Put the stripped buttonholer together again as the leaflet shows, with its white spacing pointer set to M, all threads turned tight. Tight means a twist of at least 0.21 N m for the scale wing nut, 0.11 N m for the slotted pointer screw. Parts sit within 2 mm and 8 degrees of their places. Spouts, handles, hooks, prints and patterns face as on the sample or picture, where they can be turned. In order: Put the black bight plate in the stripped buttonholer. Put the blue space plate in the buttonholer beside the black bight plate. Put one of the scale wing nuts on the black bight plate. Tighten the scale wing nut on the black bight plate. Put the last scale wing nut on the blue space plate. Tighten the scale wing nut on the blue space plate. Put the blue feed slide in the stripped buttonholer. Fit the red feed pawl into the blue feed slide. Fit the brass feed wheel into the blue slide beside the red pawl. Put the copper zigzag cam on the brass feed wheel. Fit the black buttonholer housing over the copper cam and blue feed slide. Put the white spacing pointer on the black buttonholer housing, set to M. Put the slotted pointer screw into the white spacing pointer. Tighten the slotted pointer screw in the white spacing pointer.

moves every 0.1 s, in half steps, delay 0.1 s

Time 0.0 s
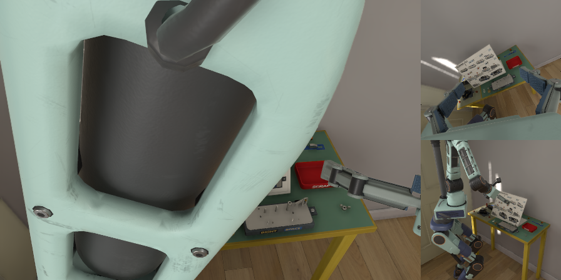C546 R558585319479557580596529504138e508486271

hold
B500499502
B501495507
B502490515
B502486523
B503482530
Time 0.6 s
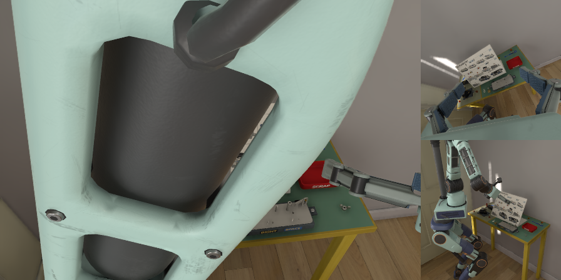C546 R559585320477557579595529507138e511486271

B504477536
B505473542
B506470547
B506468551
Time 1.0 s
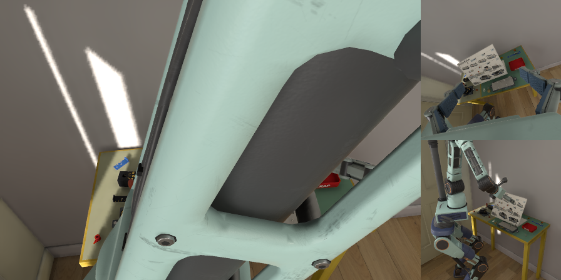C546 R561585324469557576594529517138e518486270

B507466555
B507465557
B507464558
B507463560
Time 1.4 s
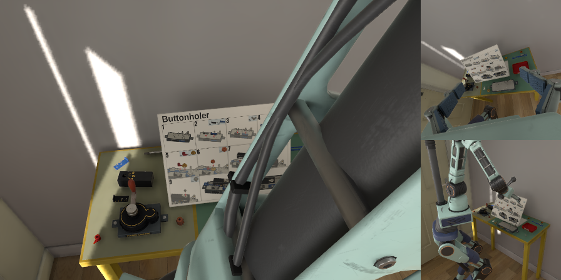C546 R565585333456557569590529534138e534486273

B508463559
B508464558
B507466555
B506468551
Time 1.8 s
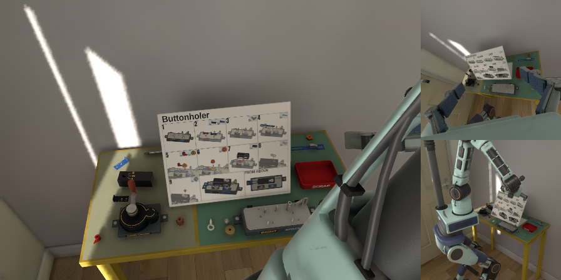C546 R567585342444557560582529549138e547486277

B505471547
B505474542
B504477536
B503481529
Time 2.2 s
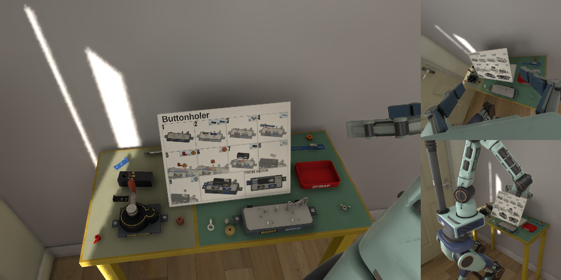C546 R567585349436557552575529560138e556486282

B502486522
B502491515
B501496508
hold
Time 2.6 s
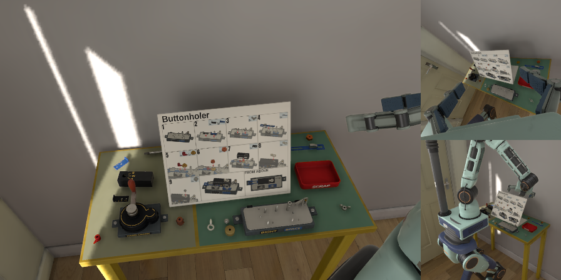C546 R567585352433557548571529565138e559486284

hold
hold
R497500500500498500500
R479504493498490497500
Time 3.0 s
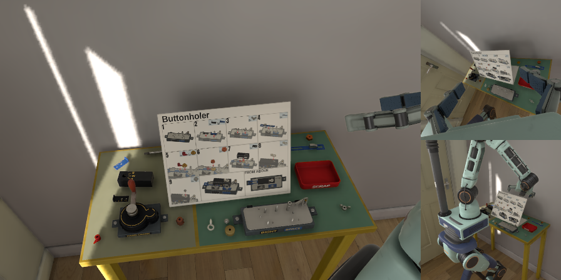C546 R567585352433557548571529565138e559486284

R462508487493480495460
R446512484491472492460
R441514483493466491460
R435516483491464489460
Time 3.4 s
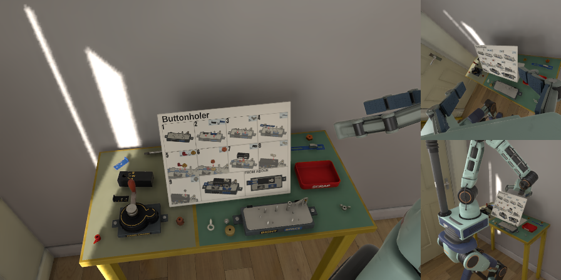C546 R559587350430561536563529572130e557486284

R436516484493466488460
R438514486496466488460
R437514488496466488460
R437516491496466488460
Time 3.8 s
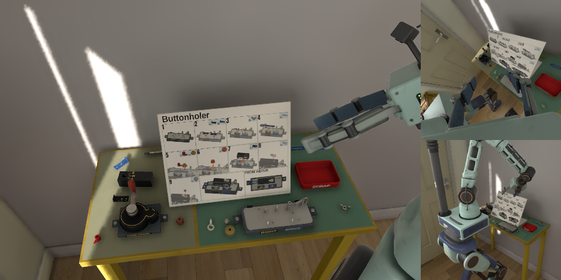C546 R545590346429569514544528585075e553485285

R438516493497466487460
R438516493497464487467
R439514494500466487500
R438516496500466487500
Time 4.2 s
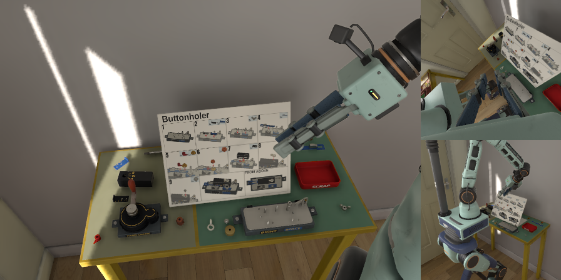C546 R532594344435576494523527594017e549485287

R439516497500466487500
R439516500503466488500
R438516503504466489500
R438516503506466488500
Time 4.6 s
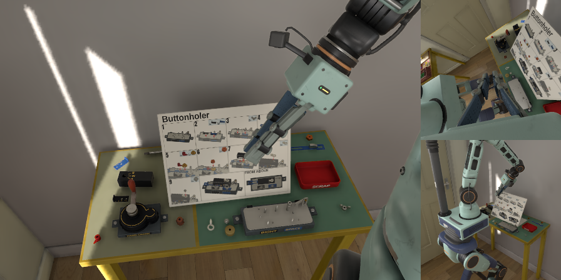C546 R518598343447582479500525597013e545485290

R440518504506466488500
R438518506507466489500
R441518509508466491500
R439518510508466491500
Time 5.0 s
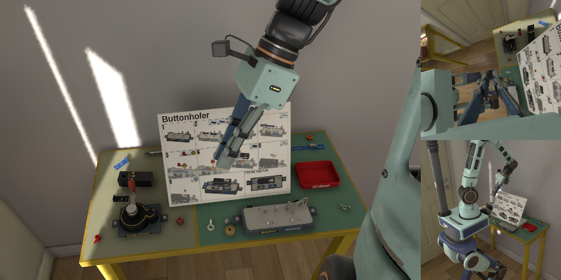C546 R503602344463588470474522594013e541487298

R437518511510466490500
R439518513511468491500
R439518513511466494500
R440520514511466494500e477518539
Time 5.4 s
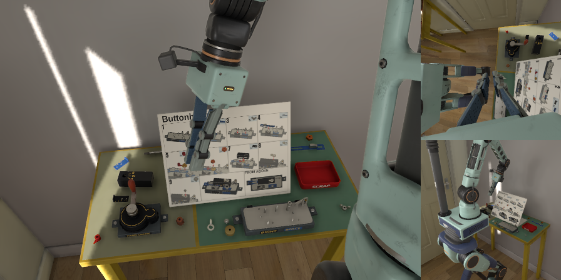C546 R489606347477592468452518586013e535491306

R440520517512466493500e474520538
R438520518513466494500
R438520518512466496500
R441522522513466497500
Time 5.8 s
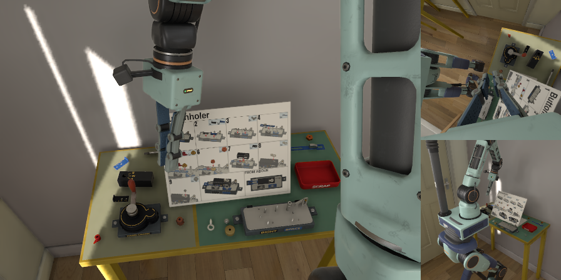C546 R478610350489595471434515574013e530494312

R439522523513466497500
R439522523513466497500
R440524524514466499500
R440526527514464502500
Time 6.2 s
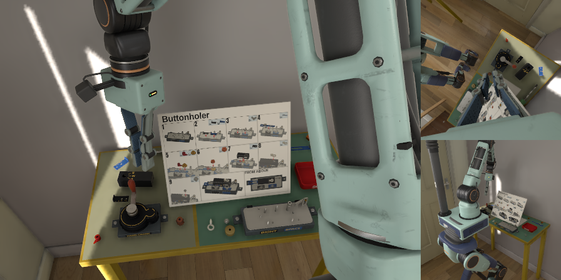C546 R462615355499598479416510553013e518502320

R440526527514466502500
R438530528514466502500
R437532530512466503500
R438536531514464504500
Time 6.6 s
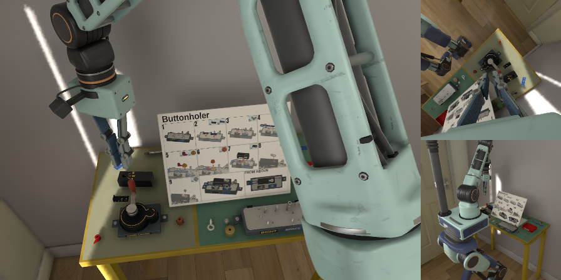C546 R449621361503599489405506530013e508509325

R439540533514466504500
R446552528512470506500
R454562526509474505500
R474560515505484503500e482540522
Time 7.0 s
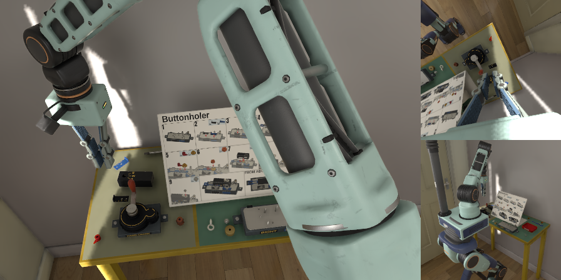C546 R436632367501600498400501506013e500519330

R492552503e492528516
R500546500e493520511
R502544499501500502500e492518509
R500532500e495514507
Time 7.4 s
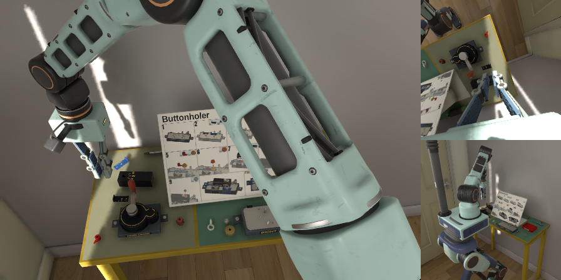C546 R434642368500600499400500501013e498524333

R502520499
R500510500
R501506502
hold
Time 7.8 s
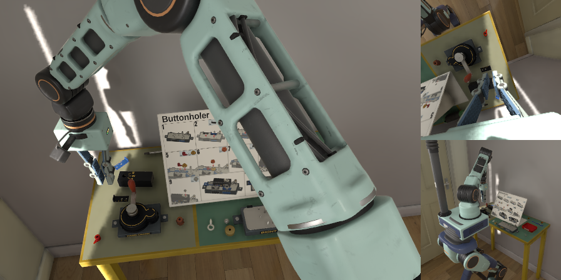C546 R434647368500600500400500501013e497526334

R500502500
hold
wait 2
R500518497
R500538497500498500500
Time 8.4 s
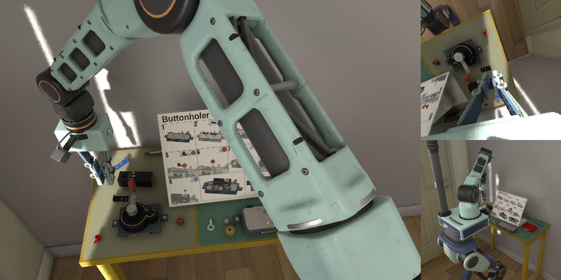C546 R434648368500600500400500501013e496527334

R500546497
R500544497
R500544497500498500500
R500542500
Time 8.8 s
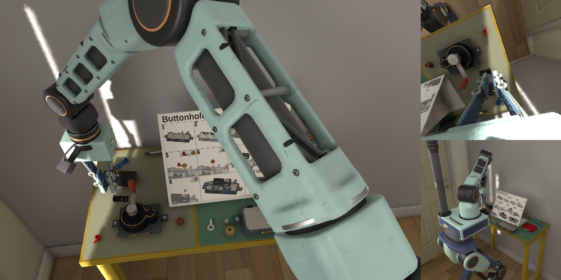C546 R434656368500600500400500500013e494531335

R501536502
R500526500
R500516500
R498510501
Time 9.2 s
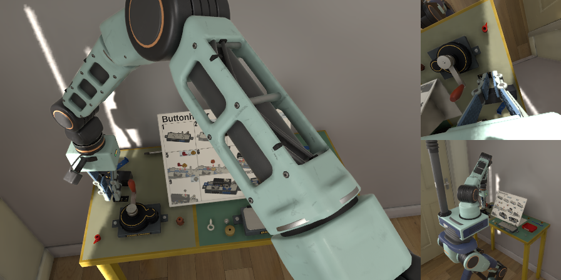C546 R434664368500600499400500499013e492536337

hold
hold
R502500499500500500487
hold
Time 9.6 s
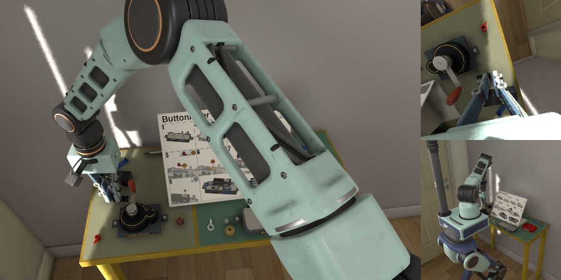C546 R434665368500600500400500499013e492537337

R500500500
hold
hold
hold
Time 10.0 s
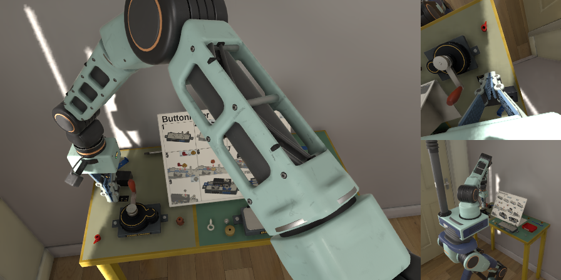C546 R434666368500600500400500500002e492537337

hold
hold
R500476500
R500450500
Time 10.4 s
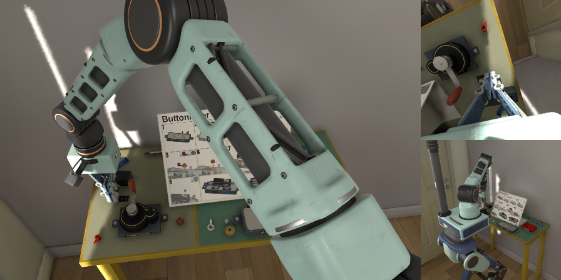C546 R434664368500600500400500500002e492536337

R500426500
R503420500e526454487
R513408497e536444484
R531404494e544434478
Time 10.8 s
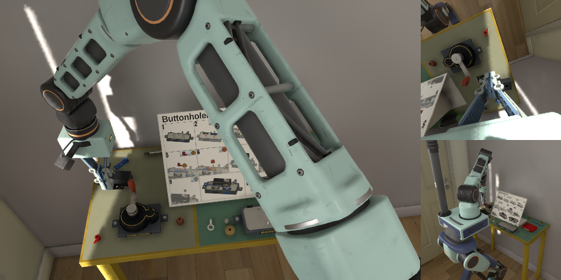C546 R435649368500600500400500499002e496528334

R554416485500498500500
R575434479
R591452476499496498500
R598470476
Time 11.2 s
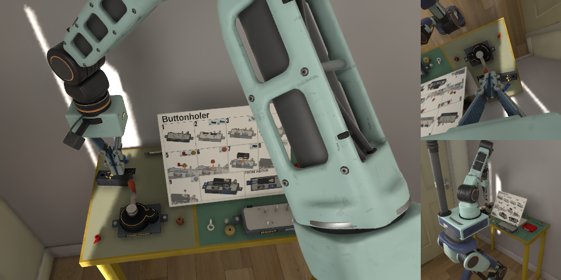C546 R448632364499600501400499498002e507512328

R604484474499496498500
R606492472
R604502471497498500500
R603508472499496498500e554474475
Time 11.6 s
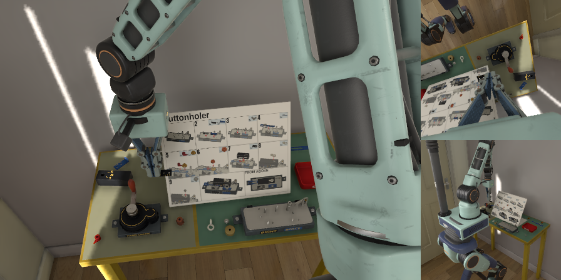C546 R474629358499600501400499495002e524499318

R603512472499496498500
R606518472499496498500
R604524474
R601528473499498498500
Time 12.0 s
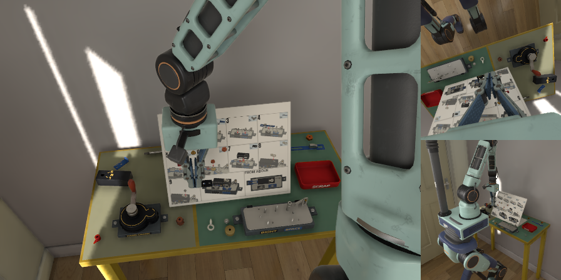C546 R493632353499600500400499493002e532495314

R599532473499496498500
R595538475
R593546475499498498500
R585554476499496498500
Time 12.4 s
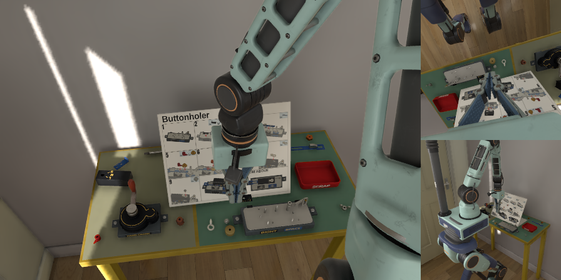C546 R515640348499600500400499491002e540494312

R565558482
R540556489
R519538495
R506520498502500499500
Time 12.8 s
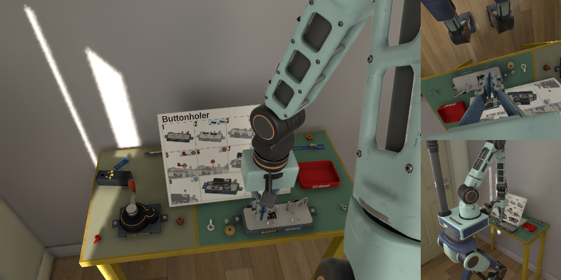C546 R527653345500600499401500489002e544499320

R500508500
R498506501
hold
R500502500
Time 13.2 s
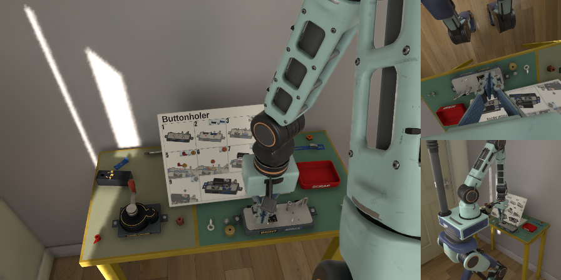C546 R528655345500600500401500489002e541501323

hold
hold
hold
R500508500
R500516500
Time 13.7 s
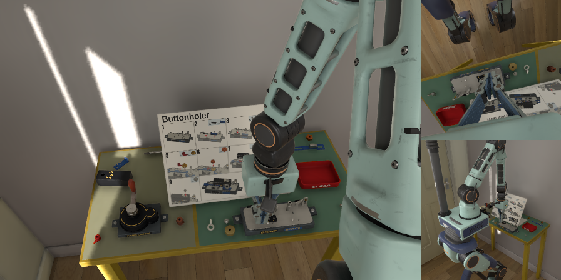C546 R528655345500600500401500489002e541501323

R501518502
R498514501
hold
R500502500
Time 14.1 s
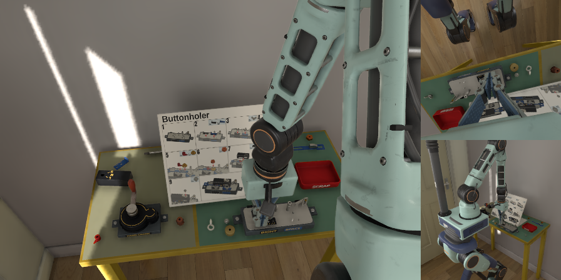C546 R528658345500600500401500489002e539503326

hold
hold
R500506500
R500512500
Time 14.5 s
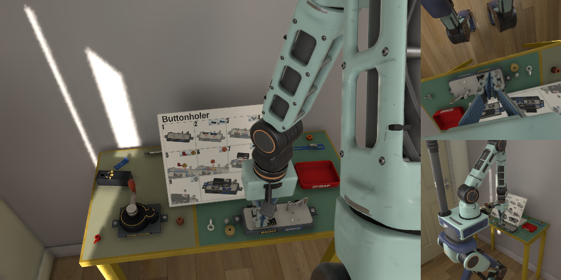C546 R528659345500600500401500489002e539504326

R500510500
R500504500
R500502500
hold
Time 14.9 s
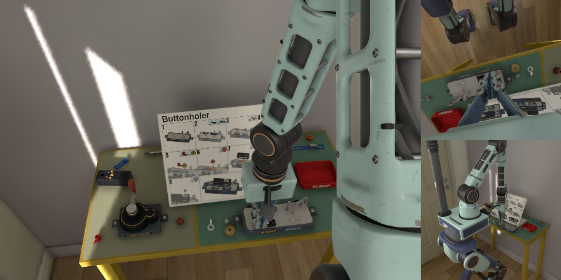C546 R528660345500600500401500489002e538505328

hold
hold
R500500500500500500510
hold
R500500500500500500503
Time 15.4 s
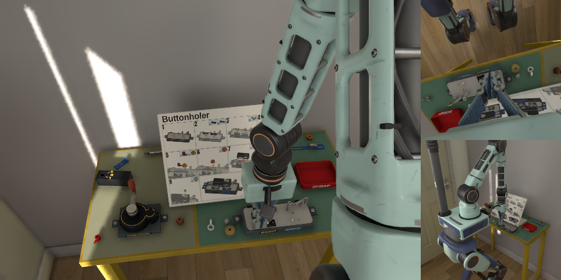C546 R528660345500600500401500489010e538505328

hold
hold
hold
hold
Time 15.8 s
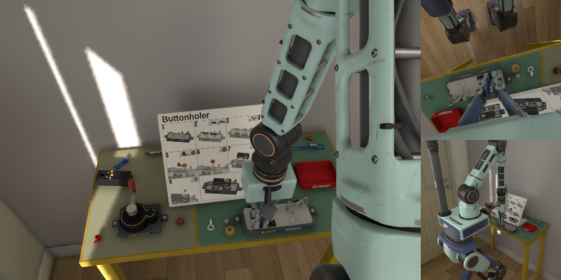C546 R528660345500600500401500489006e538505328

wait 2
R500484500
R497464500500498500500
R483442498503494500500e529462449
R462430497503490500530e517456435
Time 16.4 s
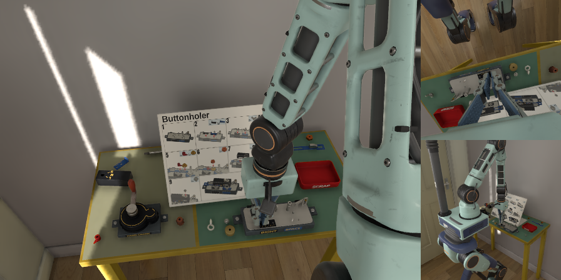C546 R526653345500600501401500487006e541500321

R441432490506486501500e495458435
R422440485507482502500e478462441
R410450480507478502500
R407460476507476502500
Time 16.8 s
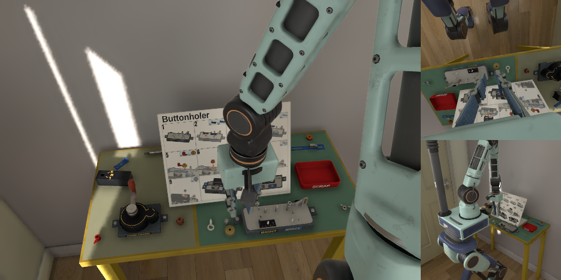C546 R511640342499600506403501474036e537491308

R404468479508476504500
R401474484507474505500
R399482498507474505500
R399488514508476507500
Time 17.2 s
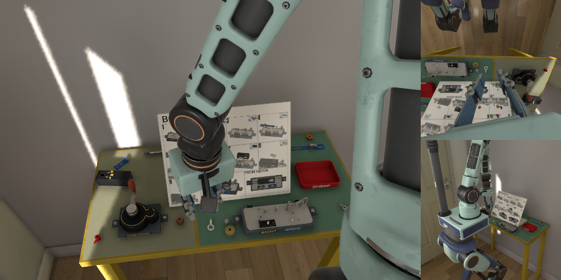C546 R492634338496599511409501459036e531489303

R402494531508478507500
R409498546507478505500
R418504560507480505500
R423508571507482505500
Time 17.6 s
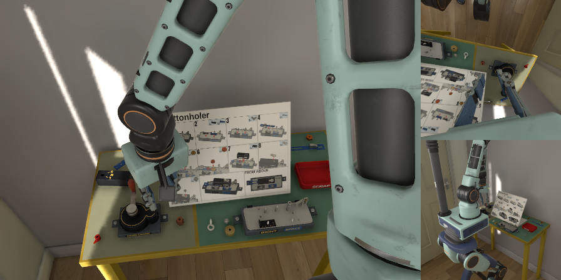C546 R471633345490598515417500444036e524492308

R432510579505486503500e486542562
R439512584504488505500
R444516588505488506500
R447520588507488505500
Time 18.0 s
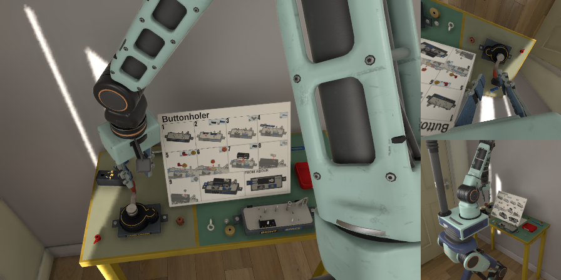C546 R456635362486598516424500435036e520502321

R450522588505488503500
R453524588502490503500
R456528593504492505500
R460534591505492503500
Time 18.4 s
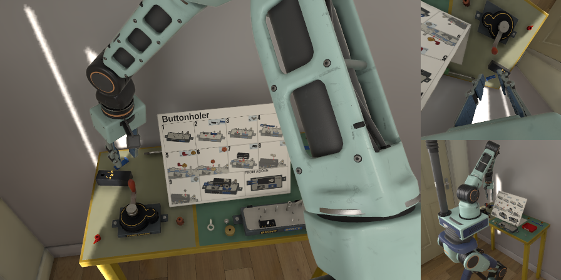C546 R444641384482597517430499429036e516519337

R463542583504492502500
R467552577502494503500
R476556557502496503500
R486554534504498502500e486556521
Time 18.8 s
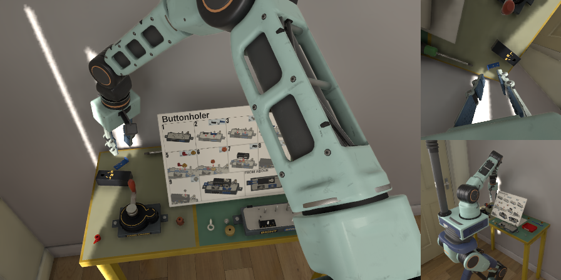C546 R437650399480597517433499426036e512533345

R493538513
R498522504
R500508500
R500506500
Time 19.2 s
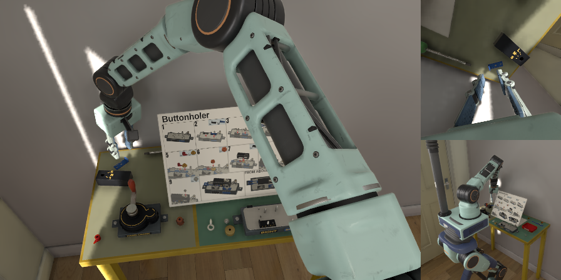C546 R436658402480596518433500425036e510541348

hold
hold
hold
R501514502500500500476
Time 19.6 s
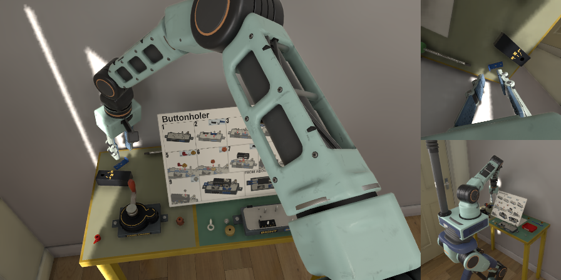C546 R436658402480596518433500425036e510541348

R501526502500502500500
R502530499
R499522498
R500516500
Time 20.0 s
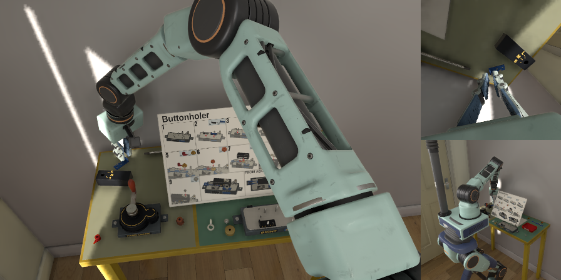C546 R436663402480596518433500426012e509544348

R500510500
R500506500
hold
hold
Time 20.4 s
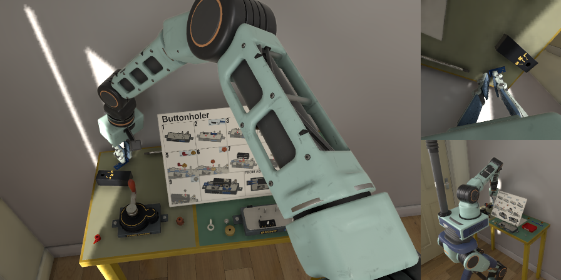C546 R436665402480596519433500426012e508545349

R500498500500500500488
hold
R500500500
hold
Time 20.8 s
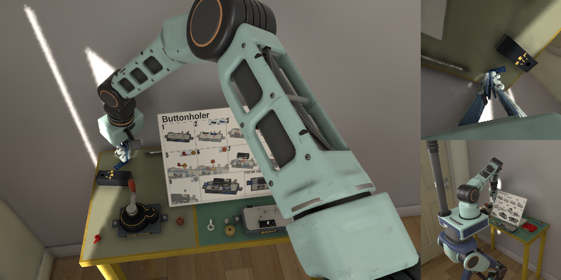C546 R436665402480596519433500426002e508545349

hold
hold
hold
hold
R500488500
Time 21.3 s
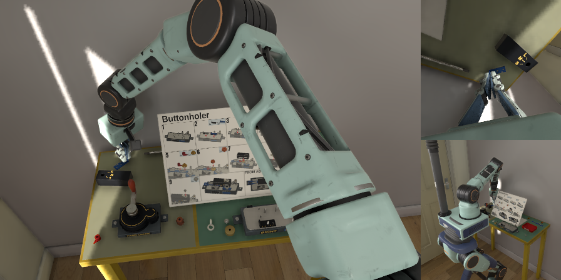C546 R436665402480596518433500426002e508545349

R500472500
R502442496
R505418491499496498500
R514404482496490495500
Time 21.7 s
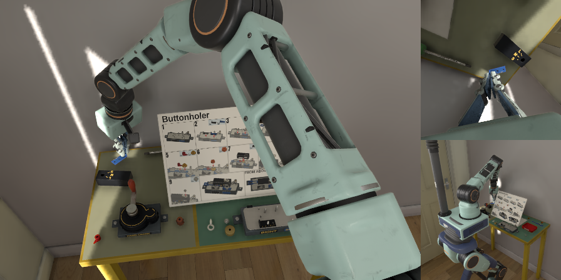C546 R437653401480596519434500425002e511537346

R523404471493486495500
R530408458492482493500e549442481
R540414448493476491500
R548426442491470489500
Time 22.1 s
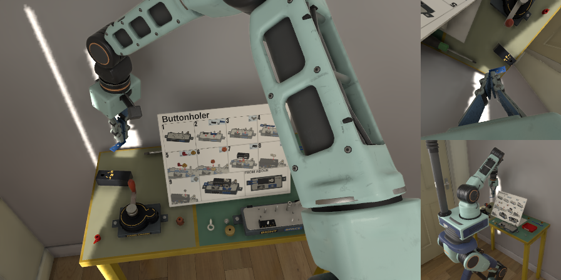C546 R442635394482597513442500418002e518527343

R551438439490468487500
R555450441492466486500
R556458442493464488500
R557468447493464488500
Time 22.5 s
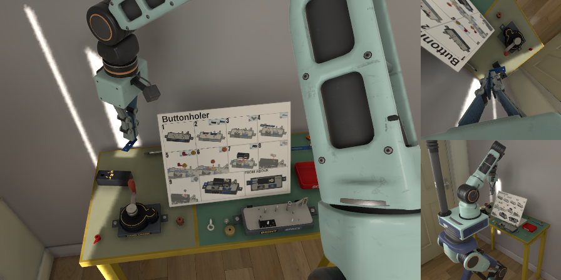C546 R454622382489599505464501407002e528515337

R558474451494464487500
R556482455496462488500
R559486458497462490500e538480480
R555490464498464491500e539482482
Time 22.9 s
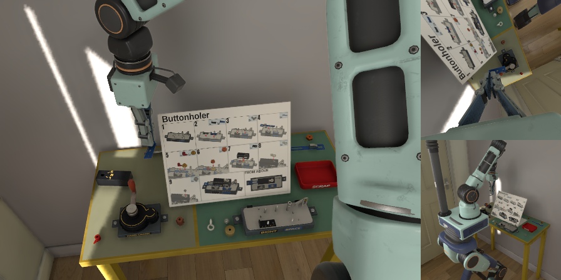C546 R466617371496600501491500400002e535508331

R556492468499462493500
R556496471499462493500
R556500474499464496500
R557504475499462496500
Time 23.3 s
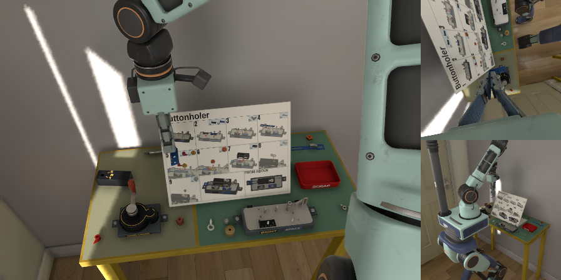C546 R479616365501600501519500402002e544504326

R558504480500462497500
R555508482500464497500
R556510484499462498500
R554512485497462500500
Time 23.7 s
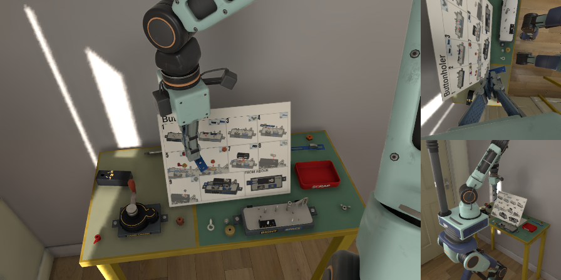C546 R493618360503600502549500413002e554501320

R553514486498464501500e553506486
R554518488497464502500e556510487
R555518489497464502500e554514488
R553520489495462504500
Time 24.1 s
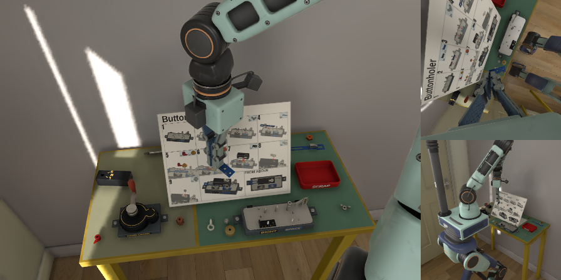C546 R504621358501600501569500427002e563502318

R553524489495462504500
R553526489494464505500
R553526489492464503500
R554528488492464503500
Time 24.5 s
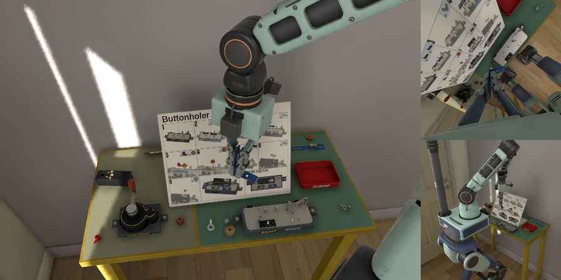C546 R517627355498600496588500453002e579509316

R553532486490464503500
R552534485488464504500
R552538485488464504500
R552542482488464502500
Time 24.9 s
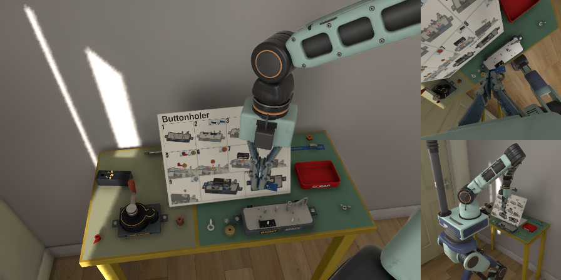C546 R527633353497599488597500475002e587515316

R554546481487466500500
R549552479484466500500
R547558478484468500500e526554520
R535558483489476499500e520552522
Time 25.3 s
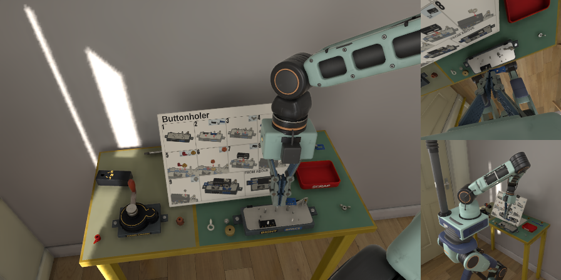C546 R538644348500597477600500501002e594525319

R524556486494484499500e511540520
R511540494497492500500
R504520499
R500508500
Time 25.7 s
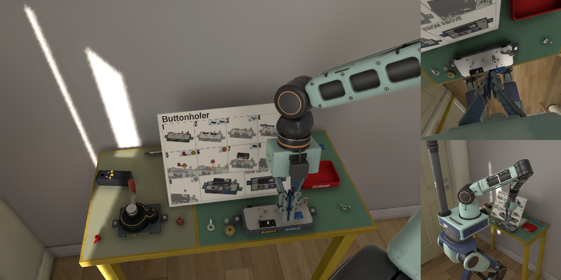C546 R543654346503596472599500511002e597535323

R500504500
R500504500
hold
hold
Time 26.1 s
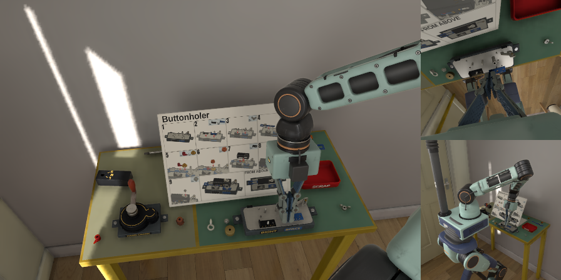C546 R543655346503596472599500511002e597536324

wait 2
R498504501
R498508501
R501512502
R500512500
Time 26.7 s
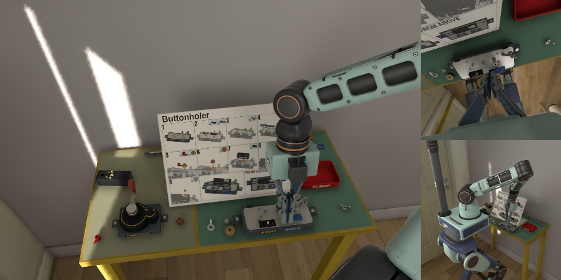C546 R543657346503596472599500511002e597537325

hold
R500502500
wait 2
R500506500
R500510500
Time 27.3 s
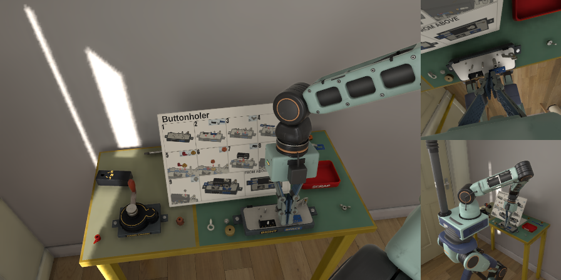C546 R543658346503596472599500511002e597538325

R500510500
R500506500
hold
hold
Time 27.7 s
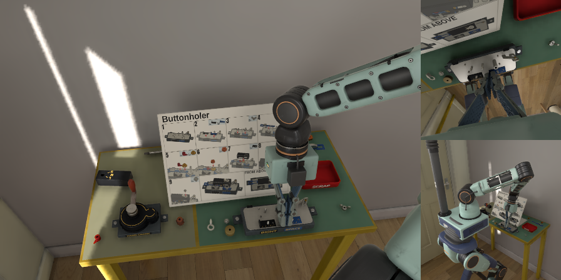C546 R543660346503596472599500511002e597538326

R500502500500500500510
hold
hold
hold
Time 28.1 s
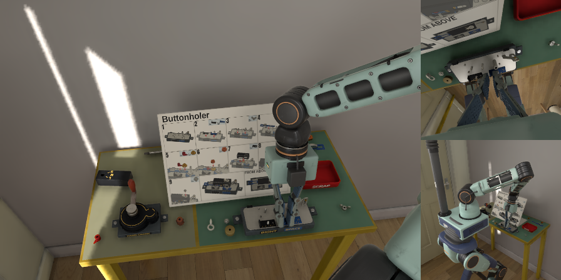C546 R542660346503596472599500511016e597538326

hold
R500500500500500500492
hold
hold
hold
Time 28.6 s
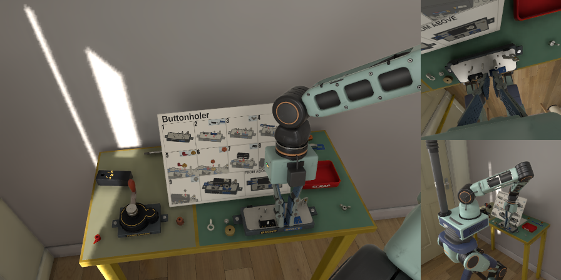C546 R543660346503596472599500511006e597538326

hold
R500486500
R503470500
R515452503492508499500
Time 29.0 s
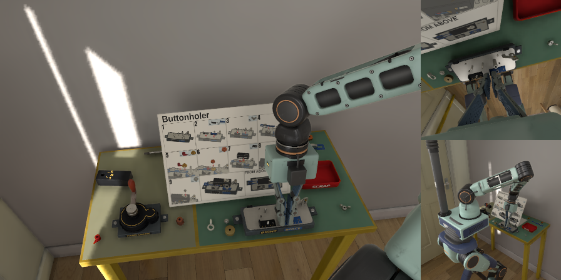C546 R543657346503596472599500511006e597536324

R528444506484518500530e511488478
R539452510480524501500e518502481
R547466511478528502500
R552480515483532501500
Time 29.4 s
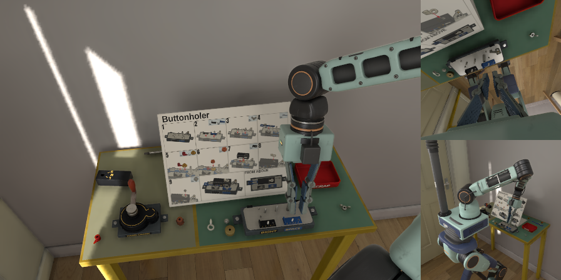C546 R550646348497592460600501494025e600535320

R558486515488536502500
R558492515497536500500
R559498517503536498500
R555502515511534494500
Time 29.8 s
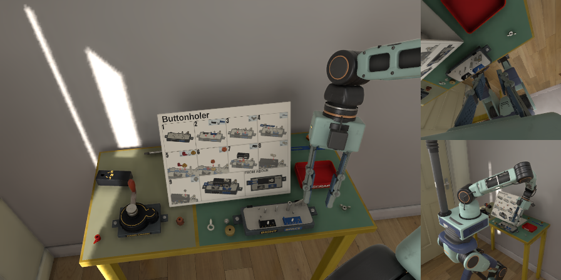C546 R561644351487590458596500471036e604536315

R554506516517534492500
R548508516521530488500e514478450
R544512514523526487500
R540516512523524484500
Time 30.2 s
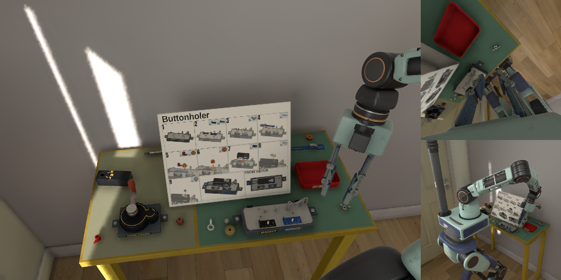C546 R574646355485596476585500447036e609531303

R537518511524522481500
R537524511524520481500
R531528511522518483500
R521530507517514486500
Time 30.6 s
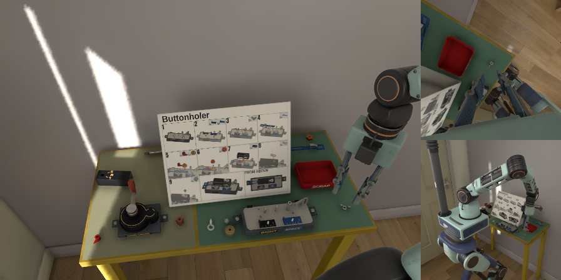C546 R582652358496600495575500434036e606524299

R511530504510514490500
R507520502503544495500
R503506500502578499500e483484514
R500498500502594499500
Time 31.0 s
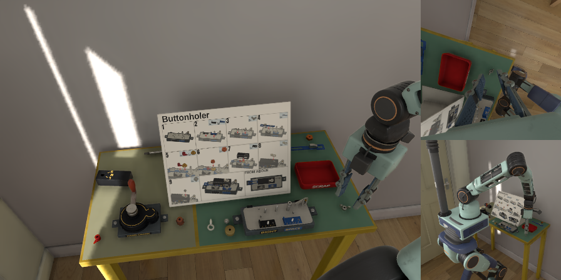C546 R583656359500600500549500413036e603522302

R502500499499598498500
R500500500499598498500e474482518
R500500500500592500500
R499506498500556500500
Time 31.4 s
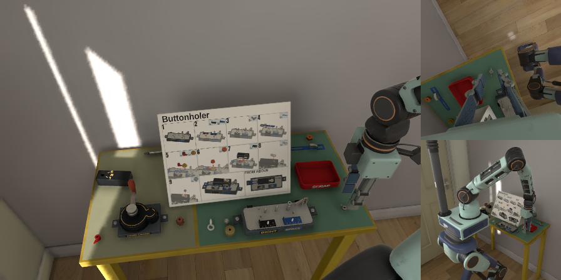C546 R583656359500600500487500401036e599518305

R500510500
R500510500500502500500
R500506500
R500504500
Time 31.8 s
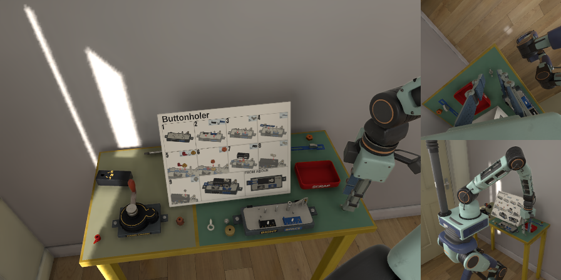C546 R583658358500600500471500404036e597518307

hold
hold
hold
R500512500500500500476
R500524500
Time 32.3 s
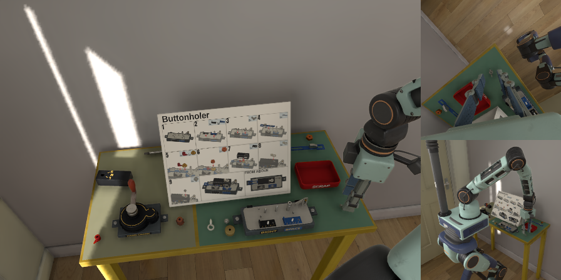C546 R583658359500600500471500404036e597518307

R500528500
R500524500500502500500
R500518500
R500510500
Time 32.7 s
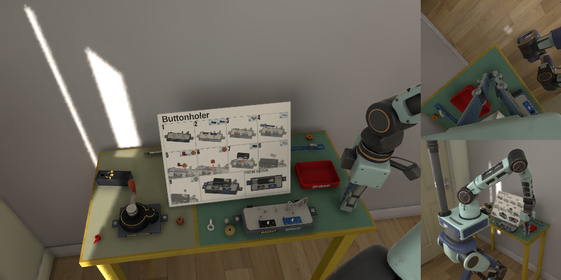C546 R584664359500600500470500404012e598522311

R499504498
hold
hold
R500500500500500500488
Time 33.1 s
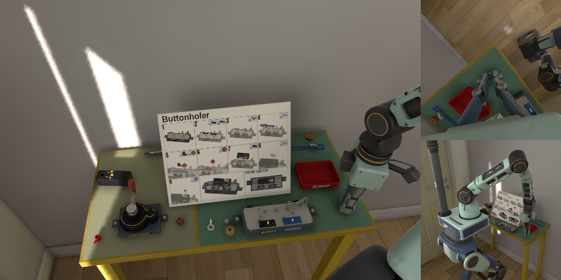C546 R583665358500600500470500404012e597522311

hold
hold
hold
hold
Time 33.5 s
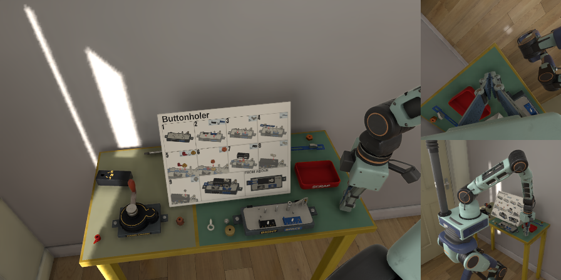C546 R583665358500600500470500404002e597522311

hold
hold
hold
R500488500
R497472500500498500500
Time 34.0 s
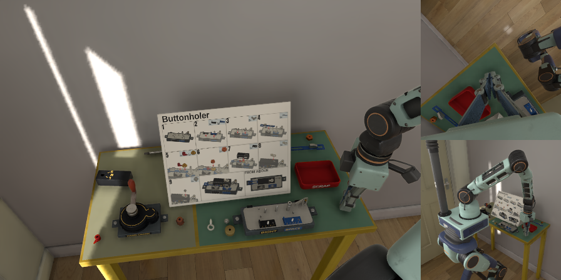C546 R583665358500600500470500404002e597521311

R485448497500496500500
R469428494500492500500
R443428486498488501500
R419440482498482501500e463454479
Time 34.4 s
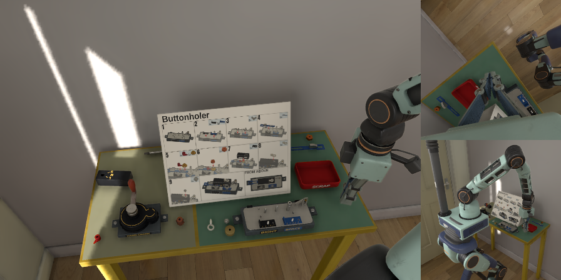C546 R579652357501600501475501403002e592511305

R406458478498478501500e461462493
R400470477498478501500e460470504
R397484477498476501500e458478515
R396496475498476501500e457486526
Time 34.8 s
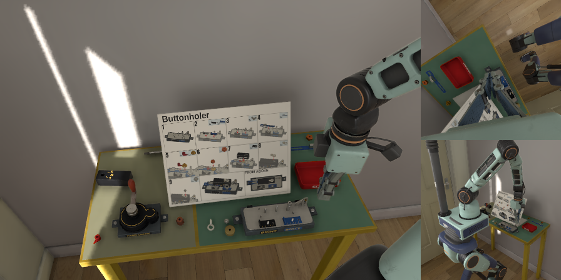C546 R561644353501600500488500401002e585505304

R399512475501478502500e455496540
R405526476501478502500
R428542483500484503500
R456550489498490501500
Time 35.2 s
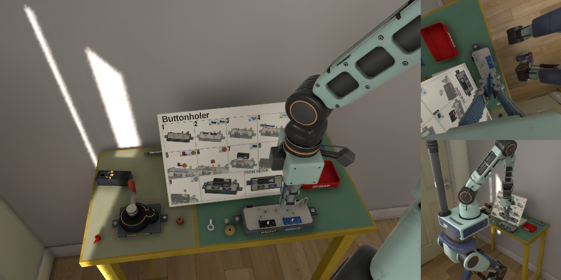C546 R537647347501600500507500400002e572505316

R481538495
R494518499
R501508502
R501506502
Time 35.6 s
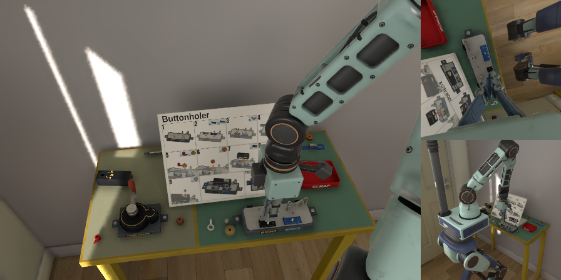C546 R533654346500600500510500401002e569508322

R500504500
R500502500
hold
hold
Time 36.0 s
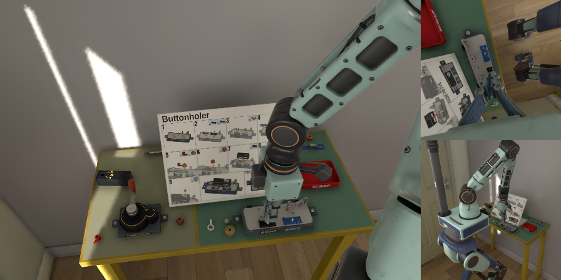C546 R533655346500600500510500401002e569509323

R500500500
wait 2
R500504500
R500508500
R500510500
R500510500
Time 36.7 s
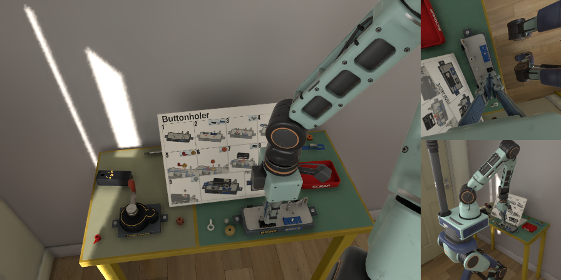C546 R533656346500600500510500401002e569509323

R500512500
R500512500
hold
hold
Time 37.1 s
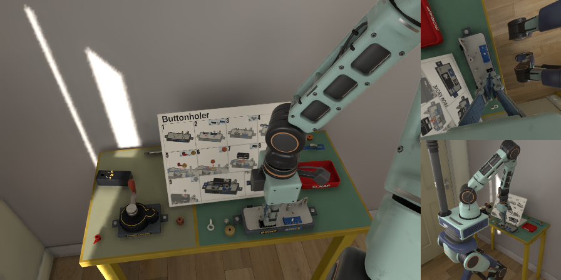C546 R533658346500600500510500401002e568511325

R500502500500542500500e493498501
R500502500500586500500
R500502500500600500500
R500502500500604500500
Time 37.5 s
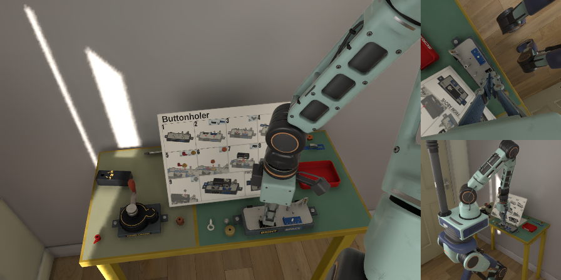C546 R533658346500600500462500408002e564509325

R500502500500604500500e467488503
R500502500499604498500
R500502500499604498500
R500502500500602500500
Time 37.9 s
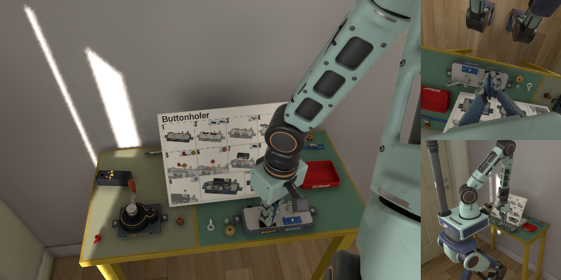C546 R533658346500600500412500452002e559507326

R500502500499604498500
R500502500499604498500
R500502500499602498500e467494500
R500502500500602500500
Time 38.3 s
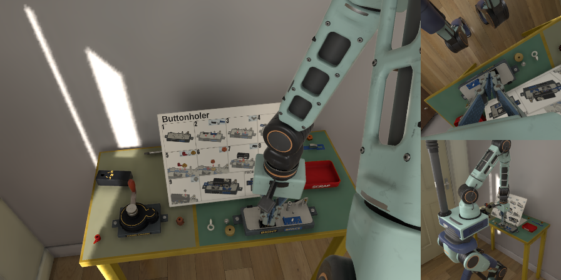C546 R533658346500600500407500536002e548504326

R500502500500602500500
R500502500499602498500
R500502500499602498500
R500502500500602500500
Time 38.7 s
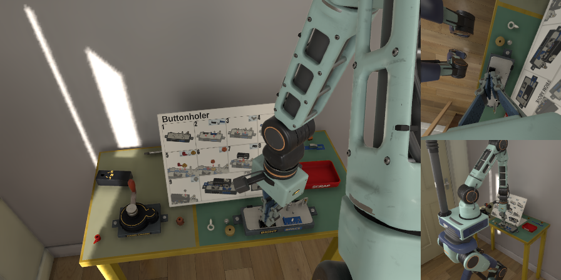C546 R533658346500600500449500586002e543504325

R500502500500602500500
R500502500500604500500
R500502500500602500500
R500502500500600500500e484500502
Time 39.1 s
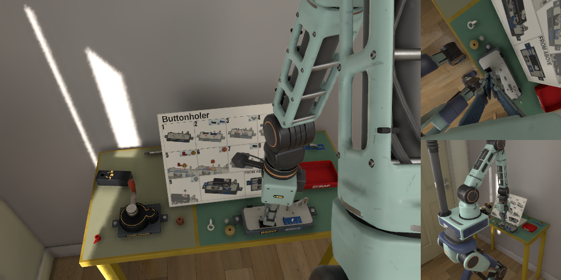C546 R533658346500600500523500597002e537503325

R498502501499602498500
R498502501499596498510
R498502501500560500503
hold
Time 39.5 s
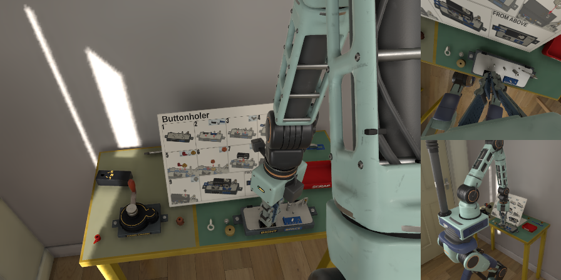C546 R532659346500600500582500557008e533503326

hold
hold
hold
R502492499
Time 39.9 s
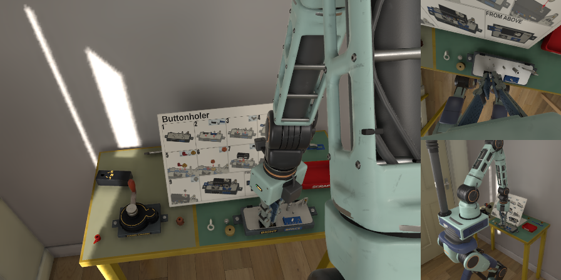C546 R532659346500600500583500556008e533503326

R500484497500492500500
R500486497500454500500
R500492500500412500500e523494494
R501498502500394500500e530500499
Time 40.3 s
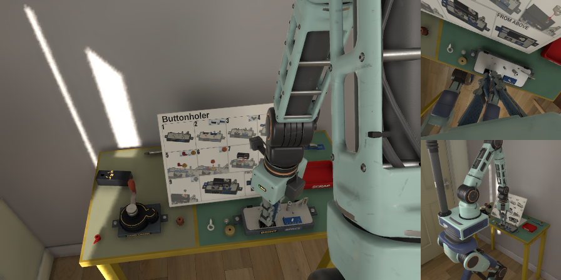C546 R532656345500600500567500574008e533501323

R501500502500390500500
R500500500500390500500
R500500500498390501500
R500500500498390501500
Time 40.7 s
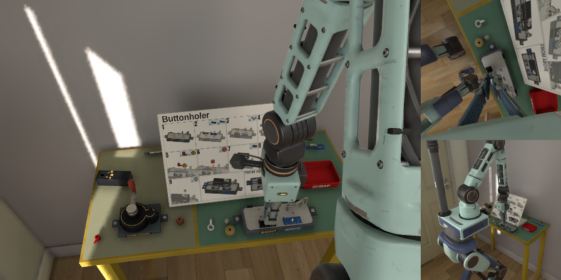C546 R533656346500600500490500600008e539501323

R500500500500390500500
R500500500501392502500e536504500
R500500500498390501500
R500500500498388501500
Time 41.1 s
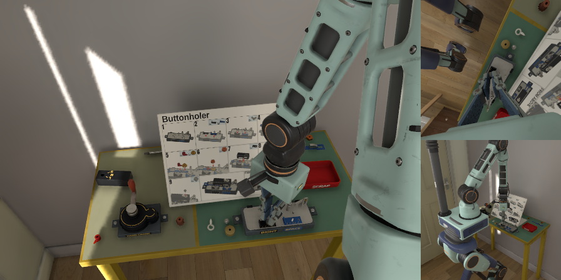C546 R533656346500600500414500551008e548502324

R498500501501390502500e543510499
R500500500501392502500
R500500500500390500500
R500500500500390500500
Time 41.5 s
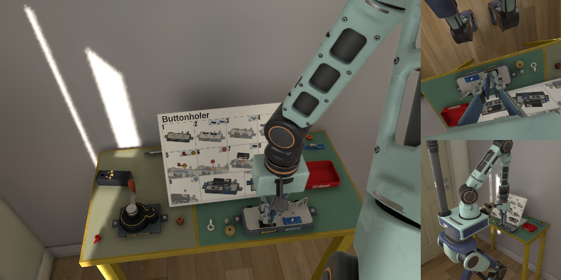C546 R533656346500600500405500470008e557504323

R500502500500392500500e546516500
R502502499500390500500
R500500500500390500500
R500500500498388501500
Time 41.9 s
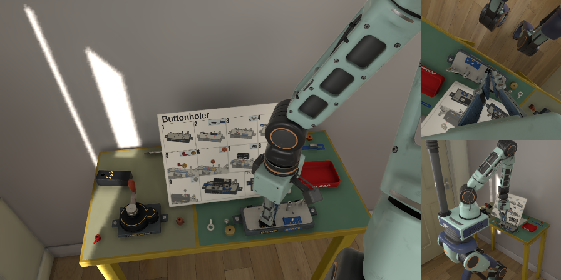C546 R533656346500600500448500414008e564507323

R500500500498388501500e542518498
R500500500501388502500
R500500500501390502500
R500500500500390500500e533518500
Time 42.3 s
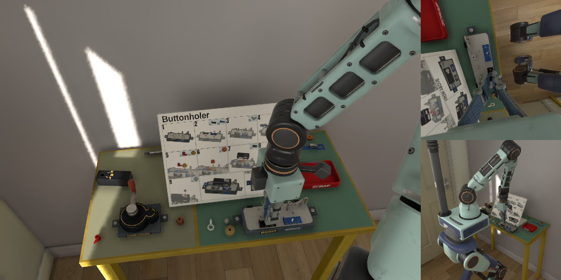C546 R533656346500600500539500408008e573511323

R500500500500388500500
R500500500501390502500
R499500498501390502500e526518497
R499502498500388500500
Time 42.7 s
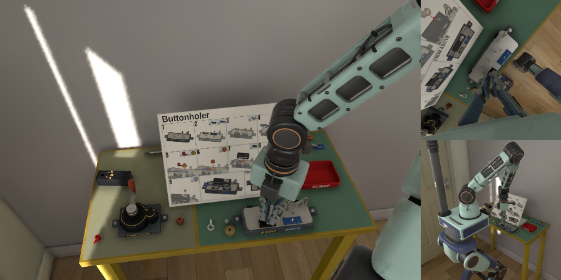C546 R533656346500600500595500467008e580515323

R500500500500388500500e524518499
R501500502500388500500
R501500502500396500500
R500504500500436500500
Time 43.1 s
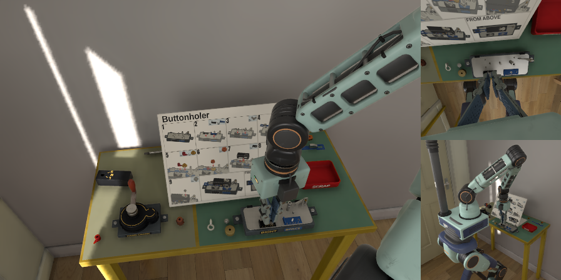C546 R533656346500600500592500539008e583518323

R500508500
R500512500
R498512501
R499508498
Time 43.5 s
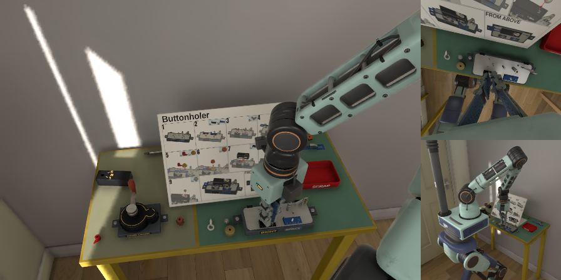C546 R533658346500600500583500555008e584520324

Re507506499
hold
R500500500500500500492
hold
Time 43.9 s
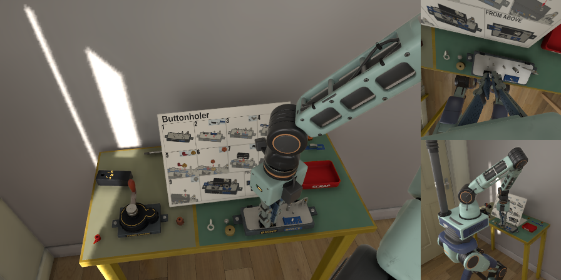C546 R533658346500600500583500555008e585521324

hold
hold
hold
hold
hold
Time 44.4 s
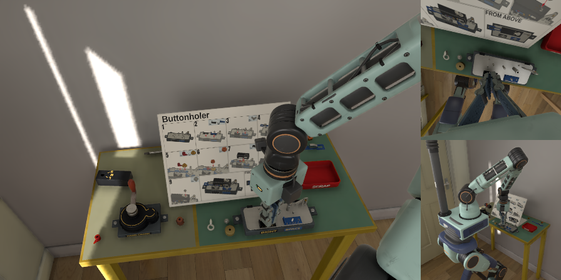C546 R533659346500600500583500555002e585521324

hold
R500498500500508500500
R500498500500546500500
R500498500500588500500
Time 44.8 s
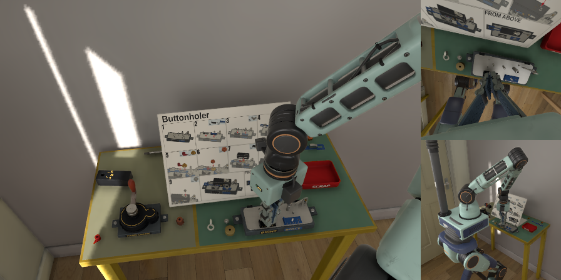C546 R533659346500600500585500553002e585521324

R500498500500606500500e489490499
R500498500500610500500
R500498500500612500500
R500498500500614500500e484486502
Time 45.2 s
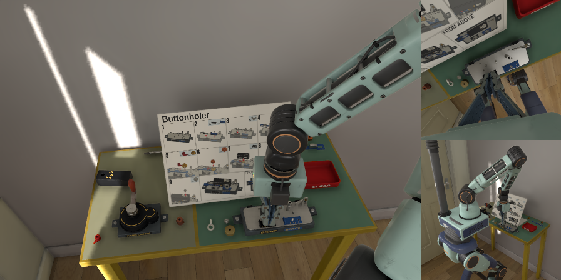C546 R533659346500600500599500484002e582519324

R500498500499610498500
R500498500499610498500
R500498500500612500500e482486499
R500498500500614500500
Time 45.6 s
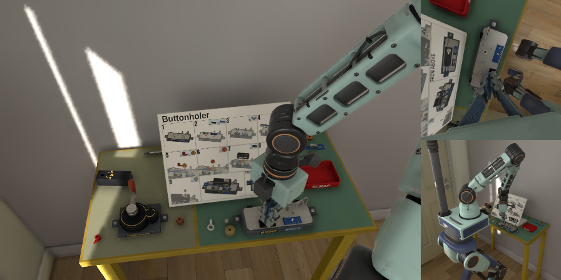C546 R533659346500600500554500416002e577516325

R500498500499610498500
R500498500499610498500e477486500
R500498500500612500500
R500498500500612500500
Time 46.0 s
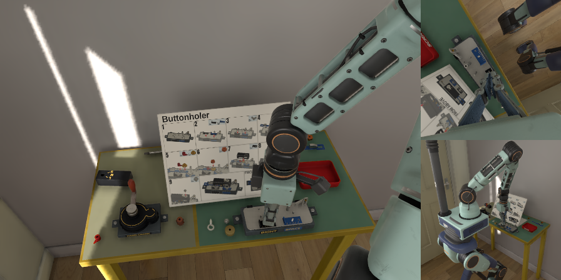C546 R533659346500600500473500404002e573513325

R500498500499610498500e470484501
R500498500499612498500
R500498500499612498500e467484500
R500498500499610498500
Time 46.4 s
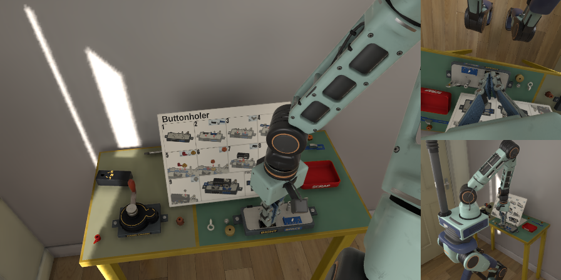C546 R533659346500600500406500465002e564509326

R500498500499612498500
R499498498499612498500e466488502
R499498498499612498500
R499498498500610500500
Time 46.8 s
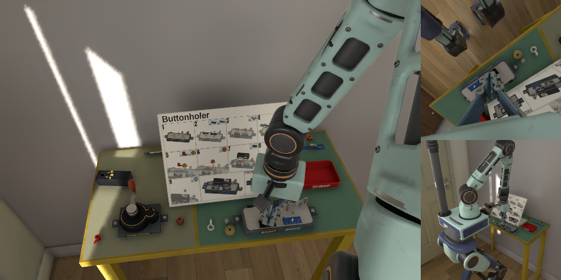C546 R533659346500600500411500546002e555506326

R499498498500612500500
R499498498500612500500
R499498498500610500500
R499498498500608500500
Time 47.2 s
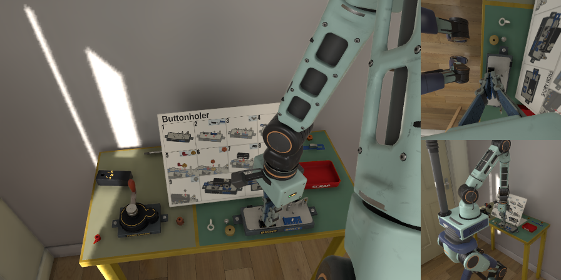C546 R533659346500600500466500594002e547504326

R499498498500610500500e479496499
R499498498500610500500e475496497
R499498498499612498500e459496497
R499496498500604500510e456496496
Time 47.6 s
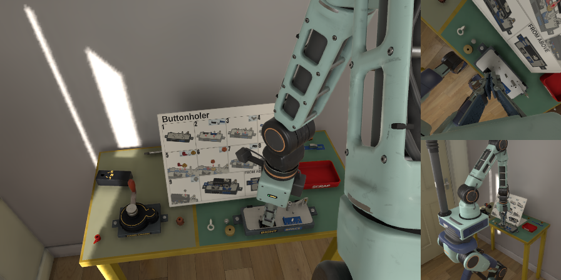C546 R533659346500600500556500583002e538503326

R500496500500564500503
R500498500499524498500
hold
hold
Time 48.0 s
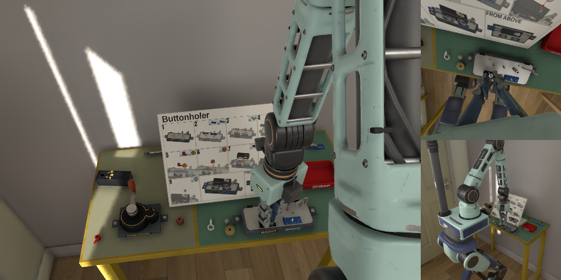C546 R533658346500600500583500555008e535503325

hold
hold
hold
R500492500
R500486500500492500500
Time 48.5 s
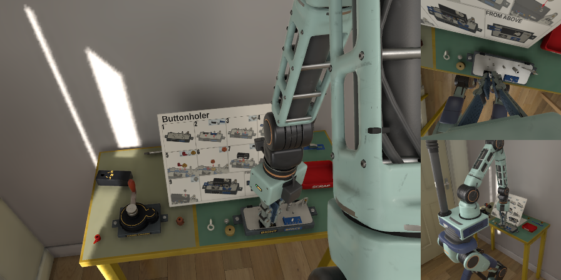C546 R533658346500600500583500556008e534503325

R500488500500454500500
R500494500500412500500
R501498502498392501500
R501498502498390501500
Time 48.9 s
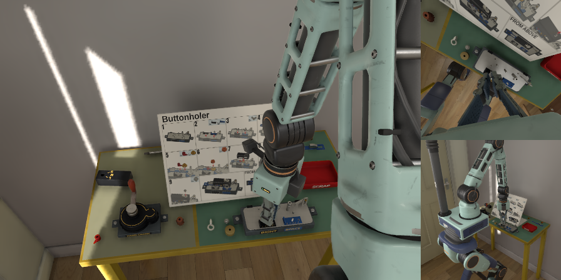C546 R533656346500600500542500591008e538501323

R500500500501390502500
R499500498501390502500
R500500500500390500500
R501500502500390500500
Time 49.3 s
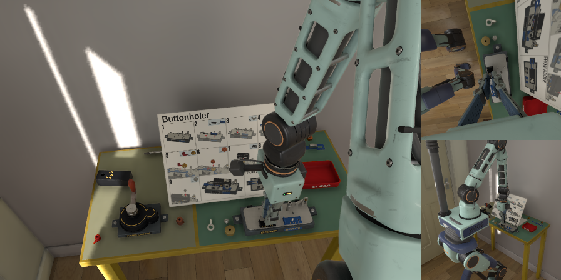C546 R533656346500600500460500592008e543502323

R500500500498392501500
R500500500498392501500
R500500500500390500500e543508499
R500500500500388500500
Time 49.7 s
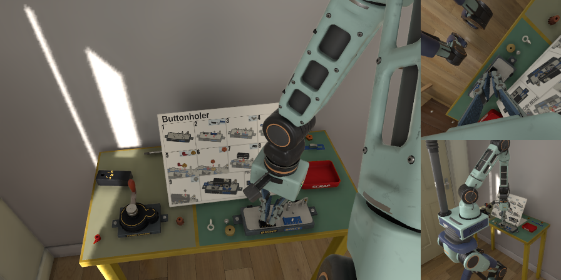C546 R533656346500600500409500542008e549503324

R500500500500388500500
R500500500500390503500
R500500500500390503500
R500502500500388500500e546516500
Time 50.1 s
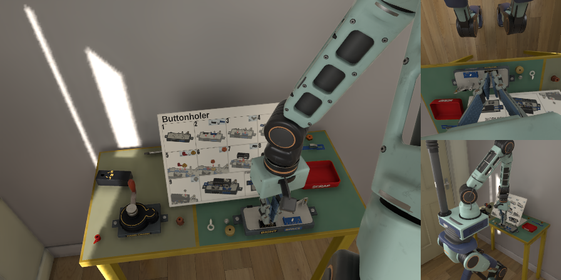C546 R533656346500600500408500461008e558505323

R500500500500390500500
R500500500500390500500
R500500500501390502500
R499502498501388502500e537518499
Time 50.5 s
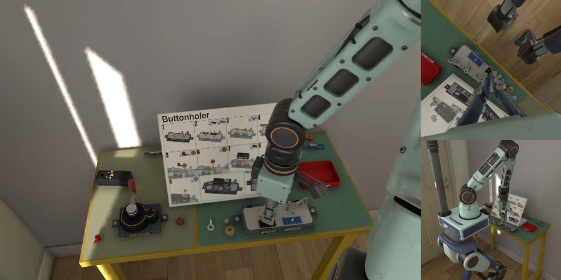C546 R533656346500600500477500403008e569509323

R500500500500388500500
R500500500500388500500
R498500501500388500500e532518498
R500500500500388500500
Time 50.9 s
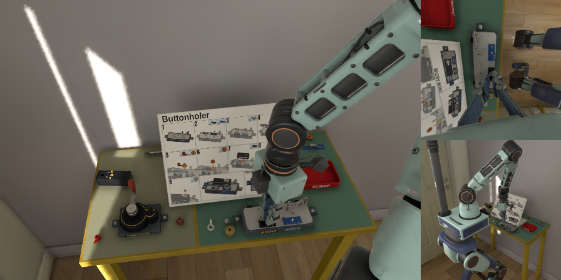C546 R533656346500600500558500418008e576513323

R500500500500390500500
R500500500501388502500e526516497
R500500500501388502500
R502500499500390500500e523518497
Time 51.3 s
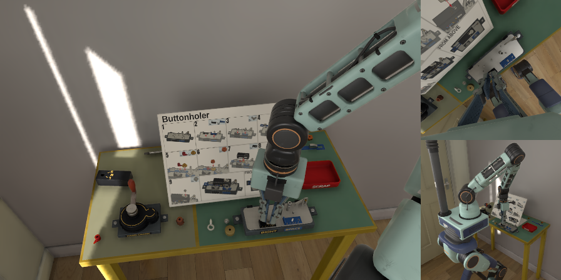C546 R533656346500600500597500478008e580516323

R500500500500388500500
R500502500500396500500
R500504500500434500500
R500508500
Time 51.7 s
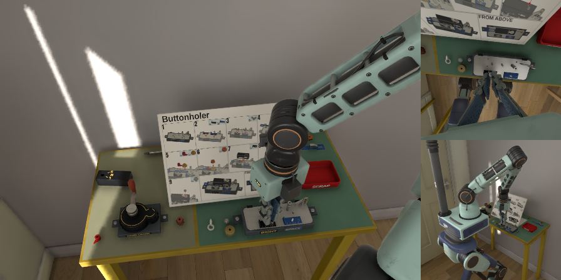C546 R533656346500600500584500554008e585519323

R500512500
R500512500
R500506500
hold
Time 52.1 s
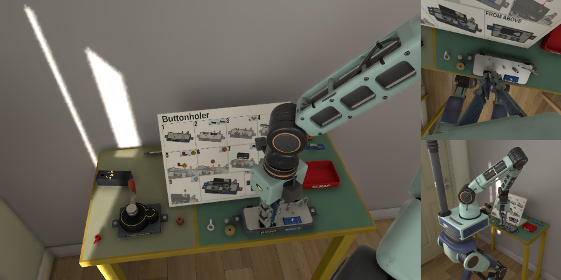C546 R533658346500600500583500555008e585521324

hold
R500500500500500500492
hold
hold
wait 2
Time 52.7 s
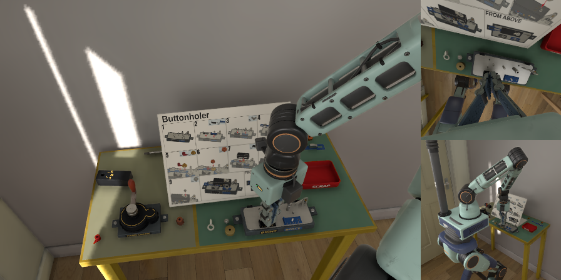C546 R533658346500600500583500555002e585521324

hold
R500500500500524500500e504502499
R500500500500568500500
R500500500500600500500
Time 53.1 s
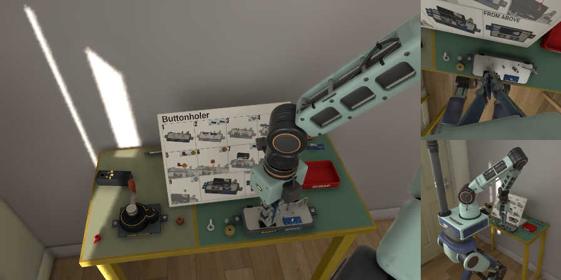C546 R533658346500600500590500543002e585521324

R500500500500610500500e486490501
R500500500500612500500
R500500500500612500500e486490501
R500500500499610498500
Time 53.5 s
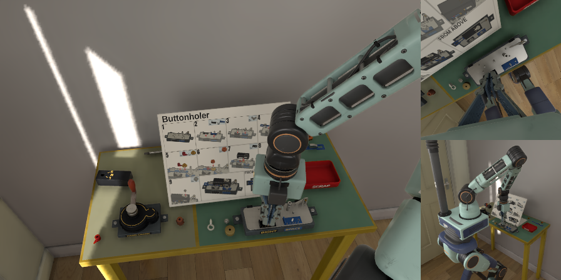C546 R533658346500600500593500463002e581518324

R500500500499612498500
R500500500500614500500e484488502
R500500500500610500500
R500500500499612498500
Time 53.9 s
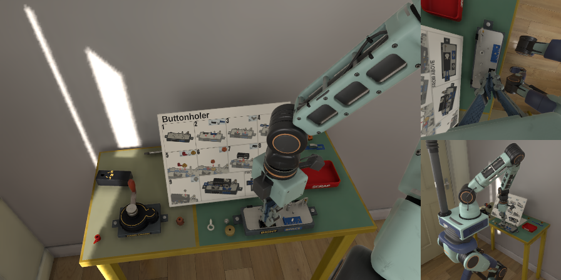C546 R533658346500600500544500410002e578516325

R500498500497612500500
R500498500500612500500e477488500
R500498500500612500500
R500498500499612498500
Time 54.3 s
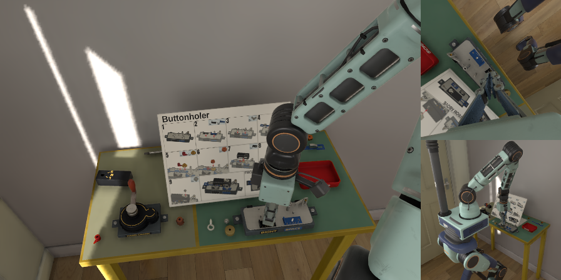C546 R533658346500600500463500407002e573513325

R500498500499612498500e471486502
R500498500499612498500
R500498500499610498500
R500498500499612498500e466486502
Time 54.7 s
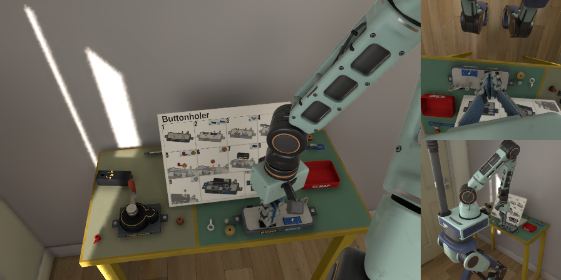C546 R533658346500600500406500465002e567510326

R500498500499612498500
R500498500499612498500
R500498500499610498500e466490499
R500498500498612501500
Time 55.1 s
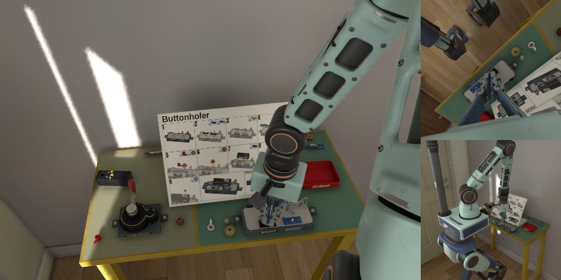C546 R533658346500600500417500556002e555506326

R500498500500610500500
R500498500500610500500
R500498500500610500500
R500498500500610500500
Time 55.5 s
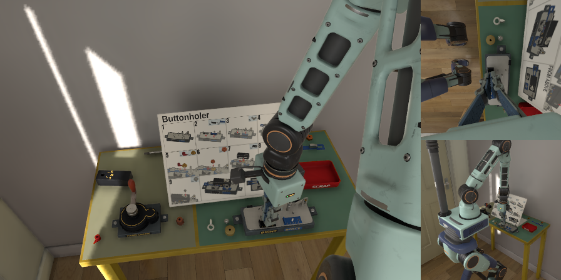C546 R533659346500600500486500599002e546504326

R500498500500610500500
R500498500500610500500e456494499
R500498500499610498500
R500498500500584497510e460498498
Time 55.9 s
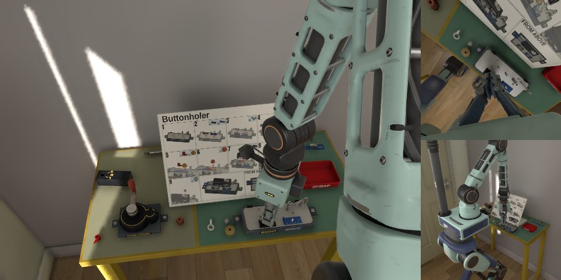C546 R533659346499600500564500577002e538503326

R500498500500540497503
R500498500499510498500
hold
hold
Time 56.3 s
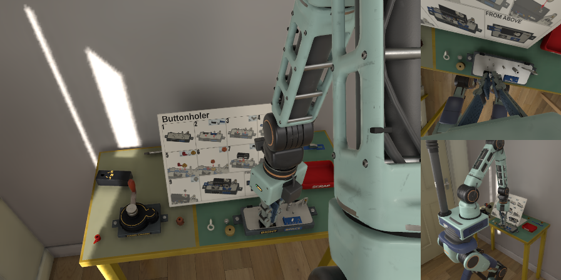C546 R533658346500600500583500555008e535503325

R499500498500500500500
hold
hold
hold
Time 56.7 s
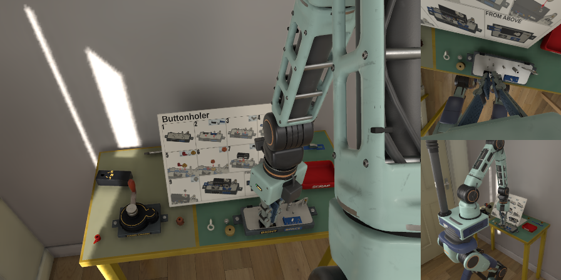C546 R533658346500600500583500555008e535503325

R500492500
R502486499500492500500e494488487
R502488499500454500500e500490487
R500494500500412500500
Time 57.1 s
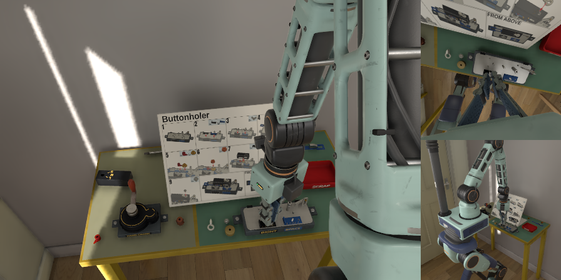C546 R533656346500600500579500561008e535502324

R500498500498392501500
R500500500498390501500
R501500502500390500500
R500500500501390502500
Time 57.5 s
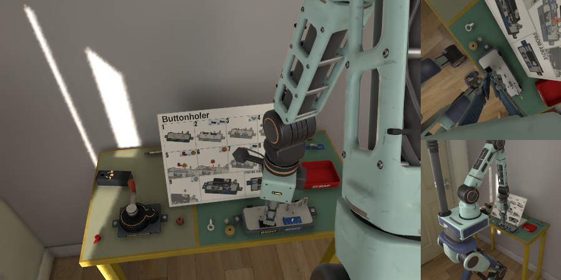C546 R533656346500600500501500600008e540501323

R500500500500390503500
R500500500498388501500e540506502
R498500501500390500500
R500500500500388500500
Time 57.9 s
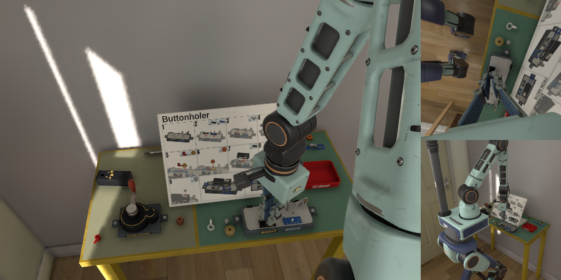C546 R533656346500600500434500575008e546502323

R500500500500390500500e544508501
R500500500501390502500
R500500500500388503500
R500500500498390501500
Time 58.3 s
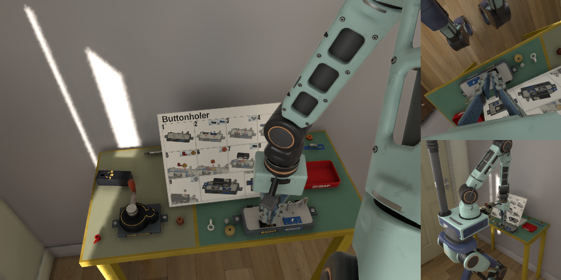C546 R533656346500600500400500491008e557504324

R500500500500390500500
R500502500500390500500
R500500500500390500500e543518499
R500500500501388502500
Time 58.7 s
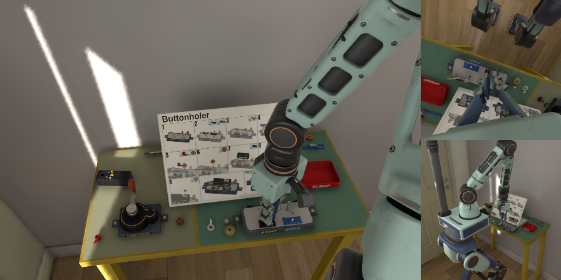C546 R533656346500600500431500427008e563506324

R500500500501388502500
R500500500500390500500
R500500500500388500500e537520499
R499500498500388500500
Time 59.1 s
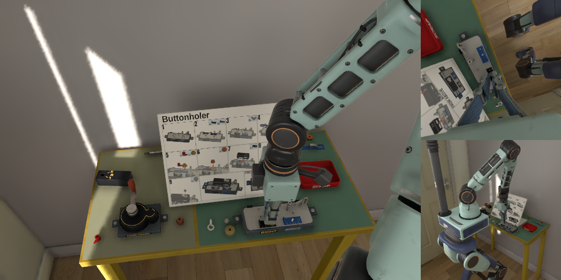C546 R533656346500600500520500402008e573511323

R500500500500390500500
R498500501500388500500e530518496
R500500500500388503500
R500502500500388503500
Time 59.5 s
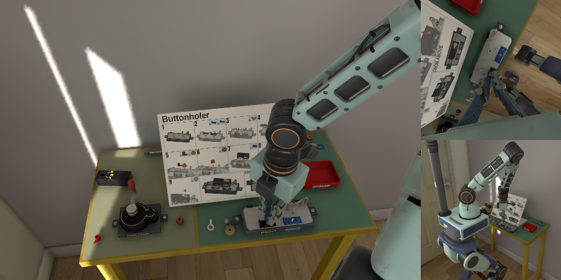C546 R533656346500600500585500448008e580515323

R500500500500388500500
R500500500500390500500e520516499
R500500500501388502500
R500502500501394502500
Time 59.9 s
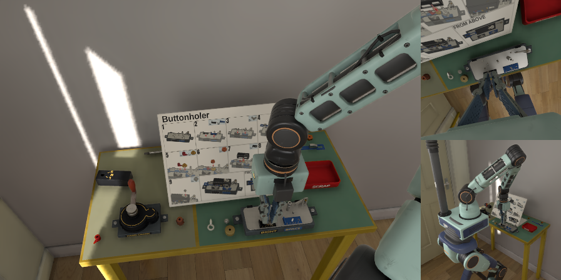C546 R533656346500600499598500518008e583518322

R500504500500434500500e512514503
R500508500
R500512500
R500512500
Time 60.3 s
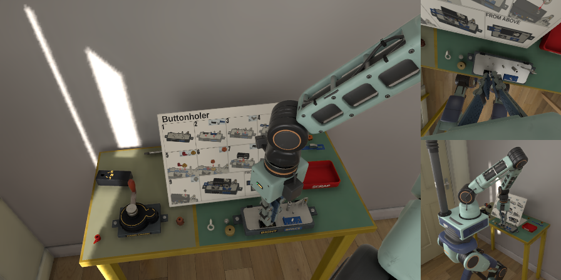C546 R533657346500600500583500555008e586520323

hold
hold
R499500498500500500492
hold
R500500500
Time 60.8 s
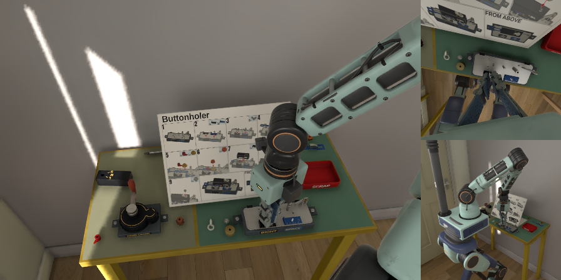C546 R533658346500600500584500555007e585521324

hold
hold
hold
R500498500500506500500
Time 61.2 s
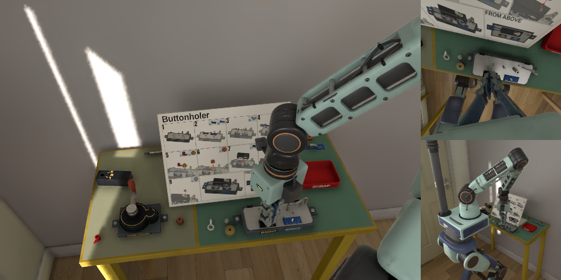C546 R533658346500600499584500555002e585522324

R500498500500546500500
R500498500502588499500e490490500
R500498500502608499500
R500498500500610500500
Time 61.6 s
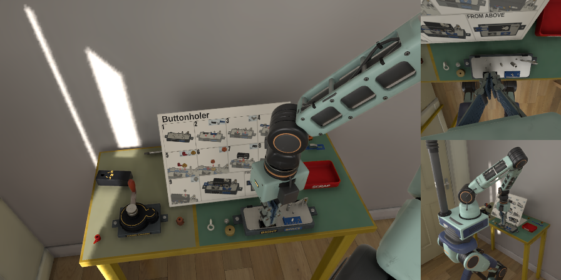C546 R533658346500600500597500524002e584521324

R500498500500610500500e486488501
R500498500499612498500
R500498500499612498500
R500498500499612498500e483488501
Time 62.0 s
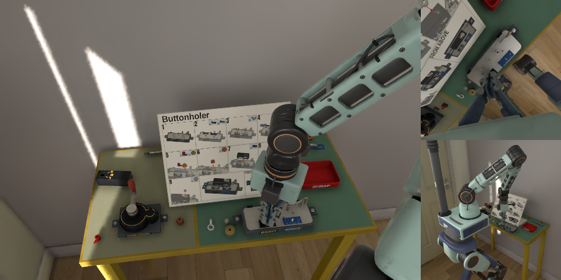C546 R533658346500600500577500436002e579517325

R500498500500612500500
R500498500500612500500
R500498500499612498500e478486502
R500498500499610498500
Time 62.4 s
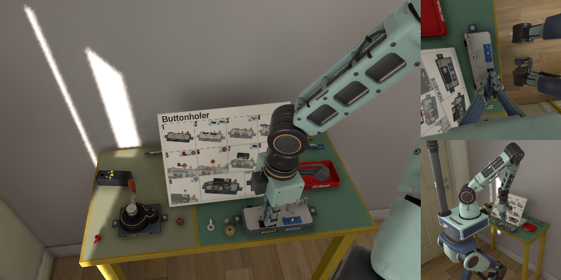C546 R533659346500600500514500401002e576515325

R500498500499612498500
R500498500499612498500e474486500
R500498500499610498500
R500498500499612498500e470486504
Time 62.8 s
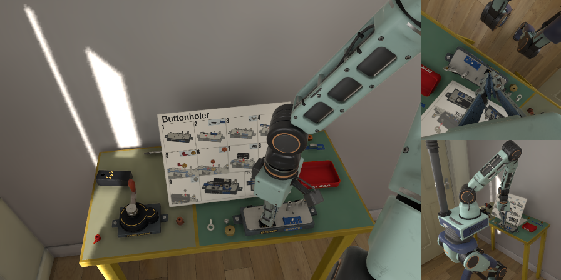C546 R533659346500600500436500423002e571512325

R500498500499612498500
R500498500499610498500e467486503
R500498500499612498500
R500498500497612500500
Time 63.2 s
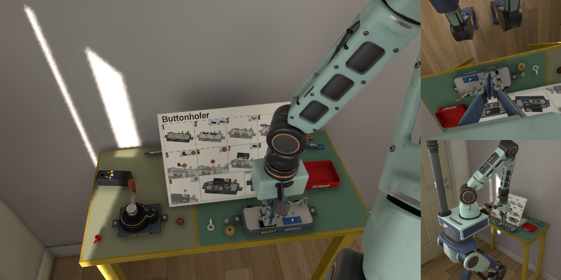C546 R533659346500600501400500506002e561508326

R500498500497610500500e466488499
R500498500499612498500e466490499
R500498500499610498500
R500498500500612500500
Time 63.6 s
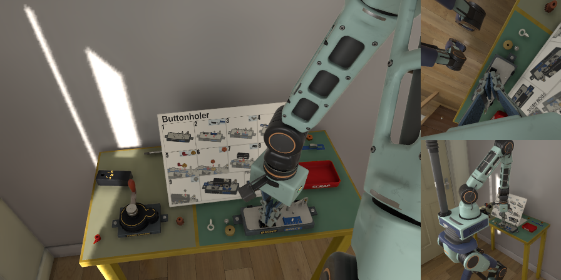C546 R533659346500600500439500579002e552505326

R500498500500610500500
R500498500500612500500
R499498498500608500500
R499498498500610500500e455494498
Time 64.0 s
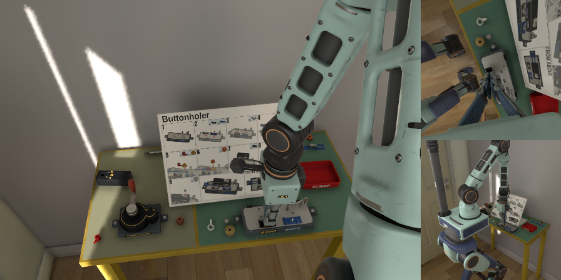C546 R533659346500600500518500598002e544504326

R499498498499610498500
R500498500499604498510e455496498
R500498500499562498503
R500498500500522497500
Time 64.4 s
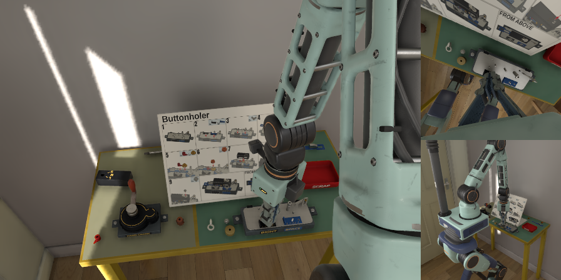C546 R533659346499600500578501563002e537503326

hold
hold
hold
hold
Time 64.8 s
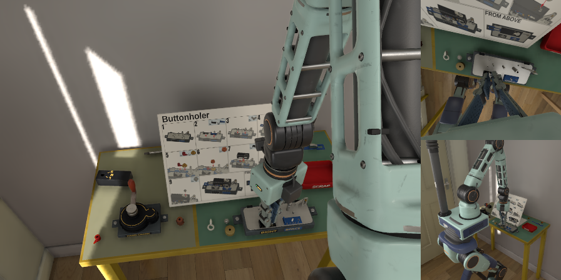C546 R533658346500600500583500555008e534503325

hold
R500492500
R500484500500492500500
R499486498500456500500
R499494498498418501500
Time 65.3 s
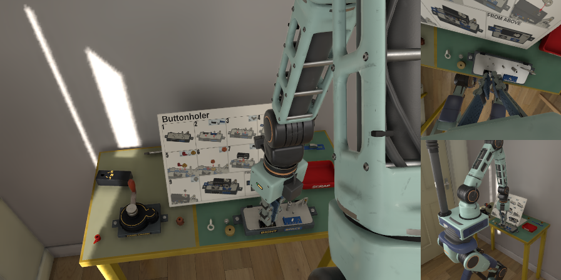C546 R533656346501600500575500566008e535501323

R500500500498398501500
R501500502501396502500
R500500500501398502500
R500500500500396500500
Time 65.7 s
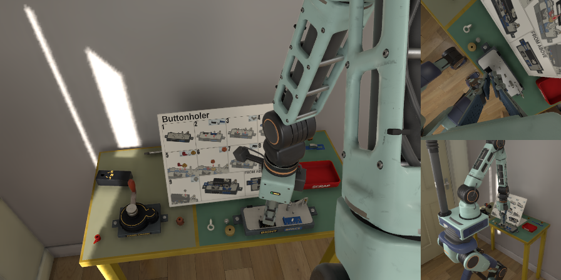C546 R533656346500600500507500600008e540501323

R500500500498398501500
R500500500498398501500
R500500500500396500500
R500500500500396500500
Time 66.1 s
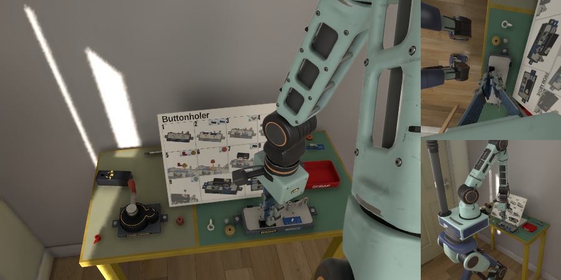C546 R533656346500600500434500575008e546502323

R500500500500398500500e541508501
R501500502501396502500
R500500500500396503500
R499500498498396501500
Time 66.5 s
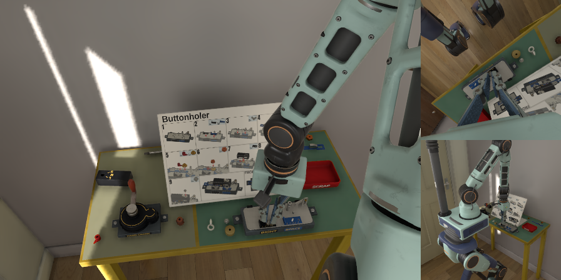C546 R533656346500600500401500517008e553503323

R498500501500396500500
R498502501500402500500
R500504500500440500500
R502508499500478500500
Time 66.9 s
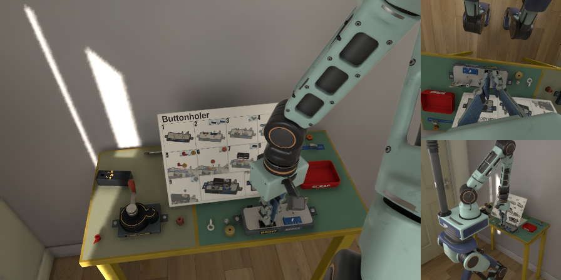C546 R533656346500600500415500447008e561506324

R499512498
R500512500
hold
R500502500
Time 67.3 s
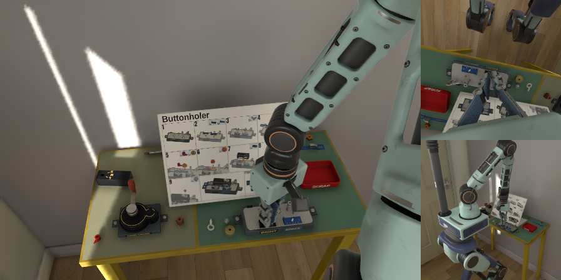C546 R533658346500600500417500444008e561508326

hold
R500500500500500500492
hold
hold
hold
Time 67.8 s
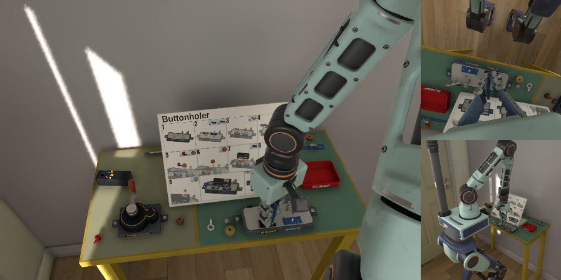C546 R533658346500600500417500444002e560508326

hold
hold
R500500500500524500500e497498500
R500500500500564500500
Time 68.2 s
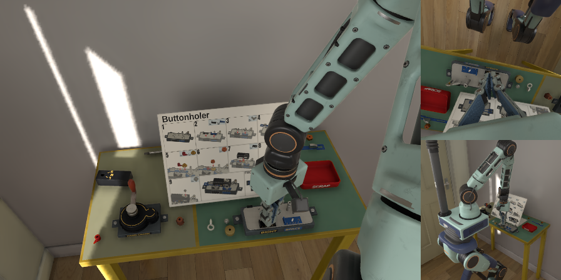C546 R533658346500600500416500446002e560508326

R500500500500592500500
R500500500500602500500
R500500500499602498500e463490501
R500500500500600497500
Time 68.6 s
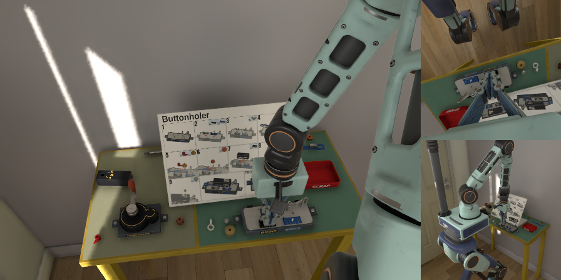C546 R533658346499600500400499502002e554506326

R500500500499600498500
R500500500500602500500e472494500
R500500500500594500500
R500500500499584498500
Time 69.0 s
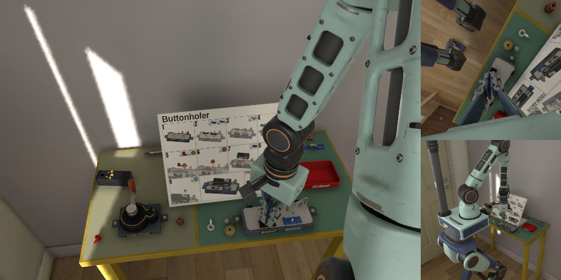C546 R533658346500600500436500577002e545504326

R500500500499570498500
R500500500500556500500
R500500500502540499500
R500500500500526500500
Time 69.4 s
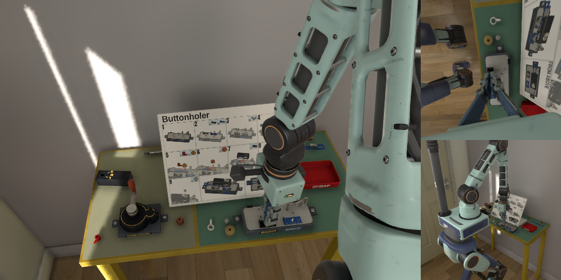C546 R533658346500600500480500598002e541503326

R500500500499516498500
R500500500499506498500
hold
R500500500502500499500
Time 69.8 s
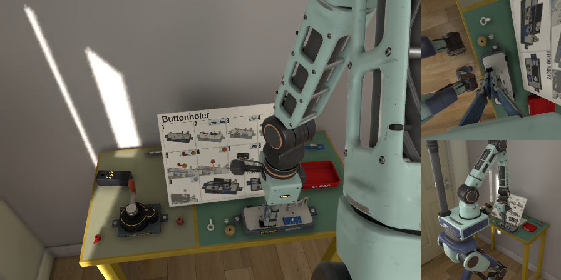C546 R533658346500600500490500599002e541504326

hold
hold
R500500500499542498500
R500500500499584498500
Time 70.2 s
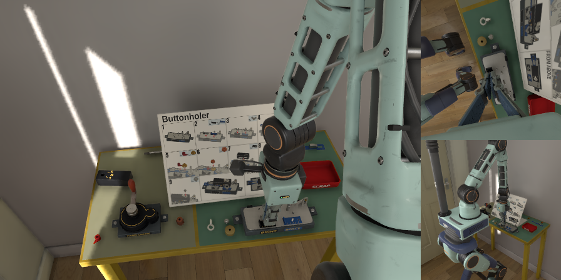C546 R533658346500600500490500599002e541503326

R500500500499590498500
R500500500502576499500
R500500500502562499500
R500500500499550498500e493500501
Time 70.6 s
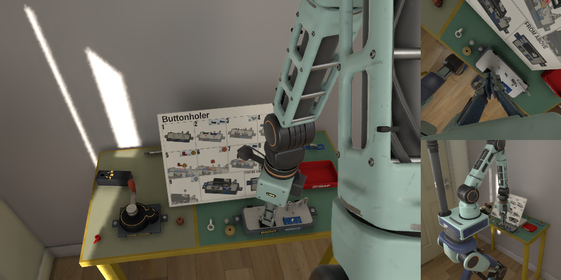C546 R533658346500600500548500587002e537503326

R500500500499534498500
R500500500499520498500
R500500500499510498500
R500500500499506498500
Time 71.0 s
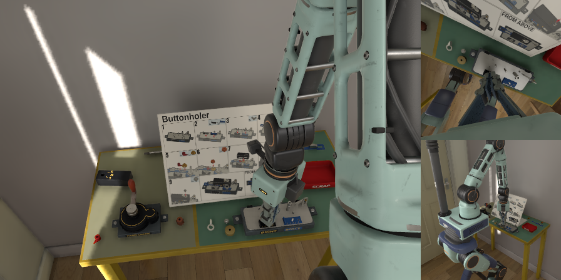C546 R533659346500600500571500571002e536503325

hold
hold
R500500500497500500510
R500500500500500500503
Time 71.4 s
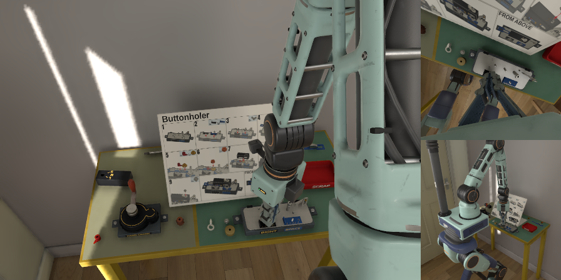C546 R533659346500600500573500569002e536503326

hold
R500492500499498498500
R500484500499492498500
R500486500500456500500
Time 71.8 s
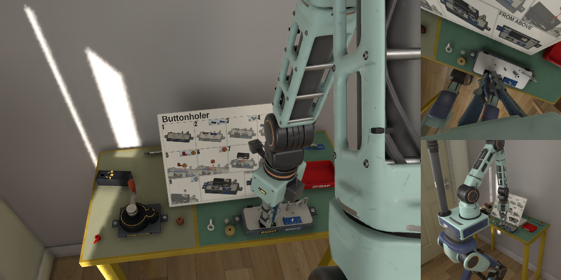C546 R533657346500600500572500570008e535502324

R499494498498418501500
R500498500498400501500
R501500502500396500500
R500500500500398500500e530502499
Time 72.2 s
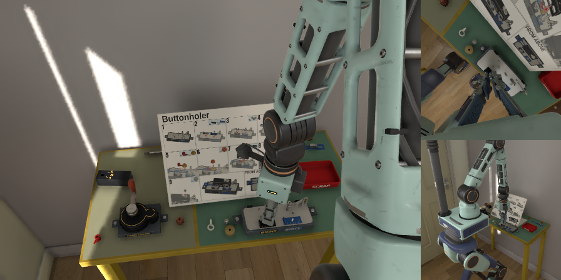C546 R533656346500600500528500596008e539501323

R500500500500396500500
R502500499500398500500
R500500500498398501500
R500500500498396501500
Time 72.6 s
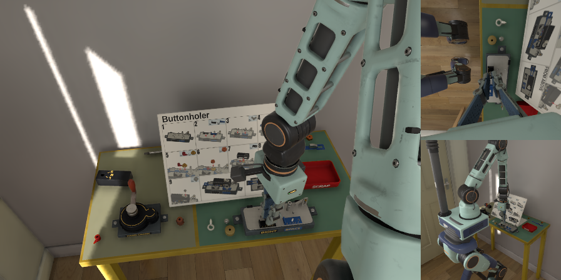C546 R533656346501600500453500588008e545502323

R500500500501398502500
R499500498501396502500e544508501
R500500500500396500500
R501500502500396500500
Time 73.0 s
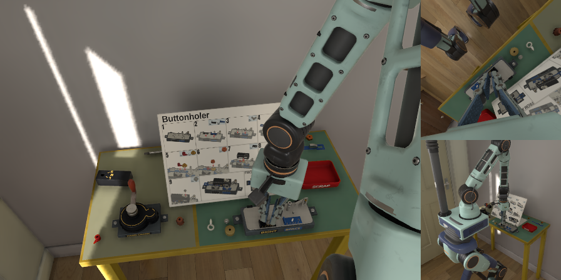C546 R533656346500600500402500518008e555504324

R498500501498398501500
R500500500498398501500
R500502500500406500500e537516499
R500504500501440502500
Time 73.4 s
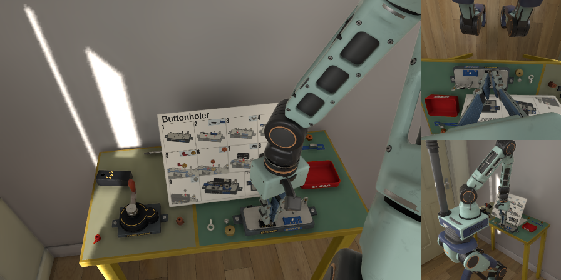C546 R533656346500600500412500452008e562506324

R500508500500478500500
R500512500
R500512500
R500506500
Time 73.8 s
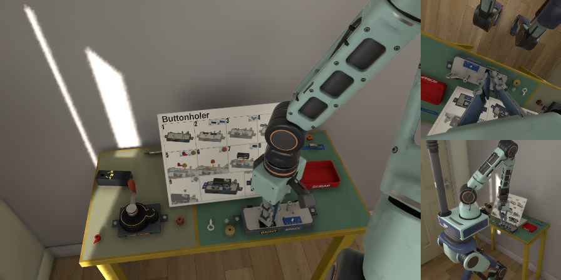C546 R533657346500600500428500431008e565508325

hold
hold
R500500500500500500492
hold
hold
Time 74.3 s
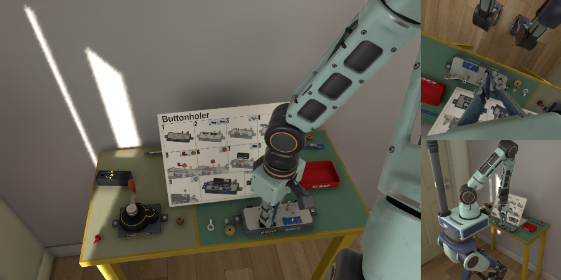C546 R533658346500600500428500431008e564509325

hold
hold
hold
R500500500500508500500
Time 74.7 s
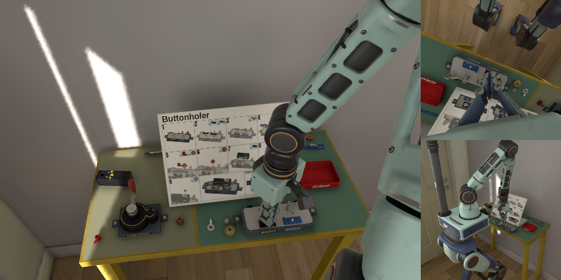C546 R533658346500600500428500431002e564509326

R500500500500544500500
R500500500500578500500
R500500500500586500500
R500500500500576500500
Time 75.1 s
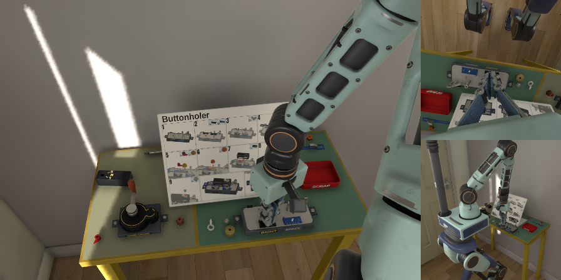C546 R533658346500600500410500456002e561508326

R500500500500564500500e481494502
R500500500500550500500
R500500500500534500500
R500500500500520500500
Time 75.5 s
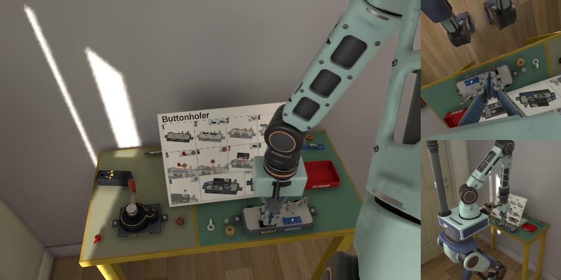C546 R533658346500600500400500507002e555506326

R500500500500512500500
hold
hold
R500500500500542500500
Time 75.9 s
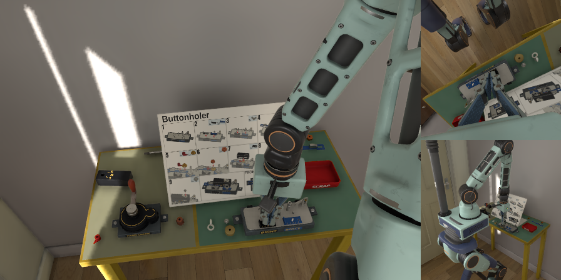C546 R533658346500600500401500514002e554506326

R500500500500584500500
R500500500499588498500
R500500500499578498500e474496500
R500500500500564500500
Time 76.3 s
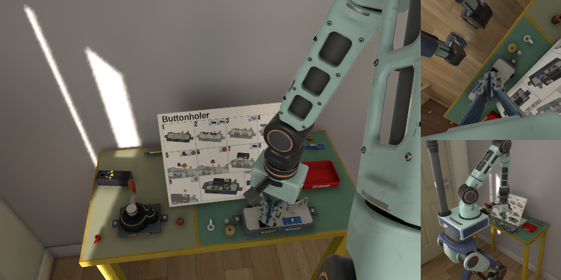C546 R533658346500600500418500557002e549504326

R500500500500552500500
R500500500500536500500
R500500500500524500500
R500500500500514500500
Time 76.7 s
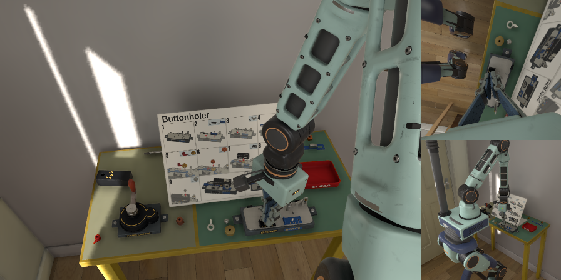C546 R533658346500600500445500583002e546504326

R500500500500508500500
hold
hold
R500500500500520500500
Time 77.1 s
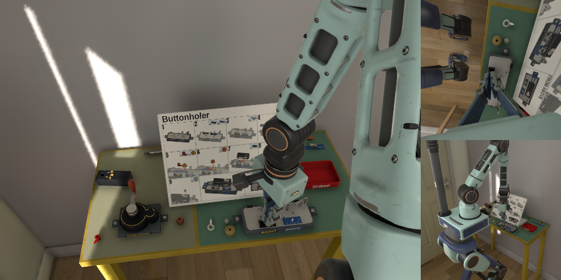C546 R533658346500600500450500586002e545504326

R499500498500538500500
R499500498500546500500
R499500498499548498500
R500500500499538498500
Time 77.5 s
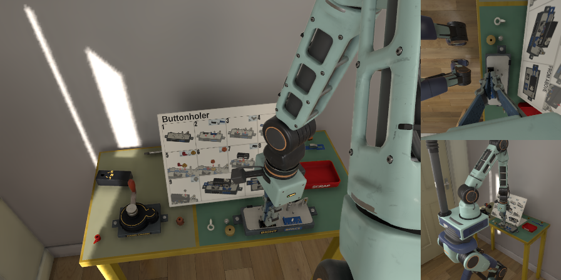C546 R533658346500600500469500595002e543504326

R500500500500526500500
R499500498502516499500
hold
hold
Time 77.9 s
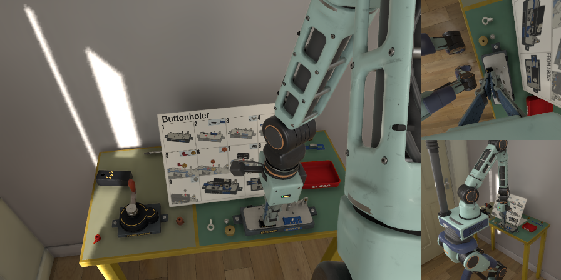C546 R533658346500600500487500599002e542503325

R500500500499504498510
R500500500499504498503
hold
hold
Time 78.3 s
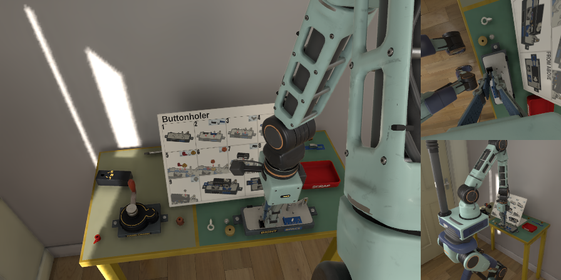C546 R533658346500600500488500599013e541503326

hold
hold
hold
R498484501501500502500e520490487
R500468500500500503500e535478470
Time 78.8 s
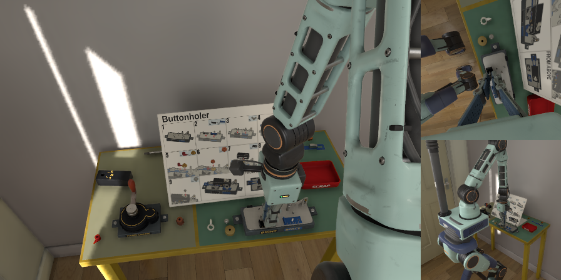C546 R533658346500600500489500599008e542503325

R514452502499502508500e560472450
R524444504498502517526e587472436
R537450504497504522500e606484437
R543462506497504528500e609500444
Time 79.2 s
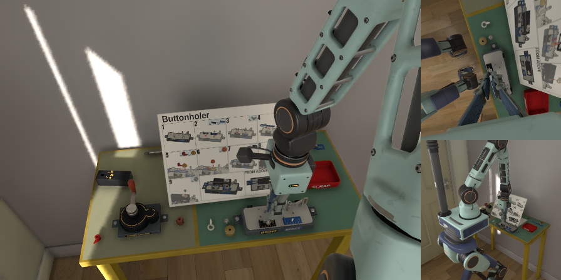C546 R535649346494600499490500599009e553498316

R551472513498504532500e608514450
R560474521497506535500e615530452
R566480532499506537500
R566488542499506537500
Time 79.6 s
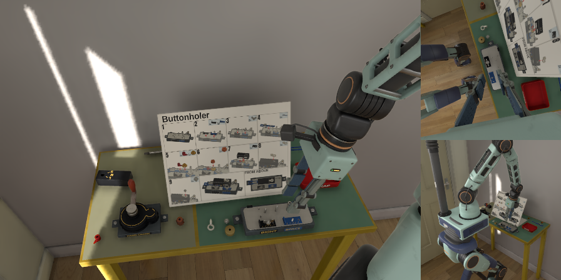C546 R546641349472596498494501600034e576500305

R562496553499506537500
R558504566500506536500
R551512577500506533500
R543518586500504526500e556600535
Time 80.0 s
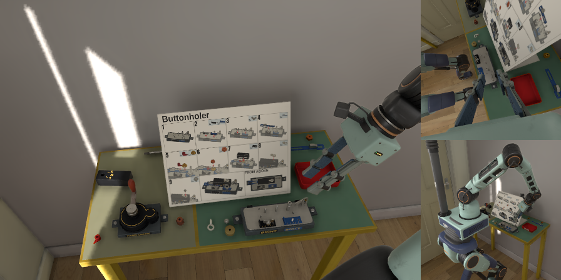C546 R561640363444583499498500600034e602522304

R530520596501504520500e537598547
R515520600502504516500
R498522601502504512500
R485526601501502507500
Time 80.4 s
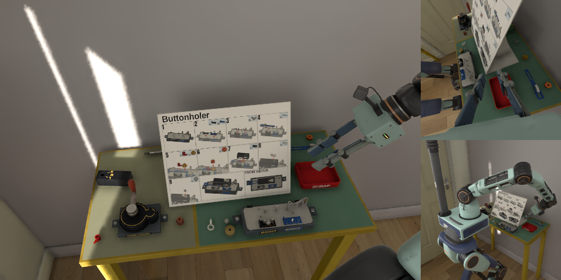C546 R567644384431573500500501600034e607542316

R470528598501502504500
R457530590
R444530578
R430532566e460538549
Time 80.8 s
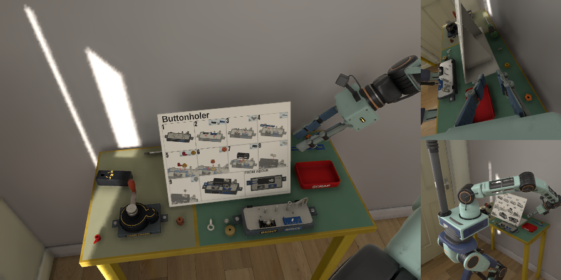C546 R561649401429570500501501600034e601553328

R429528546e469526535
R437520527
R452512513
R465510505
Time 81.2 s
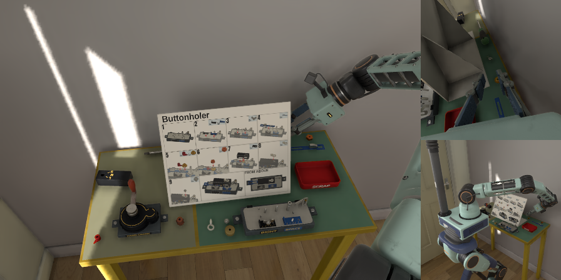C546 R546655412429570500501501600034e593560337

R477506503
R484504502
R490502500
hold
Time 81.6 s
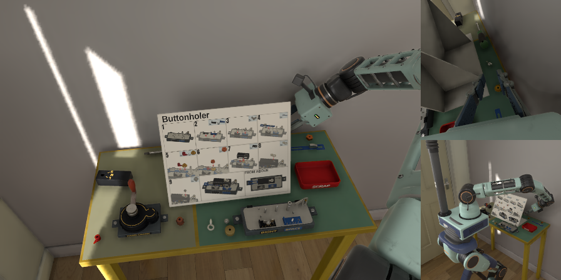C546 R540657412429571501501501600034e591560338

hold
R500500500
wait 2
R488504502500498500495
R477510500
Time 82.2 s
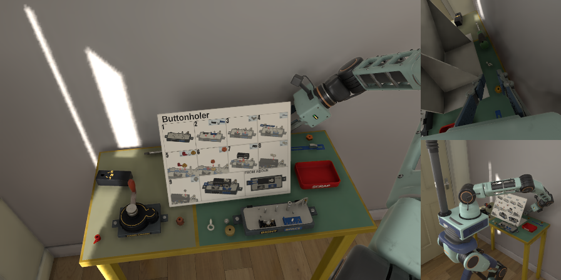C546 R540657412429571501501500600034e591560338

R466514502500498500500
R462516500
R459516499500498500500
R464514500
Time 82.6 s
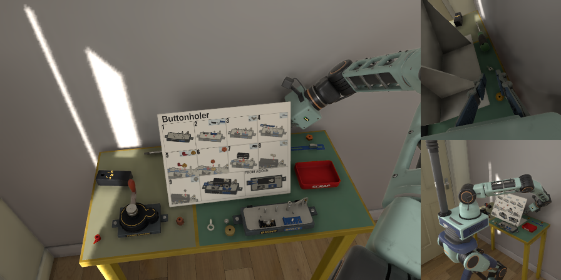C546 R532660412429571499500500600029e588561341

R470514501500498500500
R474516500
R482512499
R488508497
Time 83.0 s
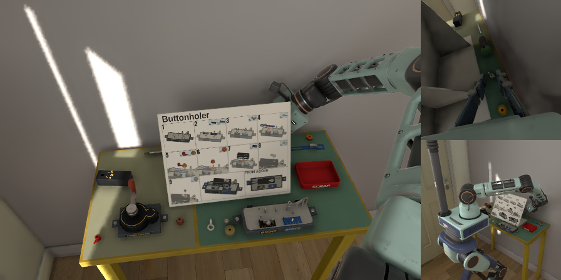C546 R525663412429571499498501600029e585563343

R493504498
R497504500
hold
hold
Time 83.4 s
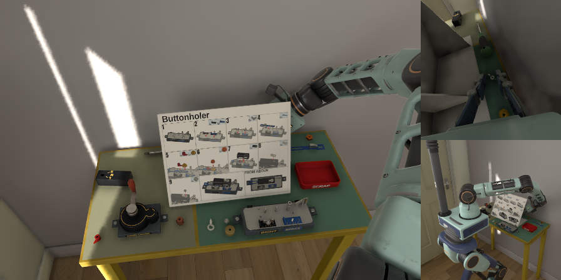C546 R524664412429571499499500600029e585563343

R500500500500500500471
hold
hold
hold
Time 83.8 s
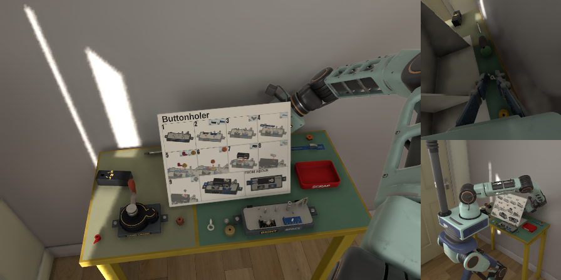C546 R524664412429571499499500600018e585563343

hold
hold
hold
hold
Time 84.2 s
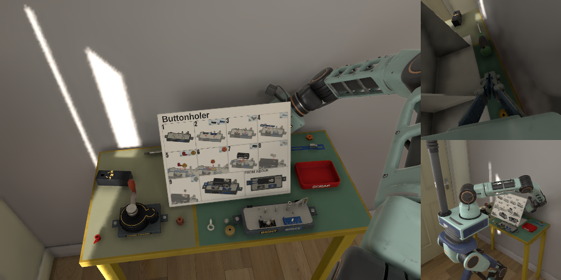C546 R524664412429571499499500600001e585563343

hold
hold
R510488500
R523476500e516490488
R544466501
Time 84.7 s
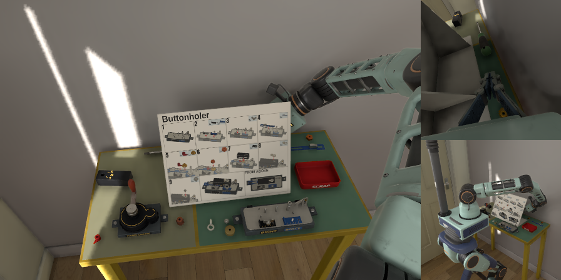C546 R526663412429571499499500600001e586563343

R564464500
R584466500
R592472494
R595472481
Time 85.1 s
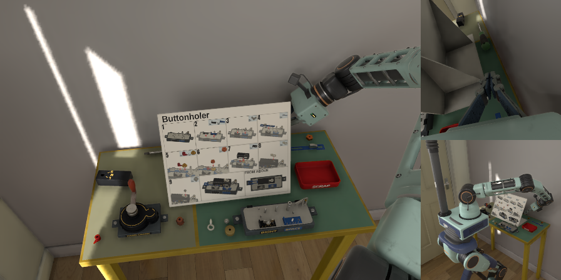C546 R543655412429571499499500600001e592559338

R588470463500500500500
R579470445500502500500
R564472429500504500500e550454435
R548472416500506500500e550446425
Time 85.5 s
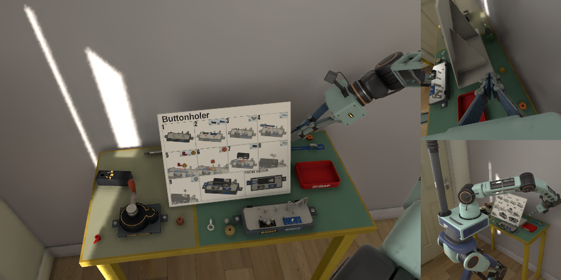C546 R559649403429571500500500600001e599554331

R536474407498508501500e541440419
R520480403498510501500e532440418
R507482400498512501500e526440413
R496484401498514501500e519442414
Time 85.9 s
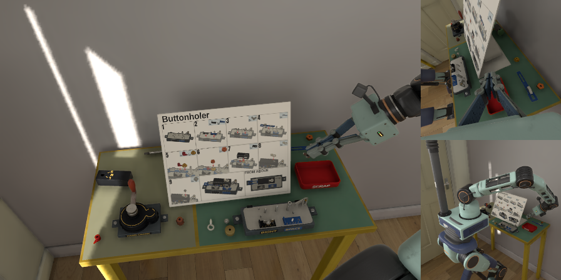C546 R566644383430571506508500600001e608541313

R486488399498514501500e511444414
R476492402498514501500e507452418
R465500405498514501500
R456516415498514501500
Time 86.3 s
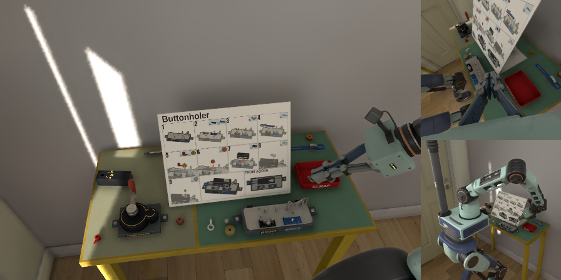C546 R562642358431571515521500598001e612527290

R450530430500510500500
R454538452500506500500
R466540473
R482536486
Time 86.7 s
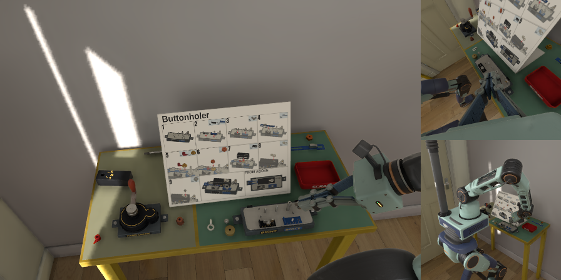C546 R552650347432571519527500596001e614529284

R492528496
R497520500
R500512500
R500506500
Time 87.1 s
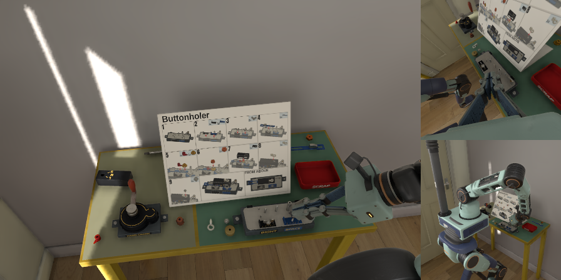C546 R551655346432571519526500596001e616533286

hold
hold
hold
R502504499
R502508499500498500500
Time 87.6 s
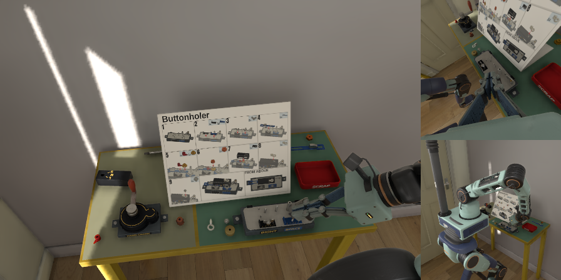C546 R551655347432571519526500596001e616533287

R500510500
R500510500
R500512500
R500512500
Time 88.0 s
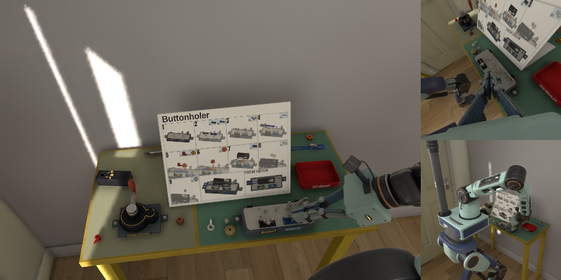C546 R551658346432571518526500597001e617535288

hold
hold
R502502499500500500510
R500500500499500498503
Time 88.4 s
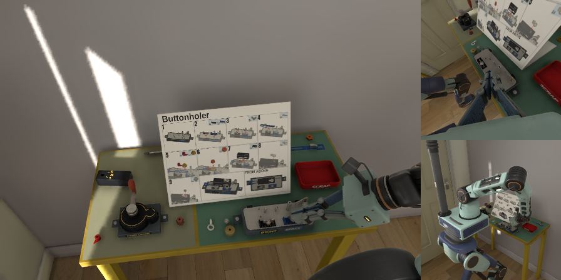C546 R551658346431571518526500597001e617536288

R500496500498500491500
R497492500496500485500
R494492499493500475500
R493494501490498467500
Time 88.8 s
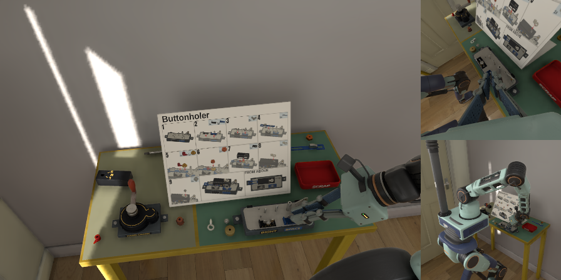C546 R551657346437576517526500597008e614531290

R494494502490498465500
R494496502490500465500
R494500502490500465500
R494502502489500463500
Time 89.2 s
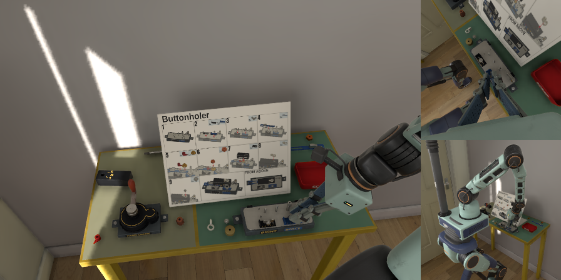C546 R549657347462592509525500597008e590512308

R494502502490500465500
R494502502490500465500
R496504501492500468500
R494502502492500471500e376486540
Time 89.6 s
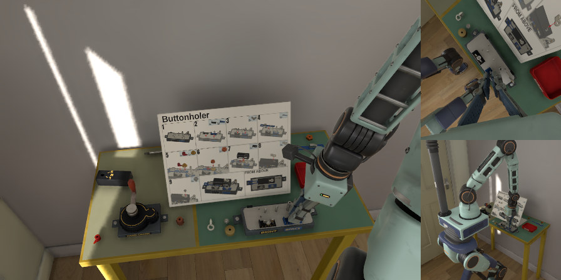C546 R548657347484599504526500597008e568505318

R498502501493500478500
R498502501495498484500
R498502501498498491500
R498500501499500496500
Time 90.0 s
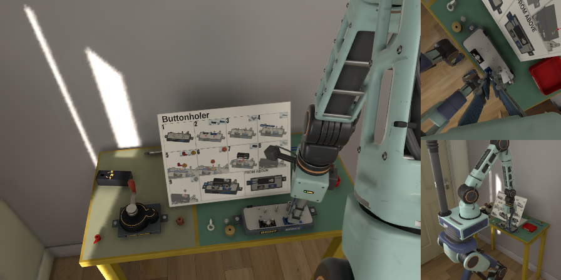C546 R547657347499600500525500597008e547503324

hold
hold
hold
R500496500
R499490498500492500500
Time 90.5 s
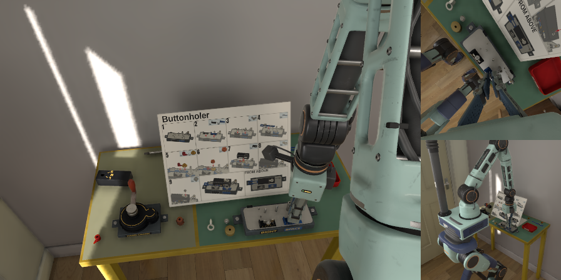C546 R547657347500600500526500597008e544503324

R499492498500456500500
R500496500500418500500
R502500499500400500500
R502500499500396500500
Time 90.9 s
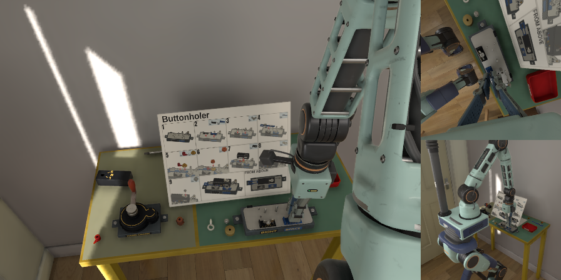C546 R547656347500600500484500599008e547502323

R500500500498396501500
R498500501498396501500
R500500500501398502500
R500500500501396502500
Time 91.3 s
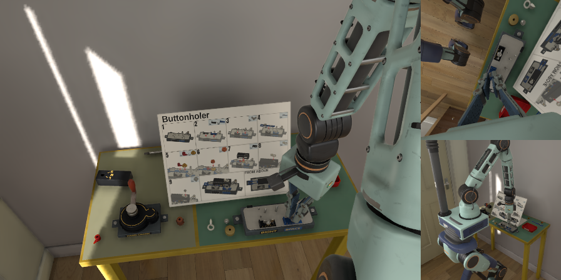C546 R547656347500600500425500566008e551502322

R500500500500396500500
R500500500500396500500e538506493
R500500500500398500500
R502500499500396500500
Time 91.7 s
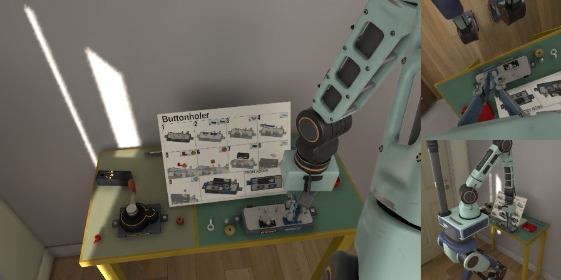C546 R548656347500600500401500483008e560503321

R500502500500398500500
R500500500498396501500
R498500501498396501500
R500502500501404502500
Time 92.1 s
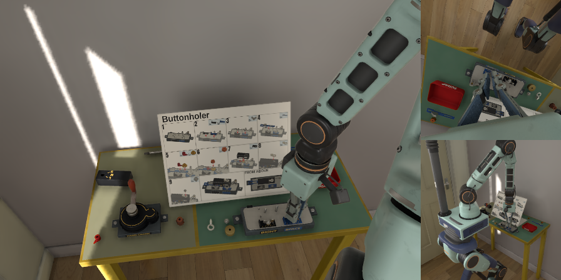C546 R548656347500600500434500425008e566505320

R500504500501440502500e526512497
R500508500500478500500
R500510500
R498510501
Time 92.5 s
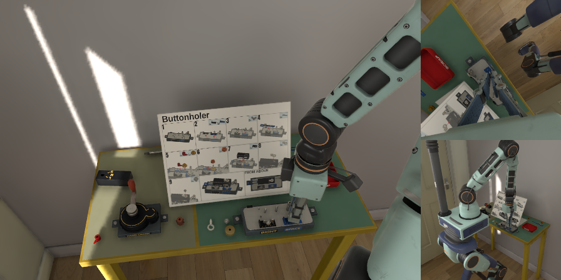C546 R548657347500600500475500403008e572507320

R500506500
hold
hold
R500500500500500500492
hold
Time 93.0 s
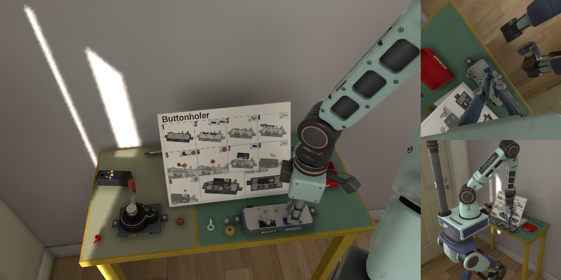C546 R548658347500600500475500403008e571508321

hold
hold
hold
hold
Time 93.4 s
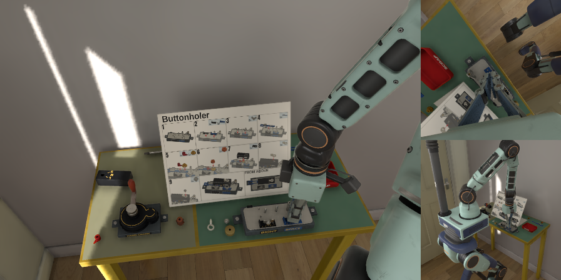C546 R548658348500600500475500403002e571508321

hold
hold
R500500500500544500500
R500502500500590500500
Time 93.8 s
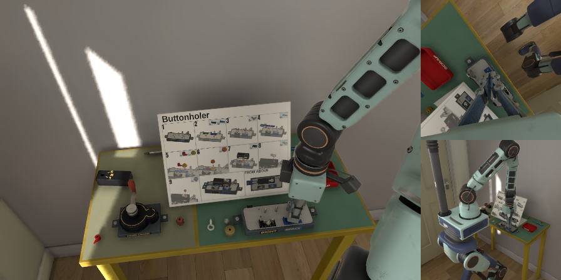C546 R548658348500600500463500407002e570508321

R500502500499606498500
R502502499499604498500
R502502499499604498500e465494507
R502502499499604498500
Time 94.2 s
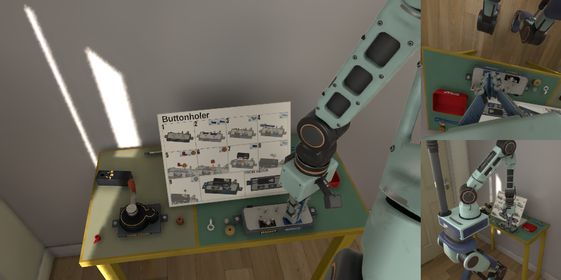C546 R548658348500600500412500452002e563506323

R502502499499606498500
R502502499499606498500
R502502499499606498500
R502502499499604498500
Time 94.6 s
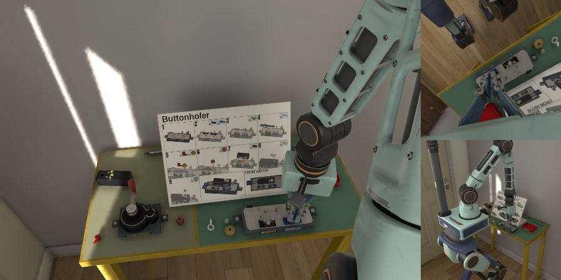C546 R548658348500600500405500530002e555504324

R502502499499606498500
R500502497499604498500
R500502497500606500500
R500502497500606500500
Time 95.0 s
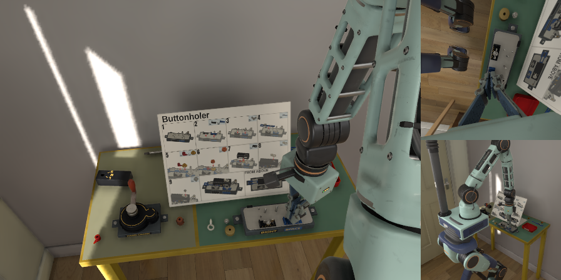C546 R548658348500600500455500589002e549504325

R500502497499604498500
R500502497497606500500e484502505
R499502498500604500500
R499502498500606500500
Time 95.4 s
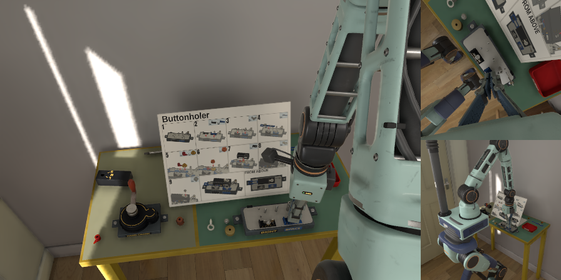C546 R547658347500600500532500595002e544504325

R499502498500606500500
R499502498500604500500
R499502498500604500500
R499502498500598500510
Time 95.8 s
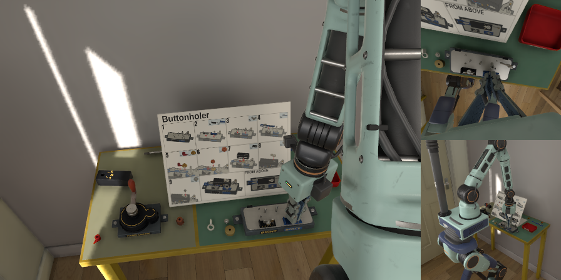C546 R547658347500600500590500544002e539504326

R499502498500562500503
hold
R501502502500502500500
hold
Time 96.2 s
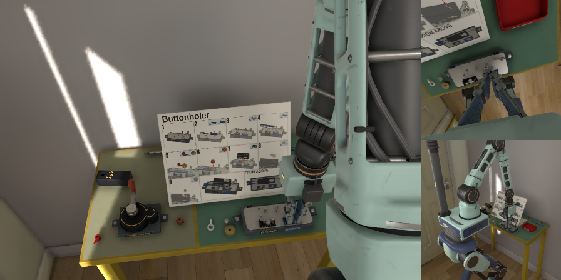C546 R547659347500600500600500507008e536504327

hold
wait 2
R501492502
R501484502500490500500
R500486500500452500500e510488487
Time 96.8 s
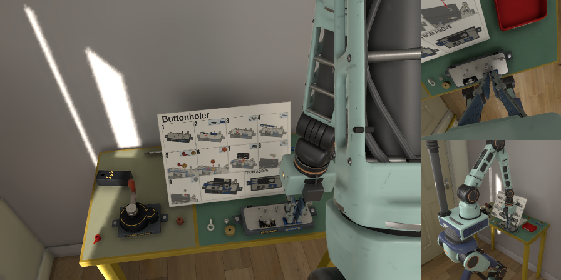C546 R547657347500600500600500508008e535504326

R500494500500412500500e525492490
R501498502500394500500
R500498500500390500500
R500500500498388501500
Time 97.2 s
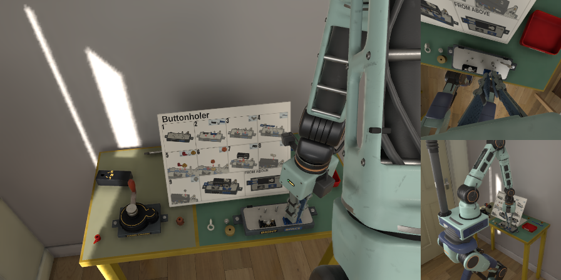C546 R547656347500600500567500575008e540502324

R500500500498390501500
R500500500500388500500
R500500500501390502500
R500500500498390501500
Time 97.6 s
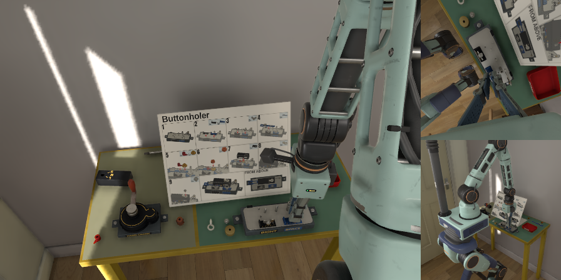C546 R547656347500600500490500599008e545502323

R501500502498390501500e533502497
R498500501500390500500
R500500500501390502500
R500500500500390500500
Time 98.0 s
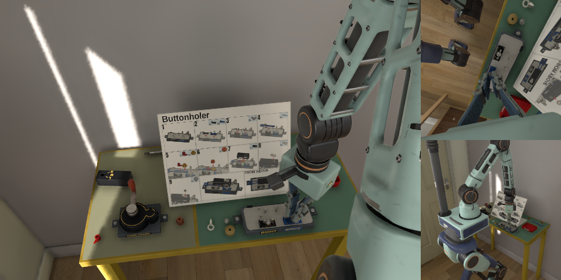C546 R547656347500600500419500559008e552502322

R502500499500390500500e539506495
R500500500498390501500
R501500502500390503500
R500500500501390502500
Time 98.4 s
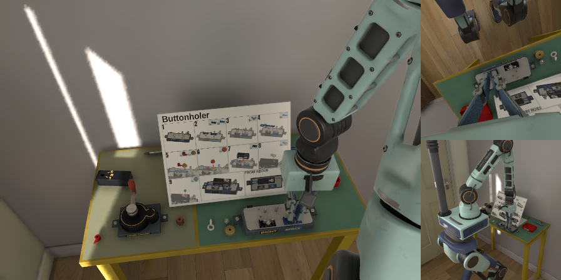C546 R548656347500600500401500490008e558503321

R499500498500390500500
R500500500500388500500
R501500502500390500500
R500502500501388502500
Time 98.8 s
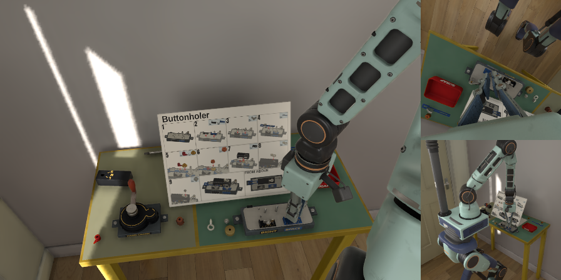C546 R548656347500600500441500419008e567505320

R500502500501390502500
R500500500500390500500e545518490
R500500500500390500500
R500500500500390500500
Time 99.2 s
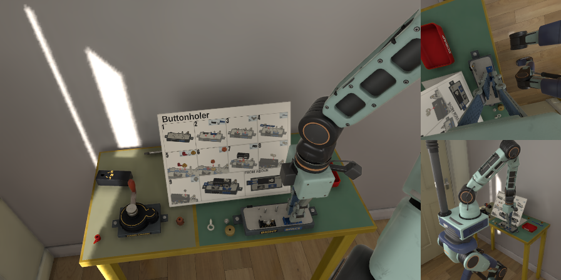C546 R548656347500600500531500405008e578509317

R500500500500390500500
R500500500501388502500e535520490
R500500500501390502500
R499500498500390500500
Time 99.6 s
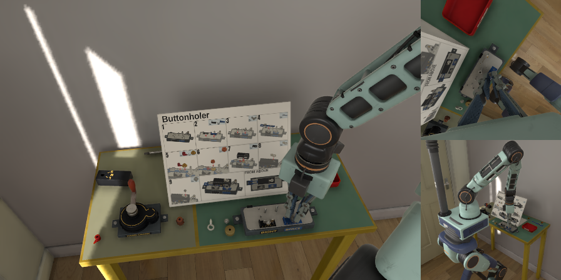C546 R548656347500600500591500459008e585513316

R500500500500398500500e528520493
R500504500500436500500
R500510500
R498512501500496500500
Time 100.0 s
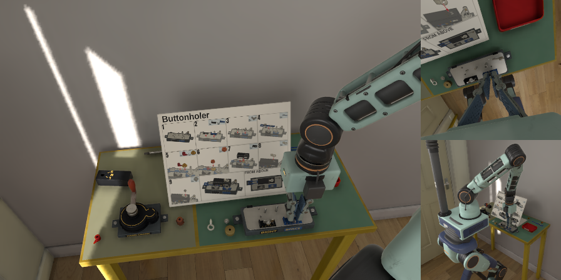C546 R548656347500600500600500507008e589516315

R500512500
hold
hold
hold
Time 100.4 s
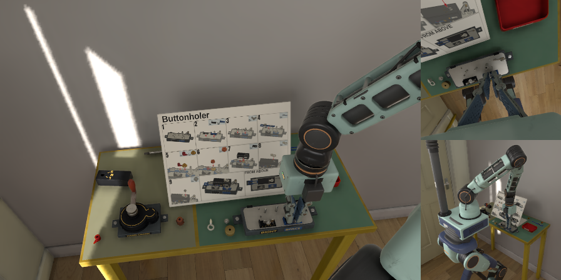C546 R548658347500600500600500508008e589517317

R500500500500500500492
hold
hold
hold
hold
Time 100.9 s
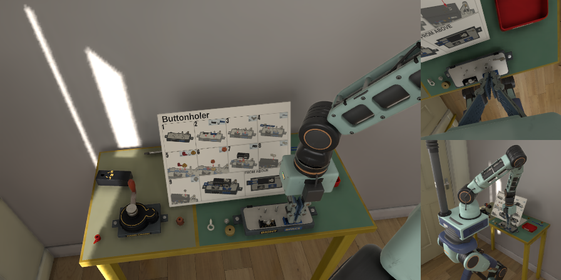C546 R548659347500600500600500508002e589517317

hold
R500498500500526500500
R500498500500570500500
R500498500500600500500e482488504
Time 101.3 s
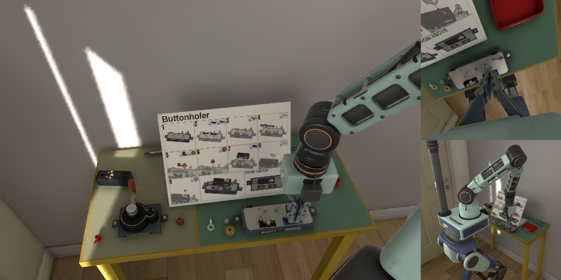C546 R548659347500600500599500484002e587516317

R500498500500610500500
R500498500500612500500
R500498500499610498500
R500498500499610498500e475486507
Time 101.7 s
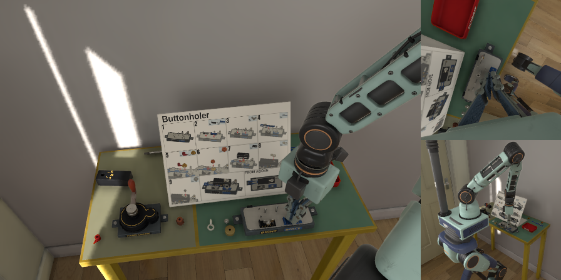C546 R548659347500600500563500422002e583514318

R500498500500610500500
R500498500500610500500
R500498500499610498500
R502498499499614498500
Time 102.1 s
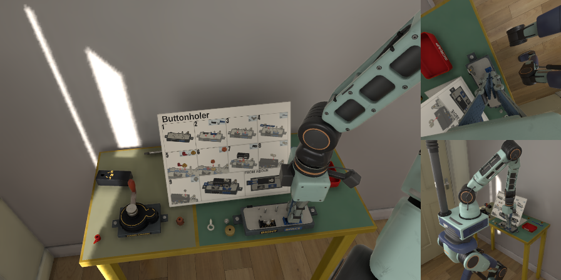C546 R548659348500600500475500403002e575510320

R502498499500612500500
R502498499499610498500
R502498499499612498500e464488506
R502498499499612498500
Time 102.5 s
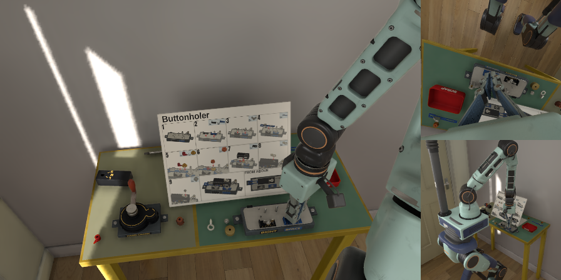C546 R548659348500600500416500446002e567507322

R500498497499610498500
R500498497499612498500
R500498497499610498500
R499498498500610500500
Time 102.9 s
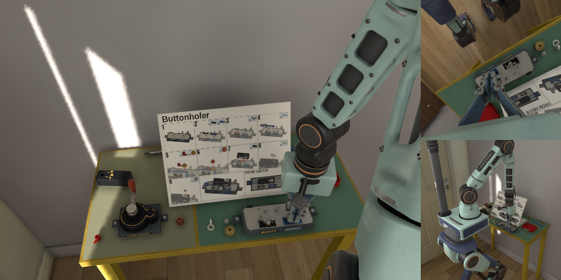C546 R548659348500600500407500536002e556505324

R499498498500610500500
R499498498497610500500
R499498498497610500500
R499498498500608500500
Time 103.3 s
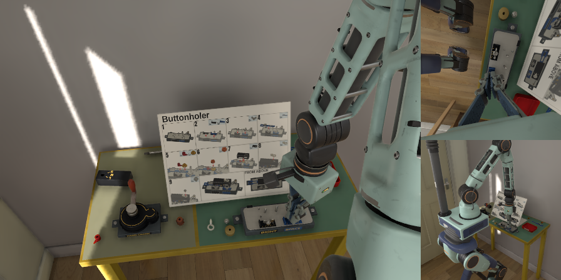C546 R548659348500600500464500593002e550504325

R499498498500610500500
R499498498500610500500e484498502
R499498498500610500500
R499498498500610500500
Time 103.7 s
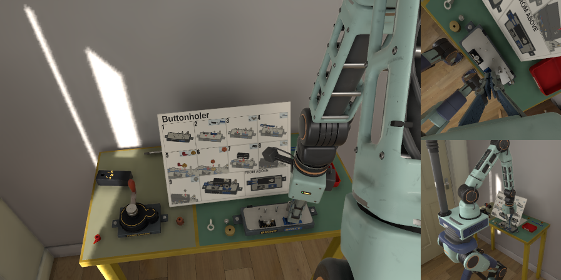C546 R548659347500600500546500589002e545504326

R499498498500610500500
R500498500499610498500
R500498500499610498500
R500498500499584498510
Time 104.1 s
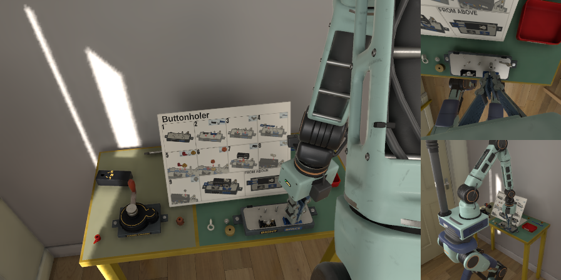C546 R547659347500600500597500526002e540504326

R500498500499540498503
R500498500500510500500
hold
hold
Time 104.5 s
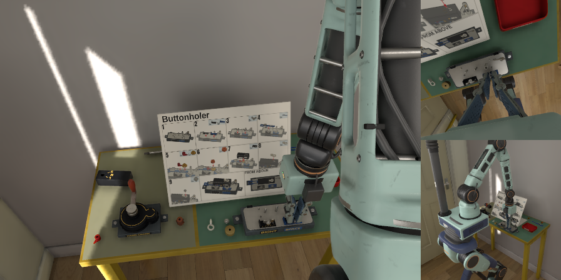C546 R547658347500600500600500507008e539504326

hold
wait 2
R500492500
R500486500500492500500
R500488500500454500500e507490487
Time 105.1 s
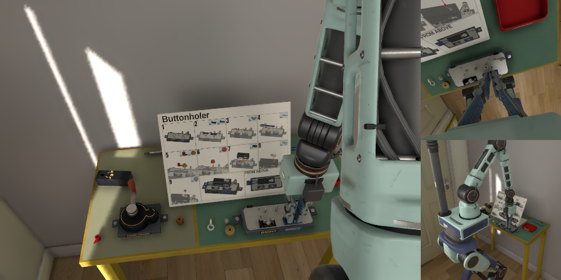C546 R547657347500600500600500508008e538503325

R498494501500412500500e521494491
R500498500500392500500
R500498500500388500500
R500500500500388500500
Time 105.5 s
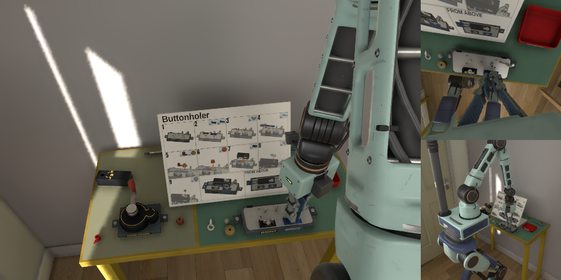C546 R547656347500600500581500559008e541502324

R500500500498388501500
R500500500498392501500
R500500500500392500500e533502494
R500500500500390500500
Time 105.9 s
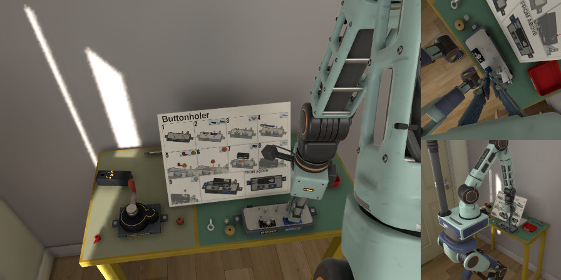C546 R547656347500600500510500600008e547502323

R500500500501390502500
R500500500500390503500
R500500500498390501500
R500500500500390500500
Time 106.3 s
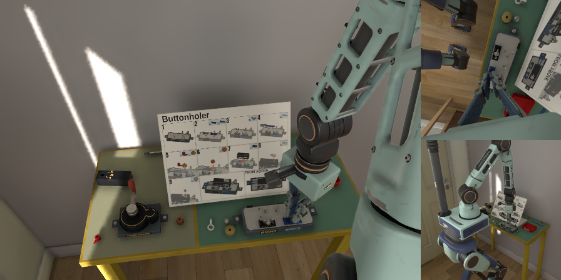C546 R547656347500600500433500574008e554502322

R500500500500392500500
R500500500500390500500
R501500502501388502500
R500500500501392502500e548512490
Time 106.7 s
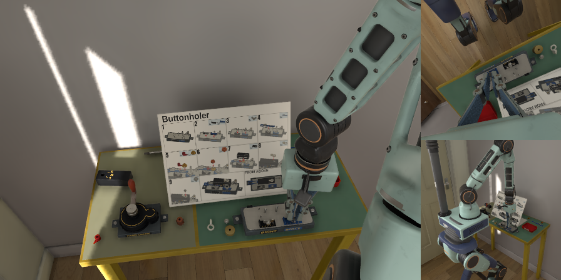C546 R548656348500600500401500489008e563504320

R500500500500390500500
R500500500500392500500
R500500500500390500500
R502500499500390500500
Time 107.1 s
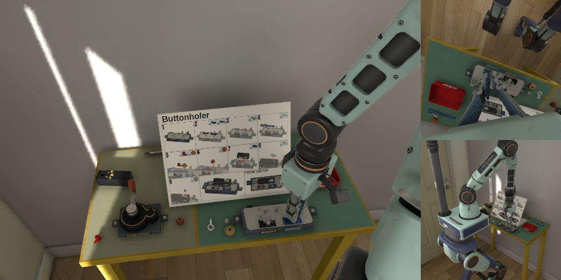C546 R548656348500600500441500419008e572507318

R499502498498390501500e545520490
R500500500500390500500
R500500500501388502500
R498500501501390502500e538520493
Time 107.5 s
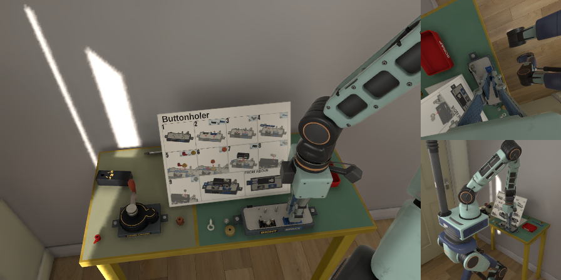C546 R548656347500600500520500402008e581511316

R500502500500388500500
R500500500500390500500
R500500500500390500500e530520489
R500500500500390500500
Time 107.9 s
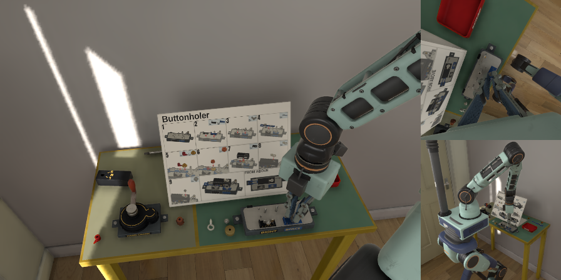C546 R548656347500600500587500450008e588515315

R500500500500398500500
R500504500500434500500
R500510500
R500512500
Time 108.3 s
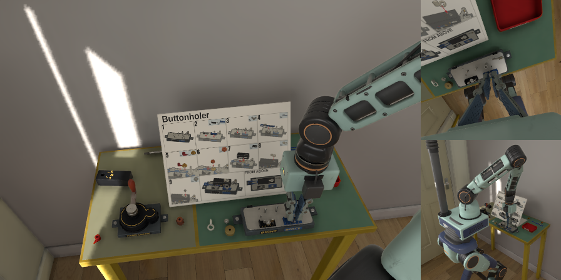C546 R548656347500600500600500506008e590517315

R499510498
R500506500
R500502500
hold
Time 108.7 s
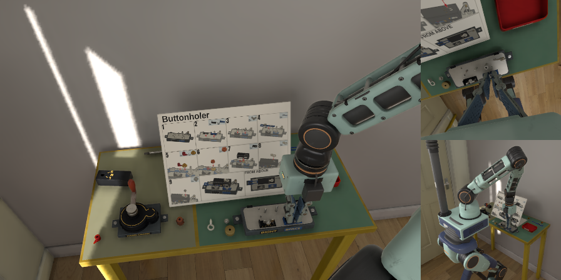C546 R548658347500600500600500507008e591519316

R500500500500500500492
hold
hold
hold
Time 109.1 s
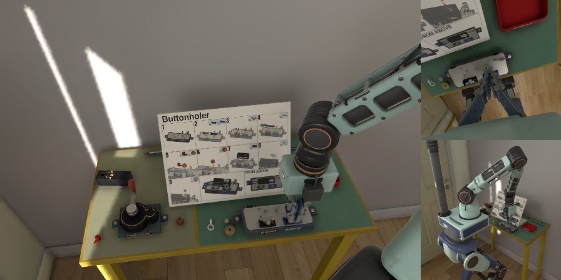C546 R548658347500600500600500507002e591519316

hold
hold
R500500500500508500500e507506499
R500500500500546500500
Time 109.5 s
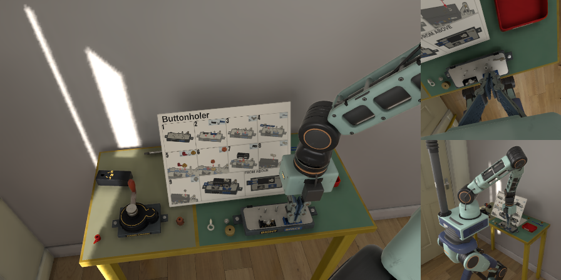C546 R548658347501600500600499507002e590519316

R500500500500588500500
R500500500500608500500
R500500500500612500500e481486505
R500500500500610500500
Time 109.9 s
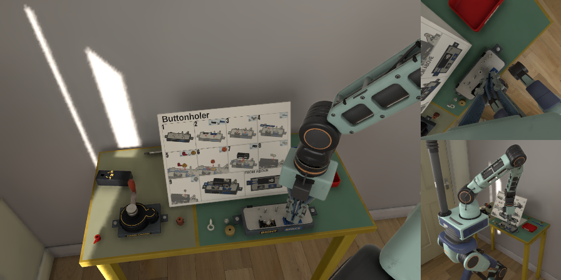C546 R548658347500600500583500445002e588517317

R500500500500610500500
R500500500499610498500
R500500500499610498500e475486507
R500500500500612500500
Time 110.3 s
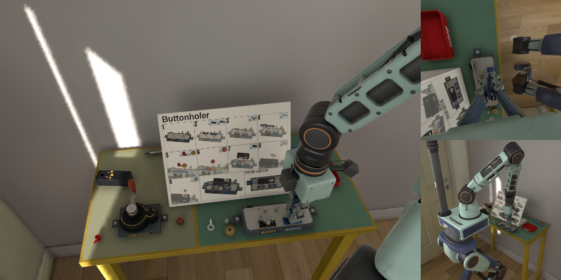C546 R548658347500600500506500400002e582513318

R500500500500612500500
R500500500499612498500
R500500500499612498500e466484509
R500500500499612498500
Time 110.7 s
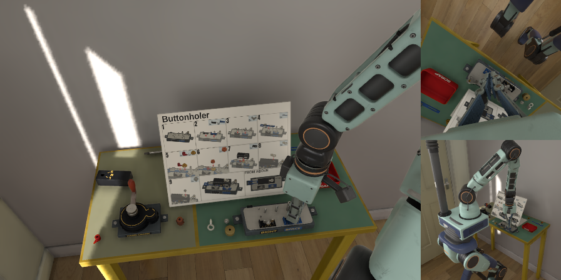C546 R548659347500600500429500429002e574509320

R500498500499612498500
R500498500499612498500
R500498500499610498500
R500498500499610498500
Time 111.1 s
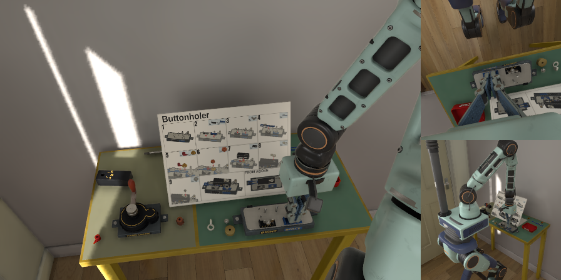C546 R548659347500600501400500495002e567507322

R500498500497612500500e469492506
R500498500498612501500
R500498500498612501500
R500498500497610500500e475496504
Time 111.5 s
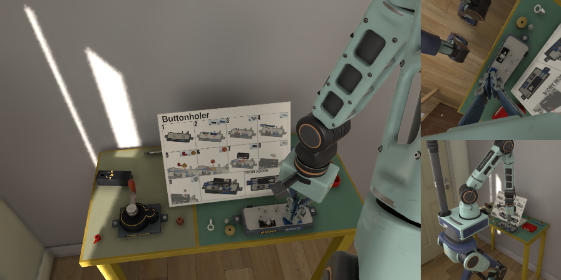C546 R548659347500600501438500578002e555504324

R500498500497608500500
R500498500500610500500
R500498500500610500500
R500498500500610500500
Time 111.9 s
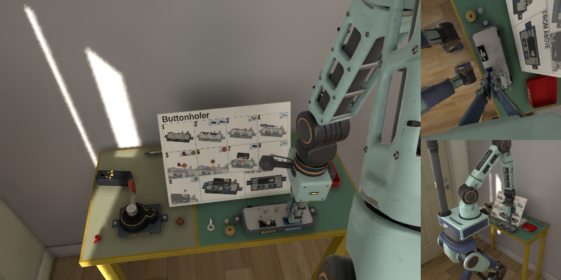C546 R547659347500600500517500599002e550504325

R500498500502610499500e481498502
R499498498502610499500
R500498500500608500500
R500498500500608500500
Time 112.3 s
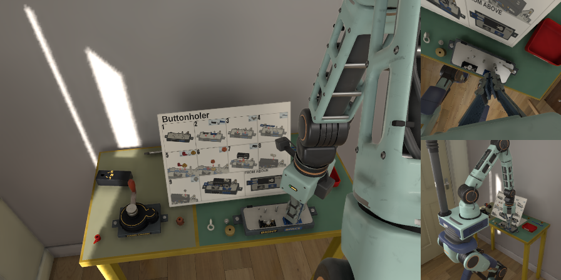C546 R547659347500600500584500554002e546504326

R500498500499602498510e464500503
R500498500499564498503
R499500498500522500500
hold
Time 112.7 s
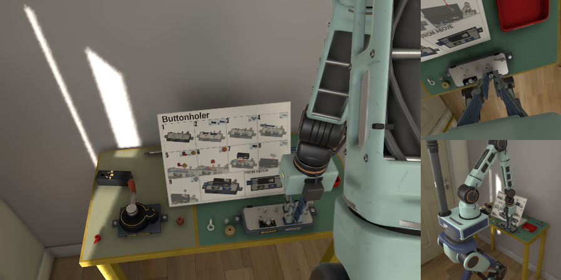C546 R547658348500600500600500507008e541504326

hold
R500500500
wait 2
R500492500
R500486500500492500500
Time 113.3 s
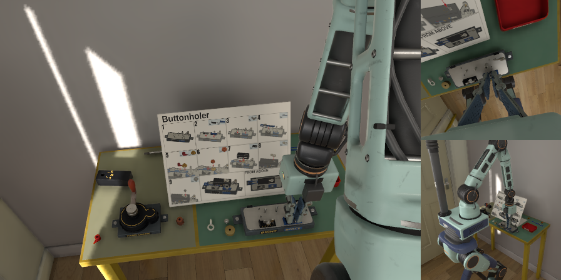C546 R547658347500600500600500508008e541503325

R500488500500454500500
R500494500500412500500
R500498500500392500500
R500498500500388500500
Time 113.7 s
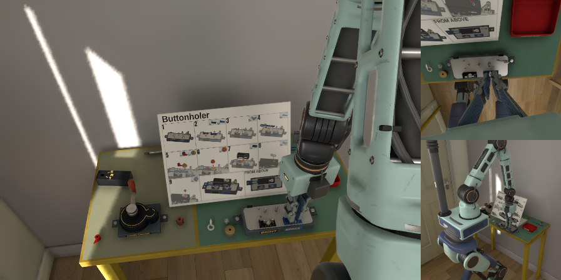C546 R547656347500600500591500540008e542502324

R500500500500388500500
R500500500498390501500
R500500500498390501500
R500500500501392502500
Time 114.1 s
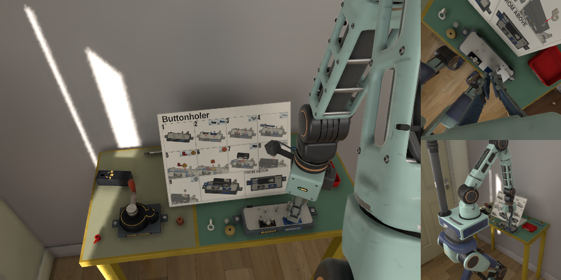C546 R547656347500600500520500598008e549502323

R500500500501390502500
R500500500500390500500
R500500500500390500500e539506495
R500500500498390501500
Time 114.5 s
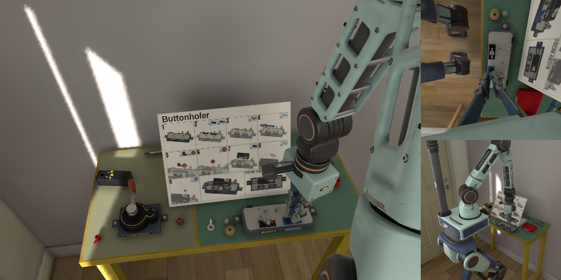C546 R547656347500600500450500586008e553502322

R503500500498390501500
R500500500500390500500
R500500500501390502500
R500500500501388502500
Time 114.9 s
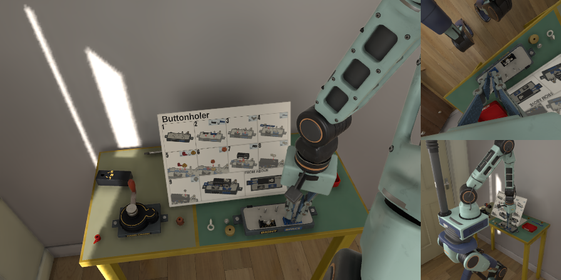C546 R548656347500600500401500510008e564504320

R500500500500390500500e547514491
R499500498500390500500
R501500502500392500500
R500500500500390500500
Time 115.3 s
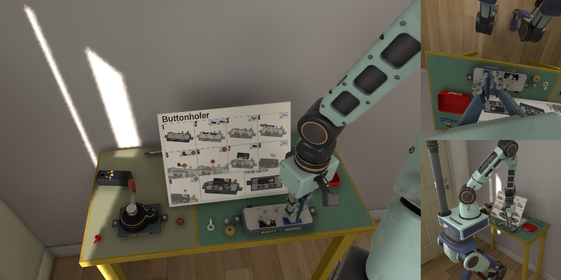C546 R548656347500600500426500433008e573507318

R500500500500388500500
R500500500498390501500e543522489
R500502500500388503500
R500502500501390502500
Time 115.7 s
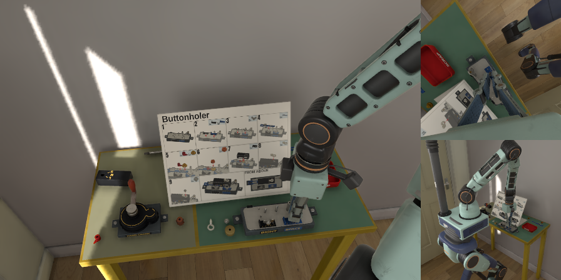C546 R548656347500600499500499400008e582511316

R499500498500390500500e531518494
R500500500500388500500
R501500502501388502500
R500500500501390502500e527518492
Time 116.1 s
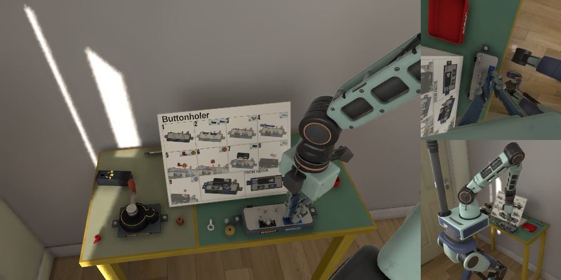C546 R548656347500600500574500432008e588515315

R500500500500388500500
R500500500500396500500
R498504501501434502500e514514499
R500510497500476500500
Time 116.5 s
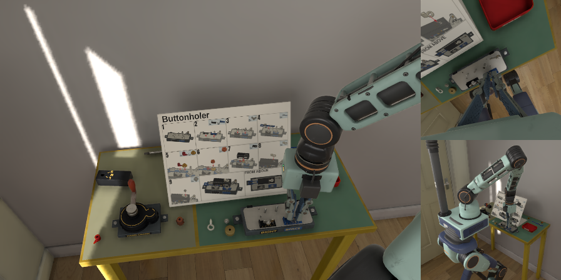C546 R548656348500600500600500503008e592519314

R502512499
R500510500
R500506500
hold
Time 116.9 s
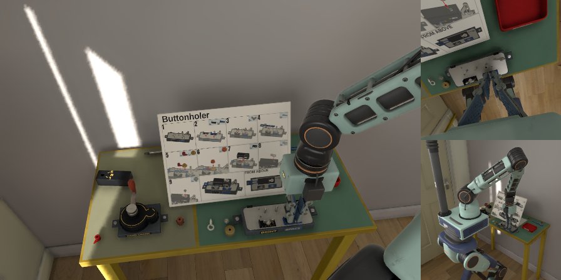C546 R548658347500600500600500508008e593520316

hold
R500500500500500500492
hold
hold
hold
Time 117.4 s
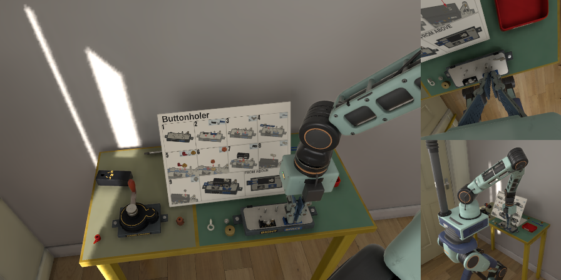C546 R548659347500600500600500508002e593520316

hold
hold
R500500500500508500500
R500500500500546500500e496496501
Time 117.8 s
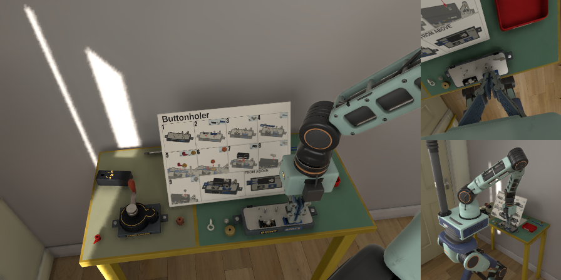C546 R548659347500600500600500507002e593520316

R500500500500588500500
R500500500500608500500e482486504
R500498500500610500500
R500498500499610498500e479486506
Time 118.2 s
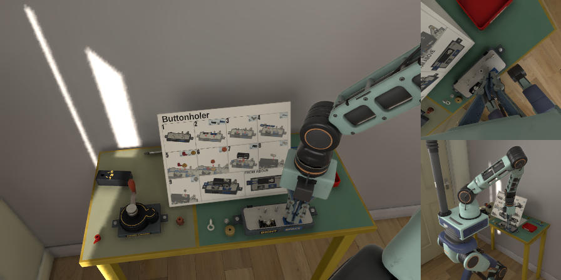C546 R548659347500600500589500454002e590518316

R500498500499610498500
R500498500499612498500e477484506
R500498500499612498500
R500498500499614498500e472484507
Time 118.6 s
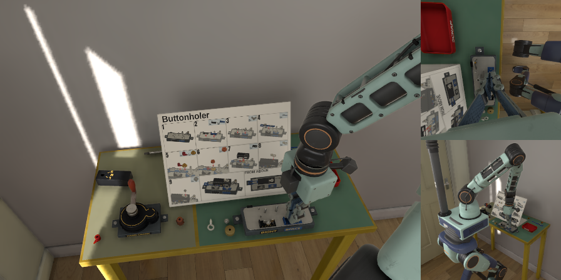C546 R548659347500600500527500404002e585515317

R502498499499610498500
R502498499499610498500e469482509
R502498499499610498500
R502498499499614498500e463484509
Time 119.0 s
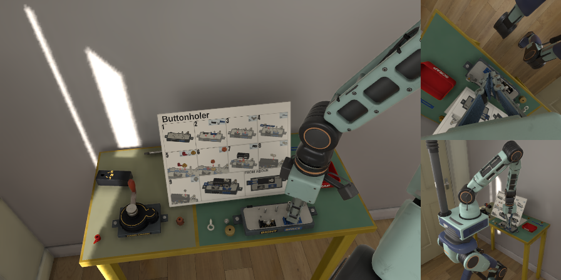C546 R548659348499600500446500416002e579512319

R500498497499612498500
R500498497499612498500e463486509
R500498497499610498500
R500498497497610500500
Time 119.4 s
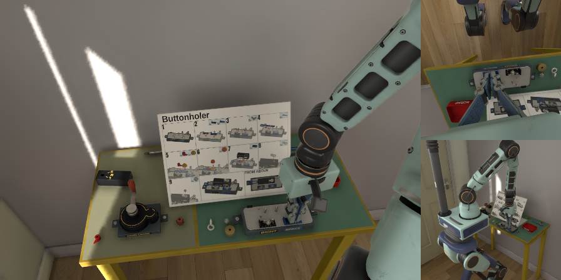C546 R548659348500600501401500485002e571508321

R499498498497610500500
R499498498497612500500
R499498498497612500500e468494505
R499498498498610501500
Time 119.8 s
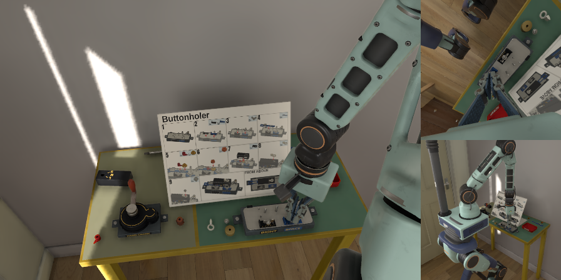C546 R548659348500600501423500563002e560505323

R499498498498610501500
R499498498498610501500
R499498498500612500500
R499498498500610500500
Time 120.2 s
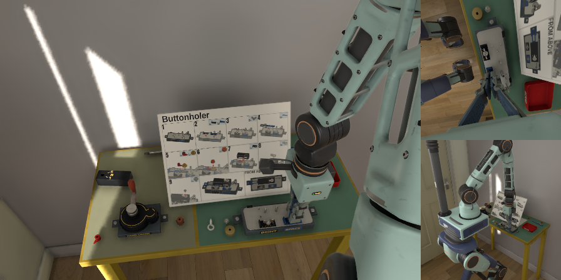C546 R548659347500600500495500600002e553504324

R499498498500610500500e484498502
R499498498500610500500
R499498498500610500500
R499498498500610500500e461498503
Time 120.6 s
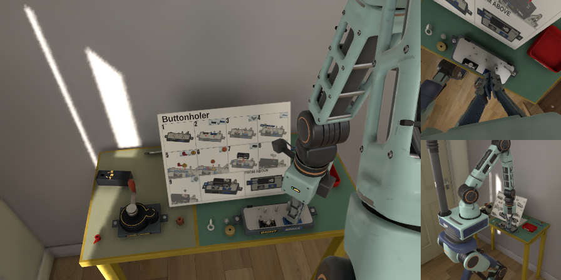C546 R548659347500600500578500562002e547504325

R500498500500602500510
R500498500499564498503
R500498500499522498500
hold
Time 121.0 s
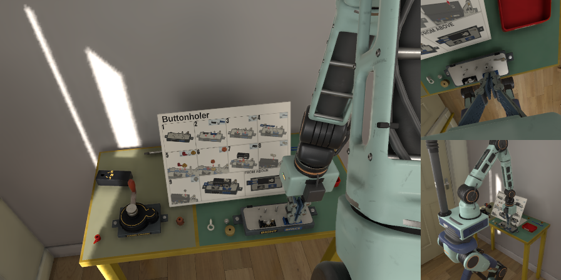C546 R547659347500600500600500509002e542504326

hold
hold
R500500500500500500500
R500500500
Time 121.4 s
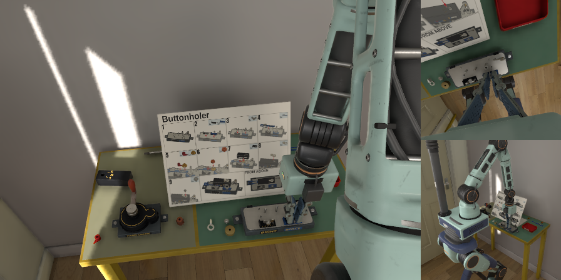C546 R547658347500600500600500508008e542504326

hold
R500500500
hold
R500500500
R500492500e488494494
R500486500500492500500e483490488
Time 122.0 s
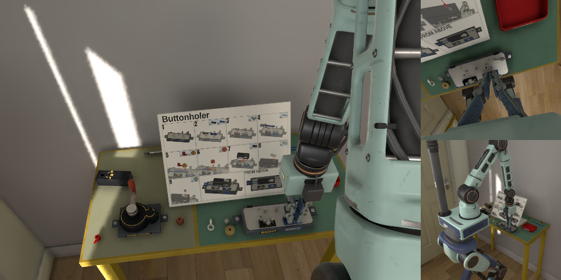C546 R547658347500600500600500508008e542504326

R498488501500454500500
R500492500500412500500
R502498499500392500500
R500500500500388500500
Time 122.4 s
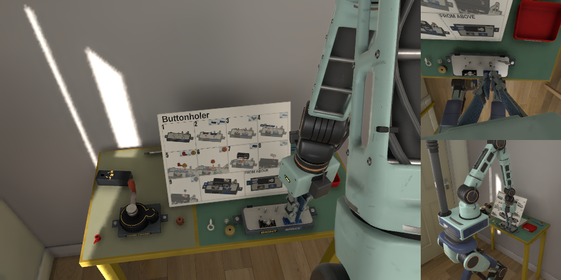C546 R547656347500600500581500559008e542502323

R500500500498390501500
R500500500498390501500
R500500500500390500500
R500500500501392502500
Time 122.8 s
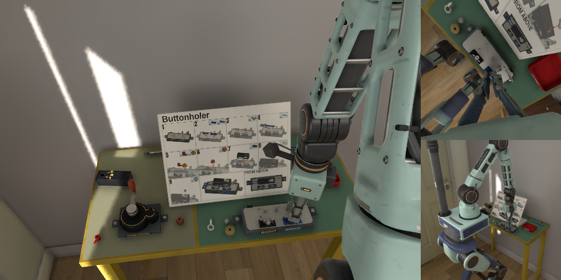C546 R548656347500600500520500598008e546502323

R500500500500390503500e539502495
R500500500498390501500
R500500500500392500500
R500500500500392500500e538504493
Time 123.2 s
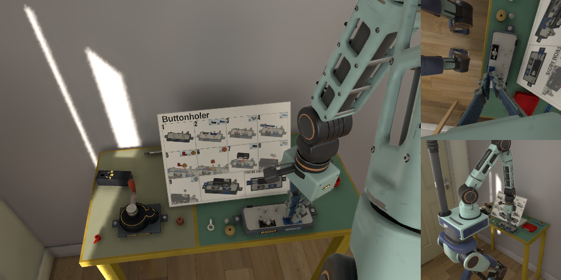C546 R548656347500600500433500574008e554502322

R500500500500390500500
R501500502501388502500
R500500500500390503500
R500500500500390500500
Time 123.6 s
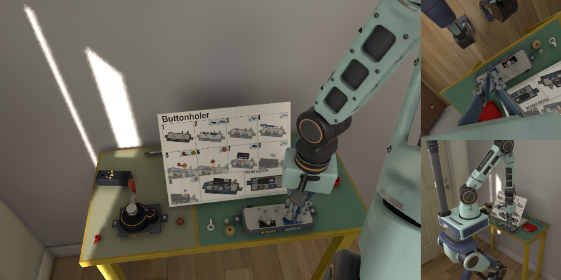C546 R548656347500600500400500500008e563504320

R500500500500390500500
R499500498500390500500e548514490
R500500500501390502500
R500500500501388502500
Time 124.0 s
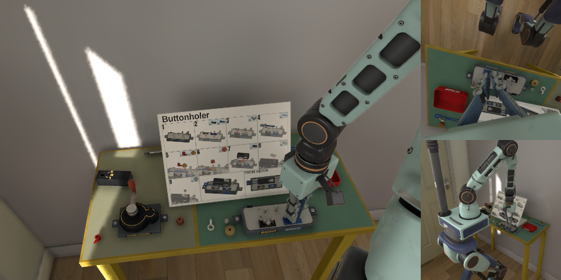C546 R548656347500600500433500426008e572507318

R500500500500388500500
R500500500500390500500
R500502500500390500500e539520492
R500502500500388500500
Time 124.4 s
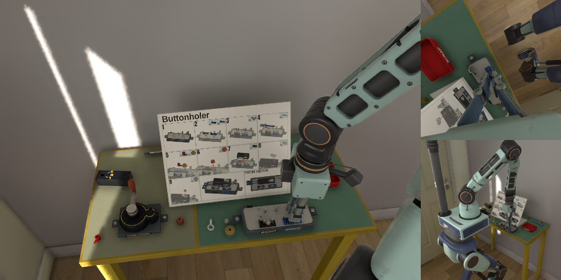C546 R548656347500600500500500400008e578509317

R500500500500390500500
R500500500500390500500e534518491
R500500500500388500500
R500500500501390502500
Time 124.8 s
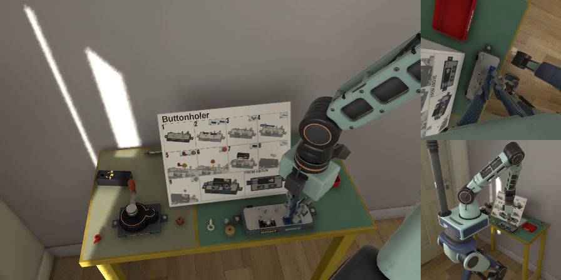C546 R548656347500600500580500441008e587515315

R500500500501388502500e527518492
R500500500500396500500
R500504500500434500500
R500508500
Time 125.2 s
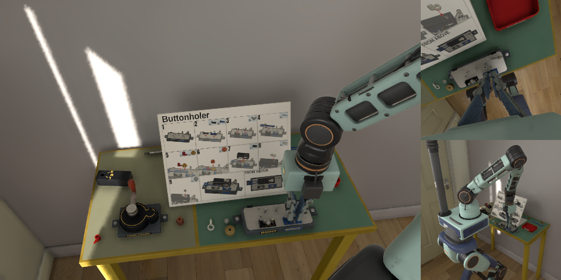C546 R548656347500600500600500504008e591517314

R500512500500498500500
R500512500
hold
R500502500
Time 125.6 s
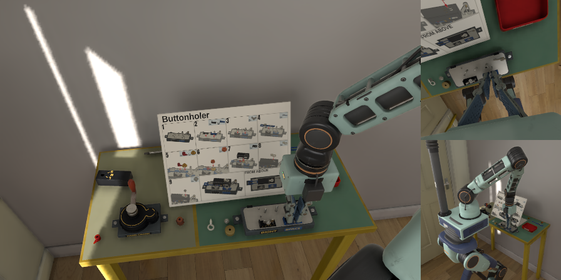C546 R548658347500600500600500508008e592519316

hold
R500500500500500500492
hold
hold
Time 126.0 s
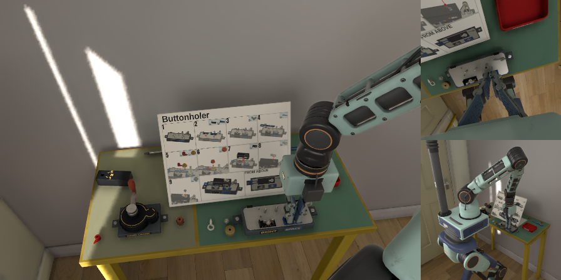C546 R548658347500600500600500507005e591519316

hold
hold
hold
R500500500500524500500e502502499
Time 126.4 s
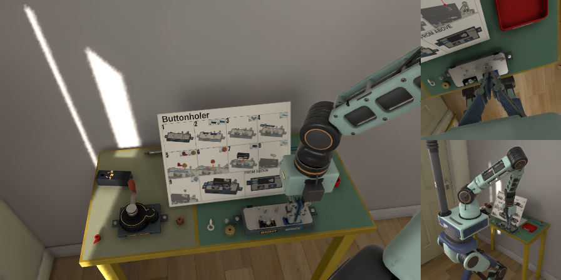C546 R548658347500600500600500507002e592519316

R500500500500570500500
R500500500500600500500
R500500500499608498500e481486508
R500500500499612498500
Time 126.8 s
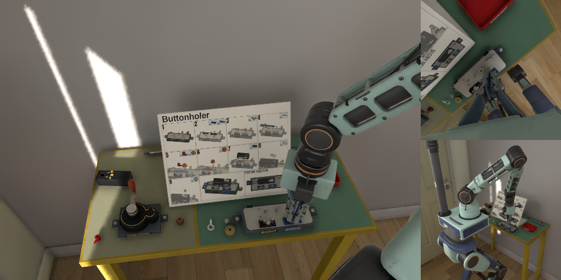C546 R548658347500600500589500455002e590518316

R500500500499612498500
R500500500500610500500e479486506
R500500500500612500500
R500500500497612500500
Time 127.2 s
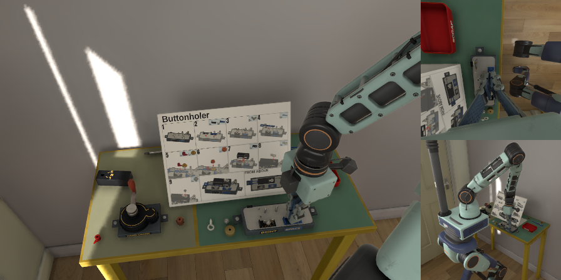C546 R548659347500600501517501401002e583514318

R500500500497612500500
R502500499500612500500e471484505
R502500499500612500500
R502498499500610500500
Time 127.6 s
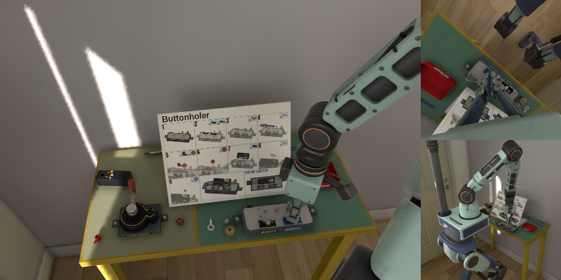C546 R548659348500600500446500416002e578511319

R500498497499610498500
R500498497499610498500e465486507
R500498497499610498500
R500498497499610498500
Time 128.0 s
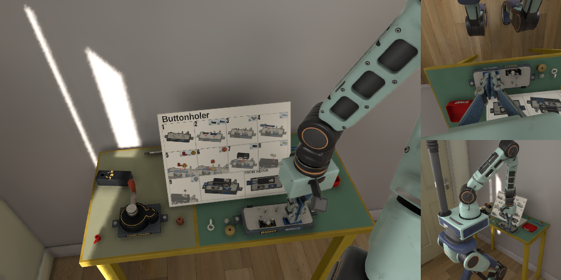C546 R548659348500600500401500483002e570508321

R500498497497612500500
R500498497498610501500
R500498497499610498500
R499498498497602500500e471496505
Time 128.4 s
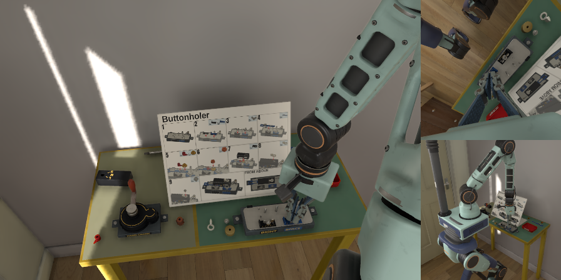C546 R548659348500600501421499562002e561505323

R499498498498588501500
R499498498500572500500
R499498498500558500500
R499498498500544500500
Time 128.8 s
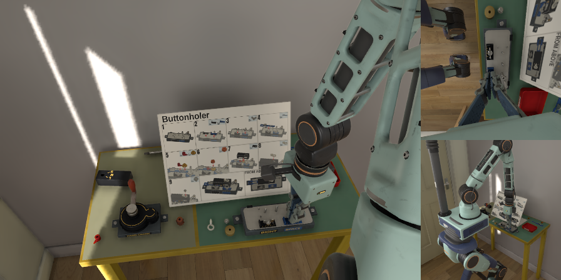C546 R548659348500600500475500597002e553504324

R499498498500530500500
R499498498498518501500e507500499
hold
R499498498500504500500
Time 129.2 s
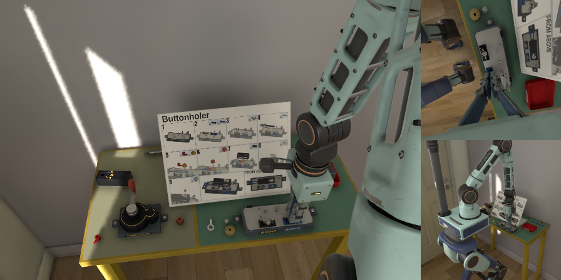C546 R548659348500600500489500599002e553504325

R499498498500504500500
hold
hold
R499498498500502500510
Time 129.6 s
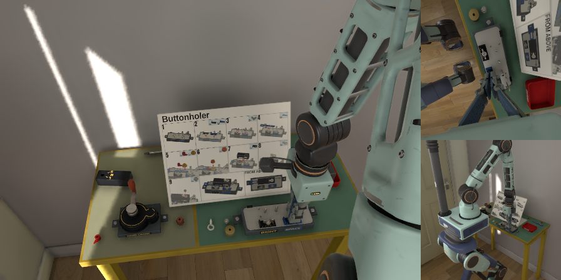C546 R548659347500600500490500599002e552504325

R499498498500502500503
hold
hold
hold
hold
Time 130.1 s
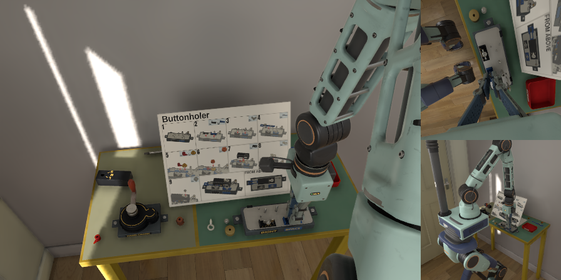C546 R548658347500600500491500600008e552504324

hold
R500490500
R500478500
R500470500
R501462504
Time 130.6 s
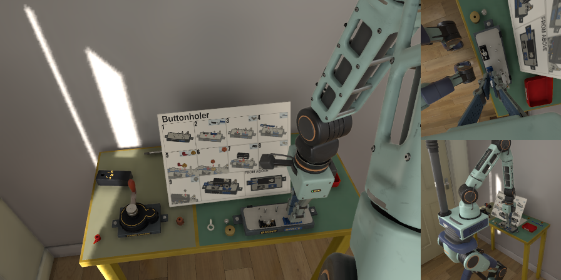C546 R548655347500600500491500600008e553502322

R510446523
R522434544500500500528e533478448
R532436566
R536448581
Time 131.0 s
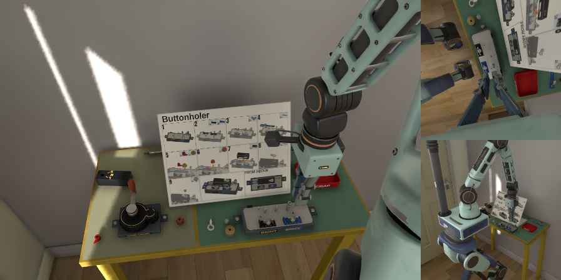C546 R552641356501600500491500600020e559496311

R538462590498502501500
R542470592
R543478593
R544484598502502499500e528538539
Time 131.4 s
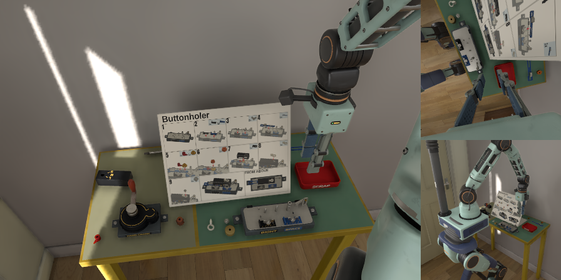C546 R560634376500600499492501600036e564501316

R543496596
R545506595
R543518593
R540532589502502499500
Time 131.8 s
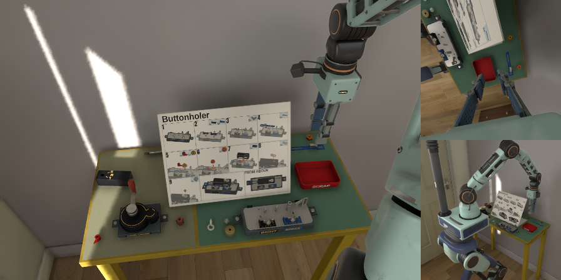C546 R568634394500600499493501600036e568509324

R535554577
R528570564
R518576542e514570540
R509572521
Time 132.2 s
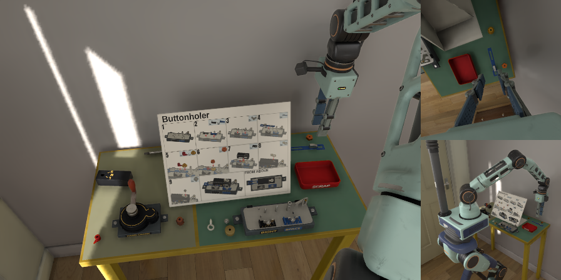C546 R575648411500600499494501600036e572530339

R503552508
R500528503
R500518500
R500516500
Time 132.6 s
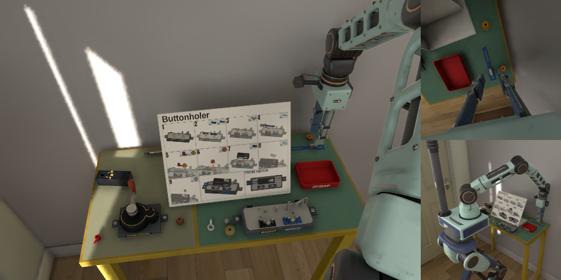C546 R576656412500600500494500600036e573535341

R500510500
R500504500
R499502498
hold
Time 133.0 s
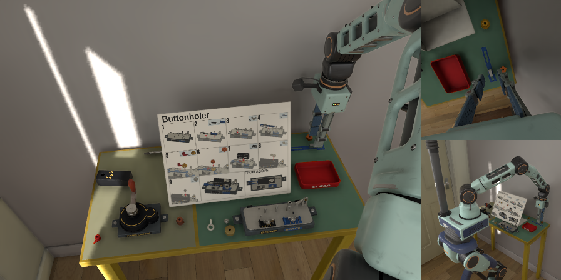C546 R576658412500600500494500600036e573536342

R500502500
hold
hold
hold
R500498500500500500480
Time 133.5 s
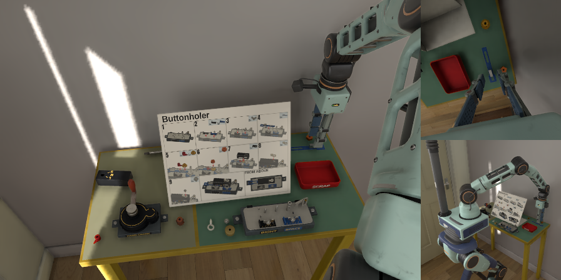C546 R575658412500600500494500600036e573536342

hold
hold
hold
R502502499
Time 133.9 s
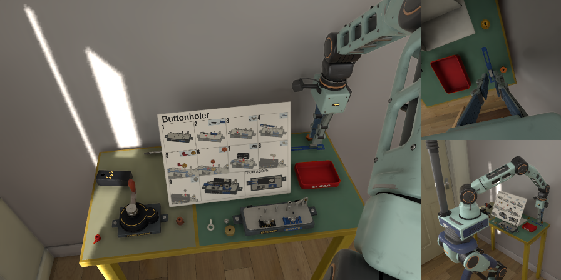C546 R575658412500600500494500600016e573536342

R502512499
R502524499
R500526500
R500524500
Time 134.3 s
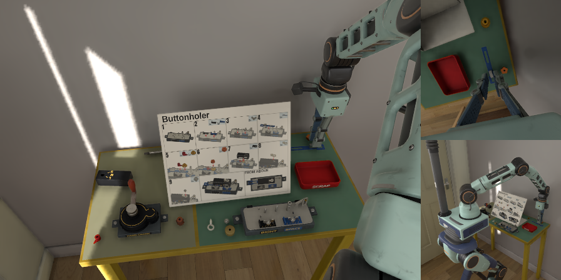C546 R576661412500600500494500600016e573537342

R500516500
R498510501
R498504501
R500502500
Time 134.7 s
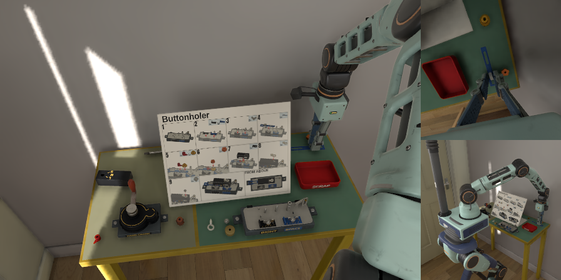C546 R576665412500600500494500600016e573540343

R500500500500500500484
R500500500
hold
hold
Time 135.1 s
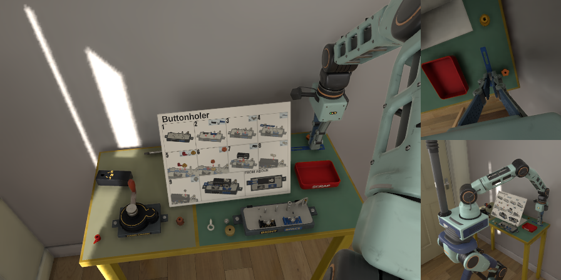C546 R576665412500600500494500600007e573540343

hold
hold
hold
hold
R503484500
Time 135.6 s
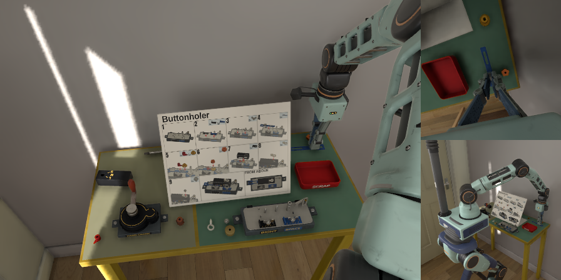C546 R576665412500600500494500600007e573540343

R506468498500498500500
R507452487500492500500
R510446474500484500500
R513454464500474500500e524456463
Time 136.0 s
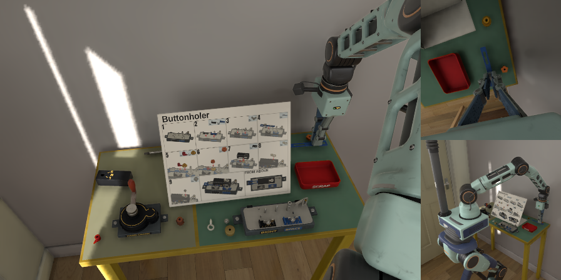C546 R577657410500600500489500599007e574532339

R511468456498466501500e527464463
R507476454498464501500
R502480455498464501500
R501486456498464501500
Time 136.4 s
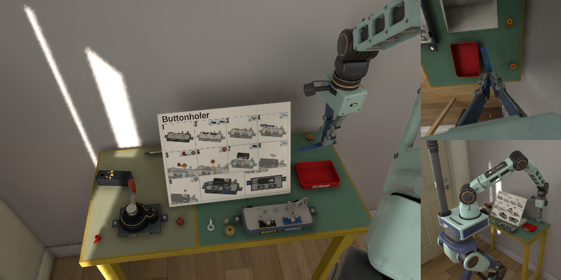C546 R579650400500600500465500594007e578524331

R499488460498464501500
R496490462498462501500
R494492464500462500500
R494494464500464500500
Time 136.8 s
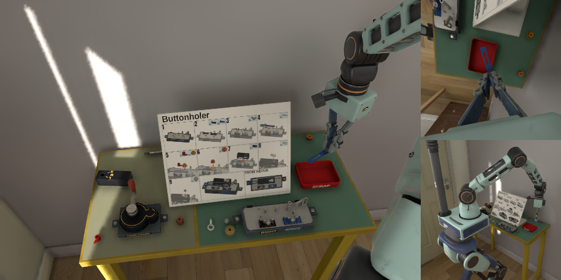C546 R579648393500600500443500582007e580520327

R493494465498464501500
R491494463498464501500e516488475
R491496463500464500500
R490496462500464500500
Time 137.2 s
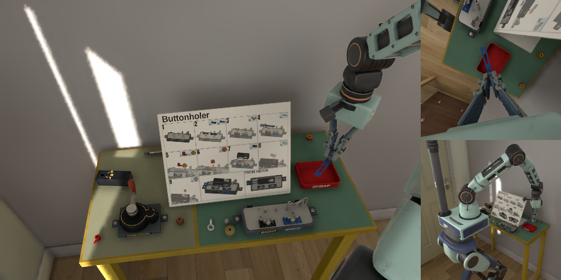C546 R577646383500600500420500560007e583515320

R489494460498464501500
R489494460498462501500
R487494462498462501500
R485496461498462501500
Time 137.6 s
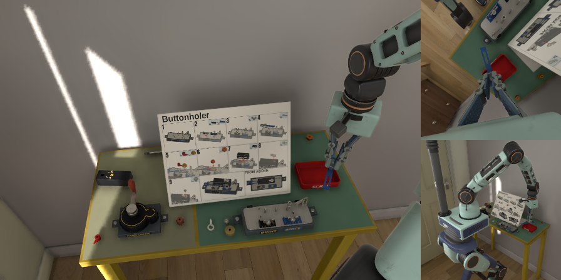C546 R575645376500600500408500539007e584512316

R485496461500464500500
R483494462500464500500e504486476
R480494462498464501500e507488477
R480496465498464501500e502490480
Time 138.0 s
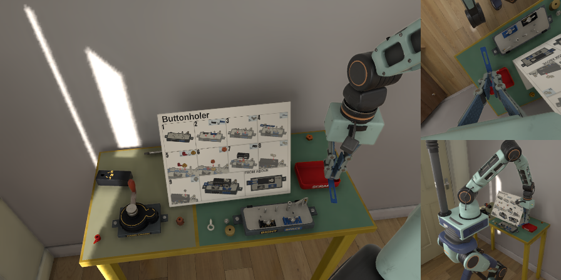C546 R571644367500600500400500508007e585508309

R478498466500464500500e499490483
R475498469500462500500e499490486
R474498470500462500500e497490487
R472498471498464501500e497492490
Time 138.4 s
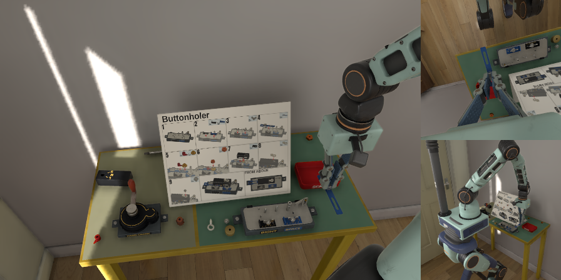C546 R567644360500600500401500483007e584506307

R470498472498464501500e497494492
R469500476500464500500e496494495
R465500479500464500500e496496498
R462500481498462501500
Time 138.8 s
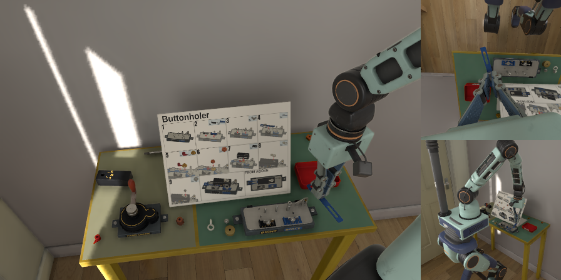C546 R560644353500600500411500454007e583504305

R464498483498464501500
R462498487501464502500
R460498488501464502500
R460500491500462500500
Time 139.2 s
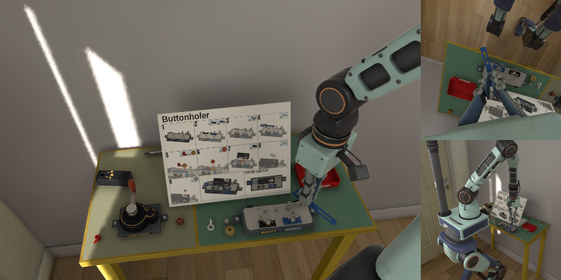C546 R552643350500600500428500431007e581504306

R461500495500462500500
R460498498500462500500
R463498501498464501500e504510515
R466500502498464501500e505514516
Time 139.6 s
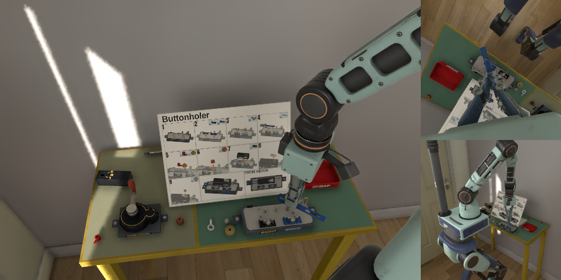C546 R543643349500600500450500413007e580505309

R467500503501464502500e501512517
R464502506501462502500e499512521
R464504506500462500500e497516525
R462510507500464500500e496520531
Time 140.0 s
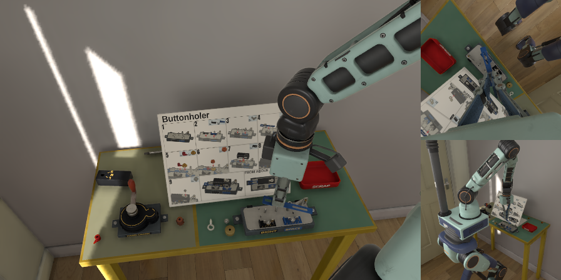C546 R535643350500600500477500403007e580508314

R462514510500466500500e492522535
R463522509500468500500e490526539
R468528508501472502500e488528540
R477526506501482502500e490522533
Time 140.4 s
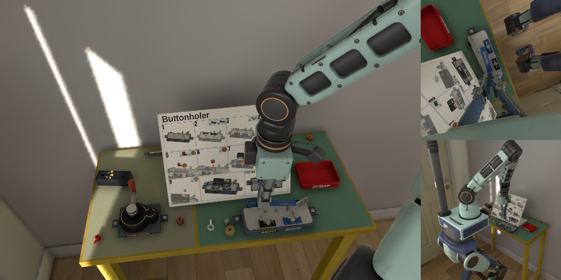C546 R528647351500600499499499400007e578512320

R484520505500490500500e493518526
R490514503500494500500e494512515
R494508502e496508508
R496504501500498500500e498504504
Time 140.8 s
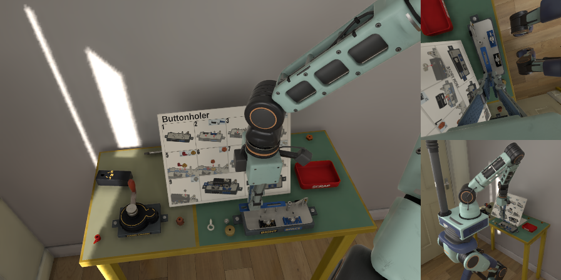C546 R524652352500600499510500400007e576516326

R498502501e498502504
Re498500501
hold
hold
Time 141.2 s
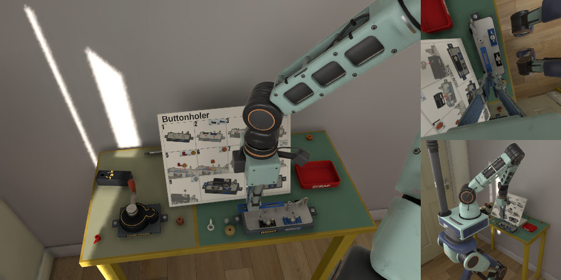C546 R524652353500600499510499401007e576517327

R500502500
R500506500502498499500
R500506500
R500506500500500500500
R500504500
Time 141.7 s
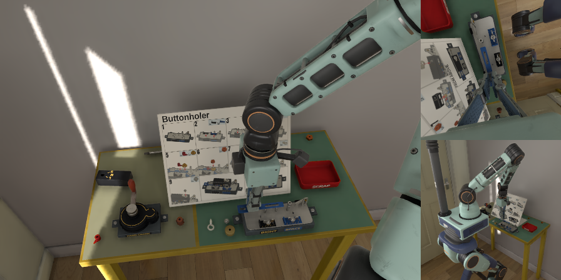C546 R524653353500600500511500401007e575517327

R500504500
R499504498
R499506498
R499506498
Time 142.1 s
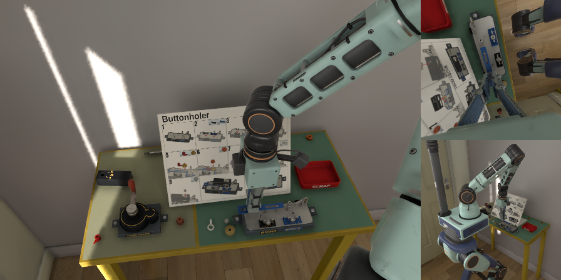C546 R524654352500600500511500401007e575518328

R500506500
R501506502
R501506502
R500506500
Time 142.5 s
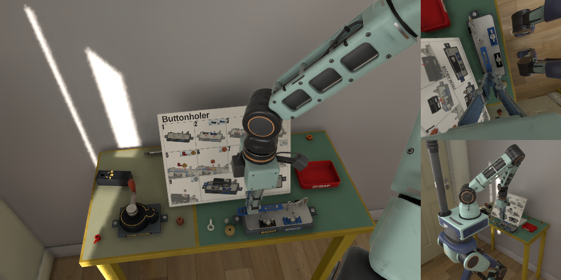C546 R524656353500600500511500401007e575519329

R499506498
R500512500
R500516500
R500514500
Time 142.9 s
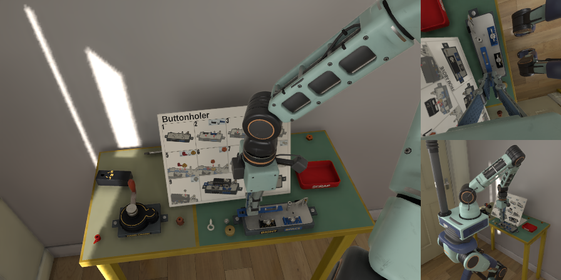C546 R524658353500600500511500401007e574520331

R500510500
Re507508502
hold
hold
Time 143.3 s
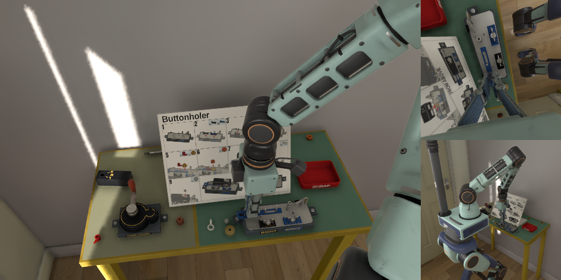C546 R523660353500600500511500401007e575521332

hold
R500500500500500500510
R500500500500500500506
hold
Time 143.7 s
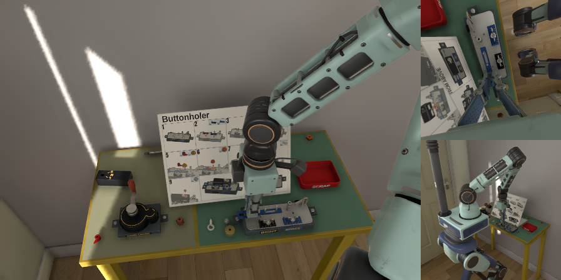C546 R523660353500600500511500401013e575522332

hold
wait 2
R500488500
R496472498500498500500
R479454496501494494500
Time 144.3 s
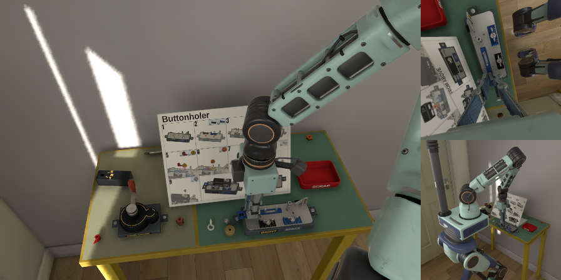C546 R523658353500600500511500401013e575519330

R455444495501488489523
R429450490502480483500
R413462487504476479500e408488532
R404474489505474478500
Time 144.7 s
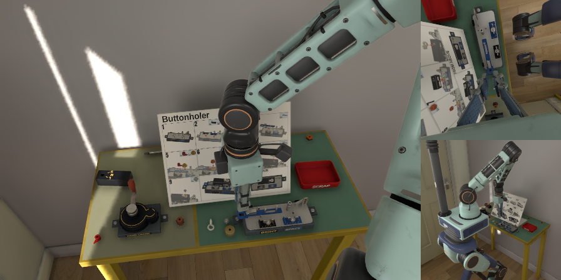C546 R512647351509600502522500402024e560513332

R403482487505474478500
R402486486508472478500
R402490486509472480500e382522525
R403496487509472480500e384532521
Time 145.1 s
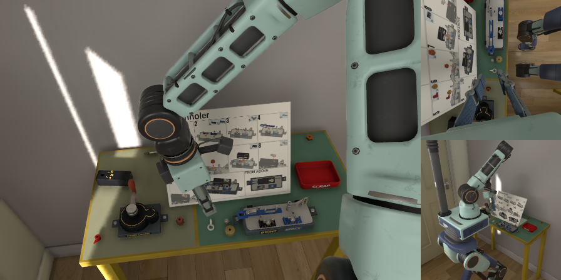C546 R491643347525596511541500409036e534516338

R404498489511474481500e382534509
R403500487514474482500e379536499
R400504487514472482500e380540490
R400508487514472482500e381544482
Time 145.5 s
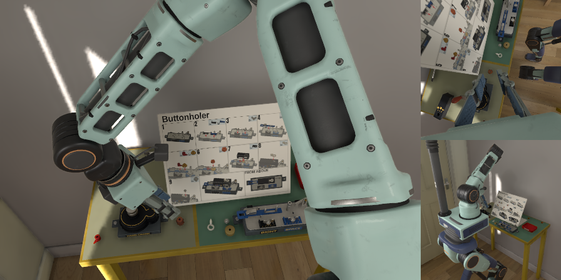C546 R472642345534591523556500417036e515522339

R403510487515472483500e386546473
R400514487516472485500e390550464
R403520487517474486500e398554458
R404528489518472488500e403558452
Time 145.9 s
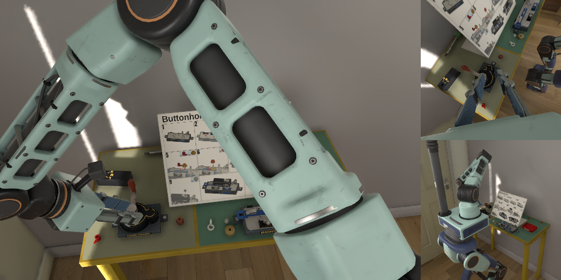C546 R448645341540581542574499433036e484536331

R413536490517474489500e412562450
R435544493512482493500e435558460
R461548495508488497500e456552474
R482536499504492499500
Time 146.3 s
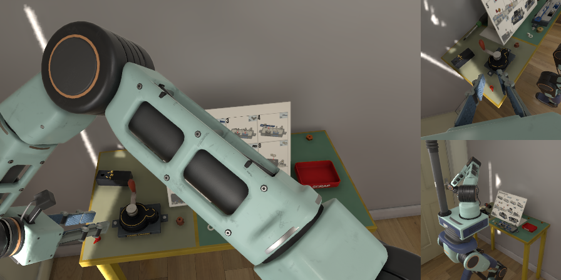C546 R432652339539573556583499444036e470546323

R496520501
R500512500
R500508500
hold
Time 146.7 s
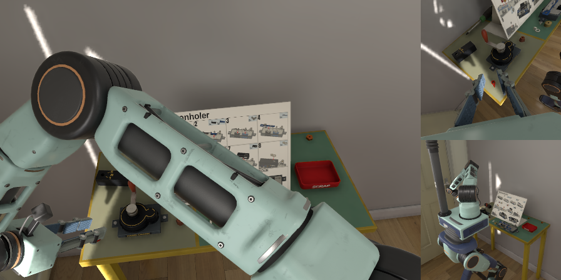C546 R430658339537572559585500447036e467551321

hold
hold
R500514500500500500485
R500526500
R500530500
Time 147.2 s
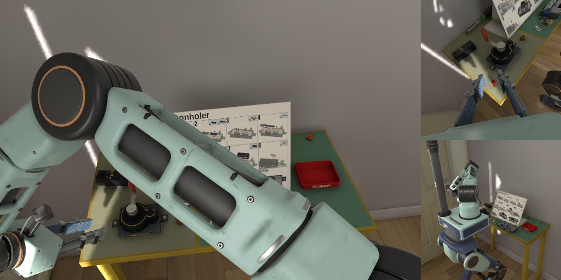C546 R430660339537572559585500447029e466554321

R500522500
R500516500
R500512500
hold
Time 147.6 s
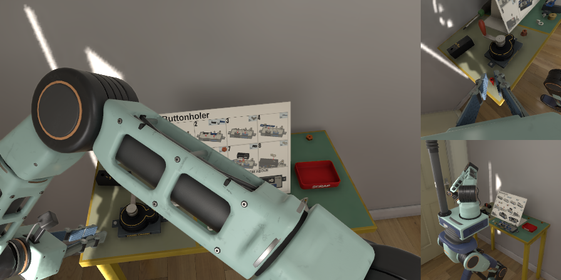C546 R430664339537572559585500447021e466556320

hold
R500500500500500500479
hold
hold
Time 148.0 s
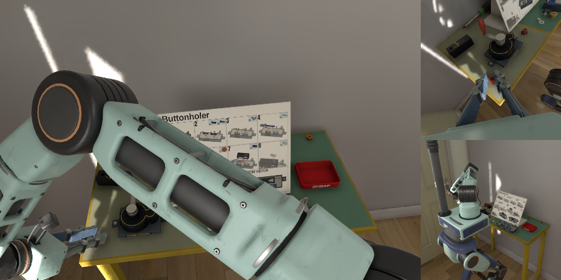C546 R430665339537572559585500447017e465556320

hold
hold
hold
hold
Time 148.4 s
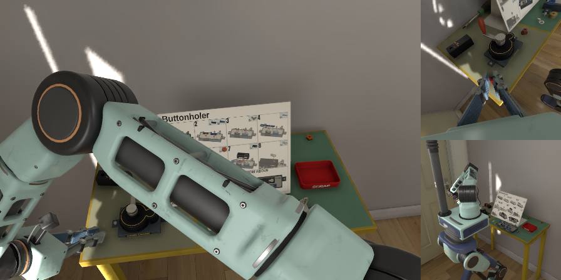C546 R430665339537572559585500447011e465556320

hold
R500488500
R502474499500502500500
R513460494500514500500e512480508
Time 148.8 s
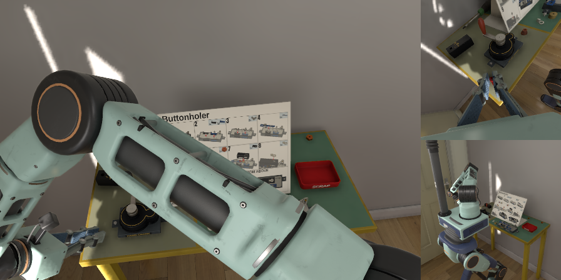C546 R430663339537572559585500447011e466554320

R525454490500526500500
R531460488500534500500
R536472487500536500500
R537480489502538499500
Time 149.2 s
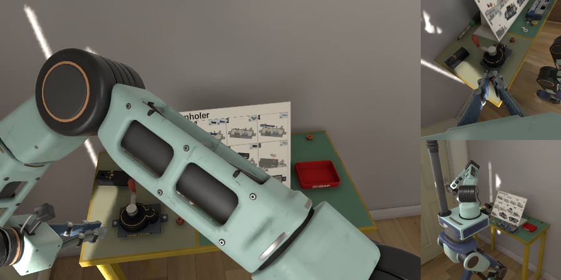C546 R435655337546572552575500434011e468551322

R538480487500538497500
R537482486499538498500
R537486489500538500500e520500522
R535488490500538500500e521502524
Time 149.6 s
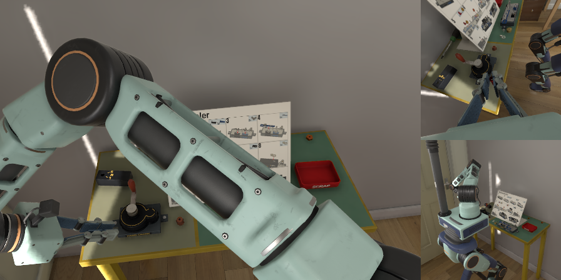C546 R443651334559572537553500415011e471549325

R537488491499538498500e523500523
R535488490500538500500e525494521
R537490491500538500500e526496523
R537490491499538498500e529494523
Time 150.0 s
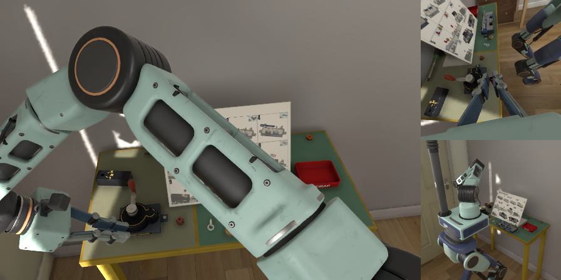C546 R452648332567572517524500403011e478548331

R537492491499538498500e531498526
R535492493500538500500
R535492493500538500500
R535492495500538500500
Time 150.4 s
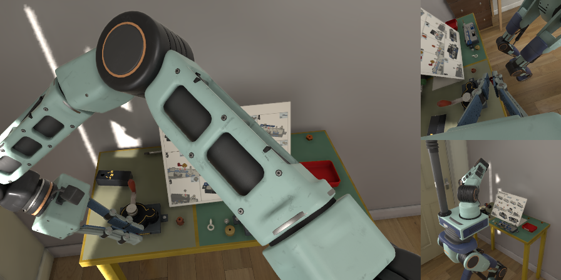C546 R459646330569572499499500400011e483547336

R535492495500538500500
R535492495499538498500
R535494495499538498500
R534494498500538500500
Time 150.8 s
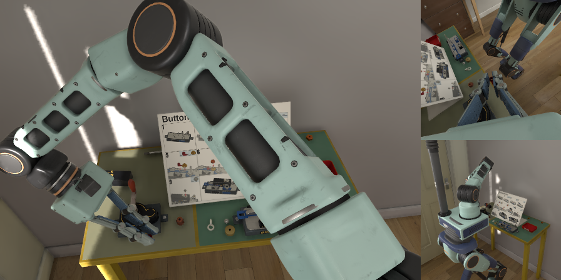C546 R467645329566572477467500406011e494544342

R534494498500538500500e557488524
R533494500500538500500e559490522
R533494500499536498500
R533494500500536500500
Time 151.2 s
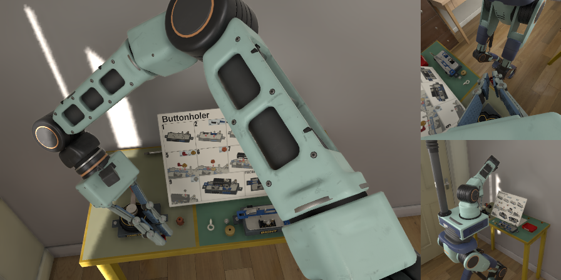C546 R474643329556572460442500419011e506541346

R534496501500538500500
R534496501500538500500
R532496502500538500500
R534496504500538500500
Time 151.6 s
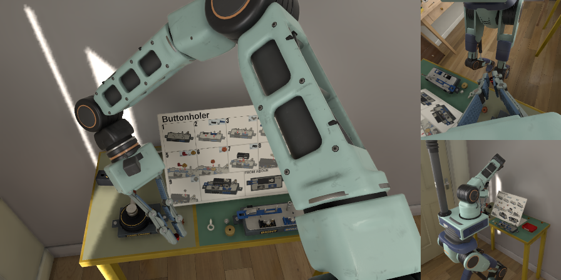C546 R482642329543572446421500438011e520537349

R532496505499536498500e565490505
R532498505499536498500
R532498505500538500500
R533498507500538500500
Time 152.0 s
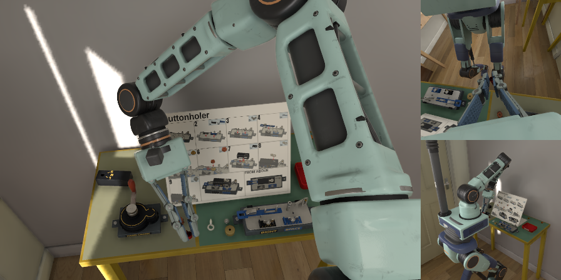C546 R488642330529572436409500459011e530535349

R532498508500536500500
R532498508500536500500
R532498508500538500500
R532498508500538500500
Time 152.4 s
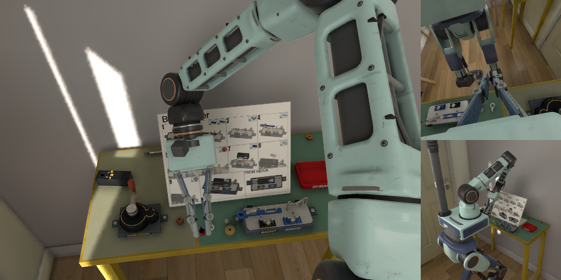C546 R496641332507572431400500491011e547530346

R531498511500536500500e563490483
R531500511500536500500
R531500514498538501500
R531500514500536500500
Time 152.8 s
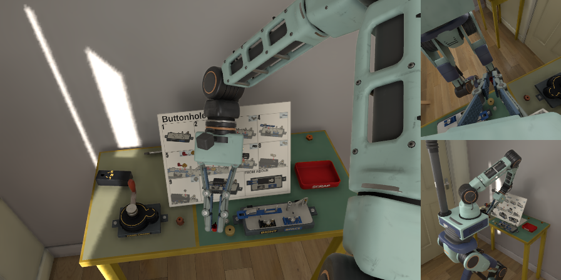C546 R503641334487572432402500519011e560527342

R531500514500536500500
R531502514500538500500
R532502515500538500500
R532502515500538500500
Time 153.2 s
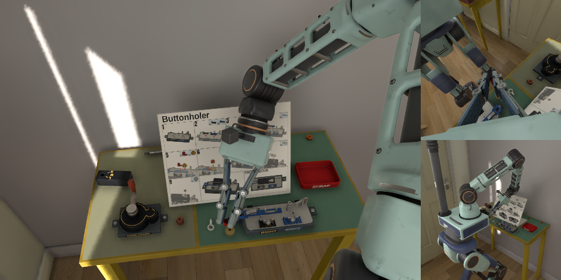C546 R510641338468572438411500546011e571525336

R531502516500538500500
R532504518500536500500e546496468
R532504518500536500500e547498466
R531506519500538500500
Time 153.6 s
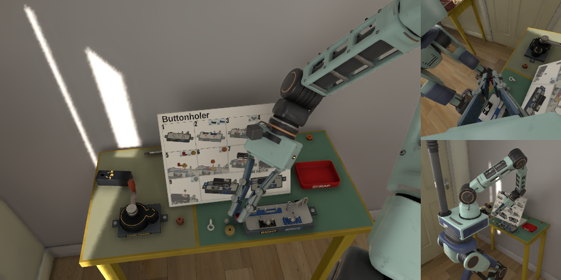C546 R516642341454572448425500567011e579524331

R531506519500538500500
R532508521500538500500
R533508522500536500500
R531510524499536498500
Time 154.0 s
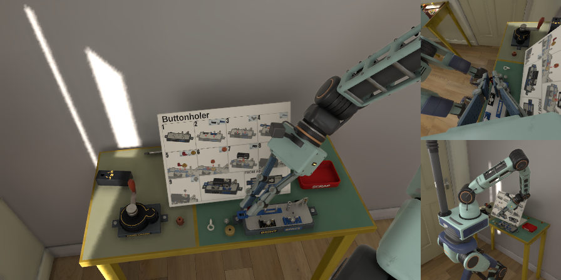C546 R523643345441572463447500585011e587523324

R530512522499538498500
R530518522502538499500
R530522522502534499500
R525528519500528500500
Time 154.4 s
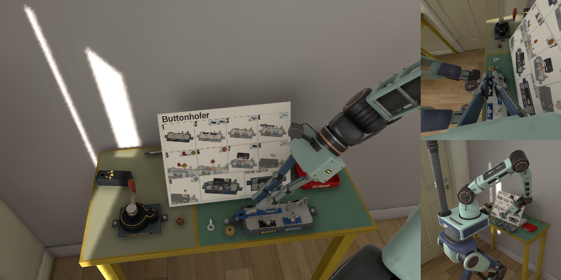C546 R530647351433572484476500597011e596524316

R516532513500520500500
R508526507e520522497
R504516502
R501510502
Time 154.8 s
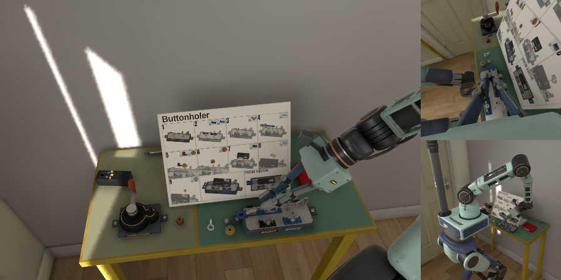C546 R533653354431572492488500599011e600529315

R499506498500500500500
R499504498
hold
hold
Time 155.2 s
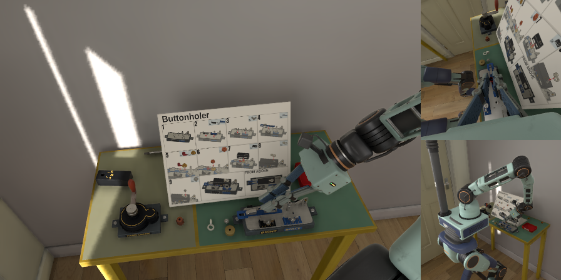C546 R533654354431572492488500599011e600530316

hold
hold
R500504500500502500500
R500508500
R500510500
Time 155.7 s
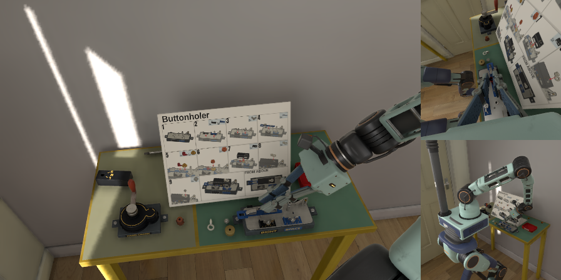C546 R533655354431572492489500599011e600530316

R500512500
hold
hold
R500500500
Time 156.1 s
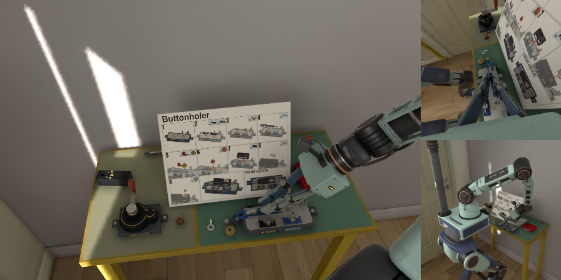C546 R533656354431572492489500599011e601532316

hold
R500502500
R500510500
R500518500
R500514500
R500506500
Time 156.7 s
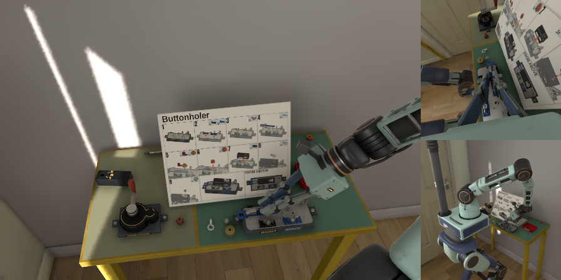C546 R533659354431572492489500599011e602534318

R500502500
hold
hold
R500500500500500500510
R500500500500500500506
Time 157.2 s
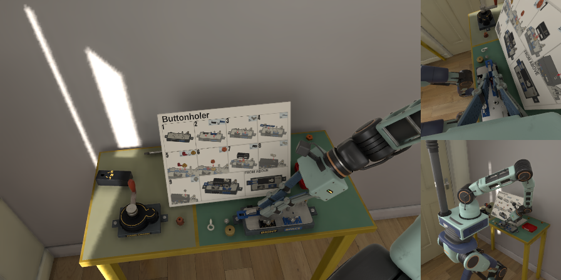C546 R533659354431572492489500599011e602534318

hold
hold
hold
hold
R502484499
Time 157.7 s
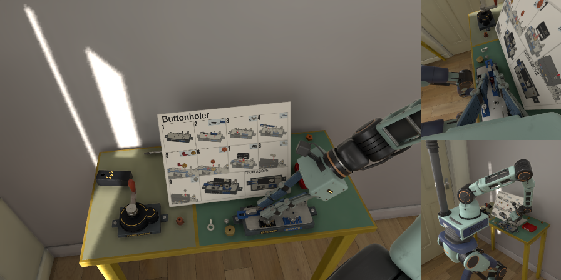C546 R533659354431572492489500599017e602534318

R504466499
R515446496500502500500
R531436494500502500512
R559436497500506500500
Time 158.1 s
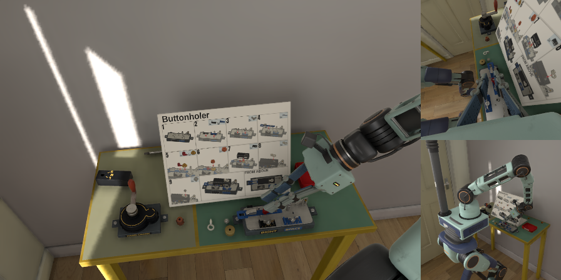C546 R536651353431572493490500600017e600528314

R581446505500508503500
R590464523500512503500e514492463
R589478544500514503500e518510481
R578492566498516501500e518526504
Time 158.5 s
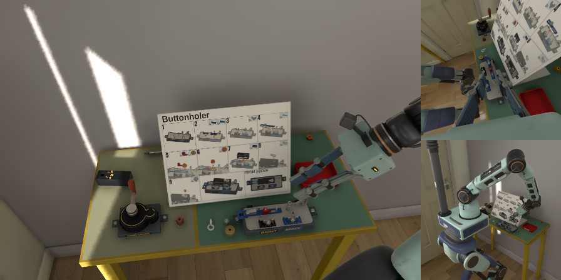C546 R553640356430572499498500600029e601520304

R565504582498518501500
R545514592500520503500
R530520599501522502500
R510524602501524502500
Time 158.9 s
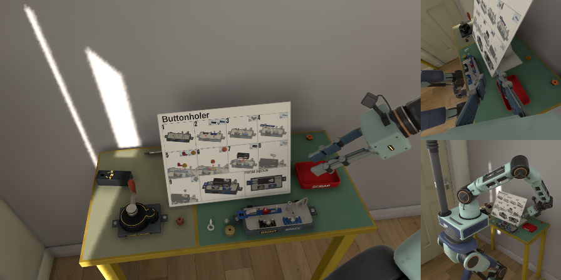C546 R566642377429570509513501599029e604530310

R492528603502524499500
R478532601502524499500
R466534596503522500500
R454538587503518500500e486544544
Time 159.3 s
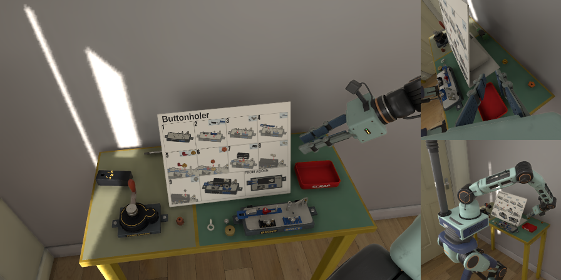C546 R563647396431570519527501596029e602537318

R444538578502512499500e480544546
R443534560500508500500
R448526541
R460520524502502499500
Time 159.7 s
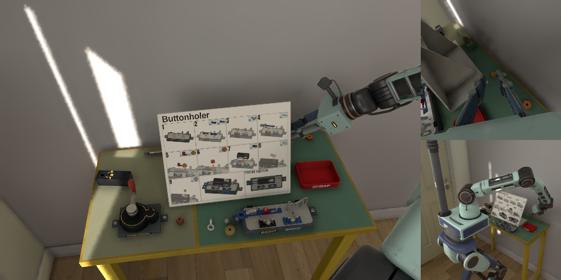C546 R550655412432569524534501594029e597547330

R471514515
R483508508
R489504506
hold
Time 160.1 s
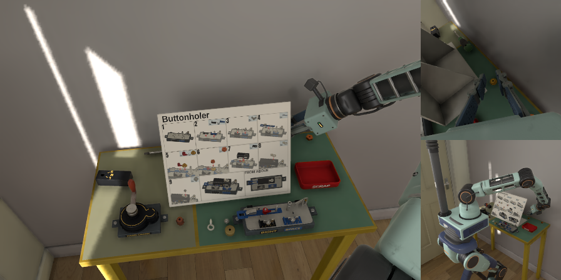C546 R546657414433570525535500594029e595549332

R496502501
hold
hold
hold
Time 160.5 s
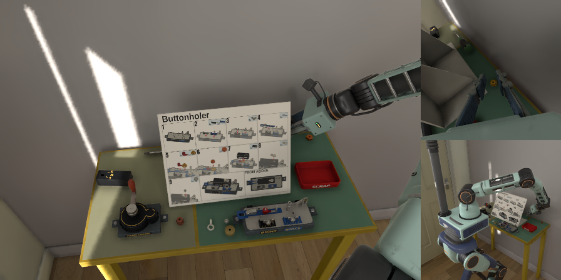C546 R545657414433570525535500594029e595549333

R502512499500500500492
R502524499
R499528498
R499524498
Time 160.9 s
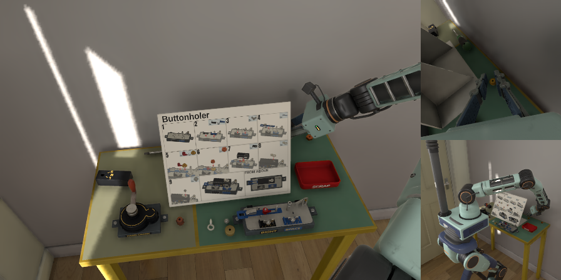C546 R545661414433570525535500594021e595552333

R500516500
R501512502
hold
hold
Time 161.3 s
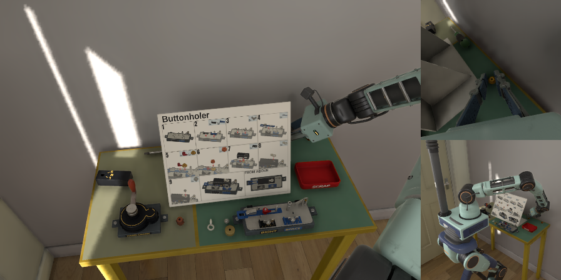C546 R545664414433570525535500594021e595554334

R502498499500502500479
hold
R500500500500500500500
hold
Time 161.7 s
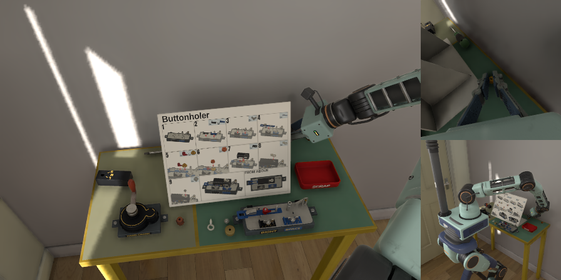C546 R546664414433570525536500593012e595554334

hold
hold
hold
hold
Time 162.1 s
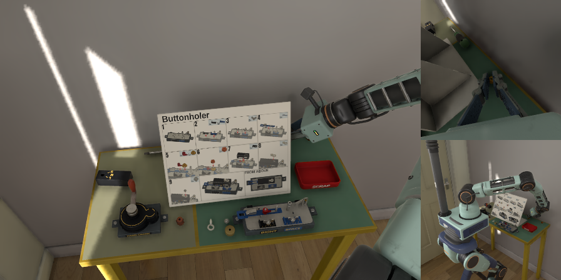C546 R545664414433570525535500594011e595554334

R503484498
R509466495
R527450486
R543446474500498500500
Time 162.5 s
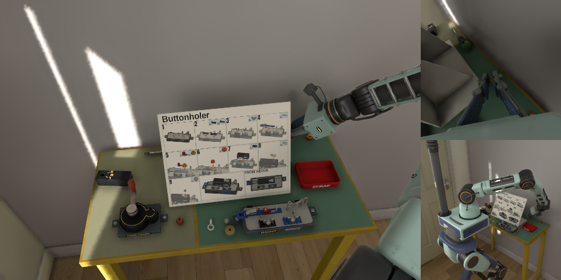C546 R548658413433570525535500593011e596549331

R559448456501494502500
R564456436498490501500
R559462420498484501500
R543466410498480501500e524468450
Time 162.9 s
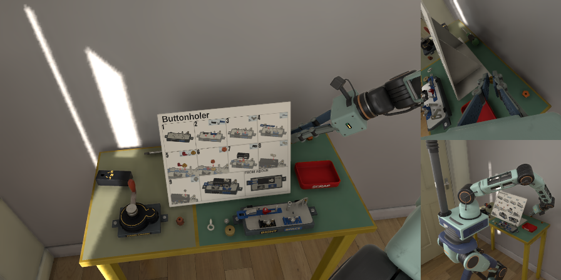C546 R561648400431570521529500596011e601539321

R530470400498478501500
R516472398498476501500
R499478396500474500500
R482484394500472500500
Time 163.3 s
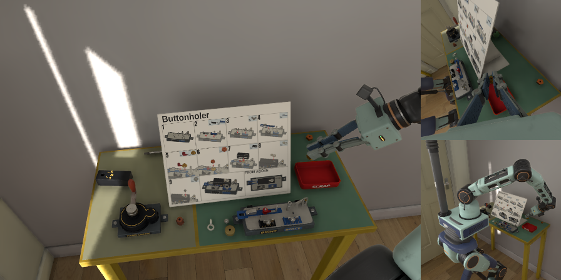C546 R566642378429570510513499599011e604530310

R463490399498472501500
R447498407498470501500e494476482
R429508426498476501500e493486495
R415518447498484501500e490492510
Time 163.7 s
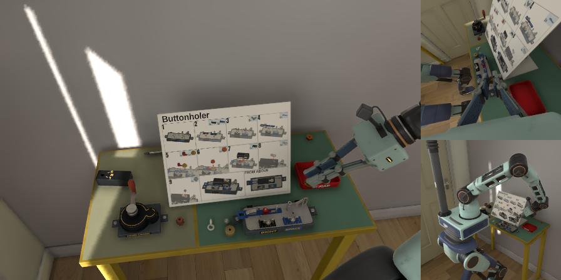C546 R557641360428570497495499600011e603525306

R424528471500490500500e492504522
R440534489e497518525
R464532500e502524522
R484528502e504522515
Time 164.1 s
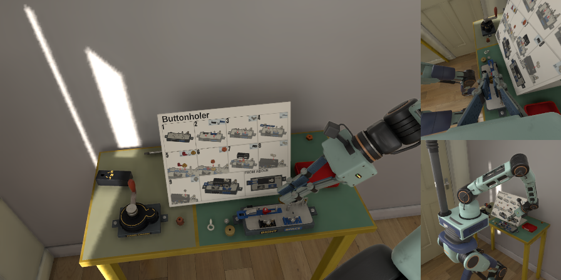C546 R542648354428569492489500599011e602527310

R494522502e505516509
R498514501e502510506
R498506501e501506504
R500502500e501502502
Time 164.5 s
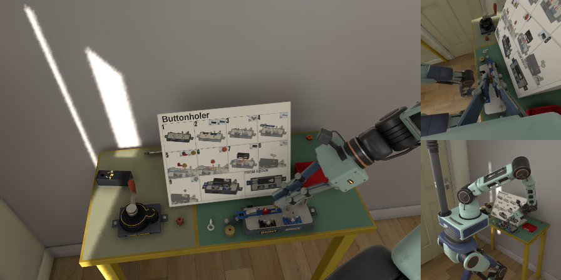C546 R541651354428569493489500599011e603530312

hold
hold
R500500500
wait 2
R500504500
R500508500
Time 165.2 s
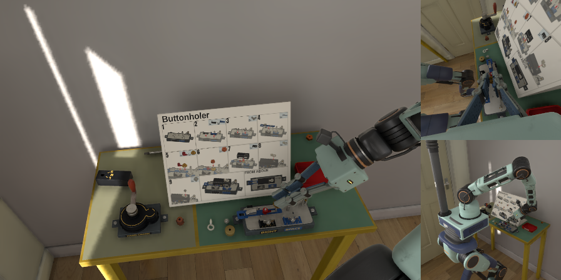C546 R541652354428569493489500599011e603530312

R500510500
R500512500
hold
hold
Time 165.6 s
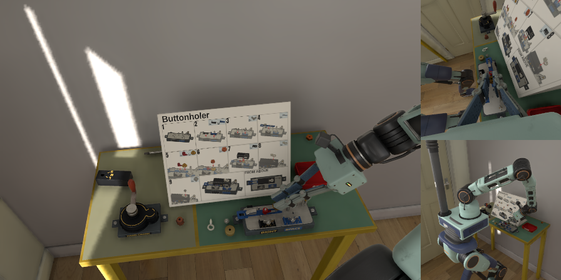C546 R541654354428569493489500599011e603532313

hold
R500508500
R500516500
R500520500
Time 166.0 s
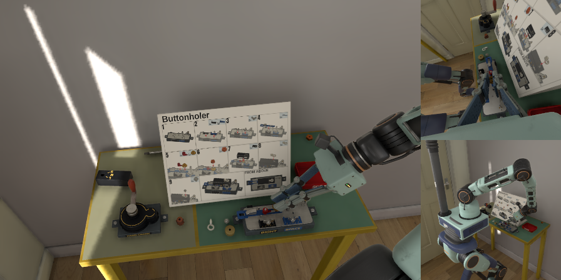C546 R541656354428569492489500599011e604533314

R500520500
R500514500
R500506500
R500502500
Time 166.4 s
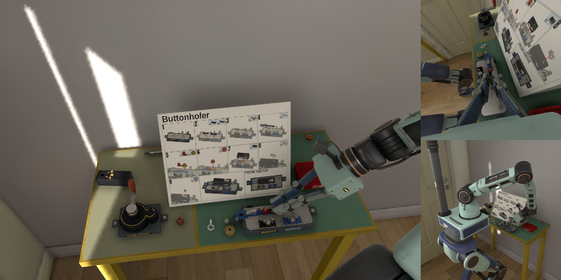C546 R541658354428569493489500599011e605536315

hold
hold
R500500500500500500510
R500500500500500500506
hold
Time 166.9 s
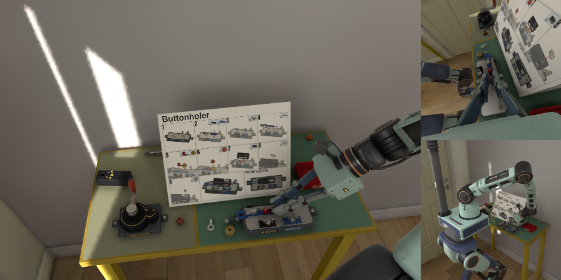C546 R541659354428569493489500599022e605536315

hold
hold
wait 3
R500486500
R504468499
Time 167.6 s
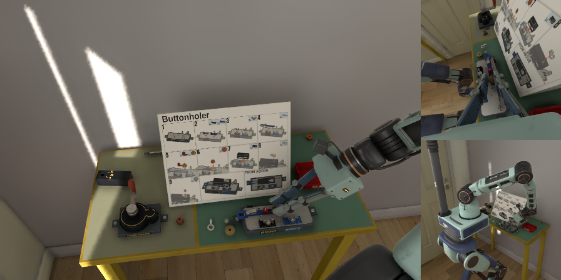C546 R541659354428569493489500599017e605536315

R514448499500502500500
R527436502498508501523e495452461
R550438511498518501500e500456449
R571444523500526500500e505464445
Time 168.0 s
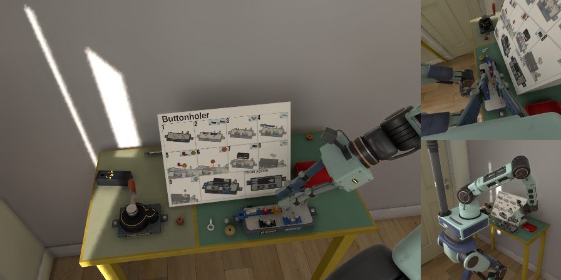C546 R544648355428570494492500600018e603527310

R573462537500532500500
R566480547500534503500
R558494556500536503500
R548502561500536500500
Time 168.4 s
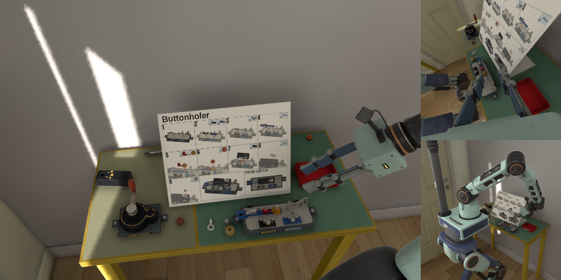C546 R559639362429569511515500599040e604522300

R542506566500536500500
R536510568500536500500
R531512568502538499500
R524510565502536499500
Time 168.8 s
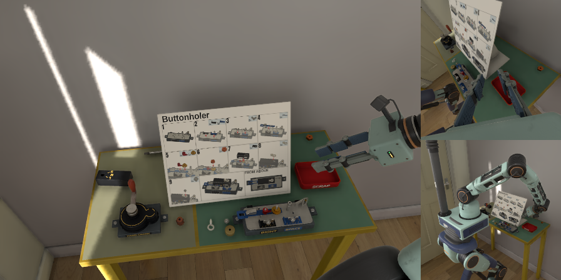C546 R569641378435569531544501590040e607526300

R521512565501536502500e513520500
R518516568503536500500e514524502
R518522575502536499500e511530514
R515528583502534499500e508538527
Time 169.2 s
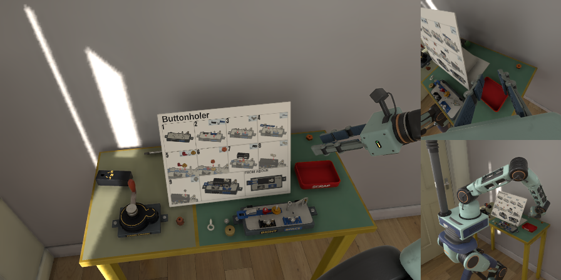C546 R573643391444568546564501577040e609529301

R513538587502530499500e507550538
R510546584502524499500e504554543
R508542568500516500500e501552540
R505536552500510500500
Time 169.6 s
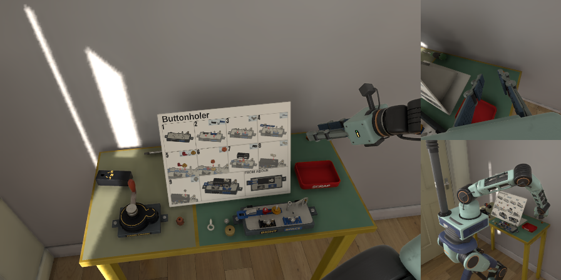C546 R576652411455568558580501560040e609542312

R504526538500508497500
R501518524
R502512516502502499500
R500508510
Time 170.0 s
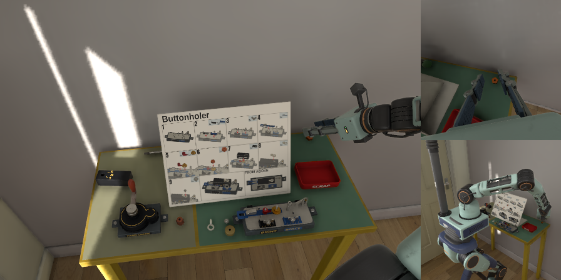C546 R576657419458569560582500557040e608547316

R499504506
R500502503
hold
hold
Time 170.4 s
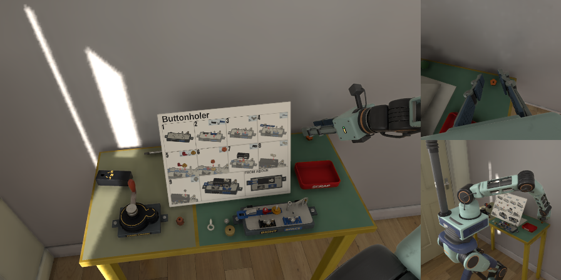C546 R577658420459568560582500557040e608547317

hold
R500512500500500500488
R499524498
R499528498
R502522499
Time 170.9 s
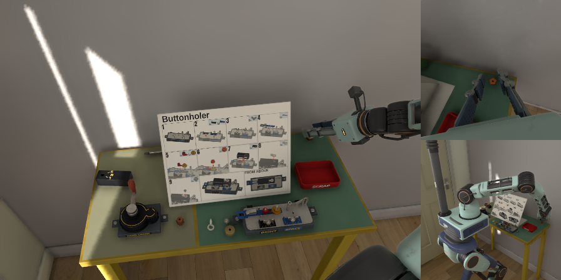C546 R576661420459568560582500557030e609550317

R502516499
R500512500
hold
hold
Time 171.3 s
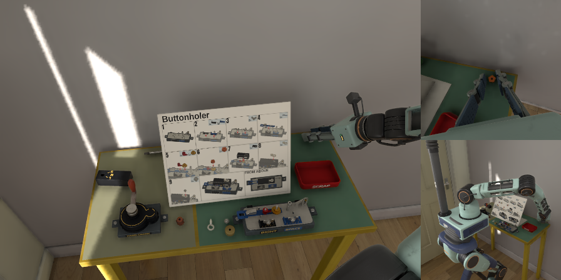C546 R577665420459568560582500557028e610553317

R500500500500500500472
hold
hold
hold
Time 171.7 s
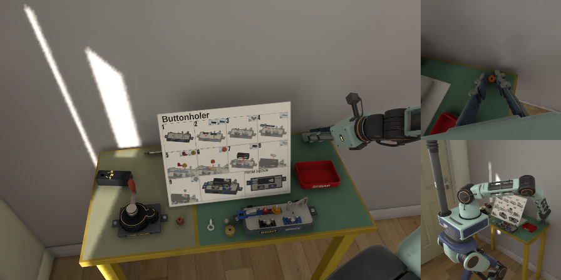C546 R576665420458568560582500557020e610553317

hold
hold
hold
hold
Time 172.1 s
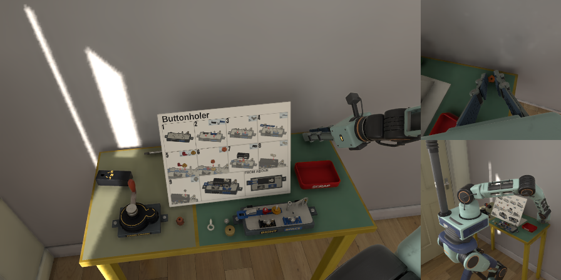C546 R576665420458568560582500557019e610553317

R503484498
R506468495
R505452481500496500500
R501442463500492500500
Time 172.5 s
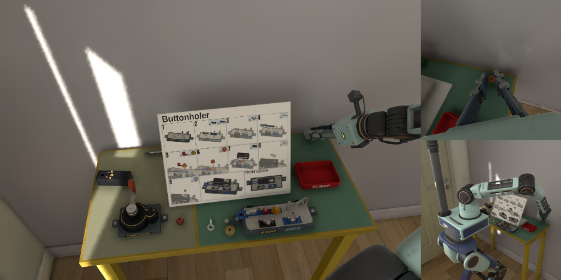C546 R577662419459568560582500557019e609550316

R494442438500488500500
R485448420498484501500
R480456411498478501500
R478462408500474503500
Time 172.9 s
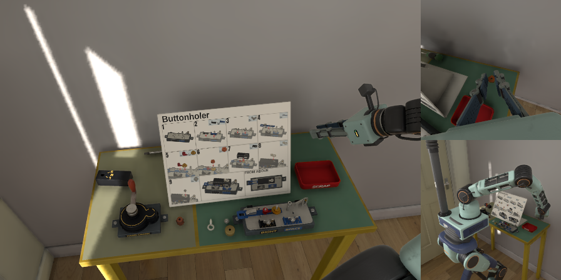C546 R576648404453569556576500564019e609534305

R475468407500470503500
R475470407498466501500e496464462
R472476407500464500500e494468469
R469484410498464501500e491474479
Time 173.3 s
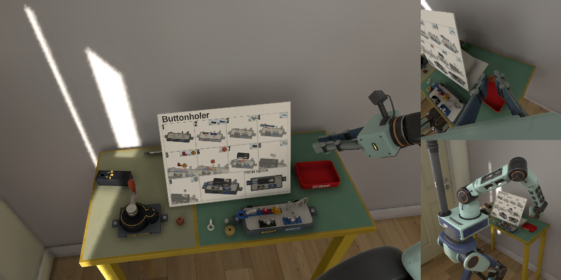C546 R571642386443568546563500578019e609527298

R462492413498462501500
R457498414498462501500
R447506420498464501500
R437512430500466500500
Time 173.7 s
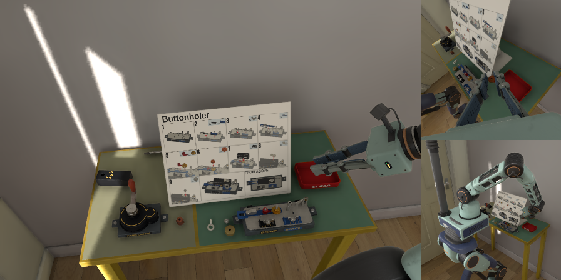C546 R563640365432568527537500593019e607522293

R422520447500474500500
R420526464500484500500
R433530479498490501500
R454532493
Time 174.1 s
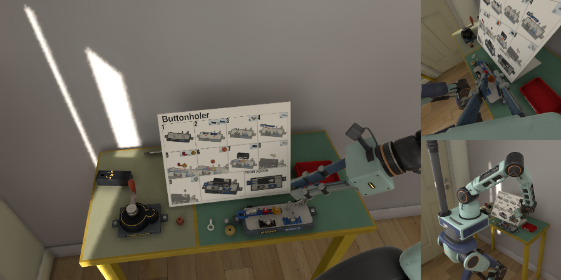C546 R546645354429568515521500598019e607524298

R473532498
R488526502
R496518501
R498514501
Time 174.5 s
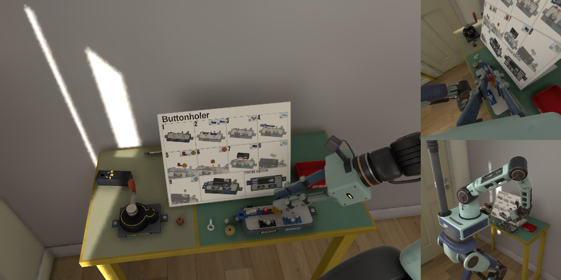C546 R541651354428568514520501598019e609529301

R498508501
hold
R500500500
hold
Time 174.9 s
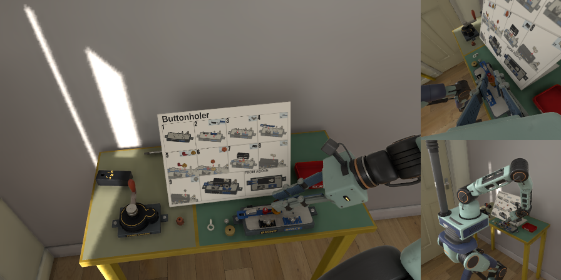C546 R541653354428568514520501598019e609530302

hold
R500504500
R500506500500502500500
R501510502
R502512499
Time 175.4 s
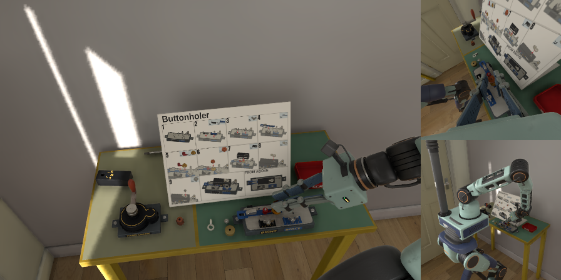C546 R541654354428568515521501598019e609531302

hold
R500502500
hold
hold
R500506500
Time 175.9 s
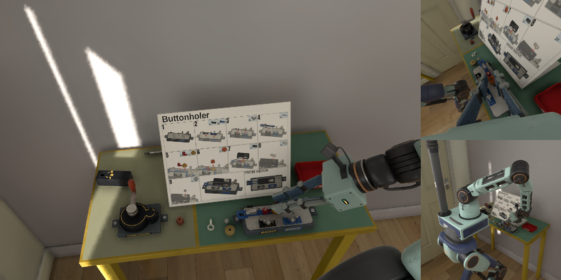C546 R541655354428568515521501598019e610532302

R500512500
R500510500
R500506500
hold
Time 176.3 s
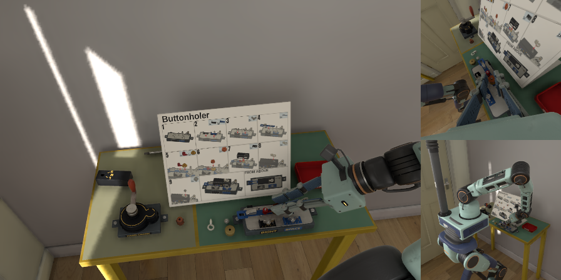C546 R541657354428568515521500598019e610534303

hold
R500502500500500500510
R500502500500500500506
hold
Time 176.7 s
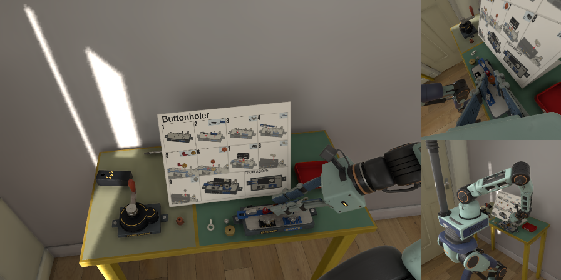C546 R541657354428568515521500598026e611534303

hold
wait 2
R500488500
R496472501e493478488
R481450505499498496500e475452491
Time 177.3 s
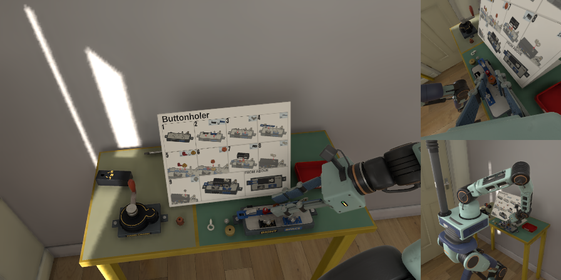C546 R541655354428568515521500598025e610532302

R462434510500498490527e451426503
R439434510498496484500e427412517
R422440508495496481500
R413448506495496481500
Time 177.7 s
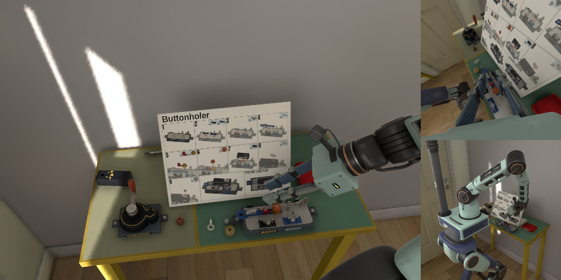C546 R531642355435575513519500598039e595514304

R410454500497496480500
R407458495495494478500
R404464495495494478500
R404470495497494477500
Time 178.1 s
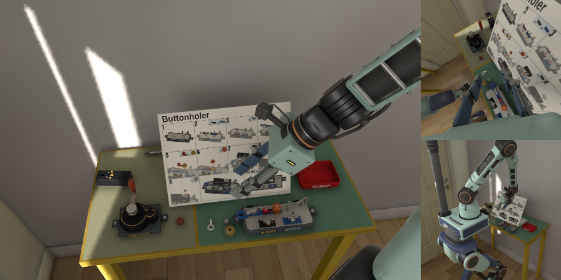C546 R513633355446584509516500599052e575501307

R404474495497494477500e375460500
R408480499497496477500e388474500
R414486504497496480500
R413490510498496481500
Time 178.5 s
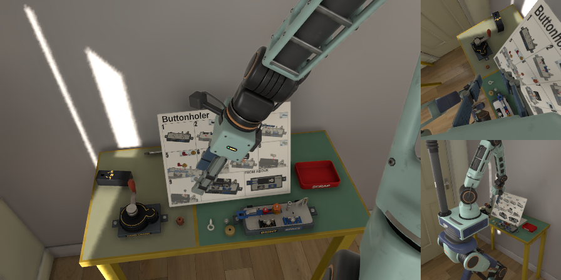C546 R490627354463593504512500599052e542491307

R414496517498496481500
R410502525498494478500
R411508535498494478500
R411514545499496480500
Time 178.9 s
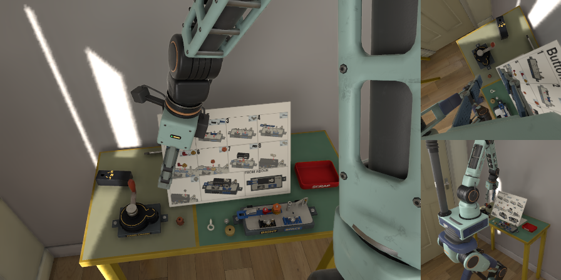C546 R472627358478598501508500600052e522495312

R415524554501496482500
R422532559499496483500
R429542562500498484500
R439552561501498489500e434580549
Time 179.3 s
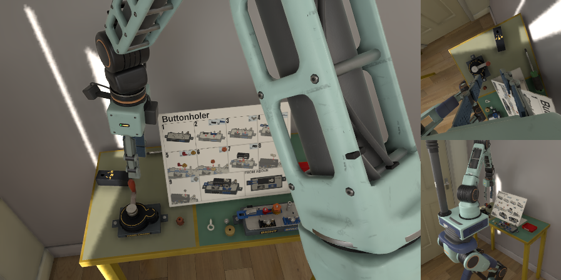C546 R454632370492600499505501600052e503509322

R449566555501498492500e444584549
R462574545502498493500e453580540
R476572527502498496500
R490558513
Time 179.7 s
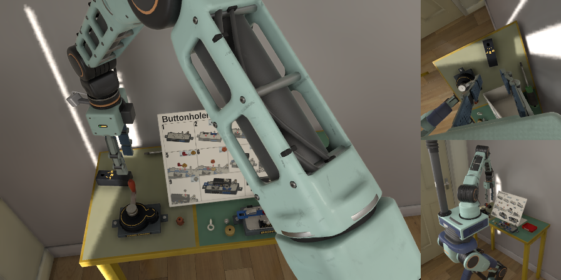C546 R443647381500600499504501600052e492527331

R497536505
R500518500
R499508498
R500506500
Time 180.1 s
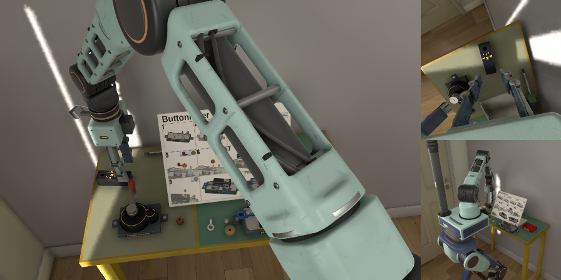C546 R442654382500600500504500600052e491530332

hold
hold
hold
R492494499500500510500
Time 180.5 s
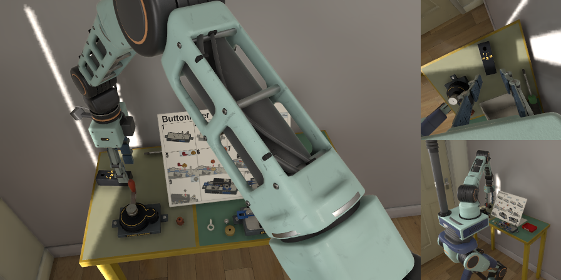C546 R442654382500600500504500600052e491530333

R481488502502500522500
R475484504501502530500
R471486502502502534500
R471486502501502537500
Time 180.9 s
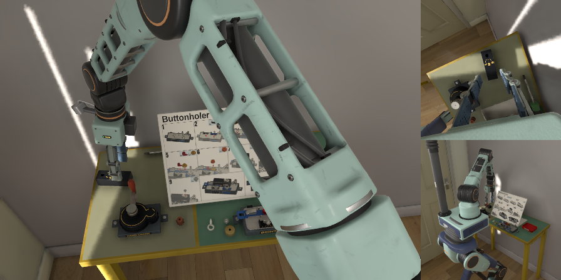C546 R438652382483599501504500600052e497527334

R471486502503502536500
R471490505502502534500
R471498502502502534500
R478508505501502530500
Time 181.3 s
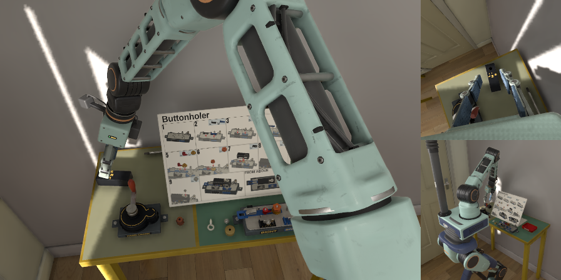C546 R431650383456590503506500600052e513527342

R486514501501500520500
R491516502500500510500
R497516500
R500512500
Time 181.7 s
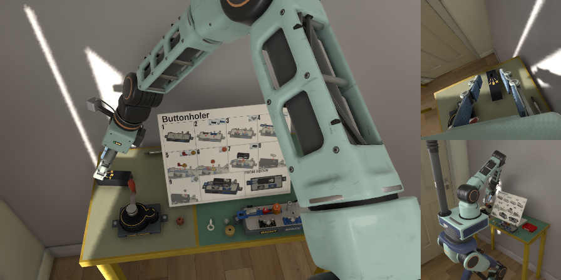C546 R429652383448585503506500600052e519532346

R500508500
hold
hold
hold
R500512500500500500488
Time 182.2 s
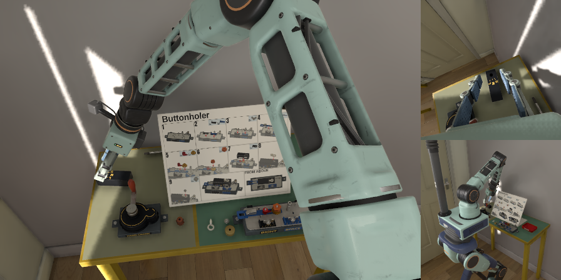C546 R429654383447585503506500600052e519533347

R500526500
R500530500
R502524499
R502516499
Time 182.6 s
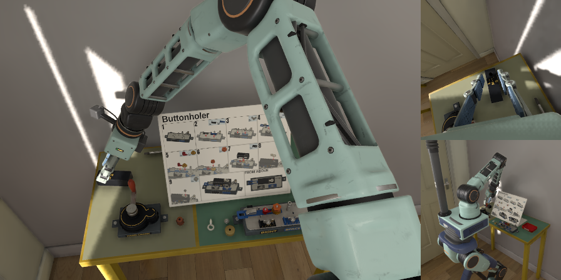C546 R429659383447585503506500600040e518537348

R500510500
R498504501
hold
hold
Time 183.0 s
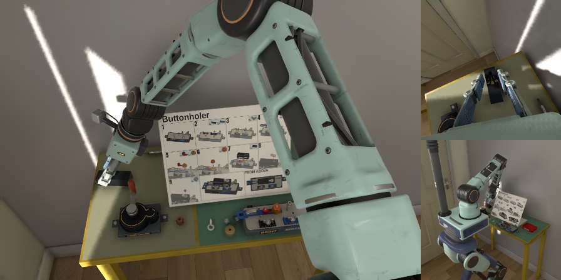C546 R429661383447585503506500600040e518538349

R500500500500500500460
hold
hold
hold
hold
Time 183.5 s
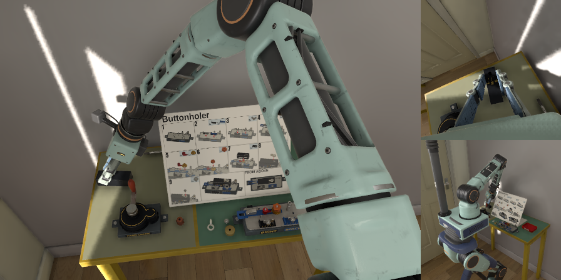C546 R429661383447585503506500600031e518538349

hold
hold
hold
R500476500
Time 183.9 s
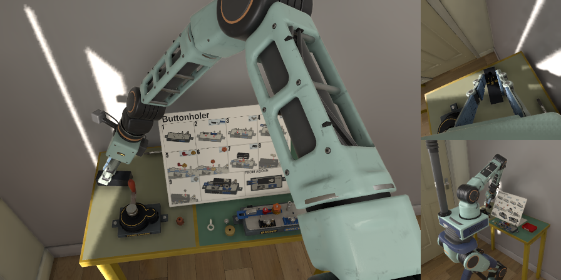C546 R429661383447585503506500600031e518538349

R500448500
R501428502
R503422495500498500500e520448477
R513418474498490501500
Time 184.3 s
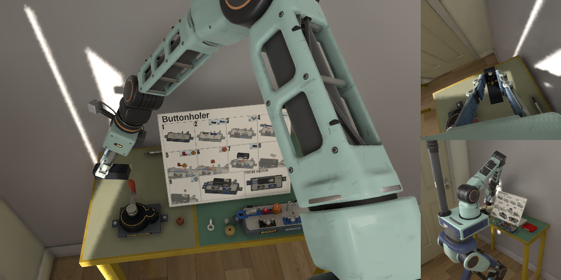C546 R429649383447585504506500600031e520528345

R526422449498480501500
R539440431500470500500
R546456420500464500500
R548468419498462501500
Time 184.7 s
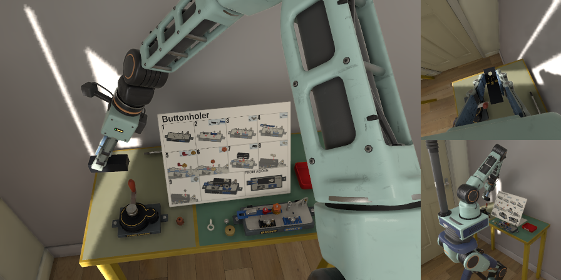C546 R436634371447585495490499599031e532517339

R549476423497462500500
R550480427497460500500
R549482433497460500500
R550486440497462500500e542498495
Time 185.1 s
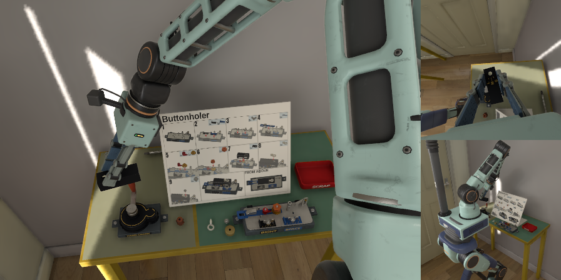C546 R447629355451585481462499593031e542513336

R548490444498462501500
R547492450500460500500
R546492456499460498500
R547492460499462498500
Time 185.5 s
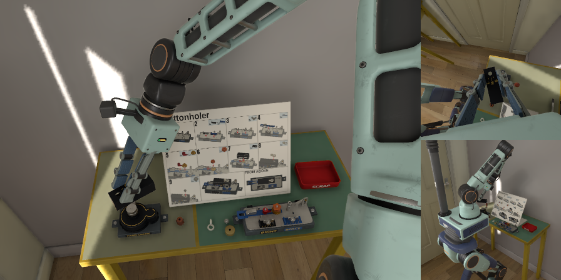C546 R456627345457585469440499580031e548513335

R548492464498462501500
R545494470498462501500
R546496474499462498500e514510504
R544496478499462498500
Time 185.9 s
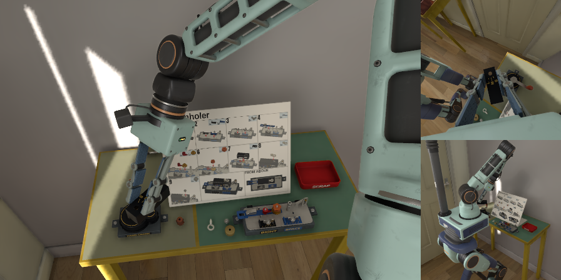C546 R467625337468585458420499560031e552513334

R545498482500462500500
R546498487500462500500
R545498490499462498500
R543498494499462498500
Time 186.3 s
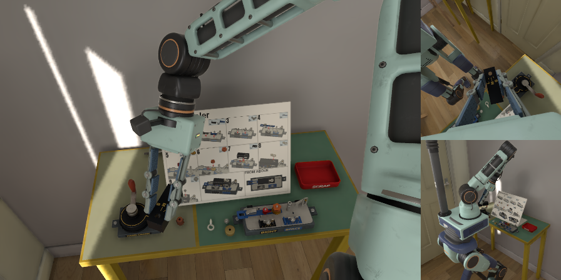C546 R478624333483585450405499531031e554515335

R542500495500462500500
R544502498500462500500e503510508
R544502501500462500500e502512509
R542502505500462500500e499508508
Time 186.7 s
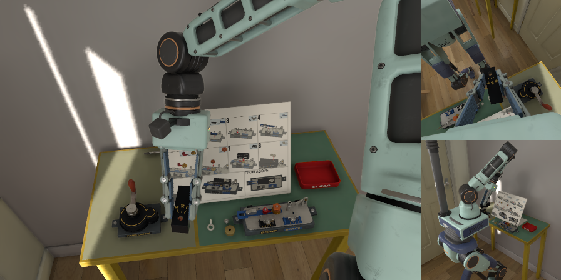C546 R488625332498585447400499503031e554517336

R543502506502462499500e498506507
R543504509500462497500
R543504509499462498500
R543504512500462500500
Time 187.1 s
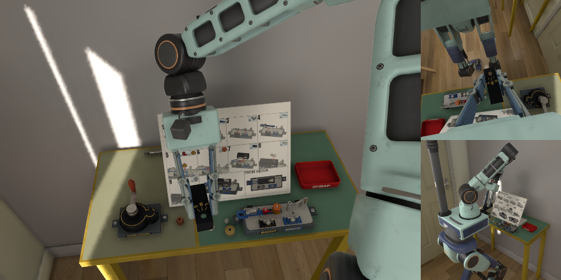C546 R496625334512585448403500478031e554518337

R542504515500462500500
R542504518502462499500
R542506518502462499500e502506503
R542506518500462500500
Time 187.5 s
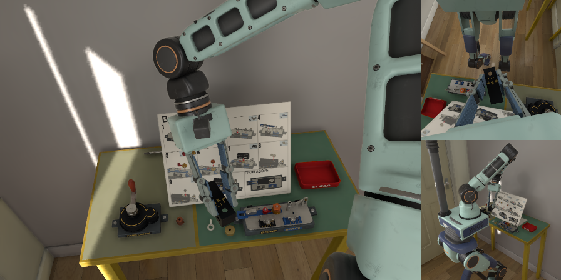C546 R507626337528585455415500448031e554519338

R542508520500462500500
R542508520500462500500
R542510520500462500500
R542510520500462500500
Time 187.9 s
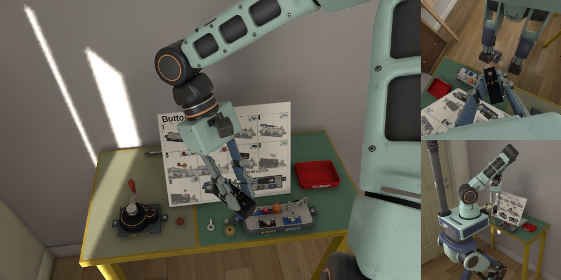C546 R515628341538585463431500428031e555519338

R540510522502462499500e510500497
R540510522502464499500
R540512522500464500500
R542514520500462500500
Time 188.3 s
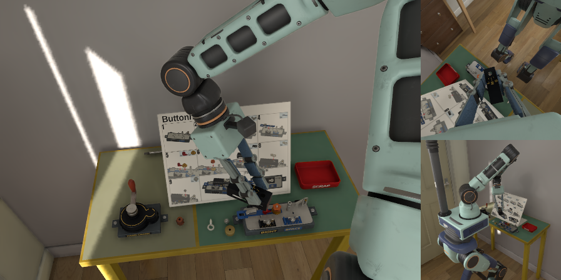C546 R525630347548585477456500410031e558519337

R542516520500462500500
R541518519500462500500
R541522519500462500500e522502493
R541526516500462500500e525504496
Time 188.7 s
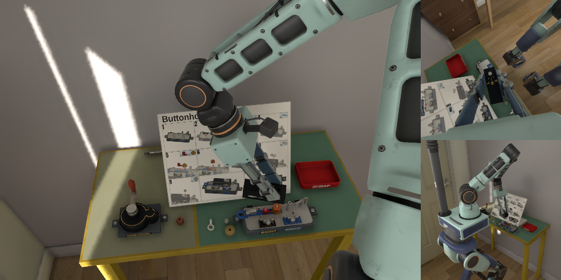C546 R533634351552585489480500402031e560518336

R538532513500466500500e520506497
R529536510501472502500e514512502
R519538508501480502500e509518508
R510528503500490500500e504516512
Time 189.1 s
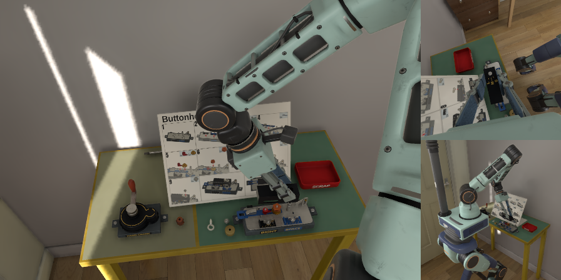C546 R541641354553585503506500400031e564520336

R503518500
R500510500
R498506501
hold
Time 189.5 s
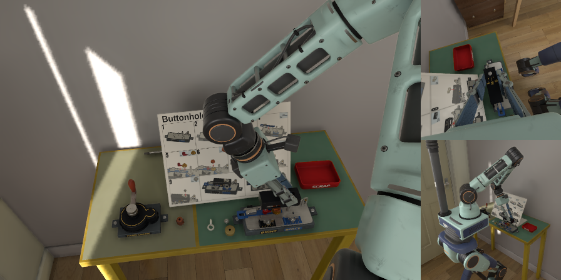C546 R542645355553585505511500401031e565523338

R500502500
hold
hold
hold
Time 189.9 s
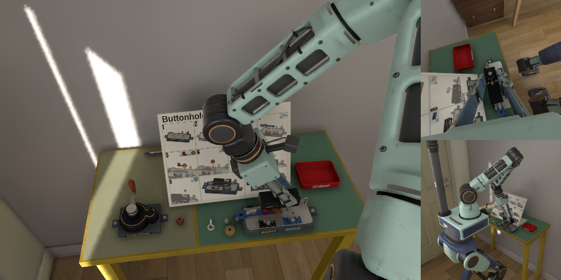C546 R542646355553585505510500401031e565523338

R500502497
R500506497
R500514500
R500518500
R500522500
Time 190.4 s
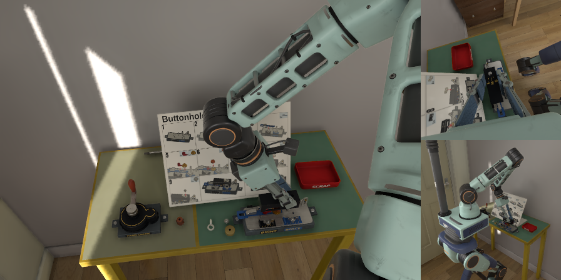C546 R542648354553585505510500401031e564524339

R500524500
R500522500
R500518500
R500514500
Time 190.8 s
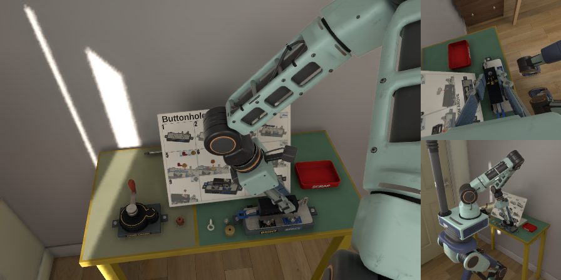C546 R542653354553585505510500401031e563528342

R500510500
hold
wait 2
R500502500
R500506500
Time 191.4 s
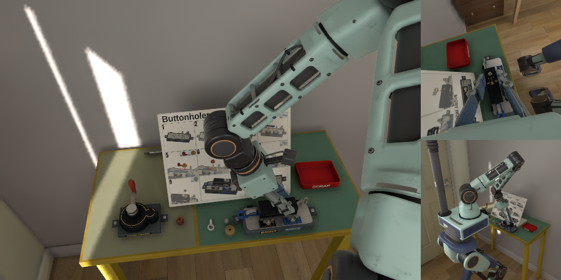C546 R542655354553585505510500401031e563530343

hold
hold
hold
R502500499500500500510
R502500499500500500505
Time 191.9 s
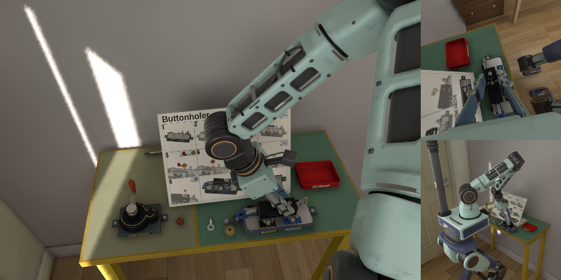C546 R542656354552585505510500401031e563530343

hold
hold
hold
hold
R498486501e505494493
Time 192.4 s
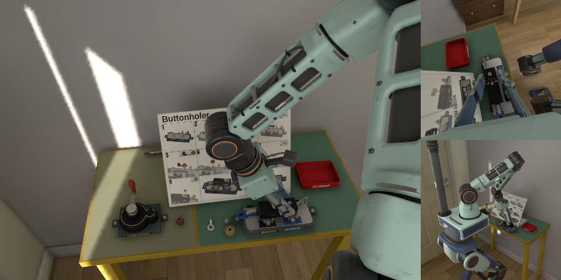C546 R542656354552585505510500401036e563530343

R497470500500502500500e507482487
R489460499500512503500e508474481
R480460498501524507492
R473470498500532510500
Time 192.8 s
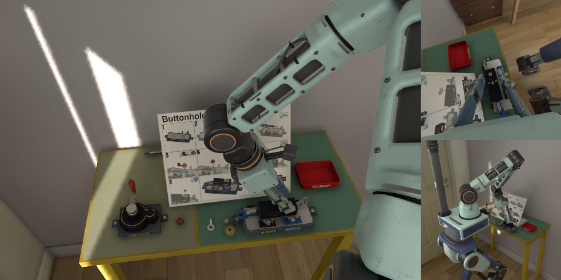C546 R540649354551586502504500400036e565525339

R472482497500534510500
R470490498500534510500
R469494496502534512500
R469496496503532510500e514506499
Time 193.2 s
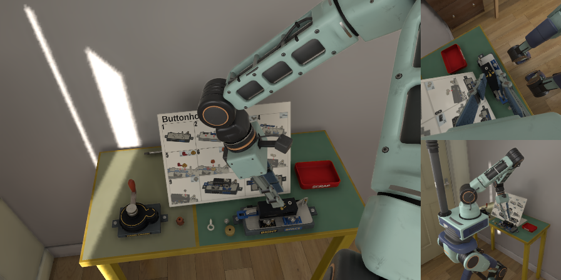C546 R534645353543590491479500402028e566524338

R470498498503532510500
R470498498503534510500
R470500498506534511500
R470500498506534511500
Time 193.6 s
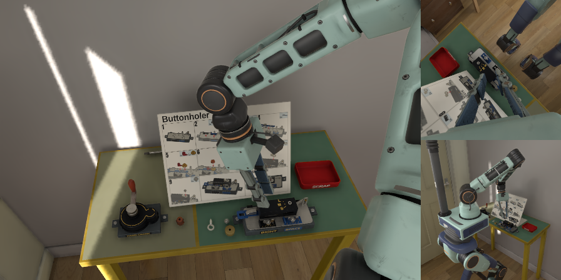C546 R528644353533593483455500411028e568525337

R470500498506534511500
R470502498507532509500e509500495
R470504498506532508500e509502498
R469504496506534508500e505498496
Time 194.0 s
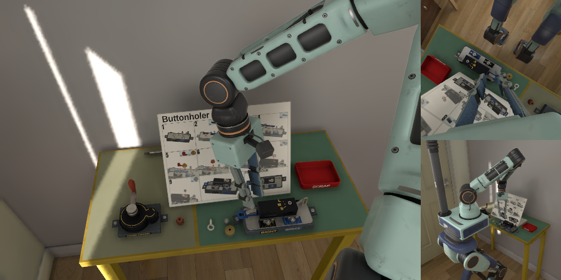C546 R522645352523596482437500423028e570525337

R470504498509534508500e501494494
R470506498509534508500e501492494
R470508498508534507500e498492497
R470508498509534505500e493492498
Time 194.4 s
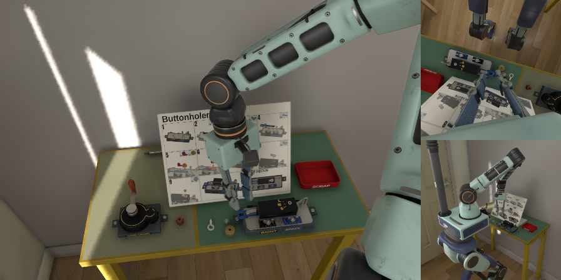C546 R515646352513598483419500441028e570524336

R470508498509532505500
R470508498511532504500
R469510499511532504500
R470514498511534504500
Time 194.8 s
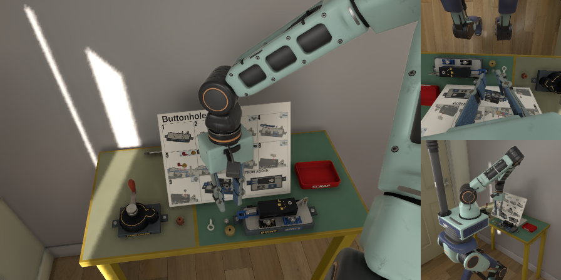C546 R508648351505599489406501466028e566520335

R470516498511534504500
R470518498511532501500e469492506
R473522498511530501500e463496509
R479528499508526501500
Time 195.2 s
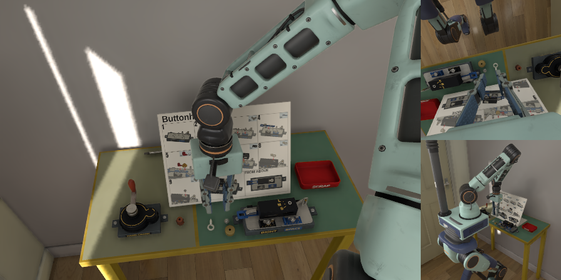C546 R502651351501600495401500488028e560519336

R486530498506518501500
R493526501
R497518500
R500510500
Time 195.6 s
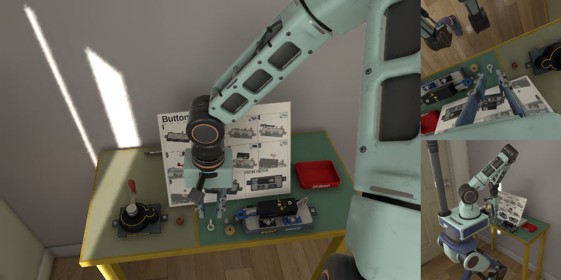C546 R499657351500600500400500502028e553520339

R500506500
hold
R500502500
hold
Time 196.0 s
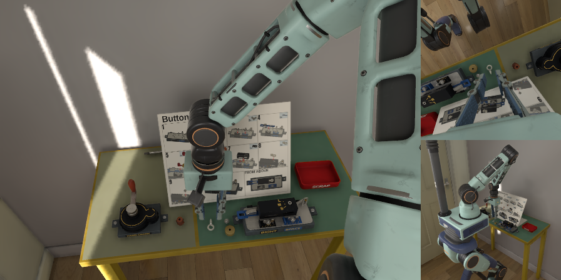C546 R499659351500600500400500501028e553521340

hold
hold
R500512500500498500485
R500524500
R500526500500498500500
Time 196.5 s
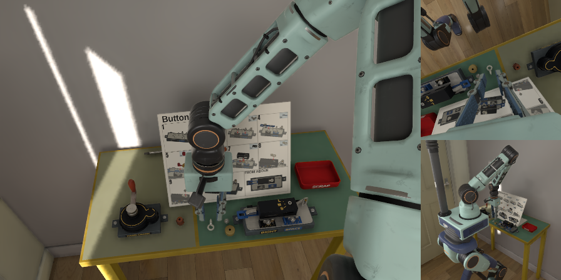C546 R499662351500600500400500501021e552522341

R500522500
R500516500
R501512502
hold
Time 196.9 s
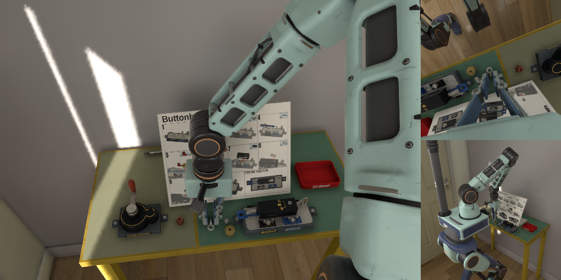C546 R499665351500600500400500500013e550525343

hold
R500500500500500500487
hold
hold
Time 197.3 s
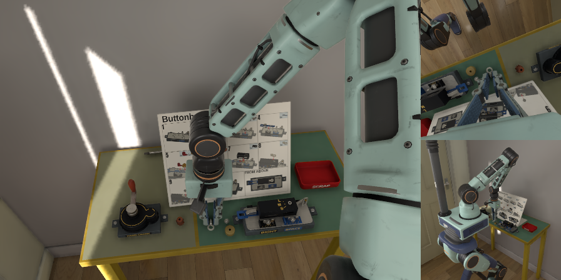C546 R499666351500600500400500500005e550525343

hold
hold
hold
hold
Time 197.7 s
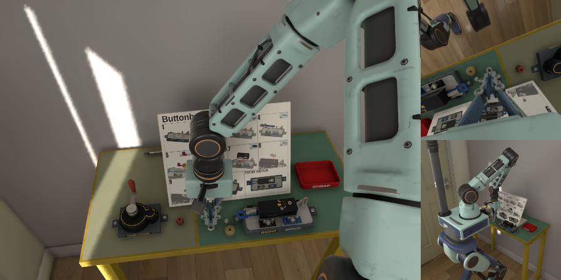C546 R499666351500600500400500500004e550525343

hold
R499488498
R502474499500498500500
R511460501500488500500e528476478
R522454503500476500500e542474472
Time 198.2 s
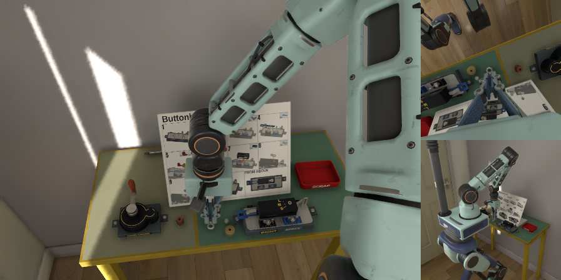C546 R499663351500600500400500499004e551523342

R530458502500468500500
R532468502500466500500
R532476502500464500500
R532478502500464500500
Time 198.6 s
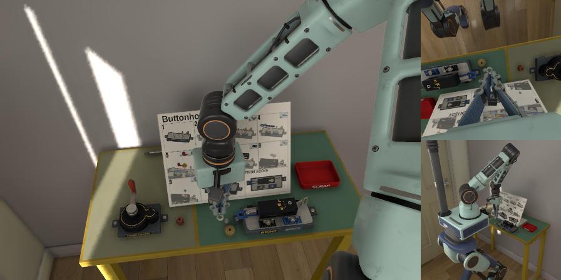C546 R505653351500600500403500475004e562517334

R534480504500464500500e541496478
R532482502499464498500e542500479
R532486502499464498500
R532486502500464500500
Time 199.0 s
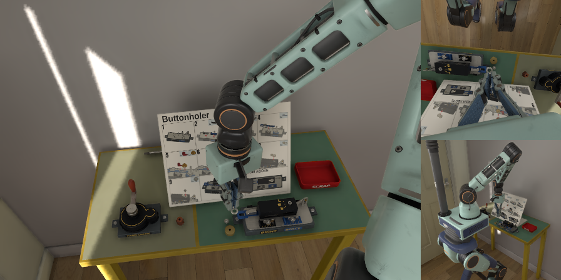C546 R512650352500600500412500452004e569516330

R532486502500464500500
R532488502500464500500
R532490502500464500500
R532490502500464500500
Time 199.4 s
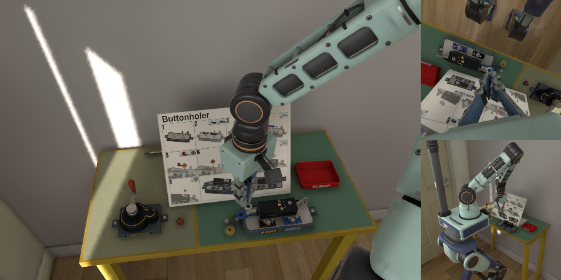C546 R520646352500600500431500428004e577515324

R532490502500464500500e535508480
R532492502500464500500
R534494504500464500500
R531496504500464500500
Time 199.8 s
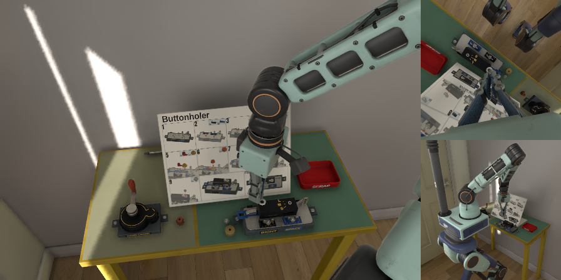C546 R526644353500600500450500413004e583516320

R532496502500464500500
R532496502502464499500
R532500502502464499500e529512482
R532502502499464498500
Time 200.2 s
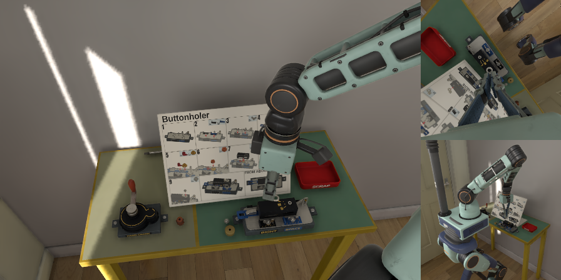C546 R534643354500600500479500402004e591518315

R534506504499466498500
R530512502500468500500
R524520501500474500500
R517526502500482500500
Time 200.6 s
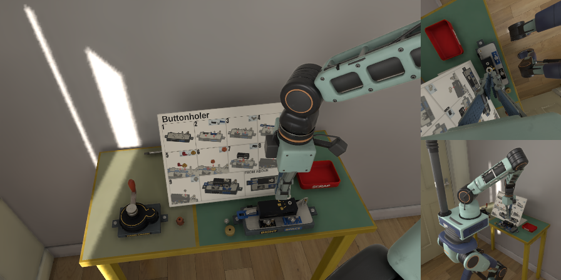C546 R540645354500600500502500400004e595520313

R507522502502490499500
R503516500
R499510498500500500500
R500506500e508510501
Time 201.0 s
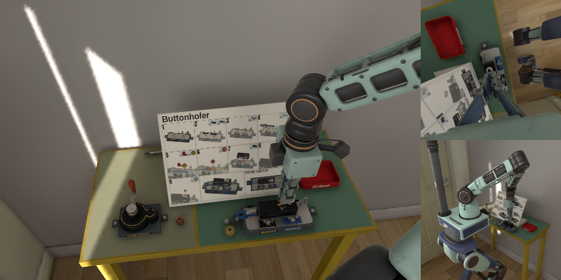C546 R543650355500600500510500401004e597523314

R500504500
hold
hold
R500500500
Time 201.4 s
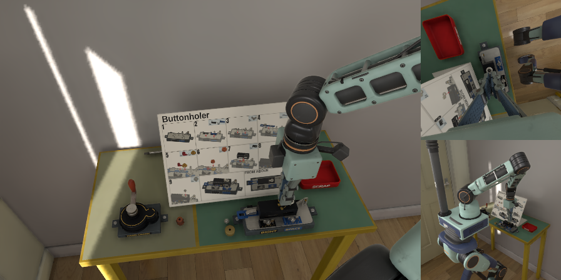C546 R543651355500600500510500401004e597525315

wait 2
R500504500
R500508500
R500508500
R500504500
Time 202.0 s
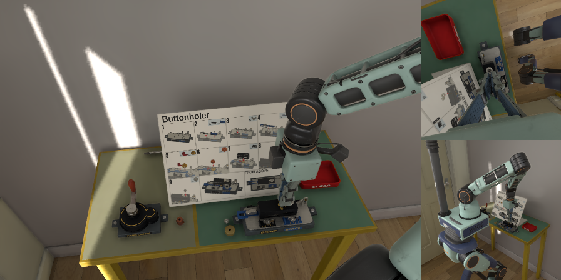C546 R543652355500600500510500401004e597526316

R500504500
hold
R500502500
hold
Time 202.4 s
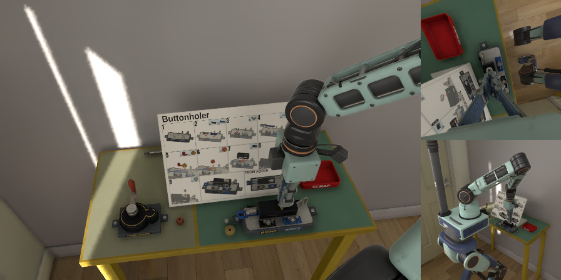C546 R543653355500600500510500401004e597526316

hold
R500502500
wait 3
R500500500500500500510
R500500500500500500504
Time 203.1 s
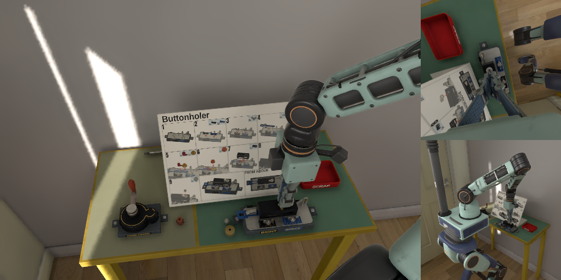C546 R543653355500600500510500401004e597526316

hold
hold
hold
hold
R500490500
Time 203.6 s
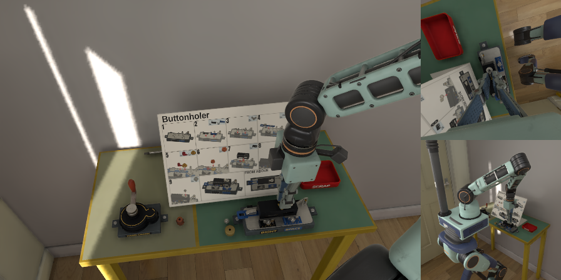C546 R543653355500600500510500401010e597526316

R497480500500502500500
R480466498500512500500
R459458497500524500526
R445468498500530500500
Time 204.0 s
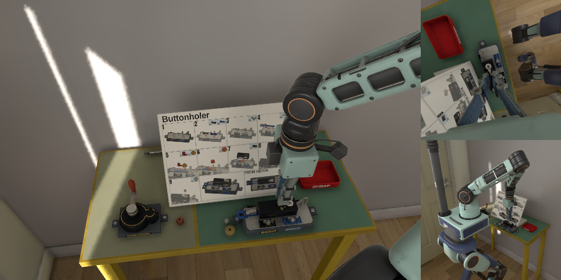C546 R538646354500600500501500400012e594521315

R441486496500534500500e463488527
R435498495500538500500
R437504494498538501500
R437510494498536501500
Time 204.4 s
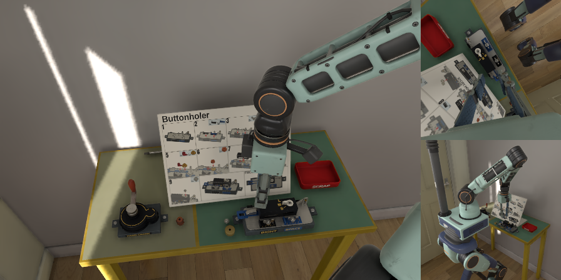C546 R526644353500600500478500403036e587519320

R438516496500536500500e451506544
R436524497500536500500e449512548
R439532494501534502500e449516548
R453540496500528500500
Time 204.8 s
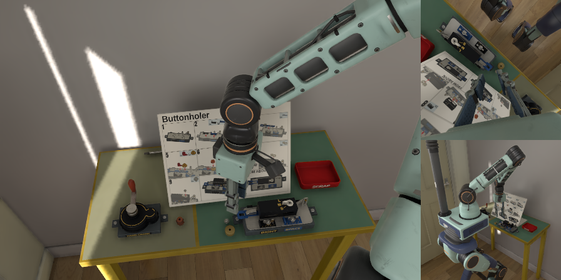C546 R511650352500600500450500414036e573520332

R469544496500518500500
R486534498501508502500
R496520498
R500508500
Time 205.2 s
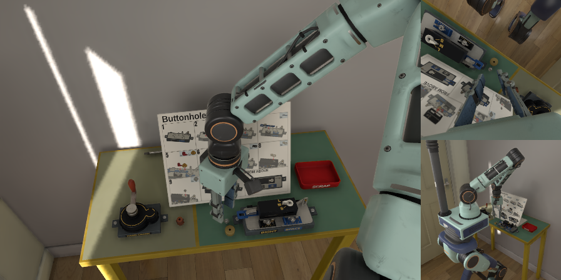C546 R507657351500600500442500418036e567525338

R500504500
R500502500
R500502500
hold
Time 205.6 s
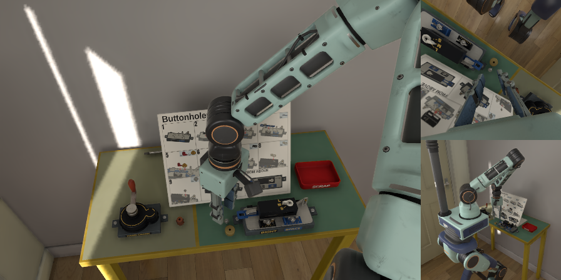C546 R507658351500600500443500418036e567525338

hold
hold
R500500500500502500481
hold
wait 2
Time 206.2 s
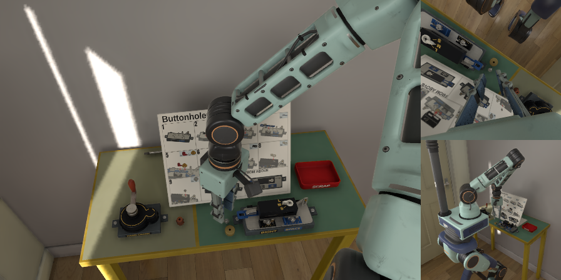C546 R507658351500600500442500419024e567525338

hold
hold
R500506500
R500518500
R500526500
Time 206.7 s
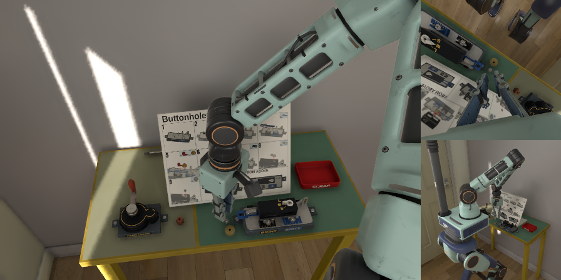C546 R507659351500600500442500419017e567525339

R500526500
R500520500
R500514500
R500506500500498500500
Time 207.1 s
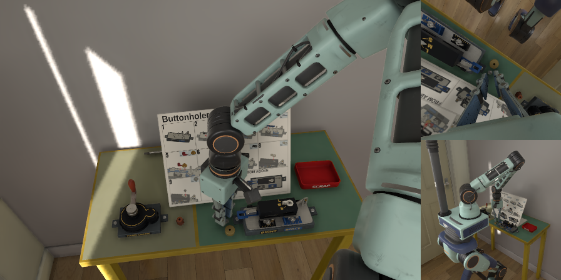C546 R507664351500600500442500419017e565529342

R500502500
hold
R500500500500500500483
hold
hold
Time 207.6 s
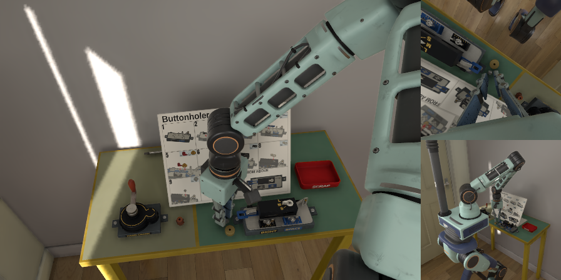C546 R507664351500600500442500418015e565530342

hold
hold
hold
hold
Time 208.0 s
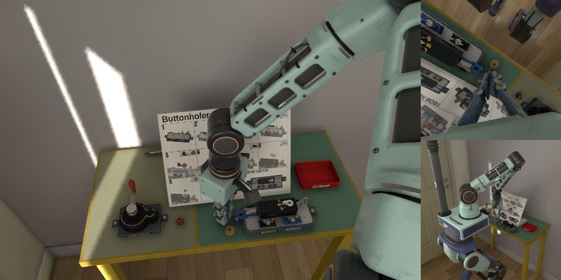C546 R507664351500600500442500418007e565530342

hold
R500486500e509496493
R503466500
R520444502500490500500
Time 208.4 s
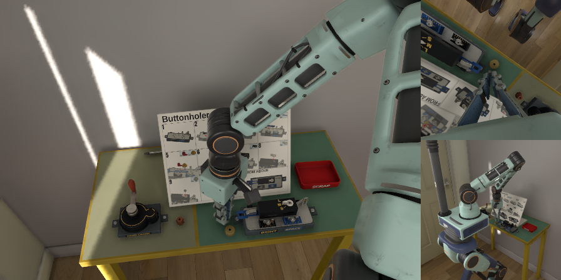C546 R507663351500600500442500418007e566529341

R537432504500480500500
R554438503500472500500e558462441
R565450505497464500500
R569462507498462501500
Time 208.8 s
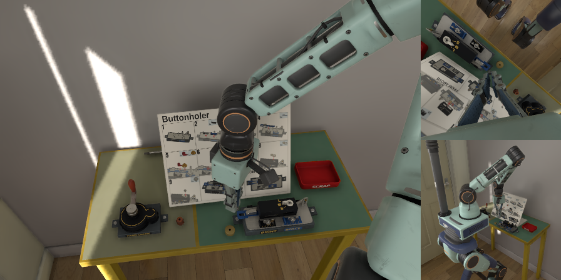C546 R516649352500600501457500410007e578519328

R569472507500462500500
R568480505502462499500e551498449
R568486505499462498500
R568494505500464500500
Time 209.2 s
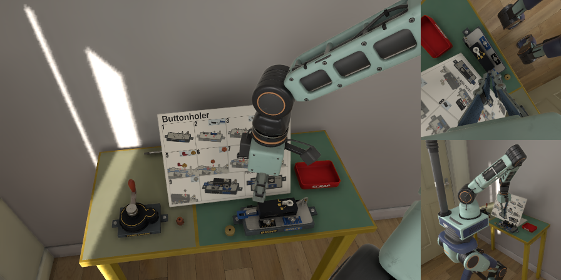C546 R529643353500600500481500402007e587517319

R565504505500466500500
R549520504500472500500
R534530504500482497500
R517526502500490497500e511520507
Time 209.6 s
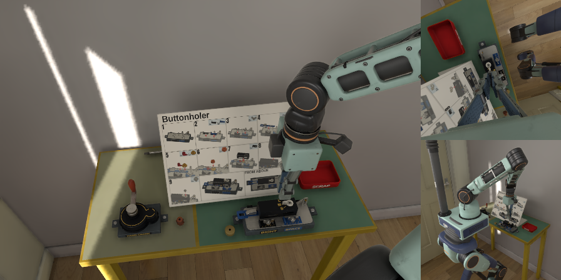C546 R543646355499600500507500400007e597521312

R503516500
R500510500
R500506500
R500504500
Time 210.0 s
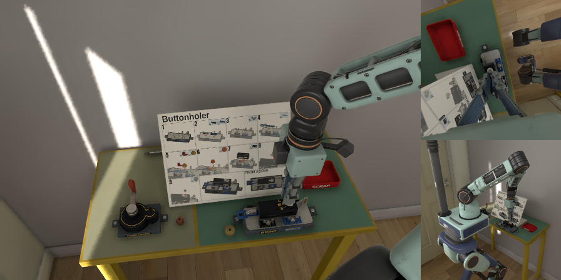C546 R544649355500600500510500400007e598524313

hold
hold
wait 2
R500504500
R500508500
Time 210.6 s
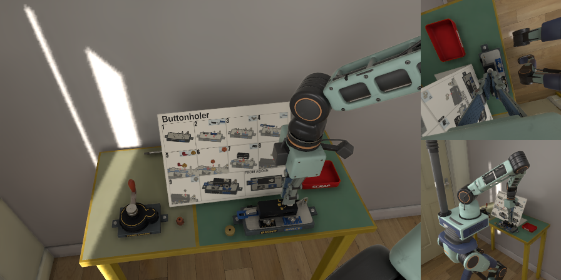C546 R544649355500600500510500400007e598524313

R500508500
R500506500
R500506500
R500506500
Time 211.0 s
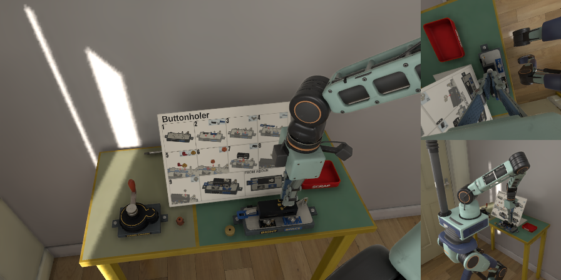C546 R544651355500600500510500400007e598525314

R500508500
R500508500
hold
hold
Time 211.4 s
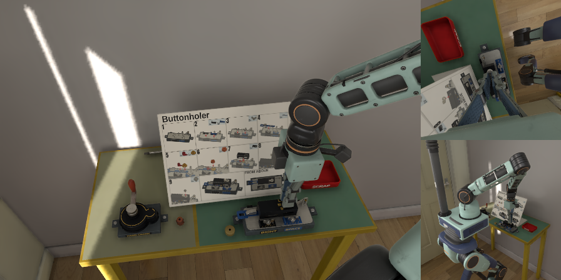C546 R544652355500600500510500400007e597525315

R500502500500510500500
R501502502500518500510
R500502500500512500508
R500502500
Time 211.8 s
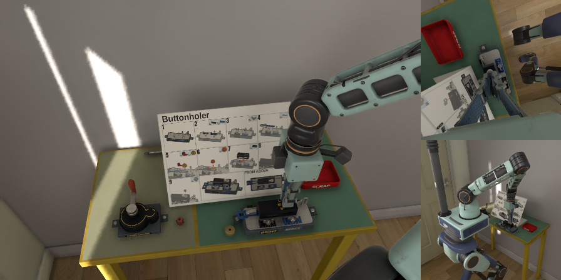C546 R544652355500600500502500400012e597525315

hold
R503500500
R513500500500492500500
R521498501500480500500
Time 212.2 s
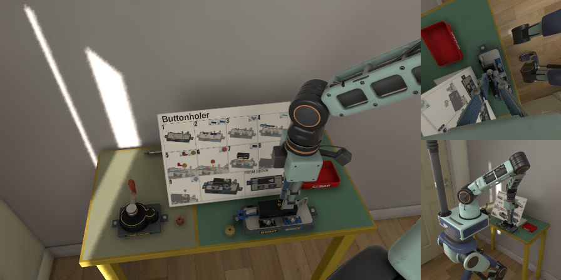C546 R545653355500600500502500400015e597525314

R521500504500460500500e522514485
R517502505500442500500e523520490
R508502507500428500500e518518496
R499500508500418500500e513518500
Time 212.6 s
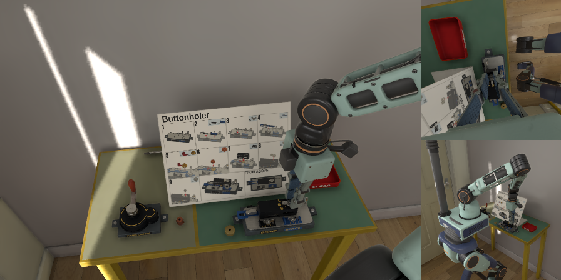C546 R549653356500600500536500407015e602528312

R495502507500416500500
R495502504500420500485
R497500502500450500500
R498500501500492500500e504506499
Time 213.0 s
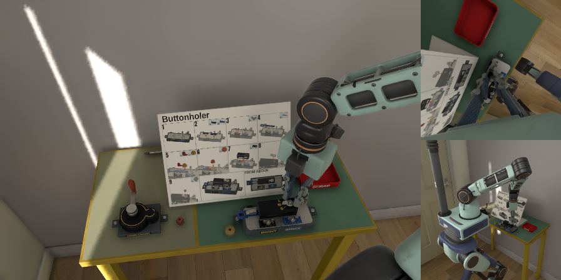C546 R548653357500600500582500442013e603531313

R503500498500548500500e500496497
R505502493500592500500
R505502491500614500500e486476498
R503502490500618500500e484478500
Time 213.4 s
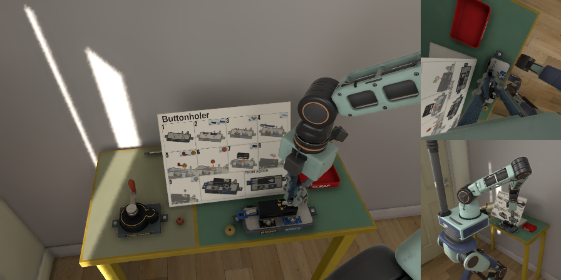C546 R549653356500600500550500413010e602528312

R503502490499620498500e481478502
R500502490497618500500e477476506
R497502490498620501500e474472505
R495500491499612498510e475476507
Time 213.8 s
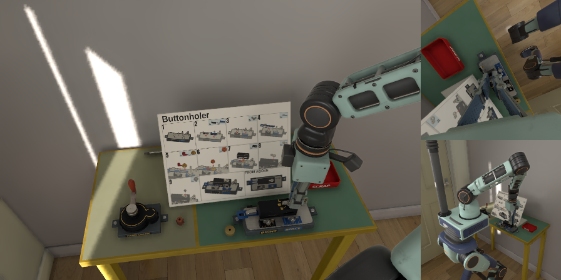C546 R549653354500600500475500403010e598524312

R496500495499570498505e484488505
R500500500498514501500
R502500503498454501500
R503498508500406500500e522520495
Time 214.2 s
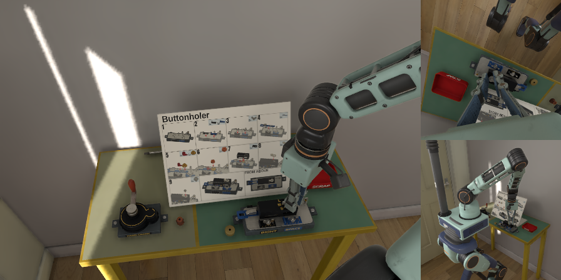C546 R548653353500600500431500428015e595520313

R503498510500386500500e526528497
R503500510500382500500e526528497
R500502510500384500500e520526499
R497500510500382500500e518526501
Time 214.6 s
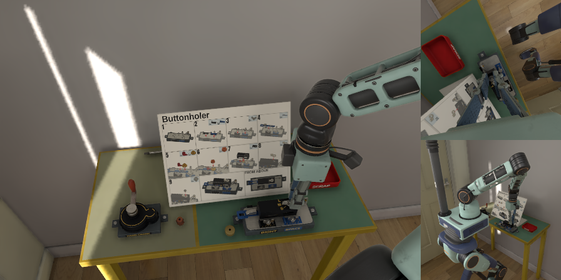C546 R549653355500600500501500400015e600526312

R495500509501382502500e516524500
R493502508501388502485e512520503
R497502505500430500500e507512502
R498500501502484499500
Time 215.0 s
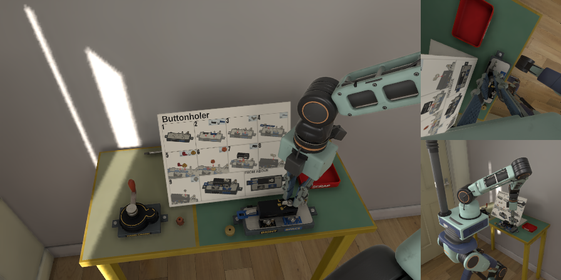C546 R548653357500600500577500436014e603531312

R503500498502546499500
R506502495500594500500e493486498
R507502492500614500500e490482497
R504502492500618500500e484476500
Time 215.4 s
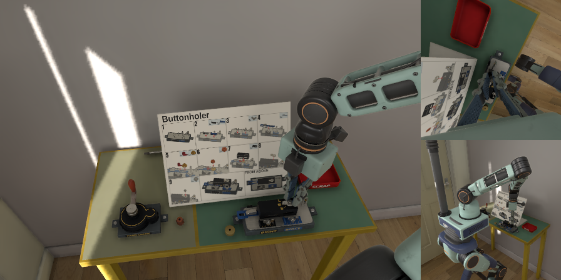C546 R549653356500600500550500413010e602528312

R503502490499620498500e480474503
R500502490497618500500e478476505
R497502490498618501500e477476506
R495500491500610500510e477476506
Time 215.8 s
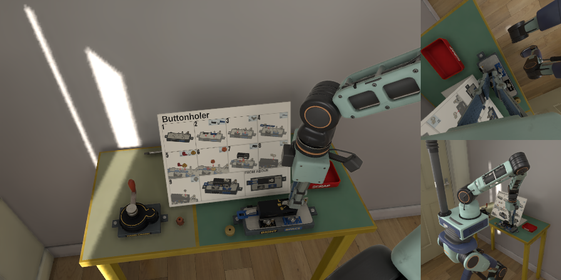C546 R549653354500600500463500407010e597522312

R496500495499568498505
R500498500497516500500
R504498505498454501500
R505500506500406500500e523522494
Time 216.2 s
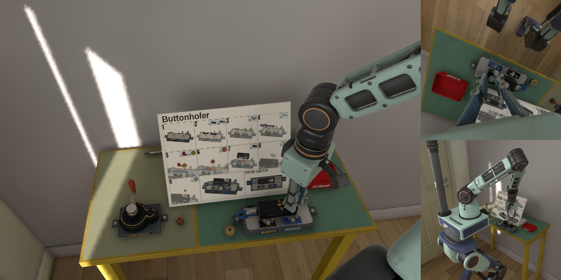C546 R548653353500600500434500425015e596521313

R503500508500386500500e526530495
R500500510500384500500e525528496
R499500511500382500500e520526499
R499500511500380500500e518526501
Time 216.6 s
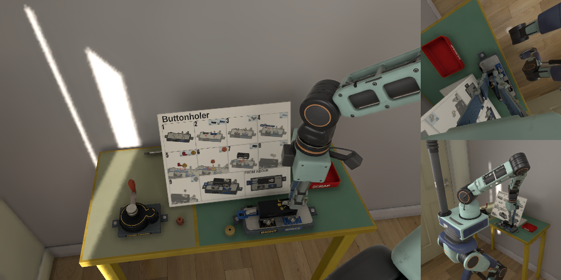C546 R549653355500600500500500400015e600526312

R495502509501382502500e516524500
R494502505501390502485e511520501
R495500504500430500500e507514502
R498500501500484500500
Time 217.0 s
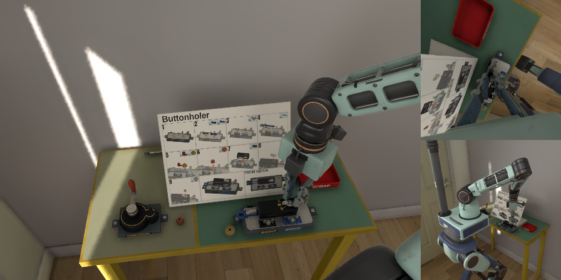C546 R548653357500600500577500436015e604531312

R503502498500546500500
R506502495500594500500e489480499
R507502492499614498500e489478499
R505502491499618498500e486480501
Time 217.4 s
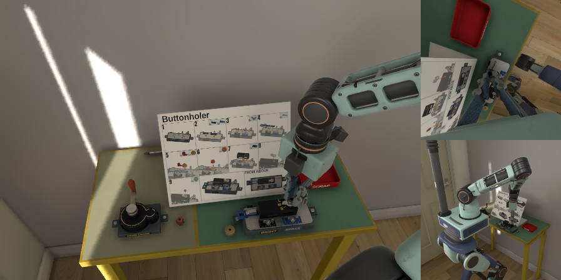C546 R549653356499600500549500413010e602529312

R503502490499618498500e481476502
R500502490499620498500e478474505
R497500490499618498500e477474506
R495500491499610498510e477476506
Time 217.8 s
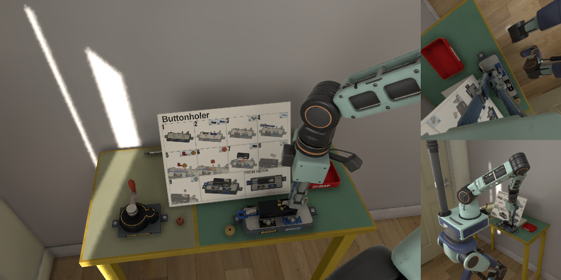C546 R549653354500600500474500404010e599524312

R498500494498570501505e484482502
R499500498
hold
R500498500
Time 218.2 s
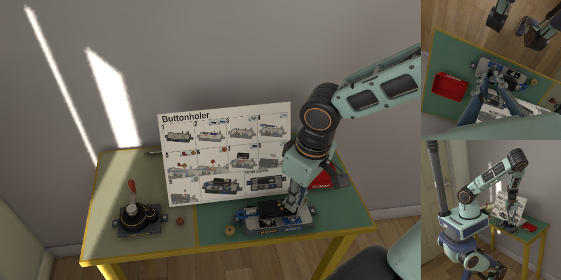C546 R548653353500600500429500430015e595521313

hold
hold
hold
hold
R502500503500452500500e512514498
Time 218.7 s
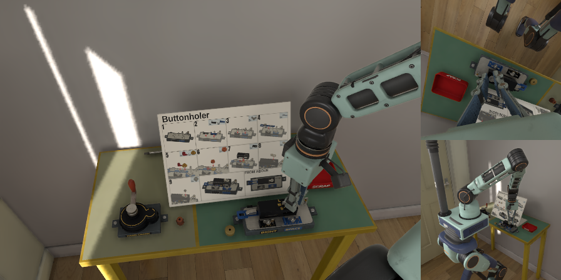C546 R548653353500600500429500429015e596521312

R503500508500402500500e523526497
R503500510500384500500e526530497
R502502512502382499500e522528498
R499502511501384502500e517526499
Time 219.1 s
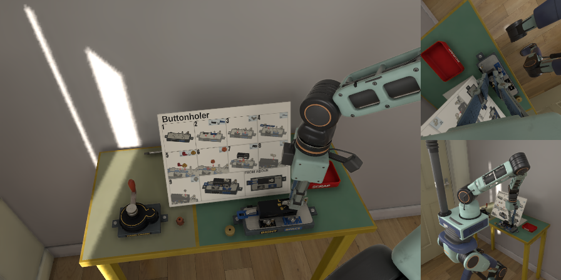C546 R549653355500600500502500400015e601526312

R497500510500384500500e518526501
R496500508500380500500e515524503
R494502505500388500485e511520504
R495500504501430502500e506512501
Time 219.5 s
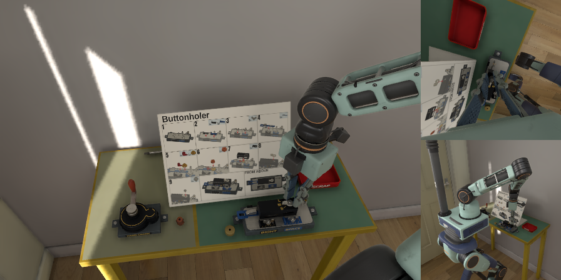C546 R548653357500600499577499436015e604532312

R498500501501484502500
R503500498502546499500e494492499
R506500495499594498500
R507500492500616500500e486478498
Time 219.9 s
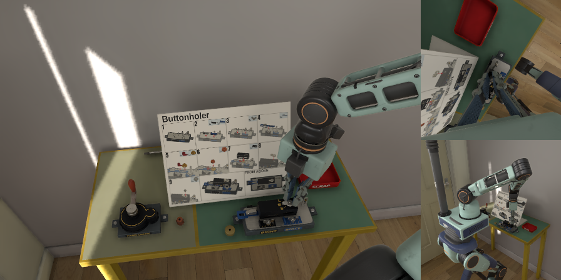C546 R548653356500600500567500426011e604531312

R504500492500618500500e486476498
R503500490499618498500e481476502
R500500490497618500500e478474505
R498500491499618498500e477474506
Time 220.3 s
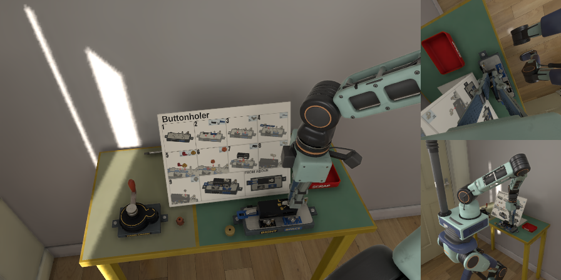C546 R549653355500600500485500401010e601526312

R497500492499610498510e477476506
R498498494499568498505
R500498497498516501500
R502498503498456501500
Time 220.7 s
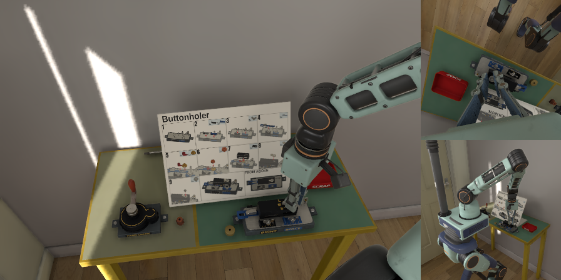C546 R548653353500600500430500429015e596521313

R503500508500408500500e523522497
R503500510500386500500e528530496
R503500510500382500500e523528497
R499500511500382500500e518528501
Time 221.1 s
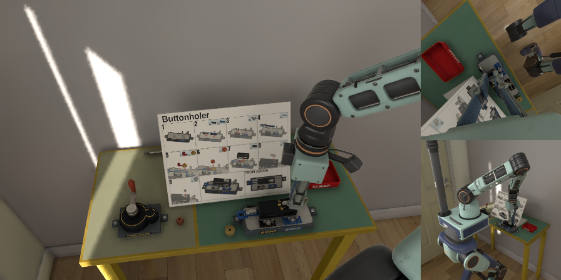C546 R549653355500600500501500400015e601527312

R497502510501382502500e516524500
R495502509501380502500e514524502
R492500506500390500485e511522504
R495500504502430499500
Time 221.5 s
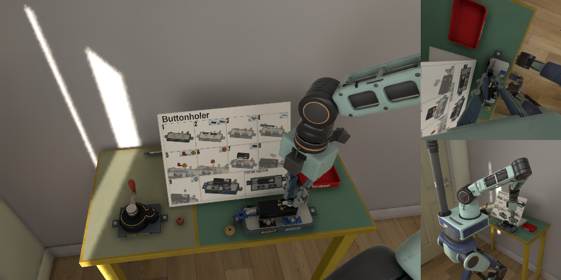C546 R548653357500600500577500436015e604532312

R500502500500484500500
R503502498500546500500
R506502495500594500500e493484498
R507502492500616500500e490480497
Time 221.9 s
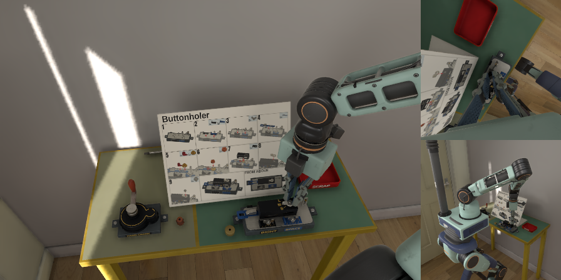C546 R548653357500600500567500426010e604531312

R504500492500618500500e486478498
R501500492499616498500e481476502
R500500490499618498500
R498502491499620498500e477474506
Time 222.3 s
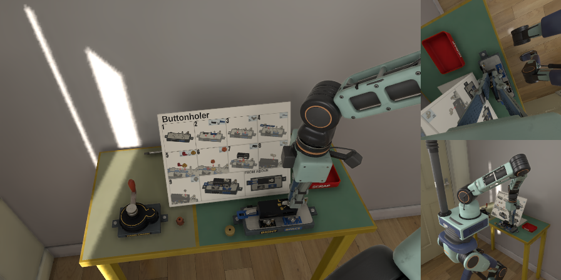C546 R549653354500600501475500403010e599525312

R497500492497612500510e479480506
R498500494498570501505e488488504
R499498498500518500500
R502498503500454500500
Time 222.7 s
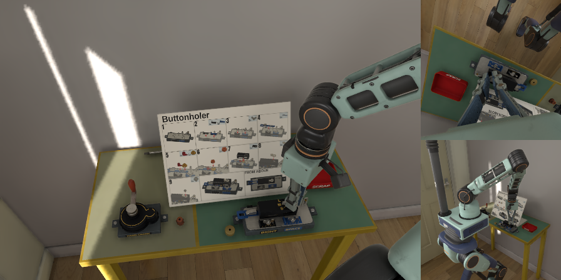C546 R548653353500600501430500428007e596521313

R505500506500406500500e521524494
R505500509500386500500e526530495
R503500510500382500500e522528498
R500502510500380500500e518528501
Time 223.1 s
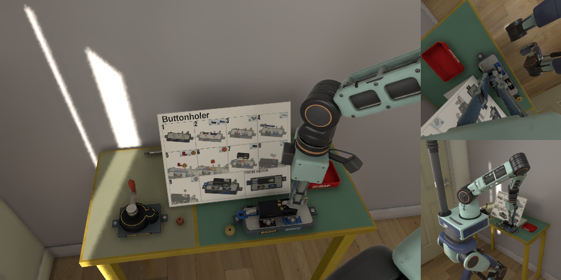C546 R549653355500600500501500400015e601527312

R497502510500382500500e517526502
R495500509502380499500e512524503
R493500508501388502485e510520503
R495500504500432500500e507512502
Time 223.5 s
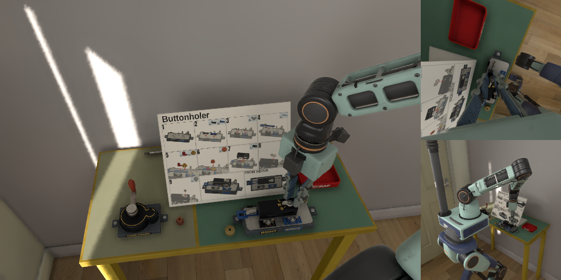C546 R548653357500600500571500429015e604531312

R498502501500486500500
R503502498500546500500
R506502495500592500500e492482496
R505502491502614499500e488478497
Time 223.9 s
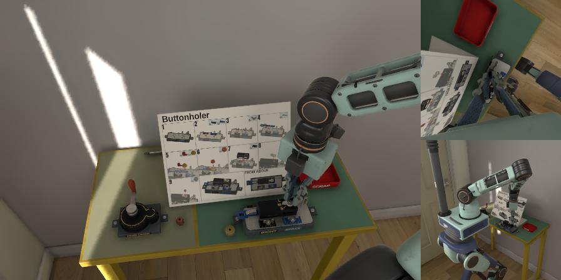C546 R549653356500600500559500419010e603531312

R504502492500618500500e486478498
R501502492497618500500e482478504
R500502490497618500500
R497502490499620498500e477474506
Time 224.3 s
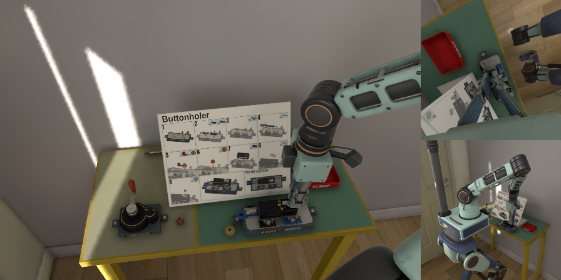C546 R549653354500600500474500403009e600525312

R495500491499610498510e479480506
R496500495497568500506
R499500498
R500498500500504500500
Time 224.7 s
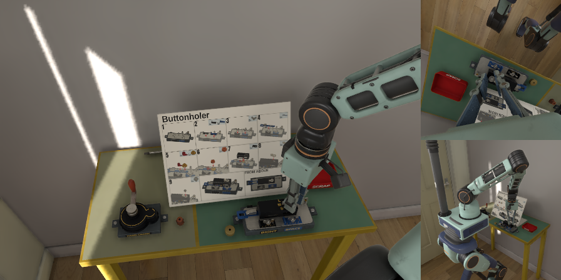C546 R548653353500600500429500429016e597522312

hold
R500500500
hold
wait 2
R502500503500450500500
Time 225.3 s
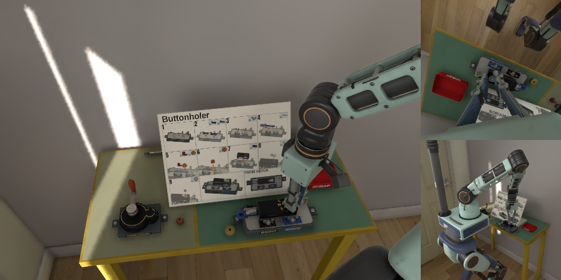C546 R548653353500600500429500430016e597522312

R503500508500400500500e522524495
R505500509500384500500e528530496
R503500510500382500500e522528498
R500500510500382500500e517524499
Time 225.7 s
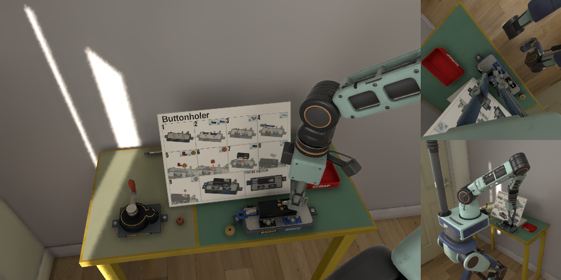C546 R549653355500600500490500400016e602527312

R496500511500382500500e514524502
R495502509500382500500e514524504
R493502508501390502484e511522504
R495500504501432502500e506510501
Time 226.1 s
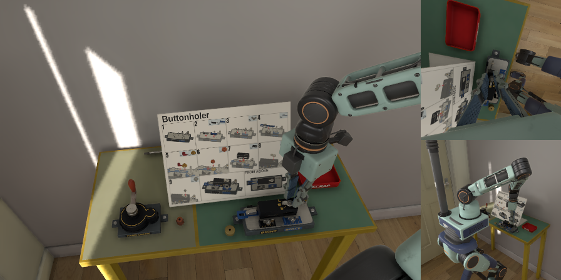C546 R548653357500600500571500429015e604533312

R500500500500484500500
R503500498500546500500e496492498
R506500495500594500500
R507500492500614500500e488478497
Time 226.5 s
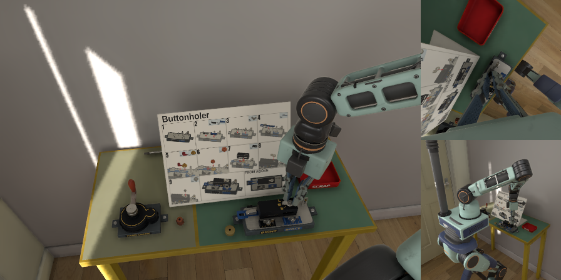C546 R548653357500600500567500426010e604531312

R504500492499618498500e487480500
R503500490499618498500e484478502
R500500490499618498500e480476503
R498500491499618498500e478474505
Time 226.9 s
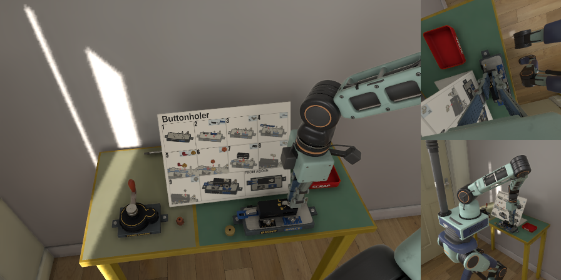C546 R549653355500600500496500400010e601527312

R495500491497612500510e478476505
R498498494500568500506e487484503
R499498498500516500500
R502498503500454500500
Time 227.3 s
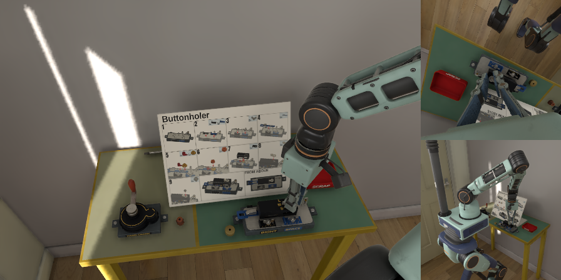C546 R548653353500600501430501429016e597522312

R503500508500406500500e519522495
R505500509500386500500e523528494
R502500512500382500500e522530498
R500500510500382500500e517524499
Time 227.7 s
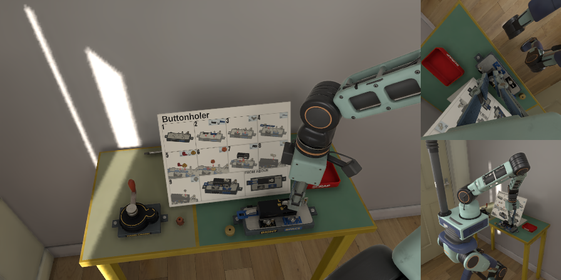C546 R549653354500600500479500402016e601526311

R497500510500380500500e515526503
R495500509500382500500e514526504
R493502508500390500484e511522504
R495502504500432500500
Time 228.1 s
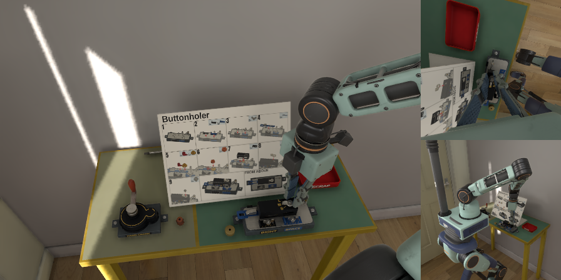C546 R548653357500600500571500429016e605533312

R498500501500484500500
R503500498502546499500
R505500493502594499500e493482495
R505500491500614500500e493482495
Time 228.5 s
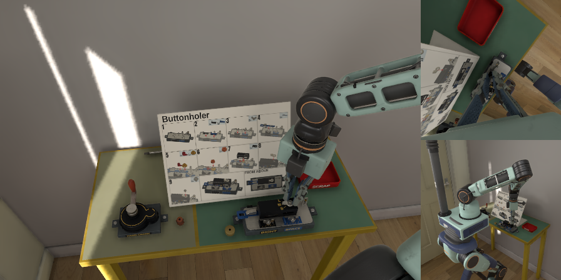C546 R548653357500600500567500426010e604531312

R503500490498618501500e488478497
R501500489499618498500e483476501
R500500490499616498500e480476503
R497500490498618501500e478474505
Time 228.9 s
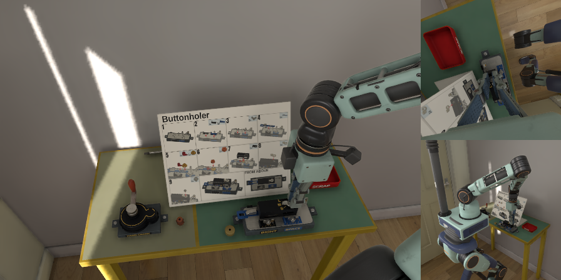C546 R549653355500600501486501401010e601526312

R495498491498612501510e478474505
R496494495499570498506e487484503
R499490498499524498509
hold
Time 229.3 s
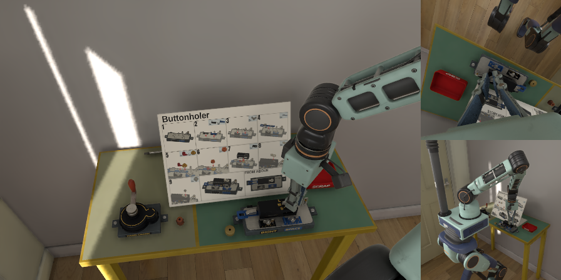C546 R548652353500600500429501429016e597522312

R500498500
hold
hold
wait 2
R502504503500452500497
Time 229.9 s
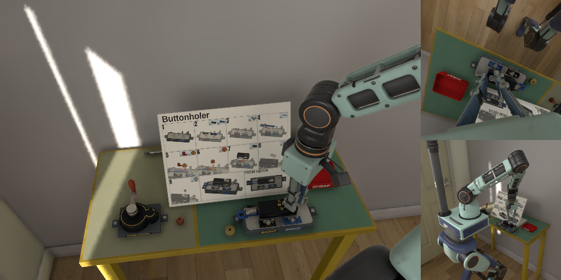C546 R548652353500600500429500429019e598522312

R505506509500402500500e522526498
R504504512500382500500e526532497
R502502509500382500500e522528498
R499500508500382500500e517524499
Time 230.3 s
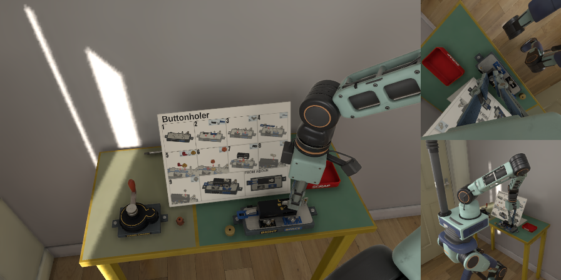C546 R549653355500600500480500402016e601527312

R497500510500382500500
R495502509500384500500e512522503
R495502507500390500484e512524503
R498502504500432500500
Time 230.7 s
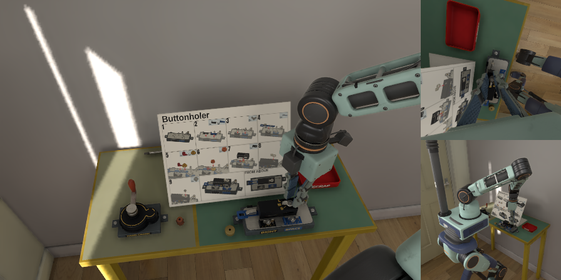C546 R548653357500600500571500429016e605533312

R498500501500484500500
R503500498500546500500
R505500493500594500500e493482495
R505500491500614500500e493482495
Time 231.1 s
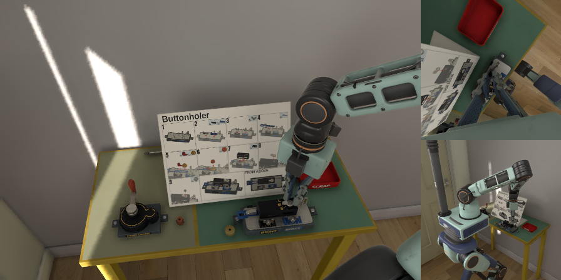C546 R548653357500600500567500426010e604532312

R503500490500618500500e488478497
R501500489500618500500e483476501
R500500490499618498500e482476504
R497500490497618500500e479476506
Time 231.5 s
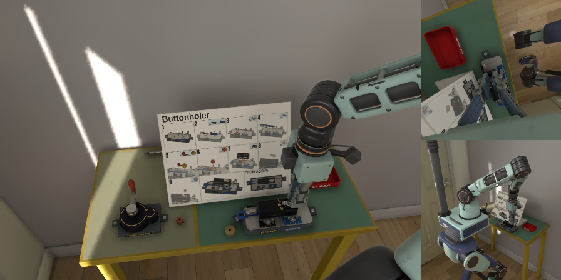C546 R549653355500600501485501401010e601526312

R495500491498610501510e478478505
R496494495500568500505e487484500
R499492498500524500506
R500494500
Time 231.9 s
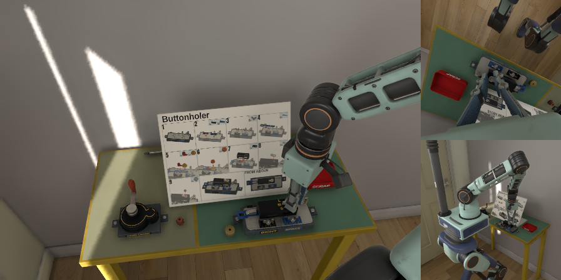C546 R548653353500600500430500429019e598523312

hold
hold
hold
R502504506500452500497
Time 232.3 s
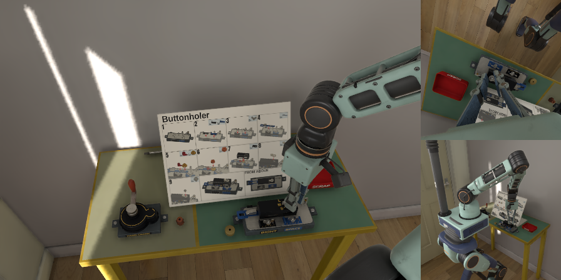C546 R548652353500600500429500429018e598523311

R505506509500402500500e518526501
R505506509500384500500e523532500
R502502509500382500500e520528499
R497500510500382500500e516524500
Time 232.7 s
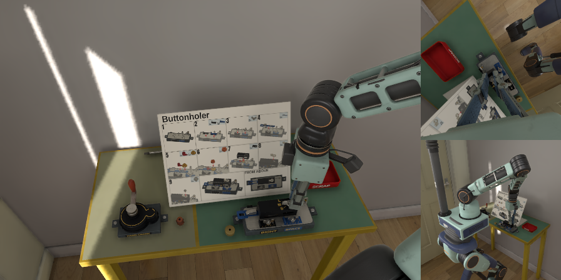C546 R549653355500600500501500400015e602528311

R497500510500380500500e514524502
R495500509500382500500e514526504
R495502507500392500485
R498502504503434500500
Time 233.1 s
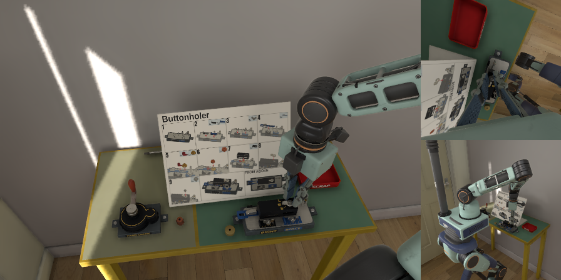C546 R548653357500600499577499436013e605534312

R498500501503484500500
R503500498500544500500
R505500493498594501500e493488498
R504500492500616500500e492484496
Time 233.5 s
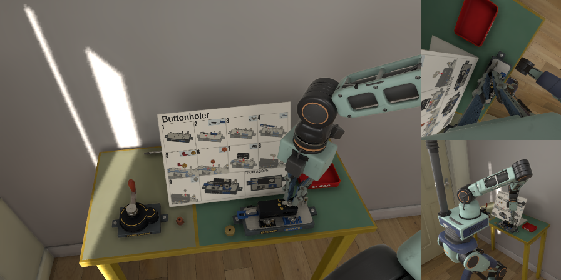C546 R549653356500600500559500419010e605532312

R503500490499618498500e487478500
R501500492497618500500e484476502
R500500490498620501500
R497500490500620500500e480476503
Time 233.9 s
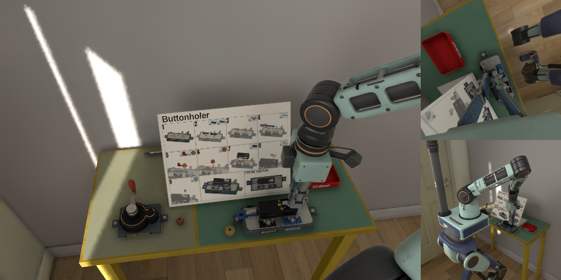C546 R549653355500600500485500401009e602528311

R495500491499610498510e481480505
R496494495497568500506
R499492498498524501510
R500494500
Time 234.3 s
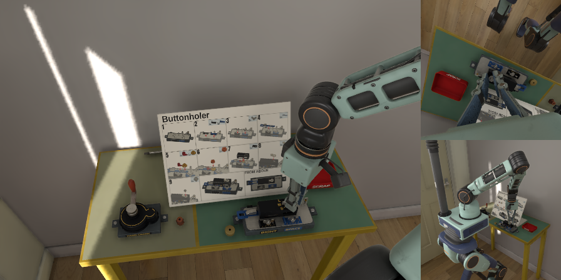C546 R548652353500600500429500429016e598523312

hold
hold
hold
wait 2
R504504505500450500497
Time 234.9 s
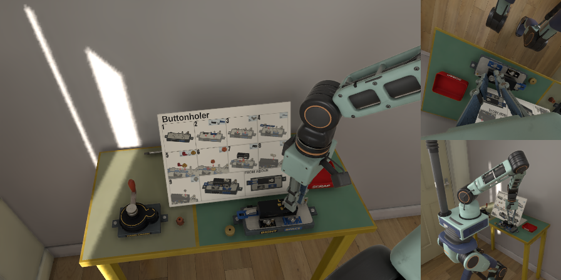C546 R548652353500600500429500429019e598523311

R505506509500402500500e521526501
R505506509500384500500e524532499
R502502509500382500500e520528499
R497500510500382500500e516524500
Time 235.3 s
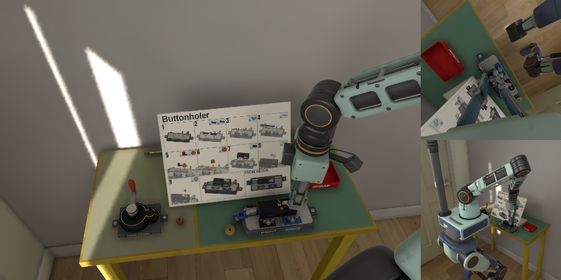C546 R549653355500600500502500400016e603529311

R497500510501382502500e513520500
R495500509501384502500e512522503
R493502508502390499484e511520504
R497502505502430499500
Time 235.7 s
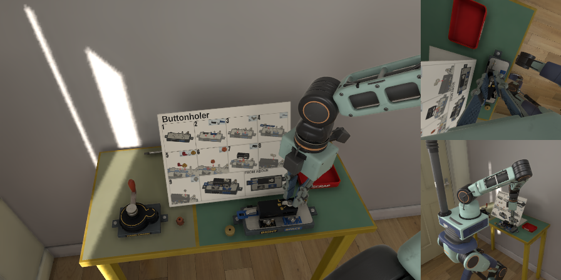C546 R548653357500600500570500429016e605532312

R498500501500484500500
R502502496500546500500
R505502493500594500500e495484497
R505502491500616500500e493484495
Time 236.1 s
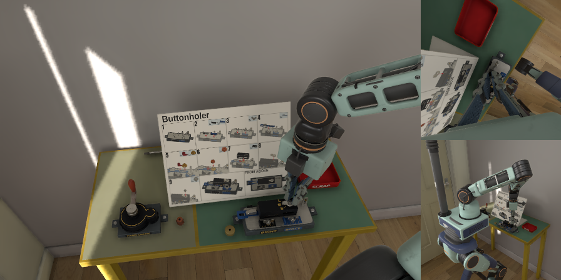C546 R548653357500600500568500427008e605533312

R503502490500622500500e489480499
R500502490500622500500e484476502
R497504490498622501500e482476504
R495504491498622501500e479478506
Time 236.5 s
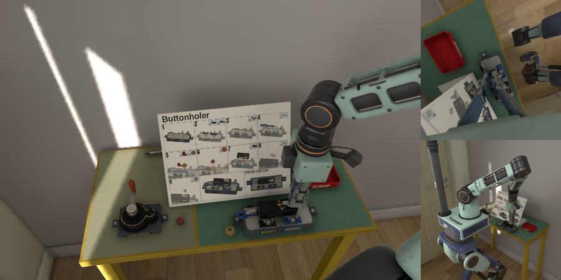C546 R549653355500600501487501401007e603528311

R494504492497616500510e481480508
R496502495499572498515
R499496498500524500512
hold
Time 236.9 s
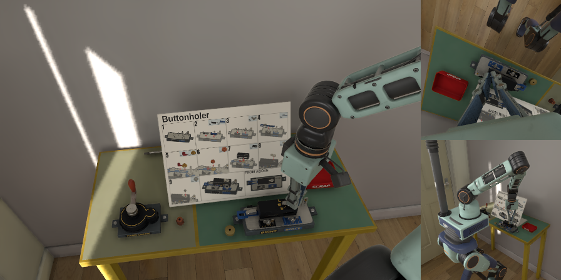C546 R548652353500600500429500429014e599524312

hold
hold
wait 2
R502504503500458500497
R505506506500414500500e518524501
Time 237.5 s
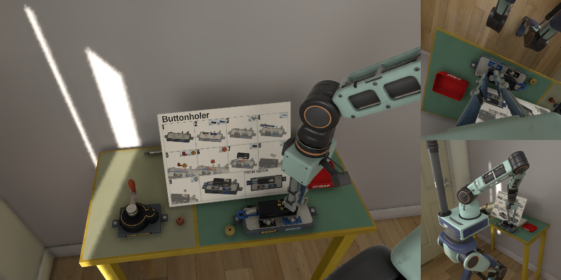C546 R548652353500600500432500427018e599524311

R502506509500398500500e521530501
R497502510500398500500e515524503
R493500508500398500500e512522503
R497500505500402500500e511518501
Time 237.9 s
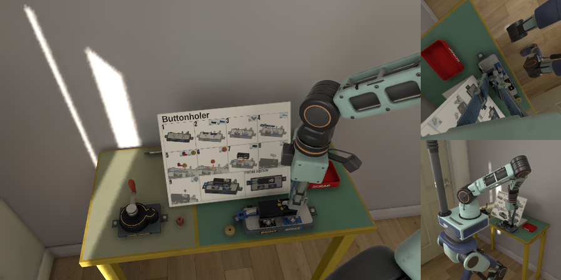C546 R549653355500600500491500400015e602529312

R500502503500440500500
R501500502500478500485
hold
hold
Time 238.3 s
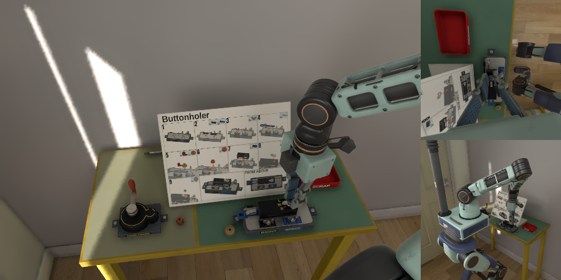C546 R548653356500600499537499407014e604531312

hold
hold
hold
hold
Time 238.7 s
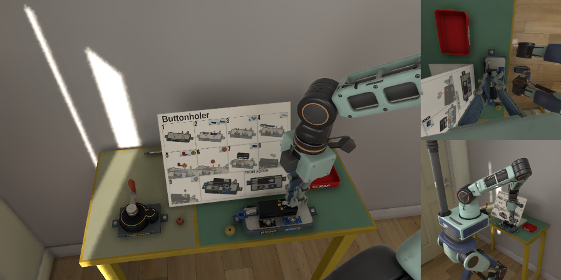C546 R548653356500600500537500407007e604531312

R500502500500508500500
R500504500500518500500
R499504498500528500500
R500504497500536500500
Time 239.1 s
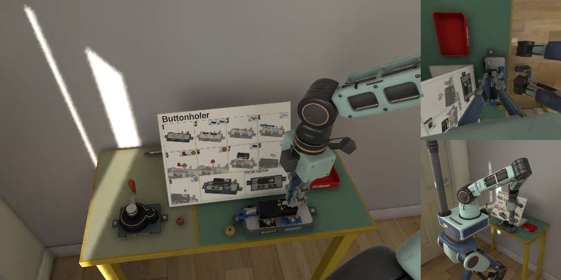C546 R548653355500600500530500405007e603530312

R500504497500540500500e499498498
R500504497500542500500
R500504497500540500500
R500504497500538500500
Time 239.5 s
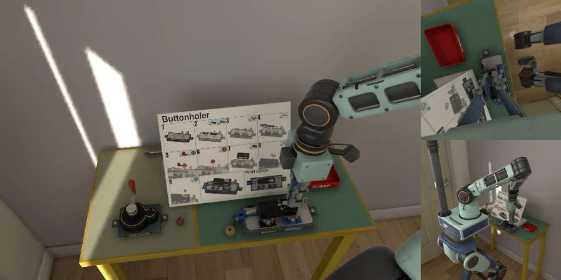C546 R548653355500600500503500400007e602529311

R500504500499532498500
R500504500499524498510e499502506
R500498500500514500508
R500494500500506500511
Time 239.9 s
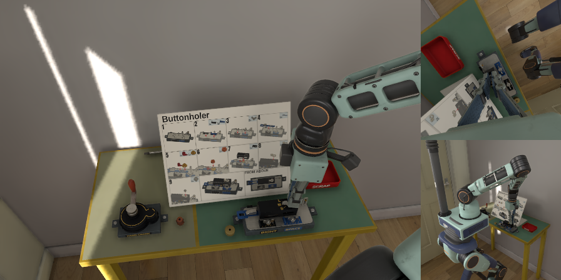C546 R548653355500600500485500401008e602528312

hold
hold
hold
hold
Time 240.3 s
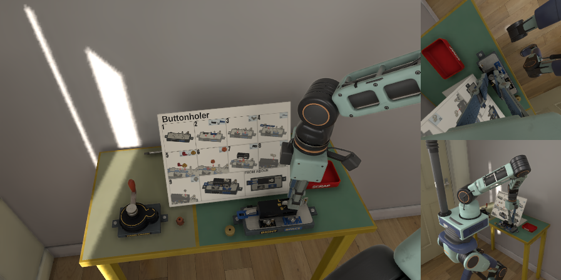C546 R548652355500600500482500402019e602528311

hold
R500492500500500500497
R502482499500500500540
R502466496500500500540
R501456492500500500540
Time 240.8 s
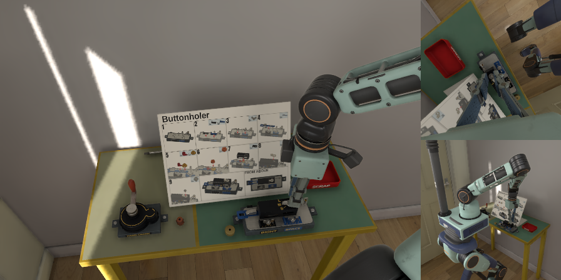C546 R548648354500600500482500402028e601525309

R500454487500500500532
R502460486
R503474488e504488473
R501486492
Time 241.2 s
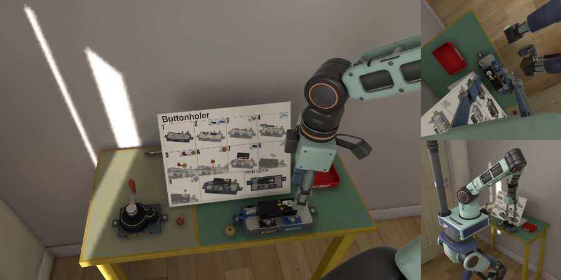C546 R549640352500600500482500402060e600519303

R500492497
R500496500
hold
R500500500
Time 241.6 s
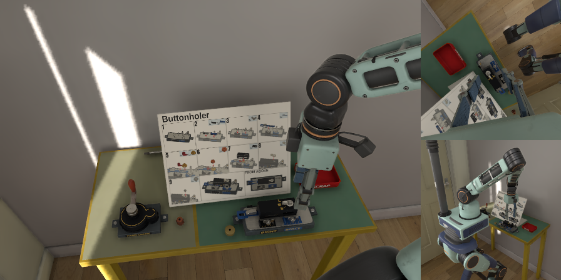C546 R549638351500600500482500402060e601518301

hold
hold
hold
hold
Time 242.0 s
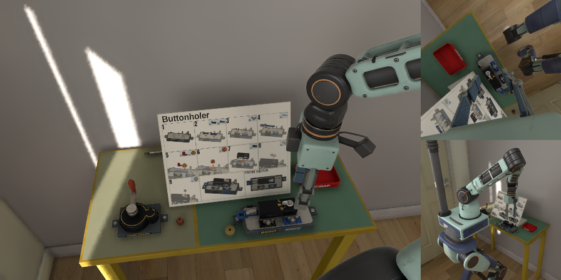C546 R549638351500600500482500402060e601518301

hold
hold
hold
hold
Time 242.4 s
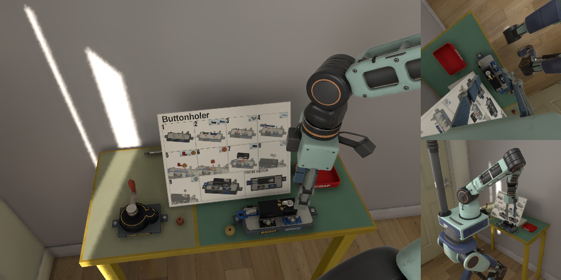C546 R549638351500600500482500402060e601518301

done
